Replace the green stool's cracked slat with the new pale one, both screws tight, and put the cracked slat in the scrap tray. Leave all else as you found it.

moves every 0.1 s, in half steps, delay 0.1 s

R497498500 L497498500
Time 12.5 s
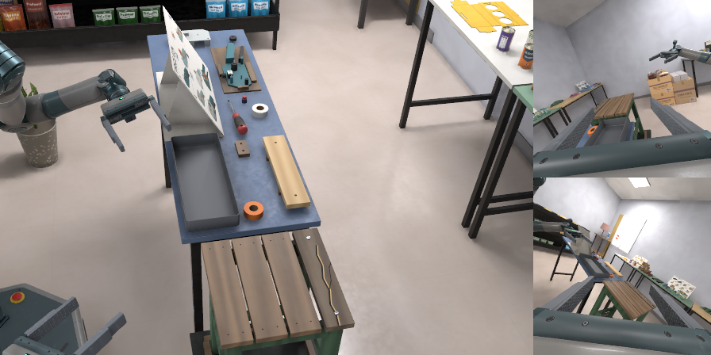C541 R429757437554507584581467451128e323792408 L429767588550507414414518452128e317795647

R497492500 L497492500
R497478500e501482499 L499480501e501482501
R499460501e503464500 L499460501e503464503
R499442501e503448500 L499444501e503448503
R499434501e503440497 L497434500e504442504
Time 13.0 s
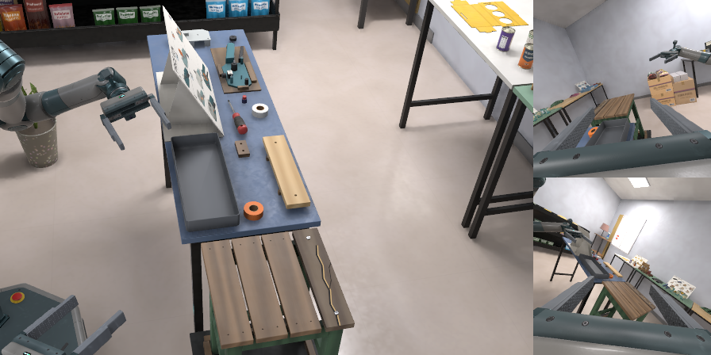C541 R429754437554507584581467451128e323790408 L429765588550507414414518452128e317792647

R497436500e501440499 L497436500e503442503
R497444500e500444500 L497444500e500444497
R497462500e499456504 L497462500e499456493
Le499474493
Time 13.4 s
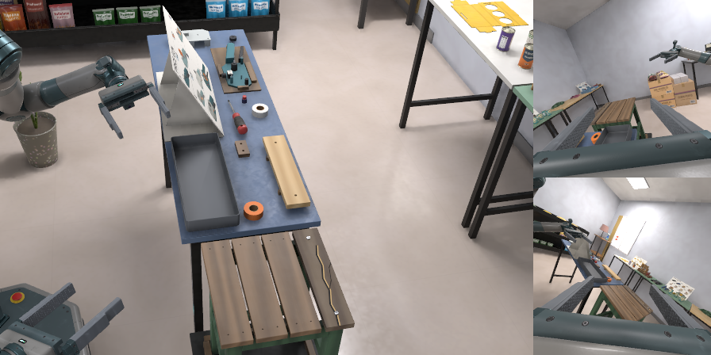C541 R429744437554507584581467451128e323781408 L429755588550507414414518452128e317783648

hold
hold
hold
R499496501499500501460 L501496499501500499460
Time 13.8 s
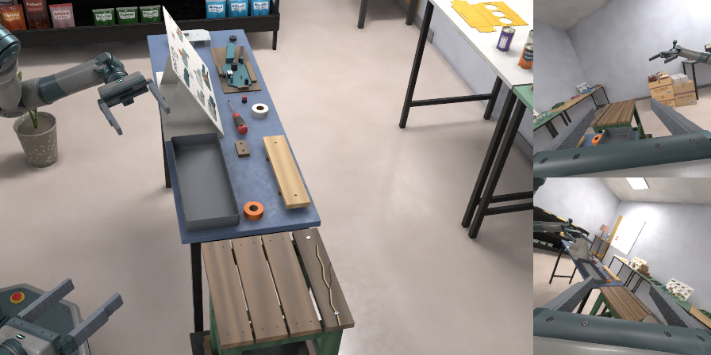C541 R429742437554507584581467451128e323778408 L429753588550507414414518452128e317780647

R500488511496500507460 L517494495504496493460
R504478524491502514460 L536492488509492483463
R508462540483504525500 L565488478516486471500
R510452554474506536500 L592482469523482458500
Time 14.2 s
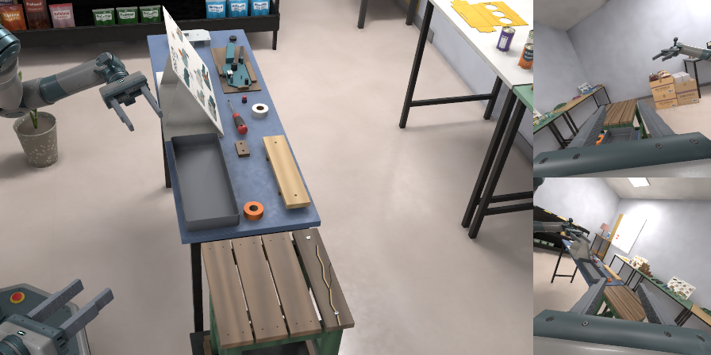C541 R429741439554510584582469451071e324776407 L431752587552507415416521451070e319781647

R507444562468514548500 L617470460531476445500
R499446562465524556500 L632454453535472433500e615546450
R484456549465540559500e551394434 L637432449538470424500e626546437
R466470531466552557500e542400443 L630412447540468417500e630544427
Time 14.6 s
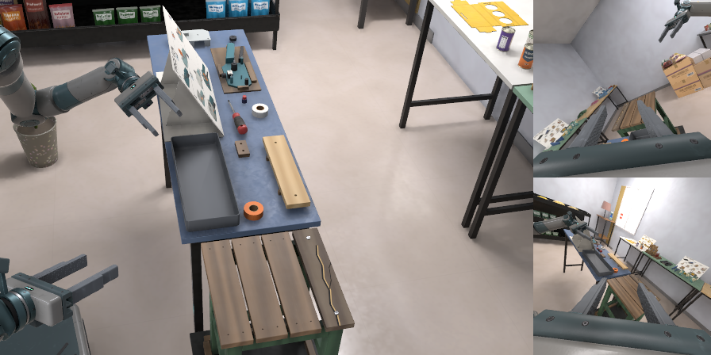C541 R431733448553535577585480451071e330764398 L448749582562505422430549448070e332786642

R449484508474564550500 L613390447540468414500e627536424
R438494488482568542500 L593374446537468414500e620528423
R434502475492566532500 L570354455530466413500
R435506471498558524500 L550340468518466413500
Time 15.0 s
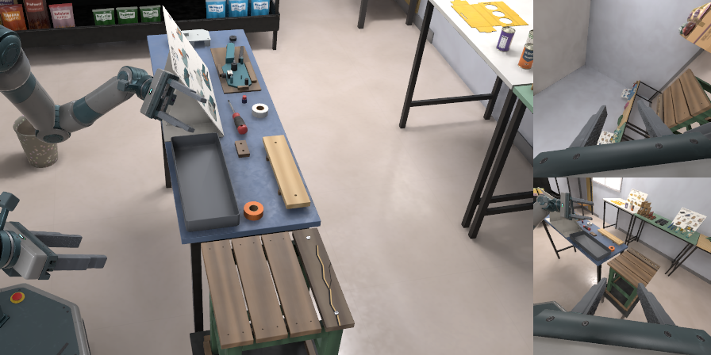C541 R425730451559563551570493429071e335750389 L468735574573490433469583454070e352792632

R447506474501544516500 L520326506494468419500
R459506481503532511500 L491322542472472427500
R475504488 L462330576456476434500e521514455
R487500496501510504500 L446344597447478440500e520528403
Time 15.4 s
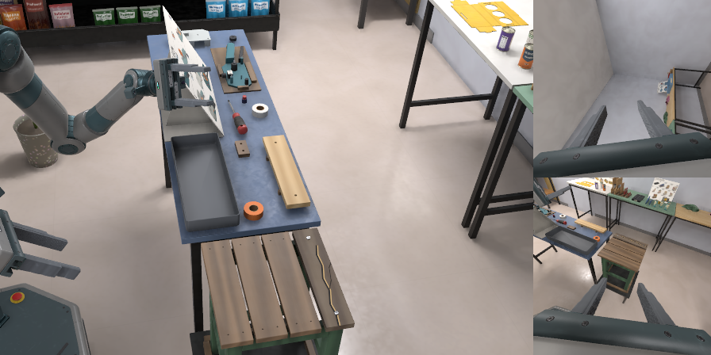C541 R416731446563570534548499412071e331747385 L474709572573459445515588456070e364794623

L429358613443480441500e531538331
R497498500 L414368622440480438500e549532272
L398378590453478431500e568510242
L385388539472474425500e585480240
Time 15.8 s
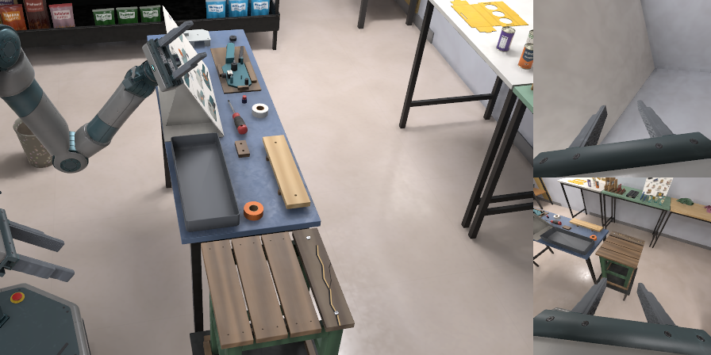C541 R415732446563571531544500410071e331746385 L464685587558425468546563438070e369799604

L380398471496470424500
L384408415514464422500
L383420379527460421500
L379434361531458420500
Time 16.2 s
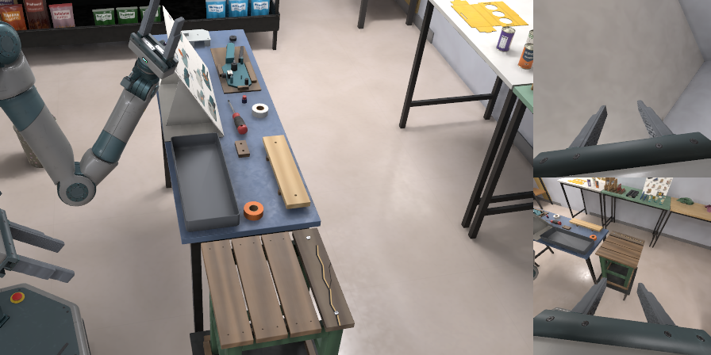C541 R415732445563571531544500410071e331746385 L447669587528406480575535444070e382795569

L374452355531456417500
L368468355531456414500
L369486359530456413500
L372502365526458411500
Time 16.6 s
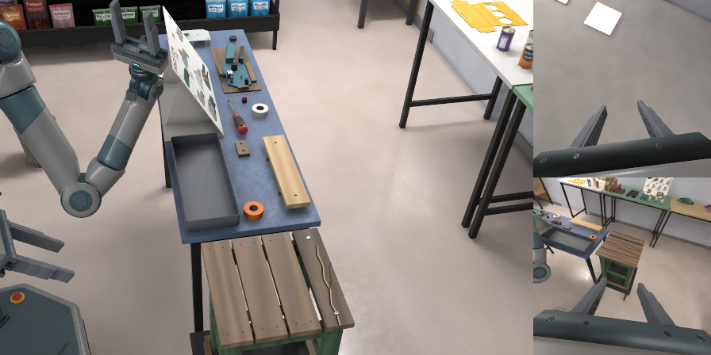C541 R415732445563571532544500410071e331746385 L430660564494406466594506468070e391786550

L376522372521460410500
L380538376520462408500e531472481
L389554385519464407500
L397568391517466406500
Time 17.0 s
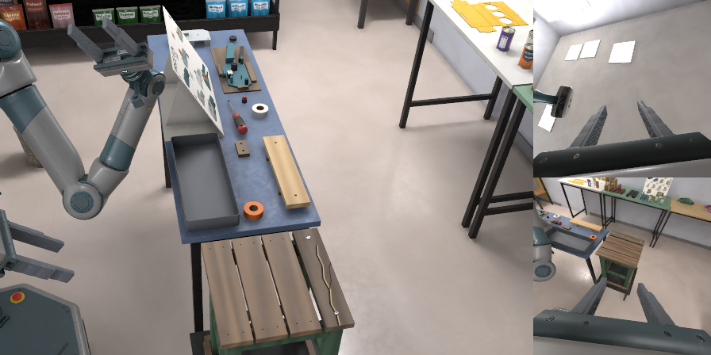C541 R415732445563571532544500410071e331746385 L411662542463422449593464488070e396780543

L413582401514468405500e534480509
L428596408513470404500e536490535
L443606416512472403500e540496553
L455612421512474403500e547498572
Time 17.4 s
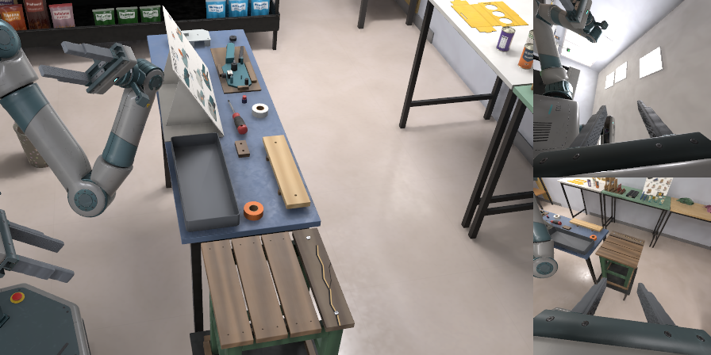C541 R415732445563571532544500410071e331746385 L397673525442452435565424498070e401777543

L473618432510476401500e554498593
L494622442510480401500e562494621
L514626451510482401500e568486645
L528628459512482403500e569476658
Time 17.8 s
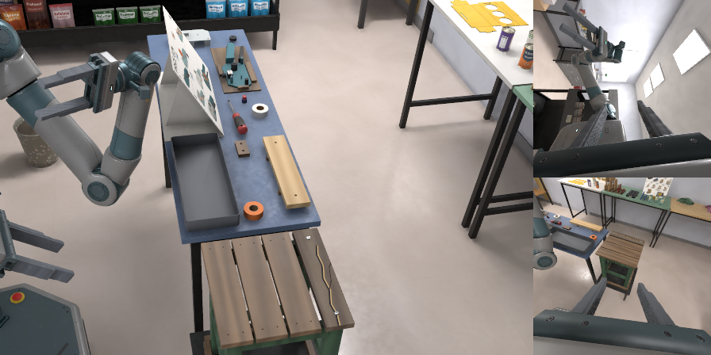C541 R415732445563571532544500410071e331746385 L392690513436489424519402499070e408777556

L546624470512484403500e574460665
L564618480513486401500e573442668
L584610489513488401500e568430654
L598604497514488400500e557424640
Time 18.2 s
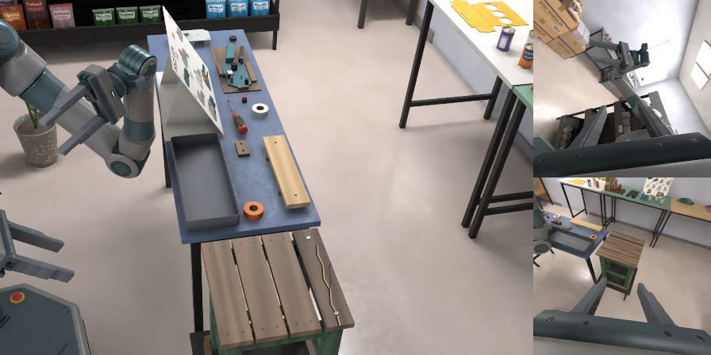C541 R415732445563571532545500410071e331746385 L398709506446526420467406492070e419772581

L613594508516490401500e549424620
L624580516519490401500e543418614
L635562528521490404500e538422594
L641544536521490407500e534414598
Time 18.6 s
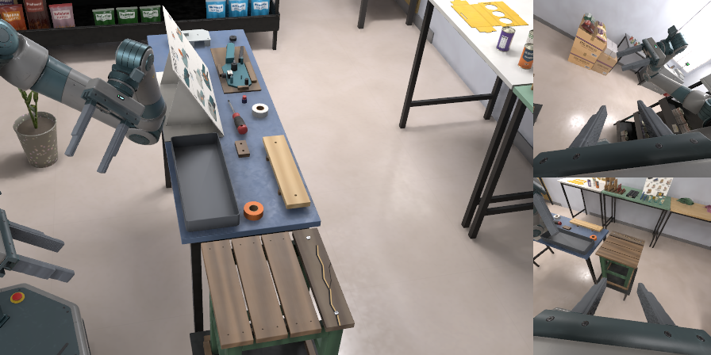C541 R415732446563571532544500410071e331746385 L414724506472555421425436482070e427760601

L634532540521492416500e524422588
L621522539520492425500
L596514533515494441500
L570508524511496456500
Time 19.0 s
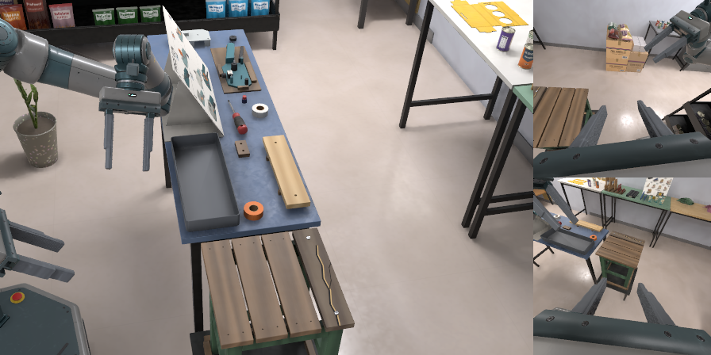C541 R415732446563571532545500410071e331746385 L435730512505569428406479474070e431748614

L544504516506498472500
hold
hold
hold
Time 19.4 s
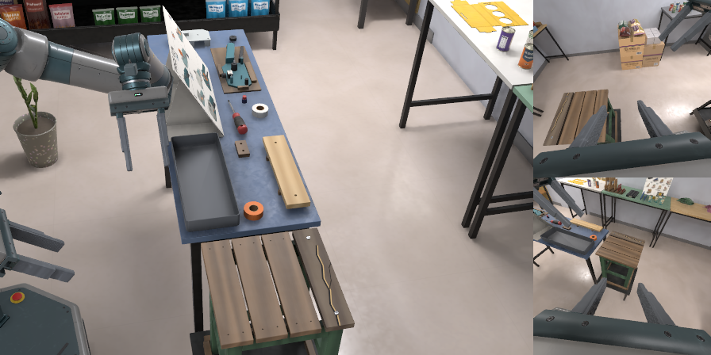C541 R415732446563571532545500410071e331746385 L444731515520571432404499472070e431745619

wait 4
R496498501 L496498501
hold
hold
R496498501
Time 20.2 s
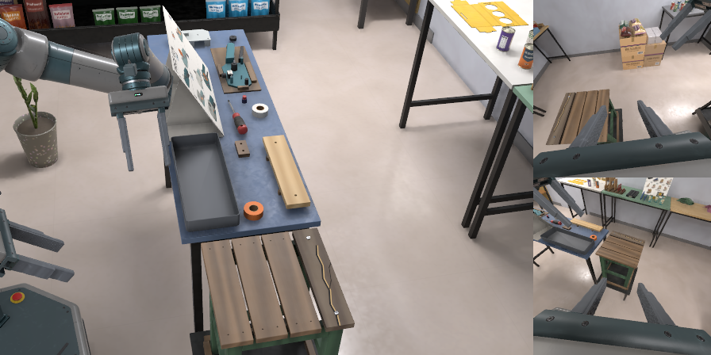C541 R414732446563571532544500410071e330746385 L445732515520571432404500471070e431745619

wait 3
L501496499500498500500
L504494496497496500500
L511490492494492500500
L521486488489486500500e500500503
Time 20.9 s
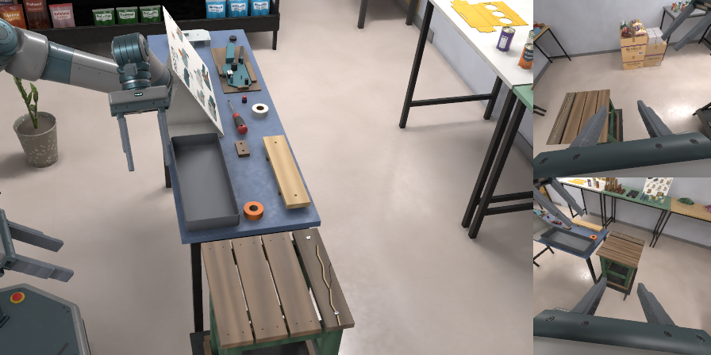C541 R414732446563571532544500410071e330746385 L445731515521570432404500470070e431745619

L531480484486482500500e501496504
L540474481482478498500e500496511
L547466480476474498500e498496510
L554458475472470497500e498498510
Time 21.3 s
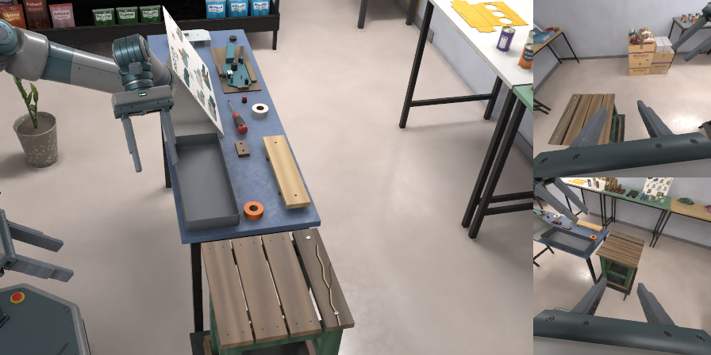C541 R414732446563571532544500410071e330746385 L450728512528565429408498461070e431745619

L560450476466468497500e497496514
L565442476462466495500e497494514
L568434479458466494500e497494517
L570424480452468491500e495494518
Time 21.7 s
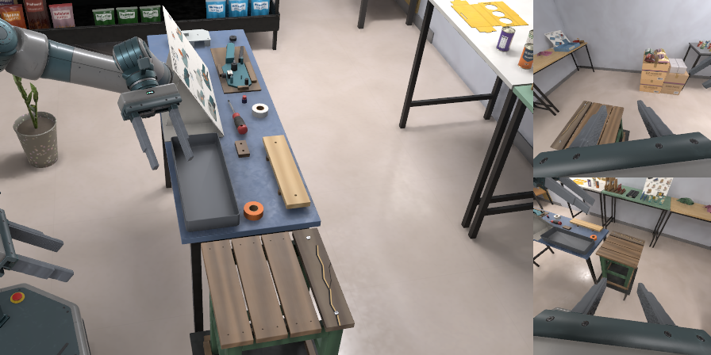C541 R414732446563571532544500410071e330746385 L460721508542551425416491447070e431744621

L567416483449470488500e495492521
L561408485445474486500e494492523
L553400488444480485500e494492523
L541396491442486481500e494492523
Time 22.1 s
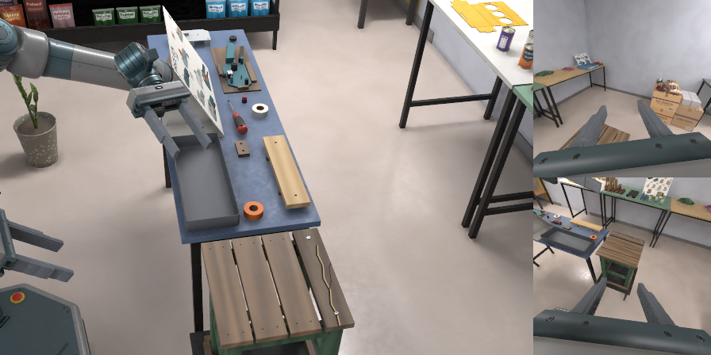C541 R414732446563571532544500410071e330746385 L471708506557527423425480437070e431742624

L526392492442494478500e493492524
L507394493444500476500e494490525
L485396493445510475500e491490525
L462406489451518472500e491490525
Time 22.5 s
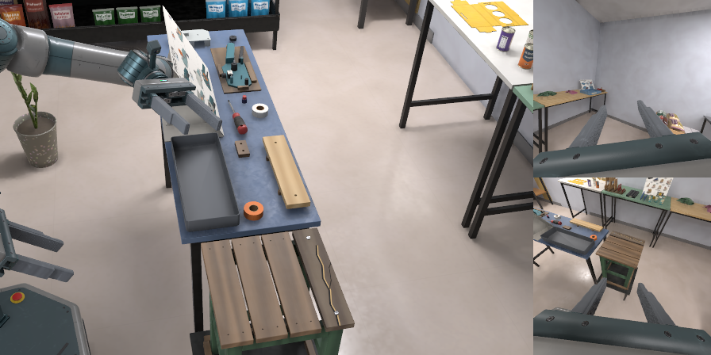C541 R414732446563571532545500410071e330746385 L476692504562496421424470442070e430740628

L439418486457528470500e491490525
L418436482465536470500e491488525
L397452477472544471500e494486525
L377468474481552471500e495482524
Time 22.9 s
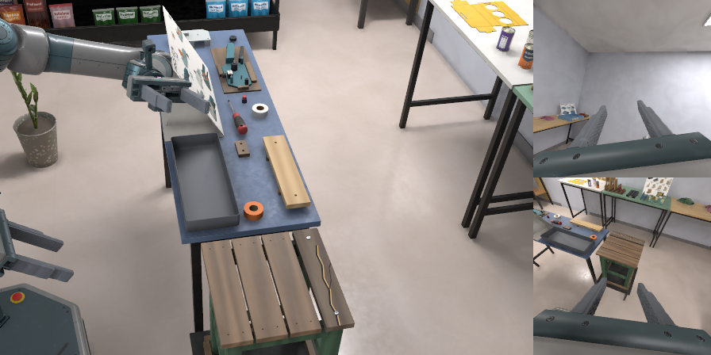C541 R414732446563571532545500410071e330746385 L468679502547469418413472460070e428738633

L359480472491558473500e500478520
L346494473502562473500e503472517
L339506475512564475500
L341524479522562476500e511460509
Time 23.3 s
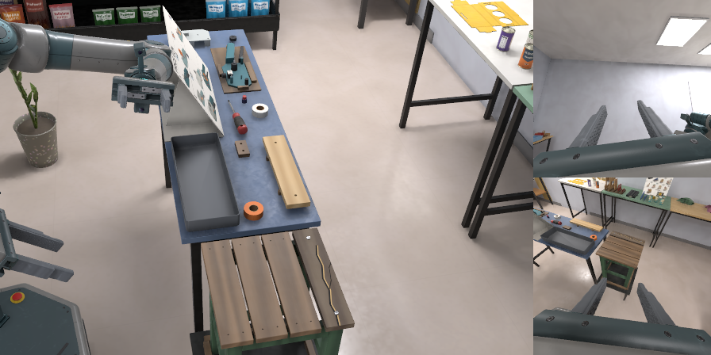C541 R414732446563571532544500410071e330746385 L446676497516460410402484490070e428734636

L349542485531560478500e513458504
L364564489543552481500e513456504
L388586497553544483500e511458506
L414604503560532484500e510458504
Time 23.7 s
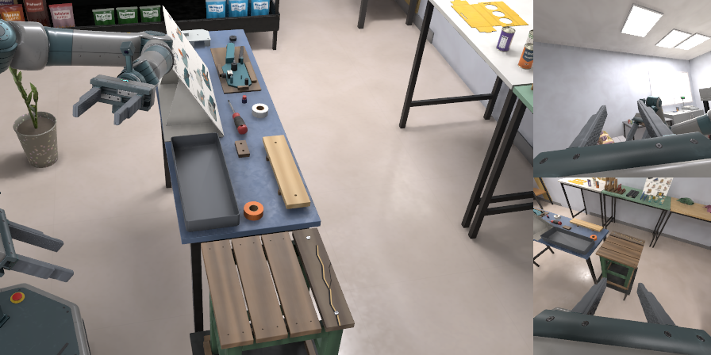C541 R414732446563571532544500410071e330746385 L423682494483475405402494520070e429728638

L439614509564522486500e510460504
L467620515567510486500e510458502
L493622521568500487500e508462503
L518618527567490488500e507462507
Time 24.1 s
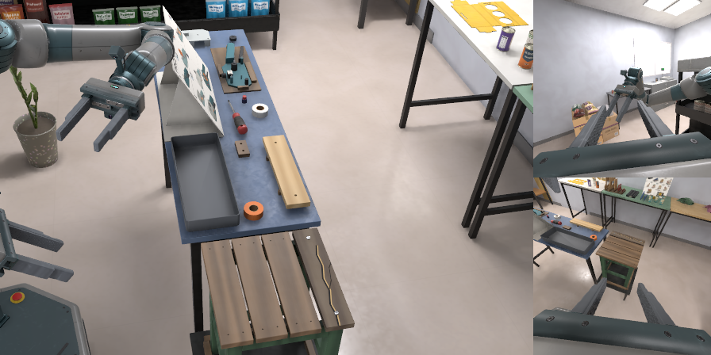C541 R414732446563571532544500410071e330746385 L414700495470509405405492529070e430721639

L538610533562482490500e506464503
L553600538557476490500e504466504
L564586541553470488500e506468503
L573574544548466490500e504470504
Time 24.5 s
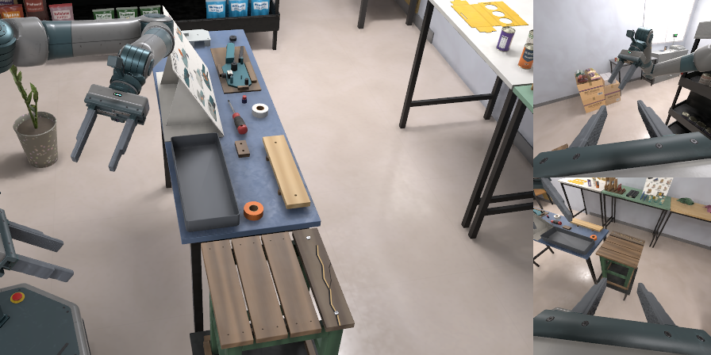C541 R414732446563571532544500410071e330746385 L419718500480541411402489517070e431716640

L574560545543462489500e504472501
L576548547536462491500
L573538544530462491500
L569528542524464491500
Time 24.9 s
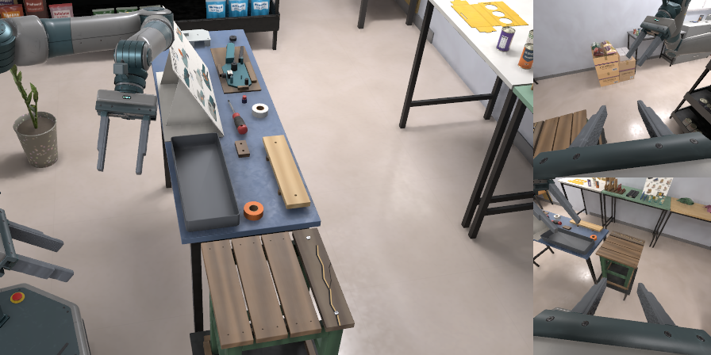C541 R414732446563571532544500410071e330746385 L431728507498561420400492496070e431711642

L560518536520468492500
L552512533517472492500
L543508528513476493500
L532504522509482494500
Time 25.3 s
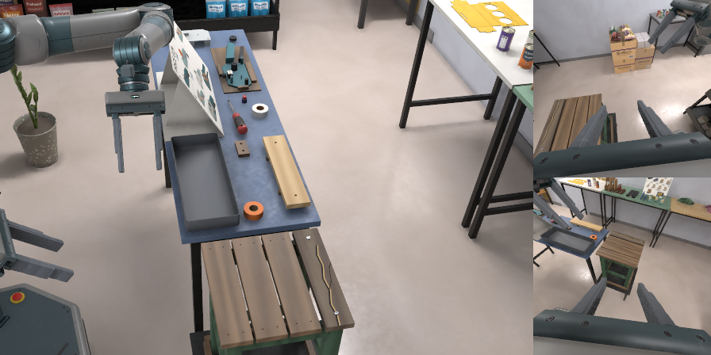C541 R414732446563571532544500410071e330746385 L441731513514569429402497478070e431709642

L521502516506488497500
L511500509503492497500
hold
hold
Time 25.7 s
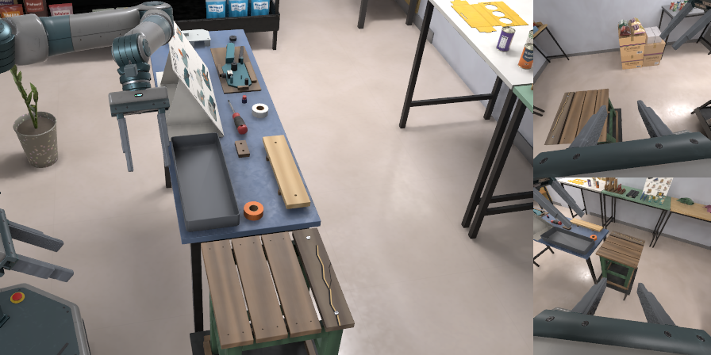C541 R414732446563571532544500410071e330746385 L445732515520571432404500472070e431708642

hold
hold
B501499501
B503495506
B508487515
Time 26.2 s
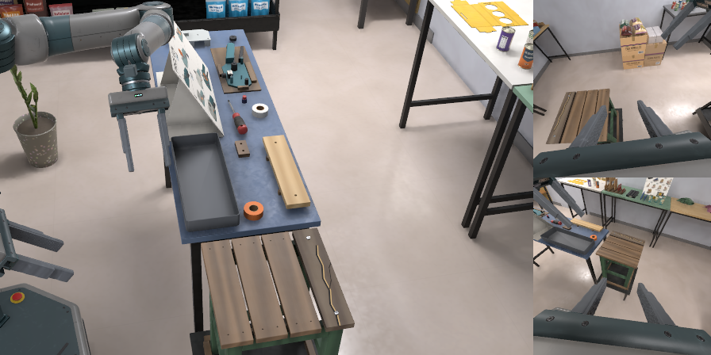C541 R414731446563571532545500410071e331746385 L445732515521571432404500471070e431708642

B513478526
B519470535
R499500493 B524463543
B528458551
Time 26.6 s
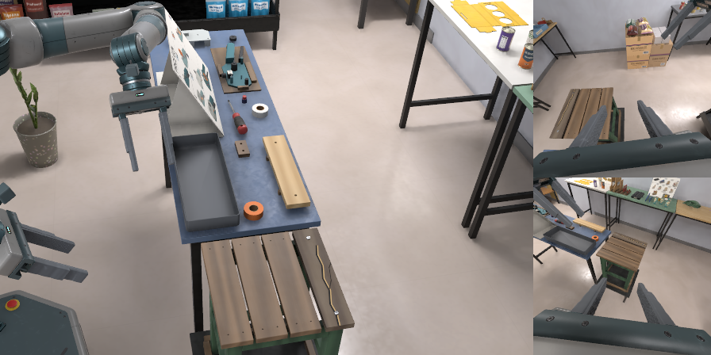C541 R422731445561571536551500414071e343746377 L447732516525570434407500464070e425708641

B531453557
B534449562
B537445567
B539443569
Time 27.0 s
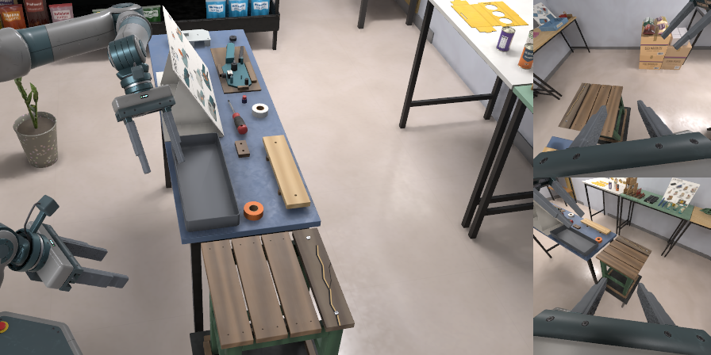C541 R441731442554571546564500424071e374746363 L454732517536570439414500449070e410708637

B539443570
B539444569
B538445568
B535447564
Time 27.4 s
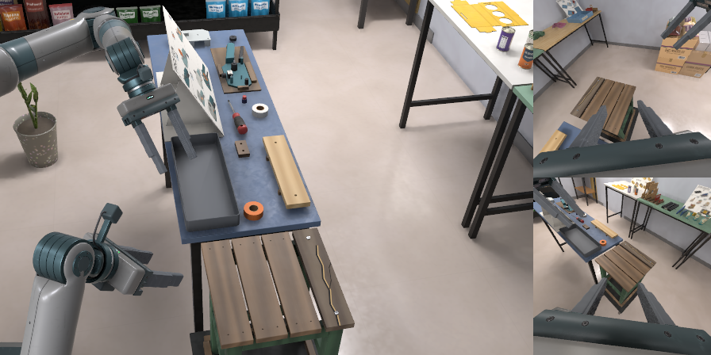C541 R464732443543571556579500439071e415746353 L461732519548571448426500432070e394708628

B532451559
B529456553
B525462546
B520469538
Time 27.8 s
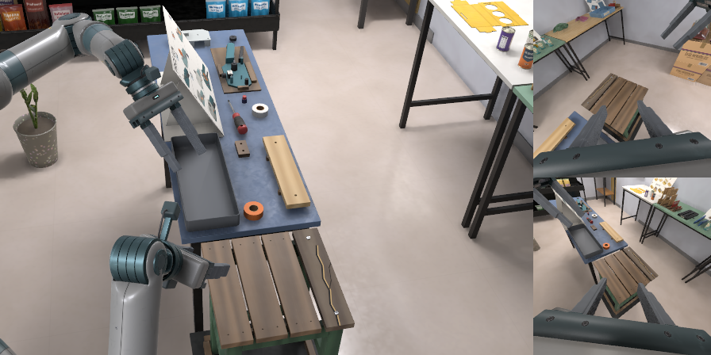C541 R484731449532571563589500454071e452746351 L467732523557571457440500420070e381708618

B515476529
B510484520
B505492510
L494498503 B501496503
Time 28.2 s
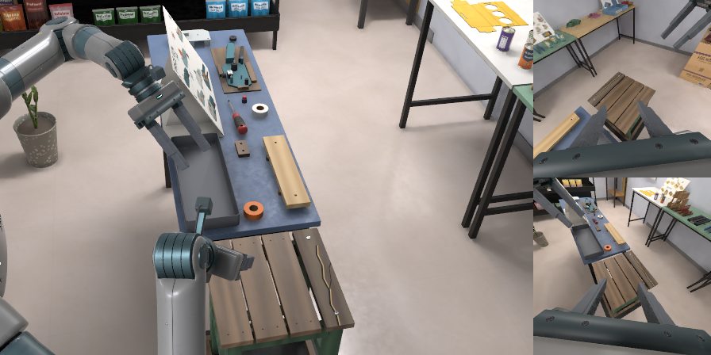C541 R493732453526571566593500462071e471746353 L470732525560571463447500415070e375708612

B500495503
B500491508
B500486512
B500480515
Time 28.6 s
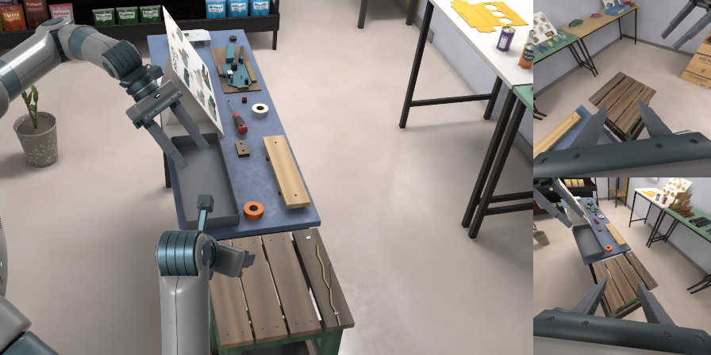C541 R493731454526571566593500464071e473746352 L469732526561570464449500414070e374708610

B500476518
B500472522
B501467525
B501463529
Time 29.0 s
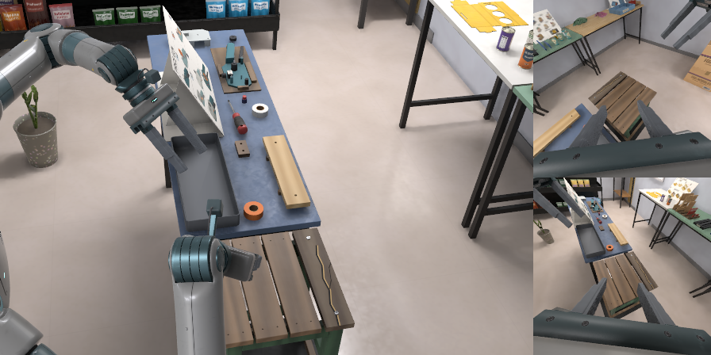C541 R497731452522571567595500469071e481746350 L468732522563571467454500411070e368708602

B501459532
B501455535
B501451538
B501448541
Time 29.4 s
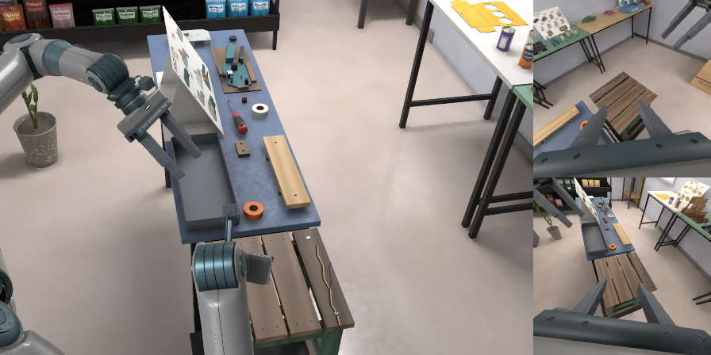C541 R502731450515571569598500478071e496746346 L467732517566570473462500407070e360708587

B502445544
B503442546
B503439549
B502436551
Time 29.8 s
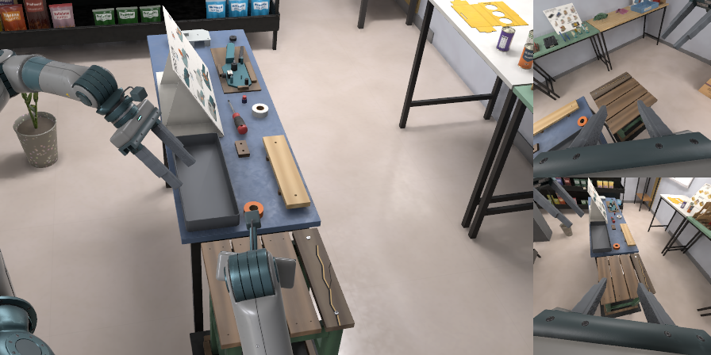C541 R508731448506571570600500491071e517746344 L465732510569570482475500403070e350708565

B502433552
B503431554
B503430556
B503428557
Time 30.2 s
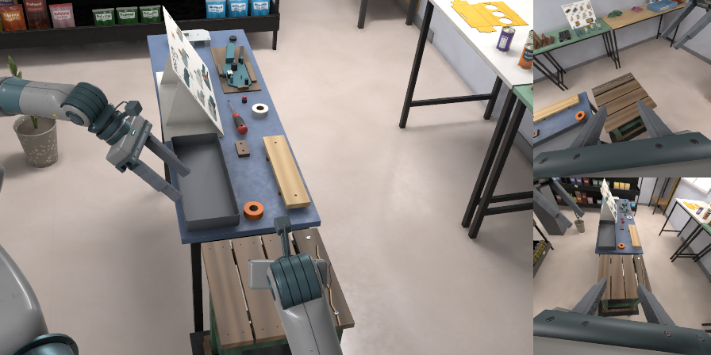C541 R517731446495571570600500507071e542746345 L465732500571570493490500400070e342708537

B504427557
B504426558
B503425559
B503424560
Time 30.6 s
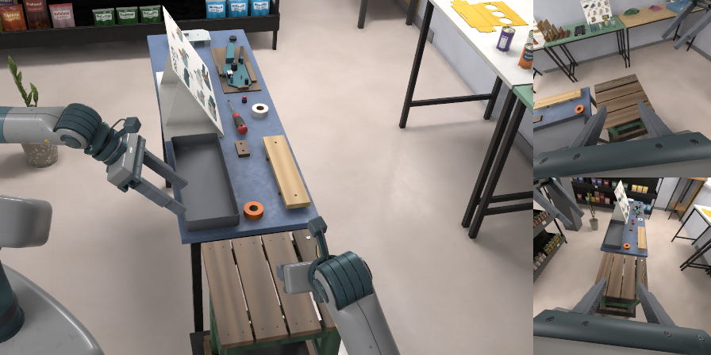C541 R527731446483571569597500524071e569746351 L466732491571570505507500400070e339708505

B504424560
B504425559
B504425559
B503426559
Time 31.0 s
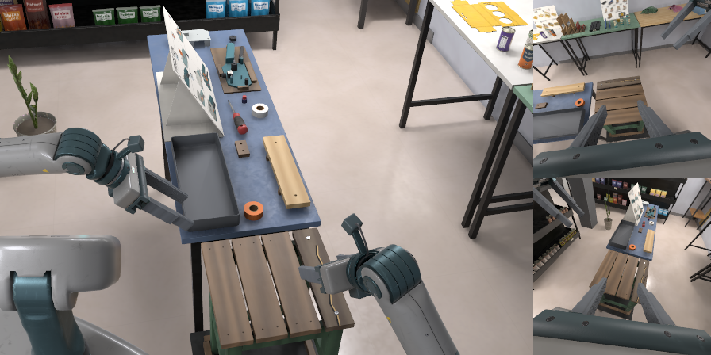C541 R538731447471571564591500541071e595746362 L469732480569570518525500403070e342708472

B503427558
B503428556
B503430555
B503432554
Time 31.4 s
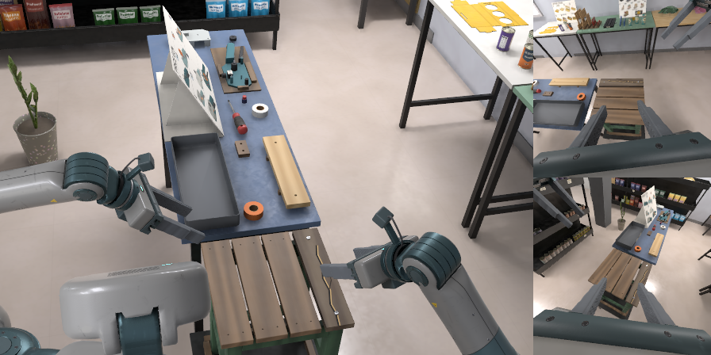C541 R547731451460571558583500556071e619746376 L474732471564570530542500409070e350708441

B503434552
B503436550
B502439548
B502442546
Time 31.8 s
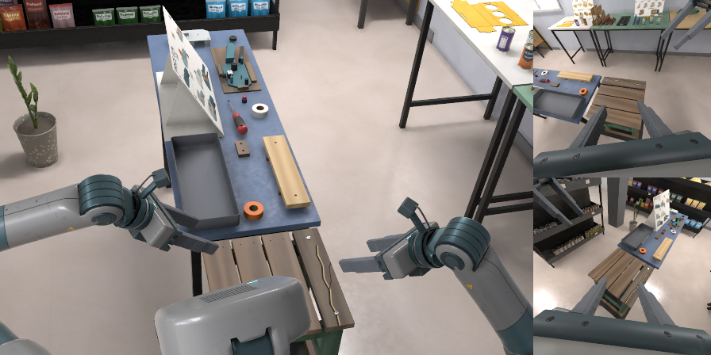C541 R555731455451571551573500569071e638746393 L480732464559571539556500417070e362708414

B502445543
B502449540
B501453538
B501456535
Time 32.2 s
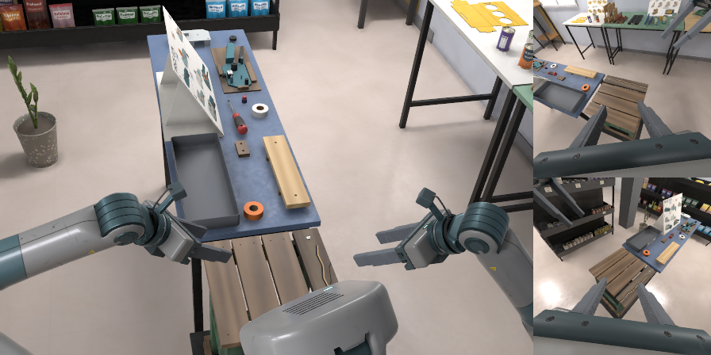C541 R561731460445571544563500578071e651746409 L486732459553571547566500425070e375708394

B501459532
B501464528
B500468525
B500473522
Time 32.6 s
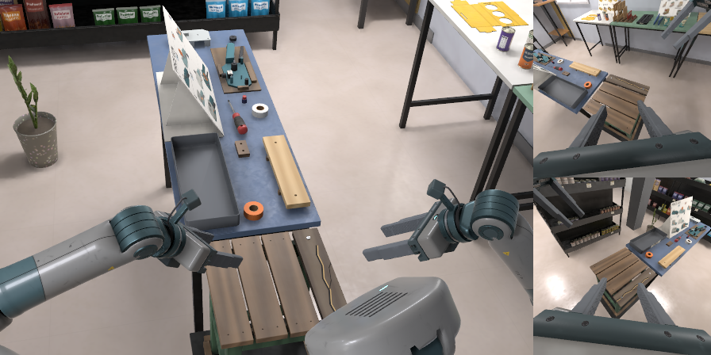C541 R565731464441571539555500583071e660746422 L490732455548571552573500432070e386708380

B500477518
B501482514
B500486511
B500491508
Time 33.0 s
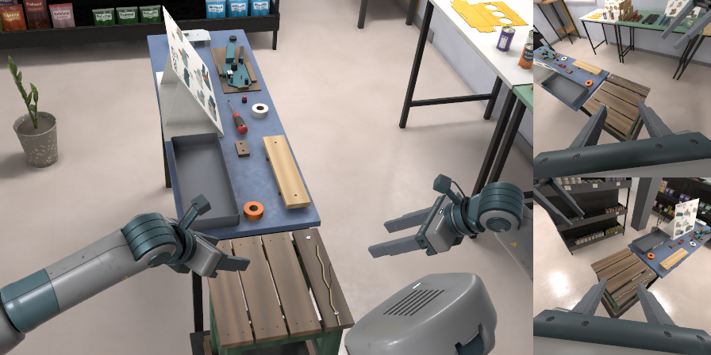C541 R567731466439571535550500586071e664746430 L493732454545571555577500436070e394708372

B500496504
B500497502
B500494505
B499488510
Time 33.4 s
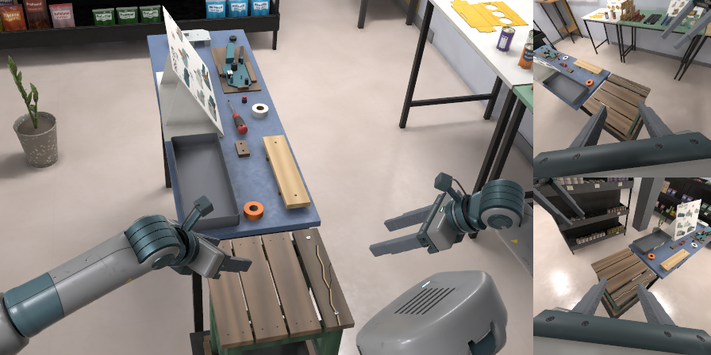C541 R567731467438571534549500587071e665746432 L493732453544571555578500437070e396708370

B499481516
B499475521
B499470525
B499465530
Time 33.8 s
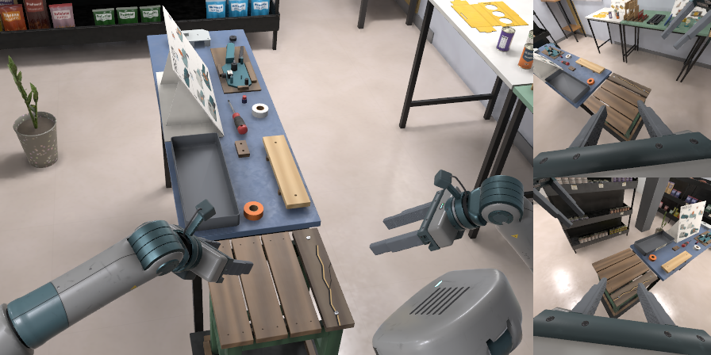C541 R568731468437571532545500589071e667746438 L494732451542570557581500441070e401708364

B500459535
B500454539
B499450543
B499446547
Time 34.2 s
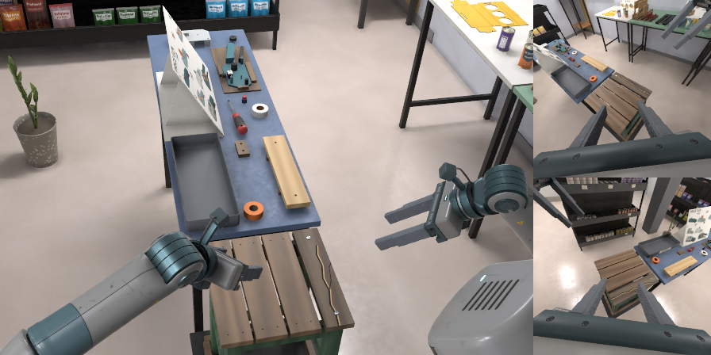C541 R570731472434571525536500593071e672746452 L498732448536570561586500449070e415708351

B500441550
B500438553
B500435555
B500432558
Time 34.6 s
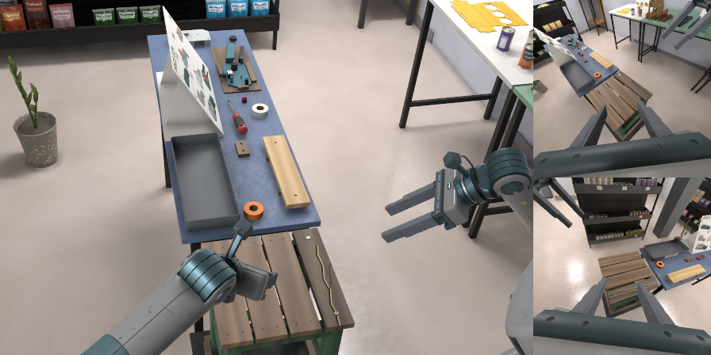C541 R572731478431571515521500598071e676746473 L505732443526570566593500463070e436708335

B500430560
B501429561
B501427562
B501426563
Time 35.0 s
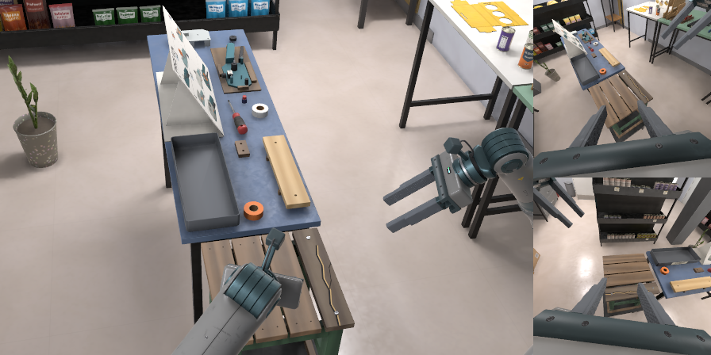C541 R574731485429571502504500600071e677746499 L514732439514570570598500480070e466708321

B500426564
B500426563
B500427563
B501428562
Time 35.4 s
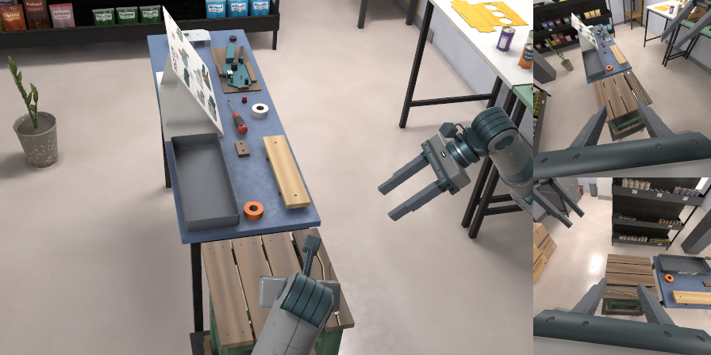C541 R574731493430571489484500599071e672746526 L524732436501571571600500499070e499708311

B501429560
B500431558
B500435556
B500438554
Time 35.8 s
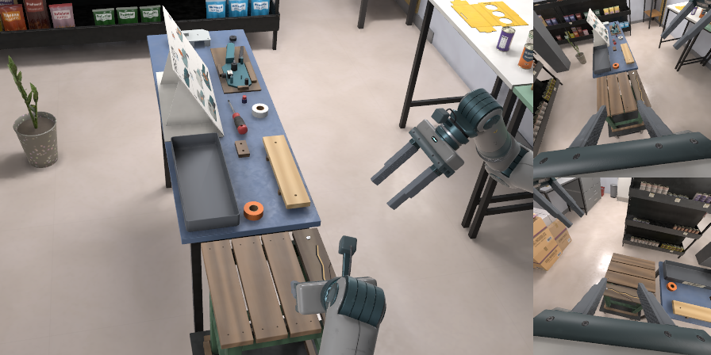C541 R573731501433571476467500594071e663746551 L534732436488571570599500517070e532708308

B500441551
B500444547
B499449544
B499454540
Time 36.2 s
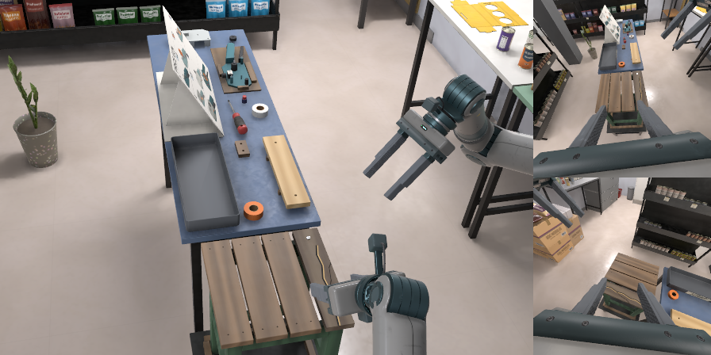C541 R571731507438571466453500588071e652746571 L543732437477570567595500532070e560708310

B499458536
B499463531
B499469527
B500475522
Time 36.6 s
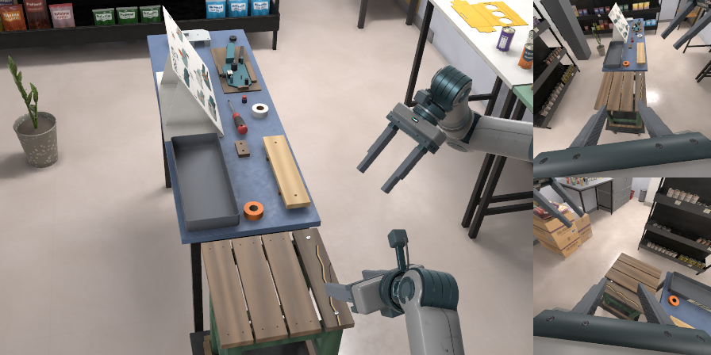C541 R569731511442571460443500582071e643746583 L549732438470571564591500542070e580708314

B500480517
B499486512
B499492507
hold
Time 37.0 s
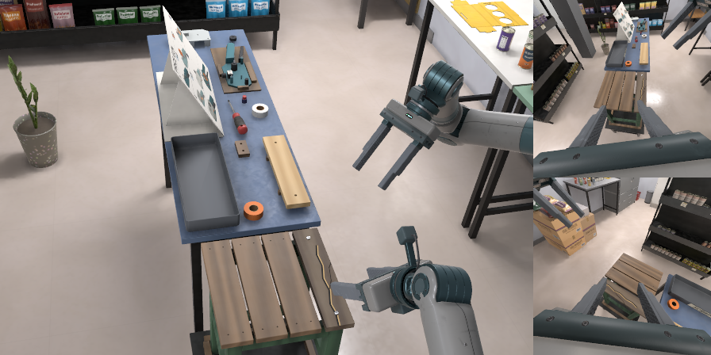C541 R567732513444571456439500579071e637746589 L551732439466571562588500547070e590708317

hold
hold
hold
hold
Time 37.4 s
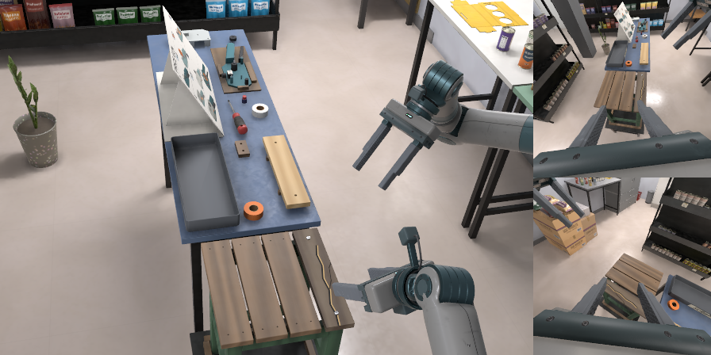C541 R567731513444571456438500579071e637746589 L551732439466571562588500548070e590708317

hold
hold
hold
hold
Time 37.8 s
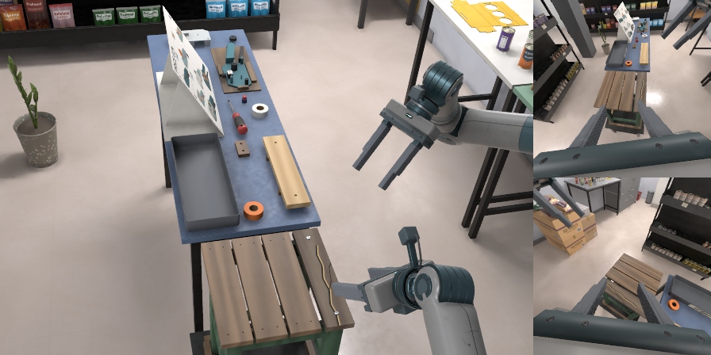C541 R567731513444571456438500579071e637746589 L551732439466571562588500548070e590708317

B501497501
B503492504
B506485507
B508477510
B510470513
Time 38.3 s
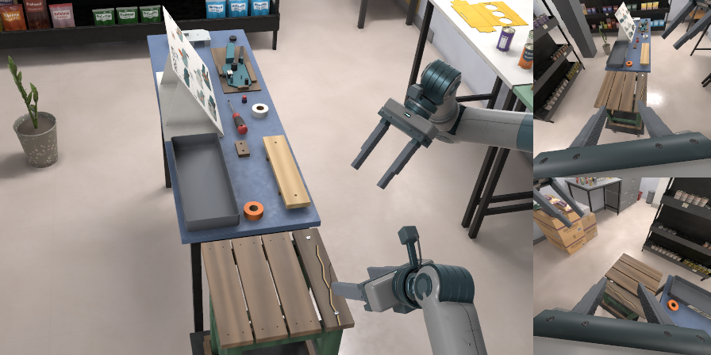C541 R566731514445571456438500578071e635746592 L551732440465570562587500549070e591708319

B513464516
B516459519
B518453521
B519448523
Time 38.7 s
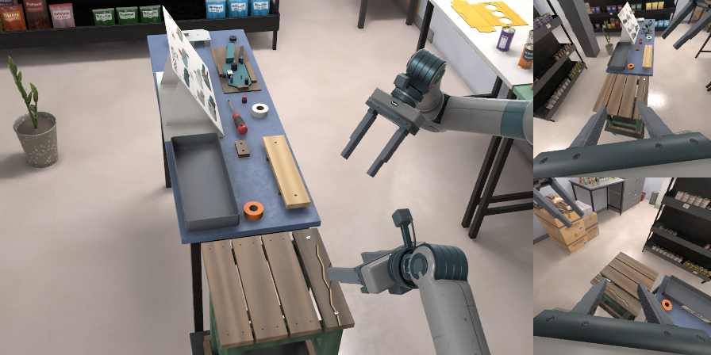C541 R561731525447571453434500575071e626746605 L549732450463570560585500553070e595708330

B521444526
B523441528
B524438528
B524435529
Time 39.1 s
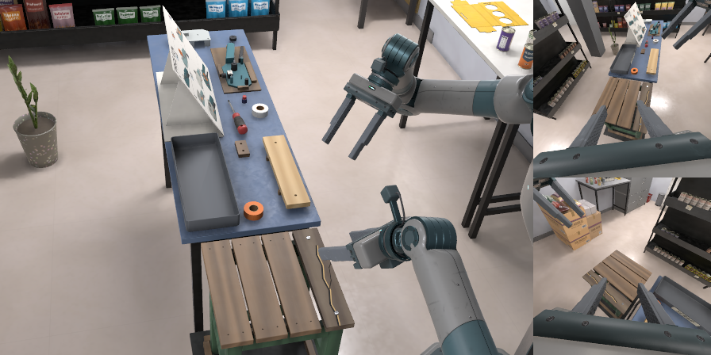C541 R551731539451571449428500570071e609746624 L545732464458570557581500559070e600708348

B525433530
B526432531
B526433531
B526433531
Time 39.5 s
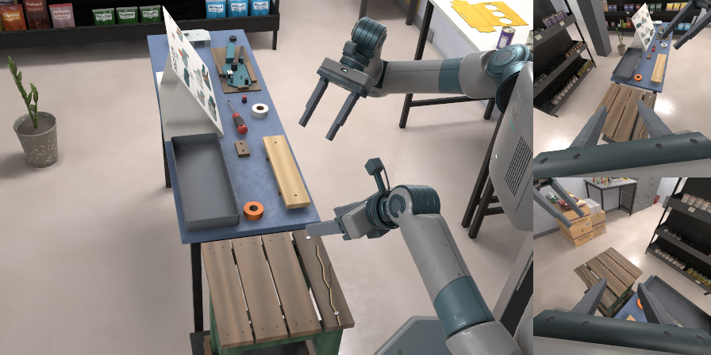C541 R538731556455571445422500563071e588746646 L539732480453570553575500566070e604708370

B525434530
B524437529
B523440527
B522443526
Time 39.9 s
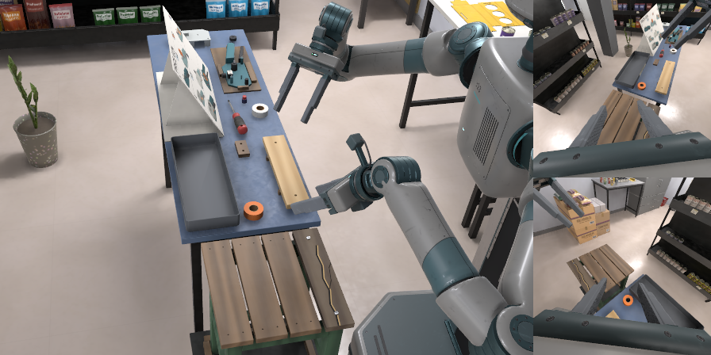C541 R523732572461571441417500556071e565746666 L531732496449571549569500573070e606708392

B520447524
B518451522
B516457520
B514463517
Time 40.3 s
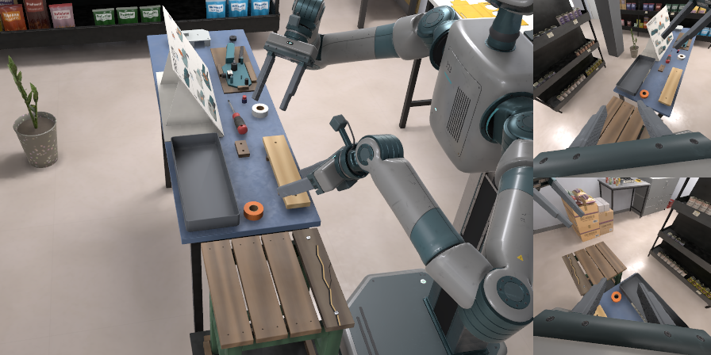C541 R510732583465571438413500550071e545746680 L523732509445571545563500577070e606708410

B511469514
B509475511
B506482508
B504489505
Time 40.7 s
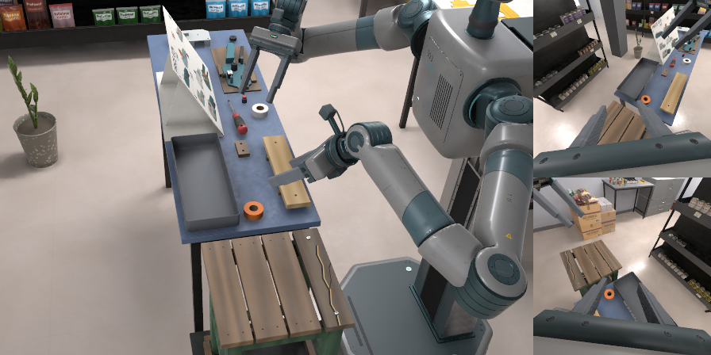C541 R501732590468571437411500546071e533746688 L518732516443571542560500580070e605708421

hold
hold
R503500500500500500486 L503498497500502500486
R501508516501496499500 L504500504497506506500
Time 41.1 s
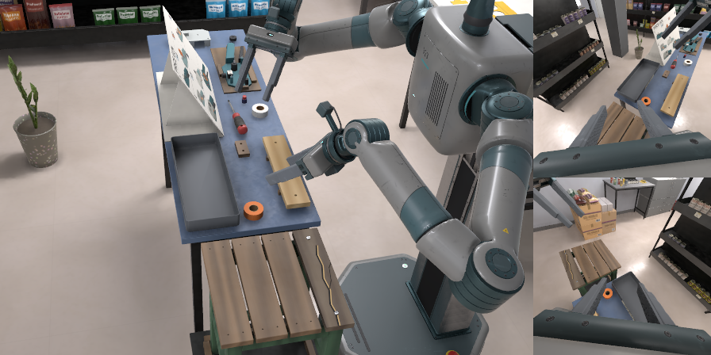C541 R500731591469571437411500545071e530746690 L517732517443571542559500581070e605708423

R496522540503492500500 L504500516494514511500
R495540566504484499500 L508502526491524520500
R493554588507478499500 L512502533488536528500
R491564603509474497500 L516502540484546538500
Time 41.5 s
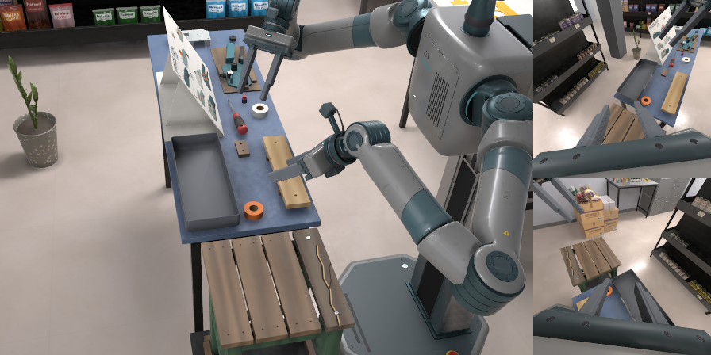C541 R499734595471572437409500541057e534747694 L518732518442569544564505577056e605708423

R491568612510474499500 L519502548482554545500
R490572616510472499500e582502576 L520504553481560549500
R489574619510472499500e577498568 L522506554479562551500
R489574619510472499500e568496559 L523506556478564552500
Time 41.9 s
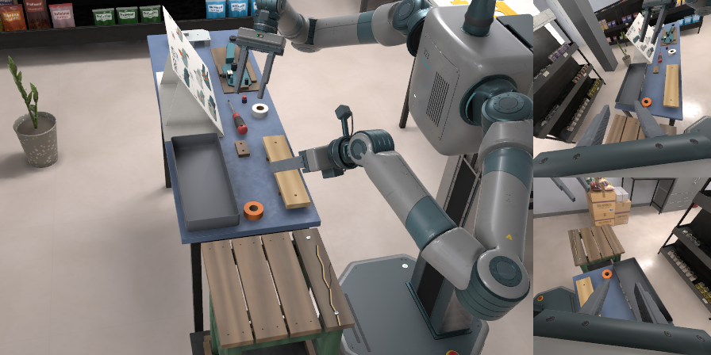C541 R497745611481575437404499528057e547748709 L520733525441561553578527556056e608712422

R489574619510472499500e560490551 L526508556478564552500
R489572619510472499500e550488543 L526506556478564552500
R488572620510472499500e540484536 L527506554478564552500
R489574621511472500500e533486529 L527508554478564552500
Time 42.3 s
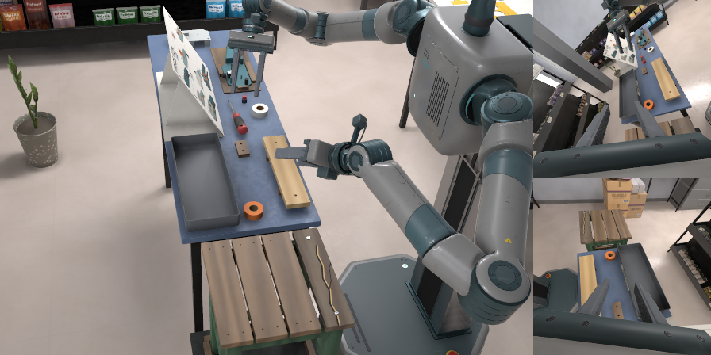C541 R495757630491578438401499513057e558747718 L523734534446553566581555522056e609714423

R488574620511472500500 L527508554478564552500
R491574620511472500500 L526510553478564552500
R491574620511470500500 L527510551479564551500
R491574620511470500500 L529510550479564551500
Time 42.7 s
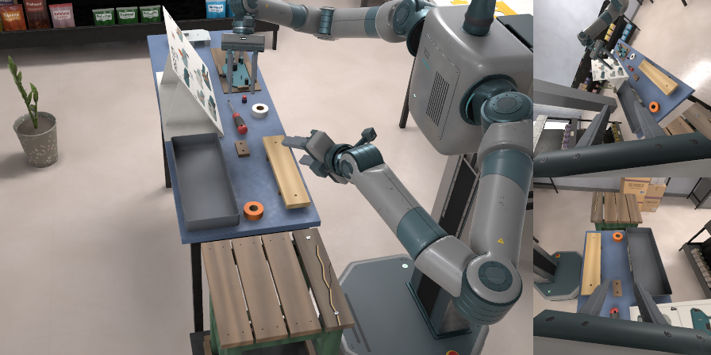C541 R492769649501581442400499497057e563745723 L527736542457549576564576488056e606716424

R488572620513472502500 L530510549479562551500
R490570616513474502500 L528510543481556546500e456514523
R490566607511474500500 L525508537484548541500e459512523
R491554589510478502500e484476504 L519506529488538531500e464506518
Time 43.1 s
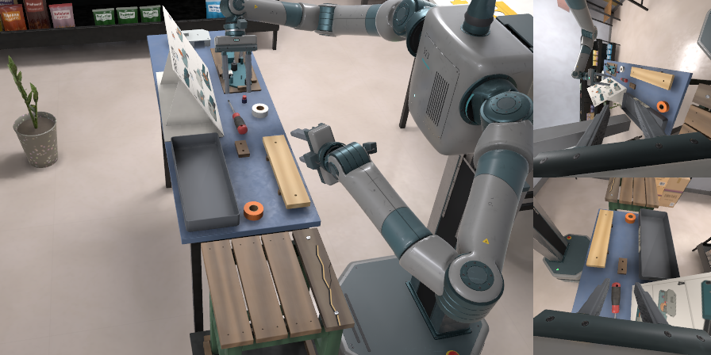C541 R489781667509584447402499481057e564742725 L531738550471548582534586462056e600719427

R495540566508484500500e484476504 L514504520491528522500e473506515
R498524541
R501510521504496501500 L507500504
hold
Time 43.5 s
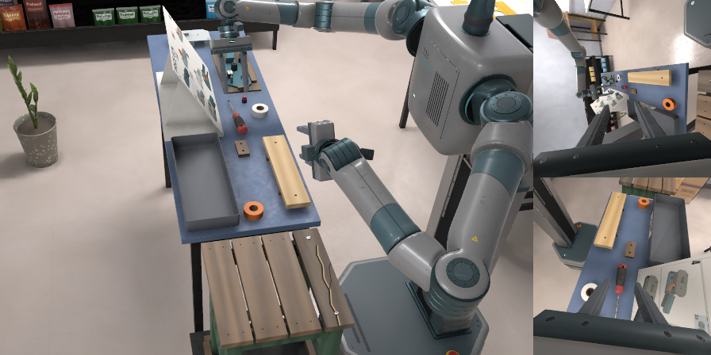C541 R488788680515586451404500472057e562739725 L533739554478550584514587452056e596720429

L504498499499502501500
hold
hold
hold
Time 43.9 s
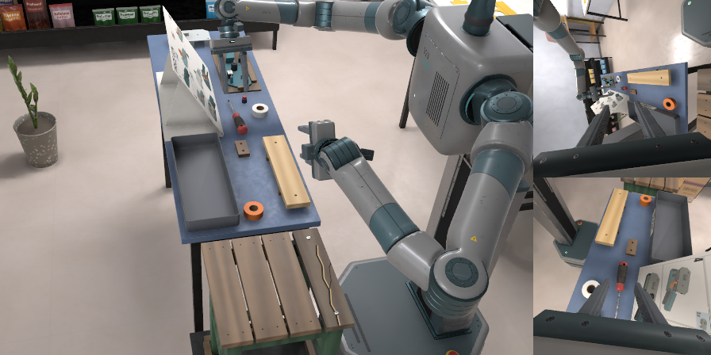C541 R488789681514587452404500471057e562739725 L533739554479550584512586451056e595720429

hold
R501496499
L503500497
R500496497
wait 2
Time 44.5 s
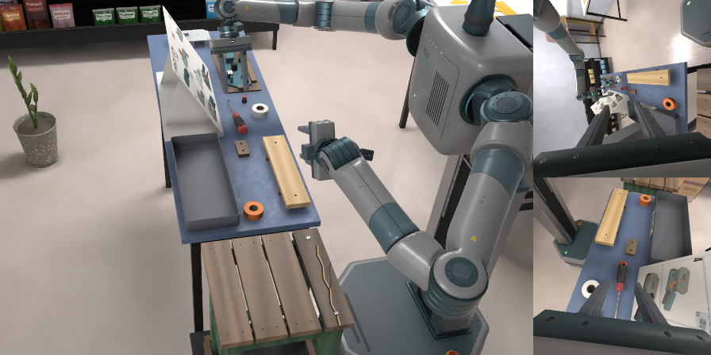C541 R487789681514587452404500471057e562739725 L533739554479550584512586451056e595720429

hold
R504516496500500500489
R506538492
R509564486
R509576483 L501498499
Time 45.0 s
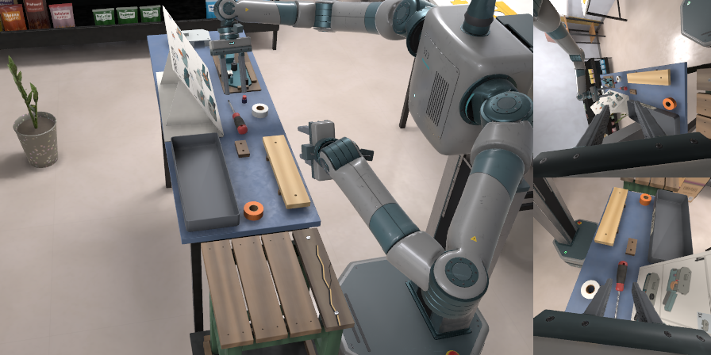C541 R488791680515587452404500471046e562739725 L533739554479550584512586451056e595720429

R507574485
R507564487500500500500
R507556490
R504550493
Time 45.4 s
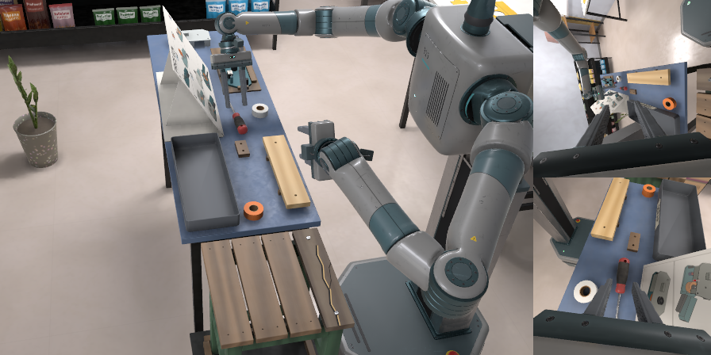C541 R489803678515587452404500471046e563744723 L533739554479550584512586451056e595720429

R503546494
R504542496
R504530496
hold
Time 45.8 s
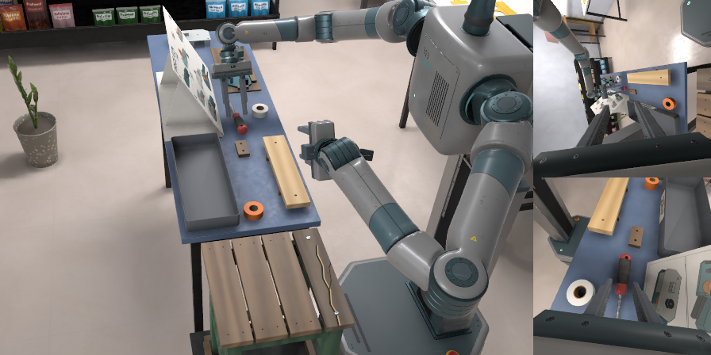C541 R489811677515586452404500471046e563748721 L533739554479550584512586451056e595720429

hold
R501500499500500500460
R501498499500500500460
R501498499500500500466
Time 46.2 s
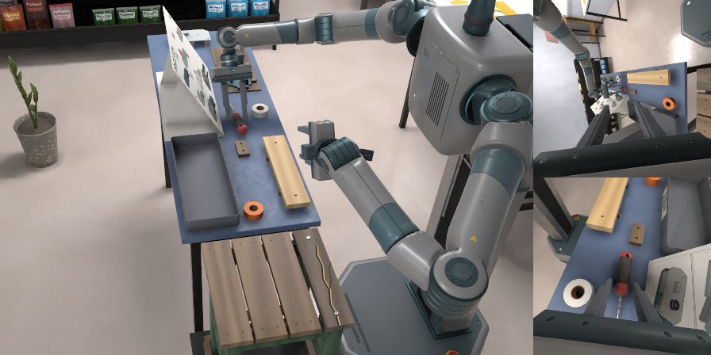C541 R489813677515586452404500471034e563748721 L533739554479550584512586451056e595720429

hold
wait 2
R501476499
R503450497
R503414492e497474514
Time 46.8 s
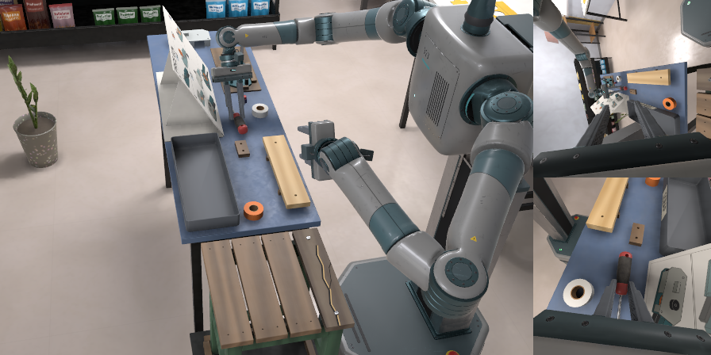C541 R489813677515586452404501471027e563748721 L533739554479550584512586451056e595720429

R509392480497500500500e497470517
R519384454493500498500e498476513
R530390427489502497500
R540410397486502497500
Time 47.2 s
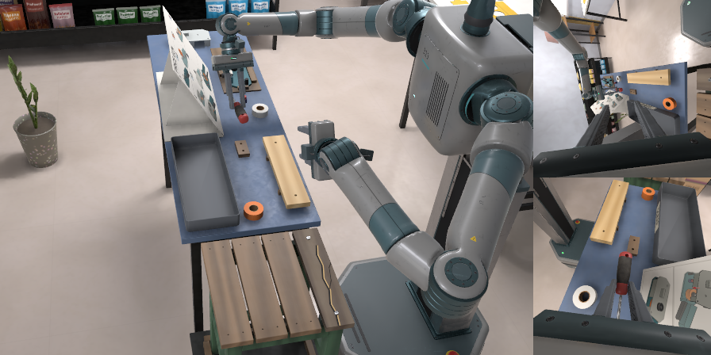C541 R490798674515586451404500471027e564744724 L533739554479550584512586451056e595720429

R546426381485502495500
R552438369482502495500
R553442365480502494500
R552444364479502495500
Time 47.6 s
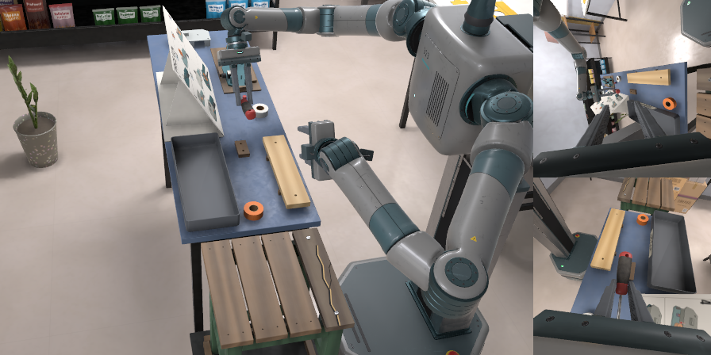C541 R496786658516582445404500472027e565743724 L533739554479550584512586451056e595720429

R552444364479502495500
R552446364479502495500e486542466
R552446364479502495500
R552446364479502495500
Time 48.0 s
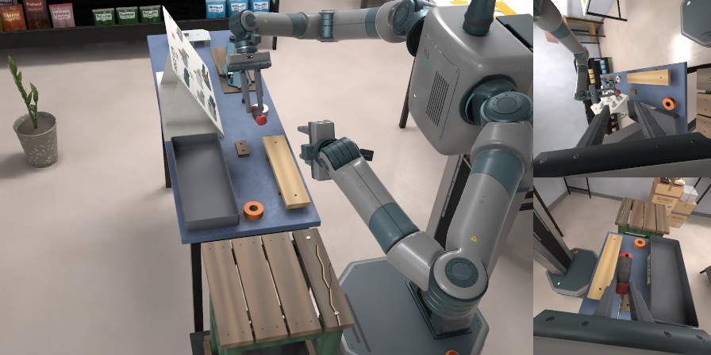C541 R504777637517576437404500474027e564748722 L533739554479550584512586451056e595720429

R552444364480502494500
R552444364480502494500
R553444365480502494500
R552444367480502497500
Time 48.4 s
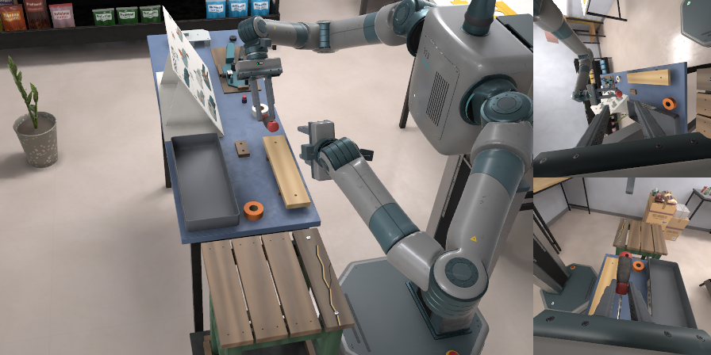C541 R513769616518569430403500475027e560754715 L533739554479550584512586451056e595720429

R552444367480502497500
R550446371480502497500e462548423
R546448378482502495500e463546422
R539456399483502497500e469538430 L503498500
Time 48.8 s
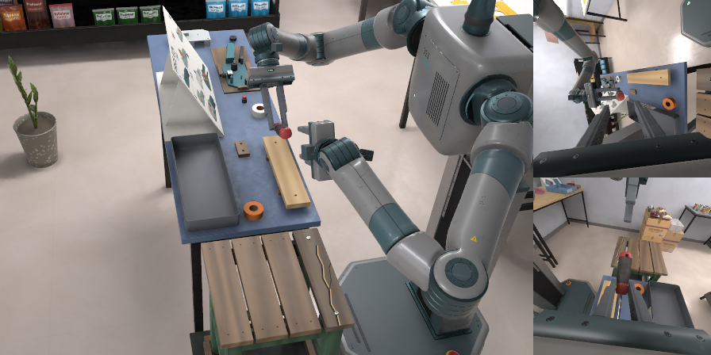C541 R521761595519561423403500476027e555761705 L533739554479550584512586451056e595720429

R531466423e477528444
R522478454e485518464
R512488478496500499500e492510480
R506494492
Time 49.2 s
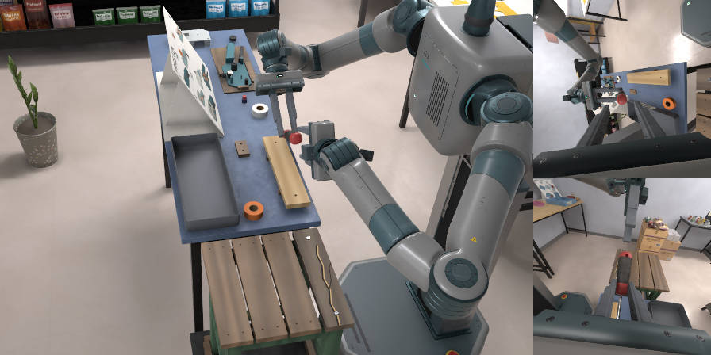C541 R526755581519555419403500477027e551766695 L533739554479550584512586451056e595720429

hold
hold
hold
hold
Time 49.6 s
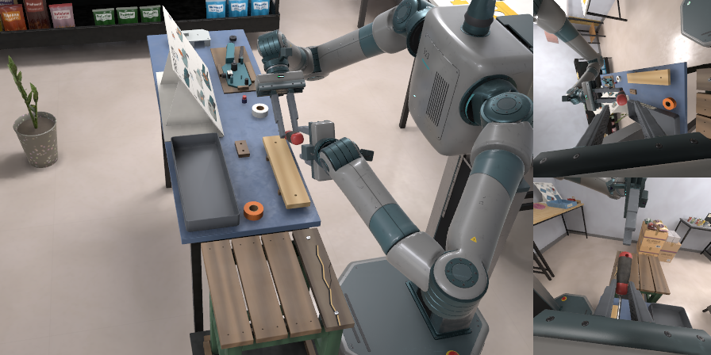C541 R527755580520554418403500477027e551766694 L533739554479550584512586451056e595720429

hold
R503498503
R503500503
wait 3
L498506516
L495516532
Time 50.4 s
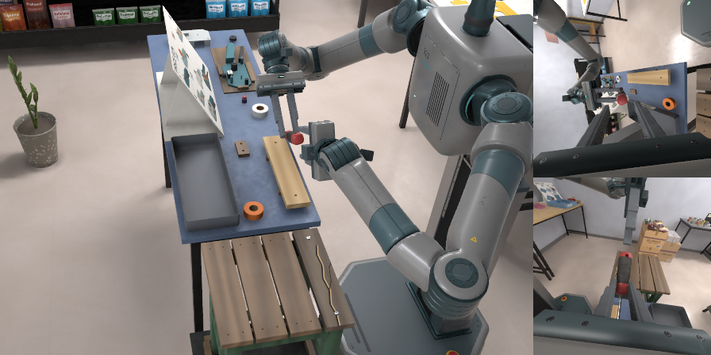C541 R527755580520554418403500477027e551766695 L533739554479550584512586451056e595720429

L492528555501500499500
L487538571501502499500
L487540573
L487538571
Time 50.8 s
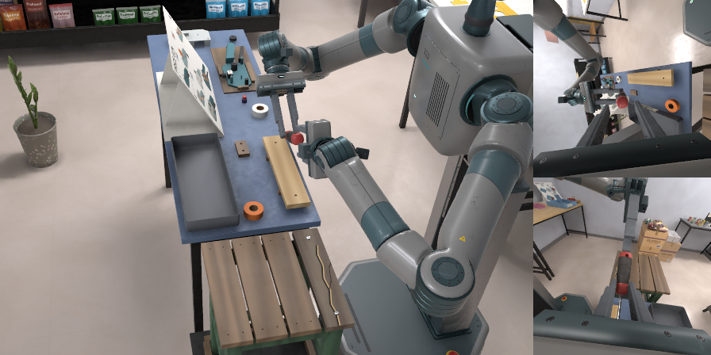C541 R527755580520555419403500477027e551766695 L531743561480550584512587452056e590723433

L490536565
L490534562
L492530555e460526542
L492524547e467518532
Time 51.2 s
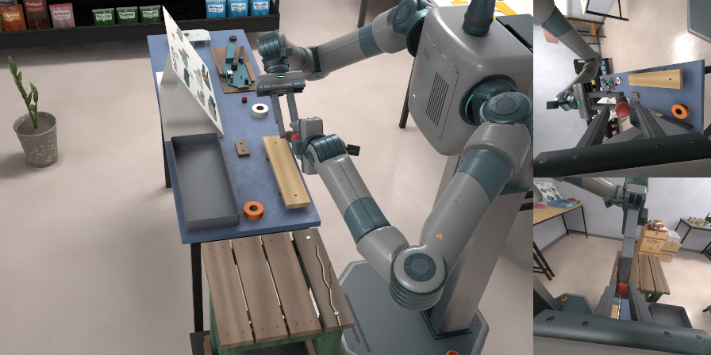C541 R527755580520554419403500477027e551766695 L529749571481550584512587452056e581729440

L495514530
hold
hold
L503500503501500501460
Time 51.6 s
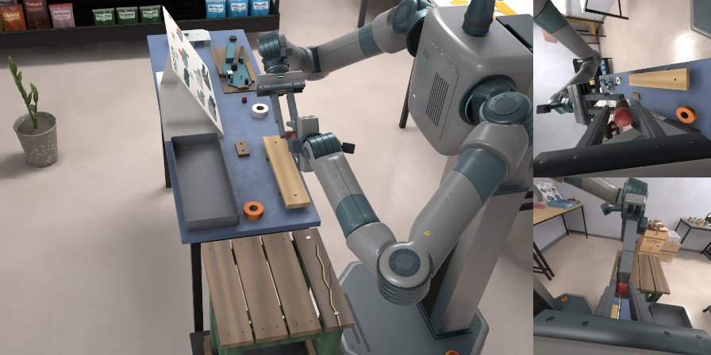C541 R527755580520554418403500477027e551766695 L527752577480550584512587452056e577731444

L503500500501500501460
L503500500500500500460
L503496500500500500471
hold
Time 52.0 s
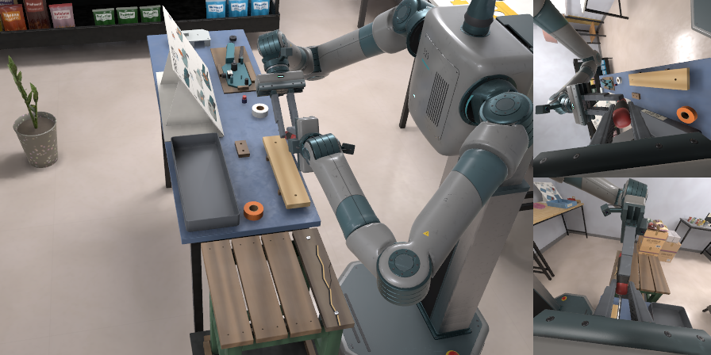C541 R527755580520555419403500477027e551766695 L528752577480550585512587452029e577732445

hold
hold
hold
R503500500501500501530
hold
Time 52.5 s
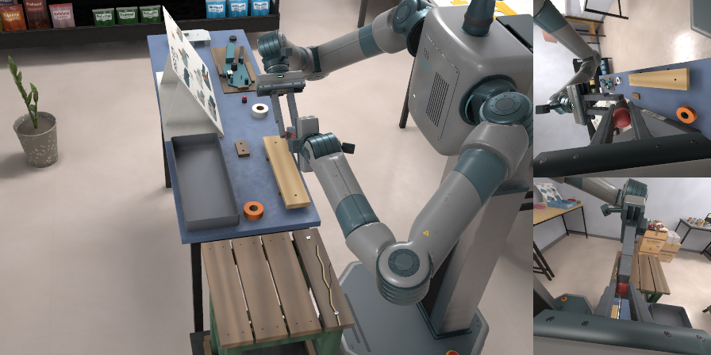C541 R527755580520554418403500477027e551766695 L528752577480550584512587452028e577731445

R503498500
hold
R500492511
R495484532
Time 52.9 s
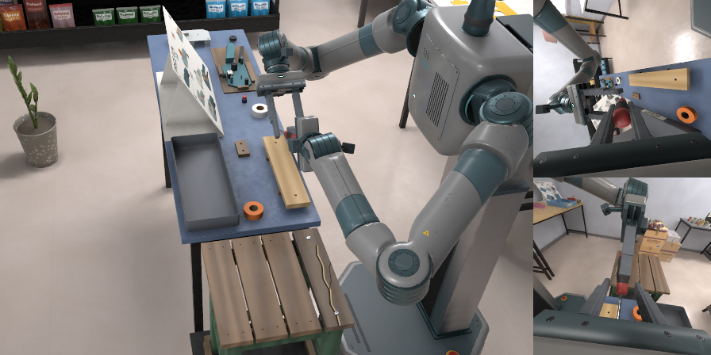C541 R527755580520555419403500477057e551766695 L528752577480550584512587452028e577731445

R488472562
R483462594
R477462620
R475470638
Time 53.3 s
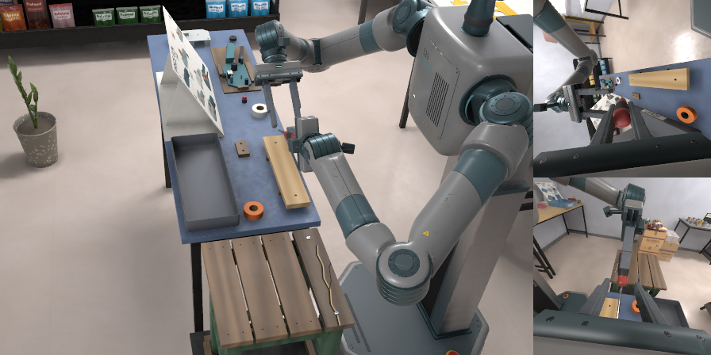C541 R524751590519555419403500477057e552762701 L527752577480550585512587452028e577731445

R479494631500500500469 L504500496496502504500
R490524610503500500500 L506504486487508510500
R507558565507500502500 L509508472474516519500
R524590513511500503500e547524508 L512514458460524528500
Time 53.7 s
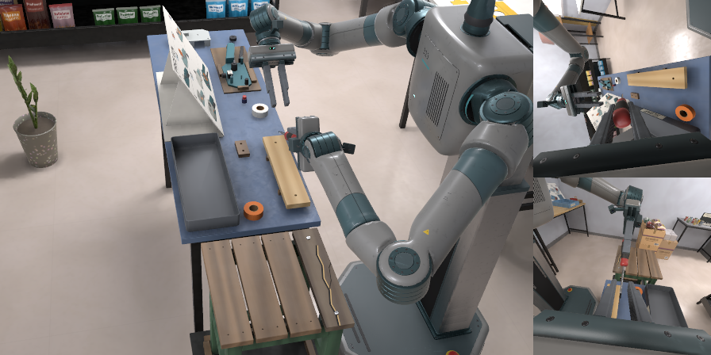C541 R520751610519555419403500477026e561755715 L528753576481552583509585448028e577731444

R537610470514500503500e534544484 L515518449450532532500
R543618444515502505500e526556469 L517518442446538533500
R543608441514502503500 L517518439444542532500
R538588450511502503500 L517518437444546529500
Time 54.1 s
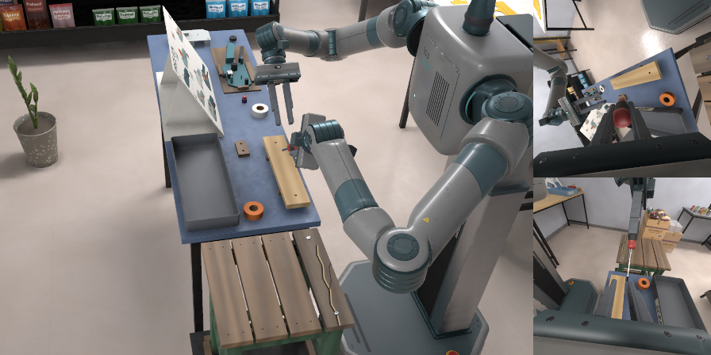C541 R526768607518561423403500477026e568760715 L530756569484569570485569429028e573721444

R527560465508502503500 L517518437444548526500
L518516435444550523500
L518516435447552520500
R504504496 L518514435447554517500
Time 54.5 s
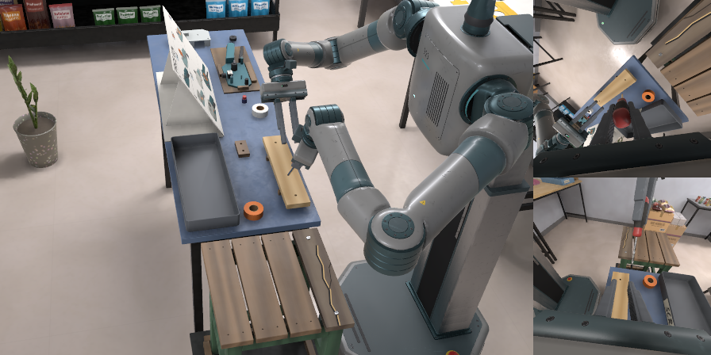C541 R529778601516564425402499478026e570766711 L533759559489586550457541419028e569710445

L518514435447556512500
L517514434448558509500e464442535
Re499498499 L518512435449560505500e464442538
L517510437450560503500
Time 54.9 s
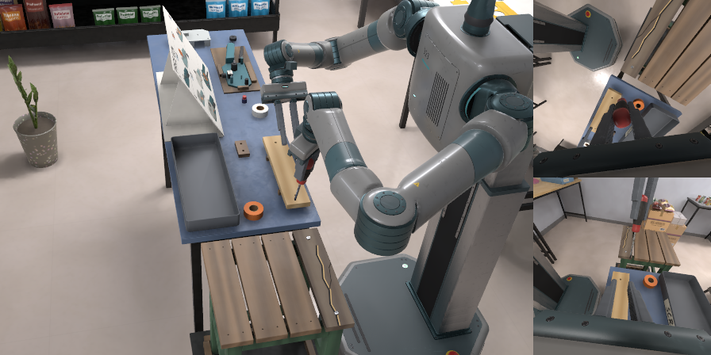C541 R530778601516564425402499478026e571766711 L535762549495596527432516429028e564701449

R503498500 L517508442456556501500
L512506452465552498500
L511504465475540497500
hold
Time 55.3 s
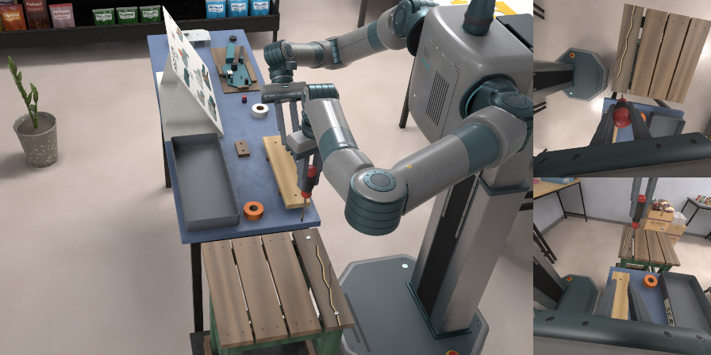C541 R530778601516564425402499478026e571766711 L537763541500600505413502451028e559694455

hold
hold
hold
hold
hold
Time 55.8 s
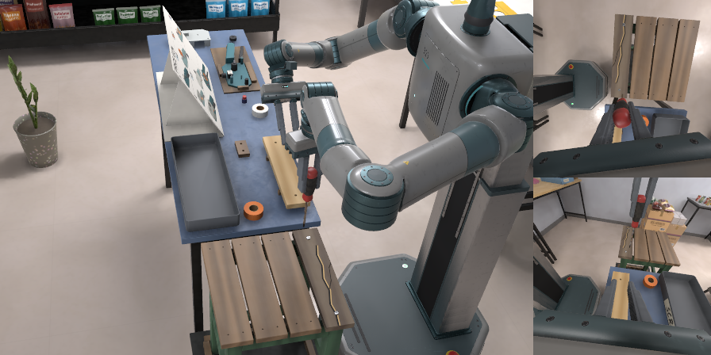C541 R530778601516564425402499478026e571766711 L538764539501600501410501457028e557693456

hold
R501498499
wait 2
L517514495499500501500
L530530488
L530540488
R503498497 L521540490
L510534496
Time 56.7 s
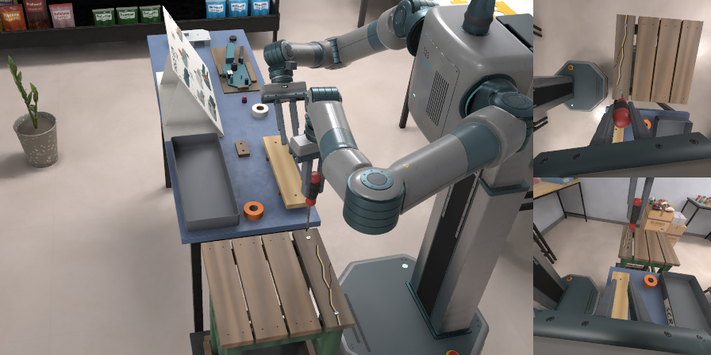C541 R530778601516564425402499478026e571766711 L541767538500600500410500457028e558695455

L506528497500494500500
L503518497501456501500
L506508500500410503500e500510500
L503504500499376501500e497504503
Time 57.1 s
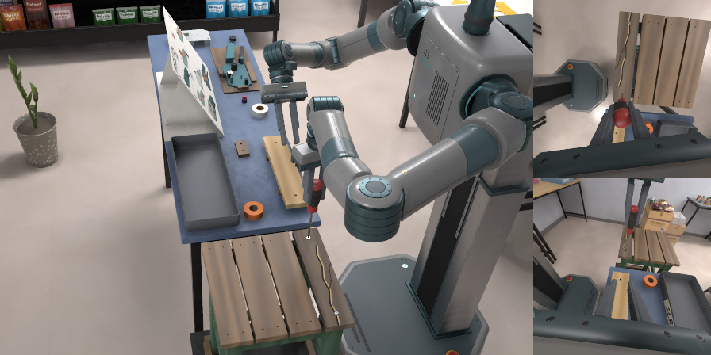C541 R530778601516564425402499478026e570766711 L542772538500600500412500452028e559699455

L501504501499358501500
L499504499500352500500
L499504499500348500500
L497504497500348500500
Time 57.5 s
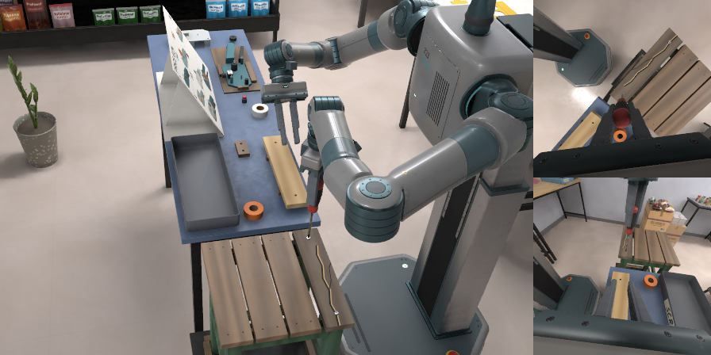C541 R530778601516564425402499478026e570766711 L542772538500600500464500407028e558699455

L499504499499348501500e499512501
L500502497499348501500
L500502497499348501500
L499502496499348501500
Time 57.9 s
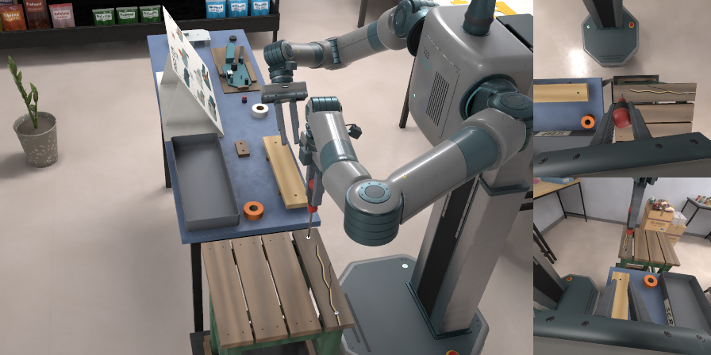C541 R530778601516564425402499478026e570766711 L542772538501600500543500410028e558702455

L500502494499348501500e501510501
L500502494499348501500
L503502497497348503500
L501502499496350501500e497508500
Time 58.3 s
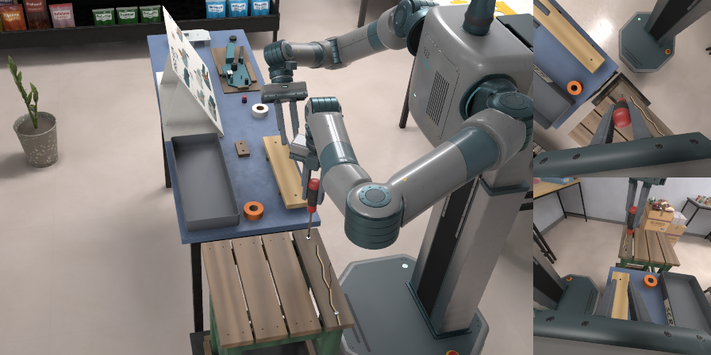C541 R530778601516564425402499478026e570765711 L541772538501600501596499471028e559703454

L500502494497350500500
L501502496497350500500
L503502494499348501500
L504502493499348501500e503512500
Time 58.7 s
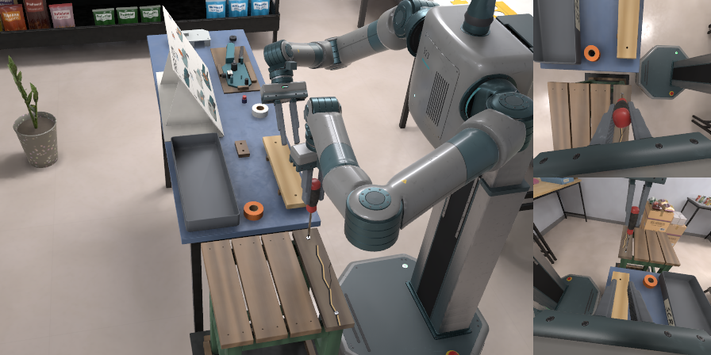C541 R530778601516564425402499478026e570766711 L541772538501600501587499549028e559705454

L506502494499348501500e503510497
L503502497497348500500e499510501
L503502494499348499500
L501502496499348499500
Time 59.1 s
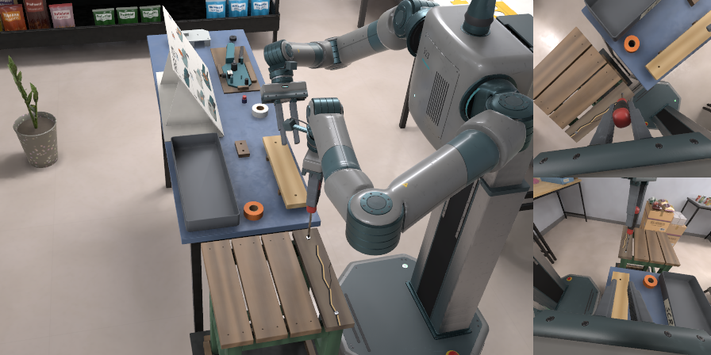C541 R530778601516564425402499478026e570766711 L541772537500600501523499597028e560706454

L501502496499348499500e500512503
L504502499497348500500
L506502497499356501500
L506502497499394501500
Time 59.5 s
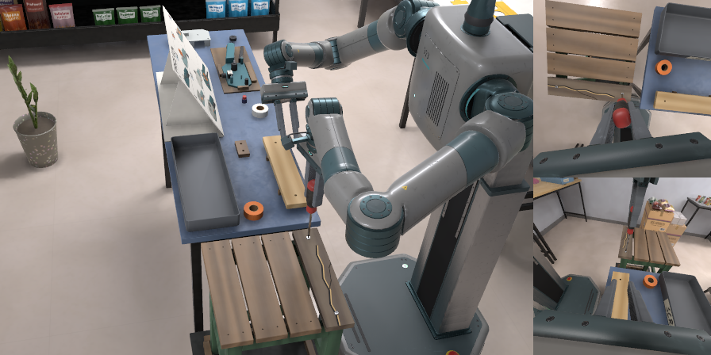C541 R530778601516564425402499478026e570766711 L541772537500600501444499583028e560708454

hold
hold
hold
hold
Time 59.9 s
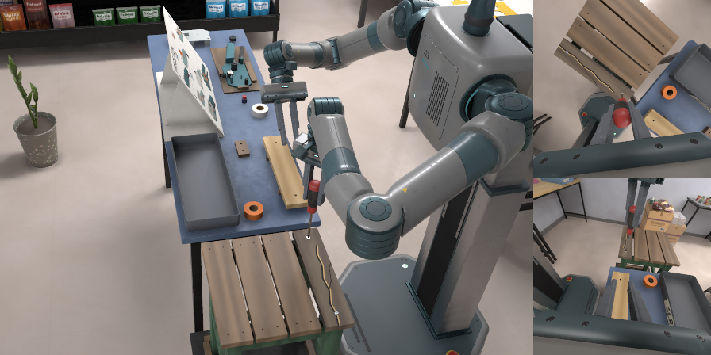C541 R530778601516564425402499478026e570766711 L542772537500600501414499551028e560710454

hold
L503496500497512500500
L503490500497530500500
L500488500499568499500
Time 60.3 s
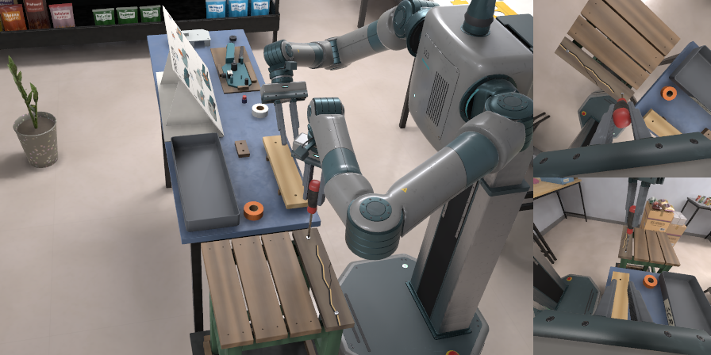C541 R530778601516564425402499478026e570766711 L542772537500600501414499550028e560710454

L503488497500602500500e499482501
L503492500500630500500e499484499
L501496501500642500500e497484500
L501498501500646500500
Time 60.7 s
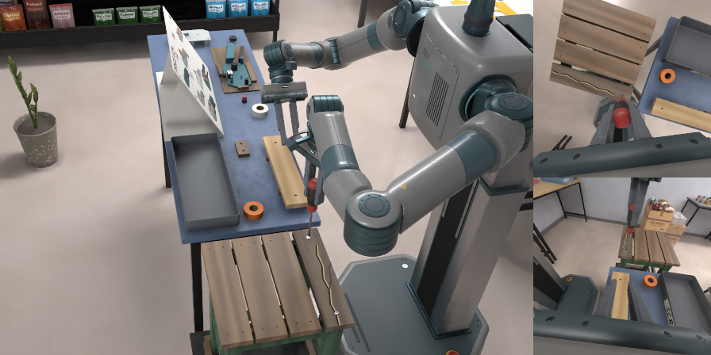C541 R530778601516564425402499478026e570766711 L542771537500600500445500583028e559707454

L501498501500648500500
L503498503500650500500
L503498500501650499500
L501498499501650499500e500492500
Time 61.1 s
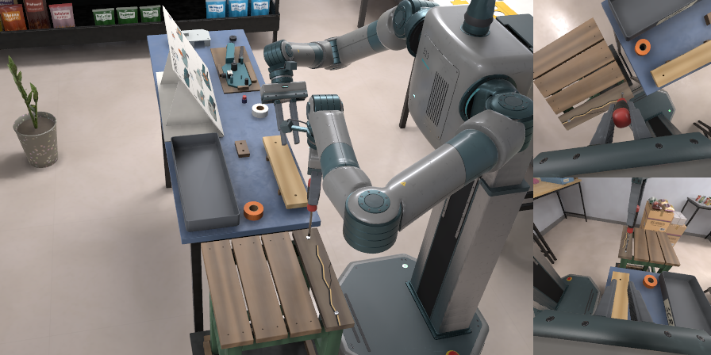C541 R530778601516564425402499478026e570766711 L542771538500600500521500598028e559706455

L501498499501650499500
L506498500500650500500
L506498500500650500500e499486499
L506498500500650500500
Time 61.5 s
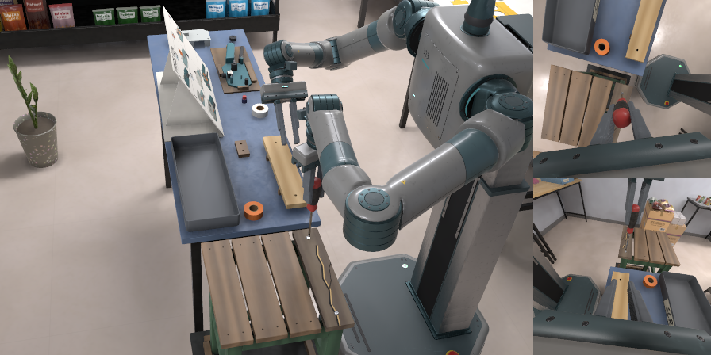C541 R530778601516564425402499478026e570766711 L542771538501600500586499552028e559705455

L504498499500648500500
L504498499500648500500
L504498499500650500500
L504498499500650500500
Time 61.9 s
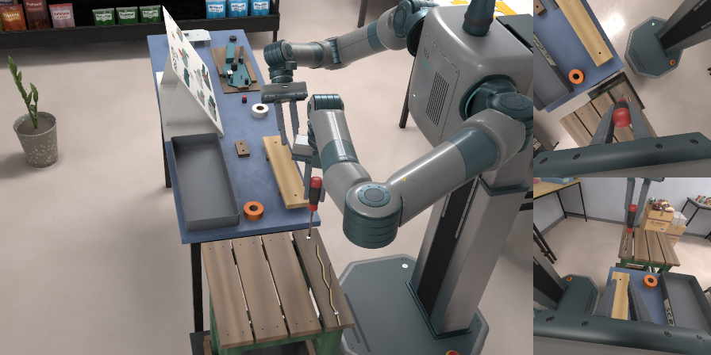C541 R530778601516564425402499478026e570766711 L542771538500600500596500474028e558703455

L504498496500650500500e501488499
L504498496500650500500
L501498499499650499500
L501498499499650499500
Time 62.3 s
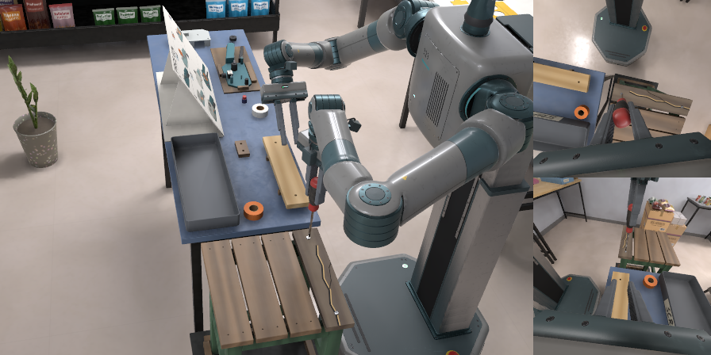C541 R530778601516564425402499478026e570766711 L542771538500600500547500412028e559702455

L501498499500648500500
L503498497500648500500e501488499
L503500497500642500500
L500504497500606500500
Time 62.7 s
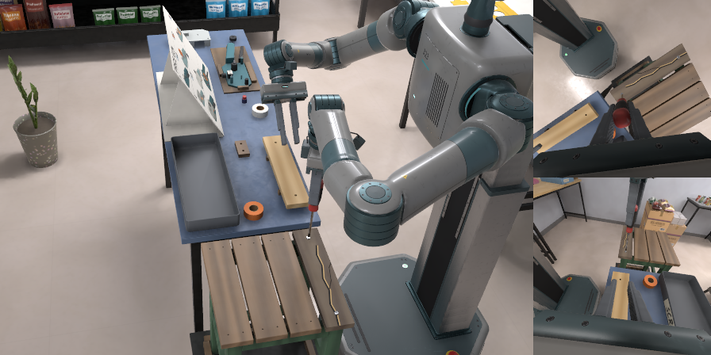C541 R530778601516564425402499478026e570766711 L542771538500600500469500405028e559701454

L501512499500554500500
L501510499500480500500
L501508499500418500500
L501508499500376500500
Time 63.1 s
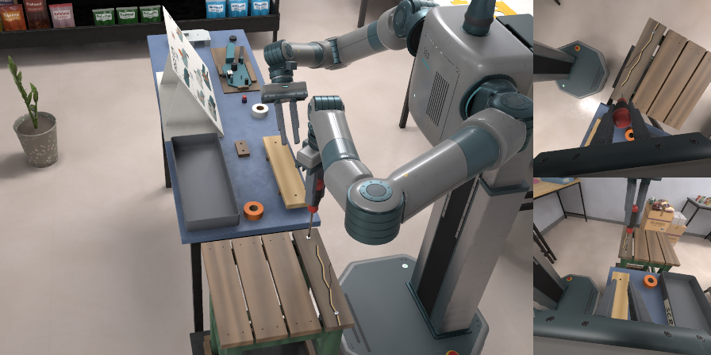C541 R530778601516564425402499478026e570766711 L542771537500600500434500425028e559700454

L501508499500356500500e500518503
L501508501499348501500e497514503
L503508500499346501500e499512501
L501508499499344501500
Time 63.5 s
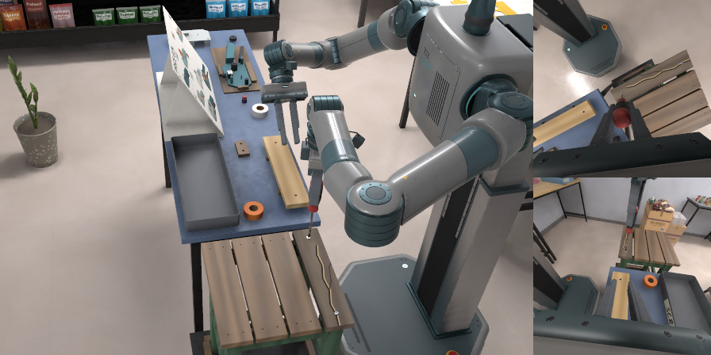C541 R530778601516564425402499478026e570766711 L542771538501600500498500400028e559702455

L501508499499344501500
L500508497499344501500
L501508496499344501500
L501508496499344501500e501514501
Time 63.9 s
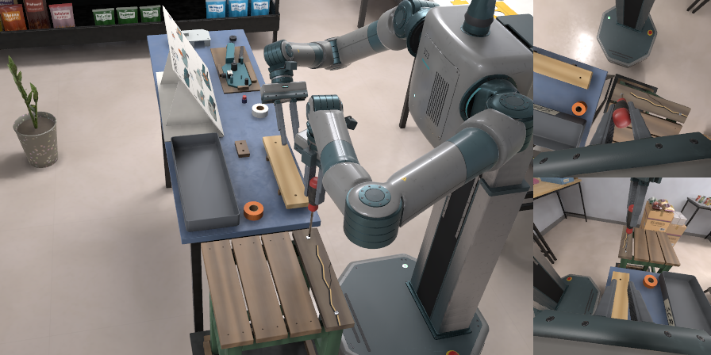C541 R530778601516564425402499478026e570766711 L542771538501600500572499431028e559704455

L503508494499344501500
L501508496497344500500
L501508496497344500500
L501508496497344500500
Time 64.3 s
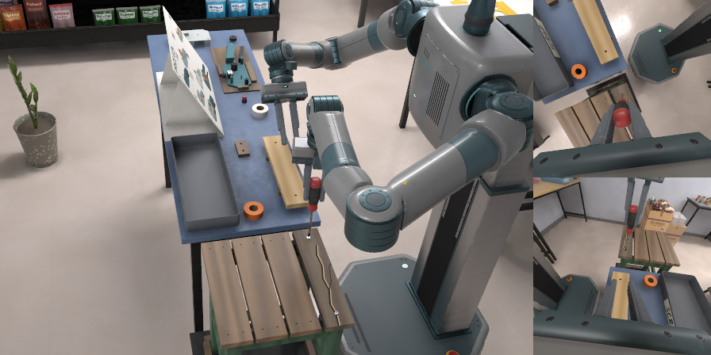C541 R530778601516564425402499478026e570766711 L542771538500600501600500507028e559705454

L501506499497346500500e499514501
L504504496500346500500
L504504496500346500500
L504504496500346500500
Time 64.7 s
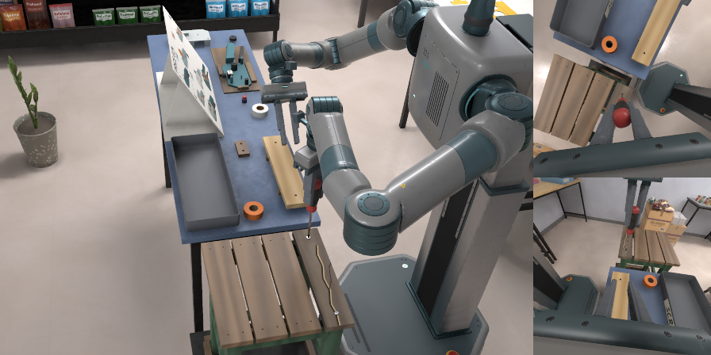C541 R530778601516564425402499478026e570766711 L541772538500600500562500578028e559708455

L504504496500346500500e501512501
L506504497500346500500
L506504497500346500500
L503504494501346499500
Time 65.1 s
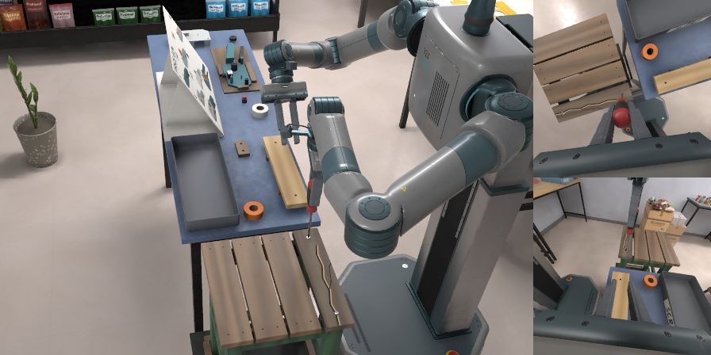C541 R530778601516564425402499478026e570766711 L542772538499600501484499599028e560710454

L503504494501352499500e503516503
L500504497500392497500
L501504499499436499500
hold
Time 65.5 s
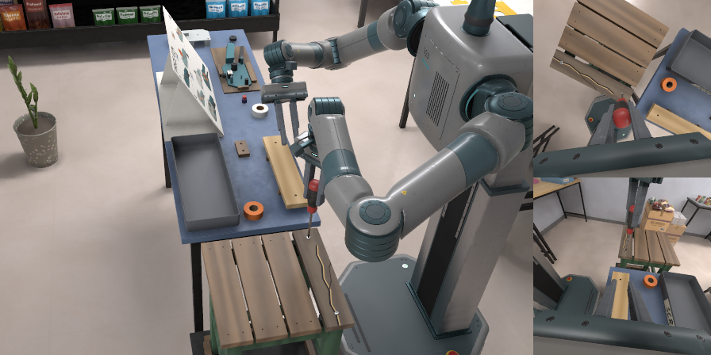C541 R530778601516564425402499478026e570766711 L542772537499600501420499560028e560712454

hold
hold
hold
L503496497500512500500
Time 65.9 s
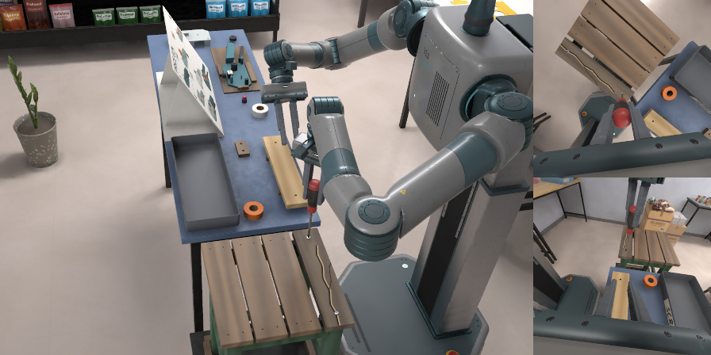C541 R530778601516564425402499478026e570766711 L542772538500600500413500550028e560712455

L503490497500530500500
L503488497500566500500
L501488499500602500500
L501492499500628500500e499484499
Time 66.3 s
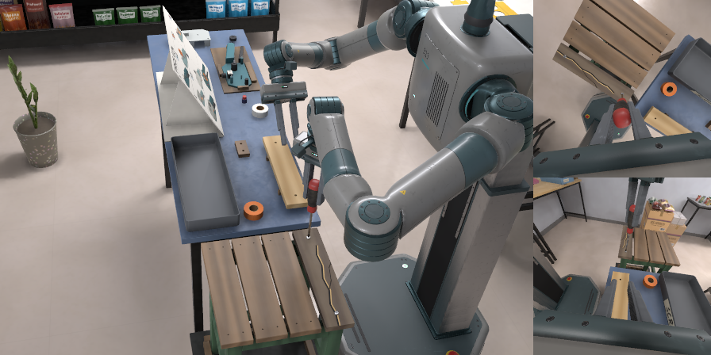C541 R529778601516564425402499478026e570766711 L542771537500600501421500561028e560711454

L501496501500642500500e497484500
L501498501500646500500
L501498501500648500500
L503498503500650500500
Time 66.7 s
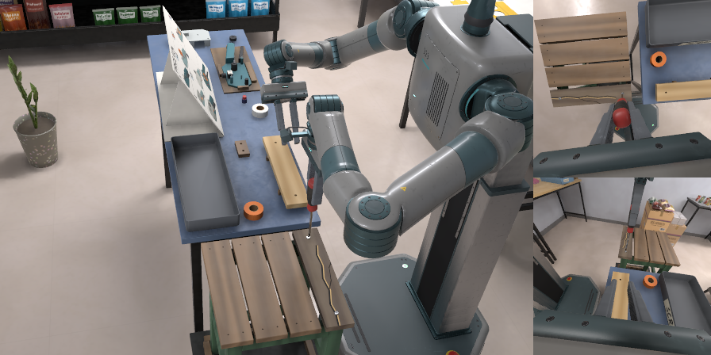C541 R530778601516564425402499478026e570766711 L542771537500600500481500598028e559709455

L503498503500650500500
L504498501500650500500e499490499
L501498499501650499500
L503498497501650499500
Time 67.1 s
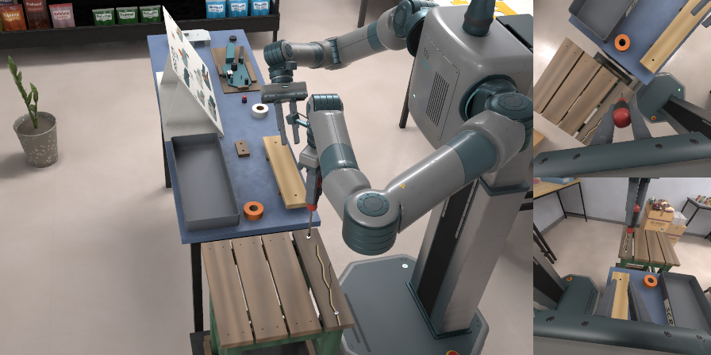C541 R530778601516564425402499478026e570766711 L542771538500600500558500581028e559708455

L504498499500650500500
L504498499500650500500e499486499
L503498500500650500500
L504498499500650500500
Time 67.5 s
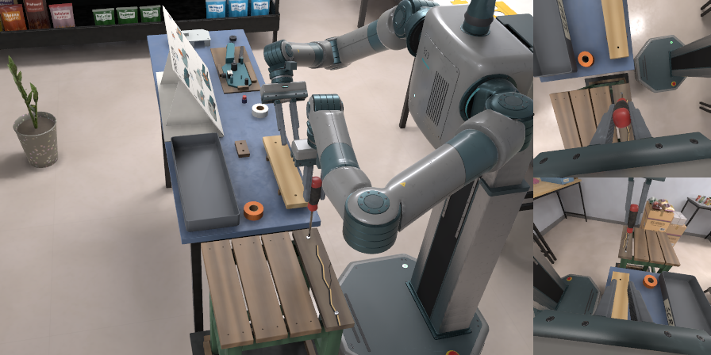C541 R530778601516564425402499478026e570766711 L542771538500600500599500513028e559706455

L506498500500648500500
L506498497500648500500
L504498496500650500500
L504498496500650500500e501486499
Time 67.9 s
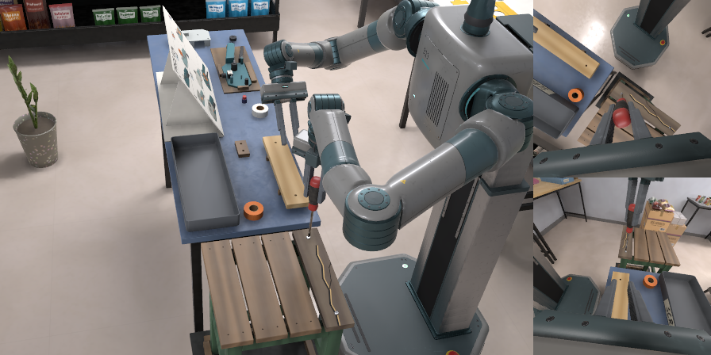C541 R530778601516564425402499478026e570766711 L542771538500600500578500438028e559705455

L503498497500650500500
L503498497500650500500
L500498500499650499500
L500498500499650499500
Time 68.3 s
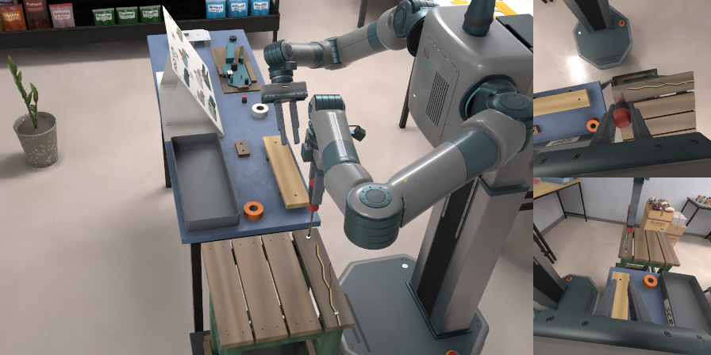C541 R530778601516564425402499478026e570766711 L542771537500600500508500400028e559703454

L500500497500642500500
L501506499500604500500
L501512499500552500500
L503510497500480500500e501508499
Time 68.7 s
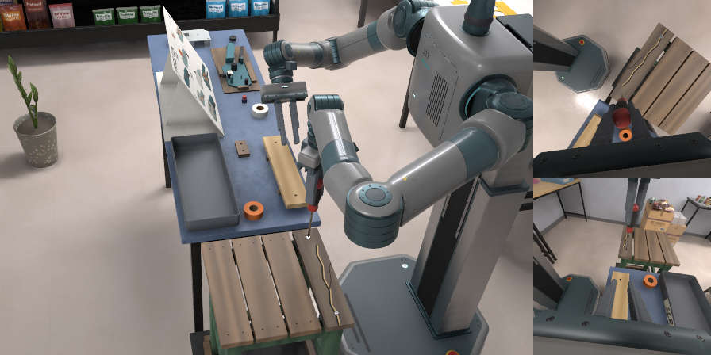C541 R530778601516564425402499478026e570766711 L542771537500600500438500422028e559702454

L503506497500418500500e501506499
L504502499499378501500
L504502499499358501500
L503502500497350500500
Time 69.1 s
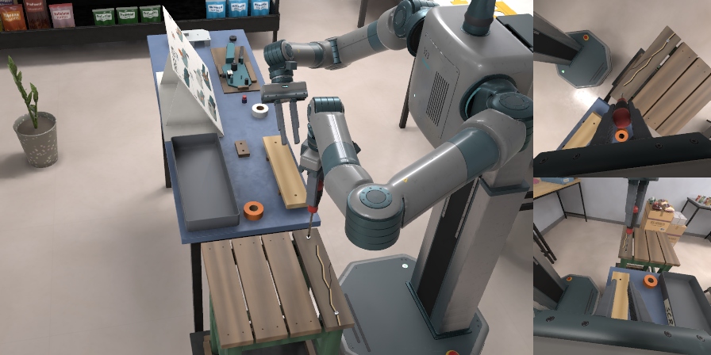C541 R530778601516564425402499478026e570766711 L542772538500600501459500409028e559703454

L501502499499346499500
L501502499499346499500e497512506
L503502497500344500500
L504502496500344500500
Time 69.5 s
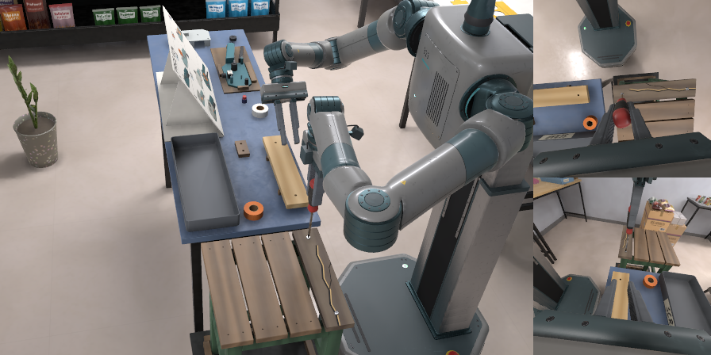C541 R530778601516564425402499478026e570766711 L542772538500600500538500408028e559706455

L504502496500344500500
L501502499499346499500e497508506
L501502499499346499500
L501502499499346499500
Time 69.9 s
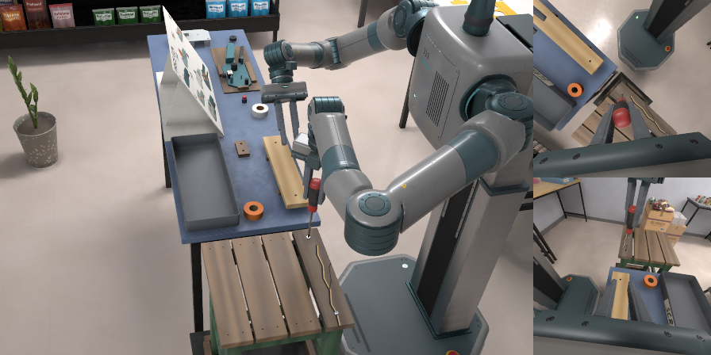C541 R530778601516564425402499478026e570766711 L542772538500600501594501466028e559707454

L501502499499344499500
L500504497499344499500
L504504496500346500500
L504504496500346500500e504514499
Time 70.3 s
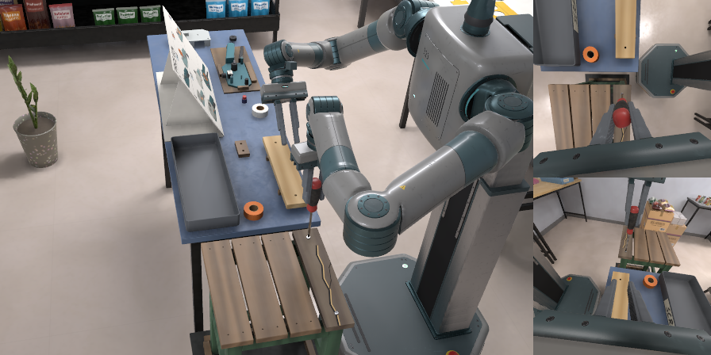C541 R530778601516564425402499478026e570766711 L541772538500600500589500547028e559709455

L504504496500346500500
L501504499499344499500
L501504499499344499500
L503504497499344499500
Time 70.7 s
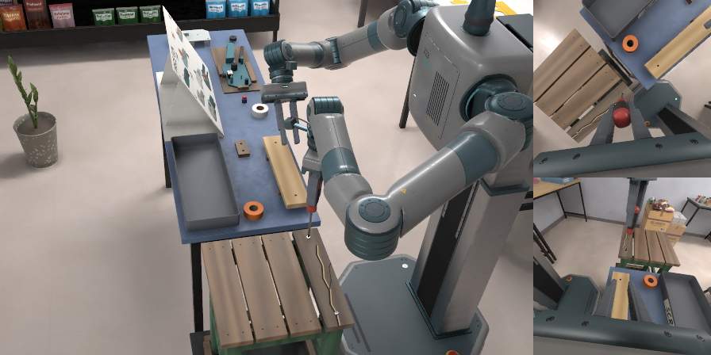C541 R530778601516564425402499478026e570766711 L541772538500600501526499597028e560711455

L504504496500346500500e504516499
L504504496500346500500
L504504496500354500500
L504504496500392500500
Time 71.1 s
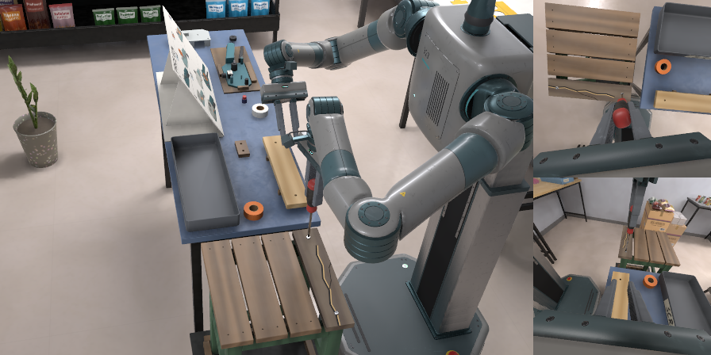C541 R530778601516564425402499478026e570766711 L542772537500600501446499584028e560713455

L504504496500436500500
hold
hold
hold
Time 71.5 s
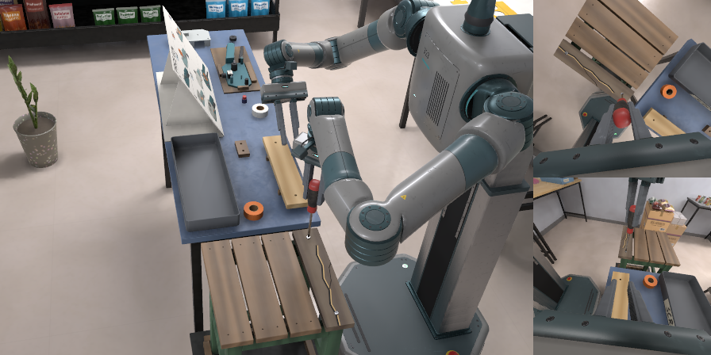C541 R530778601516564425402499478026e570766711 L542772537500600501414499552028e561715454

hold
L503496500497510500500
L503490500497528500500
L501488501497566500500
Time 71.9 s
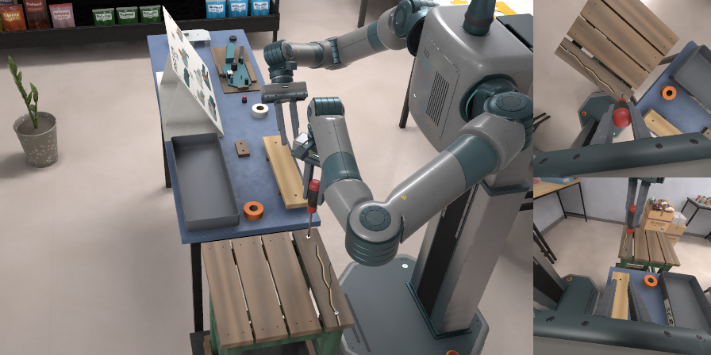C541 R530778601516564425402499478026e570766711 L542772537500600501414499551028e561715454

L501488499500602500500e497482500
L503492500500630500500e497482500
L503496500500642500500e497480500
L503498500500646500500
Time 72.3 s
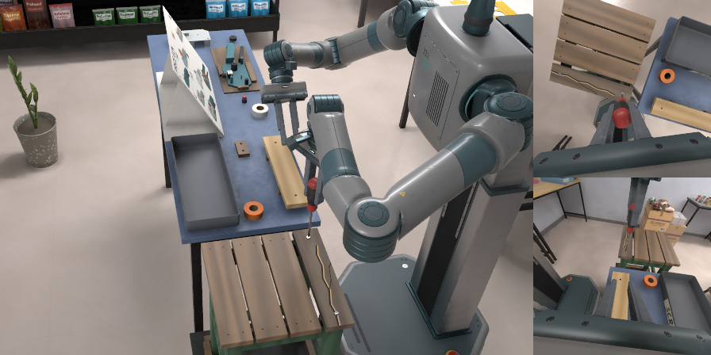C541 R530778601516564425402499478026e570766711 L542771537500600500445500584028e560713455

L501498501500648500500
L500498500501650499500
L500498500501650499500
L504498501500650500500
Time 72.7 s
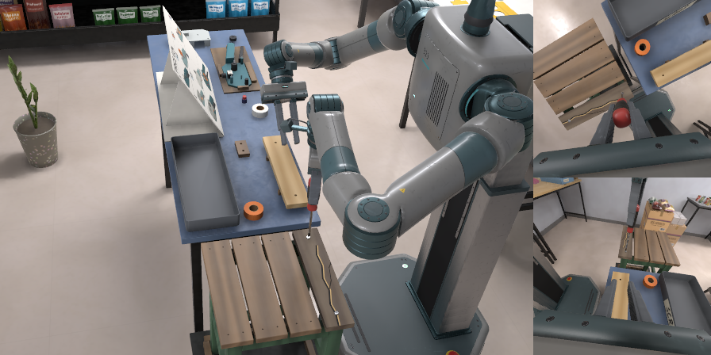C541 R530778601516564425402499478026e570766711 L542771538500600500522500598028e559710455

L504498501500650500500
L504498501500650500500e497486500
L504498499500650500500
L504498499500648500500
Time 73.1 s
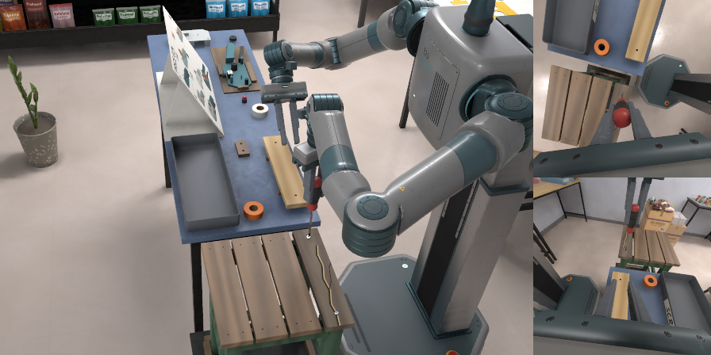C541 R530778601516564425402499478026e570766711 L542771538500600500586500551028e559709455

L504498499500648500500
L504498499500648500500
L504498499500650500500
L504498499500650500500e500486497
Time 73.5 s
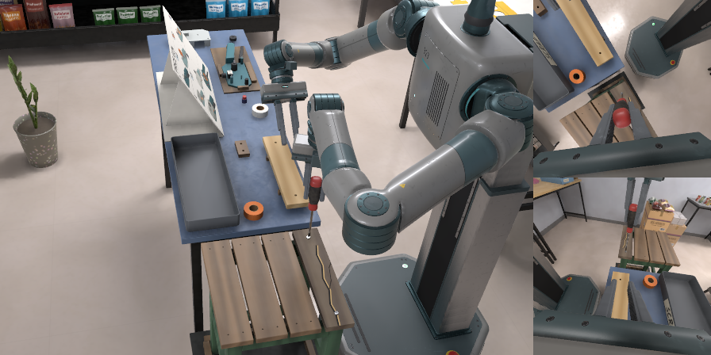C541 R530778601516564425402499478026e570766711 L542771538500600500596500473028e559708455

L504498496500650500500
L501498499499650499500
L501496499499650499500
L503498500499650499500
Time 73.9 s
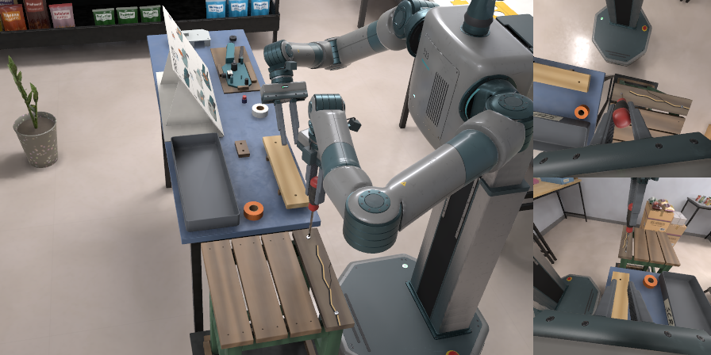C541 R530778601516564425402499478026e570766711 L542771538500600500547500412028e559706455

L503498497500650500500
L503498497500650500500e503492494
L503500497500642500500
L503506497500604500500
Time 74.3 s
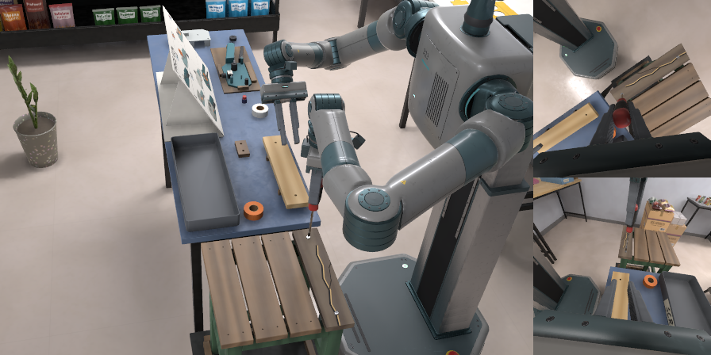C541 R530778601516564425402499478026e570766711 L542770538500600500468500405028e559705455

L501512499500554500500
L501510499500480500500
L501506499500418500500e500506500
L503504497500376500500
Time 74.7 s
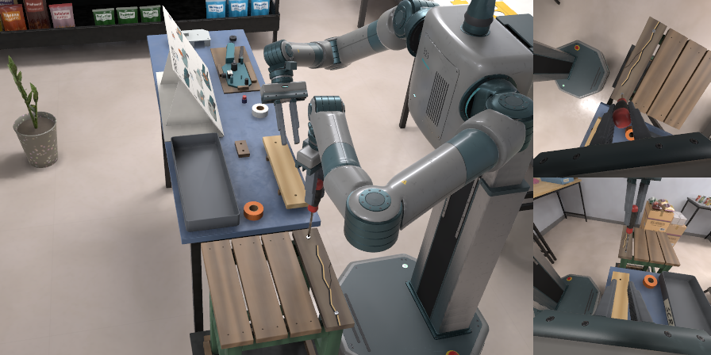C541 R530778601516564425402499478026e570766711 L542772538500600500434500425028e559705454

L503502497500358500500
L501502499499350499500
L501502499499346499500
L503502500497346500500
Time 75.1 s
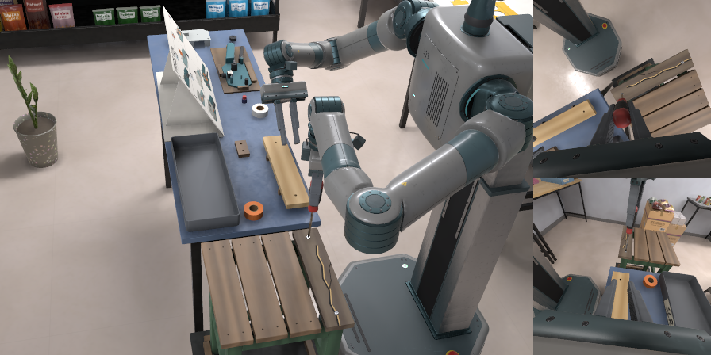C541 R530778601516564425402499478026e570766711 L542772538500600501498501400028e559706454

L503502500497346500500
L503502500497346500500e497510503
L503502497500346500500
L503502497500346500500
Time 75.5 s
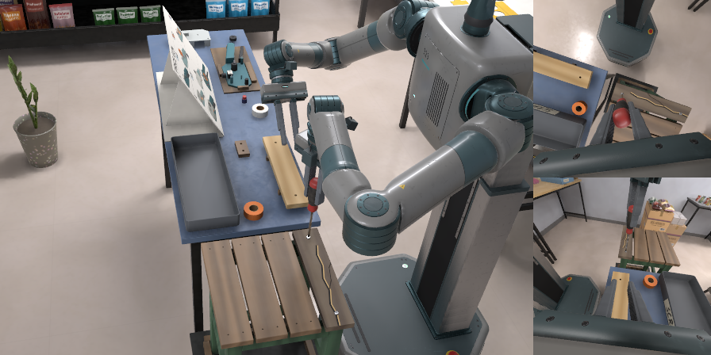C541 R530778601516564425402499478026e570766711 L542772538500600500572500431028e559708455

L503502497500346500500
L503502497500344500500
L501504499499344499500e500516503
L501504499499346499500
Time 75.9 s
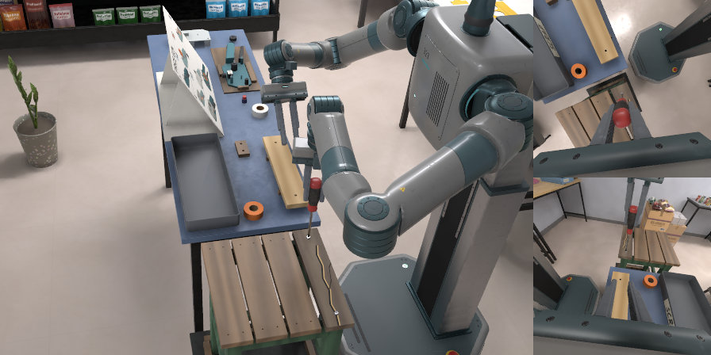C541 R530778601516564425402499478026e570766711 L542772538500600500600500506028e559710455

L504504496500346500500
L504504496500346500500
L503504497500346500500e503516500
L503504494501346499500
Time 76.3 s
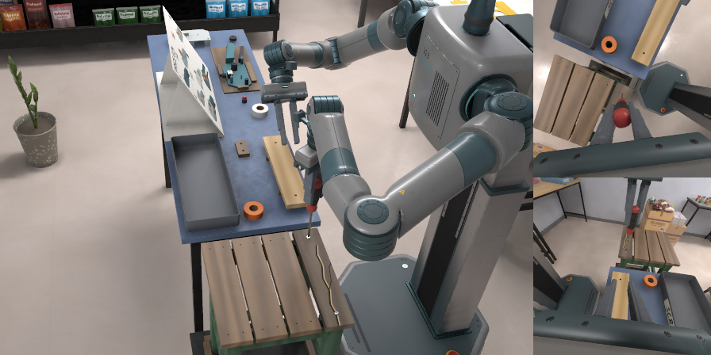C541 R530778601516564425402499478026e570766711 L542772538500600500563500578028e560713455

L503504497500346500500
L504504496500344500500
L506504497500344500500e501512501
L506504497500344500500
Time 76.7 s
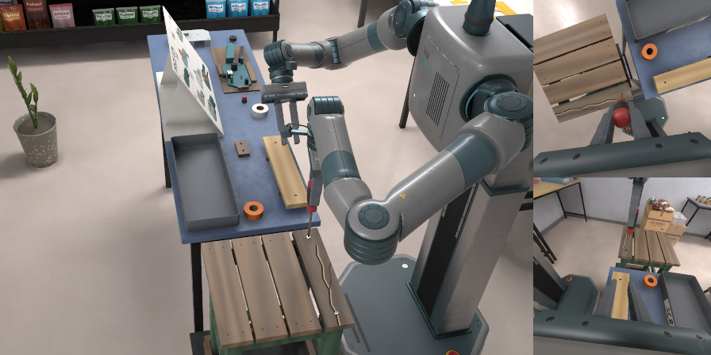C541 R530778601516564425402499478026e570766711 L542772538500600501485499599028e560715455

L504504499500354500500
L501504499499392499500
L501504499499436499500
hold
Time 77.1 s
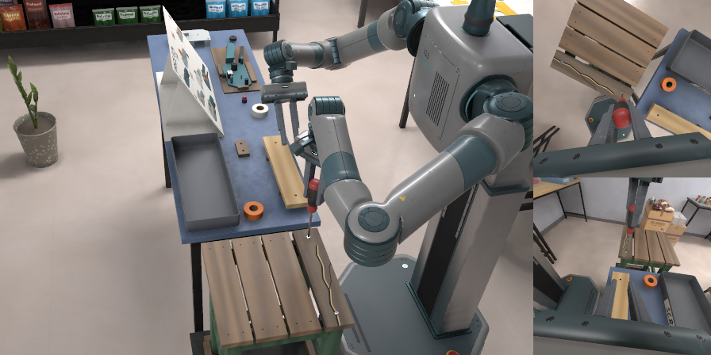C541 R530778601516564425402499478026e570766711 L542772538499600500420499560028e560716455

hold
L503504497500496500500
hold
L503502497500502500500
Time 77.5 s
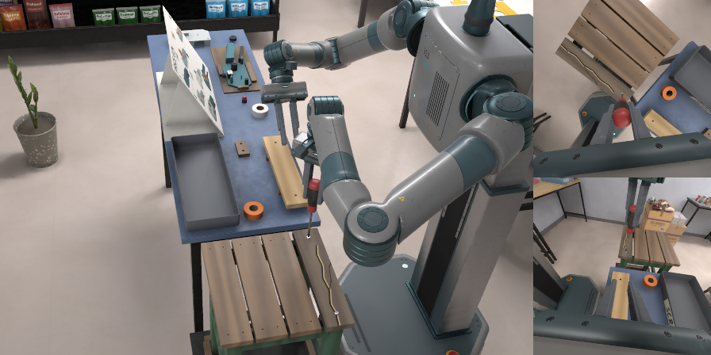C541 R530778601516564425402499478026e570766711 L542772538500600500413500550028e560717456

L503496497500512500500
L503490497500530500500
L503488497500566500500
L501488499500602500500
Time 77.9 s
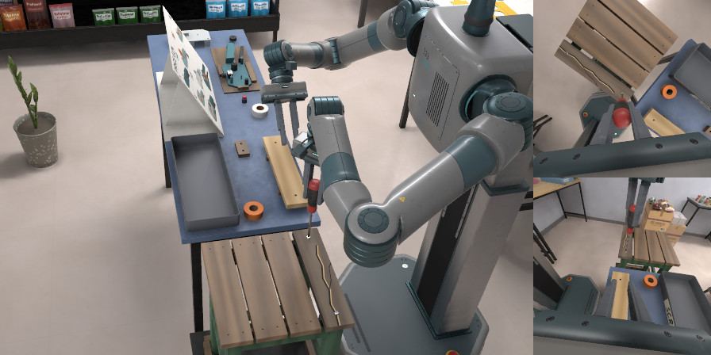C541 R529778601516564425402499478026e570766711 L542772537500600501416500555028e560717455

L501492499500628500500
L501496501500642500500
L501498501500646500500e497486500
L501498501500648500500
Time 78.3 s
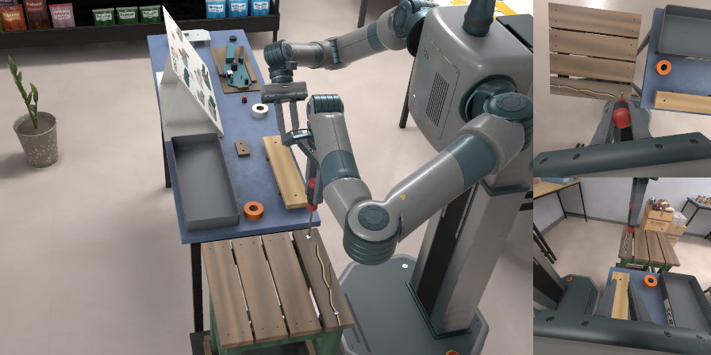C541 R530778601516564425402499478026e570766711 L542770537500600500462500593028e560715455

L501498501500650500500
L504498501500650500500
L504498501500650500500
L504498501500650500500e497486500
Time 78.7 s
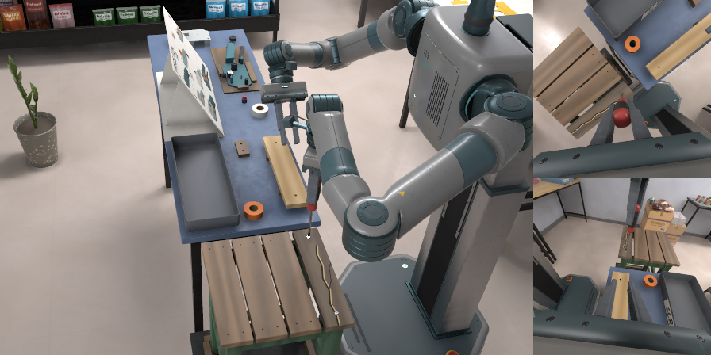C541 R530778601516564425402499478026e570766711 L541770538500600500541500591028e559713456

L506498500500650500500
L503498497501650499500
L503498497501650499500
L503498497501648499500
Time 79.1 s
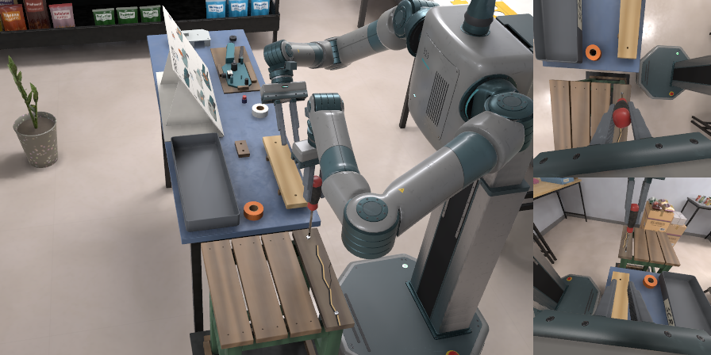C541 R530778601516564425402499478026e570766711 L542770538500600500594500533028e559711456

L504498499500648500500e499486499
L503498500500650500500
L503498500500650500500
L504498499500650500500
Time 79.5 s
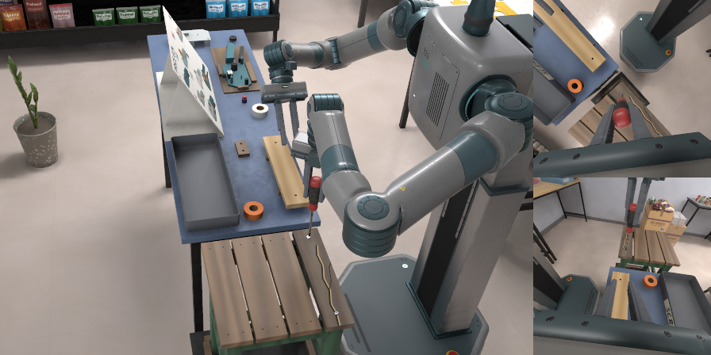C541 R530778601516564425402499478026e570766711 L542770538500600500589500454028e559709455

L503498497500650500500
L503498497500650500500
L503498497500650500500e501490496
L503498497500650500500
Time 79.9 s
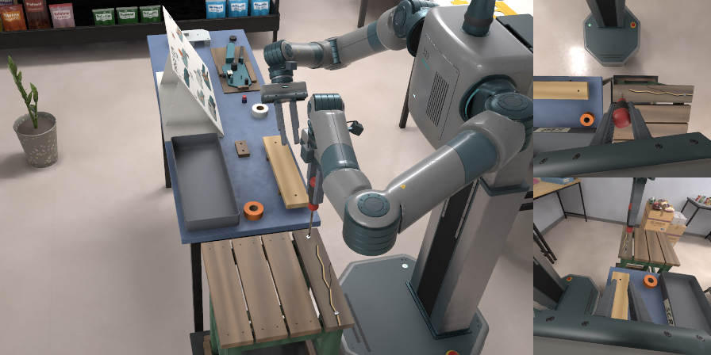C541 R530778601516564425402499478026e570766711 L542770538500600500528500404028e559708455

L503498497500650500500
L500500497500642500500
L500506497500604500500
L501510499500552500500
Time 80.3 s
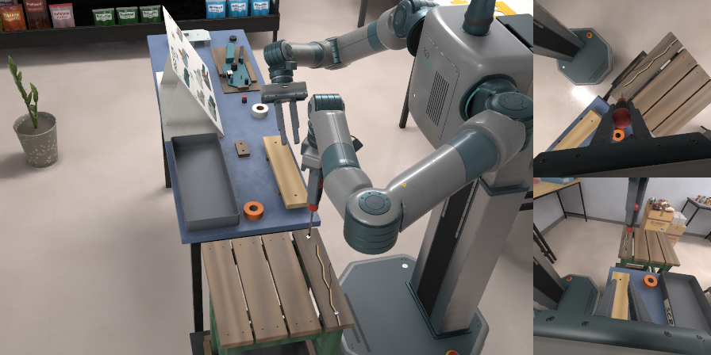C541 R530778601516564425402499478026e570766711 L542770537500600500450500413028e559706455

L504510501499480501500e499504499
L506506500499418501500e499506501
L504504499499378501500
L503502497500358500500
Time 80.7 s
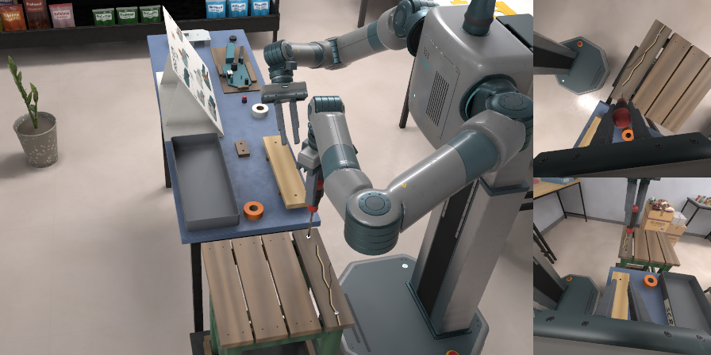C541 R530778601516564425402499478026e570766711 L542772538500600500444500417028e559707454

L503502497500350500500
L500502500499346499500
L501502499499346499500e497512506
L501502499499346499500
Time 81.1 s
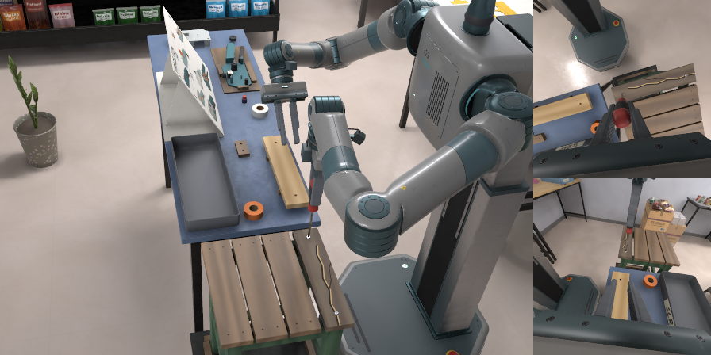C541 R530778601516564425402499478026e570766711 L542772538500600500518500402028e559709455

L504502499499346501500
L504502499499344501500
L504502496500344500500
L503504497500346500500e501512501
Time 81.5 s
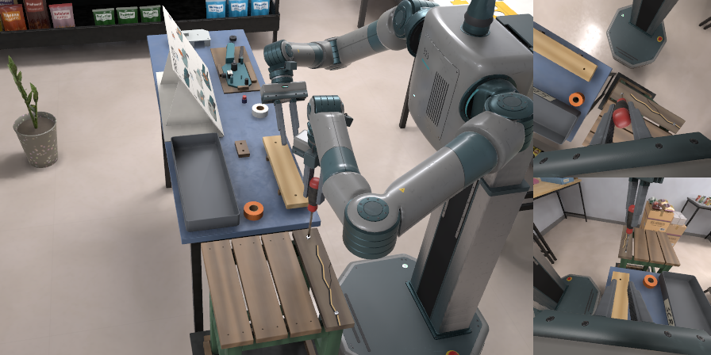C541 R530778601516564425402499478026e570766711 L542772538500600500585500447028e559711455

L501504499499346499500
L501504499499346499500
L501504499499346499500
L503504497500346500500
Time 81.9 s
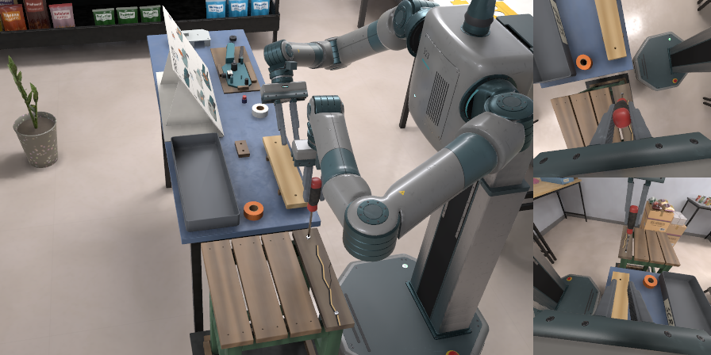C541 R530778601516564425402499478026e570766711 L542772538500600500596500527028e559713456

L503504497500344500500
L503504497500344500500
L503504497500344500500e503514500
L503504497500346500500
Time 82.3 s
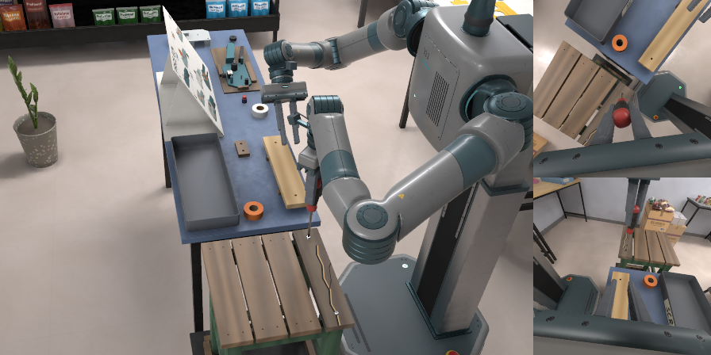C541 R530778601516564425402499478026e570766711 L542772538500600500545500589028e560715456

L503504497500346500500
L504504496500346500500
L504504496500346500500
L504504496500352500500
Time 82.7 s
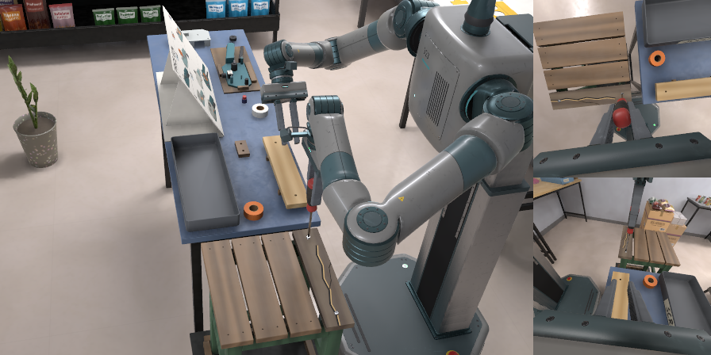C541 R530778601516564425402499478026e570766711 L541772538500600500465500594028e560717456

L503504497500390500500
L503504497
hold
hold
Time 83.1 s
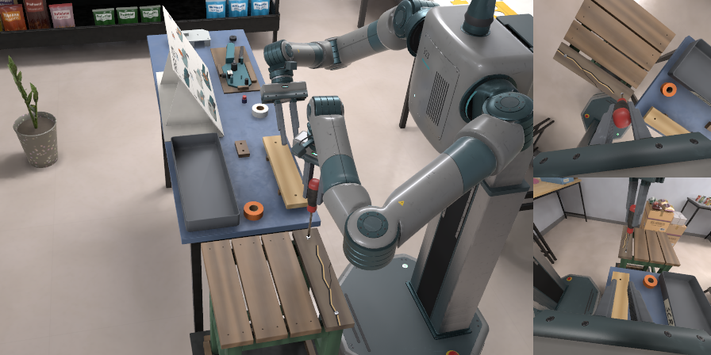C541 R530778601516564425402499478026e570766711 L542771538500600500416500554028e561720456

hold
hold
L503496497500510500500e499474493
L503490497500528500500e496452490
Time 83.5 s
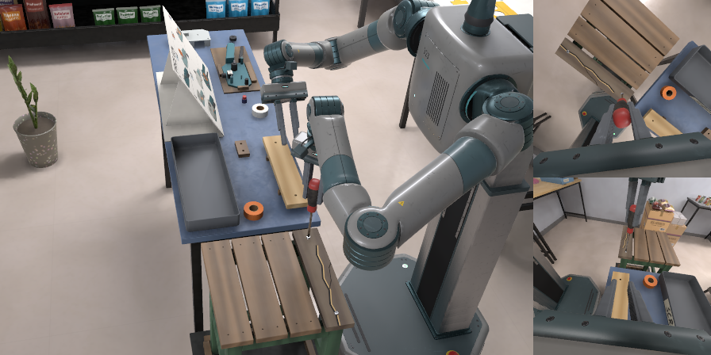C541 R530778601516564425402499478026e570766711 L542771538500600500413500550028e561720456

L503488497500566500500e496450490
L501488499500602500500
L503492500500630500500
L501496501500642500500
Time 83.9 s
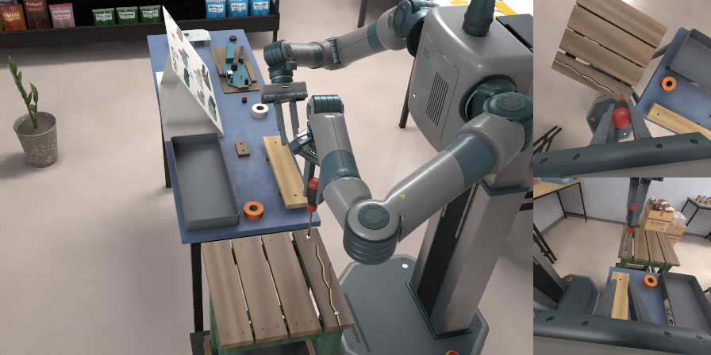C541 R530778601516564425402499478026e570766711 L542770537500600500431500572028e560714455

L503498503500648500500
L501498501500648500500
L504498501500650500500e497486500
L503498500500650500500
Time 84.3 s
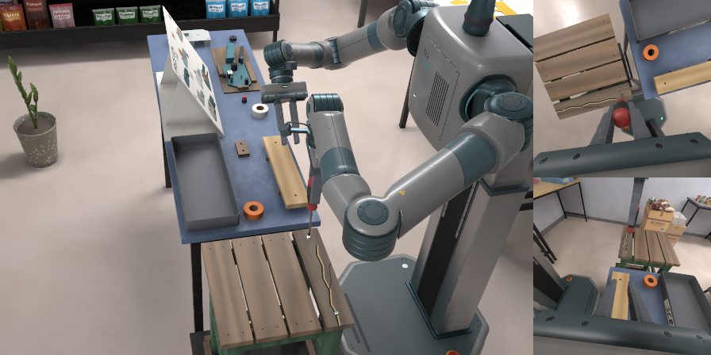C541 R530778601516564425402499478026e570766711 L542770538500600500502500600028e559712455

L504498501500650500500
L501498499501650499500
L501498499501650499500
L501498499501648499500e500488497
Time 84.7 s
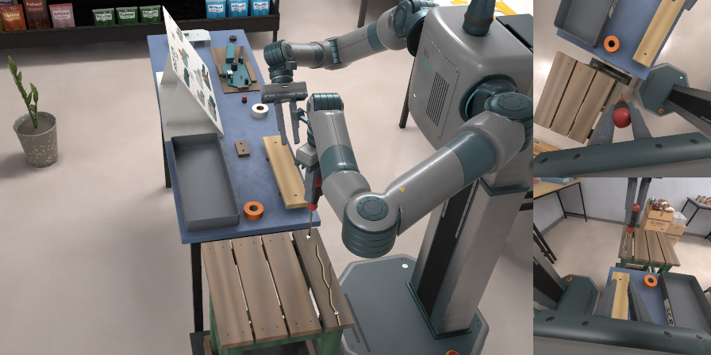C541 R530778601516564425402499478026e570766711 L542770538500600500574500567028e559710456

L506498500500648500500
L504498499500650500500
L506498500500650500500
L504498499500650500500
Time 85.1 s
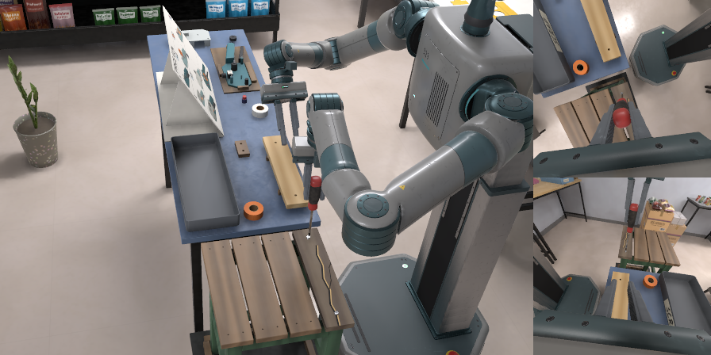C541 R530778601516564425402499478026e570766711 L542770538500600500600500493028e559708455

L504498499500650500500e500486497
L503498497500650500500
L503498497500650500500
L504498496500650500500
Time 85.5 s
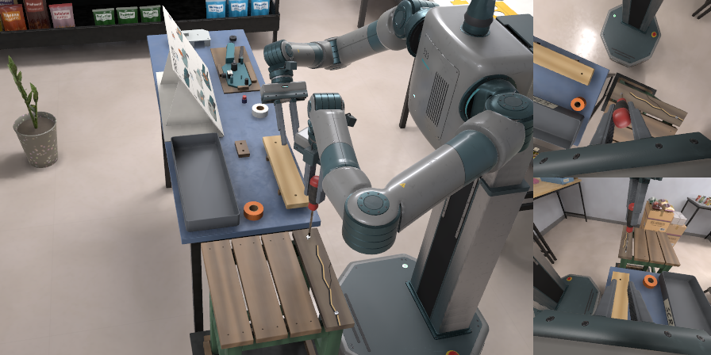C541 R530778601516564425402499478026e570766711 L542770538500600500563500423028e559707455

L503498497500648500500
L503498497500648500500
L503498497500650500500
L501500499500642500500e500490500
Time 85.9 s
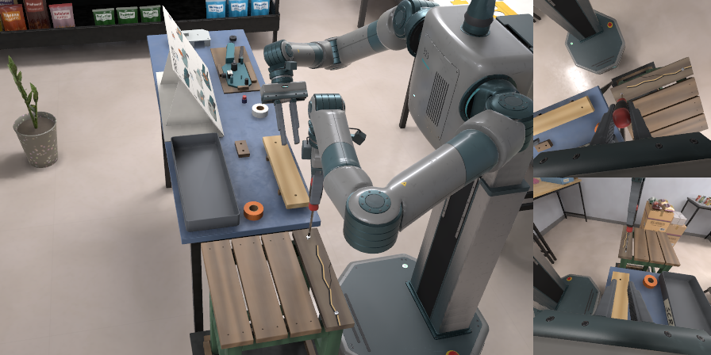C541 R530778601516564425402499478026e570766711 L542770537500600500488500401028e559706455

L501506499500606500500
L501510499500554500500
L501510499500480500500
L503506497500418500500
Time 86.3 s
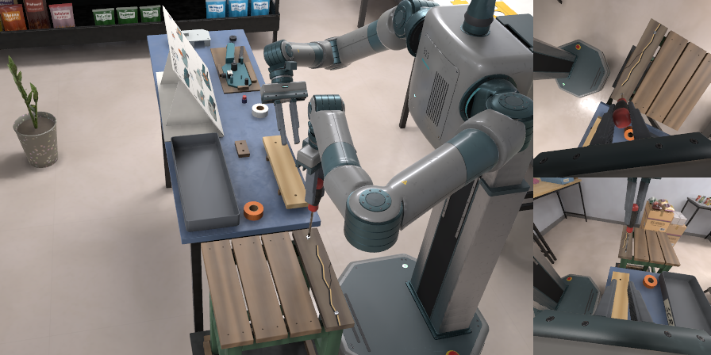C541 R530778601516564425402499478026e570766711 L542771537500600500432500426028e559705454

L506504500499376501500
L503502500497358500500
L501502499499350499500e497510506
L500502500499346499500
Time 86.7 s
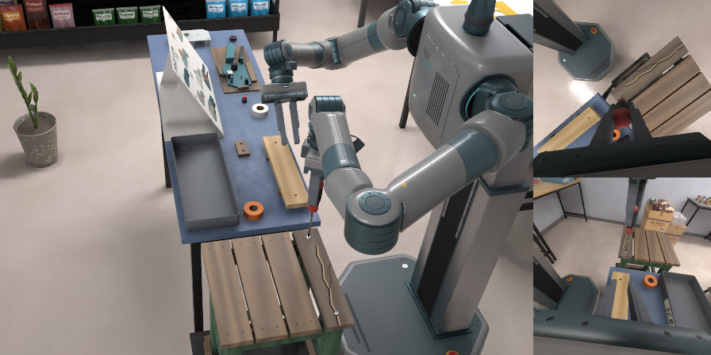C541 R530778601516564425402499478026e570766711 L542771538499600500478500403028e559707455

L503502497500346500500
L504504499499346501500
L503504497500346500500
L503504497500346500500e501514501
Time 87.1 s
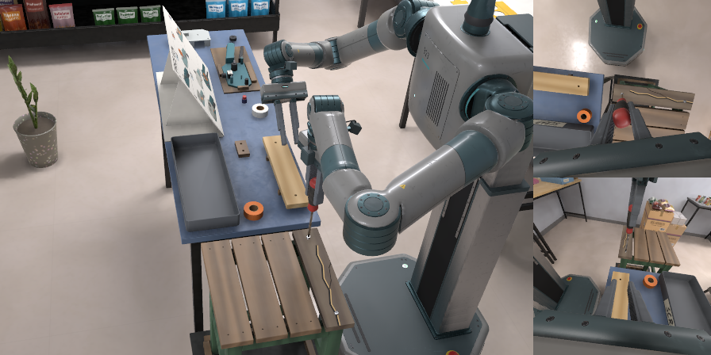C541 R530778601516564425402499478026e570766711 L542771538500600500556500417028e559708455

L501504499499344499500
L501504499499344499500
L501504499499346499500
L503504497500346500500
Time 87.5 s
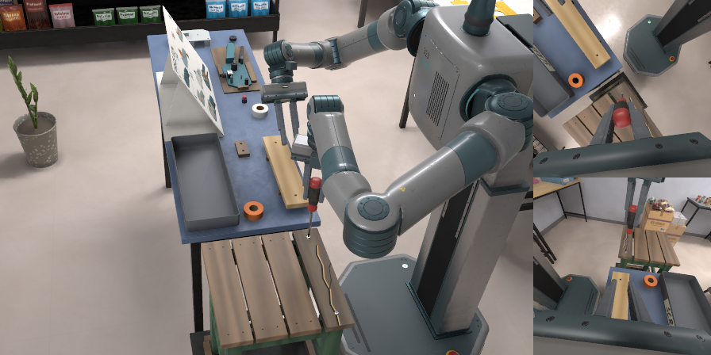C541 R530778601516564425402499478026e570766711 L542771538500600500599500486028e559710455

L503504494500346500500e504514499
L501504496500346500500
L503504497500346500500
L504504496500344500500
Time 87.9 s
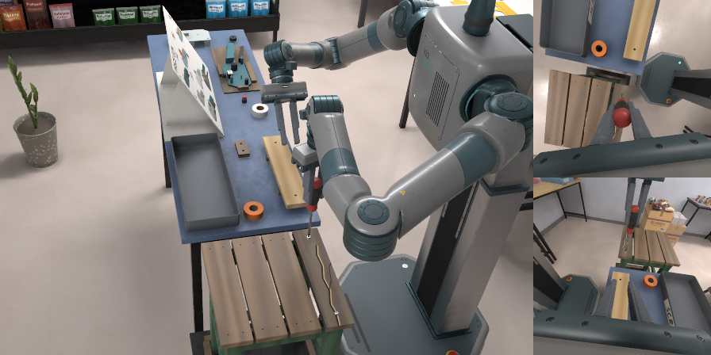C541 R530778601516564425402499478026e570766711 L542771538500600501577499563028e560712455

L504504496500344500500
L504504496500344500500e503514503
L501504499499346499500
L501504499499346499500
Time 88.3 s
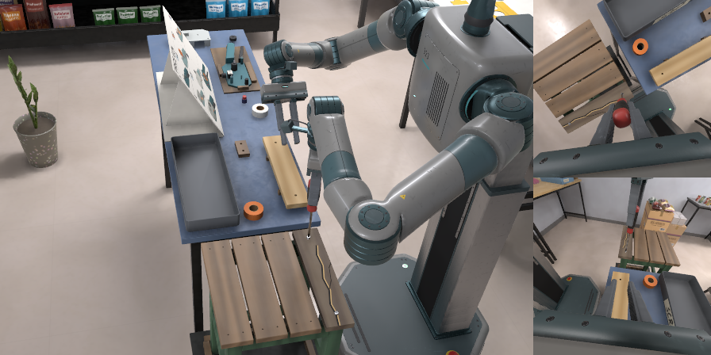C541 R530778601516564425402499478026e570766711 L542771538500600501505499600028e560715455

L501504499499346499500
L504504496500354500500
L504504496500392500500
L504504496500436500500
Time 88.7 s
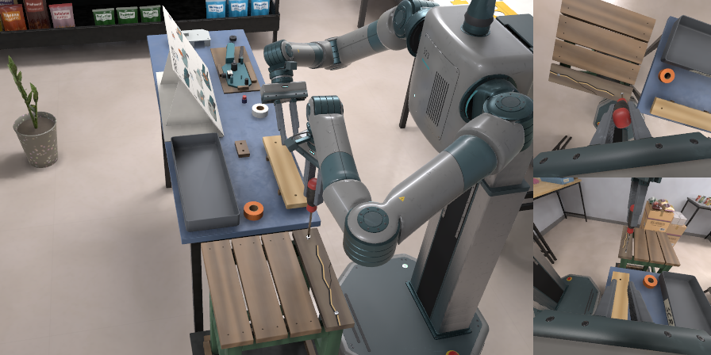C541 R530778601516564425402499478026e570766711 L541771538500600500431500572028e560717456

hold
hold
hold
hold
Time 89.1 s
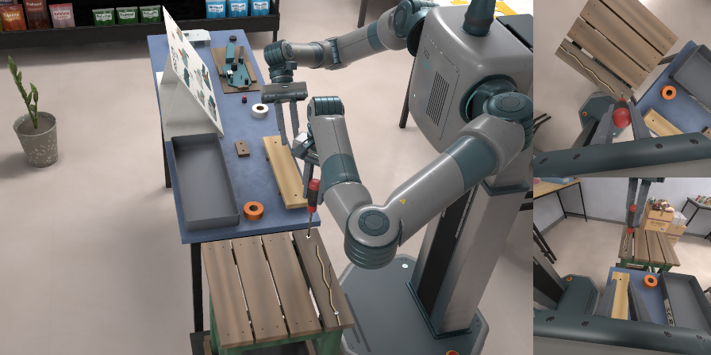C541 R530778601516564425402499478026e570766711 L542771537500600501414499551028e561718455

L504492499e496482501
L506482500499502501500e493464498
L504474499499522501500e492446497
L504468499499548501500e493448496
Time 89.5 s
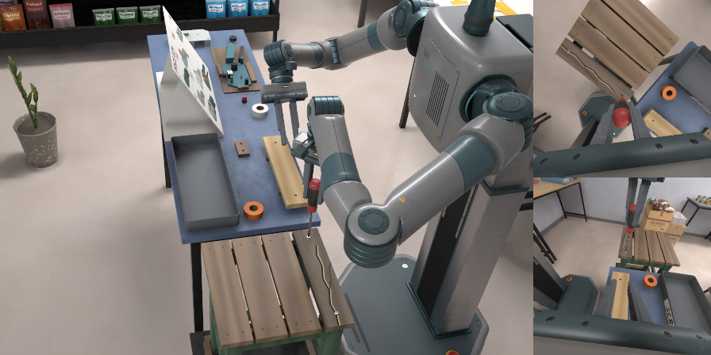C541 R529778601516564425402499478026e570766711 L542771537500600501414499550028e560716455

L502464493500582500500
R503500497 L504464487500610500500
R503502486 L506470472500628500500
R506508472 L508476456500636500500
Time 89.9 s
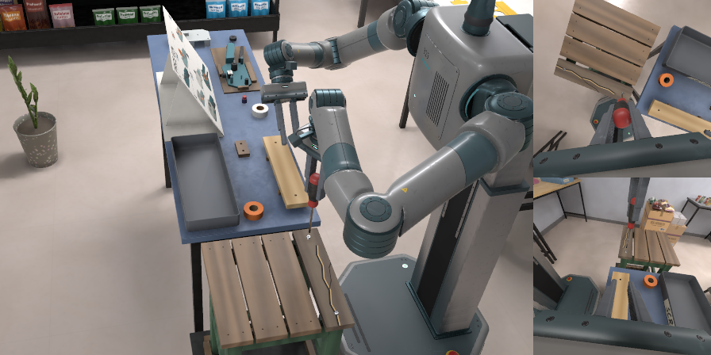C541 R530778601516564425402499478026e570766711 L542766537499600500437500578028e560709454

R511512451 L510486441500638500500
R514518434 L512492432500636500500e553492443
R514522420 L517496428499636501500e559494440
R516526410 L515498427499634501500e563492439
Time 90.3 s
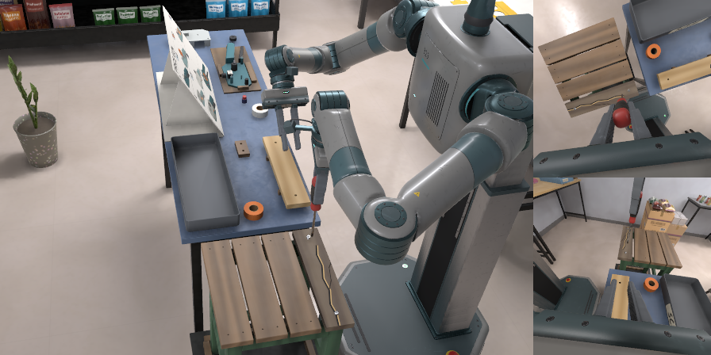C541 R531780595516564425402499478026e569769707 L543763529500600501506499600028e566707448

R517526406500500500500 L515500424499636501500e568494440
R517526403 L514500422500636500500e570494443
R517528403 L514500422500636500500
R519528401500500500500 L514498422500634500500
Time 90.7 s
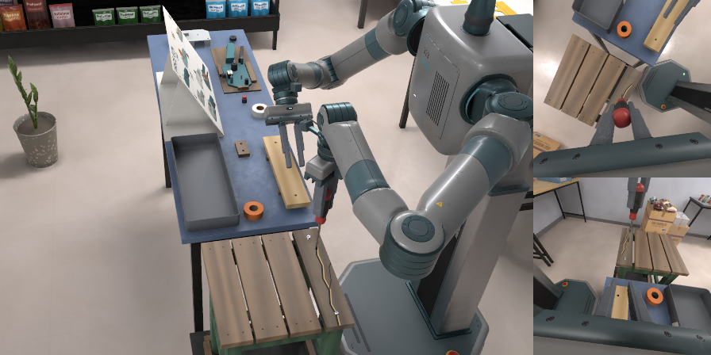C541 R533784581516564425402500478026e565776695 L545763517499600501571500570028e576706438

R519528404 L515498427499634501500
R519526404 L517498428499632501500
R517526406500500500500e492538411 L517498428499630501500
R517526408e494536411 L513500429499630499500
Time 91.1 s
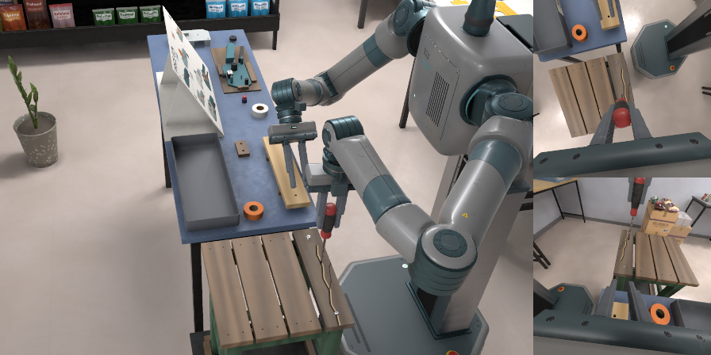C541 R536789565517564425402500478026e563783682 L548763505499600501600501506028e588705431

R517526411 L513500429499630499500
R516524418 L511500431499630499500e564492469
R513520427e498520432 L515498430499628501500e567488471
R511516442 L515498432499630501500e567490471
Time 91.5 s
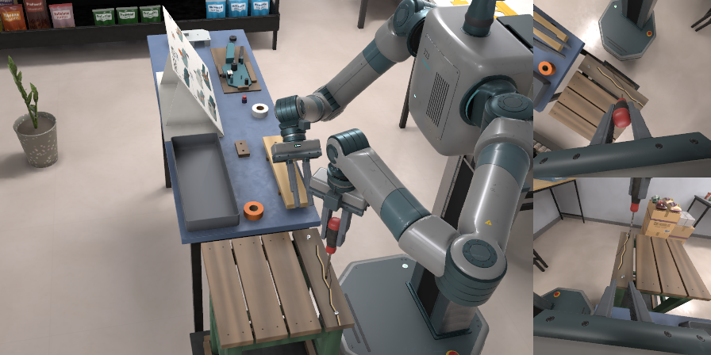C541 R539793551517564426403500478026e563788668 L550764494500600501580500440028e599705425

R511512456 L517498434499632501500e561492477
R508506473 L511496439500636500500e554494481
L508498451499638499500e543496484
L509498463497628500500
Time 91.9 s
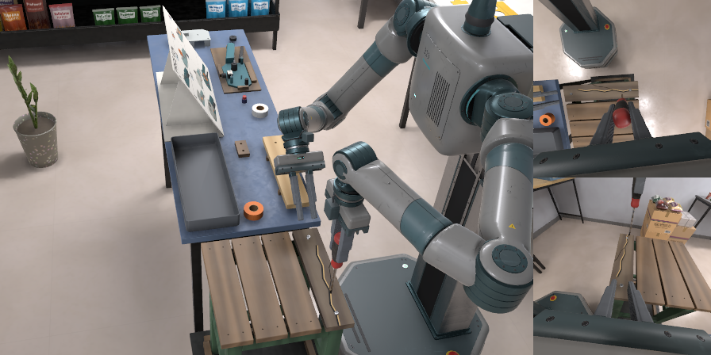C541 R541796543517565426402500478026e563790661 L552764483500600501521501402028e610703421

L508498470499612501500
L506496483499578501500
R501498501 L504496490
L503498497
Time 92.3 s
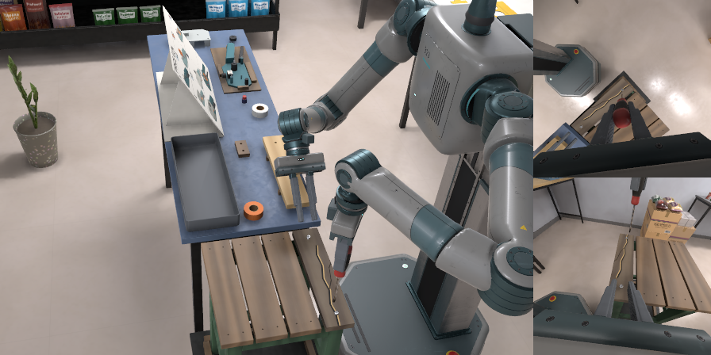C541 R541796542517565426402500478026e564790661 L553764478501600501460501409028e615703420

hold
hold
hold
hold
hold
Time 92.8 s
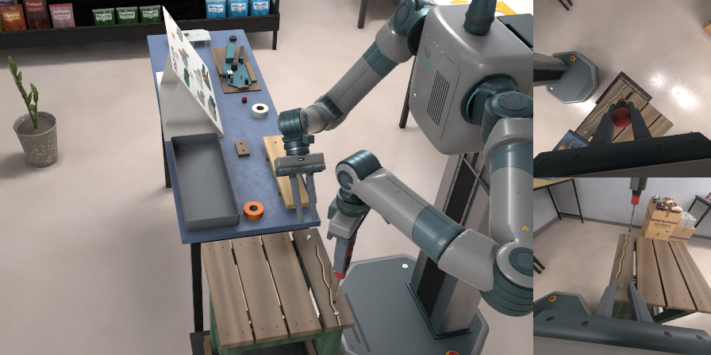C541 R541796542517565425402500478026e564790661 L553764477500600500453500412028e615703420

R500498503 L501496504
R500498506 L501496507
hold
hold
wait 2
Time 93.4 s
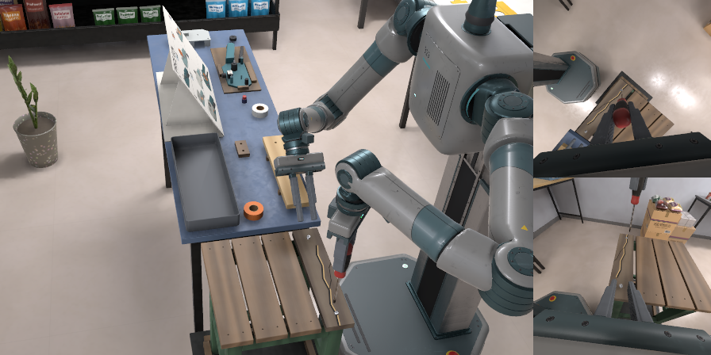C541 R540796542517565425402500478026e564790661 L553764478501600500452500412028e615703420

R504510490
R506522477
R509534466499500499500
R511538465
R509538475
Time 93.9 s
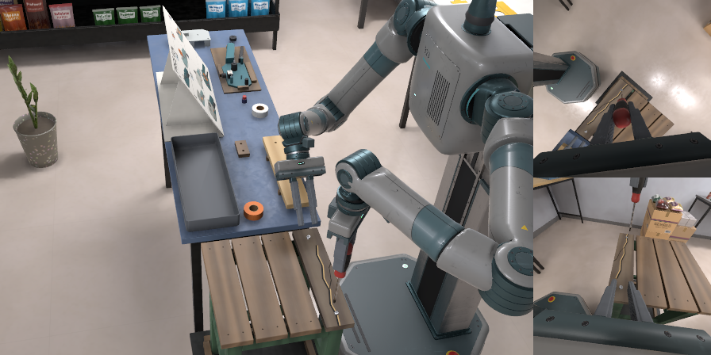C541 R541799539517564425402500478026e565790659 L553764478500600500453500412028e615703420

R506532486e510516487
R503520494
hold
hold
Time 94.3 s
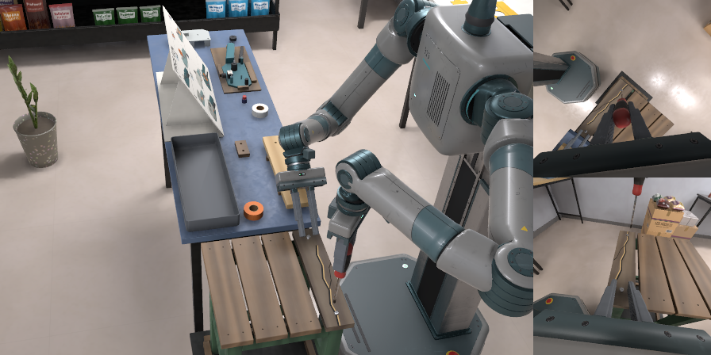C541 R542804536517564425402501478026e567793657 L553764478500600500453500412028e614703420

R501500501500500500474
hold
hold
hold
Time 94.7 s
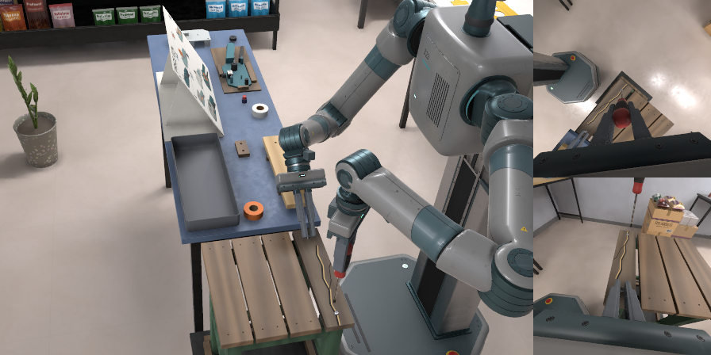C541 R542805536517564425402501478010e567793656 L553764478500600500453500412028e614704420

hold
R503494503
R503492503
hold
R501494501
hold
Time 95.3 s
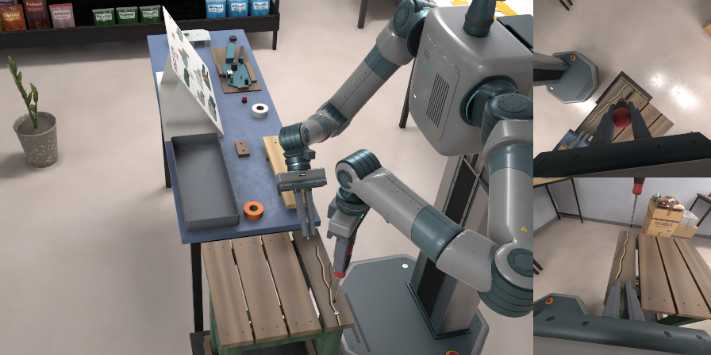C541 R542804536517564425402501478010e566793656 L553764478501600500453500412028e614704420

hold
hold
R500492503
R500486503
R500474503
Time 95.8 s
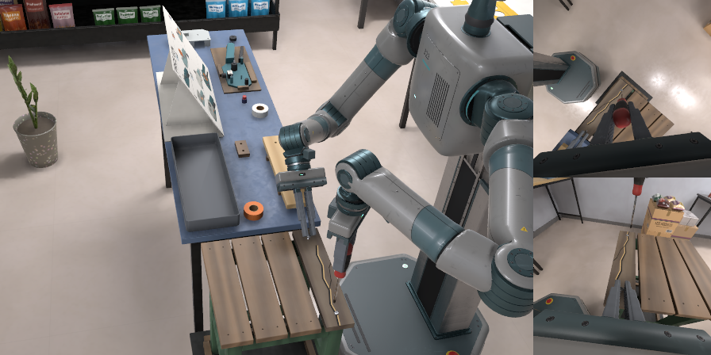C541 R542803536517564425402501478010e566793656 L553764478500600500453500412028e614704420

R501464501
R501452501
R501444507
R499446531
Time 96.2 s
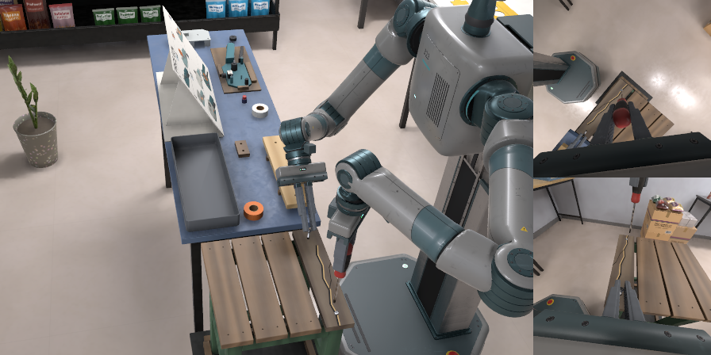C541 R542798536517564425402501478010e564792656 L553764478500600500453500412028e614704420

R498454561
R493472596e504482579
R491486620e518480605
R491496634e530476621
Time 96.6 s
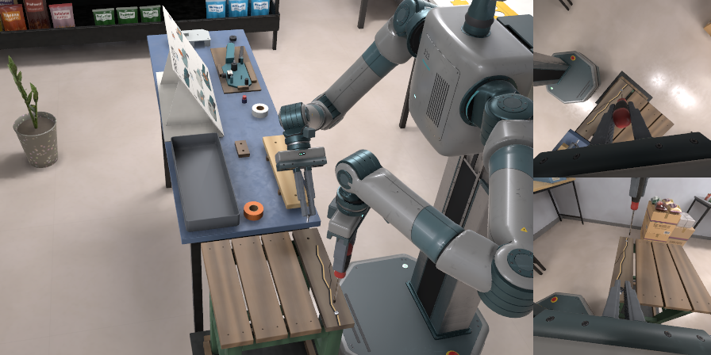C541 R541792545517564425402501478010e561789661 L553764478500600500453501412028e614704420

R491502637
R488508634
R488512626500500503500
R488518603
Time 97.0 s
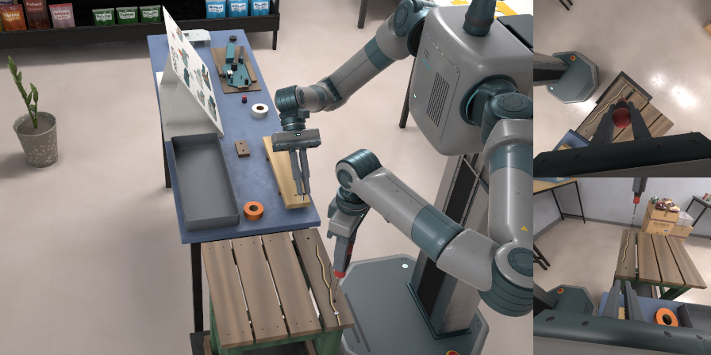C541 R538792566517564425402501478010e566785681 L553764478500600500453500412028e615703420

R492518578
R495514547
hold
hold
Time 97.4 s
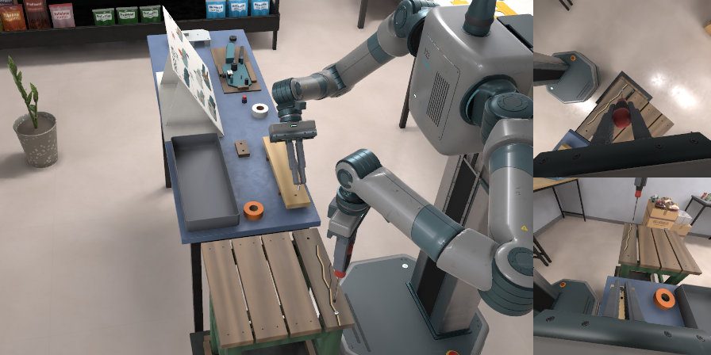C541 R536795578516564425402500478010e571781694 L553764478500600500453500412028e615703420

hold
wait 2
R499502499
R496504499
R493508496
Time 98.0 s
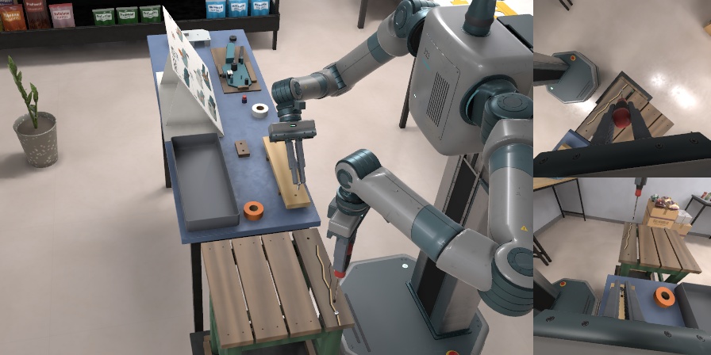C541 R536795578516564425402500478010e572780695 L553764478501600500453500412028e614703420

R494510497
R497512500
R499514501
R501514501
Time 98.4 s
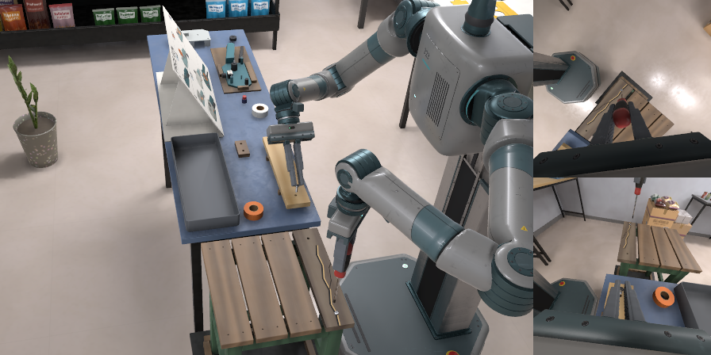C541 R535797578516564425402500478010e572781694 L553764478501600500453500412028e614703420

R501514501
R501514501
R501514501
R501514501
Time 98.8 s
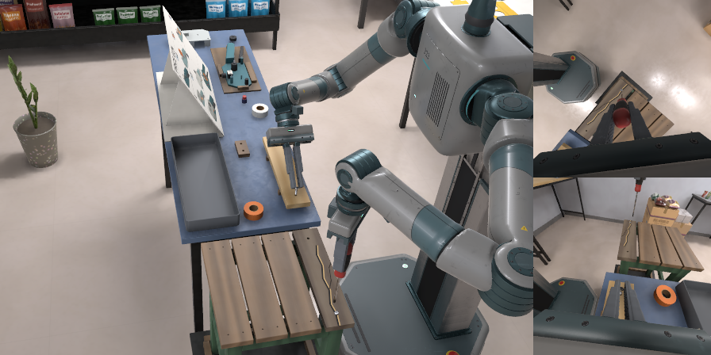C541 R535800578516564425402500478010e573781694 L553764478500600500453500412028e615703420

R501514501
R501514501
R501514501
R501514501
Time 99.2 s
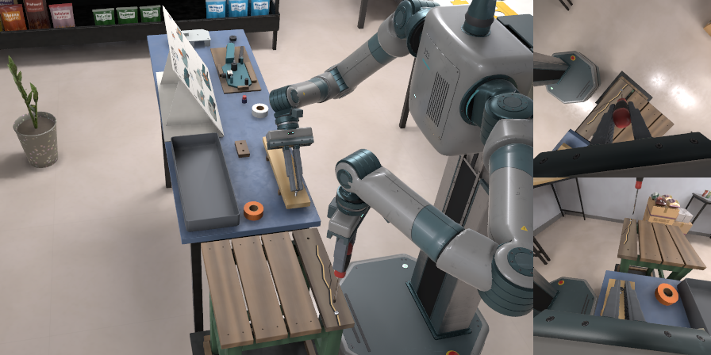C541 R535802578516564425402500478010e574782694 L553764478500600500453500412028e615703420

R501514501500500500515
hold
hold
hold
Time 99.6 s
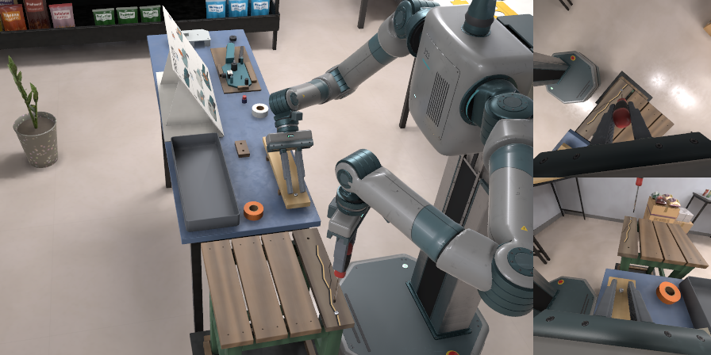C541 R535804578517564425402500478025e574782693 L553764478500600500453500412028e615703420

hold
hold
R501482501
R503466497
R503448480
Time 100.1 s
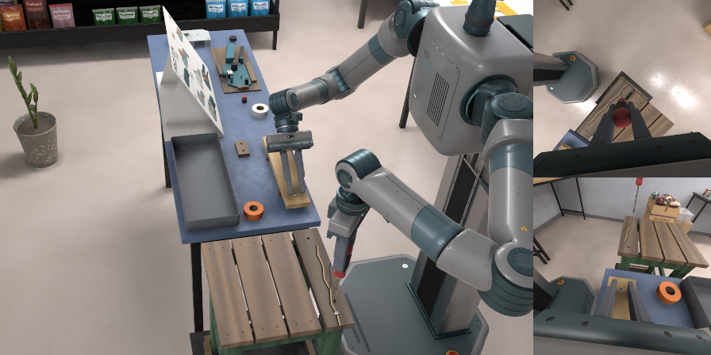C541 R535804578517564425402500478025e574782694 L553764478501600500453500412028e614703420

R506442461e461508460
R508446436e456516437 Le496494501
R510456424e455520424
R510466429e462516429
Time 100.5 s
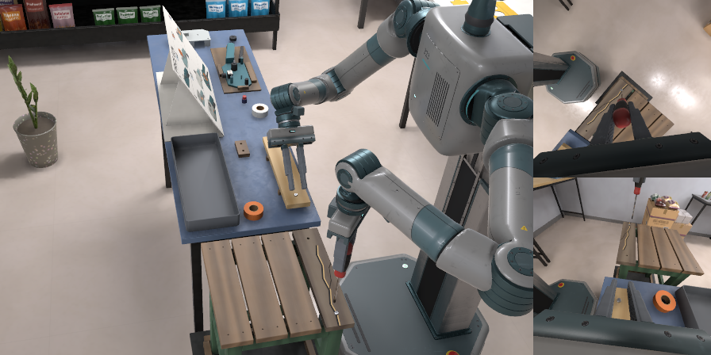C541 R536796573516564425402500478025e570783689 L553764478501600500453500412028e614703420

R508476442
R508484465
R505490482500500500500
hold
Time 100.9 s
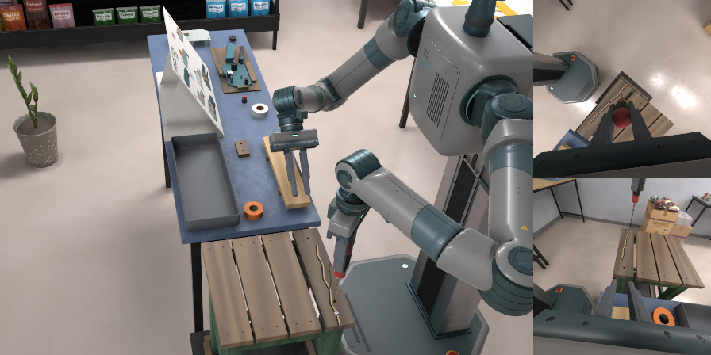C541 R537792563516564425402500478025e565785679 L553764478501600500453500412028e615703420

hold
hold
L511514497
L520528495
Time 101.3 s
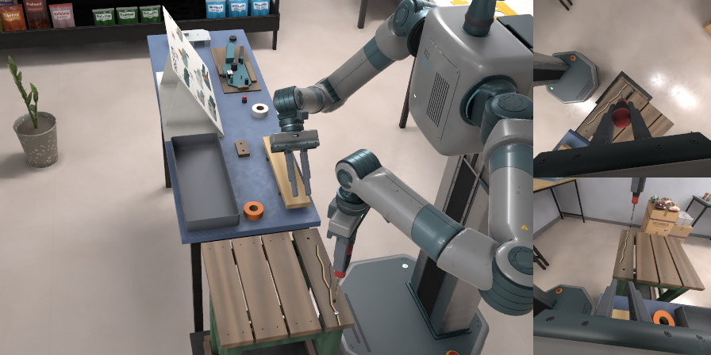C541 R537792562517564425402500478025e564785678 L553764478500600500453500412028e615703420

L520538495
L514538497
L507532499
L503526500500494500500
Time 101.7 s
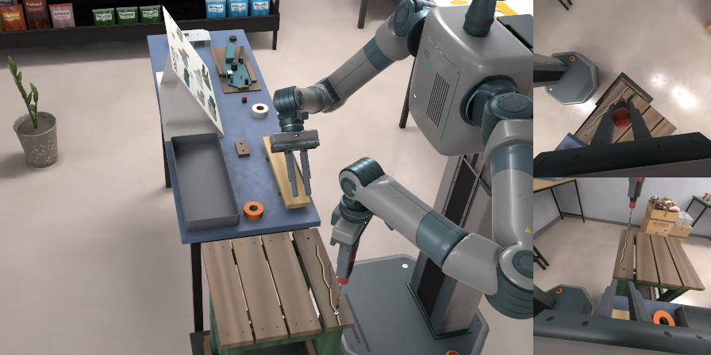C541 R537792562517564425402500478025e564785678 L555769477501600500453500412028e617704419

L501516504499456501500
L503508506499412501500
L504502504499378501500
L500502503500360500500e496502501
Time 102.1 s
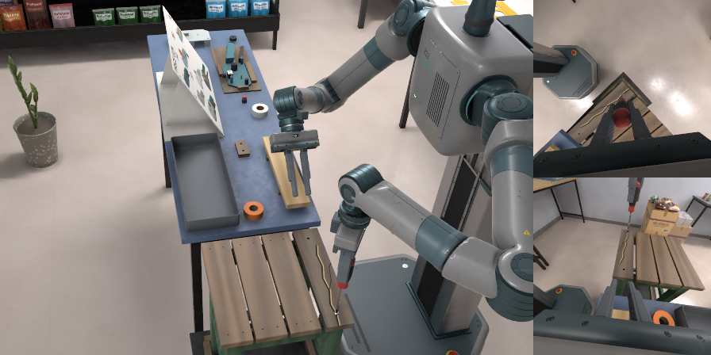C541 R537792562517564425402500478025e564785678 L556772477500600500469500405028e618706419

R501500501 L500502503500354500500
L499500504500350500500
L500500503500350500500
L500500503500350500500
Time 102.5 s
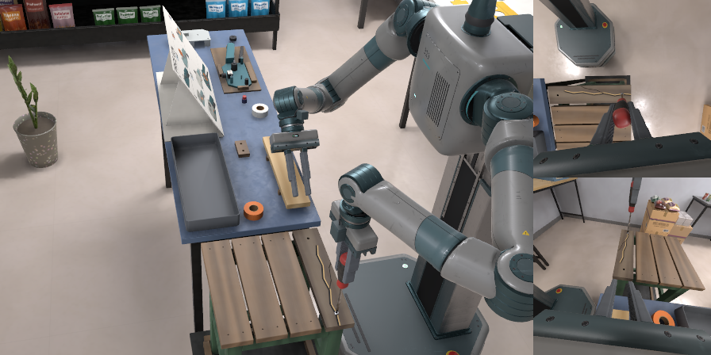C541 R537792562517564425402500478025e564785678 L555772477500600500544500410028e617706419

L501500501501350501500e503502500
L499500501500350500500
L499500504499350501500
L499500504499350501500
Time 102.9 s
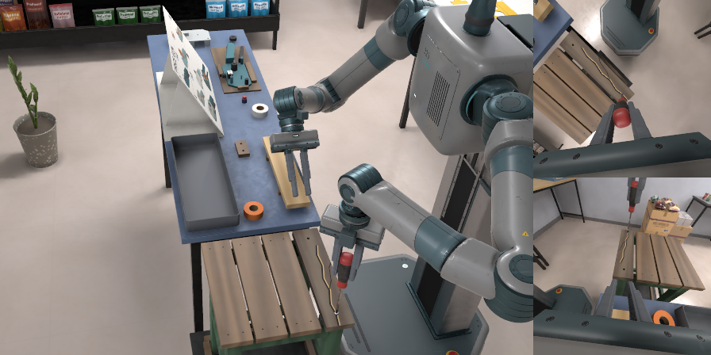C541 R537792562517564425402500478025e565785678 L555772477500600500596500470028e617707419

L500500503499350501500e497502500
L500500500500350503500
L500500500500352503500
L500500500500352503500
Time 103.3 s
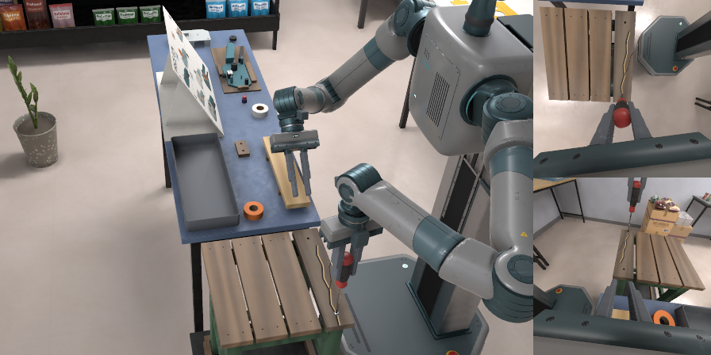C541 R537792562517564425402500478025e564785678 L555772477501600500587499549028e617708420

L499502501499350501500
L500502500499350501500e500502500
L500502500499350501500
L503502497500350503500
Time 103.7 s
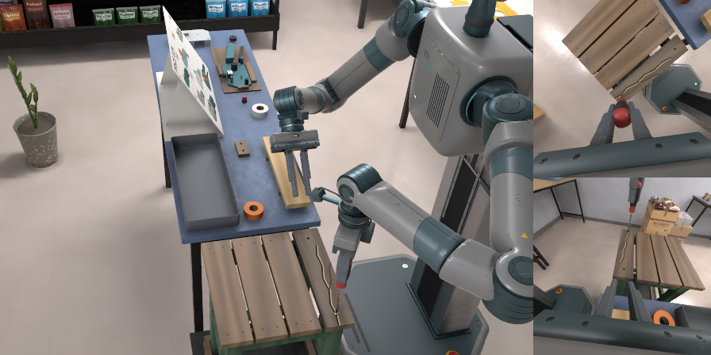C541 R537792562517564425402500478025e564786678 L555772477501600500524500597028e617708420

L501502499499350501500
L501502499499350501500
L503502500499350501500e499502501
L504502499499350501500
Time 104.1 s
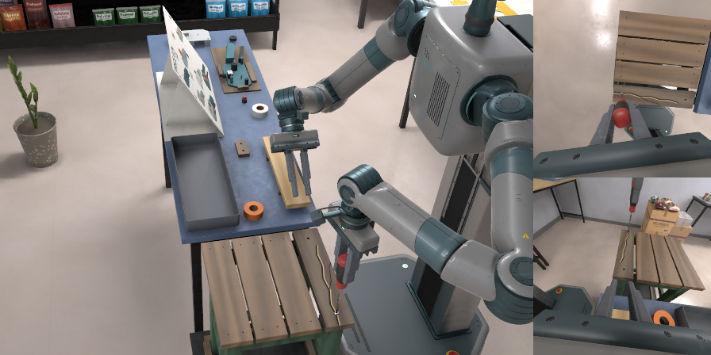C541 R537792562517564425402500478025e564785678 L555772477501600501446500584028e618709420

L504502499499350501500
L506502500499358501500
L501502501497396500500
L501502501497440500500
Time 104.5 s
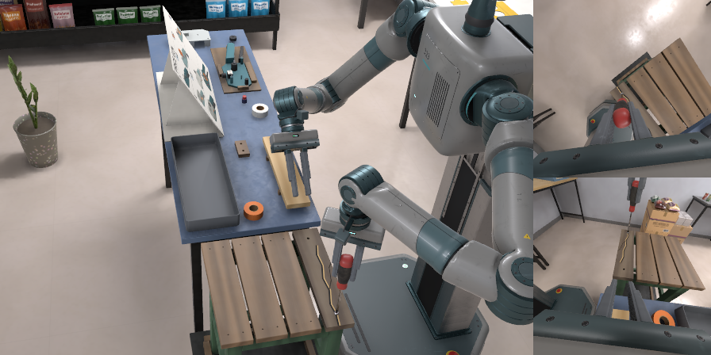C541 R537792562517564425402500478025e564785678 L555772476500600501402500520028e618709419

hold
L501502501
R501498501
hold
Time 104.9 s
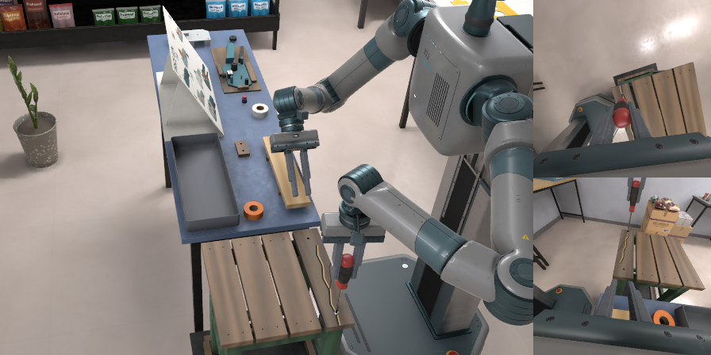C541 R537792562517564425402500478025e564785678 L555772477500600500400501494028e618709420

L503500500499502501500
L503494500499512501500
L501488501499530501500
L501486501499568501500
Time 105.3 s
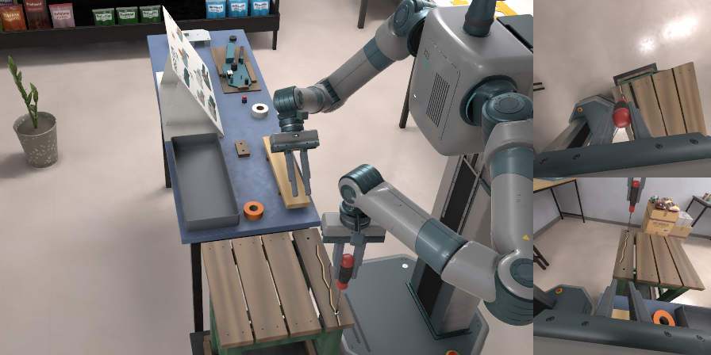C541 R537792562517564425402500478025e564785678 L555772477500600500400500496028e618709420

L501488501499604501500e496490501
L500492503500630500500e497492500
L500496503500642500500e497492500
L500498503500646500500
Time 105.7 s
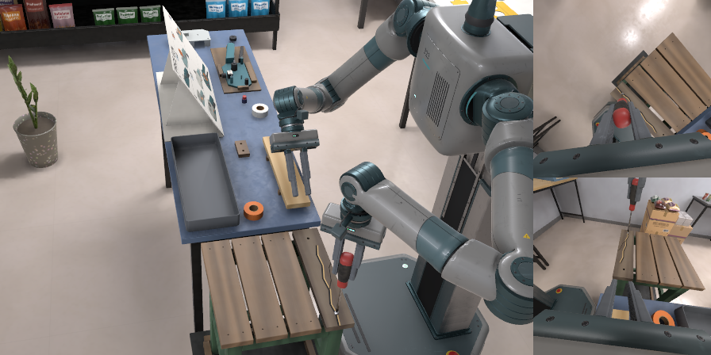C541 R537792562517564425402500478025e564785678 L555771476500600500412500548028e618708419

L500498503500648500500
L501498504500650500500
L501496504500650500500
L501496504500650500500e497498500
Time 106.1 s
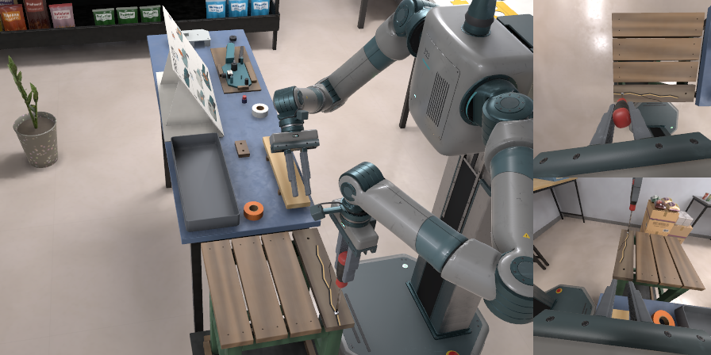C541 R537792562517564425402500478025e564785678 L555771477500600500474500597028e618708419

L501496504500650500500
L503498503500650500500
L503498503500648500500e497494500
L503498503500648500500
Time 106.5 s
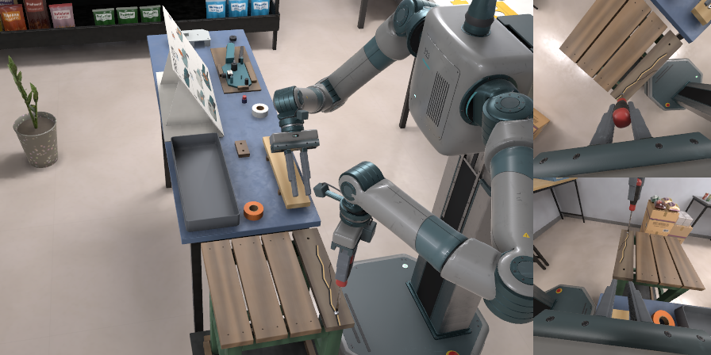C541 R537792562517564425402500478025e564785678 L555771477500600500552500585028e618708420

L503498503500650500500
L503496503500650500500
L504498501500650500500
L504498501500650500500e496492501
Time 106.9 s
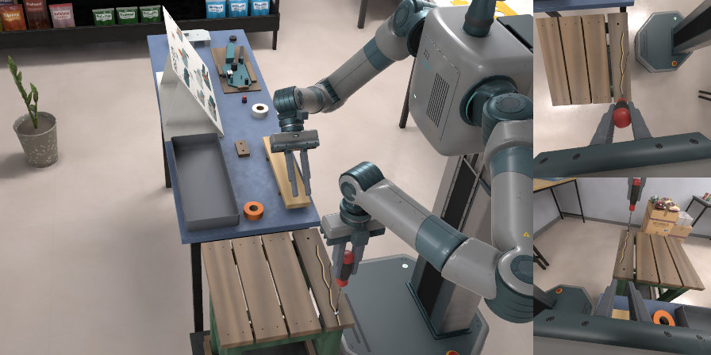C541 R537792562517564425402500478025e564785678 L555771477500600501598500521028e618707419

L504498501500650500500
L503496500500650500500
L501496501500648500500
L503498500500648500500
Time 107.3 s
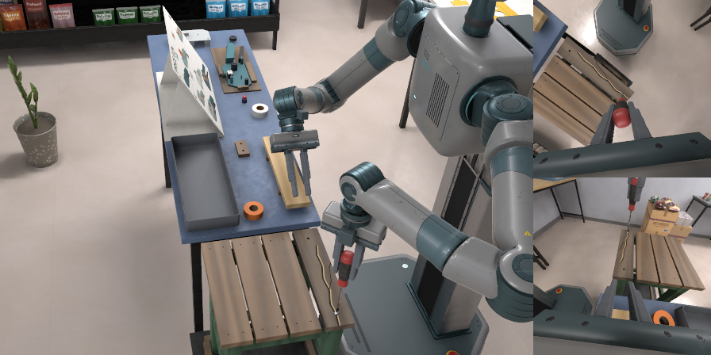C541 R537792562517564425402500478025e564786678 L556771477500600501582500443028e618706419

L503498500500650500500
L501498501500650500500e496498501
L500498500500642500500
L503504503499604501500
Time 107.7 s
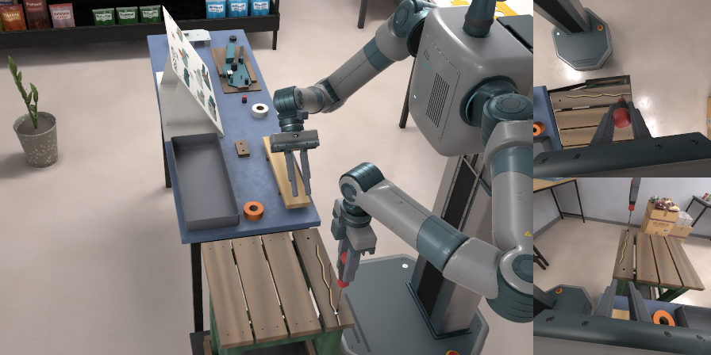C541 R537792562517564425402500478025e564786678 L556771477501600501516501401028e618707419

L503510503499554501500
L504510504499480501500
L501506501500420500500
L500502503499378499500e494504500
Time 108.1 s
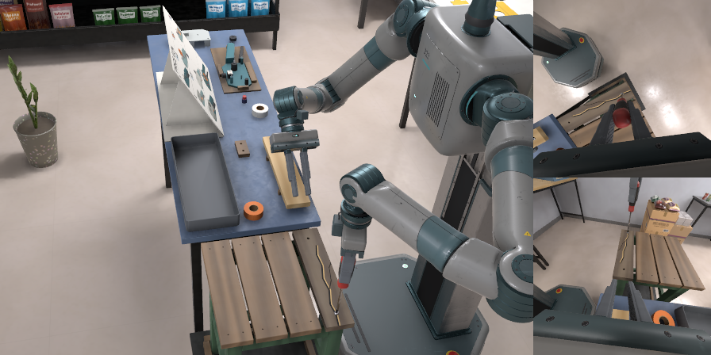C541 R537792562517564425402500478025e564785678 L556772477500600500492500400028e618707419

L500500503499358499500
L500500503499350499500
L501500501500346500500
L501502501500346500500e500502500
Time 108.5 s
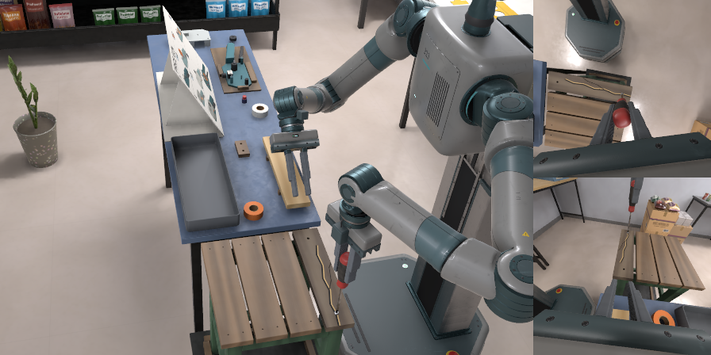C541 R537792562517564425402500478025e564785678 L555772477501600500562500421028e618707419

L503502503499346501500
L503502503499346501500
L500502500500346500500
L500502500500346500500
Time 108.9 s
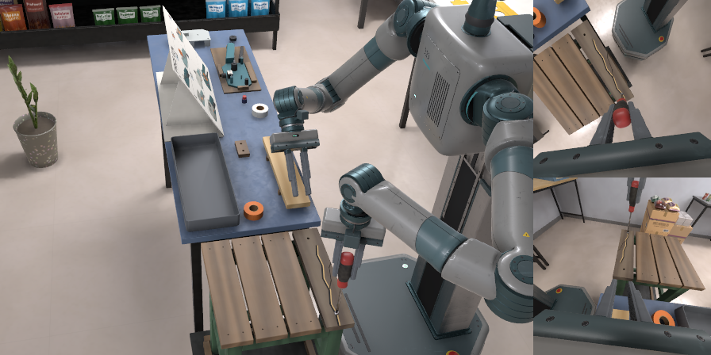C541 R537792562517564425402500478025e564785678 L555772477500600500600500492028e618708419

L500502500500346500500e496500501
L501502501499346501500
L501502501499344501500
L501502501499344501500
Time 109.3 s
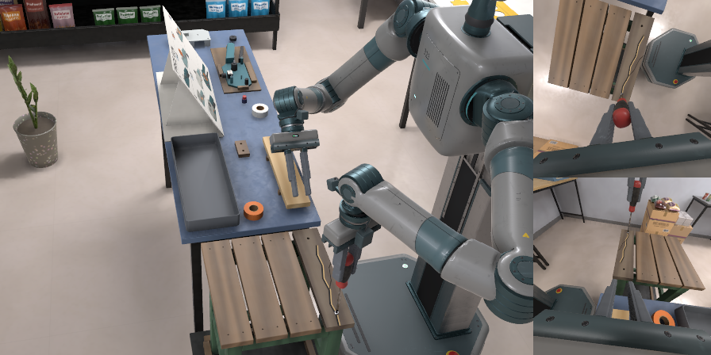C541 R537792562517564425402500478025e564786678 L555772477500600500573500568028e618708419

L500502500500346500500
L500502500500346500500
L501502499500346500500e497502503
L503502500499346501500
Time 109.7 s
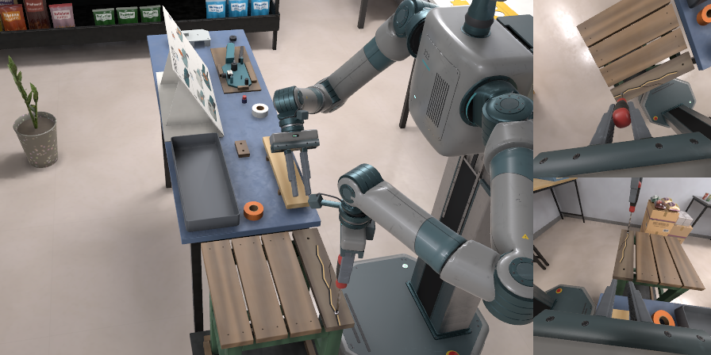C541 R537792562517564425402500478025e564786678 L555772477500600500499500600028e618709420

L503502500499346501500
L503502500499346501500
L504502501499346501500
L504502501499346501500e500502500
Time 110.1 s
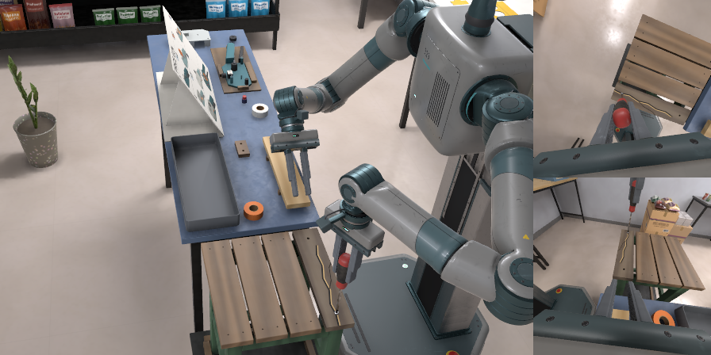C541 R537792562517564425402500478025e564785678 L555772477500600500425500567028e618709420

L504502501499352501500
L501502499500390500500
L501502499
hold
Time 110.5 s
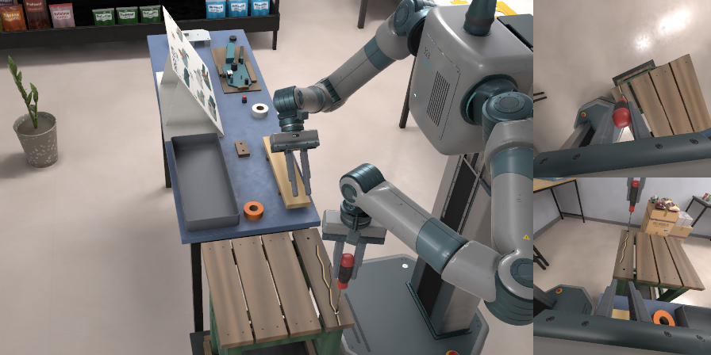C541 R537792562517564425402500478025e565785678 L555772477500600500400500501028e618709420

hold
hold
hold
L501494504497510500500
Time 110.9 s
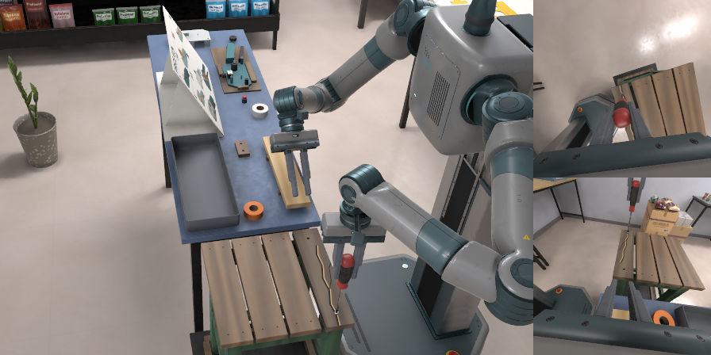C541 R537792562517564425402500478025e565785678 L555772476500600500400500494028e618710420

L501488504497528500500
L501486501499566501500
L500488500500604500500
L501494501500630500500
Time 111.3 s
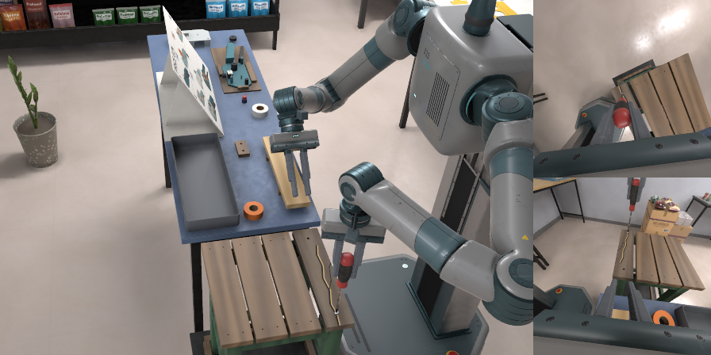C541 R537792562517564425402500478025e565785678 L555771477500600500401500514028e618709420

L501496501500642500500e496494501
L500498503500646500500
L500496503500648500500
L501498504500650500500
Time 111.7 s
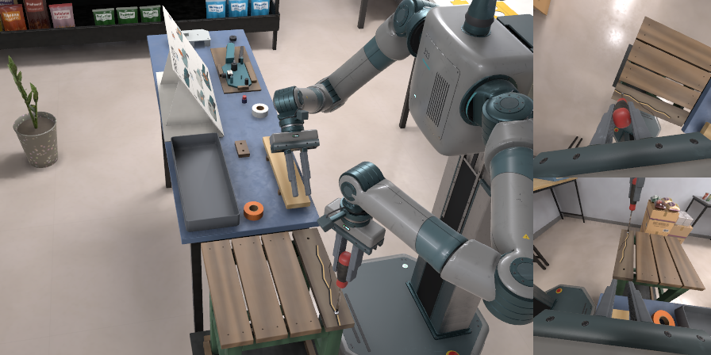C541 R537792562517564425402500478025e564785678 L555771476500600500438500578028e618709420

L501498504500650500500
L501498504500650500500e497494500
L501498504500650500500
L501496504500650500500
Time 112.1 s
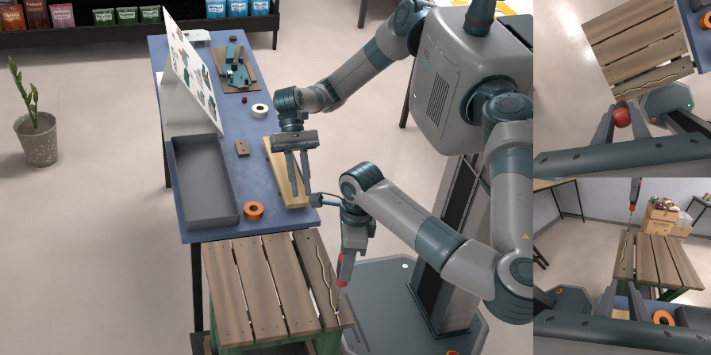C541 R537792562517564425402500478025e564785678 L555771477500600500514500599028e618709420

L504496504500650500500
L504498504500650500500
L504498501500648500500
L504498501500648500500e496492501
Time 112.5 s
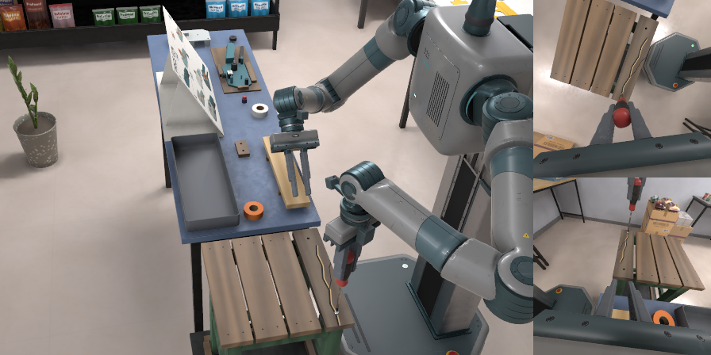C541 R537792562517564425402500478025e564785678 L555771477500600500582500558028e618708420

L503498500500648500500
L503496500500650500500
L503496500500650500500
L503498503499650499500
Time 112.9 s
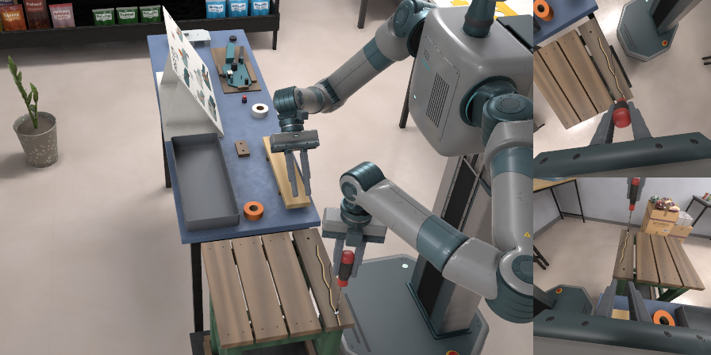C541 R537792562517564425402500478025e564786678 L555771477500600501598500481028e618707419

L501498504499650499500
L500498503499650499500e494498500
L503498500500650500500
L503498500500650500500
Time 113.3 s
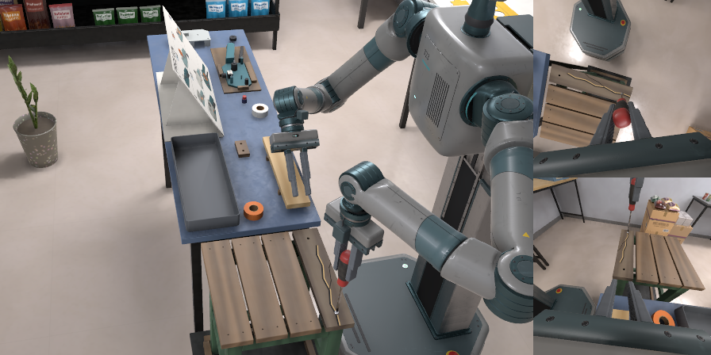C541 R537792562517564425402500478025e564786678 L555771477501600500553500415028e617707419

L503498500500642500500
L500504500500604500500
L500510500500554500500
L501510501500480500500
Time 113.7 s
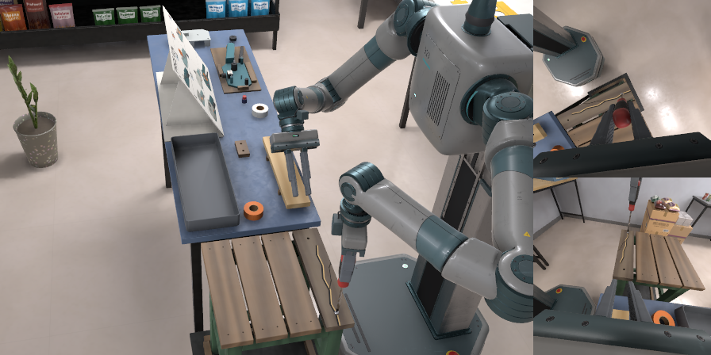C541 R537792562517564425402500478025e565785678 L556771477501600500487500401028e618707419

L504504504499418501500e496498501
L503504503499376501500
L504502504499358501500
L501502501500350500500
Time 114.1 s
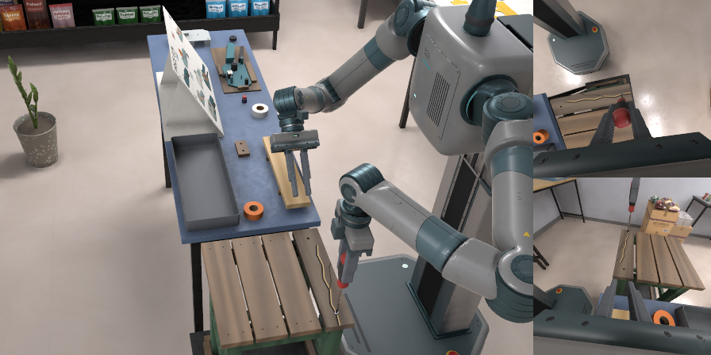C541 R537792562517564425402500478025e565785678 L556772477500600500526500403028e618707419

L501502501500346500500
L500502503500346500500
L500502503500346500500e496502501
L501502501500346500500
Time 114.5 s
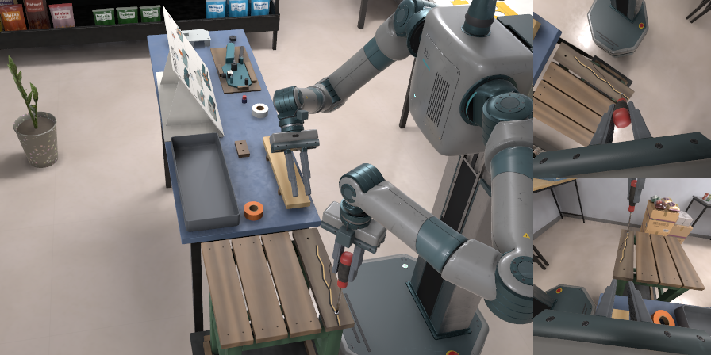C541 R537792562517564425402500478025e564785678 L555772477500600500588500453028e618708419

L499502501500344500500
L500502500500344500500
L500502500500346500500
L501502501499346501500e500504500
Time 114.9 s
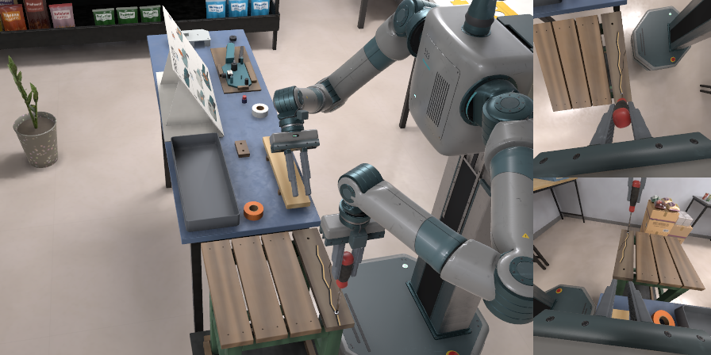C541 R537792562517564425402500478025e564785678 L555772477500600501594499533028e618708420

L501502501499346501500
L501502501499344501500
L501502501499344501500
L500502500500346500500e496500501
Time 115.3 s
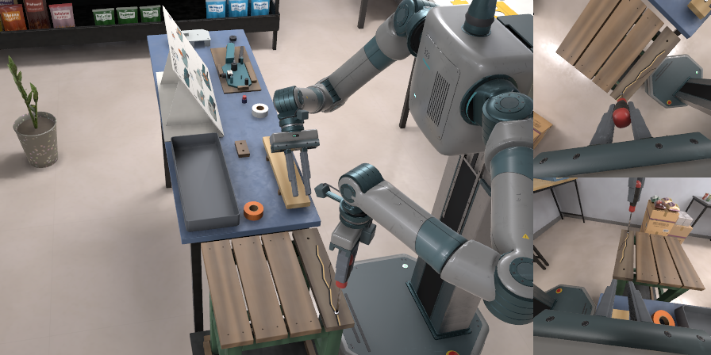C541 R537792562517564425402500478025e564785678 L555772477500600500539500592028e618709420

L501502501499346501500
L501502501499346501500
L503502500499346501500
L501502501499344501500
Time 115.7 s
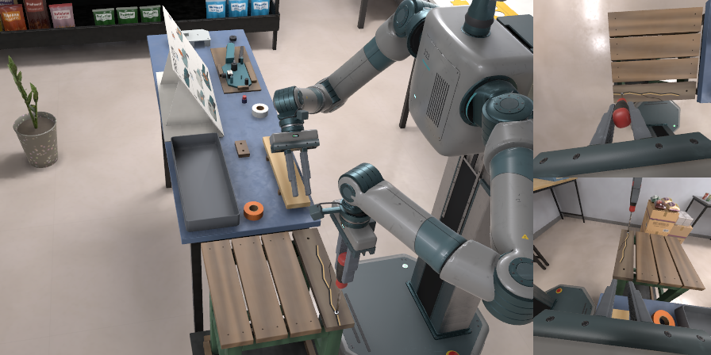C541 R537792562517564425402500478025e564786678 L555772477500600500459500591028e617709420

L501502499500344500500
L503502500499344501500e500504500
L504502501499354501500
L504502501499392501500
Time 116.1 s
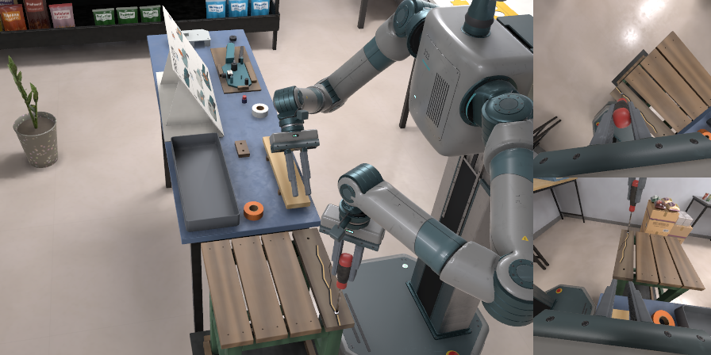C541 R537792562517564425402500478025e564786678 L555772477500600500405500531028e618710420

hold
L500502500500472500500
L500502500500488500500
hold
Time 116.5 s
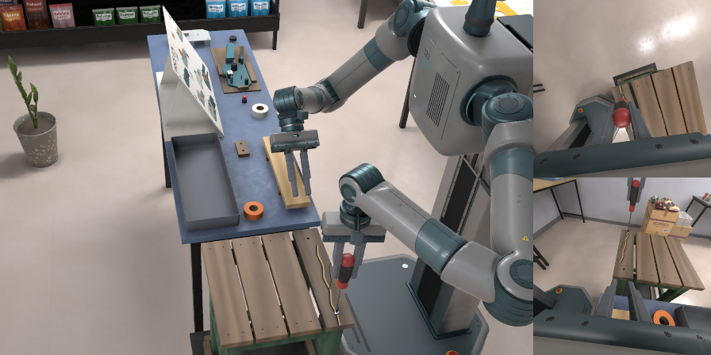C541 R537792562517564425402500478025e564785678 L555772477500600500400500495028e618710420

hold
hold
L501496501499512501500
L501488501499530501500
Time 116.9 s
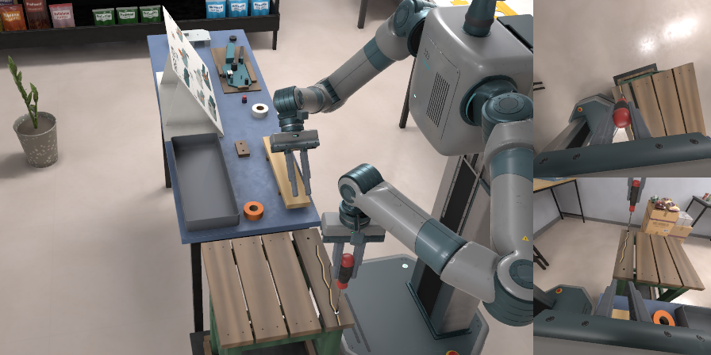C541 R537792562517564425402500478025e564785678 L555772477500600500400500494028e618710420

L501488501499566501500
L501488501499602501500
L500494503500630500500e497496500
L501496504500642500500
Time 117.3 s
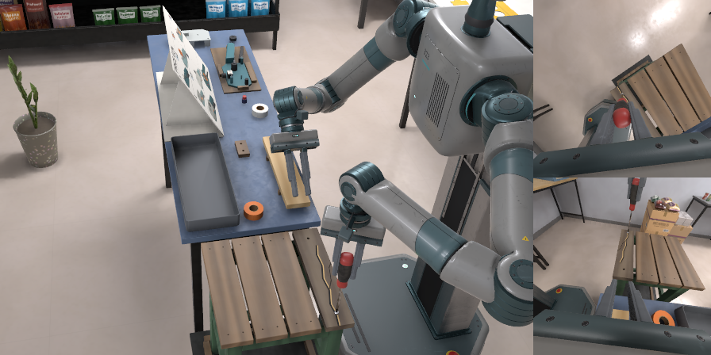C541 R537792562517564425402500478025e564785678 L555771476500600500405500531028e618710420

L501496504500646500500
L501498504500648500500
L500498503500650500500e497496500
L500498503500650500500
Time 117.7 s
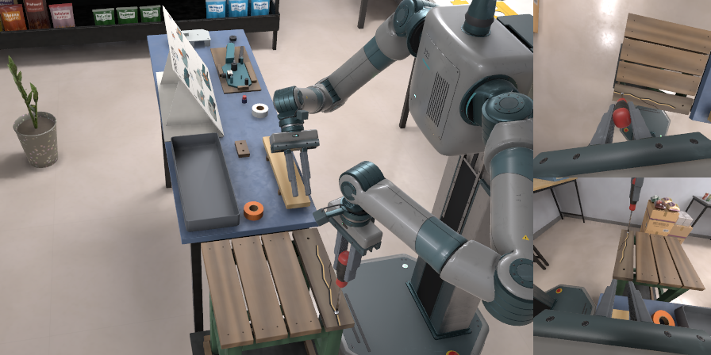C541 R537792562517564425402500478025e564785678 L555771477500600500455500589028e618710420

L501496504500650500500
L501496504500650500500
L503498503500650500500e496494501
L503498503500650500500
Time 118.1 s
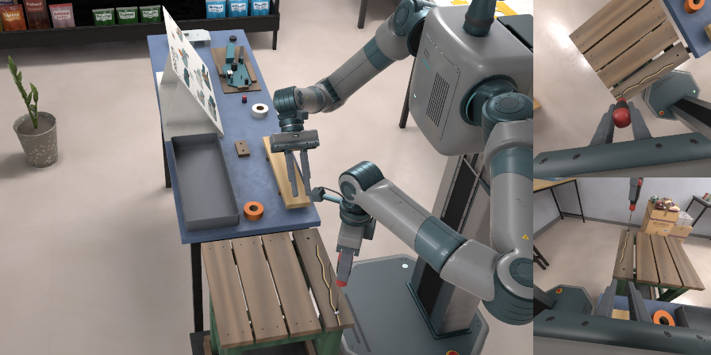C541 R537792562517564425402500478025e564785678 L555770477500600500534500594028e618709420

L503498503500648500500
L504496504500648500500
L503498503500650500500
L504498501500650500500e500496500
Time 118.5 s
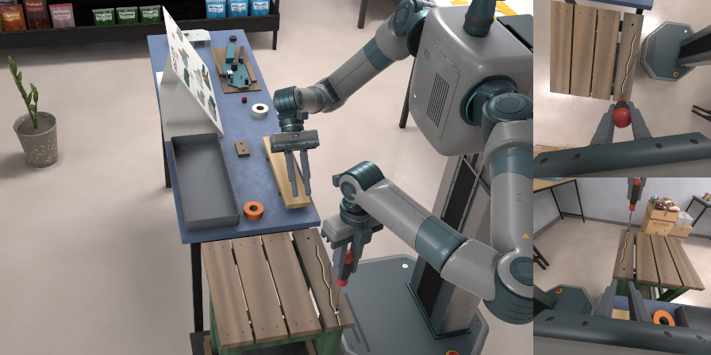C541 R537792562517564425402500478025e564785678 L555771477500600500592500540028e618708420

L504498501500650500500
L503496500500650500500
L503498500500650500500
L501498501499650499500
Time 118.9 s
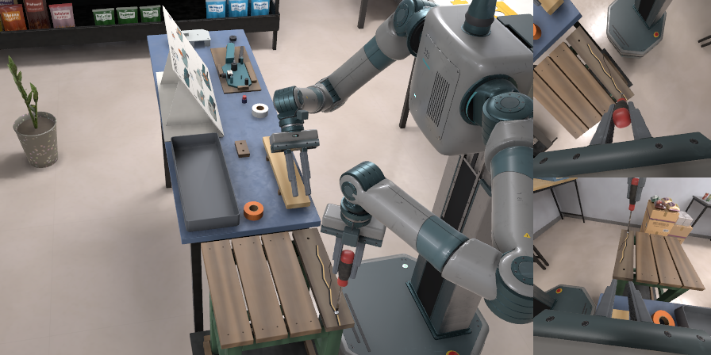C541 R537792562517564425402500478025e565785678 L555771477500600501592500461028e618708419

L501498501499648499500e490494501
L501496501500648500500
L501496501500650500500
L501498501500642500500
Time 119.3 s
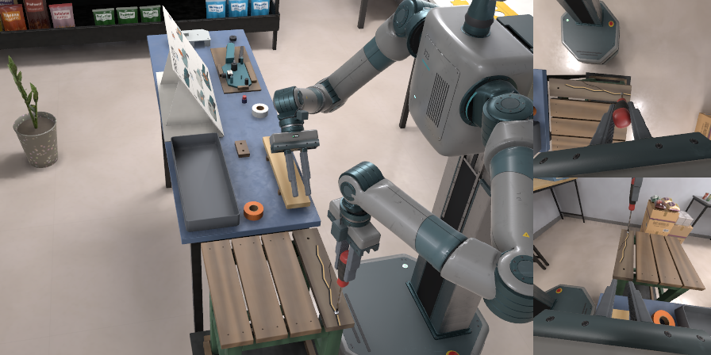C541 R537792562517564425402500478025e564786678 L555771477500600500535500406028e618707419

L503504500500606500500
L503510500500554500500
L501510501500480500500
L504506504499418501500
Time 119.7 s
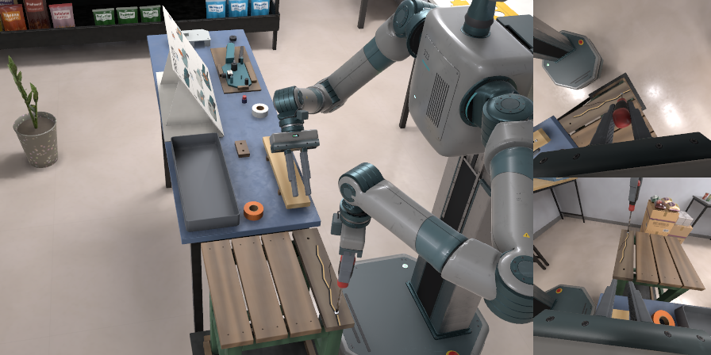C541 R537792562517564425402500478025e564786678 L555772477501600501484501401028e618708419

L501504504497376500500e497504500
L503502503499358501500
L500502503500350500500
L500502503500346500500
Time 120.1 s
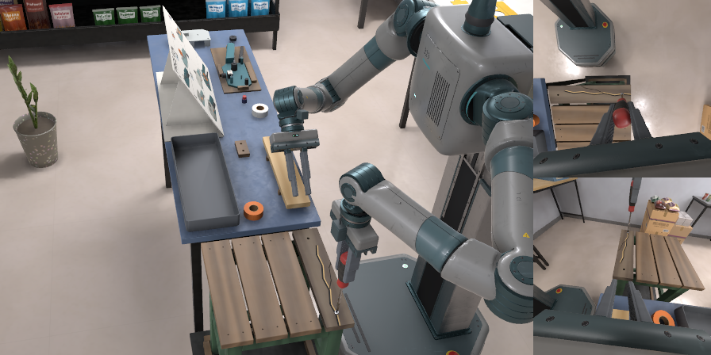C541 R537792562517564425402500478025e564785678 L556772477500600500544500410028e618708420

L500502503500346500500e497504500
L499502501500346500500
L499502501500346500500
L499502501500344500500
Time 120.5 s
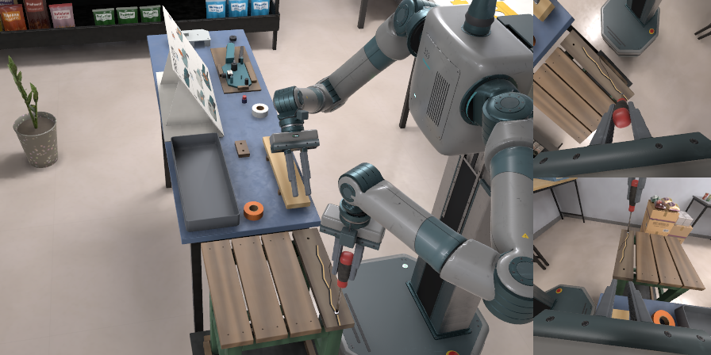C541 R537792562517564425402500478025e565785678 L555772477500600500596500472028e617709420

L500502503499344501500e497502500
L500502503499346501500
L500502503499346501500
L500502503499346501500
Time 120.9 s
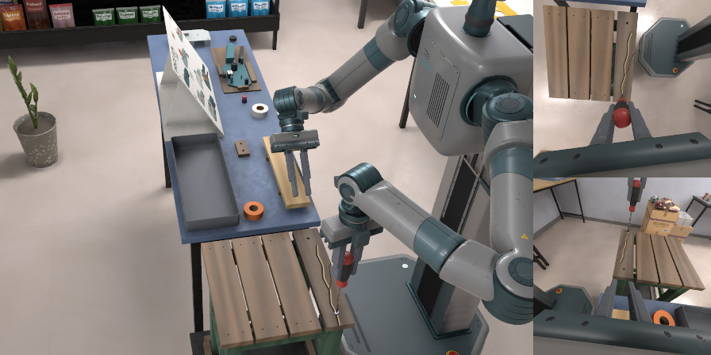C541 R537792562517564425402500478025e564785678 L555772477501600500586499552028e617709420

L503502500500346503500
L503502500500346503500
L503502500500344503500e501500501
L499502499500344500500
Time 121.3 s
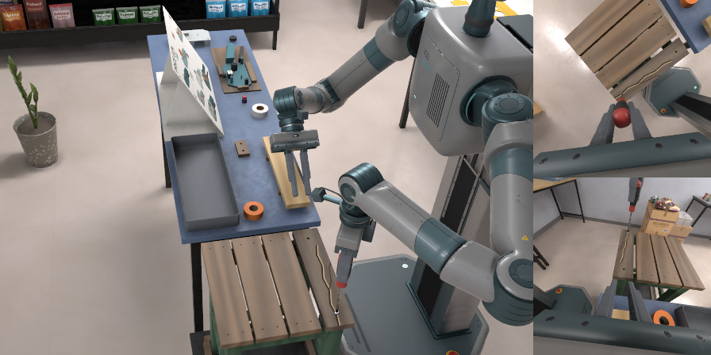C541 R537792562517564425402500478025e564786678 L555772477500600500520500598028e618710420

L500502500500344500500
L500502500500346500500
L503502500499346501500
L503502500499346501500
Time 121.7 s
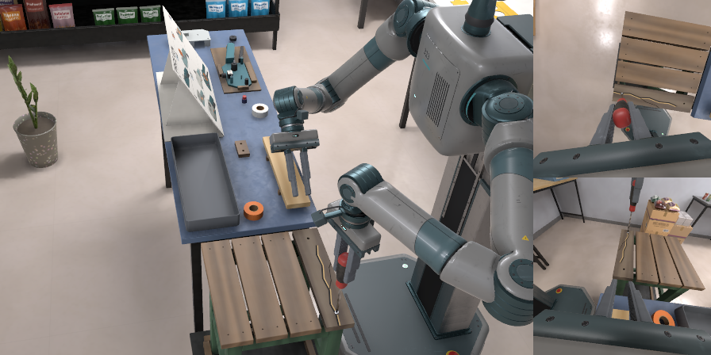C541 R537792562517564425402500478025e564785678 L555772477500600500441500581028e618710420

L503504500499346501500e499502501
L504504501499352501500
L500504503497390500500
hold
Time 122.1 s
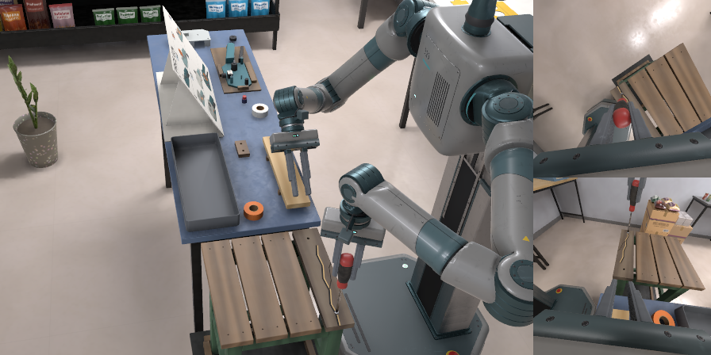C541 R537792562517564425402500478025e564785678 L555772477500600500401500513028e618711420

hold
hold
hold
hold
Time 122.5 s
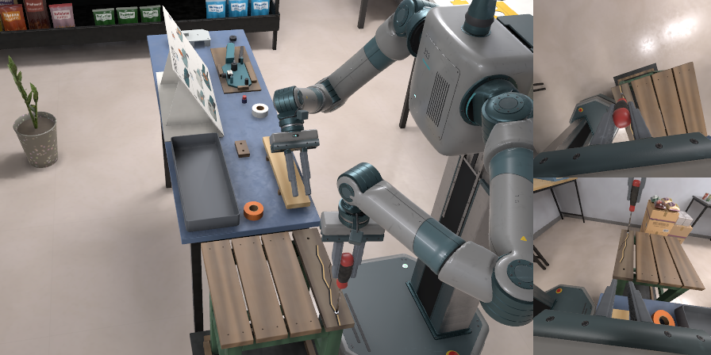C541 R537792562517564425402500478025e564785678 L555772477501600500400501494028e617711420

L504496499500510503500
L504488499500528503500
L501486501499566501500
L501488501499602501500
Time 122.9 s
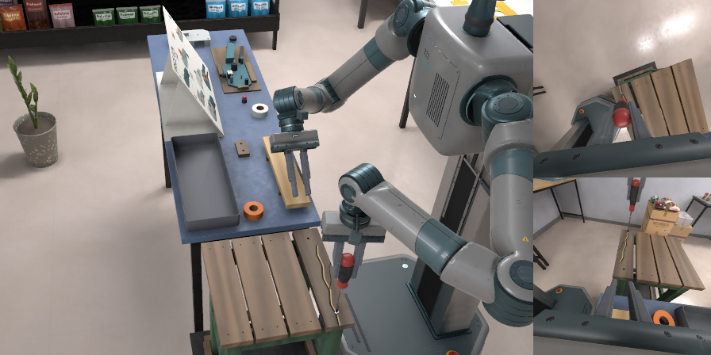C541 R537792562517564425402500478025e564785678 L555771476500600500400500503028e618711420

L500492503500630500500
L501496504500642500500e496492501
L500496503500648500500
L500496503500648500500
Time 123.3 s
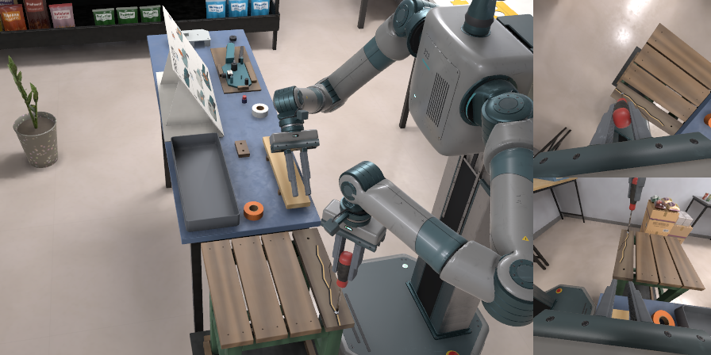C541 R537792562517564425402500478025e564785678 L555770477500600500424500565028e618710420

L501498504500650500500
L501498504500650500500
L501498504500650500500
L503498503500650500500e496494501
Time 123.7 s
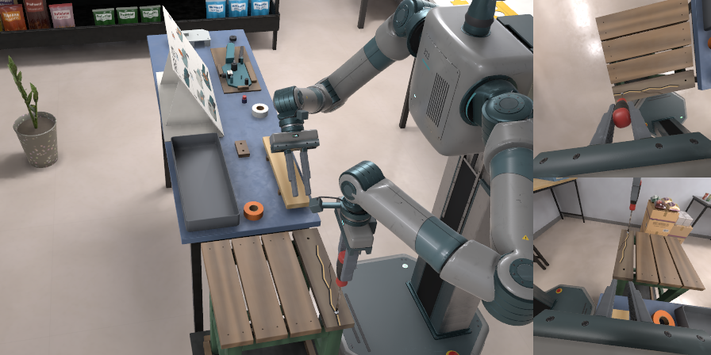C541 R537792562517564425402500478025e564785678 L555770477500600500494500600028e618709420

L503498503500648500500
L503498503500648500500
L503496503500650500500
L503498503500650500500
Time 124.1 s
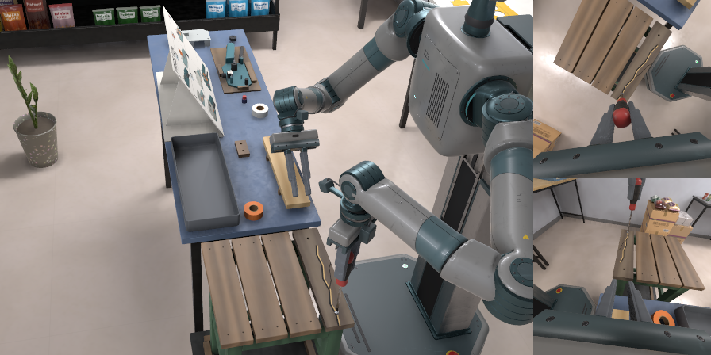C541 R537792562517564425402500478025e564786678 L555770477500600500568500573028e618709420

L504498501500650500500
L504498501500650500500e499494501
L503496500500650500500
L501496501500650500500
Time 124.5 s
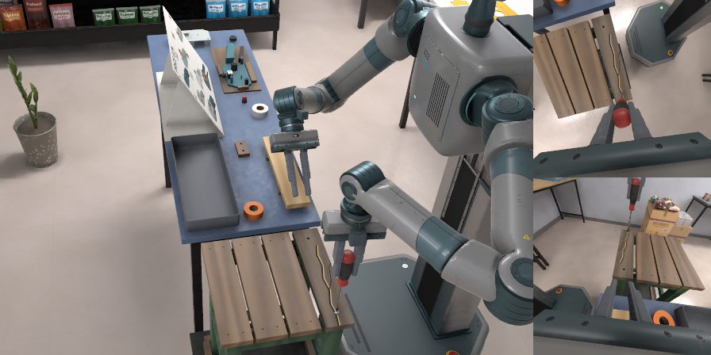C541 R537792562517564425402500478025e564785678 L555770477500600501600500500028e618709419

L501498501500648500500
L501498501500648500500
L503498500500650500500
L503498500500650500500e497494500
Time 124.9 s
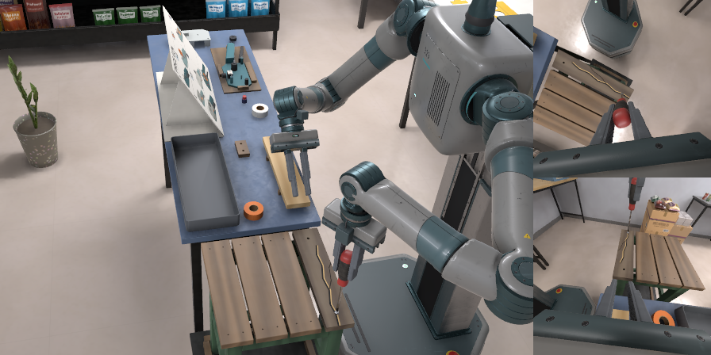C541 R537792562517564425402500478025e565785678 L555770477500600501569500428028e618708419

L504498501499650501500
L503498503499642501500
L503504503499604501500
L500510503499554499500
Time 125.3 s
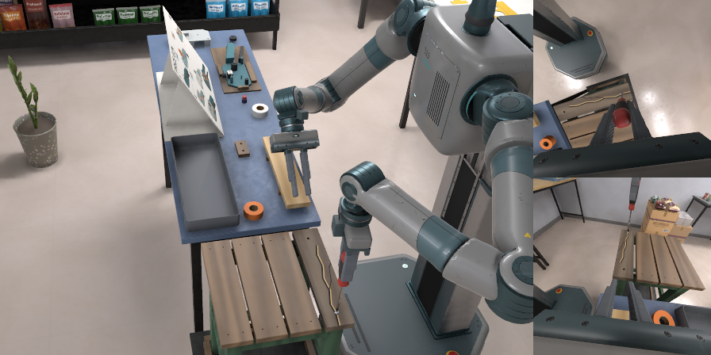C541 R537792562517564425402500478025e565785678 L556770477500600500497500400028e618708419

L500510503499480499500
L501506501500418500500
L501504501500376500500
L501502501500358500500e496500501
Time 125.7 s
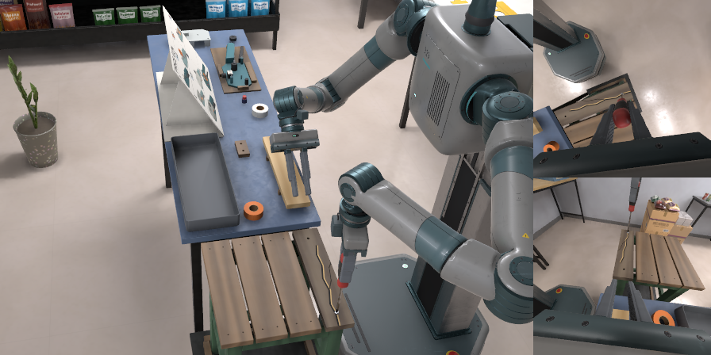C541 R537792562517564425402500478025e565785679 L556772477500600500507500400028e618708420

L501502501500350500500
L503502503499348501500
L503502503499346501500
L501502504499346501500
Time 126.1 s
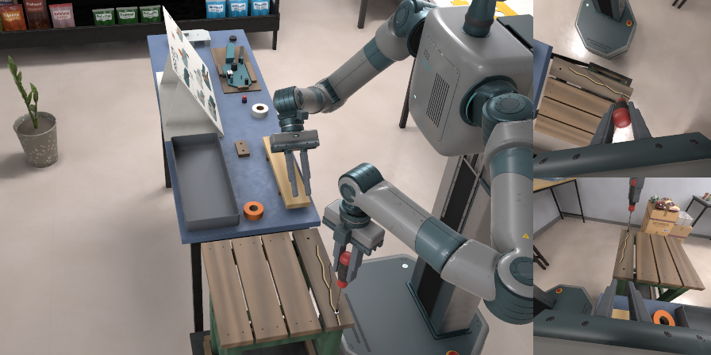C541 R537792562517564425402500478025e564786678 L555772477500600500576500435028e618709420

L499502501500344500500
L499502501500344500500e494502503
L499502501500344500500
L500502503499346501500
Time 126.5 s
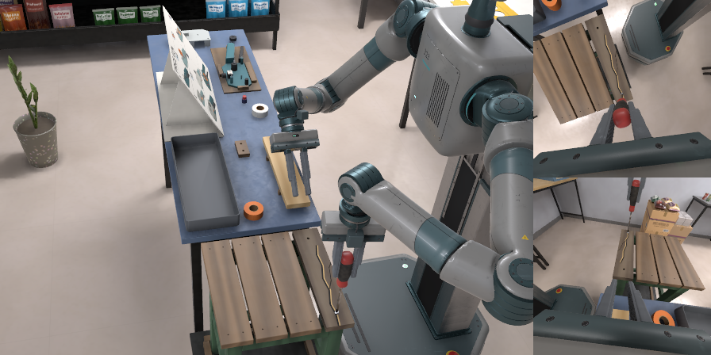C541 R537792562517564425402500478025e564786678 L555772477500600501599499513028e617710420

L501502501499346501500
L501502501499346501500
L500502500499344501500
L500502500499344501500e501504499
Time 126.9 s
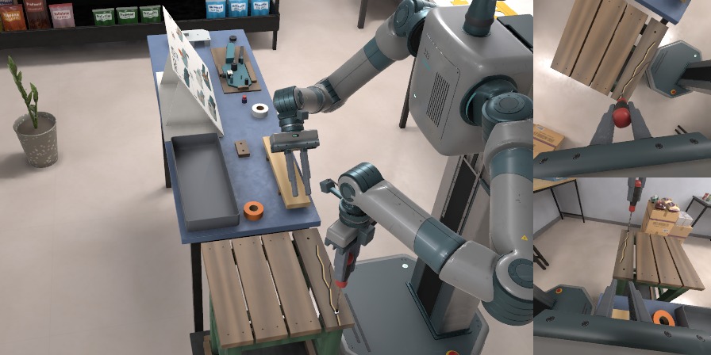C541 R537792562517564425402500478025e564785678 L555772477500600500558500582028e617710420

L500502500499344501500
L500502500499346501500
L500502500499346501500
L501502499499346501500e500502500
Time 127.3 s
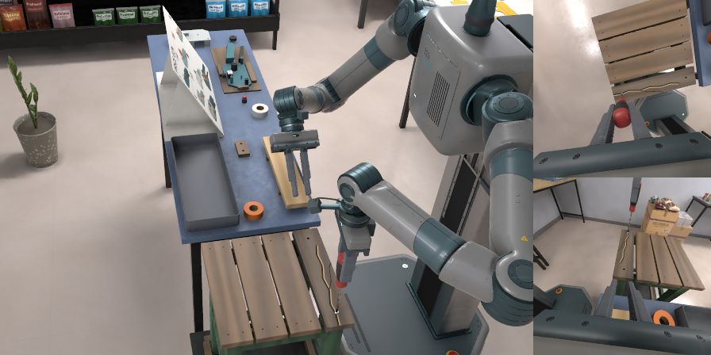C541 R537792562517564425402500478025e564785678 L555772477500600500478500598028e617711420

L503502500499346501500
L503502500499344501500
L503502500499344501500
L503502500499352501500
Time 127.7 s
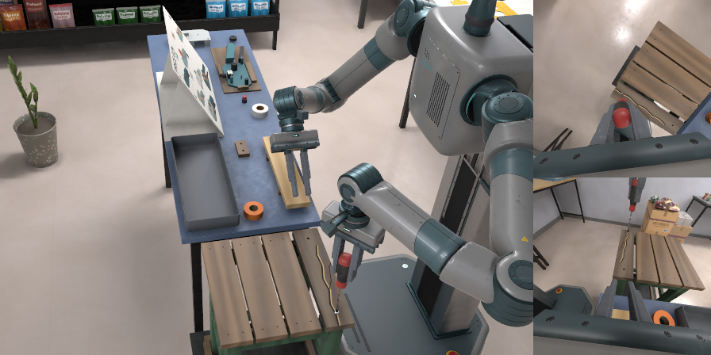C541 R537792562517564425402500478025e564785678 L555771477500600500413500550028e618711420

L503504500499392501500
L503504500499436501500
hold
hold
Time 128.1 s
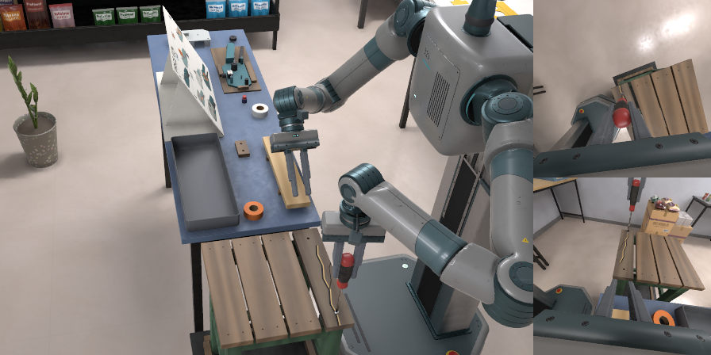C541 R537792562517564425402500478025e564785678 L555771476500600500400500497028e618712420

hold
hold
L501496501499512501500
L501488501499530501500
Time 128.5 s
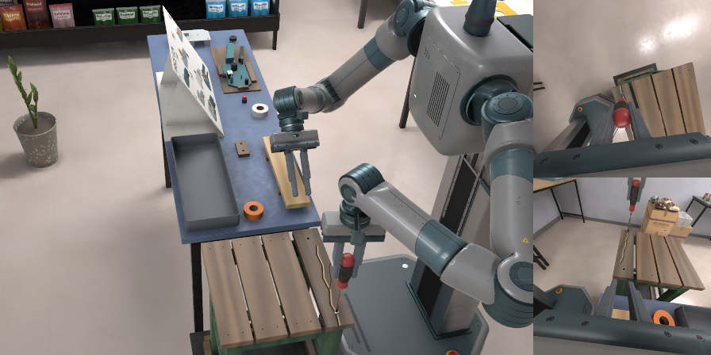C541 R537792562517564425402500478025e564785678 L555771476500600501400500494028e618712420

L501486501499566501500e491488503
L501488501499602501500
L500492503500628500500
L501496504500642500500
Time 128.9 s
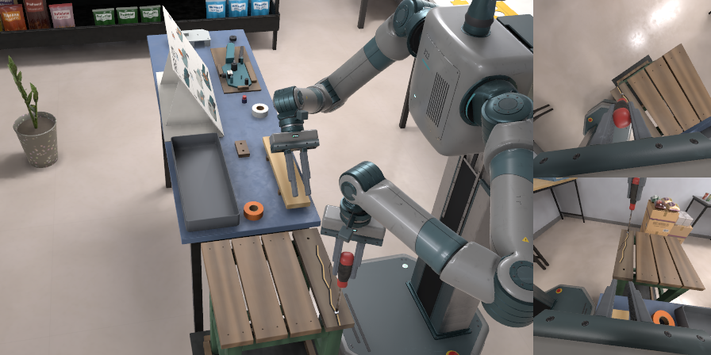C541 R537792562517564425402500478025e564785678 L555770476500600500405500531028e618711420

L500498503500646500500
L499498504500648500500
L500498503500650500500e497494500
L501496504500650500500
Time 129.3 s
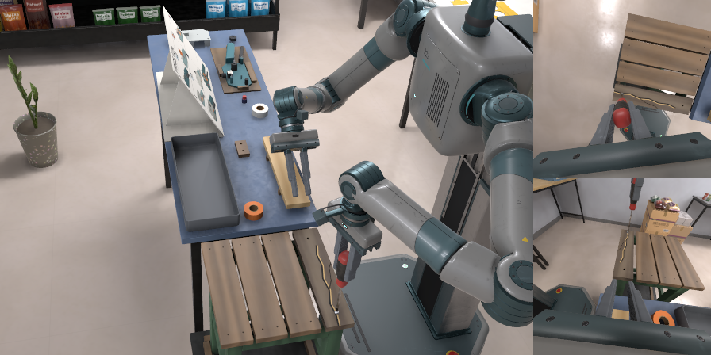C541 R537792562517564425402500478025e564785678 L555770476500600500455500589028e618711420

L501496504500650500500
L501496504500650500500
L501498504500650500500
L501498504500650500500
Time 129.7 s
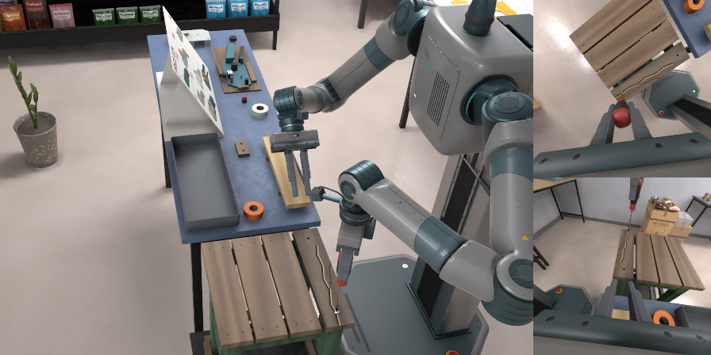C541 R537792562517564425402500478025e565785678 L555770477500600500534500594028e617710420

L504498504500650500500e497494500
L504498504500650500500
L504496501500650500500
L504498501500648500500
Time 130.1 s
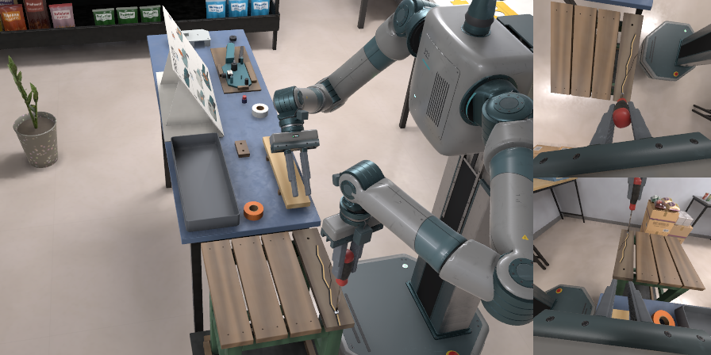C541 R537792562517564425402500478025e564785678 L555770477500600500592500540028e617709420

L504498501500648500500
L504498501500648500500
L503498500500650500500e496492501
L501496501499650499500
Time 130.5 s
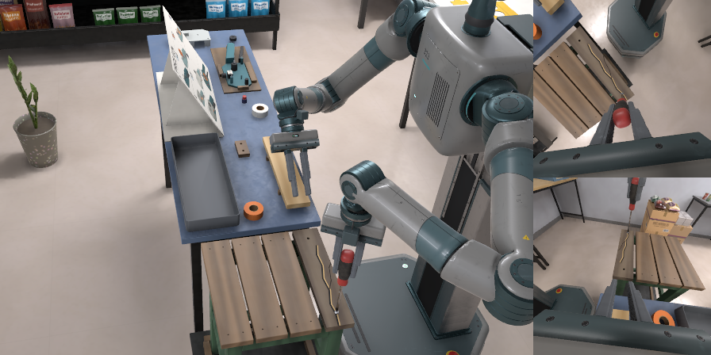C541 R537792562517564425402500478025e564785678 L555770477500600501592500461028e618709420

L501496501499650499500
L503496500500650500500
L503498500500650500500
L503498500500642500500
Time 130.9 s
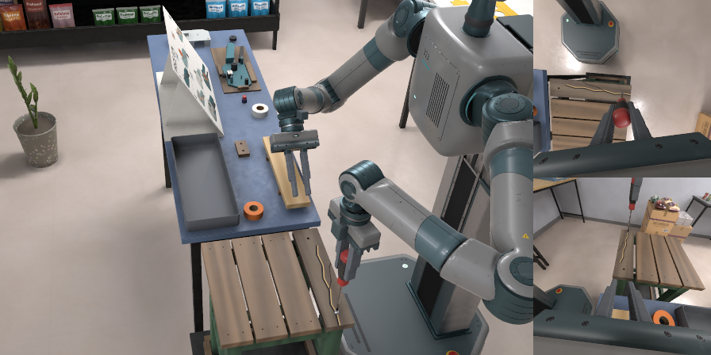C541 R537792562517564425402500478025e564786678 L555770477500600500535500406028e617708420

L503506500500604500500
L501512501500554500500
L501512501500480500500e499500501
L501506501500418500500
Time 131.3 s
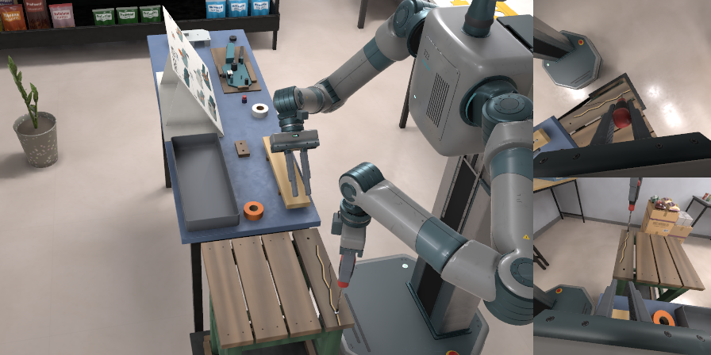C541 R537792562517564425402500478025e564786678 L556771477500600500484501401028e618709419

L503504503499376501500
L501502501500358500500
L501502501500350500500
L500502503500346500500
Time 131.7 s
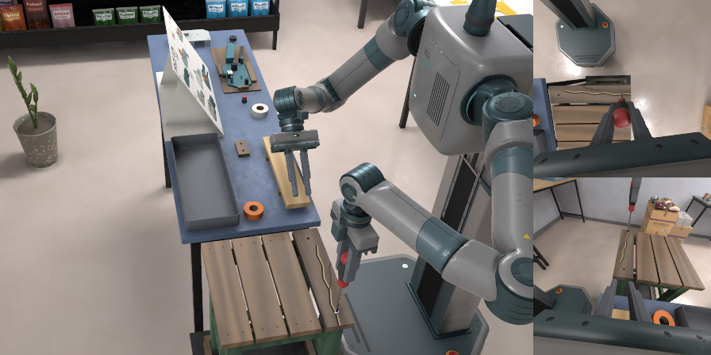C541 R537792562517564425402500478025e564785678 L556771477500600501544500410028e618709420

L497502503499346499500e494504500
L500502506497346500500
L501502504499346501500
L500502503499346501500
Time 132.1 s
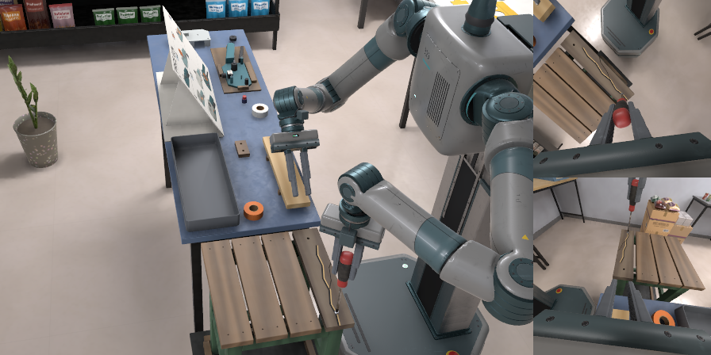C541 R537792562517564425402500478025e564785678 L555771477501600500596499471028e617710420

L501502501500344503500
L501502499501344501500e501500501
L500502500500344500500
L500502500500346500500
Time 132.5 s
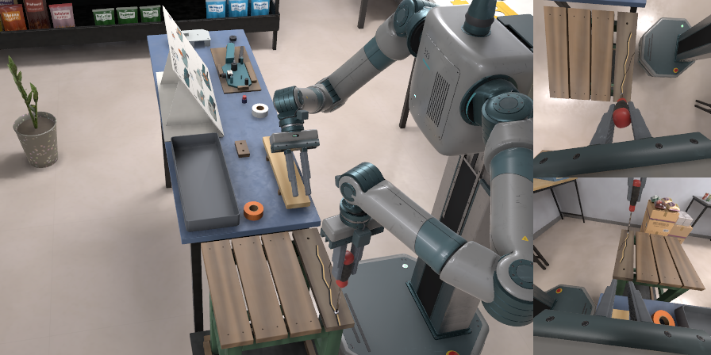C541 R537792562517564425402500478025e564785678 L555771477500600500586500552028e618710420

L500502500500346500500
L501502501499346501500
L501502501499346501500
L501502501499346501500e496502501
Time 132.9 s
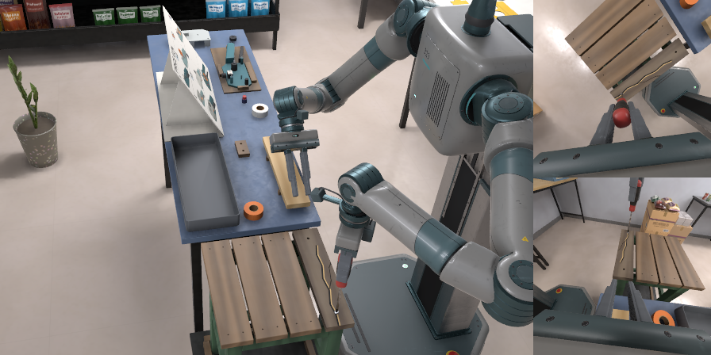C541 R537792562517564425402500478025e564785678 L555771477500600500520500598028e618711420

L501502501499346501500
L501502501499344501500
L503502500499344501500
L501502499500344500500
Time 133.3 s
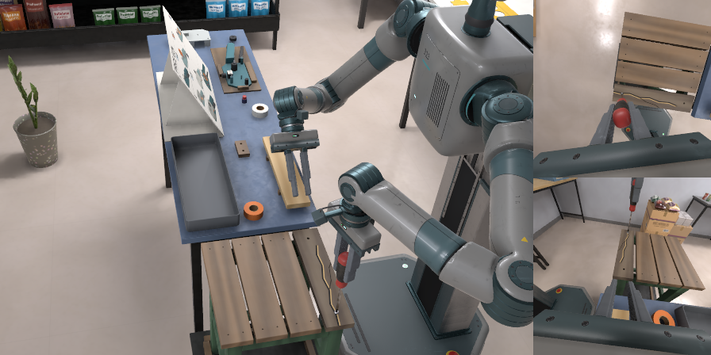C541 R537792562517564425402500478025e564786678 L555771477500600500441500581028e618711420

L501502499500346500500
L504502501499354501500e499502501
L504502501499392501500
L504502501499436501500
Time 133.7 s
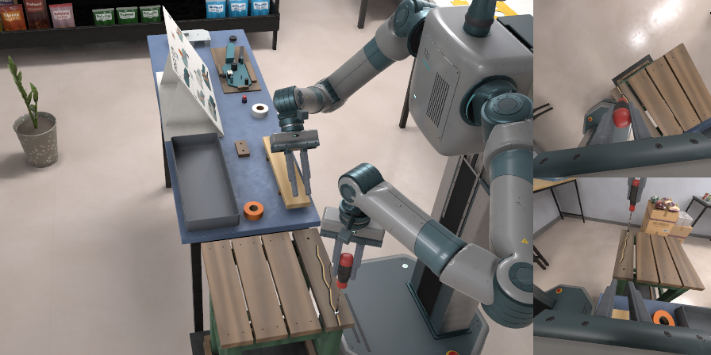C541 R537792562517564425402500478025e564785678 L555771477500600500401500513028e618712420

hold
L501502501
hold
hold
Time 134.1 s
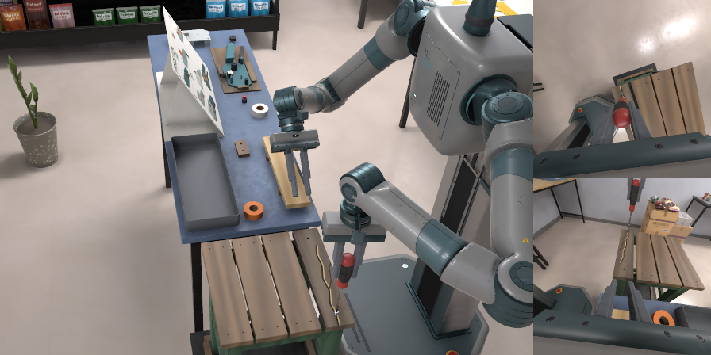C541 R537792562517564425402500478025e564785678 L555771477500600500400500495028e618712420

R506500477 L501492501
R511502451 L501480501
R517504414 L501464499500494500500
R523504386 L503450497500490500500
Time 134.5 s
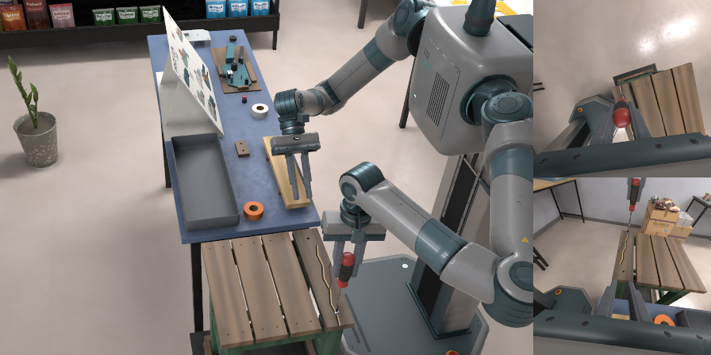C541 R538792558517564425402500478025e564786676 L555770476500600500400500494028e618712420

R526504366 L507440485500482500500
R529504355e488526361 L512434469500478500500
R529506352500500500500e493520357 L519442440500474500500
R531506351e497516359 L525454417499472499500
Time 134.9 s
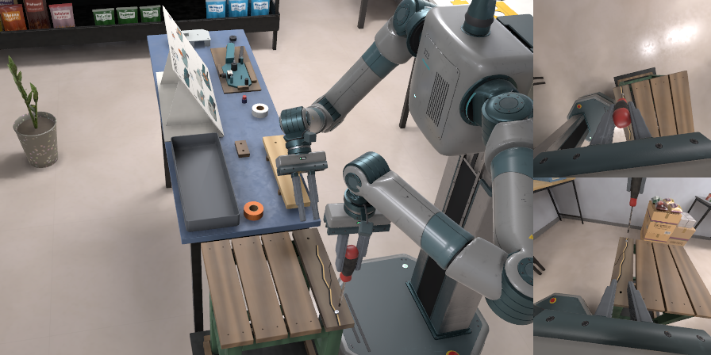C541 R542793537517564425402500478025e561790658 L556761473500600500401500485028e619708419

R531504351e500508361 L529466403499472499500
R531504351e502502364 L530474399500472500500
R531504351e507494366 L527480416500474500500
R529504352e509488369 L524486438499478501500
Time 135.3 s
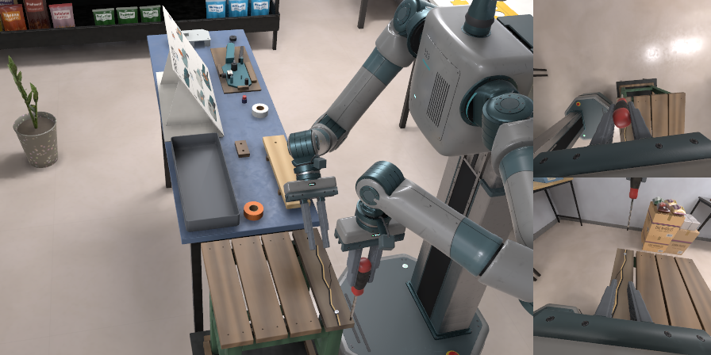C541 R547795513518565426403501478025e562792636 L561756458500600500405500470028e631704417

R529506355e512484371 L512490466497486500500
R526506363e512480380
R522504384e512480400
R518502413
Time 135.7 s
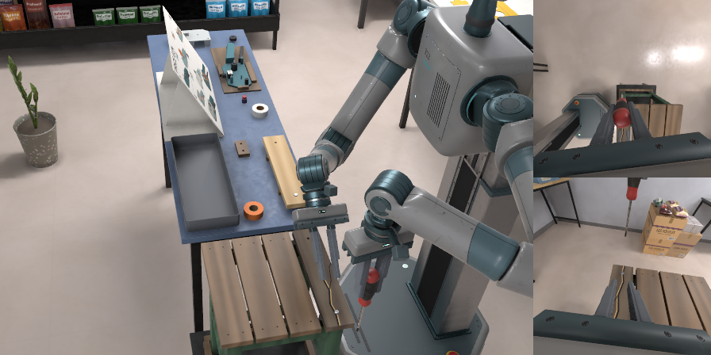C541 R552796490518565426403501477025e563790616 L563755452500600500407500463028e638702417

R511500448
L503496503
hold
hold
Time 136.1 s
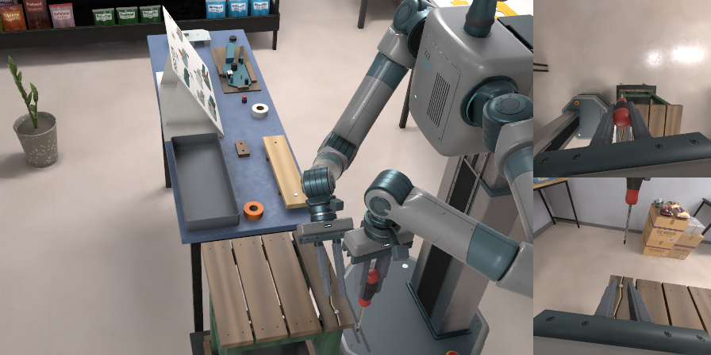C541 R554796481517565426403500478025e565787606 L563755452500600499407500463028e638702417

hold
R504510490
R509522478497500500500
R510534468
R510538468e505496485
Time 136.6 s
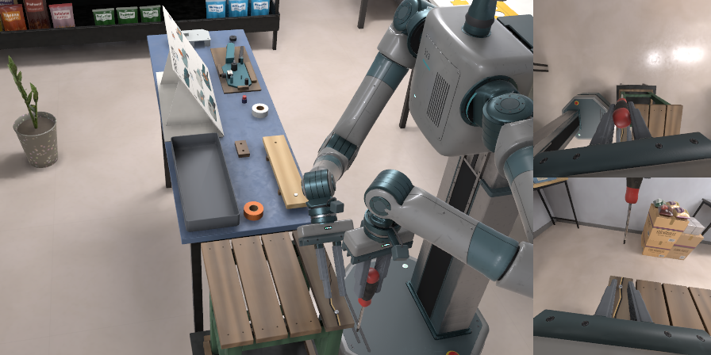C541 R554798480517564425402500478025e566787605 L563755452500600499407500463028e638702417

R507534476e493494493
R506530486e484492501
Re487494504
R503510500
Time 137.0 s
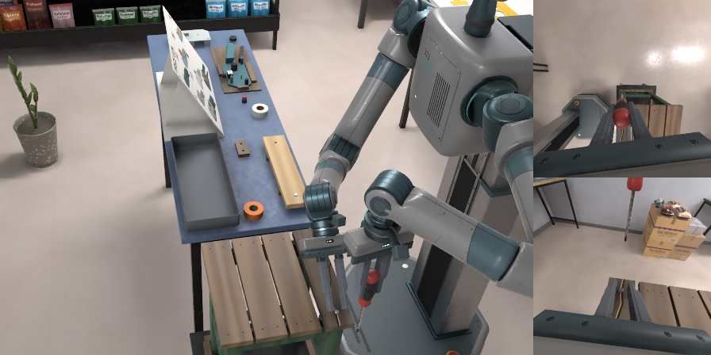C541 R556803475517564425403500478025e566787604 L563755452500600499407500463028e638702417

hold
R501500501500500500475
hold
hold
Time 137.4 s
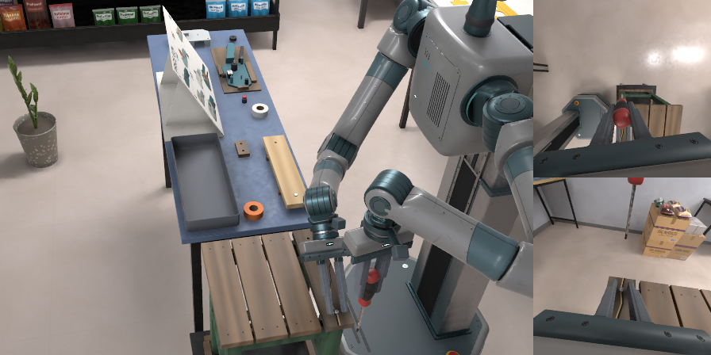C541 R556805475517564425402500478010e565786605 L563755452501600499407500463028e638702417

hold
hold
R503494503
R503490503
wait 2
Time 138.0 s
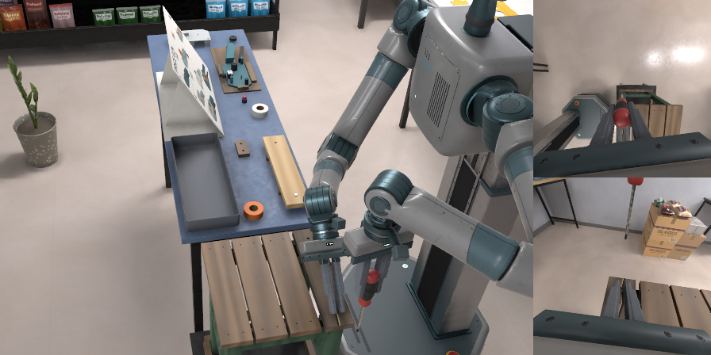C541 R556805475517564425402500478010e565786605 L563755452501600499407500463028e638702417

R500496503
hold
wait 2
R501492501
R501484501
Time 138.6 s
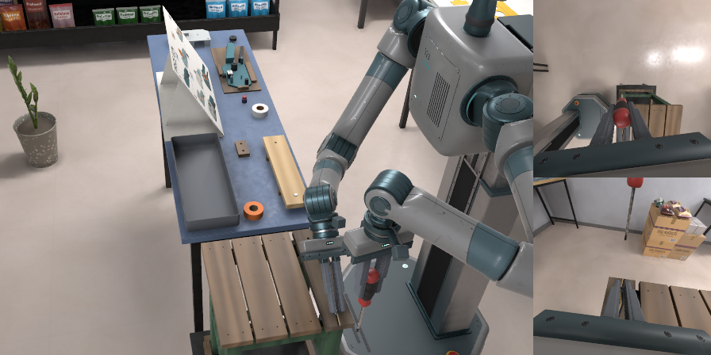C541 R556804475517564425402500478010e564786604 L563755452501600499407500463028e638702417

R501474501
R501464501
R501450501
R501438507
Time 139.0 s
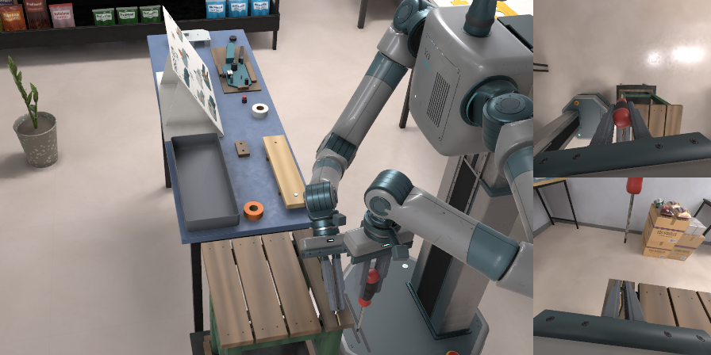C541 R556801475517564425402500478010e564786604 L563755452501600499407500463028e638702417

R497442537
R489454572
R481472610e482518582
R478484633e487524604
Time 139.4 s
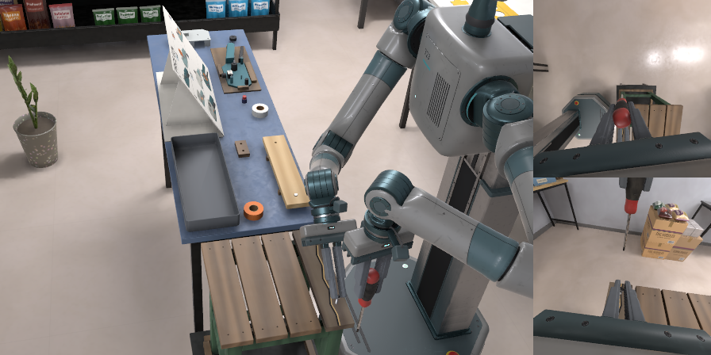C541 R555793479517564425402500478010e560784606 L563755452500600500407500463028e638702417

R476494645
R478498650
R476500651
R478500652
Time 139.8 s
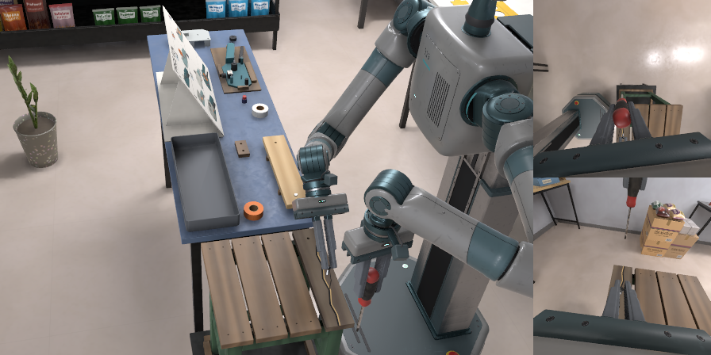C541 R550791500516564425402500478010e558788623 L563755452500600499407500463028e638702417

R476500654e500502636
R476500654
R475500652
R475502652
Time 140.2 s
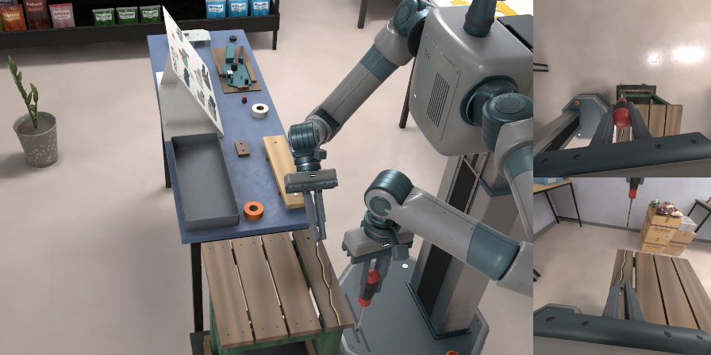C541 R546791523517564425402500478010e557789645 L563755452500600500407500463028e638702417

R475500652
R476502651
R476500651500500500500
R476500651e530458638
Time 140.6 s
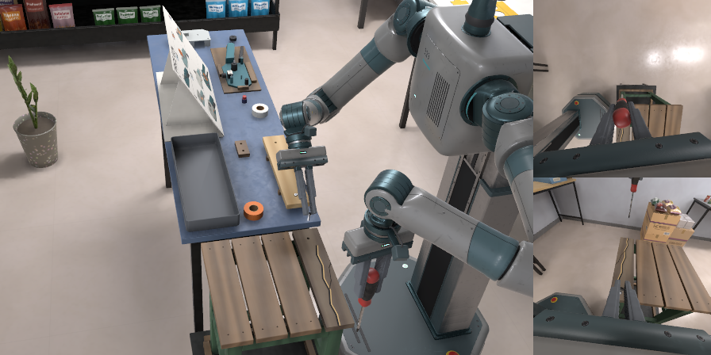C541 R541791547517564425402500478010e559786668 L563755452500600500407500463028e638702417

R475500652e536452635
R476498651
R476498651
R476498651
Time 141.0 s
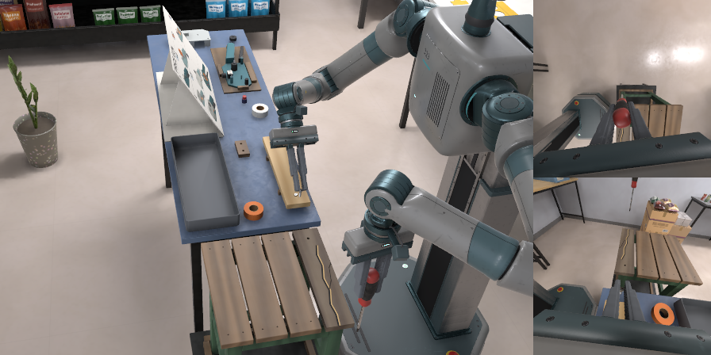C541 R536792570517564425402500478010e564779690 L563755452500600500407500463028e638702417

R475500649
R473500651
R473500651
R473500651e551422590
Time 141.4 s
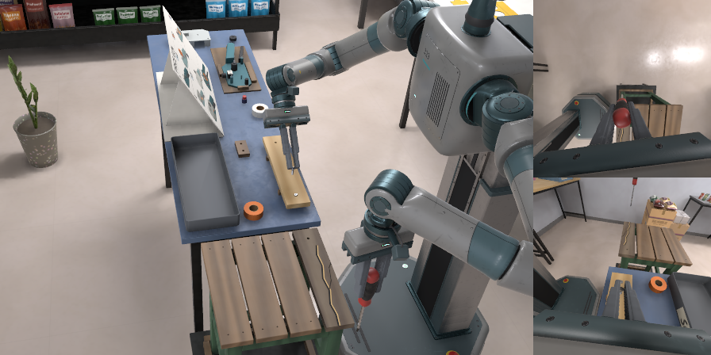C541 R532792593517564425402500478010e571767710 L563755452500600500407500463028e638702417

R475498649e550424580
R476500648e547426572
R476504645e541430560
R478508635e536440549
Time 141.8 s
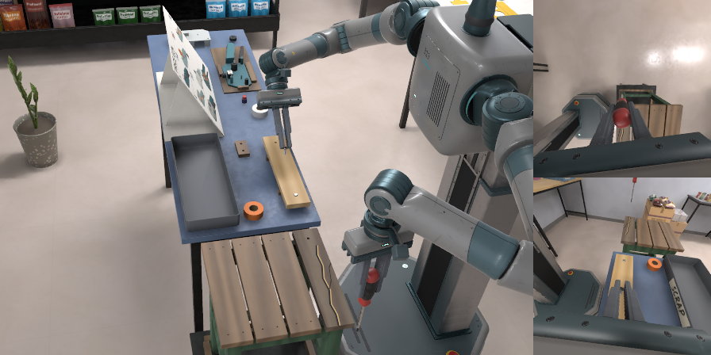C541 R527792617517564425402500478010e579755724 L563755452500600499407500463028e638702417

R481514613
R486516583
R491514551
R497508525
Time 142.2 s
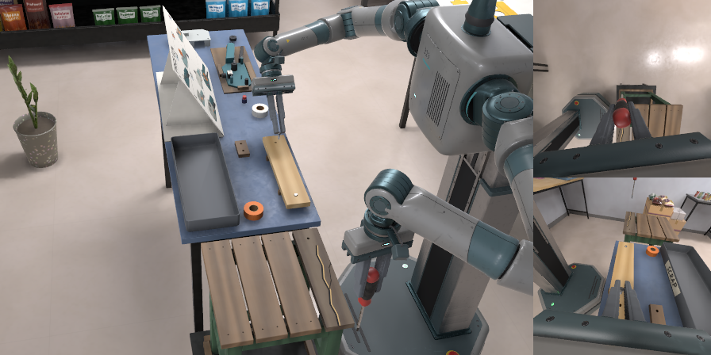C541 R523794636517563425402500478010e584747731 L563755452500600499407500463028e638702417

hold
hold
hold
hold
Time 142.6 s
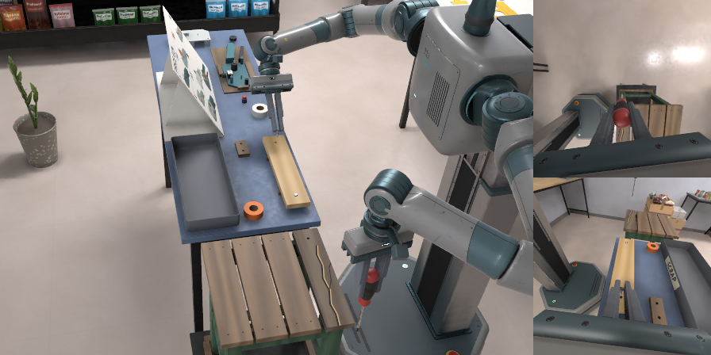C541 R522795639517564425402500478010e585746732 L563755452501600499407500463028e638702417

hold
hold
hold
R503498497
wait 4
R500500503
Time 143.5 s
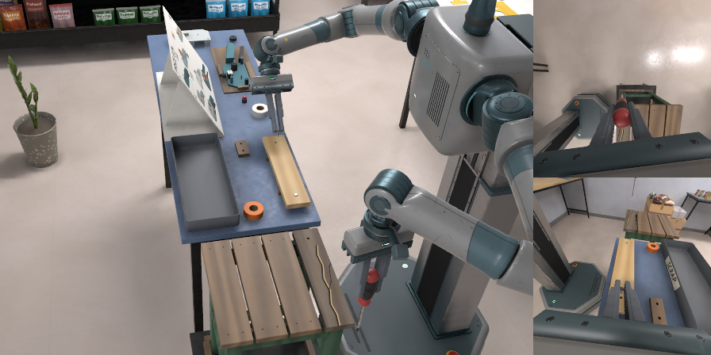C541 R522795638517564425402500478010e584746732 L563755452501600499407500463028e638702417

R497504503
R494508503
R496512501
R499512501
R500514500
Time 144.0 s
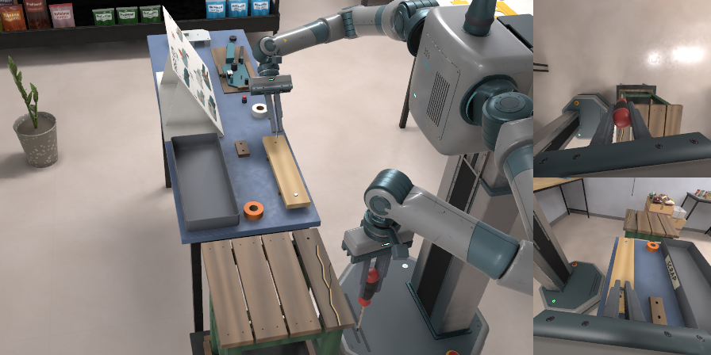C541 R521796639517564425402500478010e584747731 L563755452501600499407500463028e638702417

R501514501501500501500
R501514501
R501514501
R501514501
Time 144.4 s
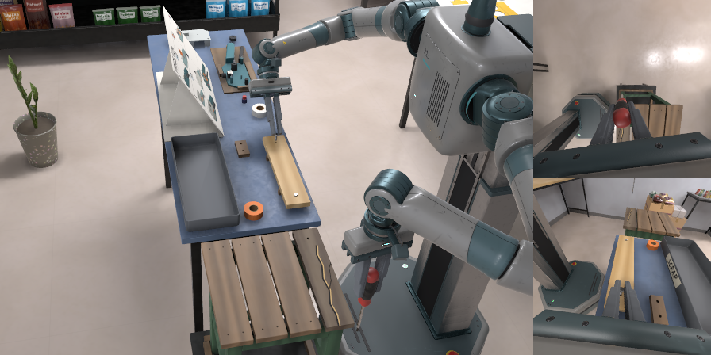C541 R521799639517564425402500478010e584748730 L563755452501600499407500463028e638702417

R501514501
R501514501
R503514500
R503514500
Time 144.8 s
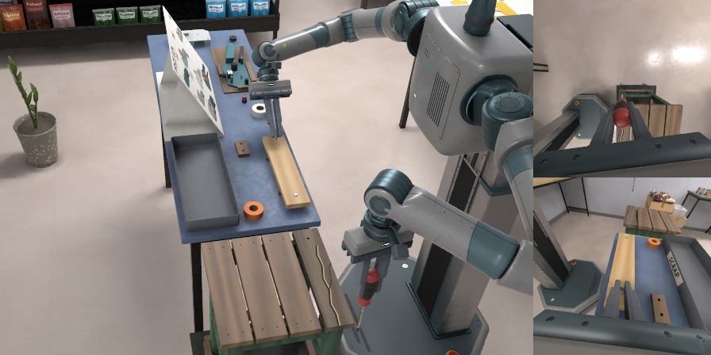C541 R521801639517564425402500478010e584749730 L563755452501600499407500463028e638702417

R503514500
R500514500500500500514
R500510500
hold
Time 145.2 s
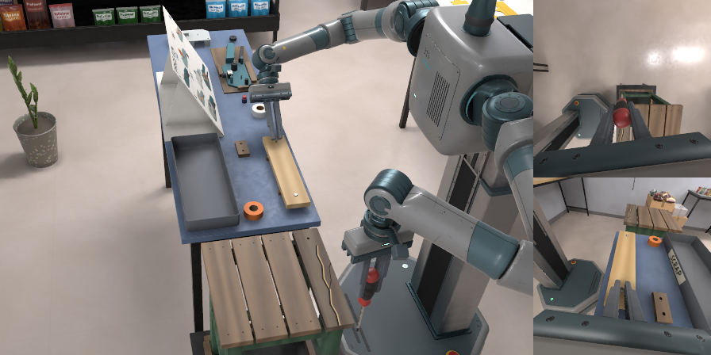C541 R521804639517564425402500478024e585751729 L563755452501600499407500463028e638702417

R501502501
hold
hold
R503478500
R504454496500500500540
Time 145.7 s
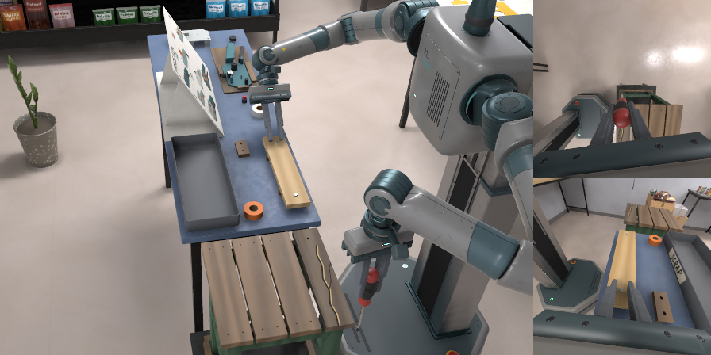C541 R521805639517564425402500478024e585751729 L563755452501600499407500463028e638702417

R507436476501500501540
R512432449503500500537
R517446414504500501500
R522466387506500500500
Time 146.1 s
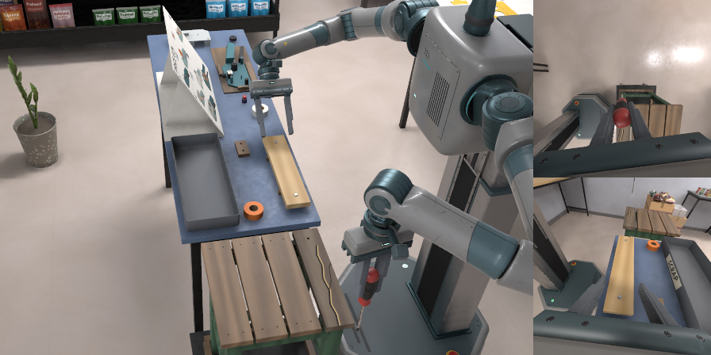C541 R522797636516565426402500478078e583748730 L563755452501600499407500463028e638702417

R525480367507500502500
R526488360507500502500
R528490356506500503500
R528490356506500503500e438578410
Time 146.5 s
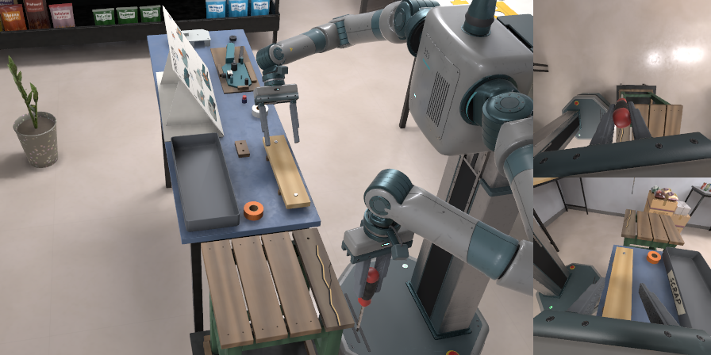C541 R526793617516568429402501478078e576754724 L562755452501600499407500463028e638702417

R528490356506500503500e434578397
R528490356508500503500e431576386
R528490356e429570377
R528492356508500503500e430564367
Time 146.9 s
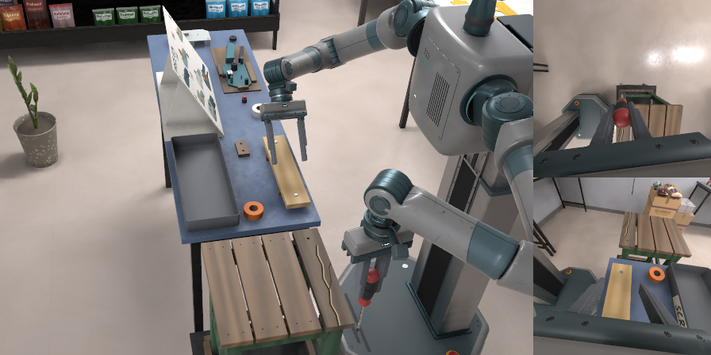C541 R530792594516571431402500478078e566766709 L563755452501600499407500463028e638702417

R528492356507500502500e432558360
R528490356508500503500
R529492358508500503500
R529490358508500503500
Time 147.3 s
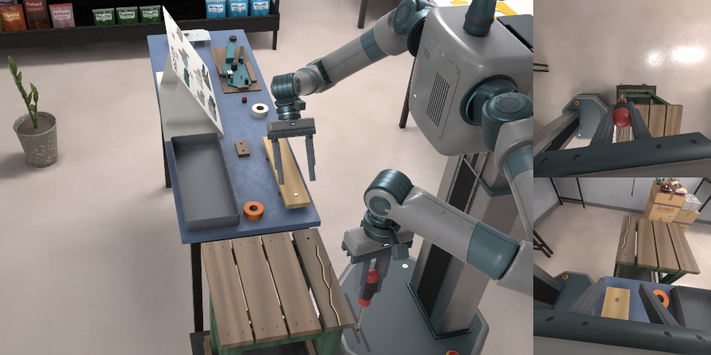C541 R535791571515574434402500478078e556775687 L563755452501600499407500463028e638702417

R528492359
R526490358506500503500
R528492359507502502500
R528490359508500503500e472506338
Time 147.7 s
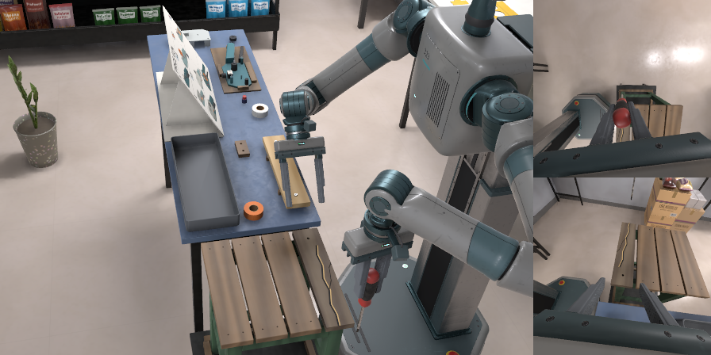C541 R539790549514577437402500478078e548780663 L563755452501600499407500463028e638702417

R528490362508500503500
R525492370
R522492393506500503500
R517494420
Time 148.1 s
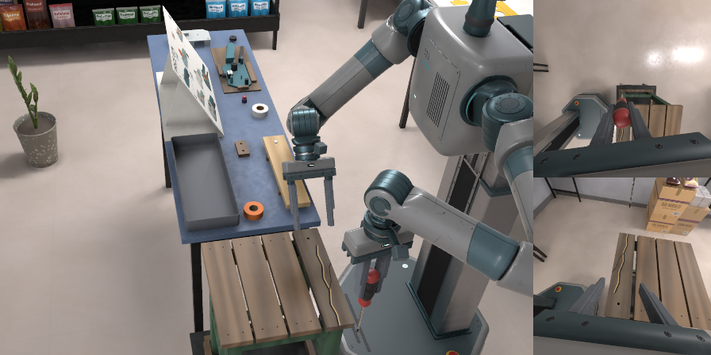C541 R544789527514580441402500478078e544780638 L563755452501600499407500463028e638702417

R512494452
R507496476
hold
hold
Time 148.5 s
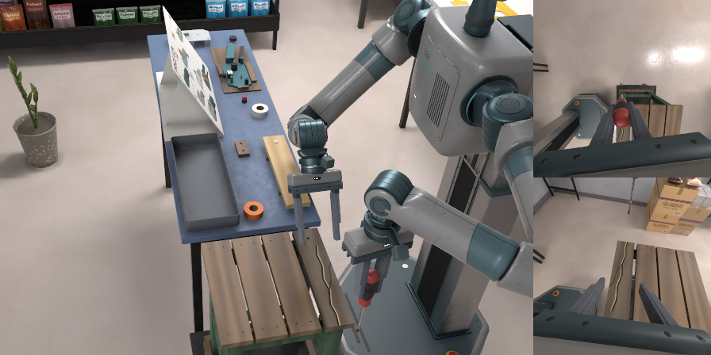C541 R546789516513581443402500478078e544779627 L563755452501600499407500463028e638702417

R501498501500500500500
hold
R501500499
R504514487
R509534475
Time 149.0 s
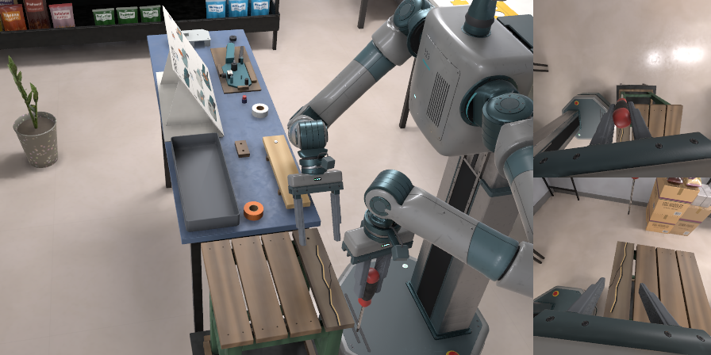C541 R546789516513581443402500478078e544779627 L563755452500600499407500463028e638702417

R512556458
R514570448e535522467
R512568452500502500500
R511558465
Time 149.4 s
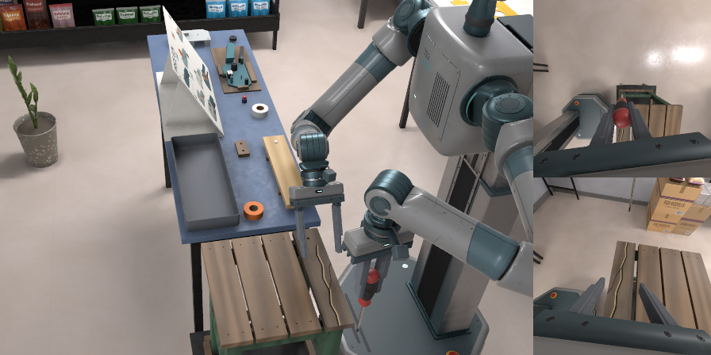C541 R548796510513581443402500478078e547781624 L563755452501600499407500463028e638702417

R507548482
R504536490500500500500
R503524497
hold
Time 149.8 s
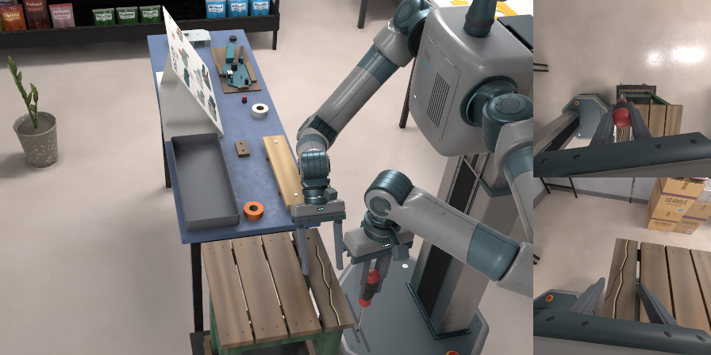C541 R549805505513581443402500478078e551783622 L563755452500600499407500463028e638702417

hold
hold
hold
hold
R503502503
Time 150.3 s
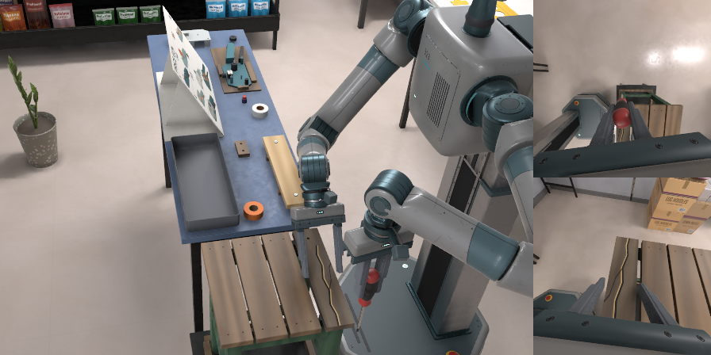C541 R549806505513581443402500478078e551784622 L563755452500600499407500463028e638702417

hold
R503504503
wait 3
R506504503
R508504503
R513504504
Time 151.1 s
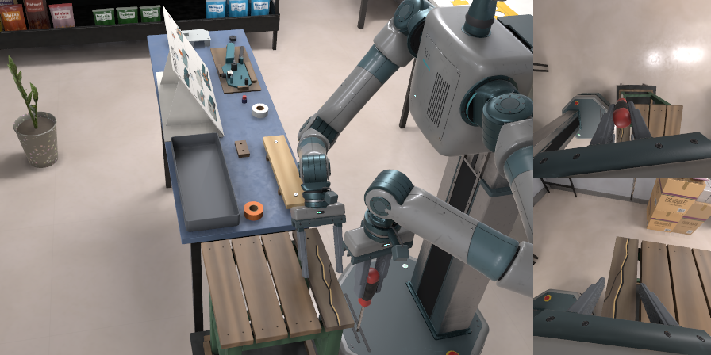C541 R549806505512581443402499478078e551784622 L563755452500600499407500463028e638702417

R514504506
R517504506
R517502506
R517504506
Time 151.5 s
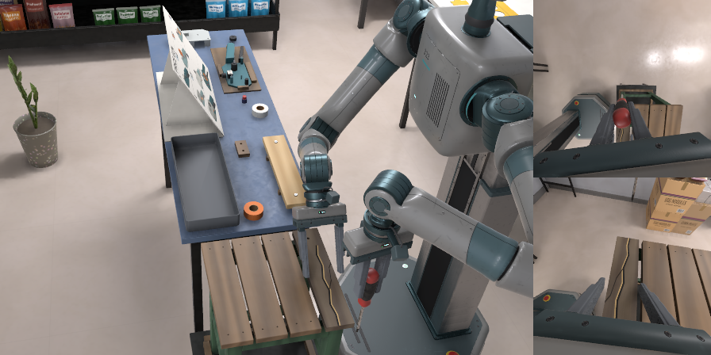C541 R550806505511581442402498479079e552784622 L562755452501600499407500463028e638702417

R511506503
R506508503
R501512501
R499512501
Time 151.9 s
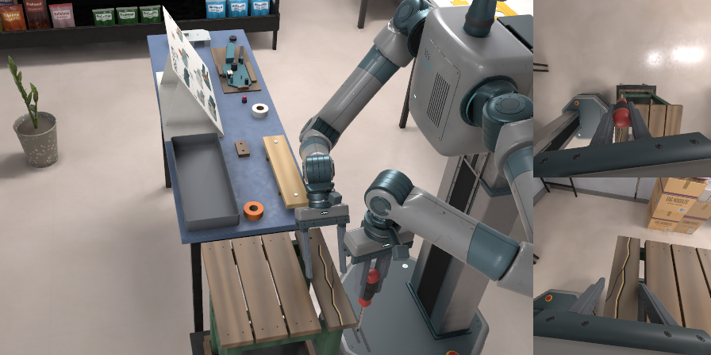C541 R552807506512581443402500478078e553785623 L563755452500600499407500463028e638702417

hold
hold
hold
hold
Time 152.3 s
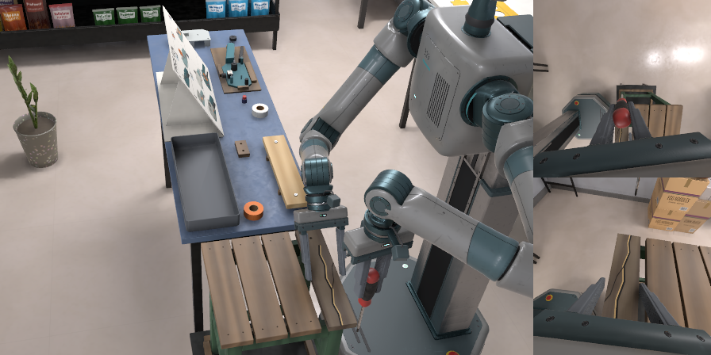C541 R551809506513581443402500478078e553785623 L563755452501600499407500463028e638702417

hold
hold
R500498503
hold
R501498504
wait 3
R501498501500500500460
R501498501500500500460
R501498501500500500460
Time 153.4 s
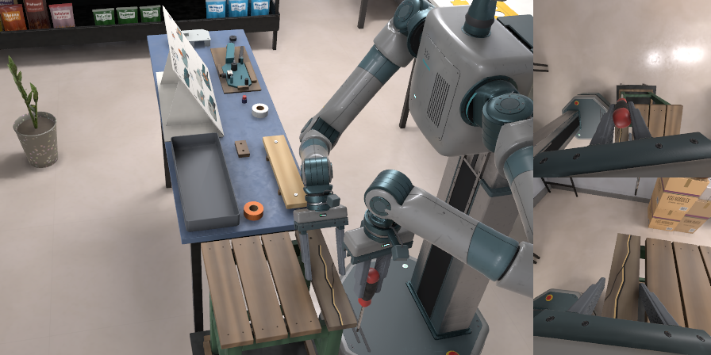C541 R551809506513581443402500478070e553785623 L563755452501600499407500463028e638702417

R501498501500500500490
R501494501500500500490
R500478503500500500490
R500458503
R501428501
R501406504e472474474
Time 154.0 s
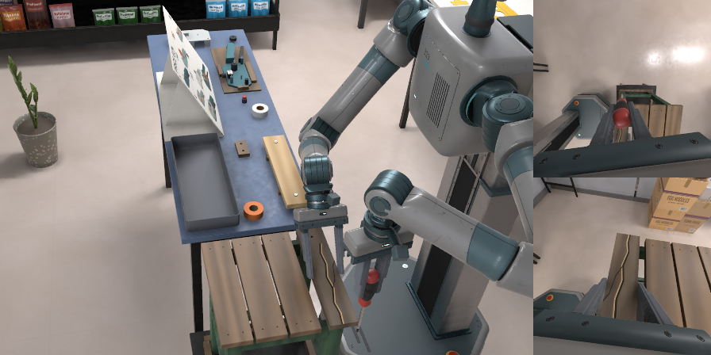C541 R551807506513581443402501478069e552784623 L563755452501600499407500463028e638702417

R498386518e465468478
R494382539
R485404576
R477436609
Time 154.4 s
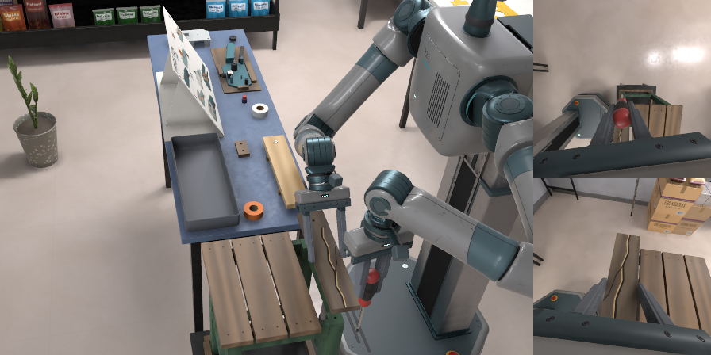C541 R551791508513581443402500478069e547780619 L563755452501600500407500463028e638702417

R471464634e478498607
R468482648e491502626
R469490652e498502636
R468494654
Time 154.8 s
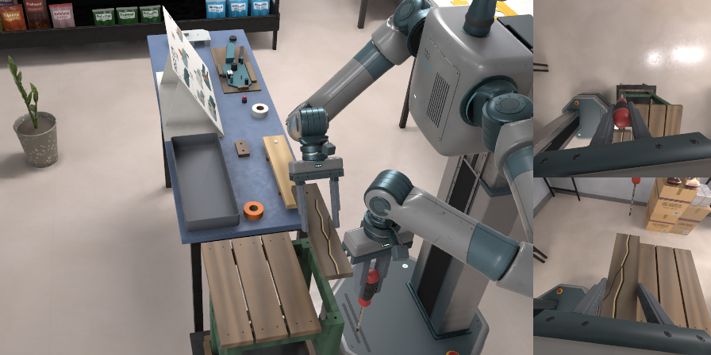C541 R546783526513581443402500478069e543778633 L563755452501600500407500463028e638702417

R468494654
R468494654
R469494655
R469494655e529474650
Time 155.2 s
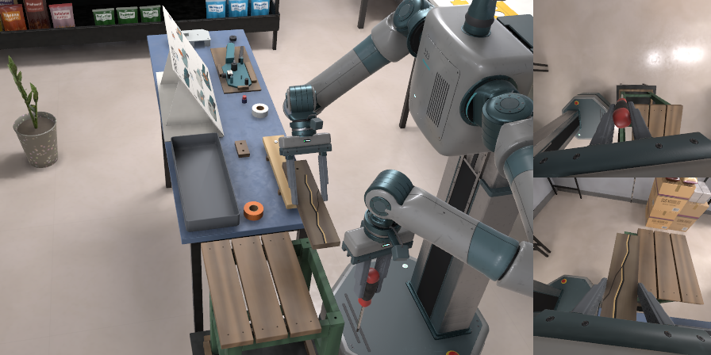C541 R540783549513581443402500478069e543777656 L563755452500600500407500463028e638702417

R468494654
R468494654
R468494654
R468492651
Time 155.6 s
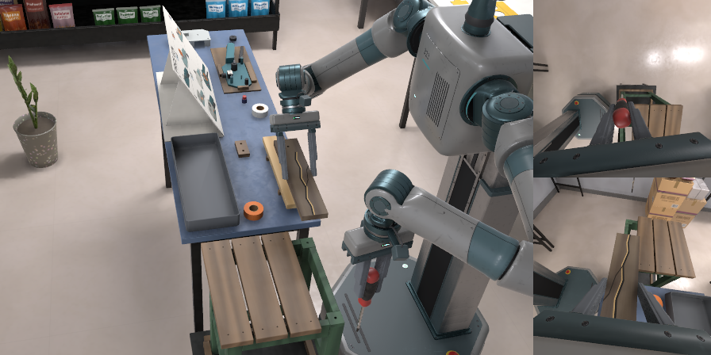C541 R534782572513581443402500478069e547773680 L563755452500600500407500463028e638702417

R469494649
R471492640
R475494618
R481494590
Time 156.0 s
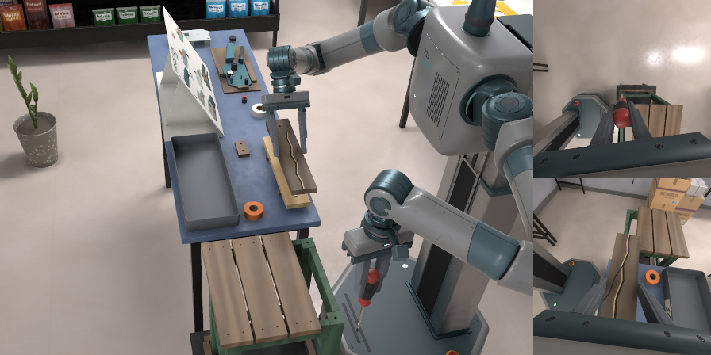C541 R529781595513581443402500478069e555763702 L563755452500600500407500463028e638702417

R489496555
R495496530
hold
hold
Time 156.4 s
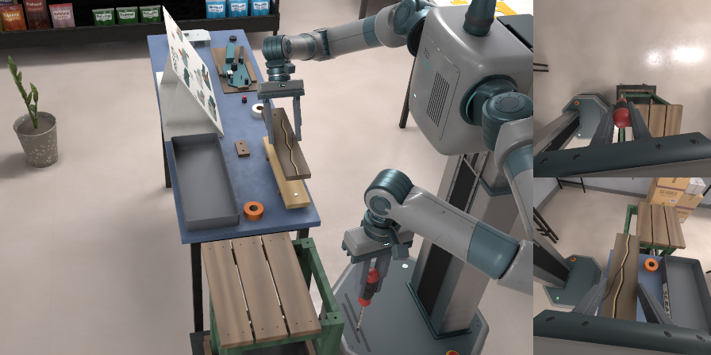C541 R526781606513581443402500478069e560758711 L563755452501600499407500463028e638702417

hold
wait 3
R503500500
hold
hold
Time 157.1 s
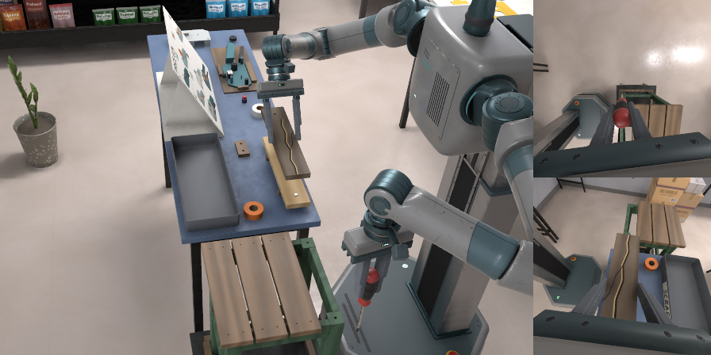C541 R526781607513581443402500478069e560757712 L563755452501600499407500463028e638702417

hold
R480500497
R458504491e478516471
R424510485
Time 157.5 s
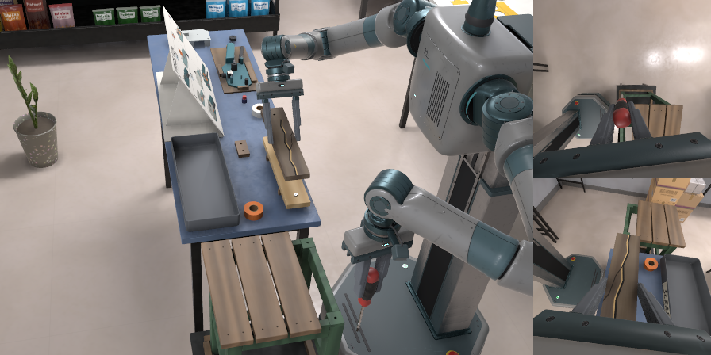C541 R524781607513581443402500478069e560758711 L563755452500600499407500463028e638702417

R400514477499502501500
R380516474499502501500
R372518471
R366518471
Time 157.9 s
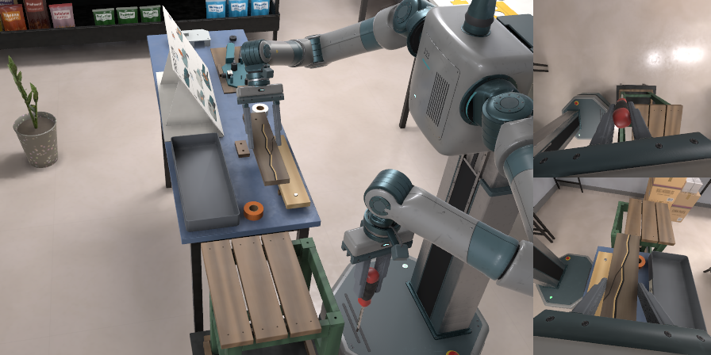C541 R509784603514581443402501478069e553760703 L562755452501600499407500463028e638702417

R363518471
R363518471
R366520471500502503500
R373534472e435490413
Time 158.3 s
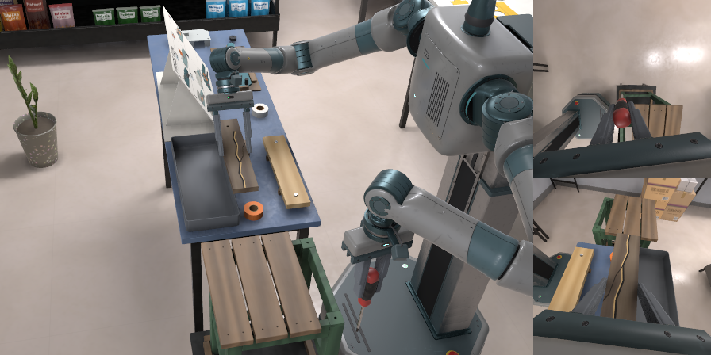C541 R488787597514581442402501478069e541760691 L563755452501600499407500463028e638701417

R384552475e448496414
R417578483
R449596491500502503500
R479596498
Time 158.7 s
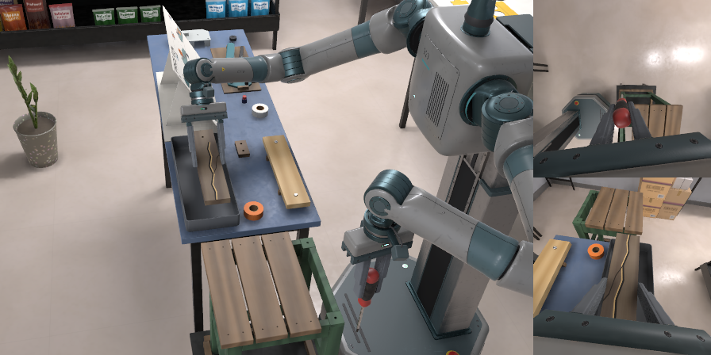C541 R471796593514580442402501478069e533759678 L562755452501600499407500463028e638702417

R493582501
R500560503
R500542503500500500515
R501524501500500500500
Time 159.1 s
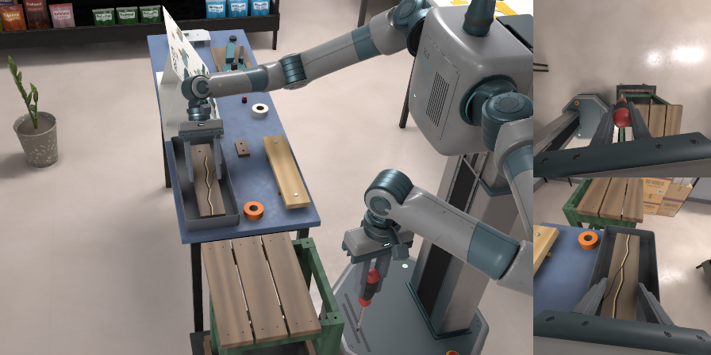C541 R469809592513581442402500479069e534762674 L563755452500600499407500463028e638701417

hold
hold
R503502503
hold
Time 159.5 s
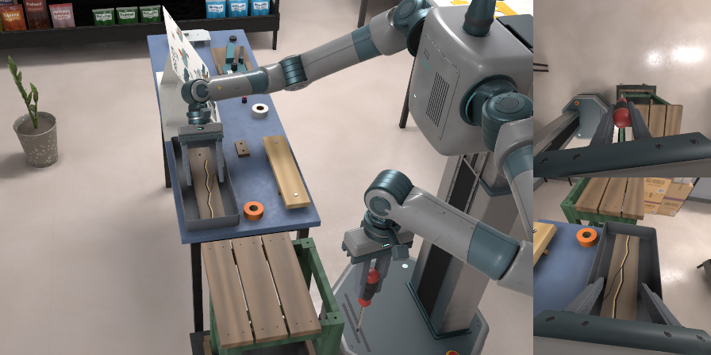C541 R469811592513581442402500479084e534763673 L563755452501600499407500463028e638701417

hold
hold
R501476501
R501452501
R501416501
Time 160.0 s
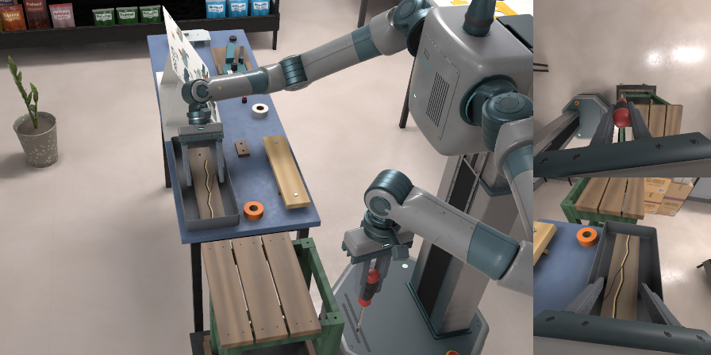C541 R469811593513581442402500479084e534763674 L563755452501600499407500463028e638702417

R504392504
R518376510497500500500e487468524
R538376519494500500500e499476537
R567398535493500498500e524492560
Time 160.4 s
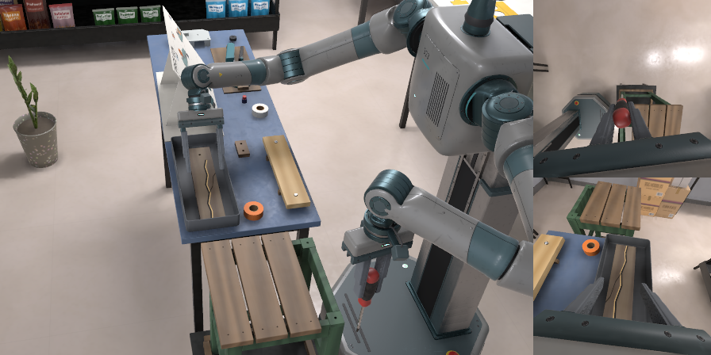C541 R469797593512581442402500479084e532758677 L563755452501600499407500463028e638701417

R594426551489498497500e550504580
R614456560486498497500e575516595
R623478564485498495500e593520599
R629490564485498495500e603518601
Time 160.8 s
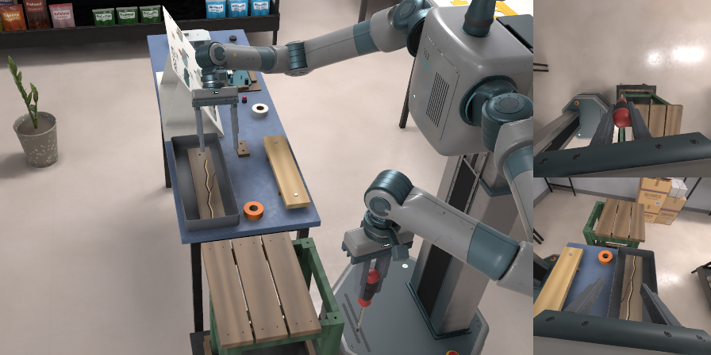C541 R481783599512578438402499479084e538758688 L563755452501600500407500463028e638702417

R630494566485498495500e610512602
R632496567483498494500e617504601
R630496566483498494500
R628496563485498495500
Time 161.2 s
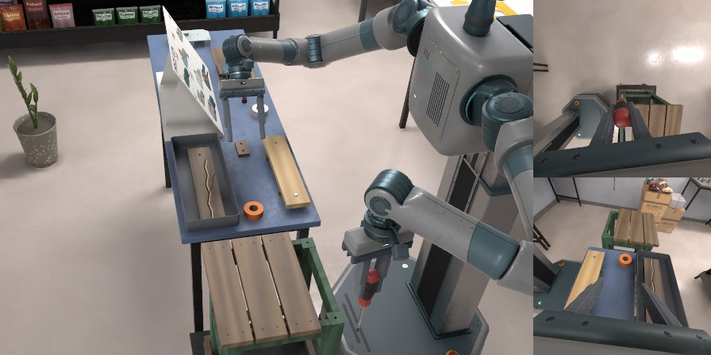C541 R500782610514572432402499479084e555760705 L563755452501600499407500463028e638702417

R619496560485498495500
R600496548487498496500
R576496538490498498500
R548498523
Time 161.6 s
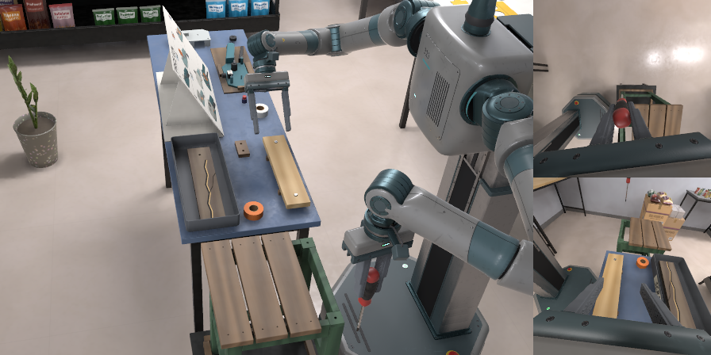C541 R519781620515566427402500479084e573757720 L563755452500600499407500463028e638702417

R525498512496498499500
R511498506499498499500
hold
hold
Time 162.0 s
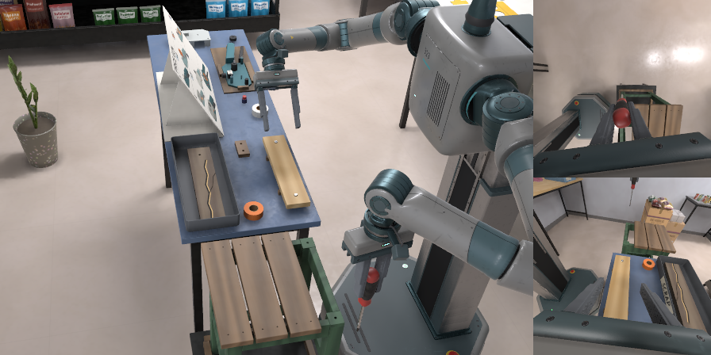C541 R524781623516564425402499478084e579755724 L563755452501600499407500463028e638702417

hold
R504516487500500500496
R509538472
R515566452
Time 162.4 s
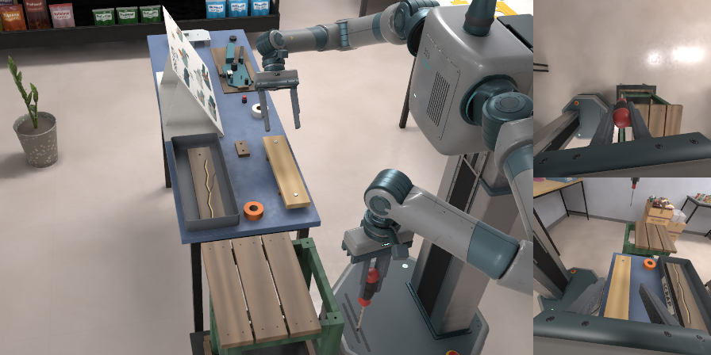C541 R525782622517564425402500478080e579755724 L563755452501600499407500463028e638702417

R517584439
R519590437
R518586444500500500500
R513576459e511550459
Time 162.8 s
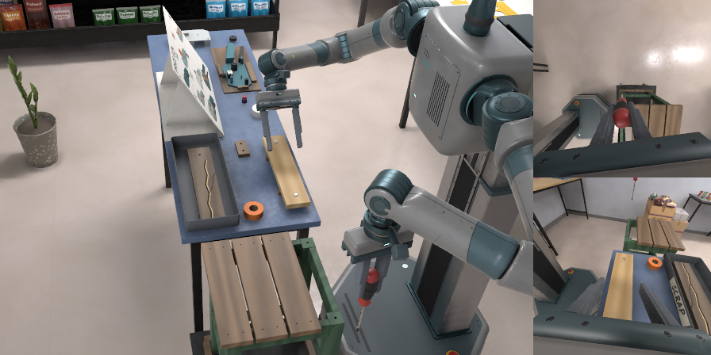C541 R527795613517564425403500478080e580763718 L563755452501600499407500463028e638702417

R510564476e510540468
R504554487500500500500
R504546496
R501532499
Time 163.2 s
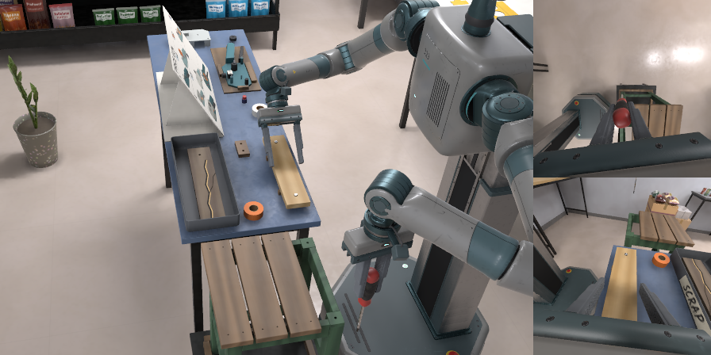C541 R529805609518564425403500477080e582770713 L563755452500600499407500463028e638702417

R501518501
hold
R501502501500500500460
R501500501500500500460
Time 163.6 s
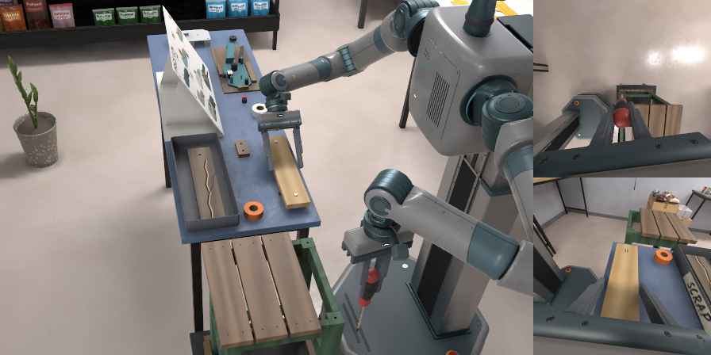C541 R529809609517564425403500477080e583772712 L563755452501600499407500463028e638702417

R501498501500500500460
R501498501500500500490
R501498501500500500490
R501498501500500500490
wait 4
R501478501
R501458499
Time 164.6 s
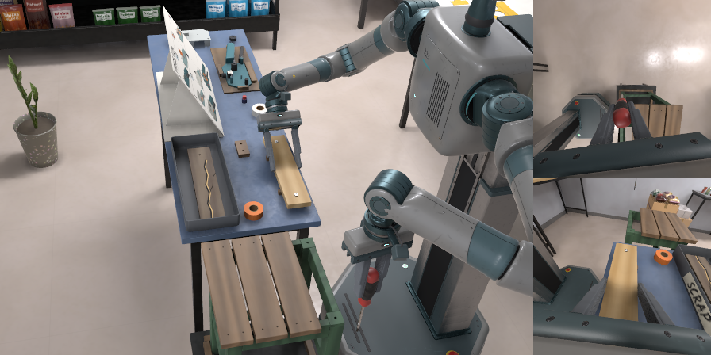C541 R529809609517564425403500477069e583772712 L563755452501600499407500463028e638702417

R504434487
R506422469
R514440431
R520466394
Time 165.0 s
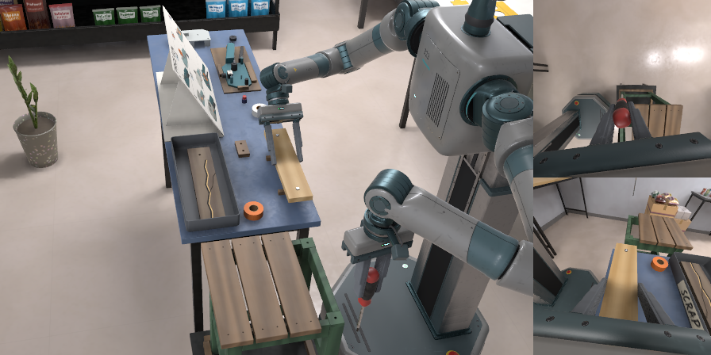C541 R529799606517565426403500478069e581770713 L563755452501600499407500463028e638702417

R526488366499500499500e458560407
R528496353e459568389
R529498349
R529500349
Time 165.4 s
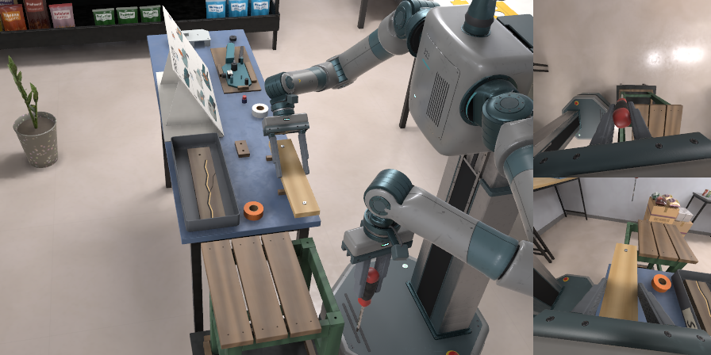C541 R533797586518564426403501478069e574777701 L562755452501600499407500463028e638702417

R529500349
R529502349
R529502349e474548361
R528502351
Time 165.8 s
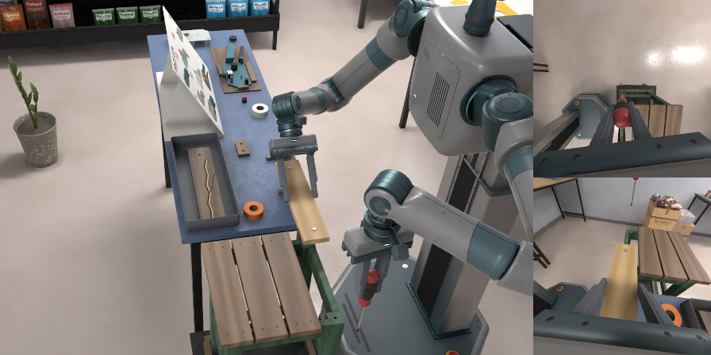C541 R538798562518564426403501478069e569786681 L563755452501600499407500463028e638702417

R529502349
R528500351
R529504349
R528506351e498516360
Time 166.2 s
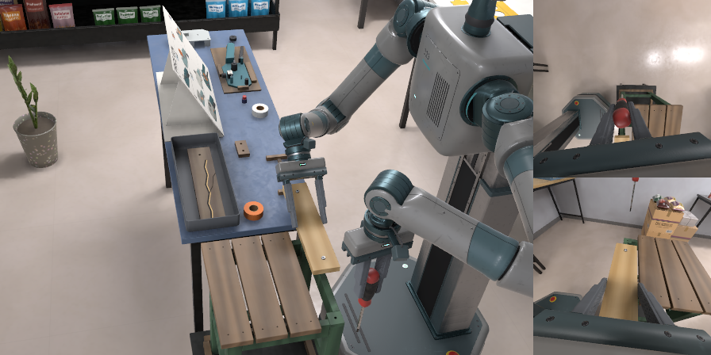C541 R543799538518564426403501478069e566792659 L563755452501600499407500463028e638702417

R529510355
R529514363499502501500
R525514387
R520512414
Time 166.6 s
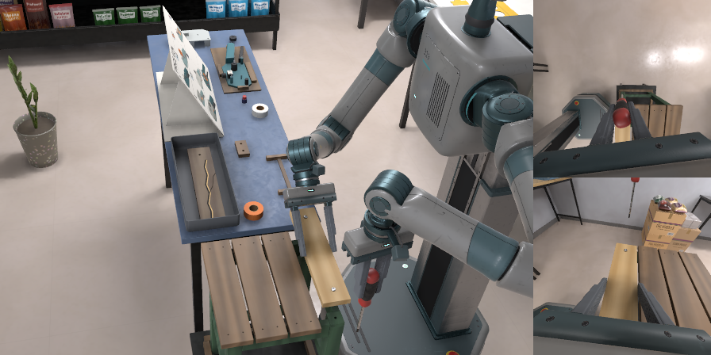C541 R547801515517564426403501478069e566794638 L563755452501600499407500463028e638702417

R512508449
hold
hold
hold
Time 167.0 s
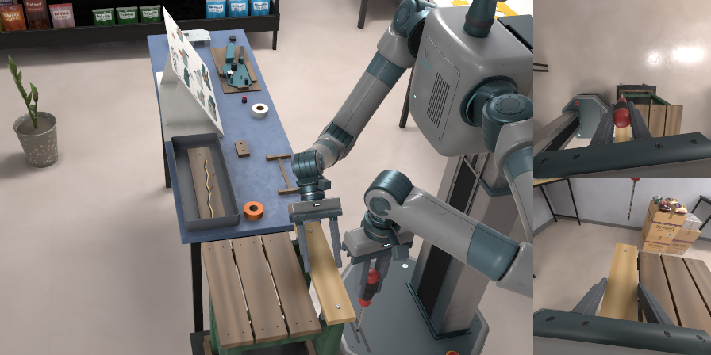C541 R549803506517564425402500478069e567794629 L563755452501600499407500463028e638702417

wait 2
R501502501
R501506501
R503510503
R503512503500498500500
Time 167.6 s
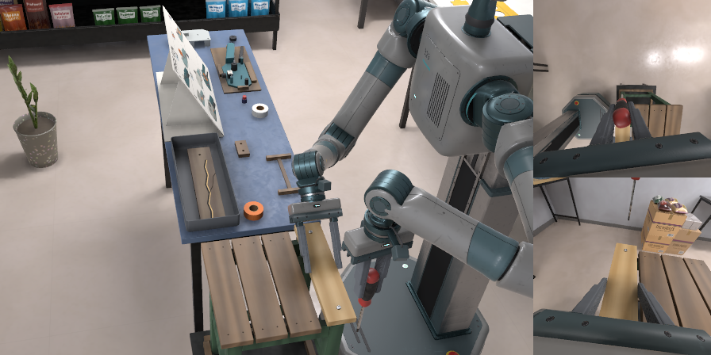C541 R550804506517564425402500478069e568794629 L563755452501600499407500463028e638702417

R501512501
R500512500
R499510501
R499510501
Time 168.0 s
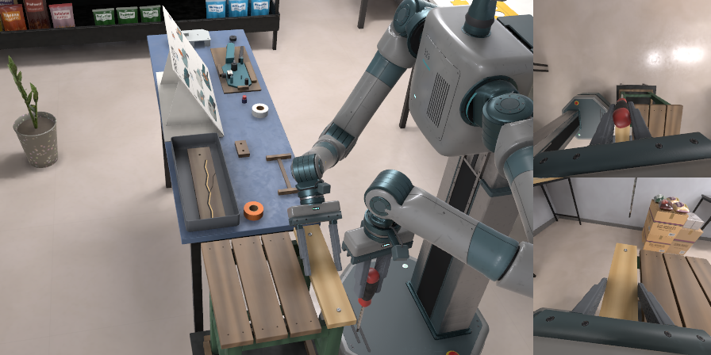C541 R550806506517564425403500478069e568794629 L563755452501600499407500463028e638702417

R499510501
R500510503
R500508503
hold
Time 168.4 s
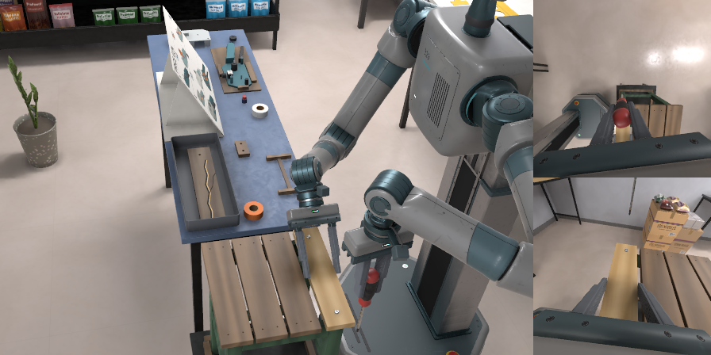C541 R549808505518564425403500477069e568794629 L563755452501600499407500463028e638702417

hold
hold
R501500501500500500510
R501500501500500500503
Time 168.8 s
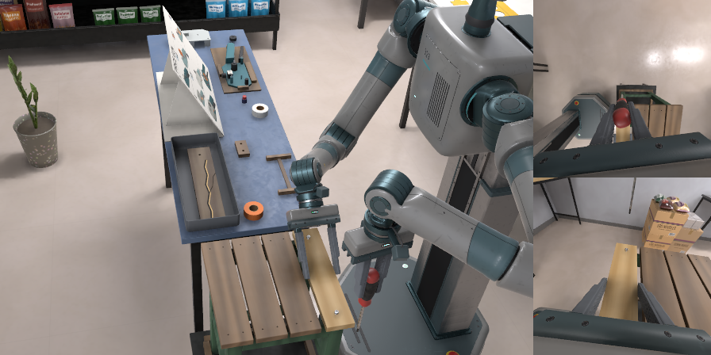C541 R549809505517564425403500477069e568795630 L563755452500600499407500463028e638702417

hold
R501494501
R503482503e502498490
R501464501
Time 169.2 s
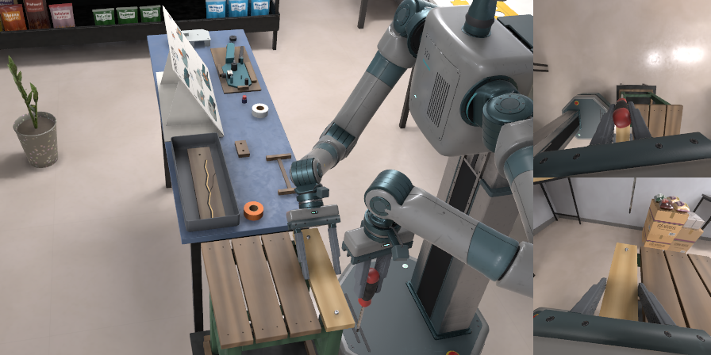C541 R549809505518564425403500477072e568795630 L563755452501600499407500463028e638702417

R500444503 L501498507
R498420507 L498502524
R495400518500500500484 L494508545
R488396551 L487516576
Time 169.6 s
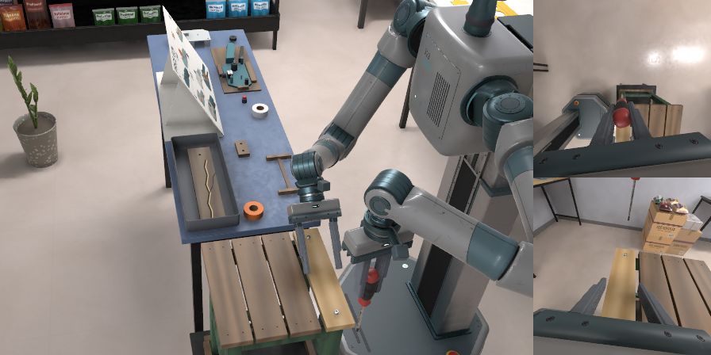C541 R549802506517564425403500477072e567793628 L562755453500600499407500463028e637702417

R480404586497500500500e461484543 L484524596501500501500
R474414614496500499500e466488572 L484526610
R470422627493500498500e470488587 L484526610
R468426634e470482596 L487522593501502501500
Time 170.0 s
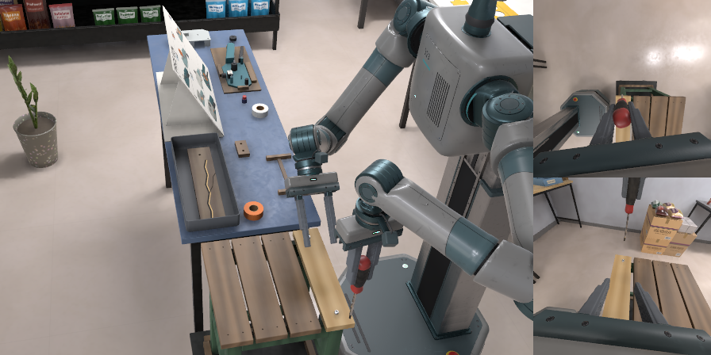C541 R546787516517564425402500478056e560791633 L560759465500600499407500463028e628705418

R467428635494498500500e469478600 L490516571
R467426635494498500500e470472601 L495510544
R469428635494498500500
R468426637494498497500
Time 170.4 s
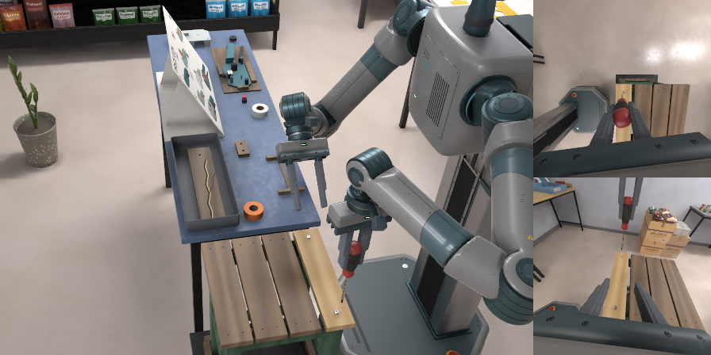C541 R540775536517561423402500478056e556788648 L557762477500600500407500463028e618709420

R468428637494498497500
R468428637494498497500
R467428635494498500500e488456603
R467426635494498500500e493454602 L501496501
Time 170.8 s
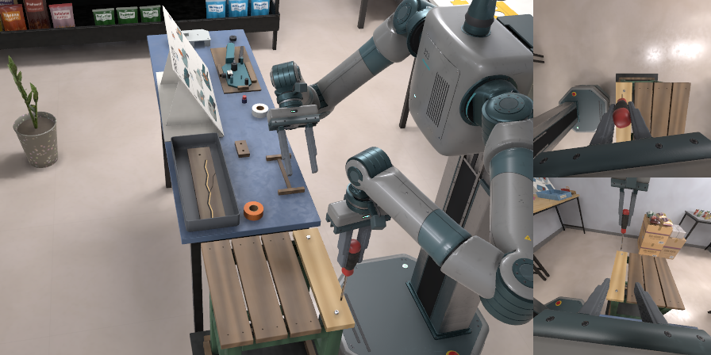C541 R534764557518559421403500478056e552782665 L557763479500600500407500463028e617709420

R467426635494498500500e497452600
R468430634494498497500e500450598
R470434627494500497500e503452589
R476444604e504460571
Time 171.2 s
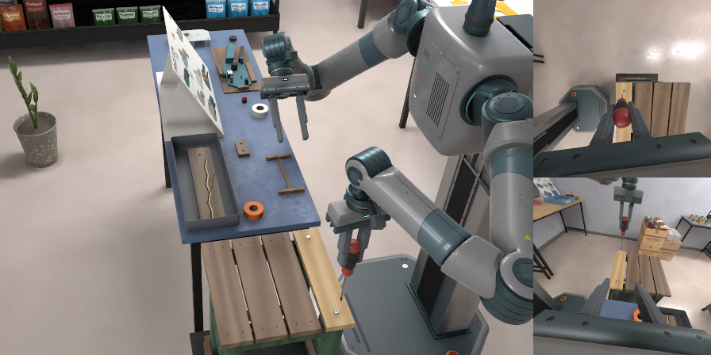C541 R528753578519557420403500477056e551775681 L557763478500600500407500463028e617709420

R482456579496500499500
R488472548
hold
hold
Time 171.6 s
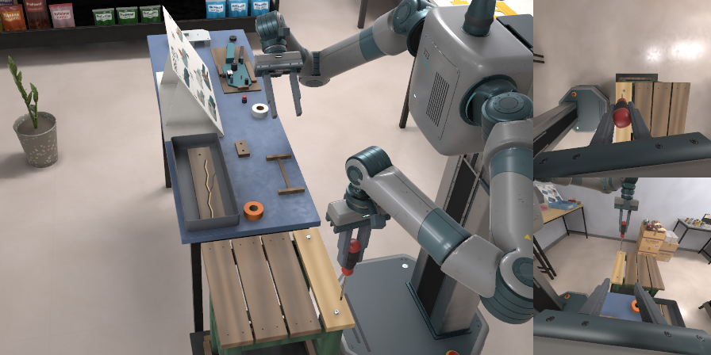C541 R524746592519555418403500477056e551769691 L557762479500600500407500463028e617709420

R501496504
hold
hold
L496514493
L489532488499500499500
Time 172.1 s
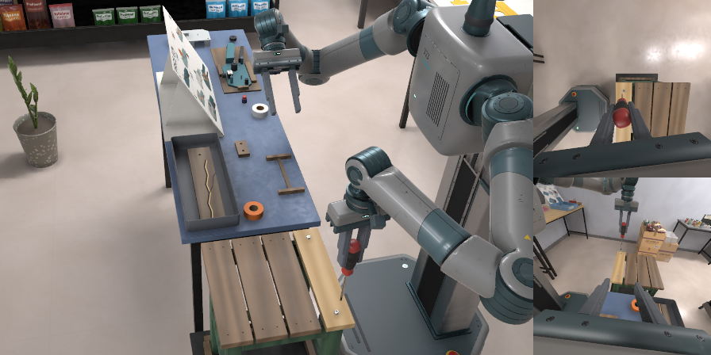C541 R524745593519554418403500477056e551769692 L557762479500600500407500463028e617709420

L489542488
L493540493
L497534497
L500528500500508500500
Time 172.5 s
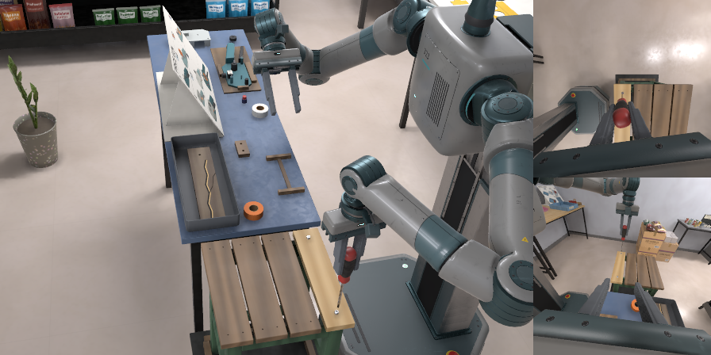C541 R524745593519554418403501477056e551769692 L556768477501600500407500463028e617711420

L503518500501544501500e501500501
L501510501500588500500e497496500
L501506501500624500500e497494500
L501506501500642500500
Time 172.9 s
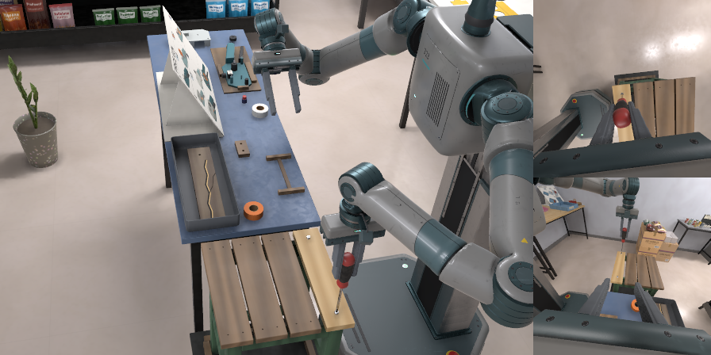C541 R524745593519554418403500477056e551769692 L555771477500600500402500481028e618712420

L503506503500650500500
L503506503500652500500
L503506503500652500500
L501504501501652499500
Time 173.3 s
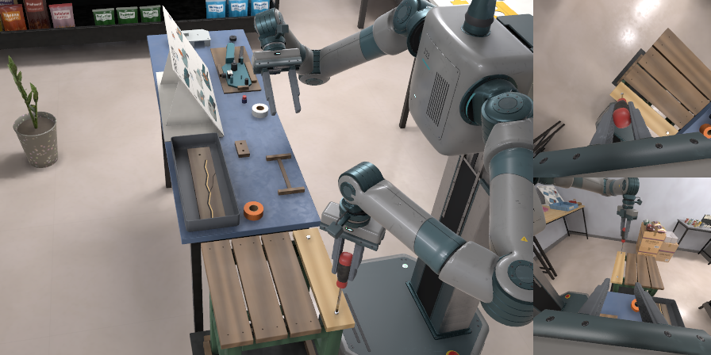C541 R524745593519554418403500477056e551769692 L555771477500600499417500555028e618711420

L501504501501652499500e501498499
L503504500501652499500
L506504503500652500500
L506504503500652500500
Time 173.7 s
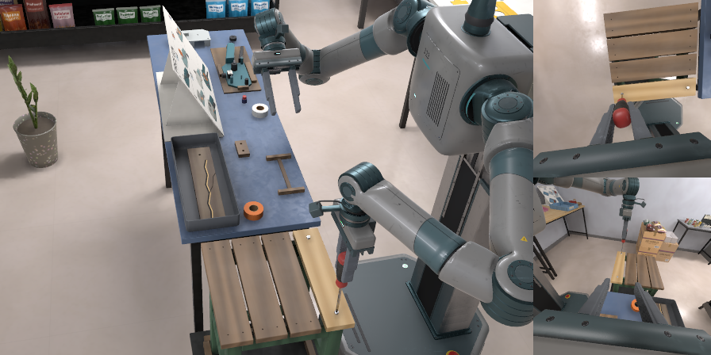C541 R524745593519554418403500477056e551769692 L555771477500600500484500599028e618711420

L506502503500652500500e501496499
L504502499501652499500
L504502499501652499500
L503502500500652497500
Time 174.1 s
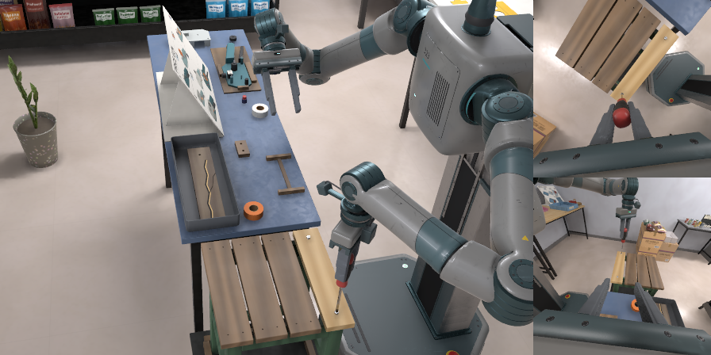C541 R524745593519554418403500477056e552769692 L555771477499600500561501579028e618710420

L504502501499652499500e494496500
L504502501499652499500
L504502499500652500500
L506502497500652500500
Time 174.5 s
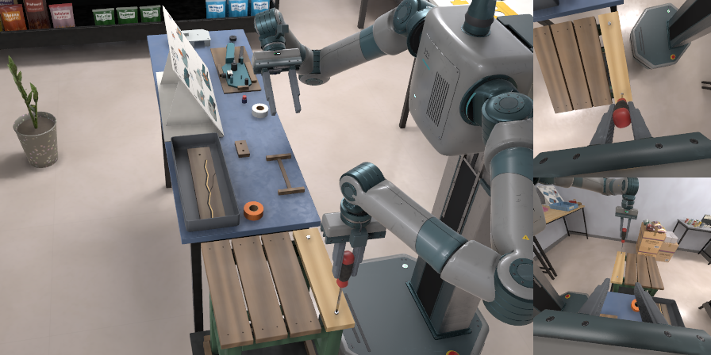C541 R524745593519554418403500477056e551769692 L555772477500600500600500509028e618710420

L506502497500652500500
L503502500499652499500e499498499
L501502499499652499500
L501502499499652499500
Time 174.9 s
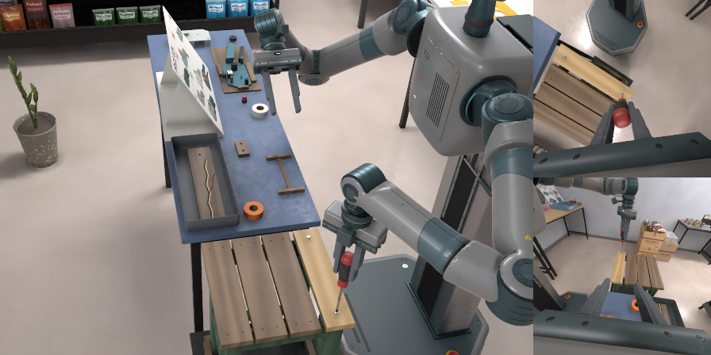C541 R524745593519554418403500477056e551769692 L556772477499600501575501434028e619709419

L500502500499652499500
L501502499500644500500e496498501
L501502499500606500500
L501502499500562500500
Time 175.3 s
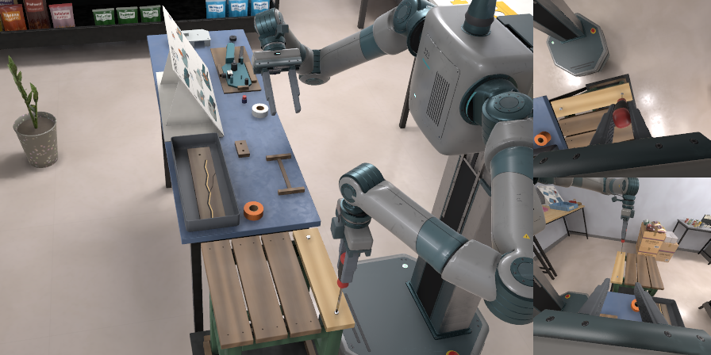C541 R524745593519554418403500477056e552769692 L555772477500600500503500400028e618709420

L504502501499528501500
hold
hold
hold
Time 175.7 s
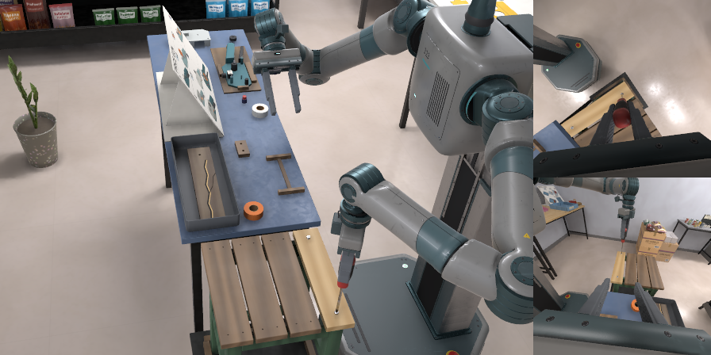C541 R524745593519554418403500477056e551769692 L556772477500600500477500403028e618708419

L503494500500488500500
L503488500500470500500
L501486501500432500500
L501488501500396500500
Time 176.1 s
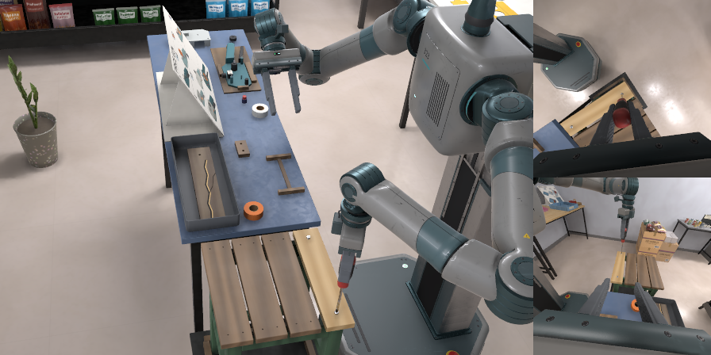C541 R524745593519554418403501477056e551769692 L556771477500600500481500402028e618708419

L500492503500372500500e493496501
L500496503500358500500
L500498503500354500500
L500498503500352500500
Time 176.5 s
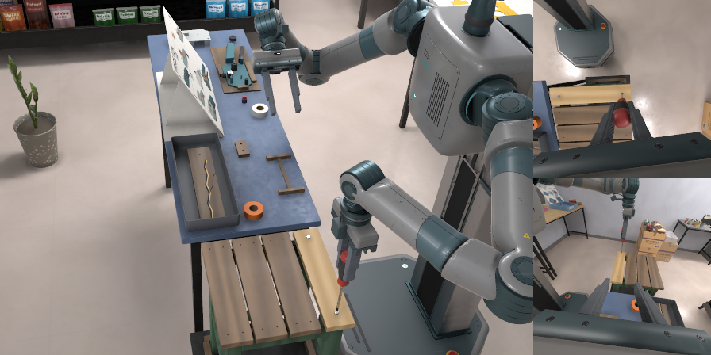C541 R524745593519554418403500477056e551769692 L556770477500600500541500409028e618708419

L500498503500352500500
L503498500501352501500
L500498500500350500500e501502499
L501498501499350501500
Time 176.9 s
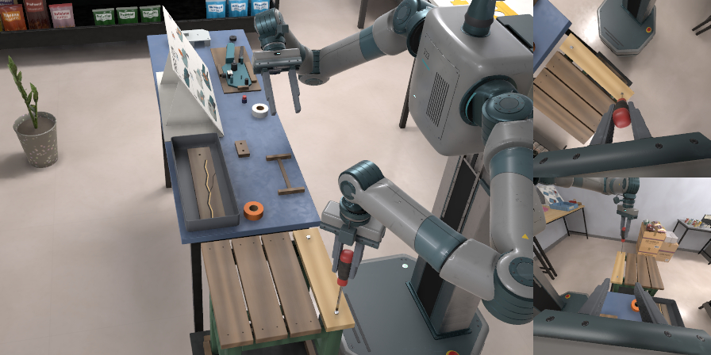C541 R524745593519554418403500477056e551769692 L555770477500600500594500466028e618709420

L500496503499350501500
L501498504499350501500
L500498500500350500500e496500501
L500498500500350500500
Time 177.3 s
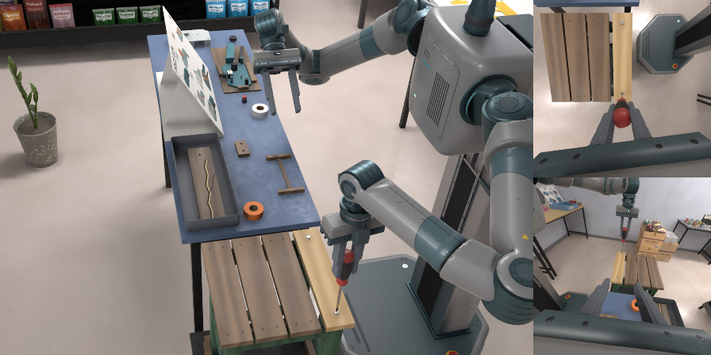C541 R524745593519554418403500477056e551769692 L555770477500600500589500545028e617709420

L499498499500350500500
L501498501499352501500
L503498500499352501500
L504498501499352501500
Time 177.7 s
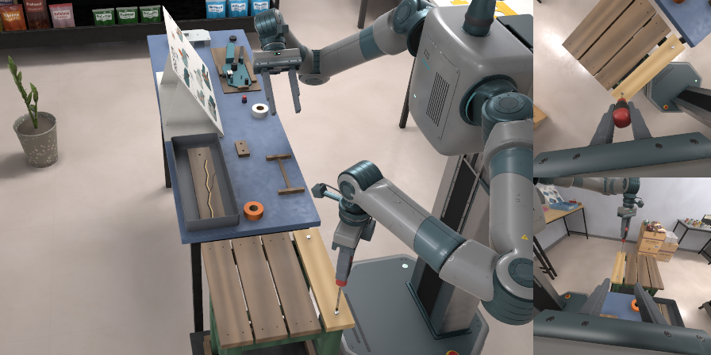C541 R524745593519554418403501477056e551769692 L555770477500600500528500596028e617710420

L501498499500350500500e501502499
L501496499500350500500
L501498499500350500500
L504498501499350501500
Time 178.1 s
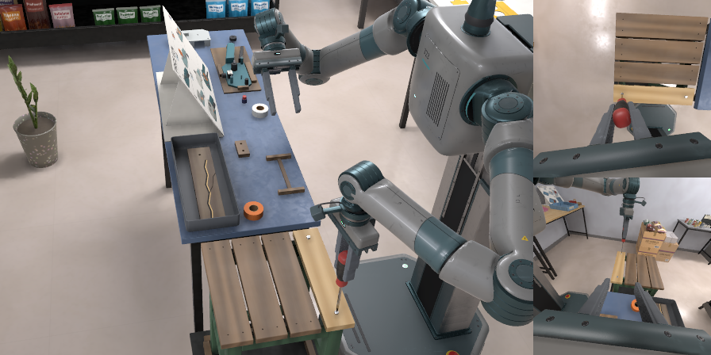C541 R524745593519554418403500477056e551769692 L555770477500600500450500587028e618710420

L504498501499350501500e501502499
L506500503499358501500
L503506500500396500500
L504514501500446500500
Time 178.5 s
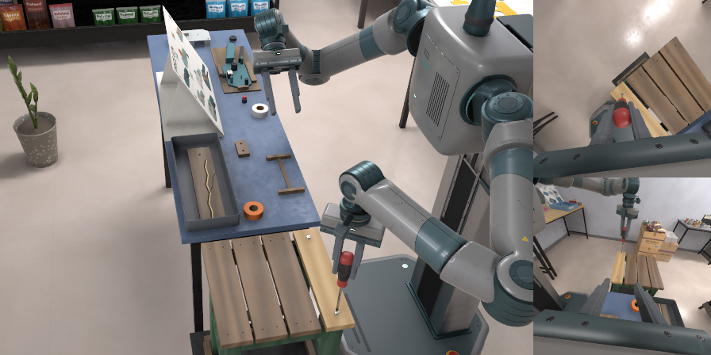C541 R524745593519554418403500477056e551769692 L555770476500600500403500524028e618711420

L501512501500520500500
L501508501500580500500
L500506500500624500500e497498500
L501506499500644500500
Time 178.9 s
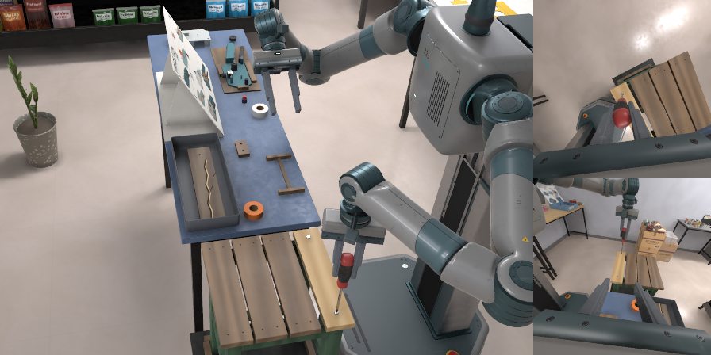C541 R524745593519554418403500477056e552769692 L555771477500600500401500517028e618711420

L501504501500650500500
L501504501500654500500
L501504501500654500500
L501504501500656500500e496496501
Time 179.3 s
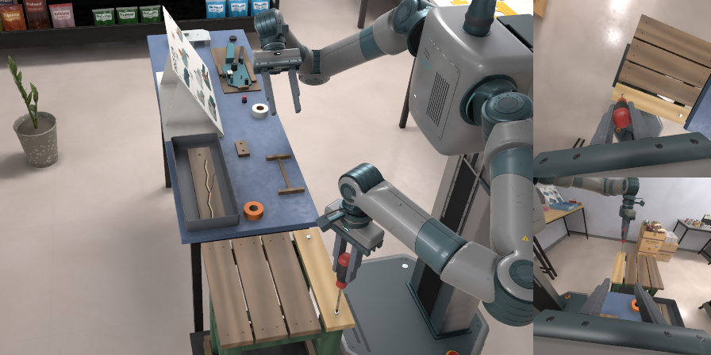C541 R524745593519554418403500477056e551769692 L555772477500600500442500581028e618711420

L501504501500656500500
L501504501500656500500
L501504501500654500500
L501504501500654500500
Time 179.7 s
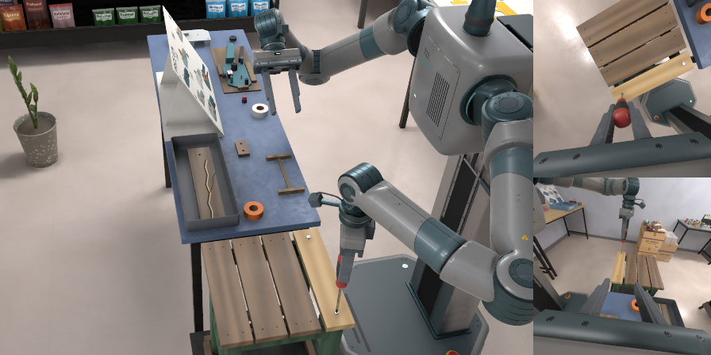C541 R524745593519554418403500477056e551769692 L555772477500600500521500598028e618710420

L503504503500654500500e499494499
L503504503500656500500
L504504501500656500500
L504504501500656500500
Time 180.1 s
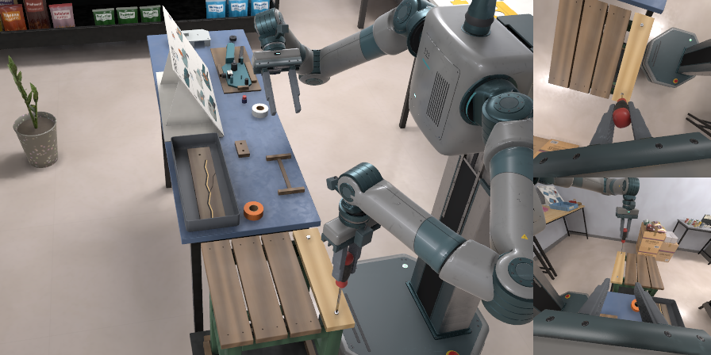C541 R524745593519554418403500477056e551769692 L555772477500600500586500551028e617709420

L504504501500656500500
L504504501500656500500
L504502499500654500500e501494499
L501502499501654499500
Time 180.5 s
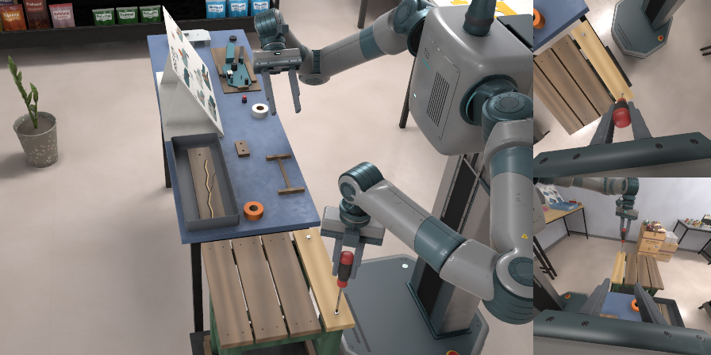C541 R524745593519554418403500477056e551769692 L555772477500600500596500471028e617709420

L501502499501654499500
L504502499500656500500
L503502500500656500500
L503502500500648500500
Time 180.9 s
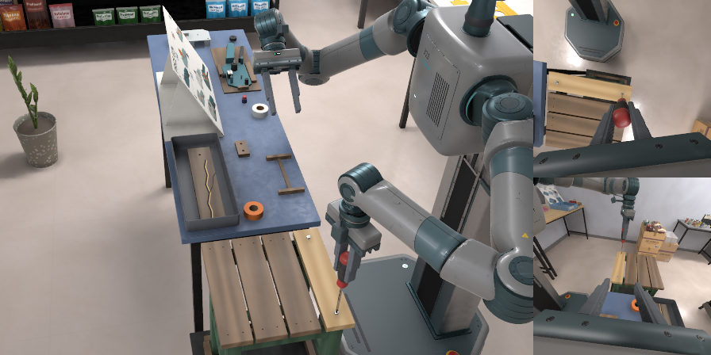C541 R524745593519554418403500477056e551769692 L555772477501600500543500410028e618708420

L503502500500610500500e501498499
hold
L503502500
hold
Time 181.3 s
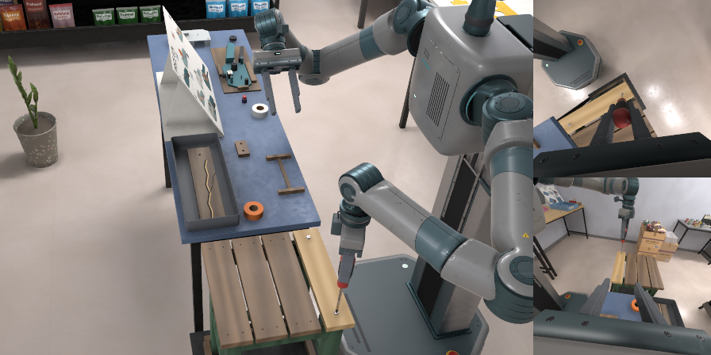C541 R524745593519554418403500477056e551769692 L556772477500600500481500402028e618708419

hold
hold
L503494500500490500500
L501488501500472500500
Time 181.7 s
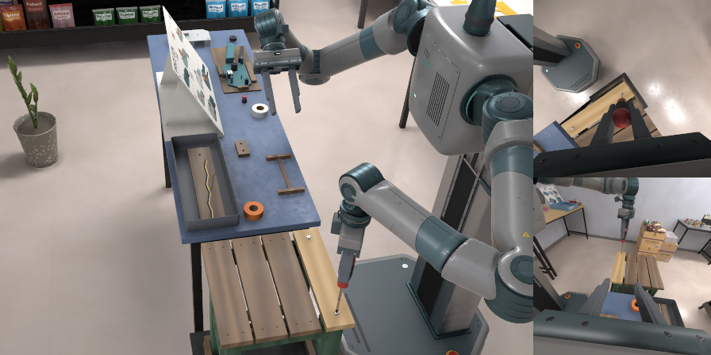C541 R524745593519554418403500477056e551769692 L556772477500600500476500403028e618708419

L501488501500434500500
L501488501500398500500
L501494501500370500500e497498500
L501496501500358500500
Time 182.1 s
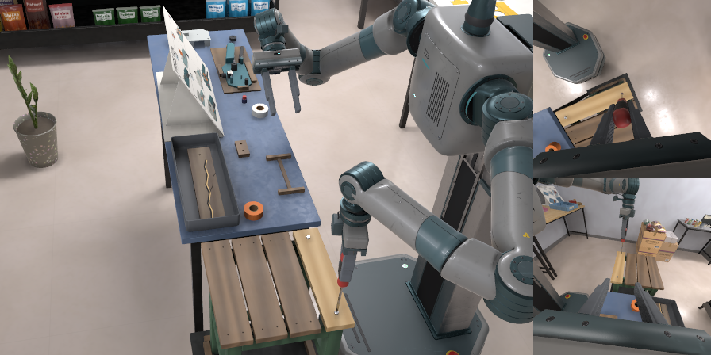C541 R524745593519554418403501477056e551769692 L556771477500600500504500400028e618708419

L499498501500354500500
L500498503500352500500
L501498504499350501500
L501498504499350501500e497502500
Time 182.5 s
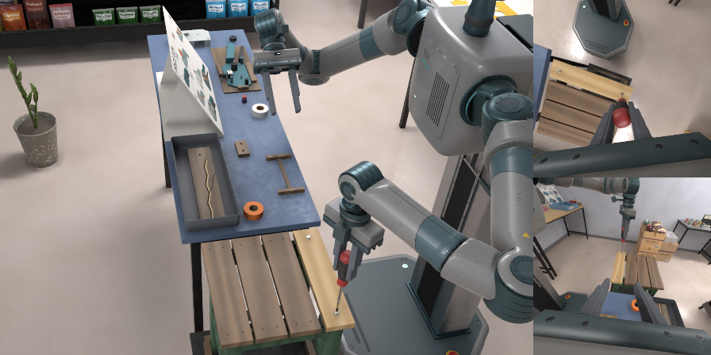C541 R524745593519554418403500477056e551769692 L555770477501600500573500432028e618708420

L501498504499350501500
L501498499501352501500
L501498499501352501500
L501498499501350501500
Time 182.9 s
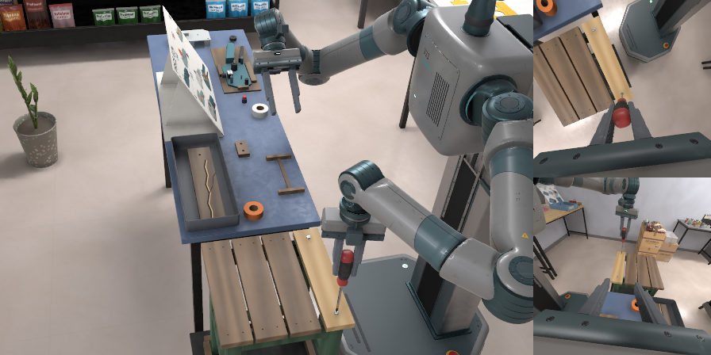C541 R524745593519554418403500477056e551769692 L555770477500600500600500506028e617708420

L500498500500350500500e496500501
L501496501499350501500
L501496501499350501500
L503498503499350501500
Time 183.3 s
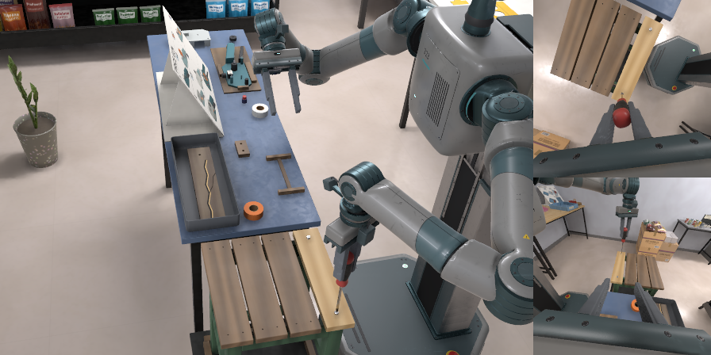C541 R524745593519554418403500477056e551769692 L555770477500600500564500577028e618709420

L500498500500350500500
L500498500500350500500e497504500
L501498499500350500500
L503498500500352500500
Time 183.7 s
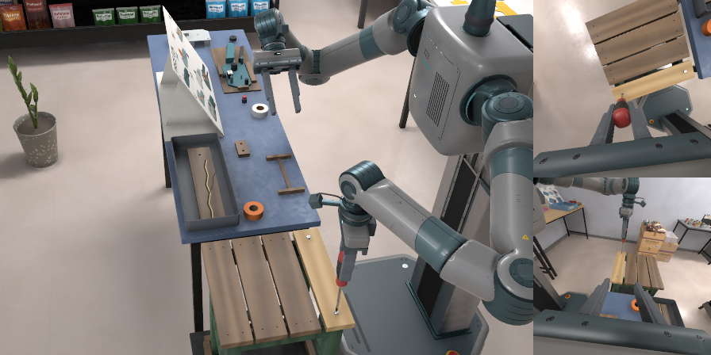C541 R524745593519554418403500477056e551769692 L555770477500600500488500599028e618710420

L504498499500352500500
L503498500500350500500e496498501
L503498500500350500500
L503498500500358500500
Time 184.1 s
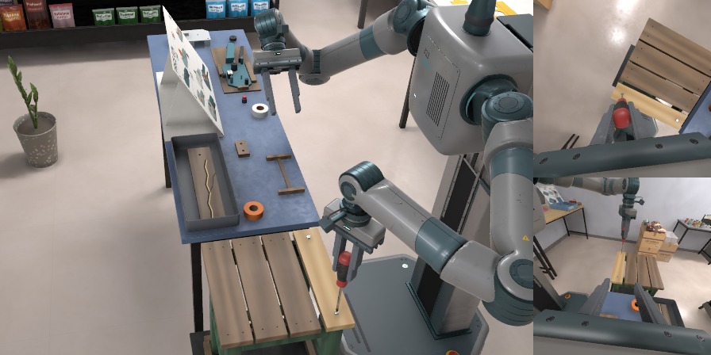C541 R524745593519554418403500477056e552769692 L555770476500600500420500560028e618710420

L503506500500396500500
L503512500500446500500
L503512500500520500500
L501508501500580500500
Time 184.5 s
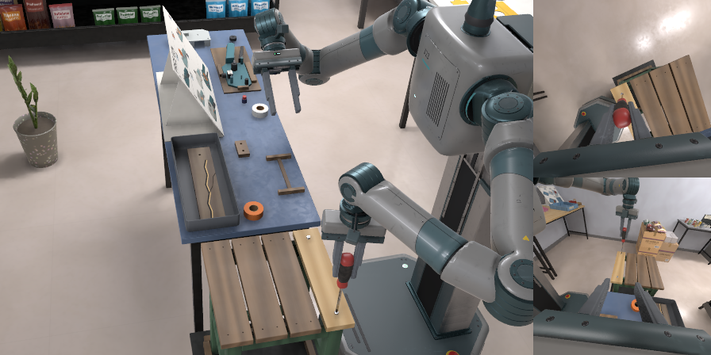C541 R524745593519554418403500477056e551769692 L555771476500600500400500503028e618710420

L503506503499624501500
L500506500500644500500e491496503
L500504500500652500500
L501504501500654500500
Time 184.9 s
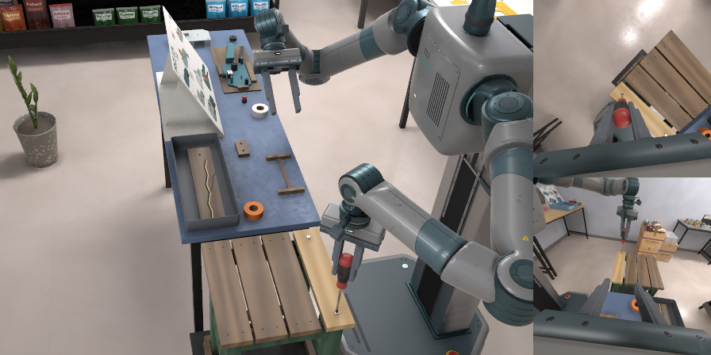C541 R524745593519554418403500477056e551769692 L555772477500600500414500551028e618710420

L503504503499654501500
L503504503499654501500
L501504501500654500500
L501504501500654500500e494496503
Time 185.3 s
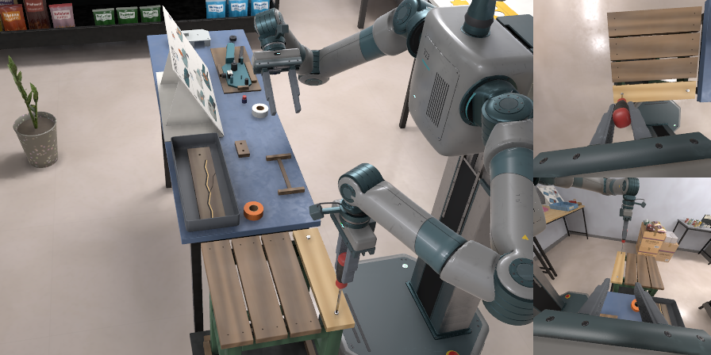C541 R524745593519554418403500477056e551769692 L555772477500600500479500598028e618710420

L501504501500656500500
L501504501500656500500
L501504501500656500500
L503504500500654500500
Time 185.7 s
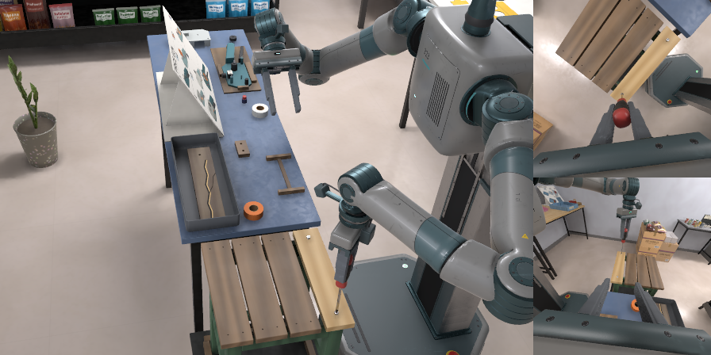C541 R524745593519554418403500477056e551769692 L555772477500600500558500581028e618709420

L503504500500654500500e501498499
L504504501500656500500
L506504503499656501500
L503504500500656500500
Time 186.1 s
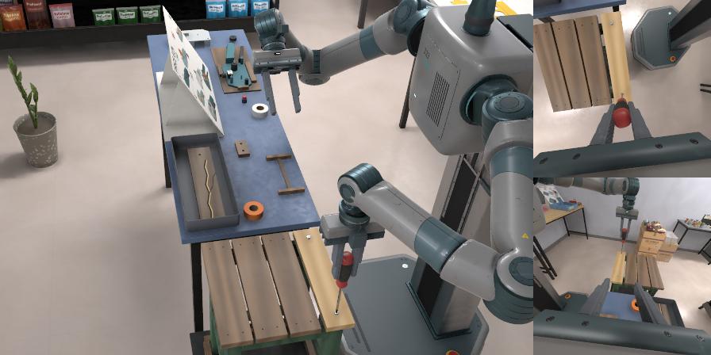C541 R524745593519554418403500477056e551769692 L555772477500600500599500512028e618709420

L503504500500654500500e499494499
L504504499500654500500
L503504500500654500500
L503504500500656500500
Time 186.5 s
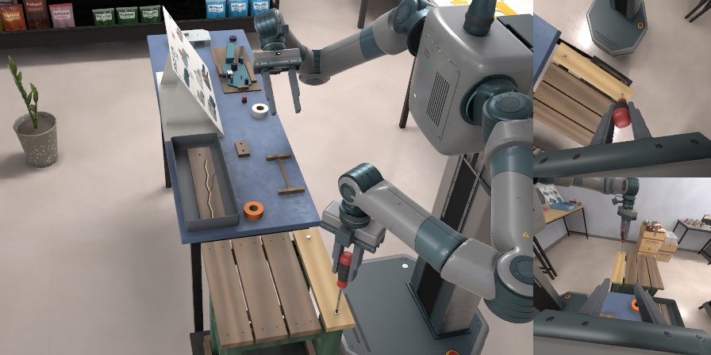C541 R524745593519554418403500477056e551769692 L555772477500600500576500435028e618708419

L501504499500656500500
L503504500500648500500
L503504500500610500500
Le500498500
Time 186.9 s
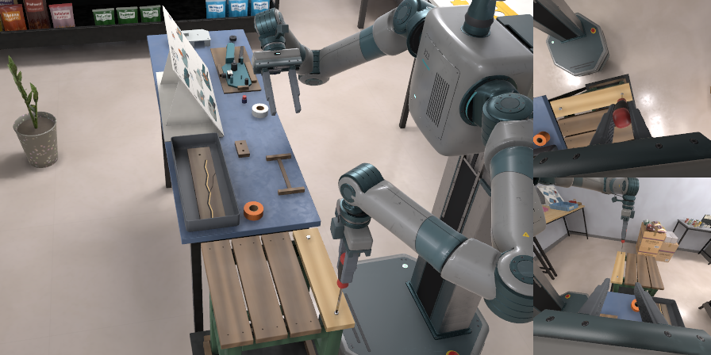C541 R524745593519554418403500477056e551769692 L556772477500600500504500400028e618708419

hold
hold
hold
hold
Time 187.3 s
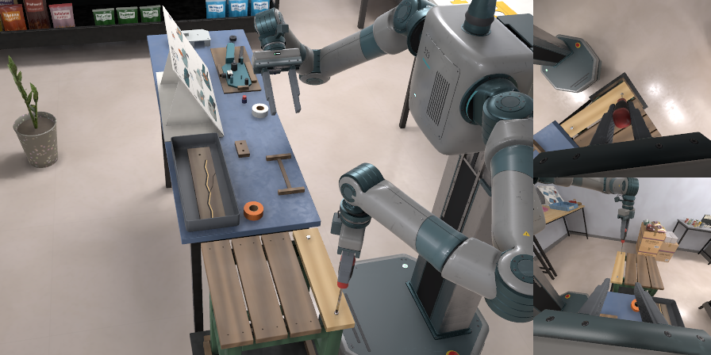C541 R524745593519554418403500477056e552768692 L556772477500600500477500403028e618707419

L501496501500490500500
L501488501500472500500
L501488501500434500500
L501488501500398500500
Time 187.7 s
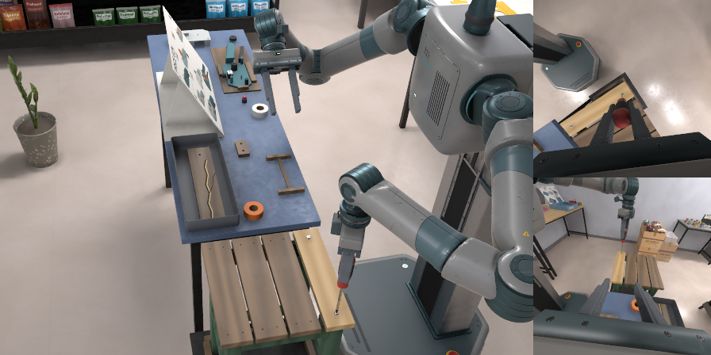C541 R524745593519554418403501477056e552768692 L556772477500600500481500402028e618707419

L501492501500370500500e499498499
L501496501500358500500e499496499
L500498500500354500500
L499496501500352500500
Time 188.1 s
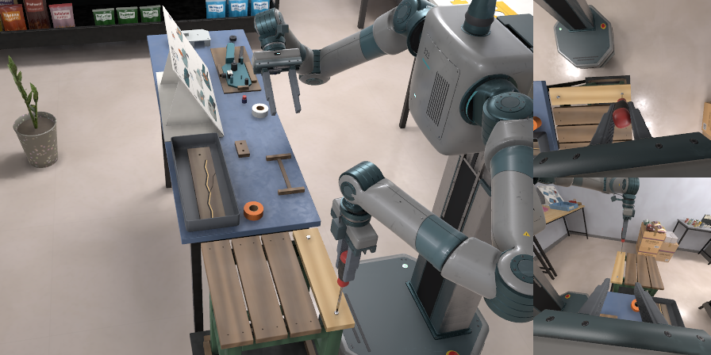C541 R524745593519554418403500477056e551769692 L556771477501600500541500409028e618707419

L501498501500350500500
L503498506499350501500
L501498504499350501500
L500498503499352501500e497502500
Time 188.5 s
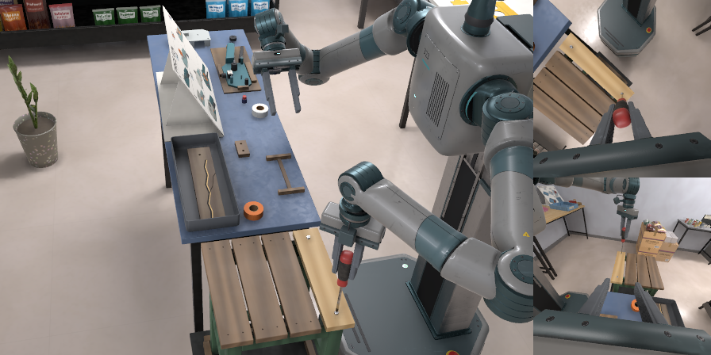C541 R524745593519554418403500477056e551769692 L555771477501600500594500467028e618708419

L501498499501350501500
L501498499501350501500
L500498500500350500500
L501498499500350500500
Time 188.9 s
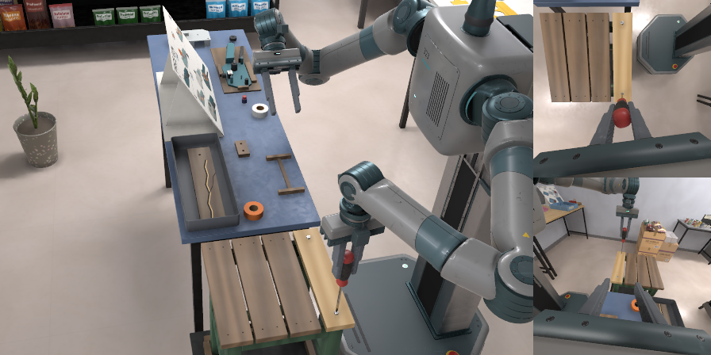C541 R524745593519554418403500477056e551769692 L555771477500600500589500545028e618708419

L501498501499350501500e494502503
L501498501499350501500
L503498503499352501500
L501498501500352500500
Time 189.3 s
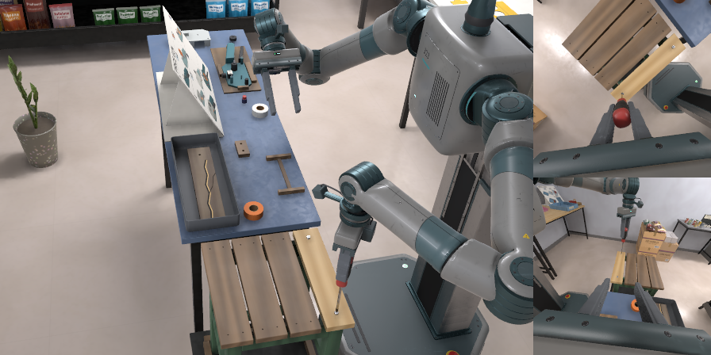C541 R524745593519554418403501477056e552768692 L555771477500600500528500596028e618708420

L503498500500352500500e497502500
L501498499500350500500
L501496499500350500500
L501496499500350500500
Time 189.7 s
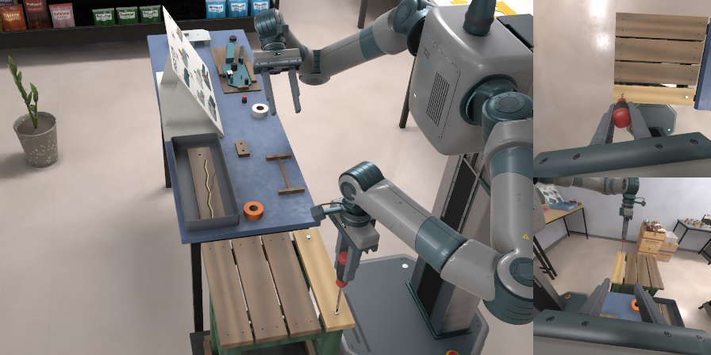C541 R524745593519554418403501477056e551769692 L555771477500600500450500587028e618709420

L503498500500350500500e496498501
L504500499500358500500
L503506500500396500500
L503512500500446500500
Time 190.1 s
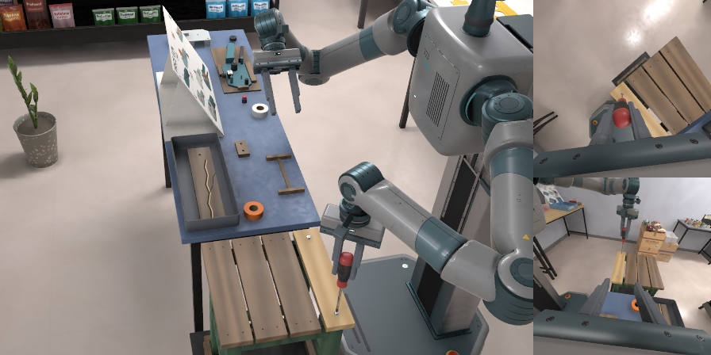C541 R524745593519554418403500477056e551769692 L555771476500600500403500524028e618709420

L501512501500520500500
L501508501500580500500
L501506504497622500500
L500506500500642500500
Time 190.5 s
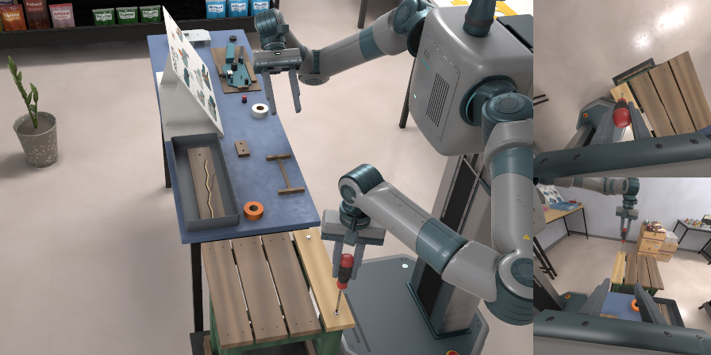C541 R524745593519554418403500477056e551769692 L555772476500600500401500517028e618710420

L501504501500652500500e496498501
L501504501500654500500
L504504504499656501500
L501504501500654500500
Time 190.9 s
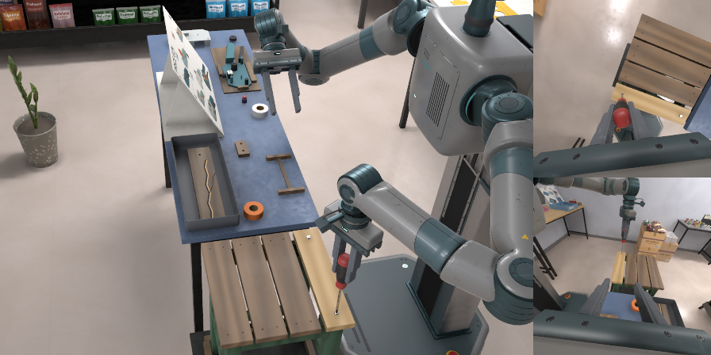C541 R524745593519554418403500477056e551769692 L555772477500600500441500581028e618709420

L501504501500656500500e496496501
L503504500500654500500
L501504501500656500500
L501504501500656500500
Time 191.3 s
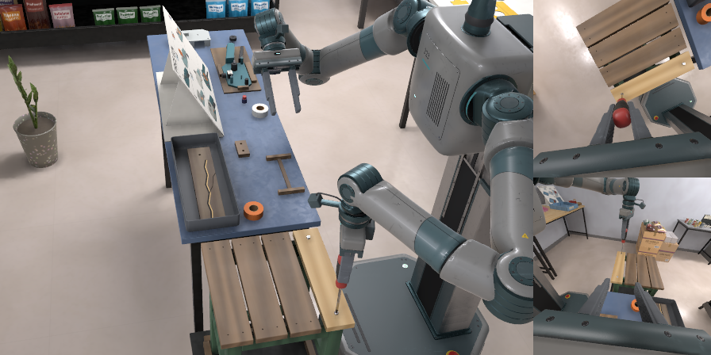C541 R524745593519554418403500477056e551769692 L555772477500600500520500598028e618709420

L503504500500656500500
L503504500500654500500e501498499
L506504503499654501500
L506504503499654501500
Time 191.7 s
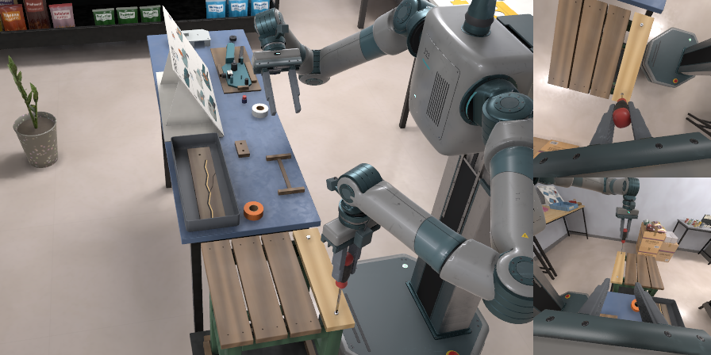C541 R524745593519554418403500477056e551769692 L555772477500600500586499551028e618709420

L503504500500656500500
L504504499500656500500e501496499
L504504499500656500500
L503504500500654500500
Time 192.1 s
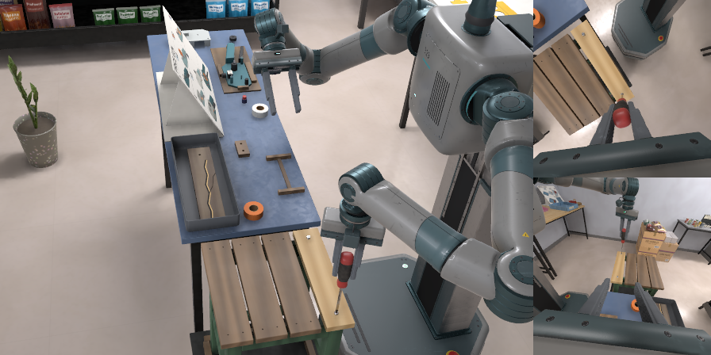C541 R524745593519554418403500477056e552769692 L555772477500600500596500471028e618708420

L503504500500654500500
L501504499500654500500e496494501
L501504499500656500500
L501504499500648500500
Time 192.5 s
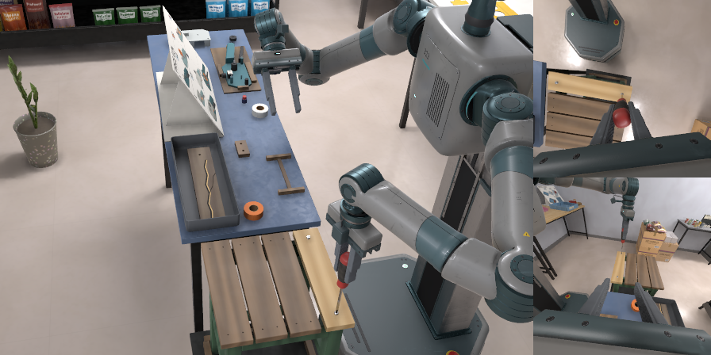C541 R524745593519554418403500477056e551769692 L556772477500600500543500410028e618707419

L501504499500610500500
hold
hold
hold
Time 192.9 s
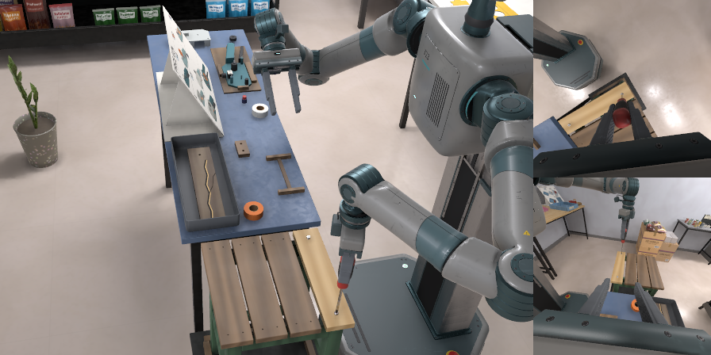C541 R524745593519554418403500477056e551769692 L555772477501600500481500402028e618707419

hold
hold
L503496500500490500500
L501488501500472500500
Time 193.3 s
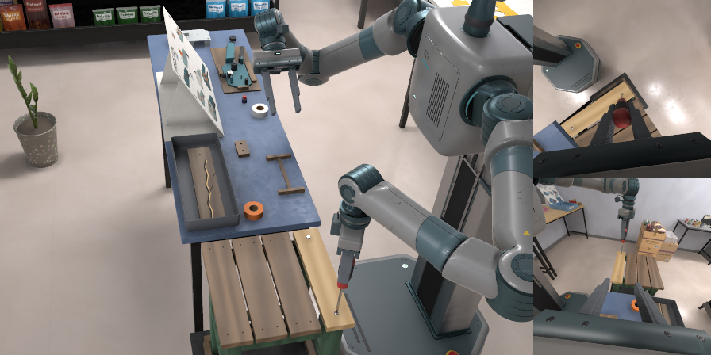C541 R524745593519554418403500477056e551769692 L555772477501600500477500403028e618707419

L503488503499434501500
L503488503499398501500
L504492504499372501500
L500496503500358500500e497500500
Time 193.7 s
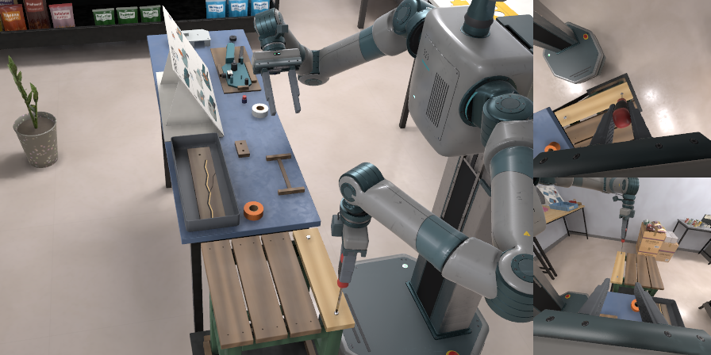C541 R524745593519554418403501477056e551769692 L556771477500600500505500400028e618707419

L500498503500354500500
L500498503500352500500
L500498503500350500500
L503498500501350501500e503500500
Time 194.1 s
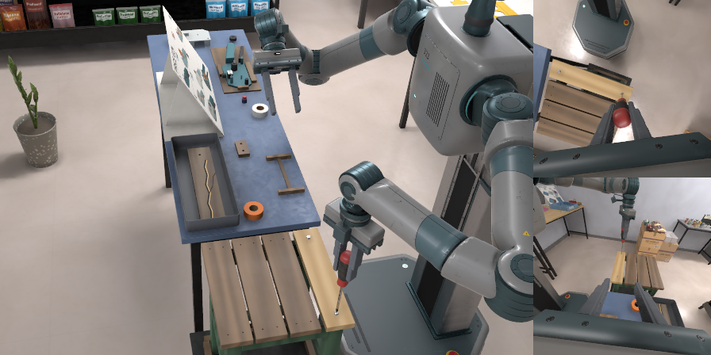C541 R524745593519554418403500477056e551769692 L555771477500600500573500432028e618707419

L503498500501350501500
L500498503499350501500
L500498500500350500500
L500498500500350500500
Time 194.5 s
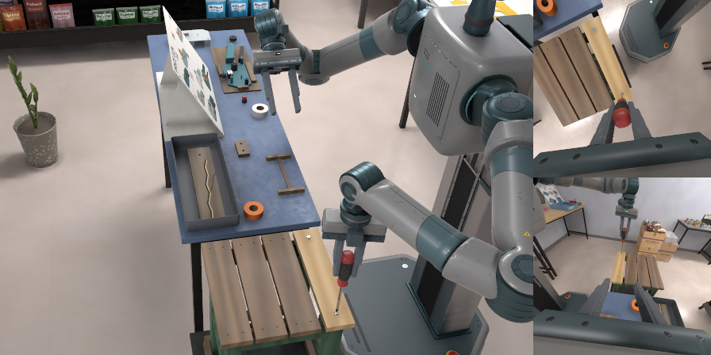C541 R524745593519554418403500477056e551769692 L555771477500600500600500507028e618707419

L499498499500350500500e496498501
L501498501499352501500
L501496501499352501500
L501496501499352501500
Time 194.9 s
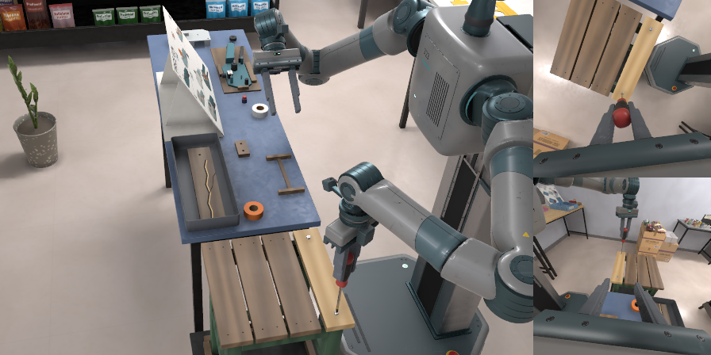C541 R524745593519554418403501477056e551769692 L555771477500600500564500577028e618707419

L500498500500350500500
L501498499500350500500
L501498499500350500500e500502500
L504498501499350501500
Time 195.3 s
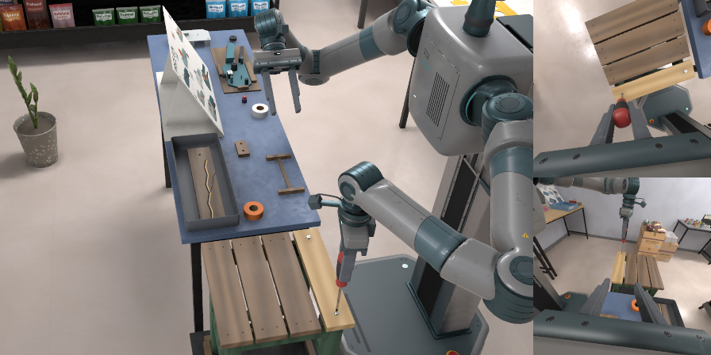C541 R524745593519554418403500477056e551769692 L555771477500600500488500599028e618708420

L504498501499350501500
L504498501499350501500
L503498500500350500500e497500500
L503500500500358500500
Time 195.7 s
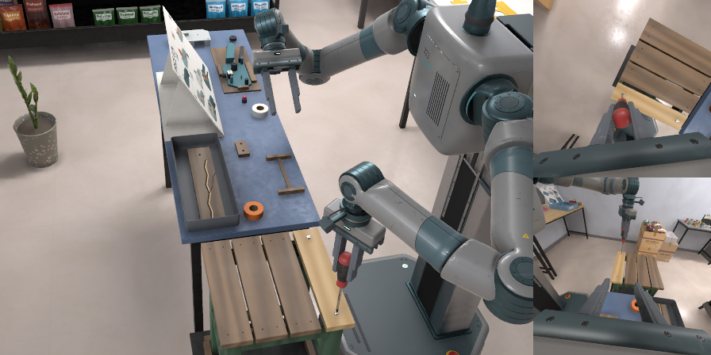C541 R524745593519554418403500477056e552768692 L555771477500600500420500560028e618709420

L503506500500396500500
L501512501500446500500
L501512501500520500500
L501508501500580500500
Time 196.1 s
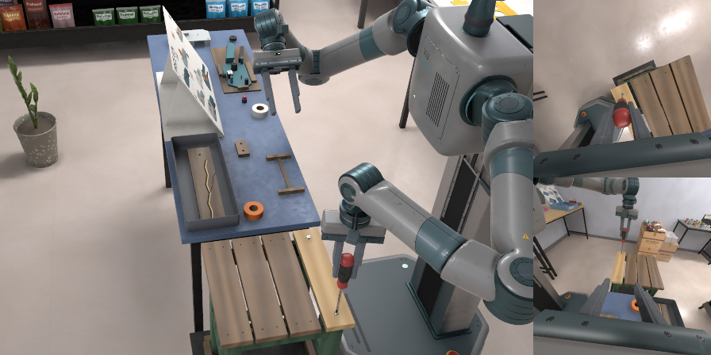C541 R524745593519554418403501477056e551769692 L555772476500600500400500502028e618709420

L501508501500624500500
L501506501500644500500e496496501
L501506501500652500500
L501506501500654500500
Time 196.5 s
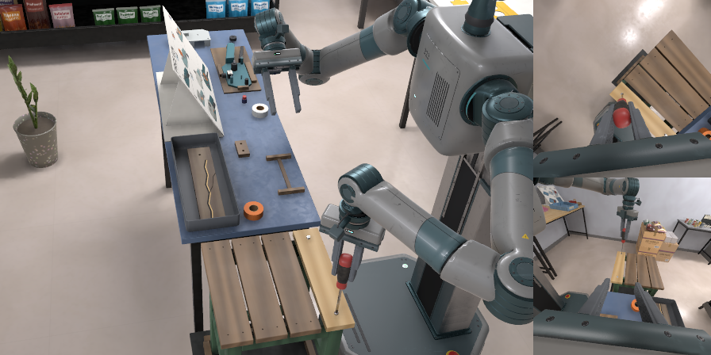C541 R524745593519554418403500477056e551769692 L555772477500600500414500551028e618709420

L501506501500654500500
L501504501500654500500
L501504501500654500500
L503504503500656500500e497496500
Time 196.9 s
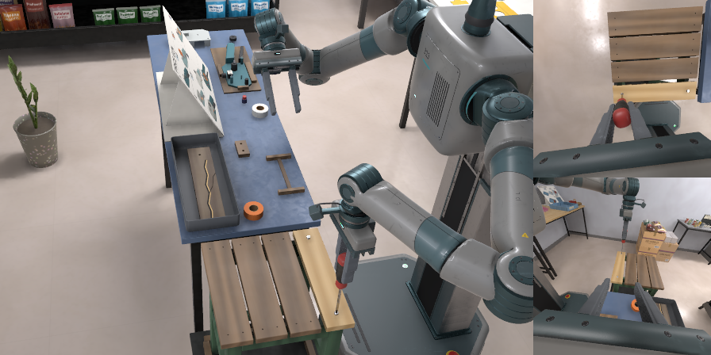C541 R524745593519554418403500477056e551769692 L555772477500600500479500598028e617709420

L503504503500656500500
L504504501500656500500
L504504501500656500500
L504504501500656500500
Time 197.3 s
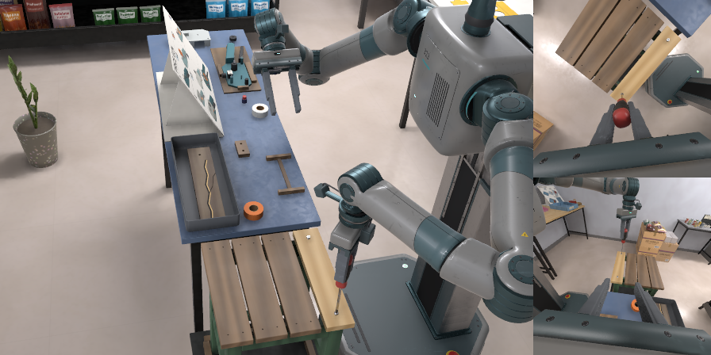C541 R524745593519554418403500477056e551769692 L555772477500600500558500582028e617708420

L504504501500654500500e501496499
L503504500500654500500
L504504499500654500500
L504504499500656500500
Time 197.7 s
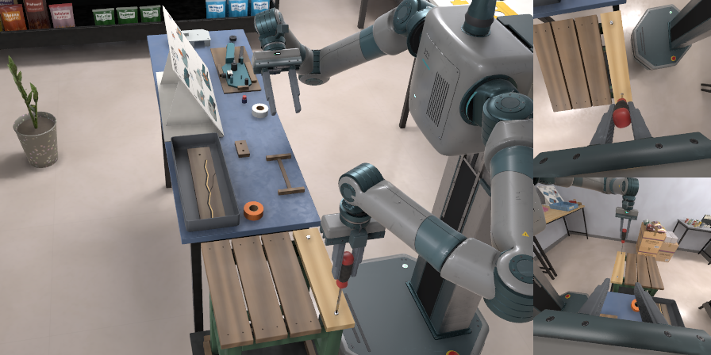C541 R524745593519554418403500477056e551769692 L555772477500600500599500512028e618707419

L504504499500656500500
L504504499500656500500e500496500
L503504497500656500500
L501504499500654500500
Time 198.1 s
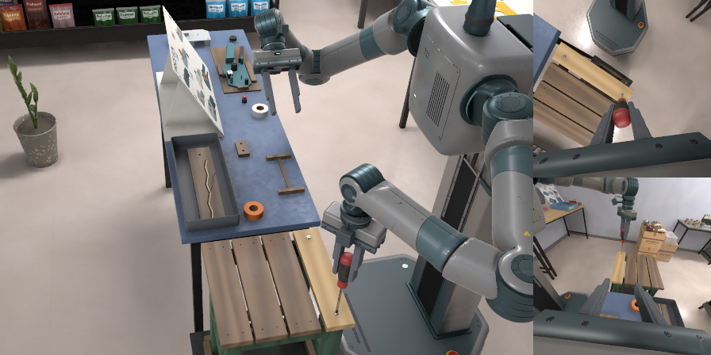C541 R524745593519554418403500477056e551769692 L556772477500600500576500435028e618707419

L501504499500654500500
L501504499500648500500
L501504499500610500500
hold
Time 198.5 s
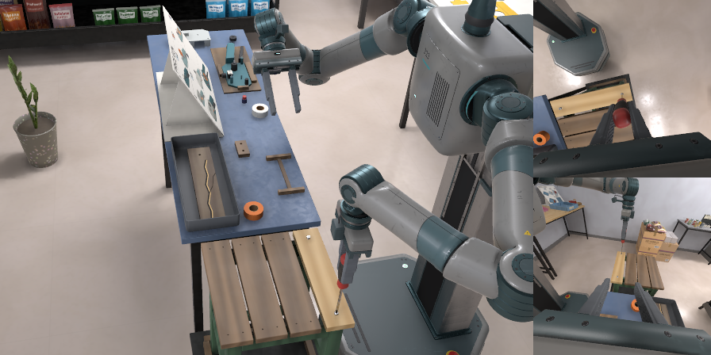C541 R524745593519554418403500477056e551769692 L556772477500600501504501400028e618707419

hold
hold
hold
hold
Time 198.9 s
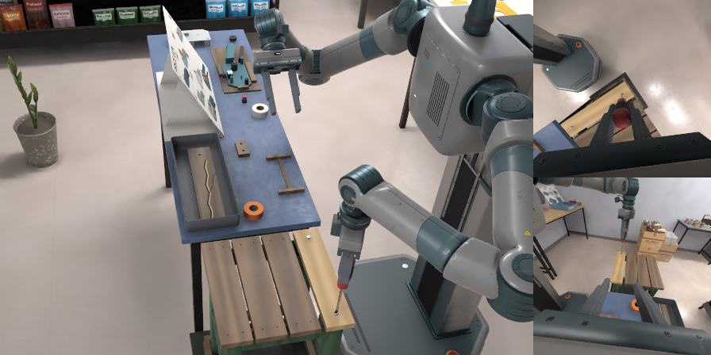C541 R524745593519554418403500477056e551769692 L556772477500600501478501403028e618707419

L503496503499490501500e497494500
L503490503499472501500
L501488501500436500500
L501488501500398500500
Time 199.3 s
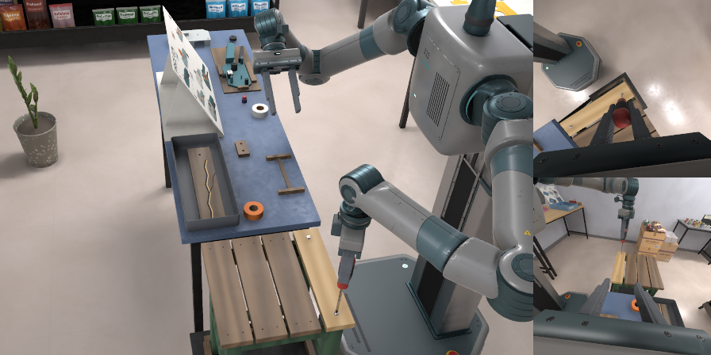C541 R524745593519554418403500477056e551769692 L556772477500600500482500402028e618706419

L501492501500372500500
L503496503500358500500e496500501
L500496503500354500500
L500498503500352500500
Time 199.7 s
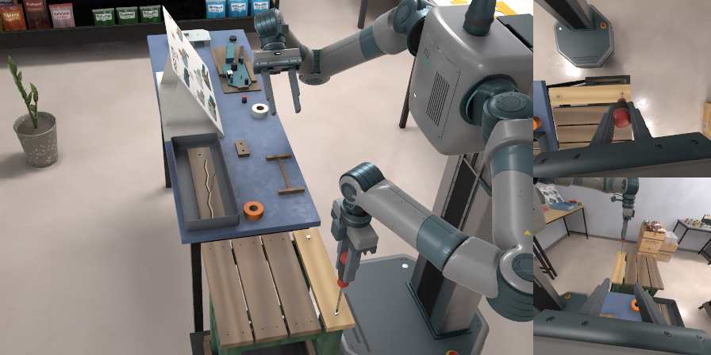C541 R524745593519554418403500477056e552769692 L556771477500600500541500409028e618706419

L500498503500350500500
L500498503500350500500
L501498504499350501500e493500501
L501498504499350501500
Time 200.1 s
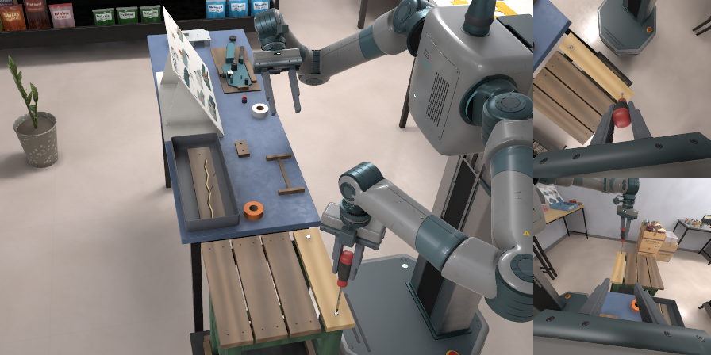C541 R524745593519554418403501477056e551769692 L555771477500600500594500467028e618707419

L500498500500350500500
L501496499501350501500
L499498499500350500500
L501498501499352501500e496500501
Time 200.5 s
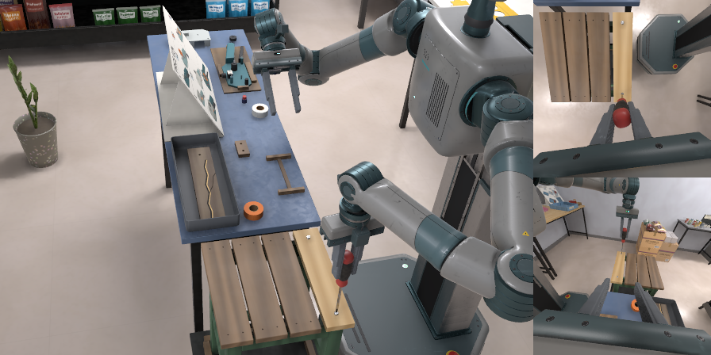C541 R524745593519554418403501477056e551769692 L555771477500600500589500546028e618707419

L501498501499352501500
L501498501499350501500
L501498499500350500500
L501498499500350500500
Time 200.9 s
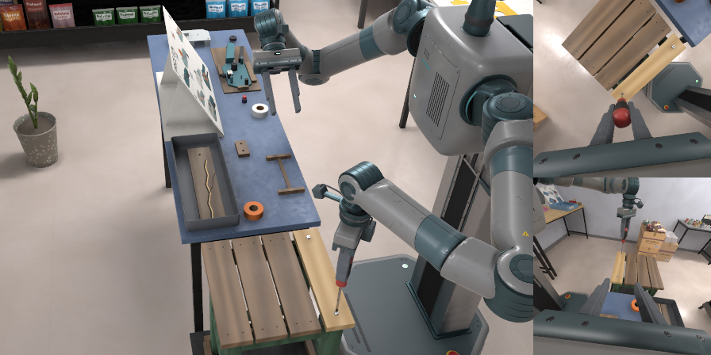C541 R524745593519554418403500477056e551769692 L555771477500600500528500596028e617707419

L501498499500350500500e496498501
L501498499500350500500
L504498501499350501500
L504496501499350501500
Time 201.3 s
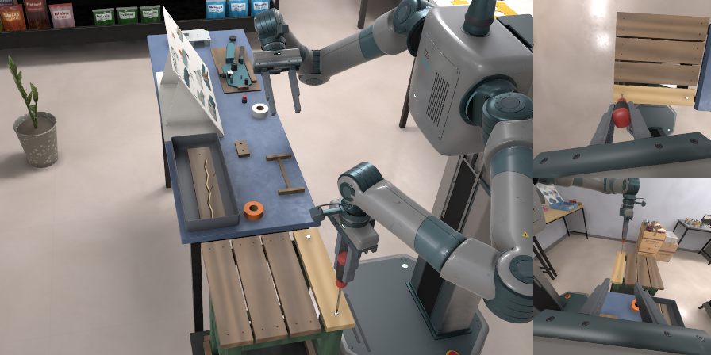C541 R524745593519554418403501477056e551769692 L555771477500600500450500586028e618707419

L506498503499352501500
L503498500500358500500
L503508500500396500500
L501516501500446500500
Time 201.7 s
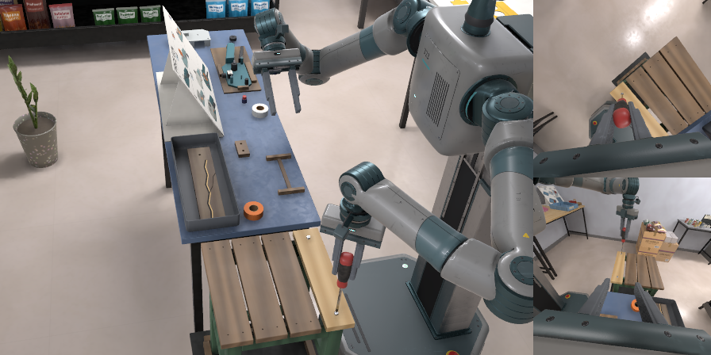C541 R524745593519554418403500477056e551769692 L555771477500600500403500524028e618708420

L501516501500514500500
L501510501500572500500e496496501
L501510501500610500500
L499508499501628499500
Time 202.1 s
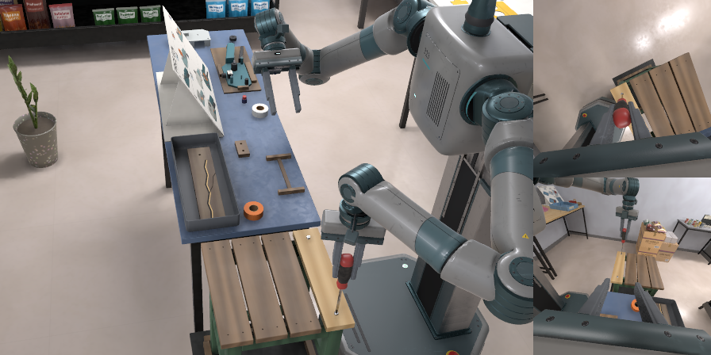C541 R524745593519554418403500477056e551769692 L555772477500600500401500514028e618709420

L501508501500634500500
L501508501500638500500
L501508501500640500500
L501508501500640500500e497498500
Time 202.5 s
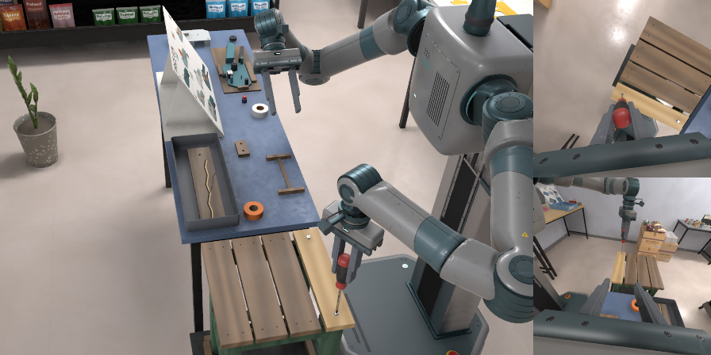C541 R524745593519554418403500477056e551769692 L555772477500600500433500574028e617708420

L503508503500638500500e497496500
L503508503500638500500
L503508503500638500500
L504508501500640500500
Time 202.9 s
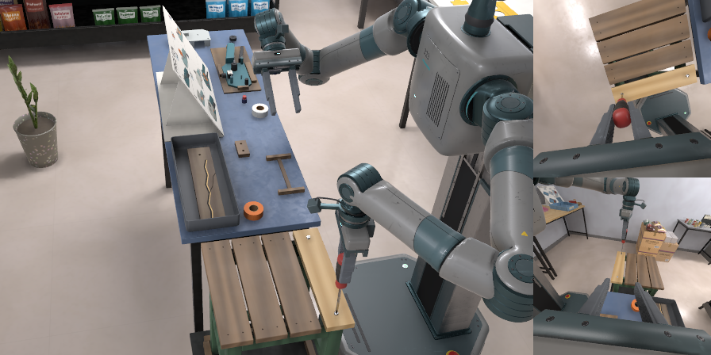C541 R524745593519554418403500477056e551769692 L555772477500600499501501600028e617708420

L504508501500640500500
L501508501501632499500
L501508499501598499500
hold
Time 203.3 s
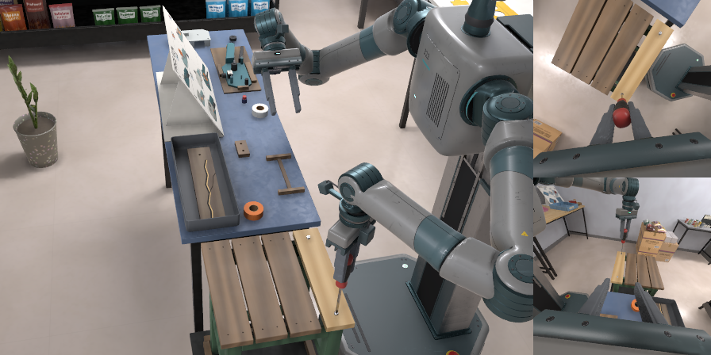C541 R524745593519554418403500477056e551769692 L555772477500600499568500574028e617708420

L504508499501528501500
hold
hold
hold
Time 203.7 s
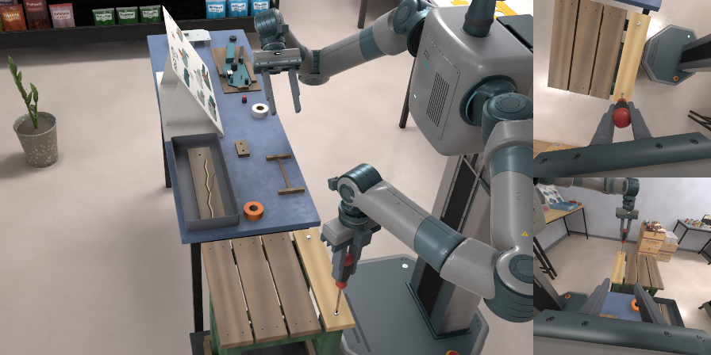C541 R524745593519554418403500477056e551769692 L555772477500600500583500556028e618708419

hold
L503508500500544500500e500496500
L503508500500586500500e496492501
L503508500500620500500
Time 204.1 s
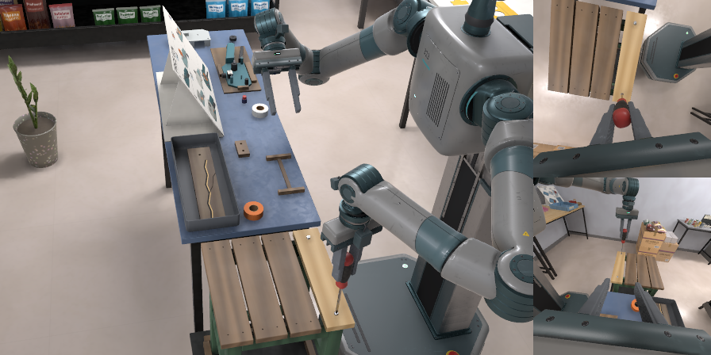C541 R524745593519554418403500477056e551769692 L555772477500600500588500547028e618708419

L503508500500636500500
L503508500500642500500
L503508500500636500500
L503508500500602500500
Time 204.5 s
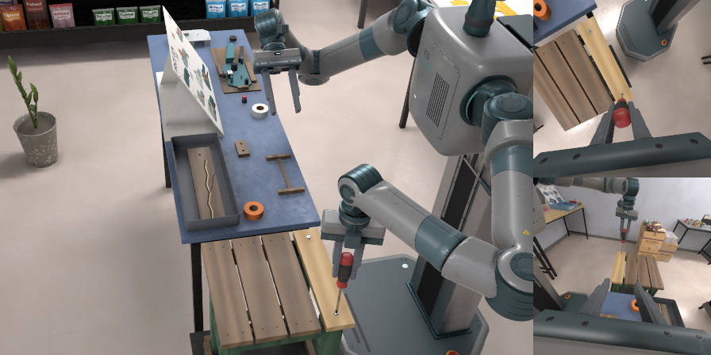C541 R524745593519554418403500477056e551769692 L555772477501600500598500481028e618706419

L504508501499564501500
hold
hold
hold
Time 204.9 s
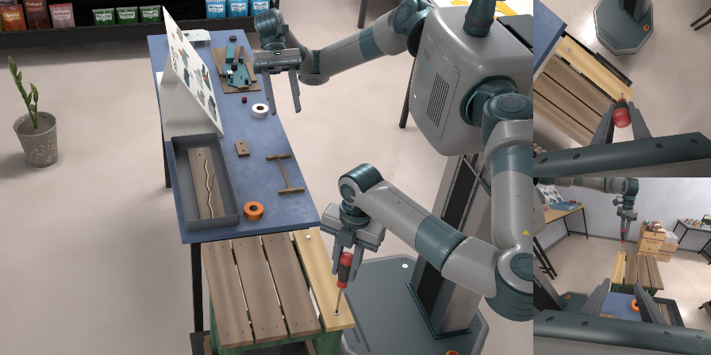C541 R524745593519554418403500477056e551769692 L555772477500600500588500452028e618707419

hold
L501508501500496500500
L501506501500486500500
L501496501500484500500
L504482499501484501500
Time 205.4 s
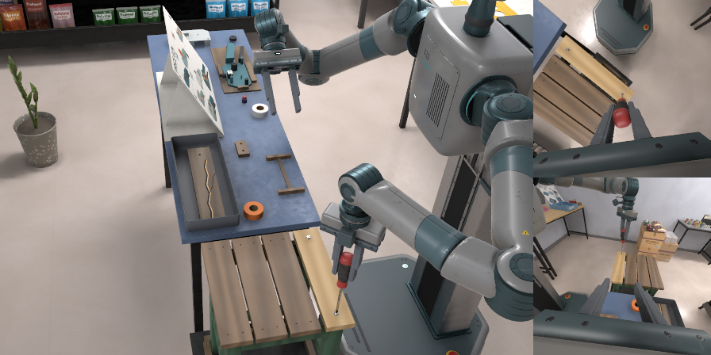C541 R524745593519554418403500477056e551769692 L555772477500600500588500453028e617707419

L503470500501472501500
L503458503501452501500e496478501
L498458518500422500500
L495460532500398500500
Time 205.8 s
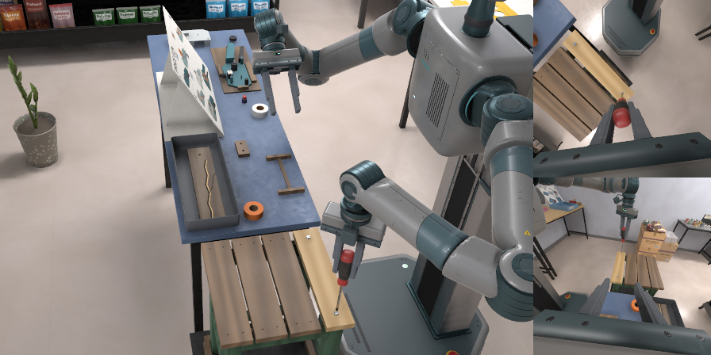C541 R524745593519554418403501477056e551769692 L555769477500600500594500467028e618705419

L491470556500384500500
L486480575500380500500
L483490589500378500500
L483494594500378500500e399506542
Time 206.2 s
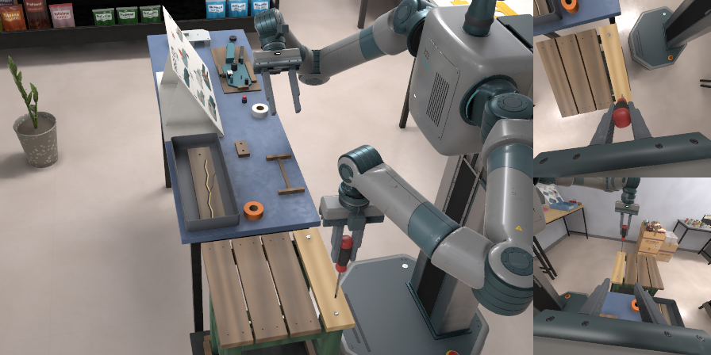C541 R524745593519554418403500477056e551769692 L554764484500600500597500524028e610704421

L483496597500378500500e399504545
L486496600499378501500
L487496599500378503500
L486496600500376503500
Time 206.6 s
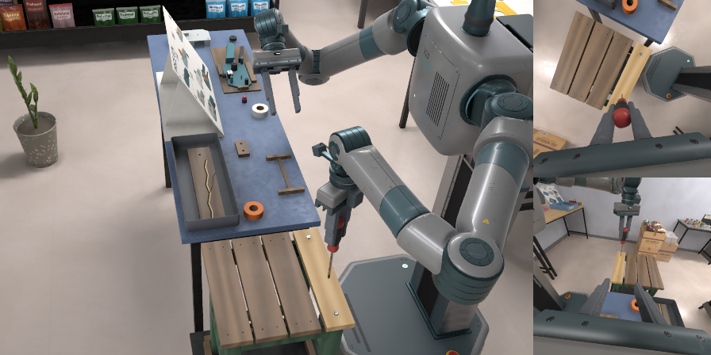C541 R524745593519554418403501477056e551769692 L550764499500600500562500578028e595705427

L484496599501374501500
L484496602501374501500e401504573
L483496603500372500500e404502573
L481496602500372500500e408500578
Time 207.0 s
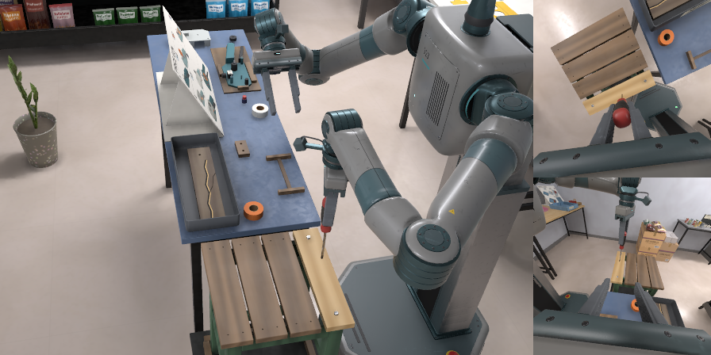C541 R524745593519554418403500477056e551769692 L547763514500600500500500600028e579707437

L484496599501372501500
L486496592501370501500
L489496580501372501500
L489496566500382500500
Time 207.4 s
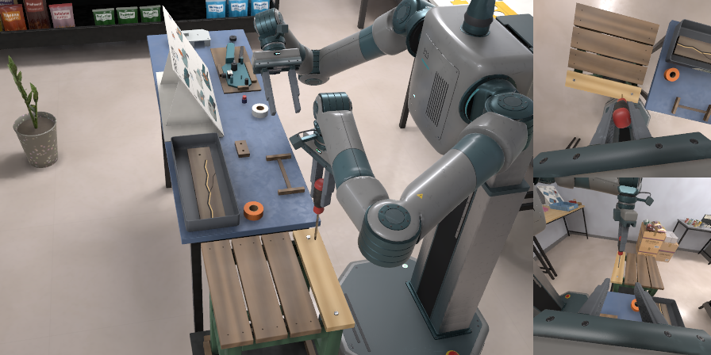C541 R524745593519554418403501477056e551769692 L544763530500600499436501577028e565707449

L494496548500400500500
L497498528500434500500
L501498513501464501500
hold
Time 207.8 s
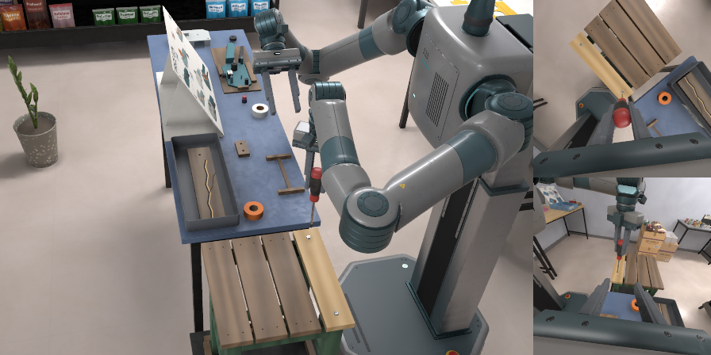C541 R524745593519554418403500477056e551769692 L542763539501600500405501530028e558707457

hold
L503498500500498500500
hold
hold
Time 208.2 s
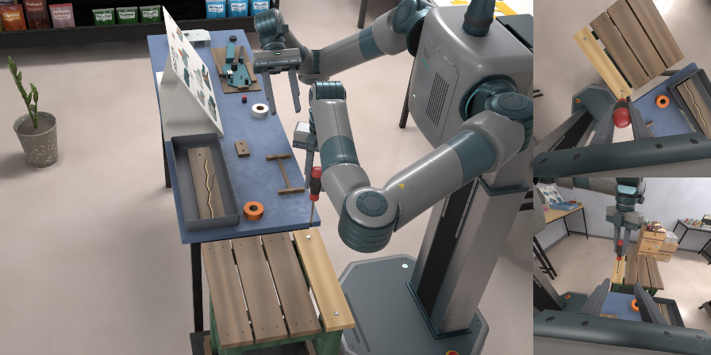C541 R524745593519554418403500477056e551769692 L542763539500600500403500524028e558708457

L500514492
L497530486
L497538486
L499538490
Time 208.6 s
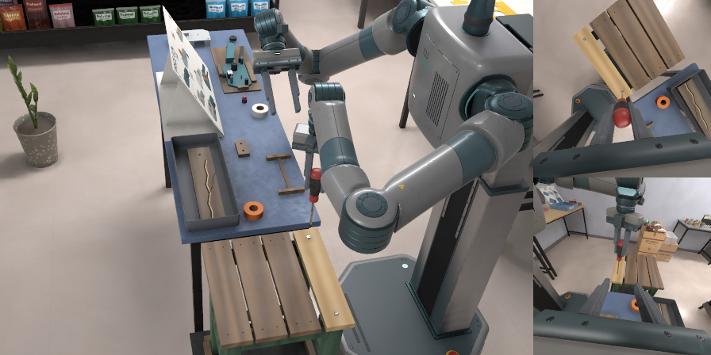C541 R524745593519554418403500477056e551769692 L542765538500600500403500524028e558709456

L501534496
L501530499500508500500e504514499
L500518500500544500500e501502499
L500510500500588500500e499492501
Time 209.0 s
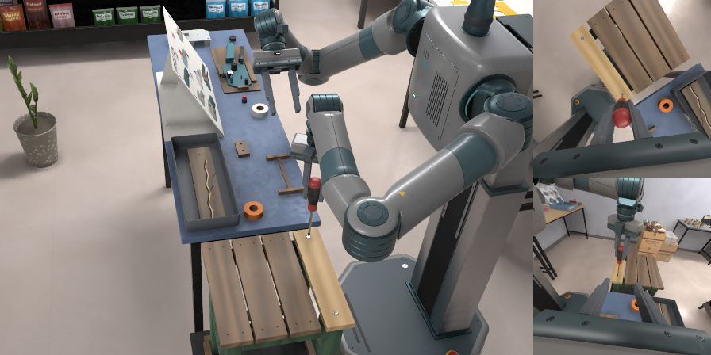C541 R524745593519554418403500477056e551769692 L541771537501600500403501525028e559713455

L503506500499624501500
L504506501499642501500
L501506499500648500500
L501506499500650500500
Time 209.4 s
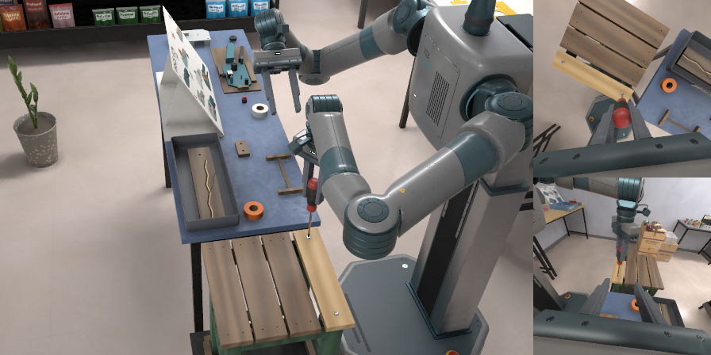C541 R524745593519554418403500477056e551769692 L541771538500600500430500571028e559711455

L501506499500652500500
L503506497501652501500e501490499
L504506501499652501500
L504504501499652501500
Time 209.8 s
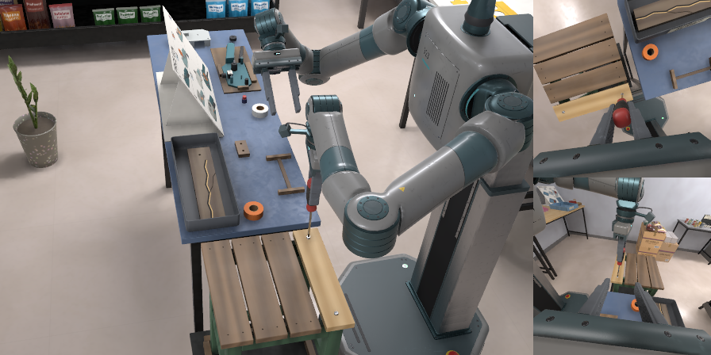C541 R524745593519554418403500477056e551769692 L541771538500600500504500600028e559710455

L504504501499652501500
L501504499500652500500
L503504497500652500500e501486496
L503504497500652500500
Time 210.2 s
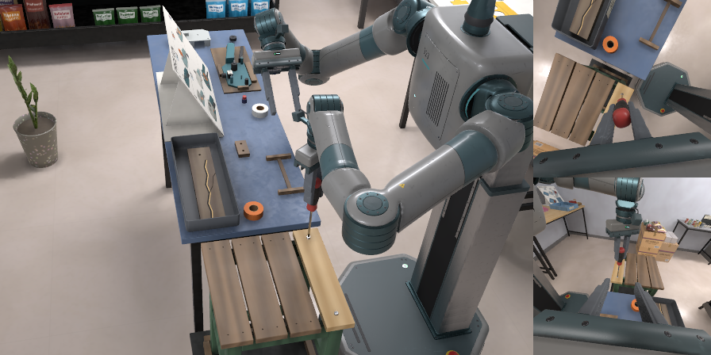C541 R524745593519554418403500477056e551769692 L541771538500600500576500565028e559708456

L501504499500652500500
L501504499500652500500
L501502499500652500500
L504502496501652501500
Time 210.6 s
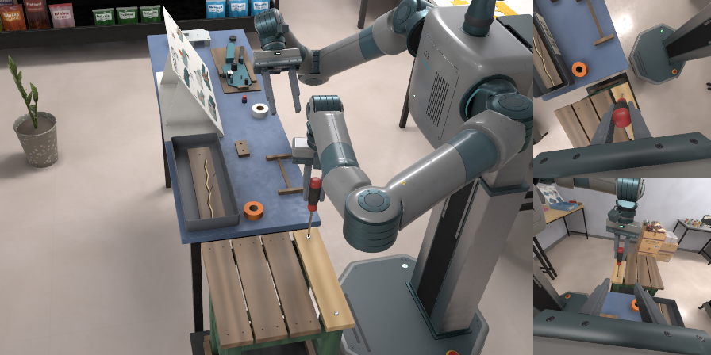C541 R524745593519554418403500477056e551769692 L542771538500600500599500489028e559706455

L503502497501652501500e501488499
L506502497500652503500
L503502500499652501500
L503502500499652501500
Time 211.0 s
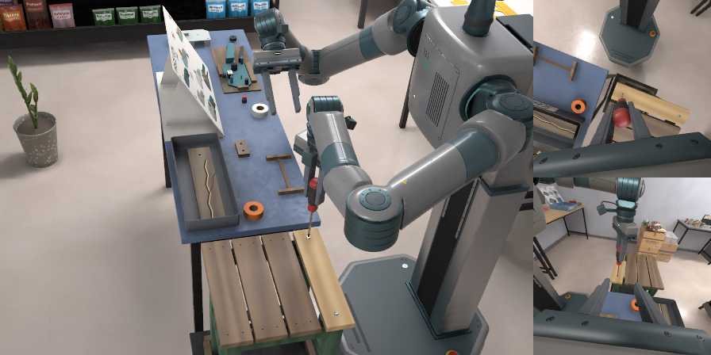C541 R524745593519554418403500477056e551769692 L542772538500600501560500420028e559704454

L500502497500652500500
L501502499500652500500e500494500
L501502499500652500500
L501502499500644500500
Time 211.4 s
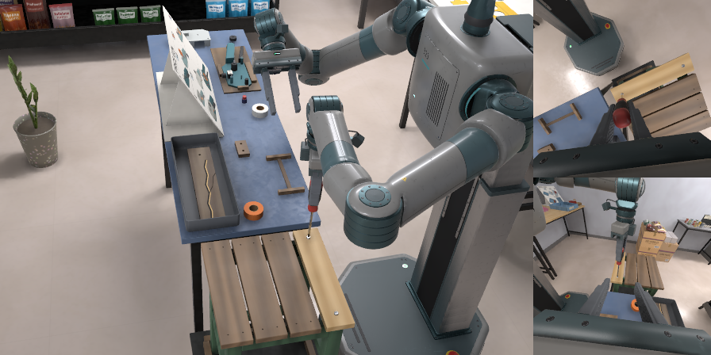C541 R524745593519554418403500477056e551769692 L542772538501600500483500402028e559703455

L501502499500606500500
L501502499500562500500
hold
hold
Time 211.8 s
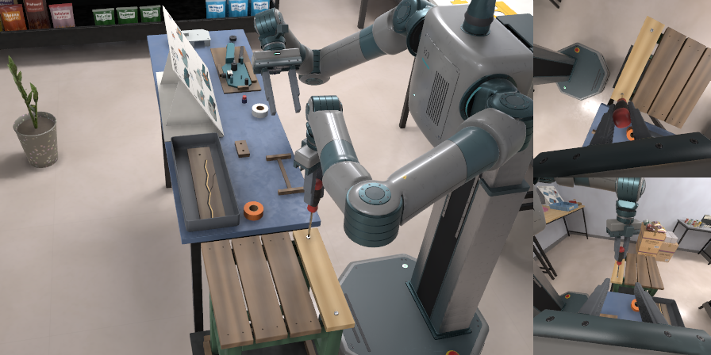C541 R524745593519554418403500477056e552769692 L542772538501600500428501431028e559702455

hold
hold
L503494497501488501500
L504488499501470501500e501492501
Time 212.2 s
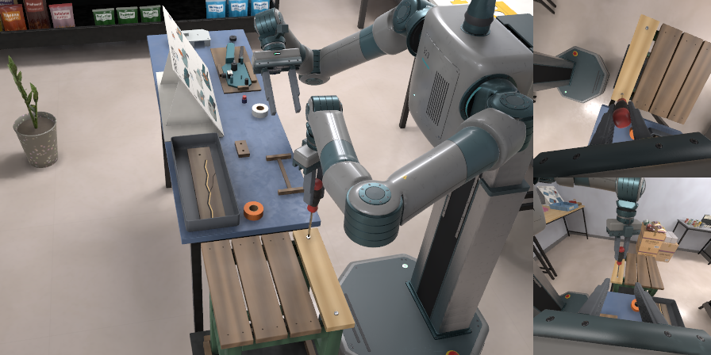C541 R524745593519554418403500477056e552769692 L542772538501600500425501434028e559702455

L503488500500432500500e499488501
L506488503499398501500e496492504
L504494501500372500500e500502500
L501496501500358500500
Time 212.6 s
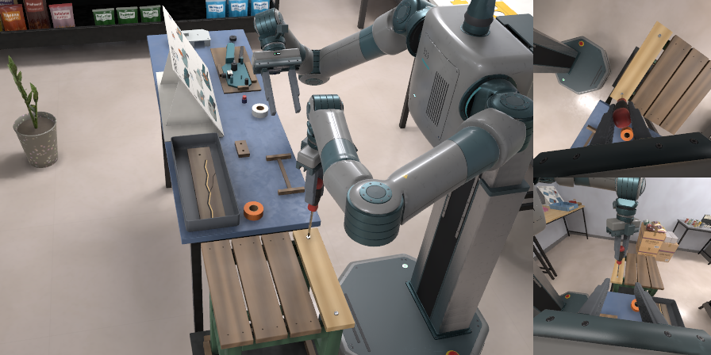C541 R524745593519554418403501477056e551769692 L542771537500600500447500415028e559701455

L501498501500354500500
L501498501500352500500
L501498501500352500500
L503498500501350501500e501508501
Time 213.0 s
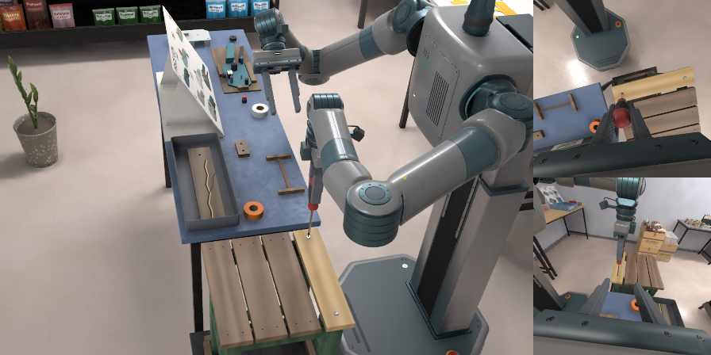C541 R524745593519554418403500477056e551769692 L542770538500600500521500402028e559702455

L504498499501350501500
L504498499501350501500
L501498501500350500500e499504501
L501498501500350500500
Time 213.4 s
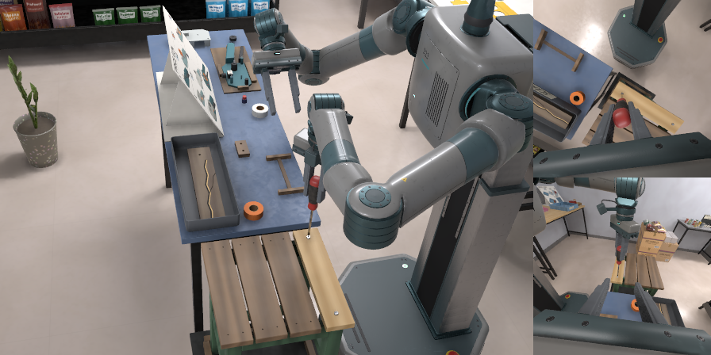C541 R524745593519554418403501477056e551769692 L542770538500600500586500448028e559703455

L499498501500350500500
L499498499500352500500
L499498499500352500500
L501498499499350501500e499508501
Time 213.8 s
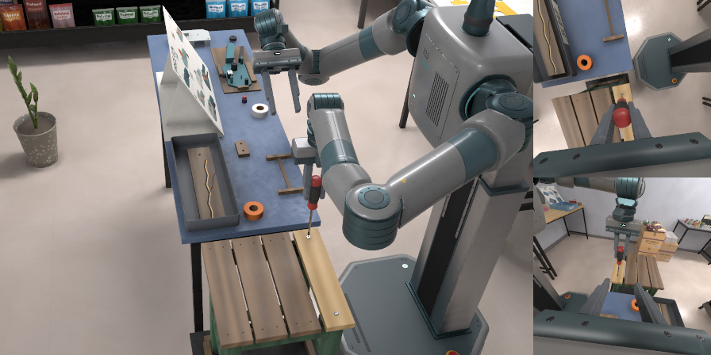C541 R524745593519554418403500477056e551769692 L542770538500600500596500527028e559704455

L503498500499350501500
L501498501499350501500
L503498497501350501500e503510500
L501498496501350501500
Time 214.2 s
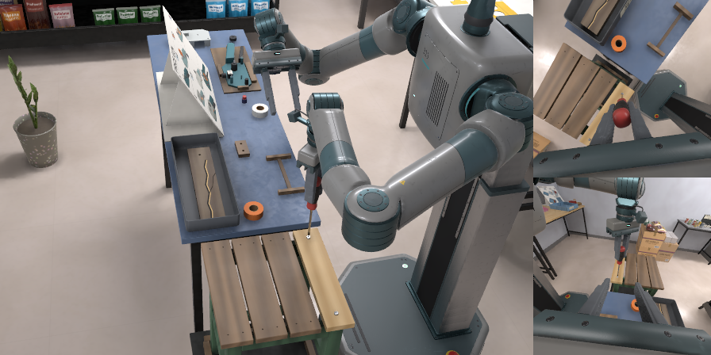C541 R524745593519554418403500477056e551769692 L541770538500600500547500588028e558706456

L500498494500350500500
L501498496500350500500e501504499
L503500497500350500500
L506500500499358501500
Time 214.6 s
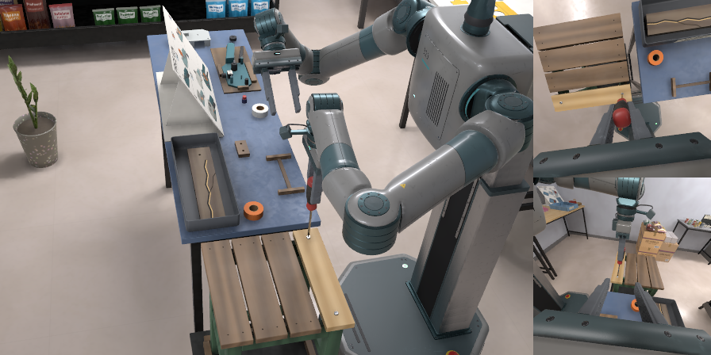C541 R524745593519554418403500477056e551769692 L541770538500600500468500595028e559707455

L506508500499396501500
L503514500500448500500
L503514500500520500500
L503508500500582500500
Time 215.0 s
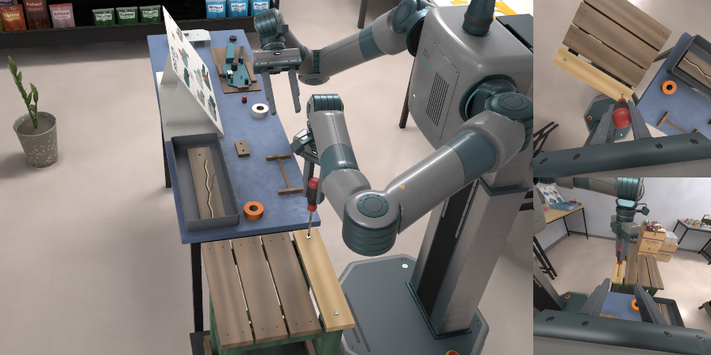C541 R524745593519554418403500477056e551769692 L541771538500600499419500559028e559709455

L501506499500624500500e500496500
L501506499500644500500
L501504501499650499500
L503504500500652500500e499488501
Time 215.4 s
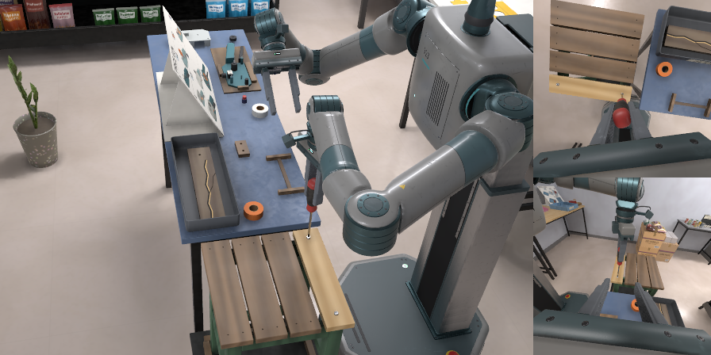C541 R524745593519554418403500477056e551769692 L541772538500600500459500591028e559708455

L503504500500654500500
L503504500500654500500
L503504500500656500500
L503504500500656500500e500490497
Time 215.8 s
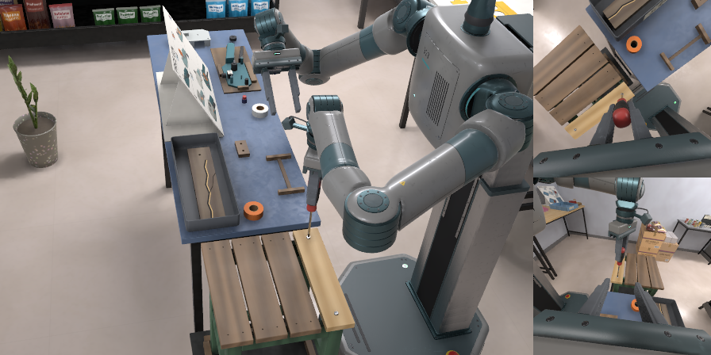C541 R524745593519554418403500477056e552769692 L541772538500600500539500592028e559706455

L503504500500656500500
L504504499500656500500
L504504499500654500500
L504504499500654500500e501492496
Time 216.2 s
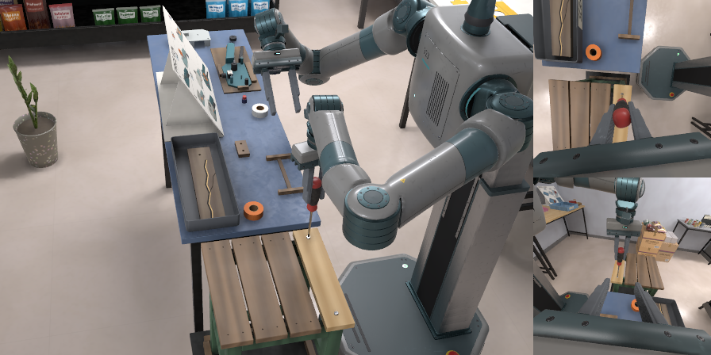C541 R524745593519554418403500477056e551769692 L542772538500600500594500533028e558704455

L504504499500654500500
L504504499500656500500
L504504499500656500500
L501504496501656499500e503490497
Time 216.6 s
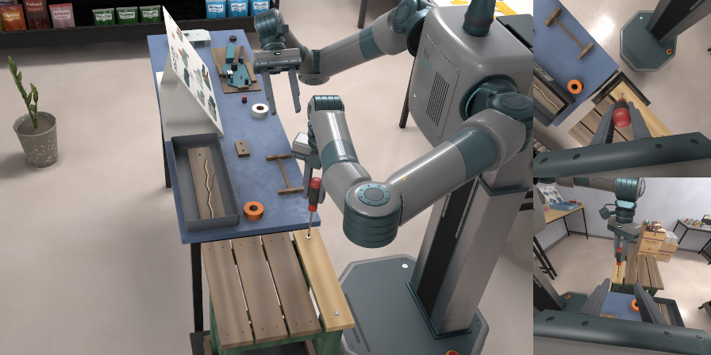C541 R524745593519554418403500477056e551769692 L542772538500600500588500453028e558703455

L501504496501656499500
L501504496501654499500
L501504499500654500500
L501504499500654500500
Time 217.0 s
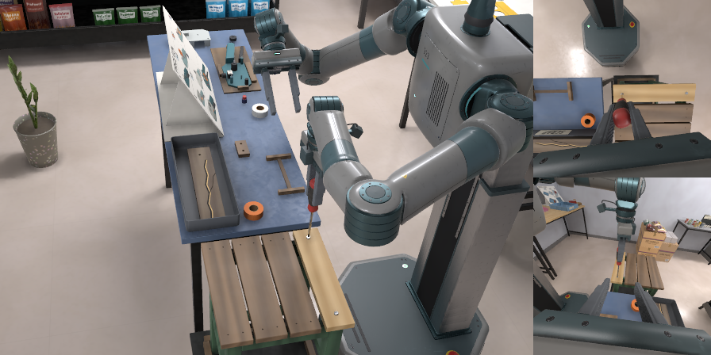C541 R524745593519554418403500477056e551769692 L542772538500600500525500403028e559701455

L501504499500656500500e499492501
L501504499500648500500
L501502499500610500500
hold
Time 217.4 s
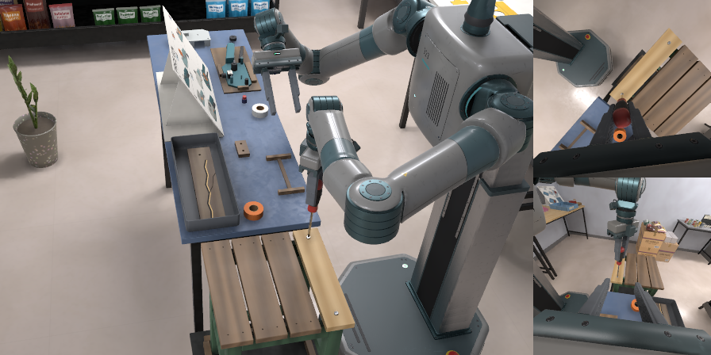C541 R524745593519554418403500477056e551769692 L542772538501600500446500416028e559700455

L503502500
hold
hold
hold
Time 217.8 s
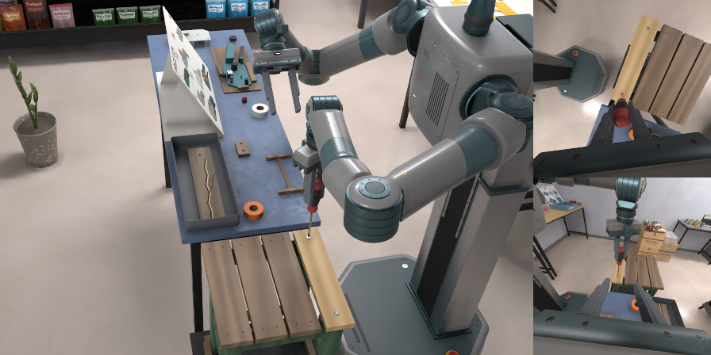C541 R524745593519554418403500477056e551769692 L542772538501600500426500433028e558699455

L506496497501490501500
L506490497501472501500
L503488500500434500500
L504488501500398500500e500496497
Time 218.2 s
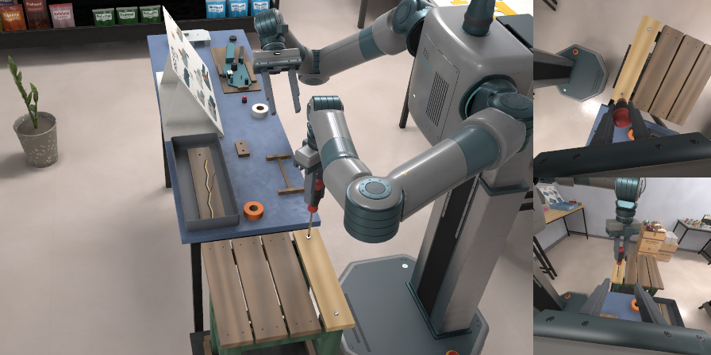C541 R524745593519554418403501477056e551769692 L542772538500600500429500430028e559699455

L501494501500372500500
L501496501500358500500
L501498501500354500500
L501498501500352500500e500508500
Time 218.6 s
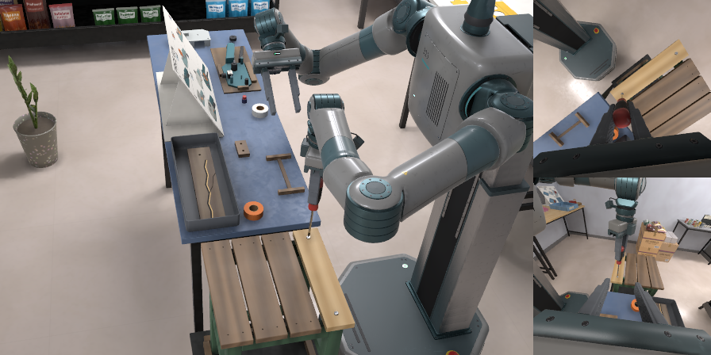C541 R524745593519554418403500477056e551769692 L542770538500600500482500402028e558699455

L503498500501352501500
L503498500501350501500e503506497
L504498499501350501500
L500498500500350500500
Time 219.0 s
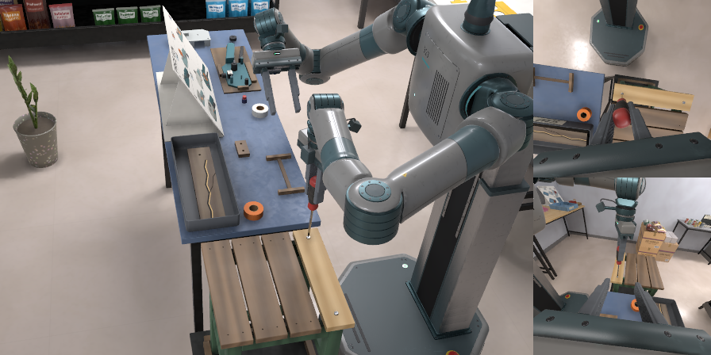C541 R524745593519554418403500477056e552768692 L542770538500600500558500419028e559700455

L499498501500350500500e497502503
L499498501500350500500
L500498500500350500500
L500498500500352500500
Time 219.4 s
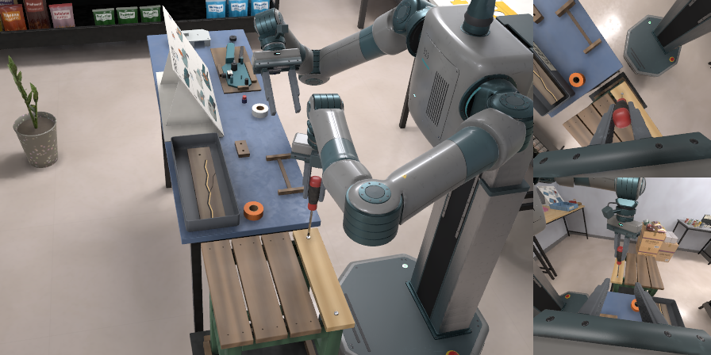C541 R524745593519554418403501477056e551769692 L542771538500600500599500486028e558701455

L500498497500352500500
L501498499499350501500
L501498499499350501500e499504501
L503500500499350501500
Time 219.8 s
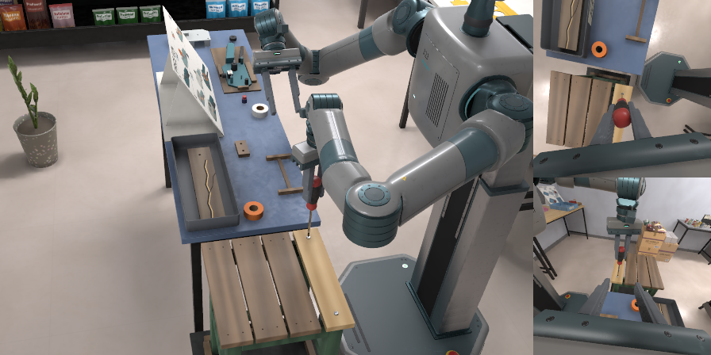C541 R524745593519554418403500477056e551769692 L541770538500600500578500562028e558703455

L504498499500350503500
L504498496501350501500
L504498496501350501500
L503498497500350500500e501508499
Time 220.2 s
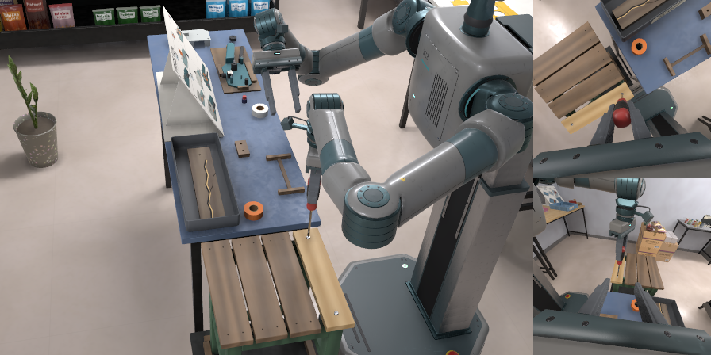C541 R524745593519554418403501477056e551769692 L541770538500600500508500600028e558704455

L503498497500350500500
L503500497500358500500
L501508499500396500500
L501514499500448500500
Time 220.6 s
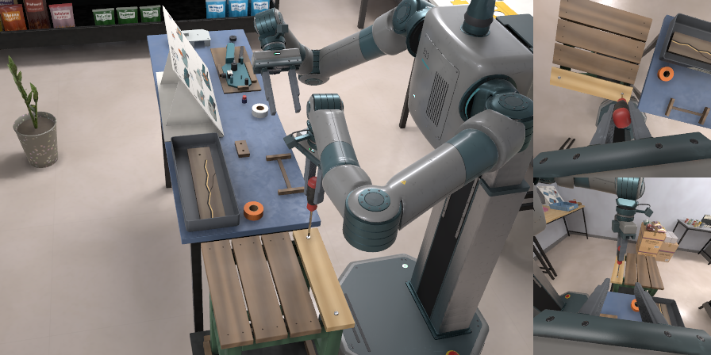C541 R524745593519554418403500477056e551769692 L541770537500600500434500575028e559705455

L501512499500520500500
L501508499500582500500e499496504
L501506499500622500500e499488501
L501506499500642500500
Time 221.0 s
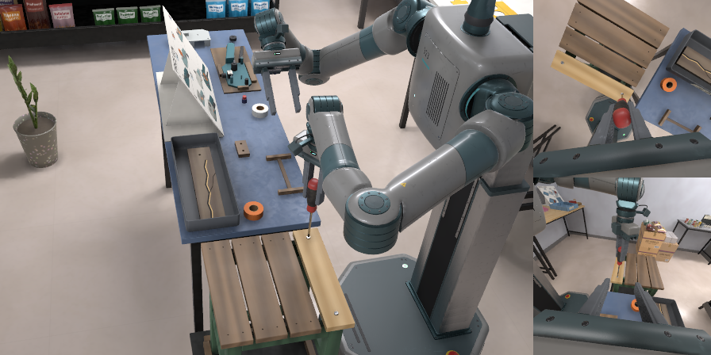C541 R524745593519554418403500477056e551769692 L541772538500600500429500570028e559706455

L504504501499650501500
L504504501499654501500
L504504501499656501500
L501504501499656499500e497490500
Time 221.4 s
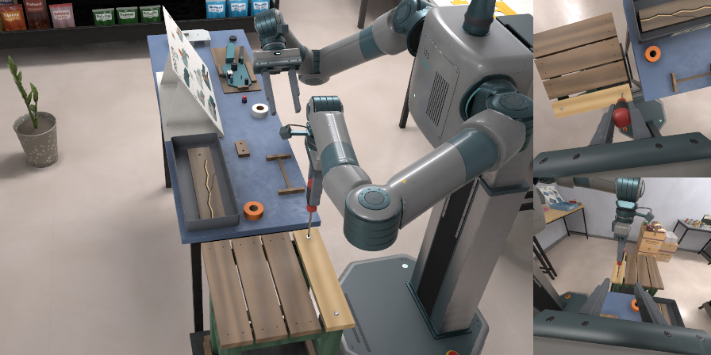C541 R524745593519554418403500477056e551769692 L541772538500600500498500600028e559704455

L503504500500656500500
L503504500500654500500
L503504500500654500500
L504504499500654500500e500490500
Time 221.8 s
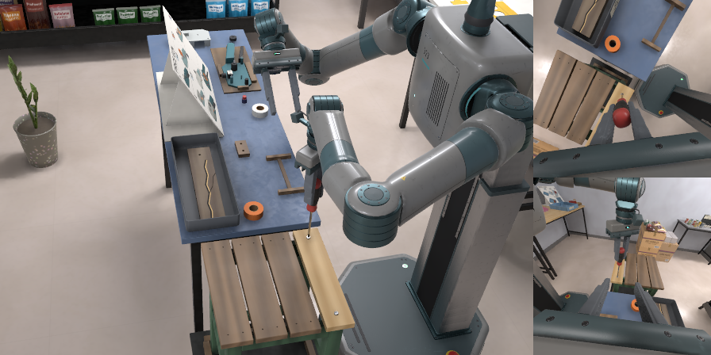C541 R524745593519554418403500477056e551769692 L542772538500600500573500569028e558703455

L504504499500656500500
L504504499500656500500
L504504499500656500500
L504504499500656500500e501496499
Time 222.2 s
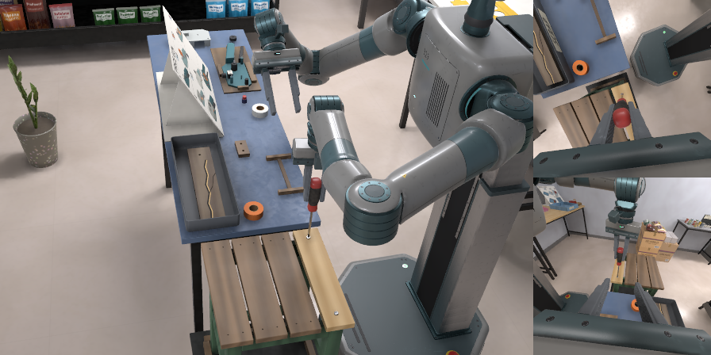C541 R524745593519554418403500477056e551769692 L542772538500600500600500493028e558701455

L504504499500656500500
L504504499500654500500
L503504497500654500500e501494499
L501504496501654499500
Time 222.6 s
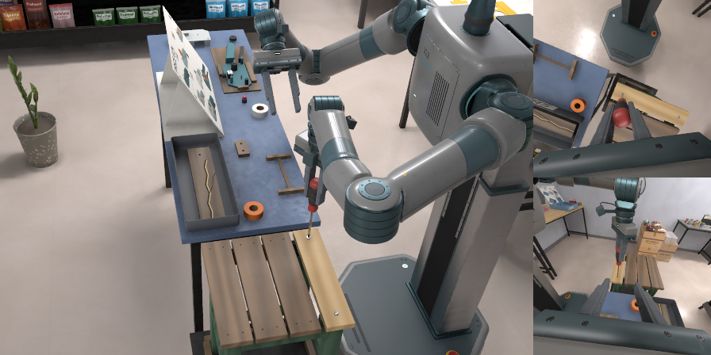C541 R524745593519554418403500477056e552769692 L542772538500600500562500422028e558700455

L501504496501656499500
L503504497500656500500e500490500
L501504499500656500500
L501504499500648500500
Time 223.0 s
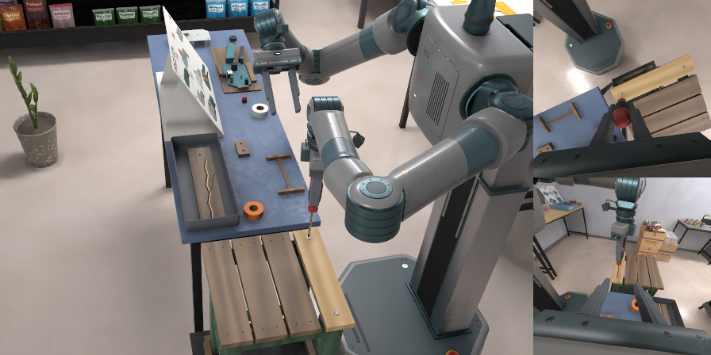C541 R524745593519554418403500477056e552769692 L542772538500600500484500401028e559698455

L501504499500608500500
L501504499500564500500
hold
hold
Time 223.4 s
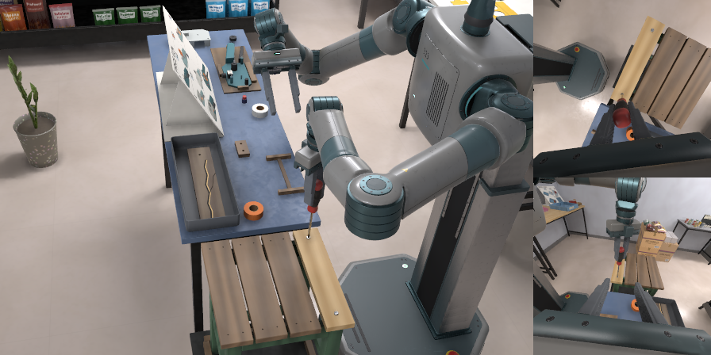C541 R524745593519554418403500477056e551769692 L542772538501600500428500430028e558697455

hold
hold
L503496500500490500500
L503488500500472500500
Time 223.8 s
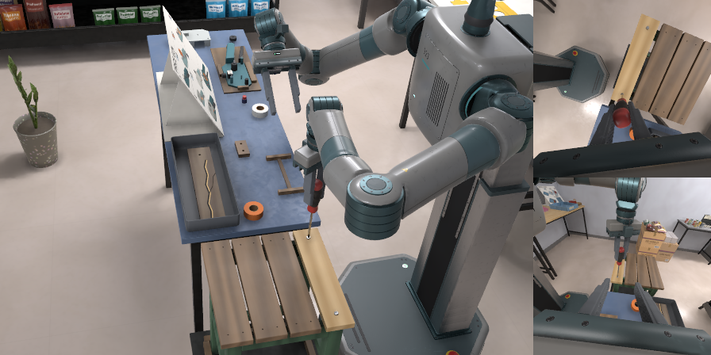C541 R524745593519554418403500477056e551769692 L542772538501600500425500434028e558697455

L503488500500434500500
L503488500500398500500e500496500
L503494500500370500500e501498499
L503496500500358500500
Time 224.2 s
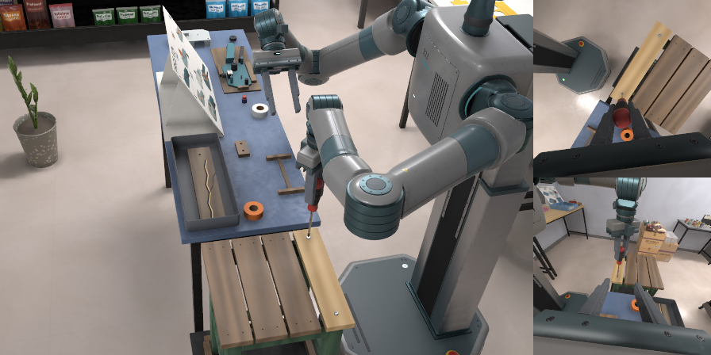C541 R524745593519554418403501477056e551769692 L542771538501600500447500415028e558697455

L503498500500354500500
L501498501500352500500
L503498503499352501500
L506498503500350503500e499502501
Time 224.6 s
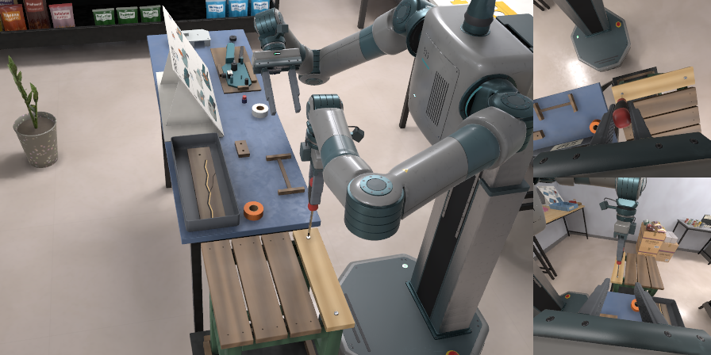C541 R524745593519554418403500477056e551769692 L542771538501600500522500402028e559697455

L506498503500350503500
L503498500501350501500
L499498501500350500500
L499498501500350500500e499506499
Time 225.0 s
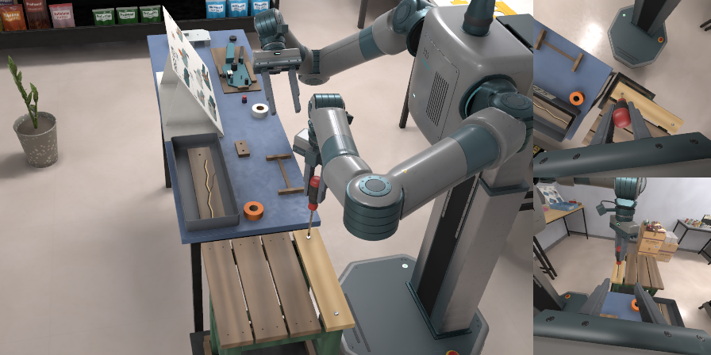C541 R524745593519554418403500477056e551769692 L542771538500600500586500448028e558698455

L499498499500350500500
L500498497501352501500
L501498496501350501500
L503498497501350501500e501504501
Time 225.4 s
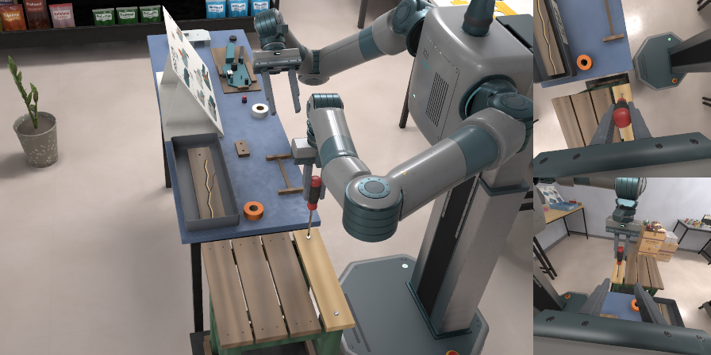C541 R524745593519554418403501477056e551769692 L541771538500600500596500527028e558699455

L501498499500350500500
L501498499500352500500
L501498499500352500500
L503498497500350500500
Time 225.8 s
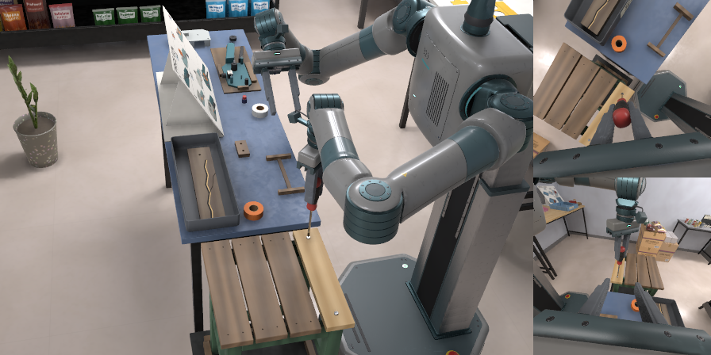C541 R524745593519554418403500477056e551769692 L541770538500600500547500588028e558700455

L501498496500350500500e500504503
L503498500499350501500
L503498500499350501500
L503500497500358500500
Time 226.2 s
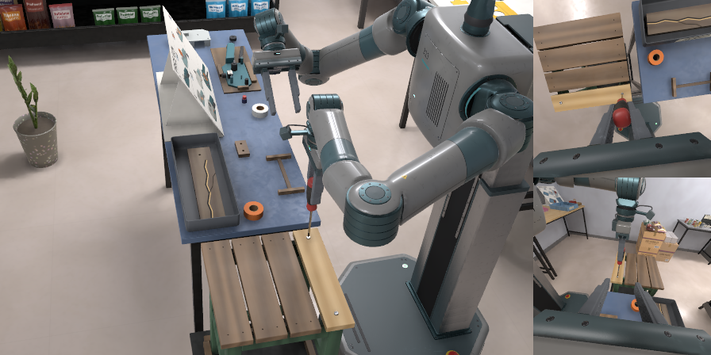C541 R524745593519554418403501477056e551769692 L541771538500600500468500595028e559701455

L503508497500396500500
L503514497500446500500
L503514500500520500500
L503508500500582500500e500500500
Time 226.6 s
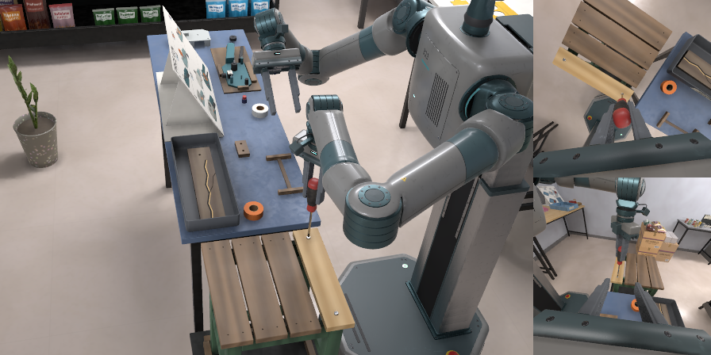C541 R524745593519554418403500477056e551769692 L541772537500600500419500559028e559703455

L501506499500624500500e500492500
L503506500500642500500
L503504500500650500500
L501504501500652500500e499494501
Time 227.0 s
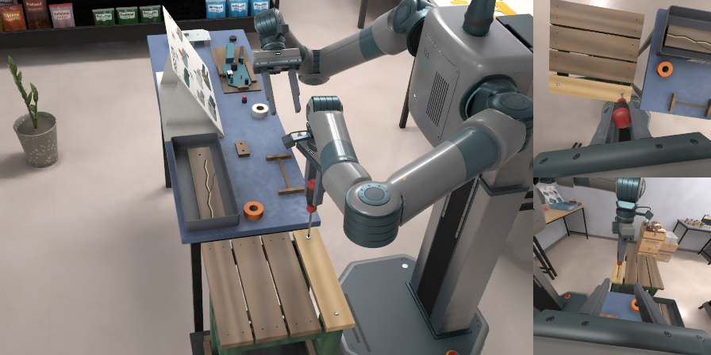C541 R524745593519554418403500477056e551769692 L541772538500600500459500591028e559702455

L503504500500654500500
L503504500500654500500
L503504500500656500500e499490501
L503504500500656500500
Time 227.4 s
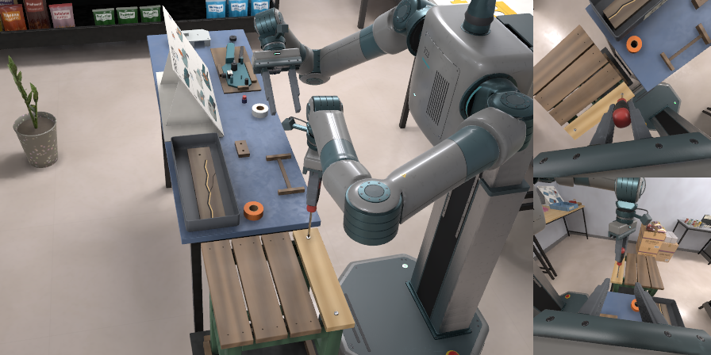C541 R524745593519554418403500477056e552768692 L541772538500600500538500592028e558701455

L503504500500656500500
R501498499 L503504500500654500500
L503504500500654500500e499492501
L503504500500654500500
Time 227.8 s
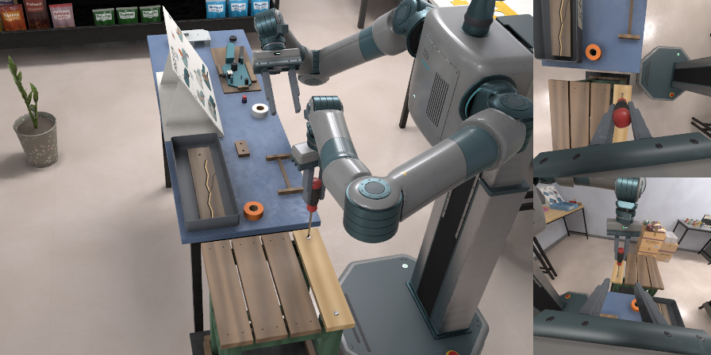C541 R524745593519554418403500477056e551769692 L542772538500600500594500534028e558699455

L504504499500654500500
L504504499500656500500e503494500
L504504499500656500500
L504504499500656500500
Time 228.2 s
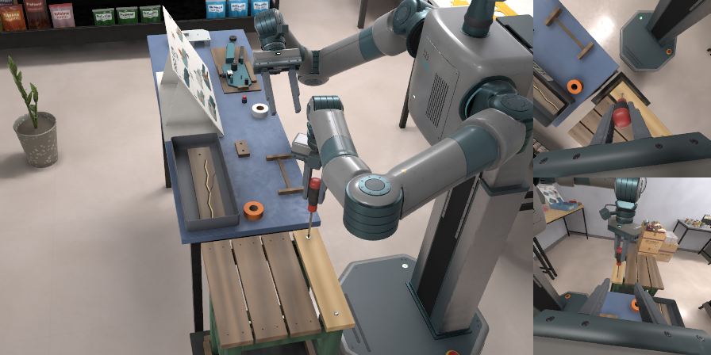C541 R524745593519554418403500477056e551769692 L542772538500600500588500453028e558698455

L504504499500654500500e501494499
L501504496501654499500
L501504496501654499500
L501504496501654499500
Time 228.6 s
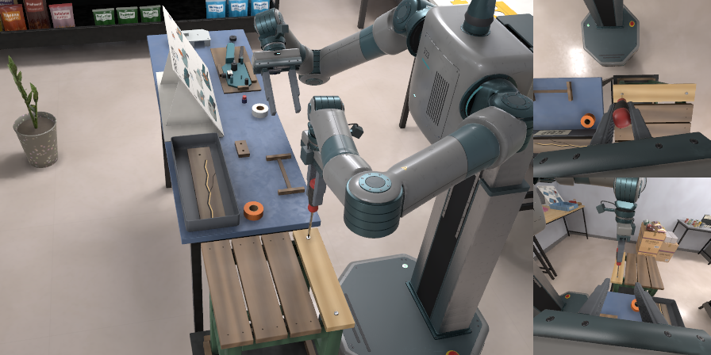C541 R524745593519554418403500477056e552769692 L542772538500600500525500403028e558696455

L503504497500654500500e500494500
L501504499500648500500
L501504499500610500500
hold
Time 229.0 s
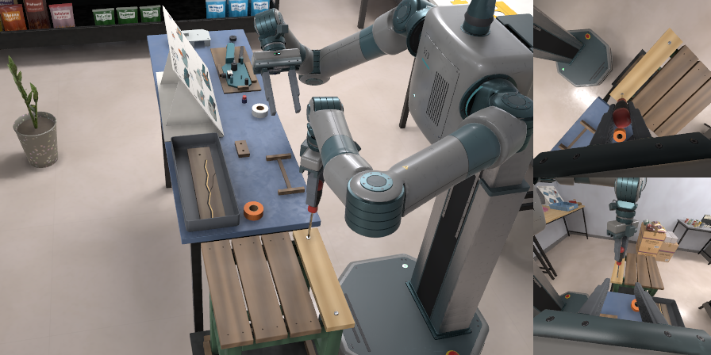C541 R524745593519554418403500477056e552769692 L542772538500600500446500416028e558695455

hold
hold
hold
hold
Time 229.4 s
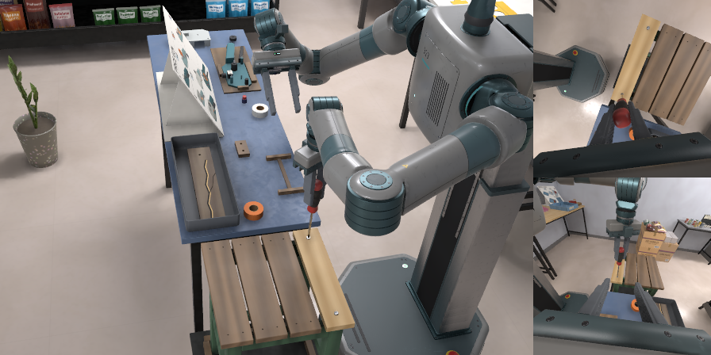C541 R524745593519554418403500477056e551769692 L542772538501600500426500433028e558695455

L503496500500490500500
L503488500500472500500
L503488500500434500500
L503488500500398500500e501496499
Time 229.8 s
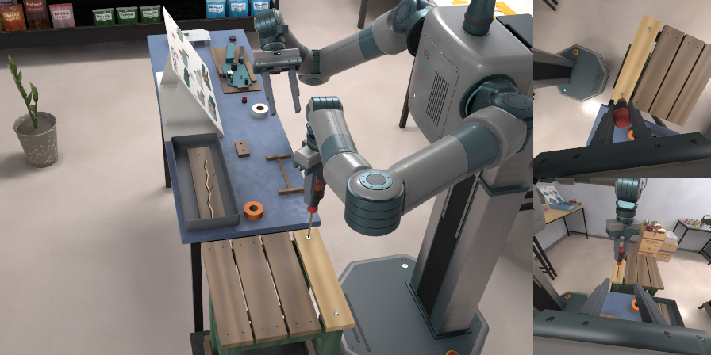C541 R524745593519554418403501477056e551769692 L542772538501600500429500430028e558695455

Re499500499 L503494500500370500500e501498499
L503496500500358500500
L501496501500354500500
L501498501500352500500
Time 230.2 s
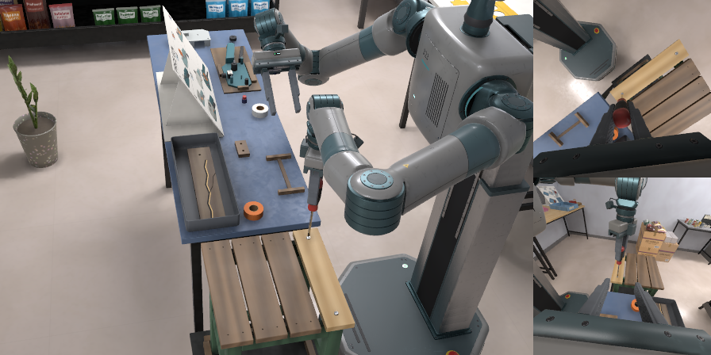C541 R524745593519554418403500477056e551769692 L542771538501600500482500402028e558694455

L503498500501352501500e501508501
L503498500501350501500
L504498499501350501500
L501498501500350500500e499504501
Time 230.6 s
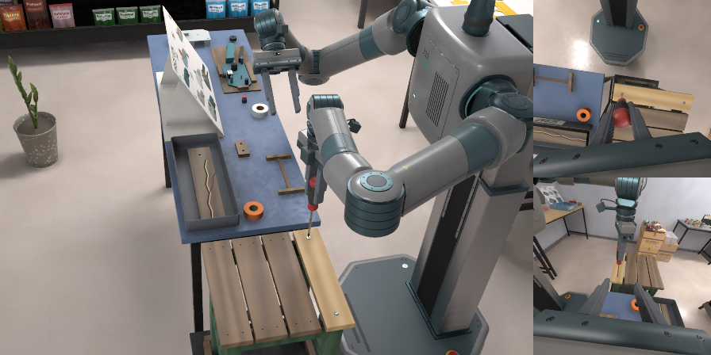C541 R524745593519554418403501477056e551769692 L542771538500600500558500419028e558695455

L501498501500350500500
L500498500500350500500
L500498500500350500500e499506504
L499498499500350500500
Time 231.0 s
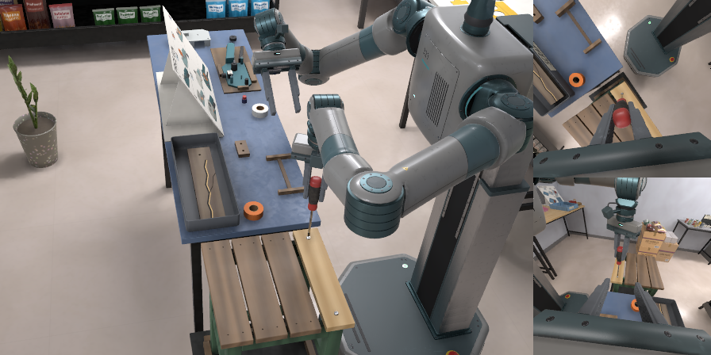C541 R524745593519554418403500477056e551769692 L542771538500600500599500487028e558696455

L501498501499352501500
L501500501499352501500e496504504
L501500501499352501500
L501498496501350501500
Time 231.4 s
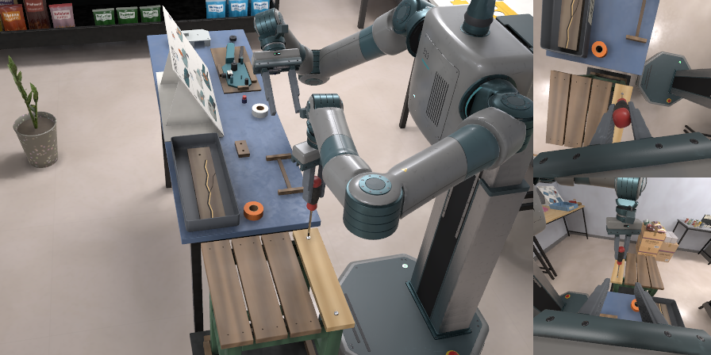C541 R524745593519554418403500477056e551769692 L541771538500600500578500562028e558697455

L503498494501350501500
L503498494501350501500e504508496
L503498497500350500500
L503498497500350500500e500500500
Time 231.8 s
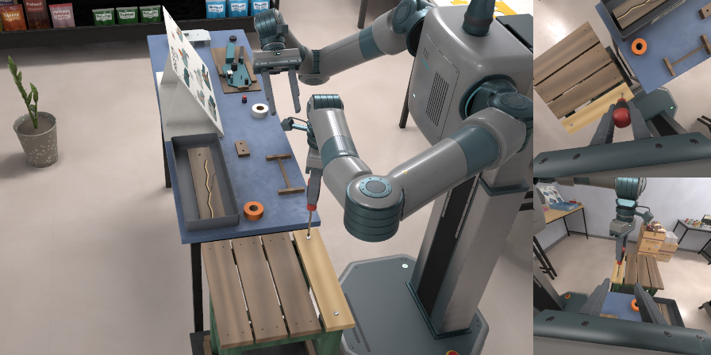C541 R524745593519554418403500477056e551769692 L541771538500600500508500600028e558699455

L504498499500350500500
L503500497500358500500
L501506499500396500500
L501514499500446500500
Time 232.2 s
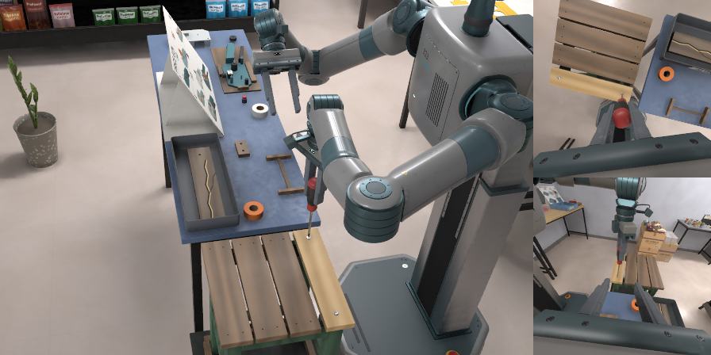C541 R524745593519554418403501477056e551769692 L541771537500600500434500575028e559699455

L503514500500520500500
L503508500500580500500e499502504
L501506499500624500500e499494504
L501506499500644500500
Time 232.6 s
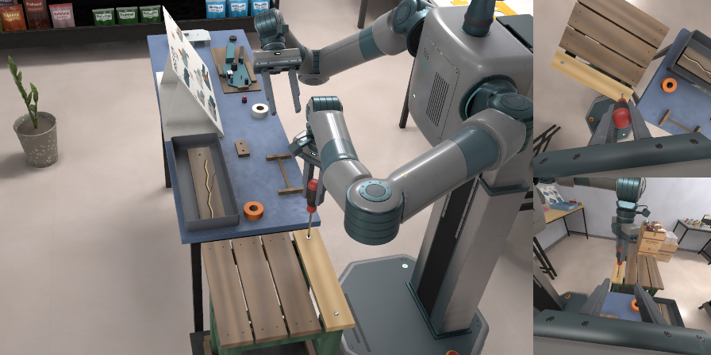C541 R524745593519554418403500477056e551769692 L541772538500600500428500570028e559700455

L503506500500650500500
L504504501499654501500
L504504501499654501500e496490504
L503504500500656500500
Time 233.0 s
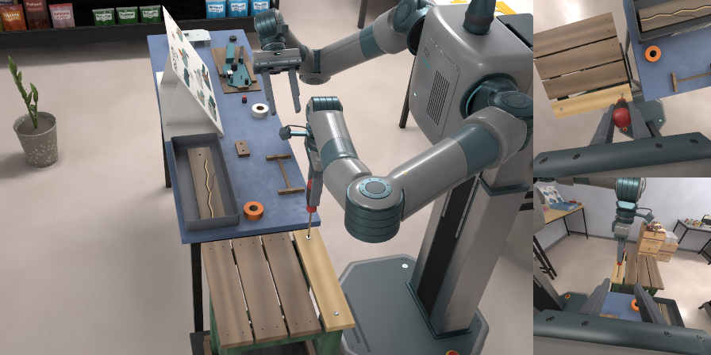C541 R524745593519554418403500477056e552768692 L541772538500600500498500600028e558699455

L503504500500654500500
L503504500500654500500
L503504500500654500500e499494501
L503504500500656500500
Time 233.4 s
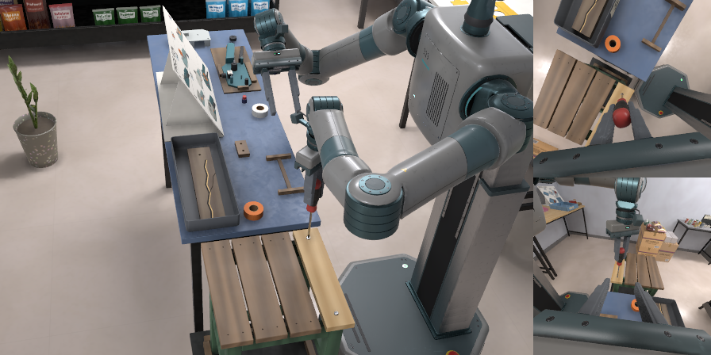C541 R524745593519554418403500477056e551769692 L541772538500600500572500569028e558698455

L503504500500656500500
L503504500500656500500e500496500
L504504499500654500500
L504504499500654500500e500494500
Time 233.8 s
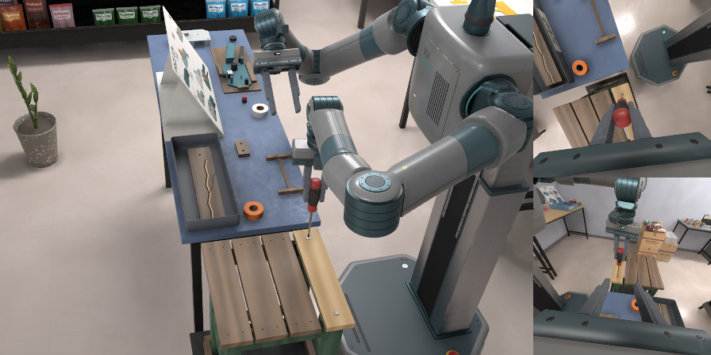C541 R524745593519554418403500477056e551769692 L542772538500600500600500493028e558696455

L504504496501654501500
L504504499500656500500e501496496
L504504499500656500500
L503504497500656500500e500492500
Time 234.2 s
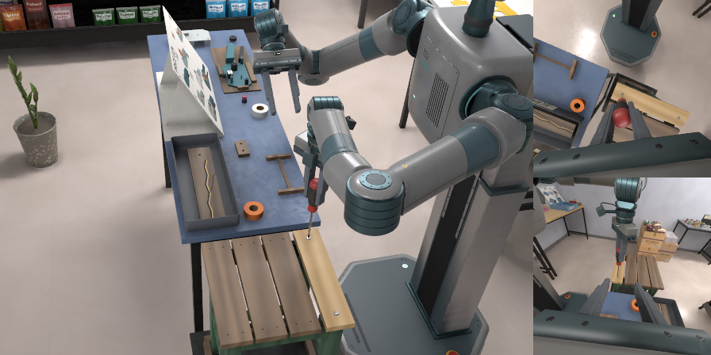C541 R524745593519554418403500477056e551769692 L542772538500600500562500422028e558695455

L503504497500654500500
L500504497501654499500
L500504497501654499500e501496499
L500504497501648499500
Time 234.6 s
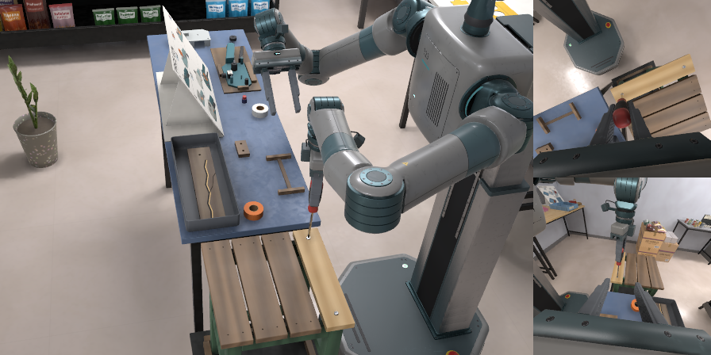C541 R524745593519554418403500477056e551769692 L542772538500600500484500401028e558694455

L501504499500610500500
hold
hold
hold
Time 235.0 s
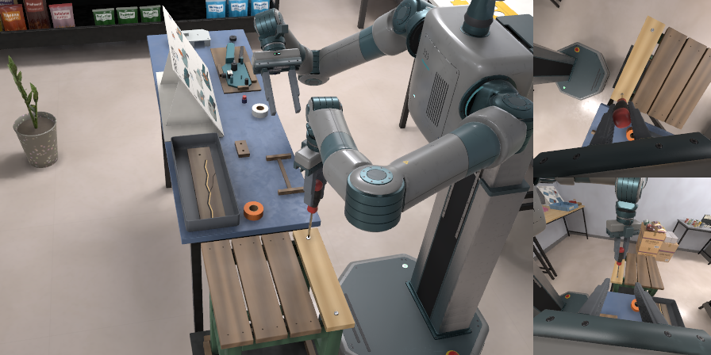C541 R524745593519554418403500477056e551769692 L542772538501600500428500430028e558693456

hold
hold
L503496500500490500500
L506488497501472501500
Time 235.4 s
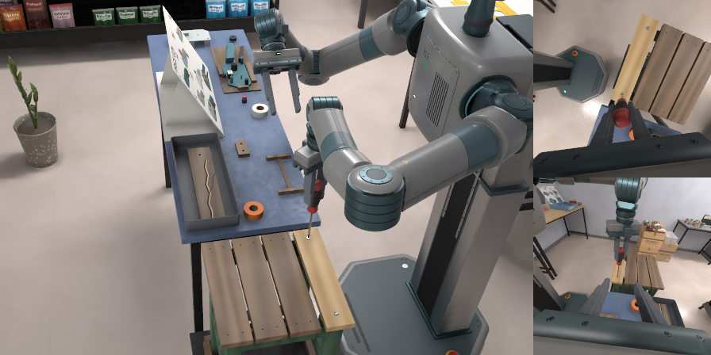C541 R524745593519554418403500477056e551769692 L542772538501600500426500433028e558693456

L504488499501434501500
L506488500501398501500e503494497
L504494501500372500500e499498501
L503496503500358500500
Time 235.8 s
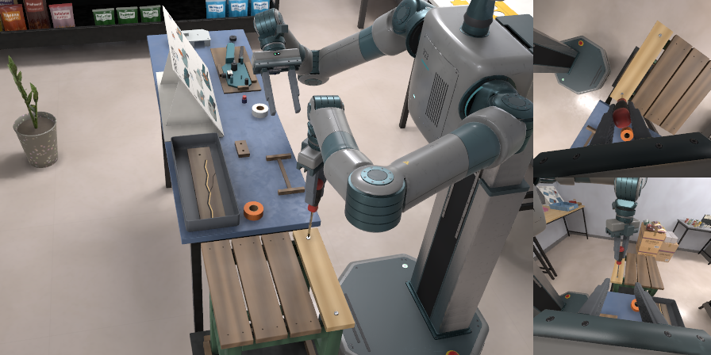C541 R524745593519554418403500477056e551769692 L542771538500600500447500415028e558692455

L503498503500354500500
L501498501500352500500e500506497
L503498500501350501500
L500498500501350501500
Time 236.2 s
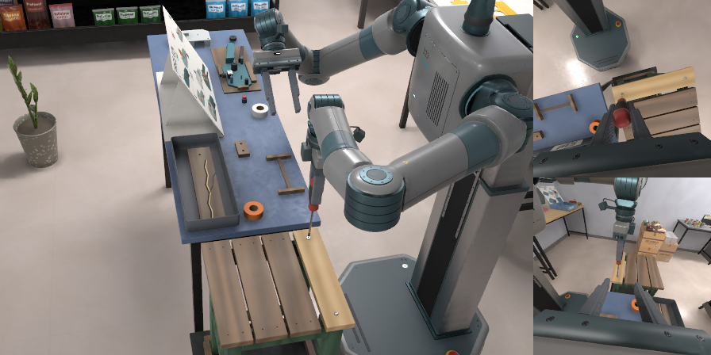C541 R524745593519554418403500477056e551769692 L542771538500600500522500402028e558693456

L503498500501350501500e501504499
L499498501500350500500
L499498501500350500500
L499498501500350500500e499504501
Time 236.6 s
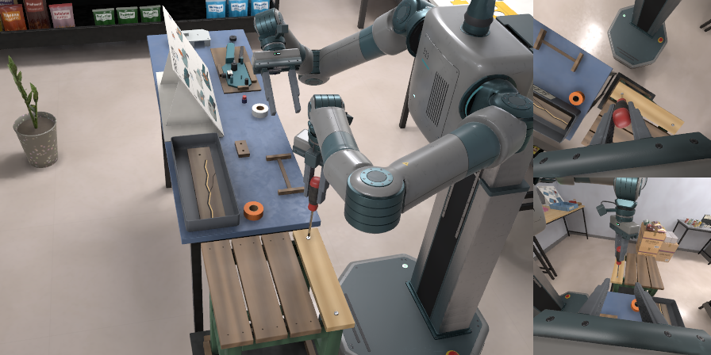C541 R524745593519554418403500477056e551769692 L542771538500600500586500449028e558693455

L501498499501352501500
L501498496501352501500
L501498496501350501500
L501498499500350500500e499504501
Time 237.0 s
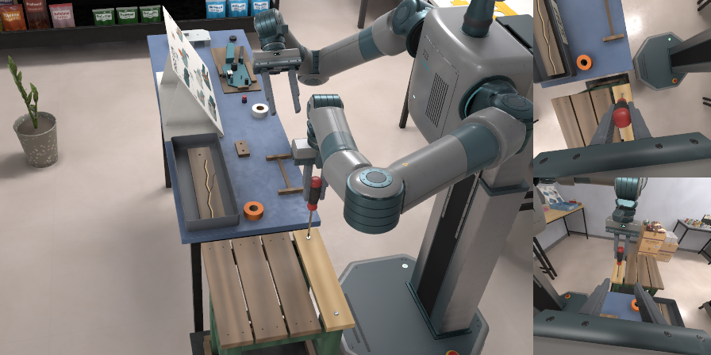C541 R524745593519554418403501477056e551769692 L542771538500600500596500527028e558694455

L501498499500350500500
L501498499500350500500
L503500500499350501500e499504499
L501498499499350501500
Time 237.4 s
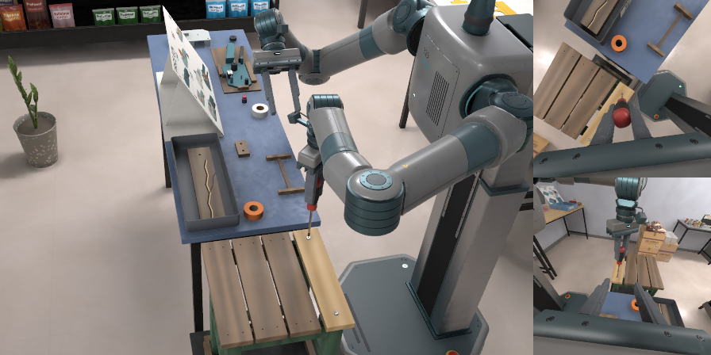C541 R524745593519554418403500477056e552768692 L541771538500600500547500588028e558695455

L503498500499352501500
L501498499500352500500e500506500
L503498497500350500500
L503500497500358500500
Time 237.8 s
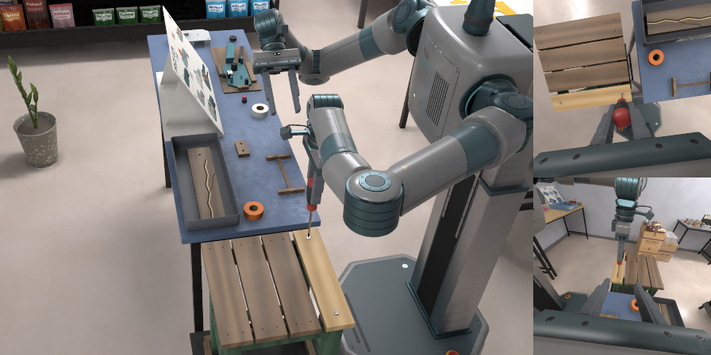C541 R524745593519554418403501477056e552769692 L541771538500600499468500595028e558696455

L503508497500394500500
L503516497500446500500e501514499
L501516499500514500500e499504501
L503510500500572500500
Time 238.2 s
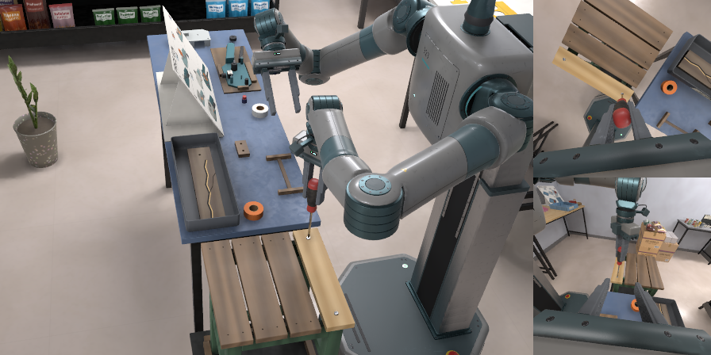C541 R524745593519554418403500477056e552769692 L541772538500600500419501559028e558698455

L503510500500610500500
L503508500500628500500
L503508500500634500500e499498501
L503508500500638500500e499498501
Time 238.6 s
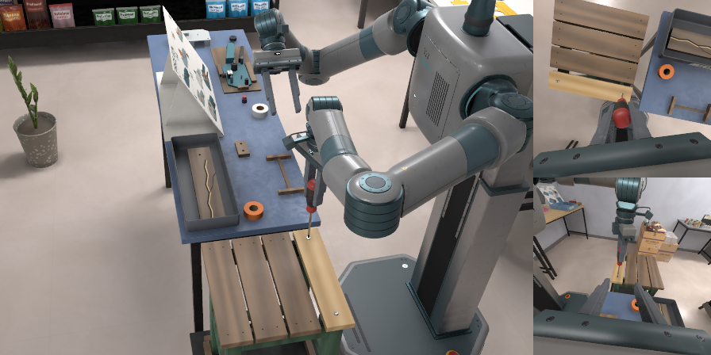C541 R524745593519554418403500477056e551769692 L541772538500600500453500588028e558697455

L503508500500638500500e499492501
L503508500500640500500
L503508500500640500500
L504506499500640500500
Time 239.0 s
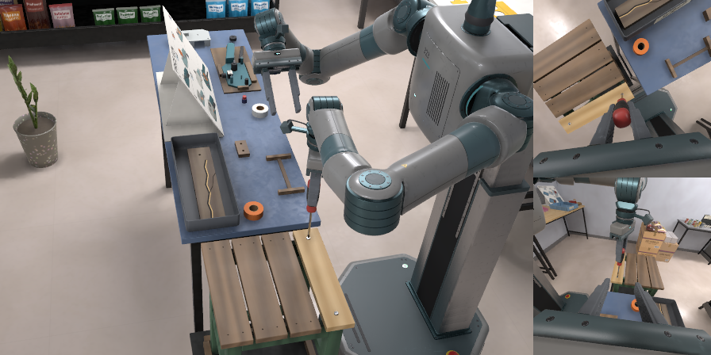C541 R524745593519554418403500477056e552769692 L541772538500600500524500597028e558695456

L504506499500638500500
L504506499500638500500e500496500
L504506499500638500500
L504506499500632500500
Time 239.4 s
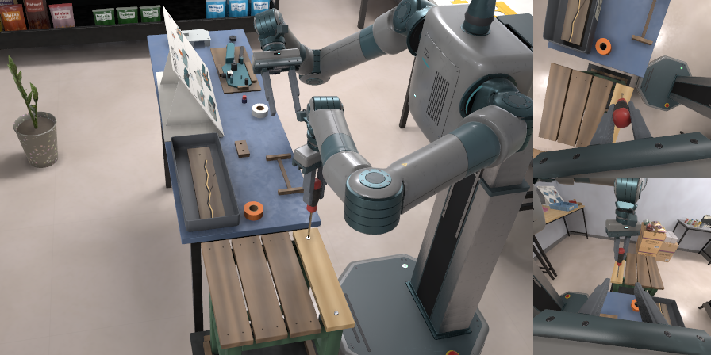C541 R524745593519554418403500477056e552768692 L542772538500600500583500555028e558694456

L504506499500598500500
L501506499500558500500
hold
L501506499
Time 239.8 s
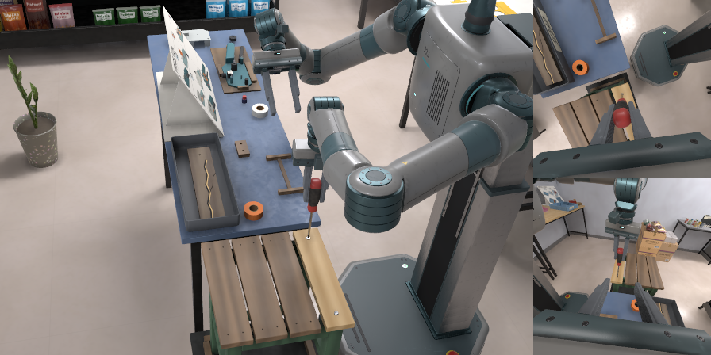C541 R524745593519554418403500477056e552768692 L542772538500600500600500501028e558694456

hold
hold
L501506499500542500500
L503506500500582500500e500498497
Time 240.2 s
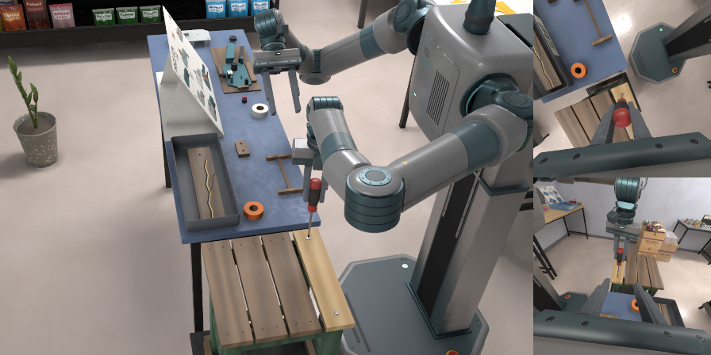C541 R524745593519554418403500477056e552768692 L542772538500600500600500497028e558694456

L503506500500614500500
L506506497501626501500
L506506497501632501500
L504506496501634501500e503496500
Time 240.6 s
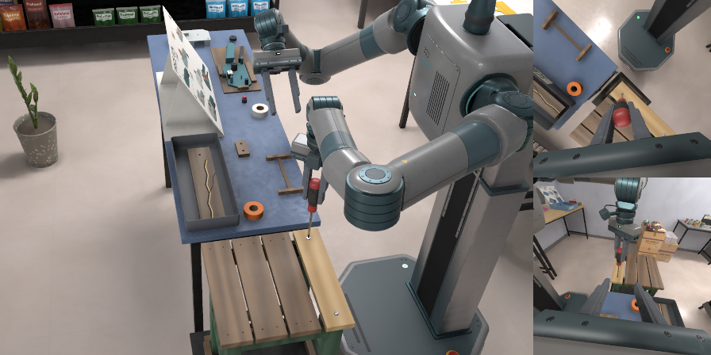C541 R524745593519554418403500477056e552768692 L542772538500600500587500452028e558693456

L503506497500636500500
L503506497500630500500
L501506499500598500500
L501506499500560500500
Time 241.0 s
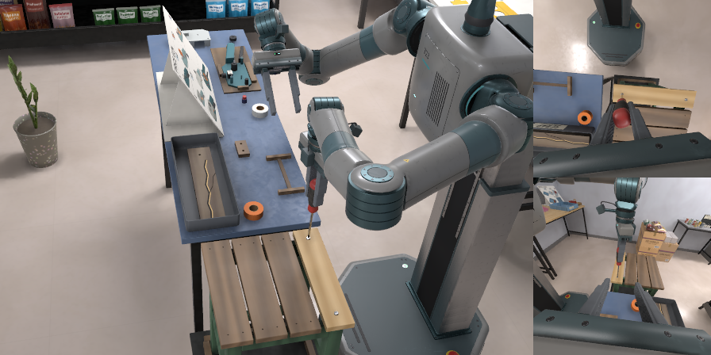C541 R524745593519554418403500477056e551769692 L542772538500600500537500407028e558692455

hold
hold
hold
hold
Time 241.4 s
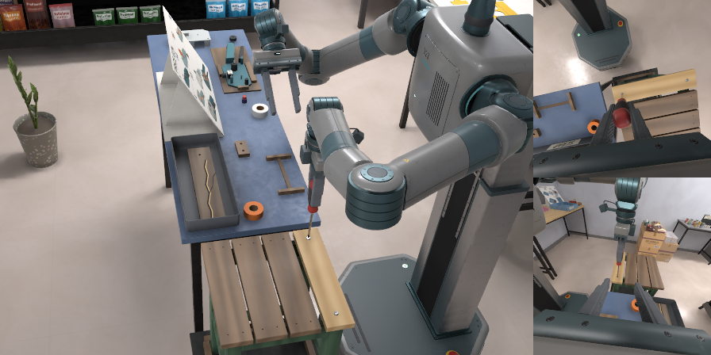C541 R524745593519554418403500477056e551769692 L542772538501600500515500401028e558692455

L503506500500494500500
L503504500500484500500
L503494500500482500500
L503482500
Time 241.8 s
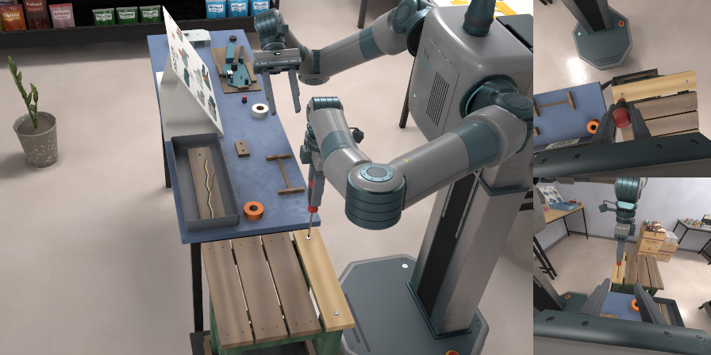C541 R524745593519554418403500477056e551769692 L542772538501600500519500402028e558692456

L504462499501494501500e504472501
L503446503503498503500
L497438517511498503500
L491442534524500505500
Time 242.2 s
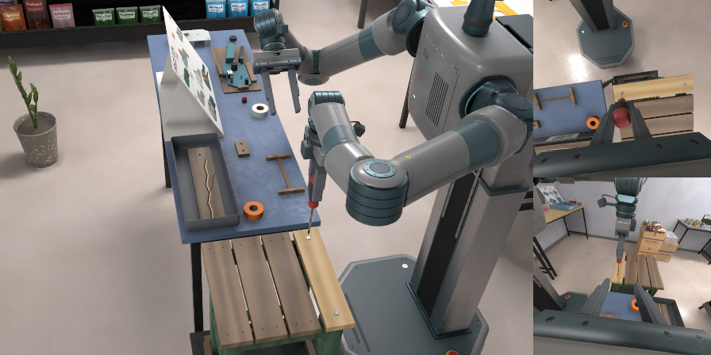C541 R524745593519554418403501477056e551769692 L542767538500600501523501403028e559689455

L483456555541500508500
L479468573552500511500
L476476582561500514500
L473478587566500514500e542572451
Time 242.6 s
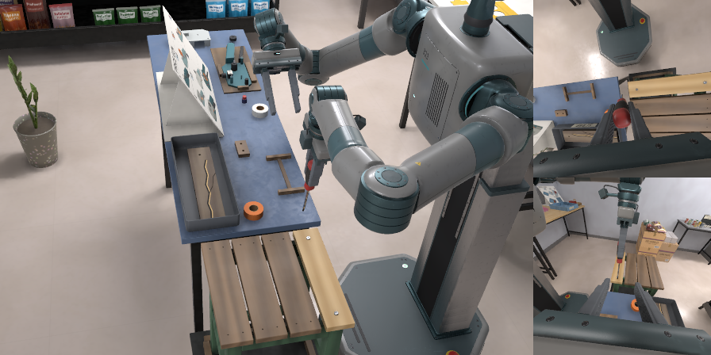C541 R524745593519554418403500477056e551769692 L539760547495598522522522405028e562689451

L472478589568500515500
L472476589568500515500
L472474589568500515500
L473474587568500515500
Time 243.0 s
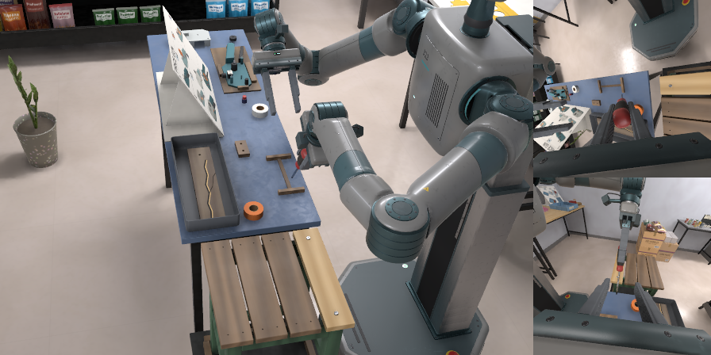C541 R524745593519554418403500477056e551769692 L534757561488583554519555419028e568700445

L473474579563500514500
R503500497 L476474570556500512500
R507508479 L483480555546498511500e523572500
R511518459500498503500 L488486539535498508500
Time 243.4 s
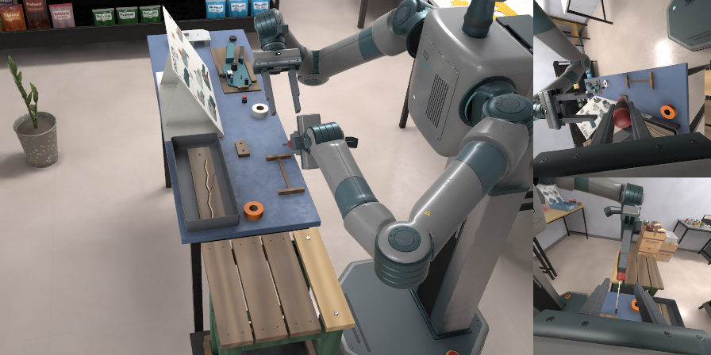C541 R524745593519554418403500477056e551769692 L529754573483561578514579441028e573715442

R515528444 L494490525
R515538438 L497494511511500503500
R515542444
R512542458
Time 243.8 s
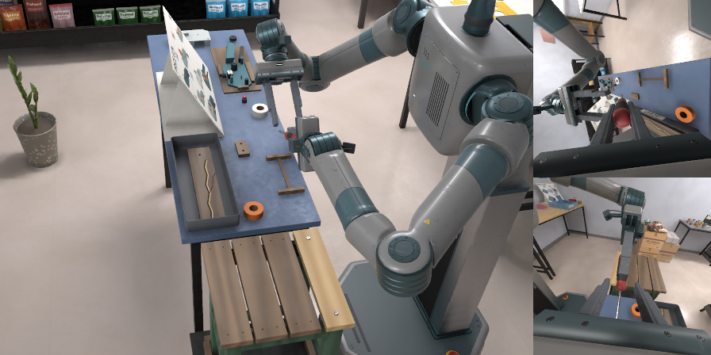C541 R526750585520555419403500476056e551772687 L528752577481551584512586451028e575722443

R509530475
R506516486500500500460
R503506494500500500460
R501500499500500500460
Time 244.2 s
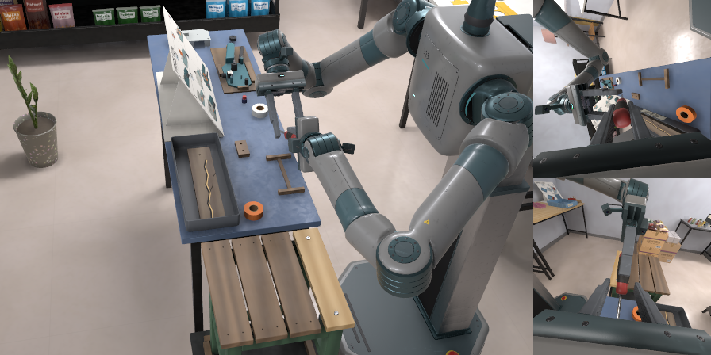C541 R527755580520554418403500476039e553775684 L528752577481550584512586451028e575722443

R503500500500500500473
R503498500
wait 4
R501498499 L503498500
hold
L504498499
hold
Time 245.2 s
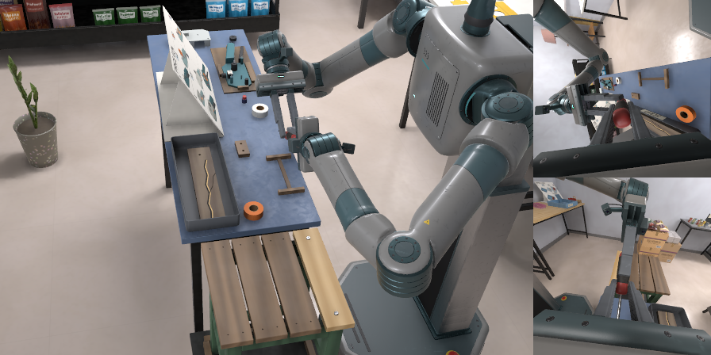C541 R527755580520554419403500476027e553775683 L528752577481550584512586451028e575722442

hold
L506500500500500500525
hold
hold
L503498500
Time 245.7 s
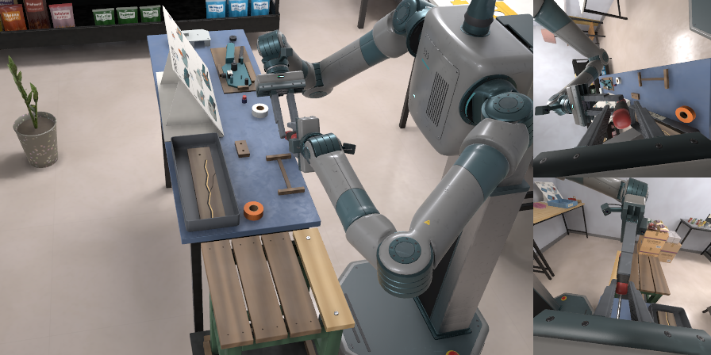C541 R527755580520554419403500476027e553775683 L528752577480550584512586451053e575722442

L504492493
L507480476
L512464452
L518448430
L521436413
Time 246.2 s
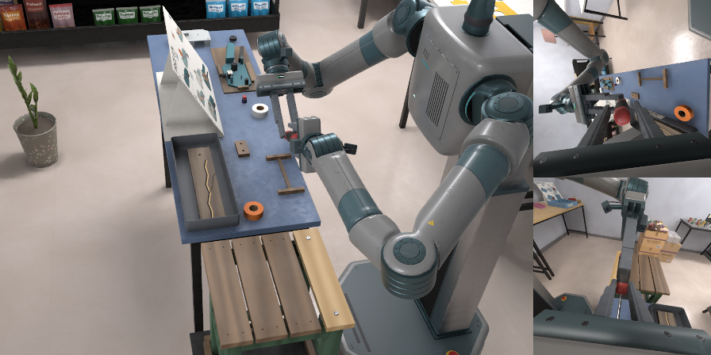C541 R527755580520554418403500476027e553775683 L529750574480550584512586451053e578721440

L523432406
R498502510501500501500 L521436413
R492510530504500501500 L518448430e560472461
R481520558507500502500 L514462454e541480474
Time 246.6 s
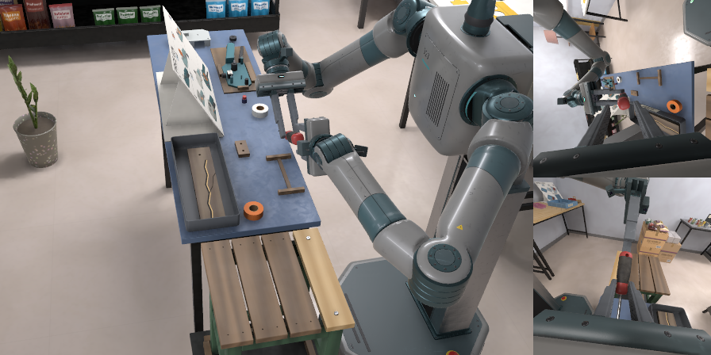C541 R527755580520555419403500476027e553775684 L532741560480550584512586451053e590714431

R470532587511500503500 L509478475e521488488
R461540610514498503500 Le510494493
R458546624517498503500
R455548629518498505500e526466570
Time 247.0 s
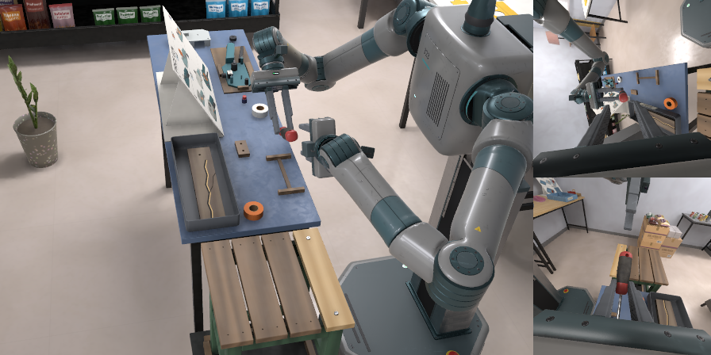C541 R522759591519559421403499476027e556773692 L533736553480550584512586451053e595712428

R455550632518498505500e527466566
R455550632518498505500e523464561
R455550632518498505500e522456563
R454550634518498505500e519436574
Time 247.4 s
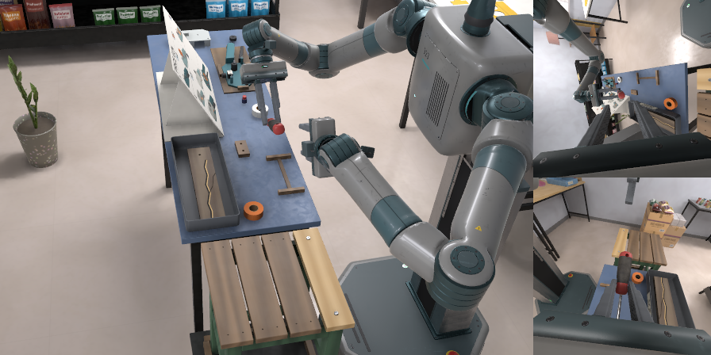C541 R514768611519566427403500475027e561767703 L533736553480550584512586451053e595711428

R454550634520498506500e516432571
R454550634520498506500
R454548634520498506500
R454548634520498506500
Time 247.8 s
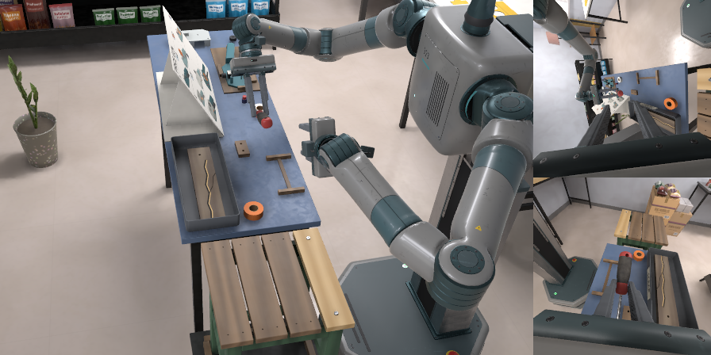C541 R506776632518573434404499473027e564758714 L533736553480550584512586451053e595711428

R454548634521498505500e502442542
R455548632520500506500e498442538
R454548634520500506500
R455554629518500505500
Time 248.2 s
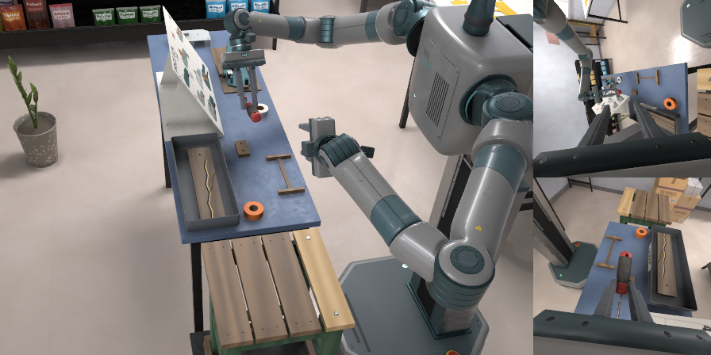C541 R498784653517580442404500472027e565750721 L533736554480550584512586451053e595711428

R458564624518498505500
R464580601515498505500
R476598570
R488604539
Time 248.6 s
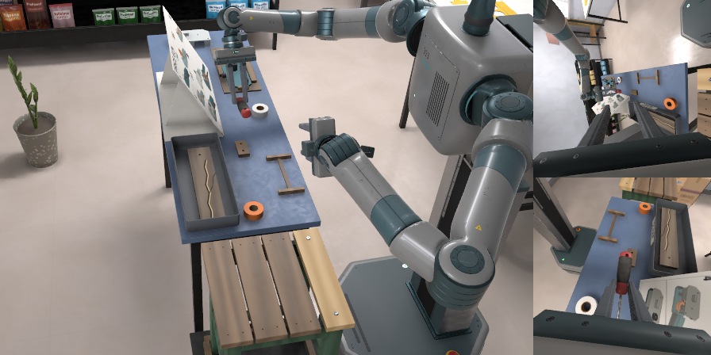C541 R491794672515585449404500471027e564745723 L533736554480550584512586451053e595711428

R497594517504500501500
R501574504
R503552500
R503534497501500501519
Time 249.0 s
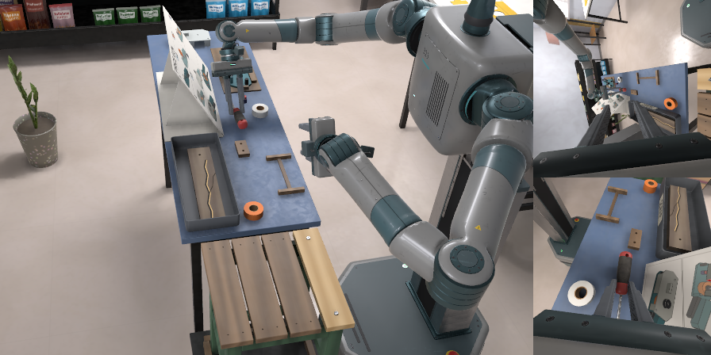C541 R489809677515586451404500471027e564749720 L533736554480550584512586451053e595711428

hold
hold
hold
hold
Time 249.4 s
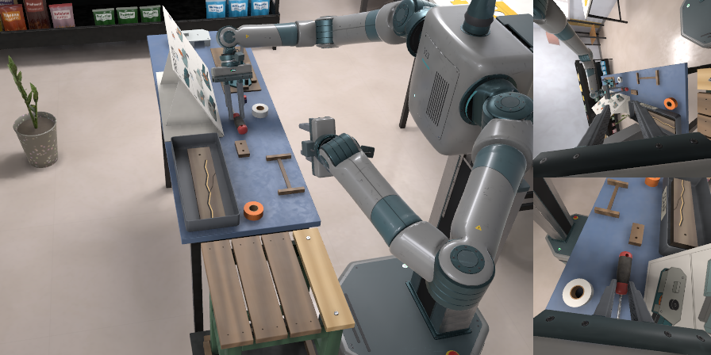C541 R489813677514586452404499471027e564751720 L533736554480550584512586451053e595711428

hold
hold
hold
hold
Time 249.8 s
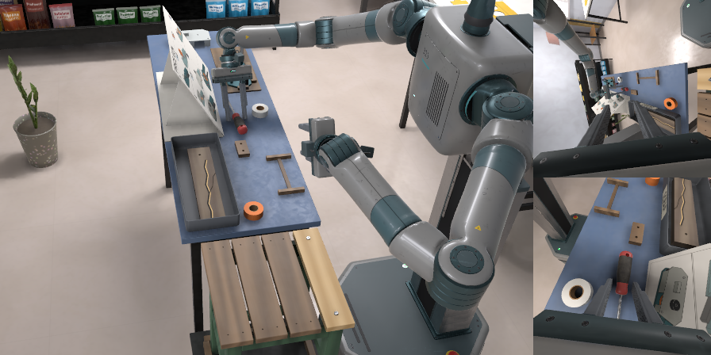C541 R489814677514586452404499471046e564751719 L533736554481550584512586451053e595711428

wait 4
L503500497
hold
hold
L501498499
hold
hold
hold
R503476500
R503452500e494488506
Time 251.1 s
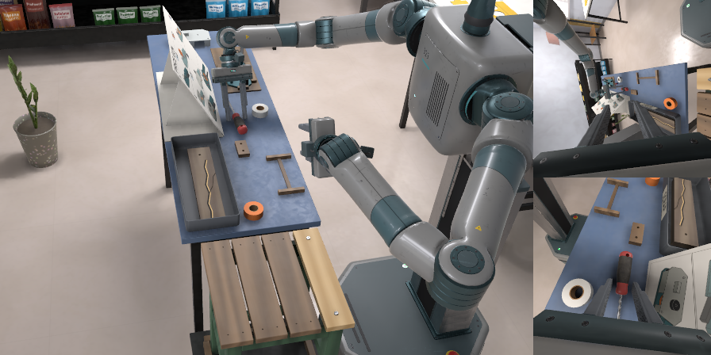C541 R489813677514586452404499471046e564751719 L533736553480550584512586451053e595711428

R506416500e498474516
R514392500e501462524
R532376505e518450538
R555374511
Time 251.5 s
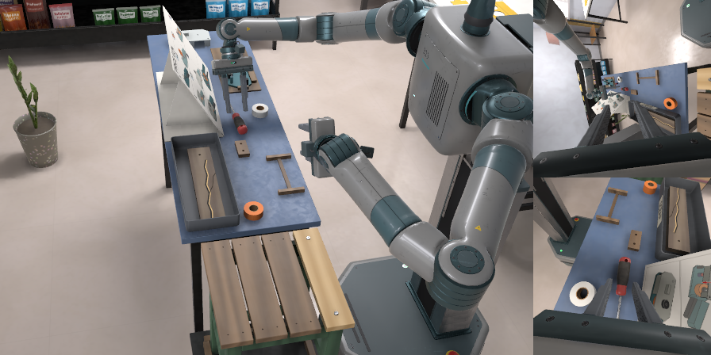C541 R489803677514587452404499471046e564748722 L533736553481550584512586451053e595711428

R579384516
R596394519
R603404517e577428559
R599414516e576444547
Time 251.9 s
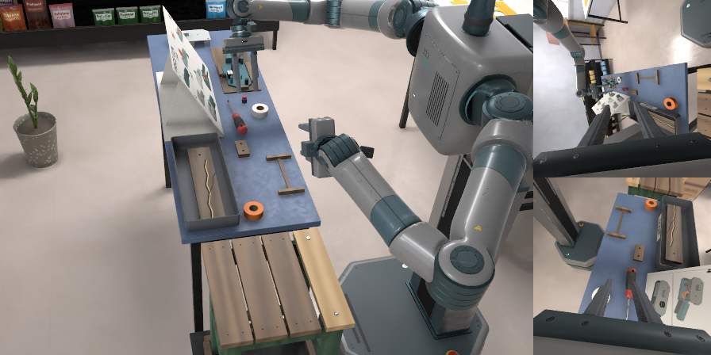C541 R499785680513587452404499471046e573736732 L533736553481550584512586451053e595711428

R585428513e563466531
R569444511
R548462506
hold
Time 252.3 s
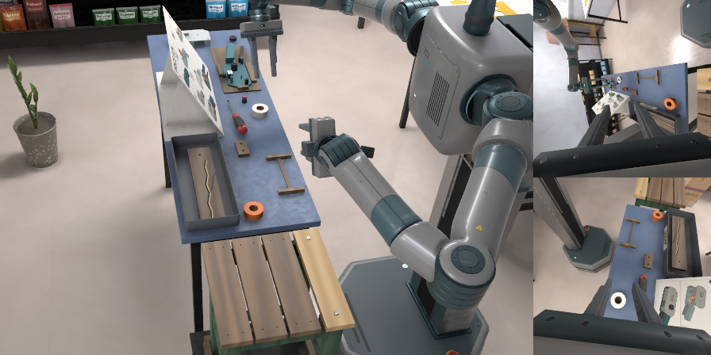C541 R512773682513587452404499471046e584729739 L533736553480550584512586451053e595711428

hold
hold
hold
hold
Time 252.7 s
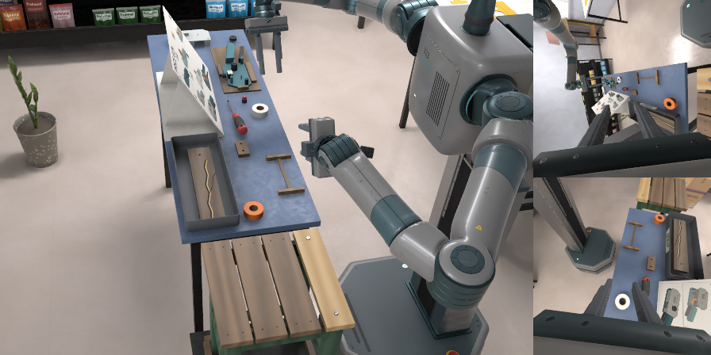C541 R515771683514586452404499471046e586730739 L533736553480550584512586451053e595711428

hold
hold
hold
hold
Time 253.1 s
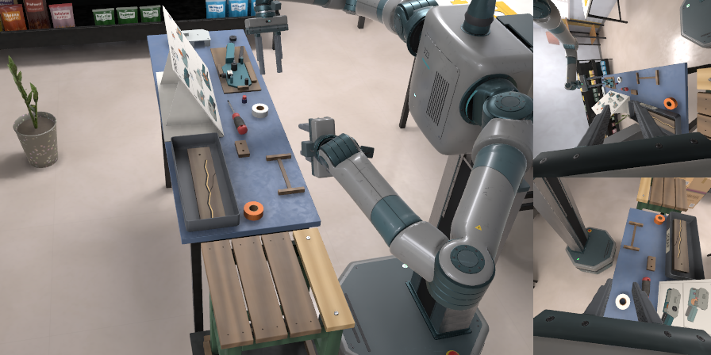C541 R516771683514586452404499471046e586729739 L533736553481550584512586451053e595711428

hold
hold
hold
hold
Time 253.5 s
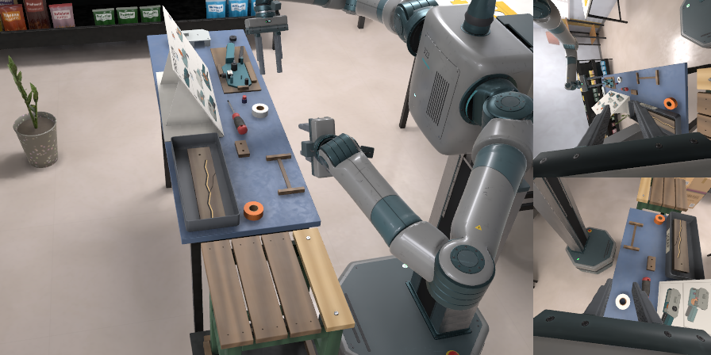C541 R516771683514586452404499471046e586729739 L533736553481550584512586451053e595711428

done
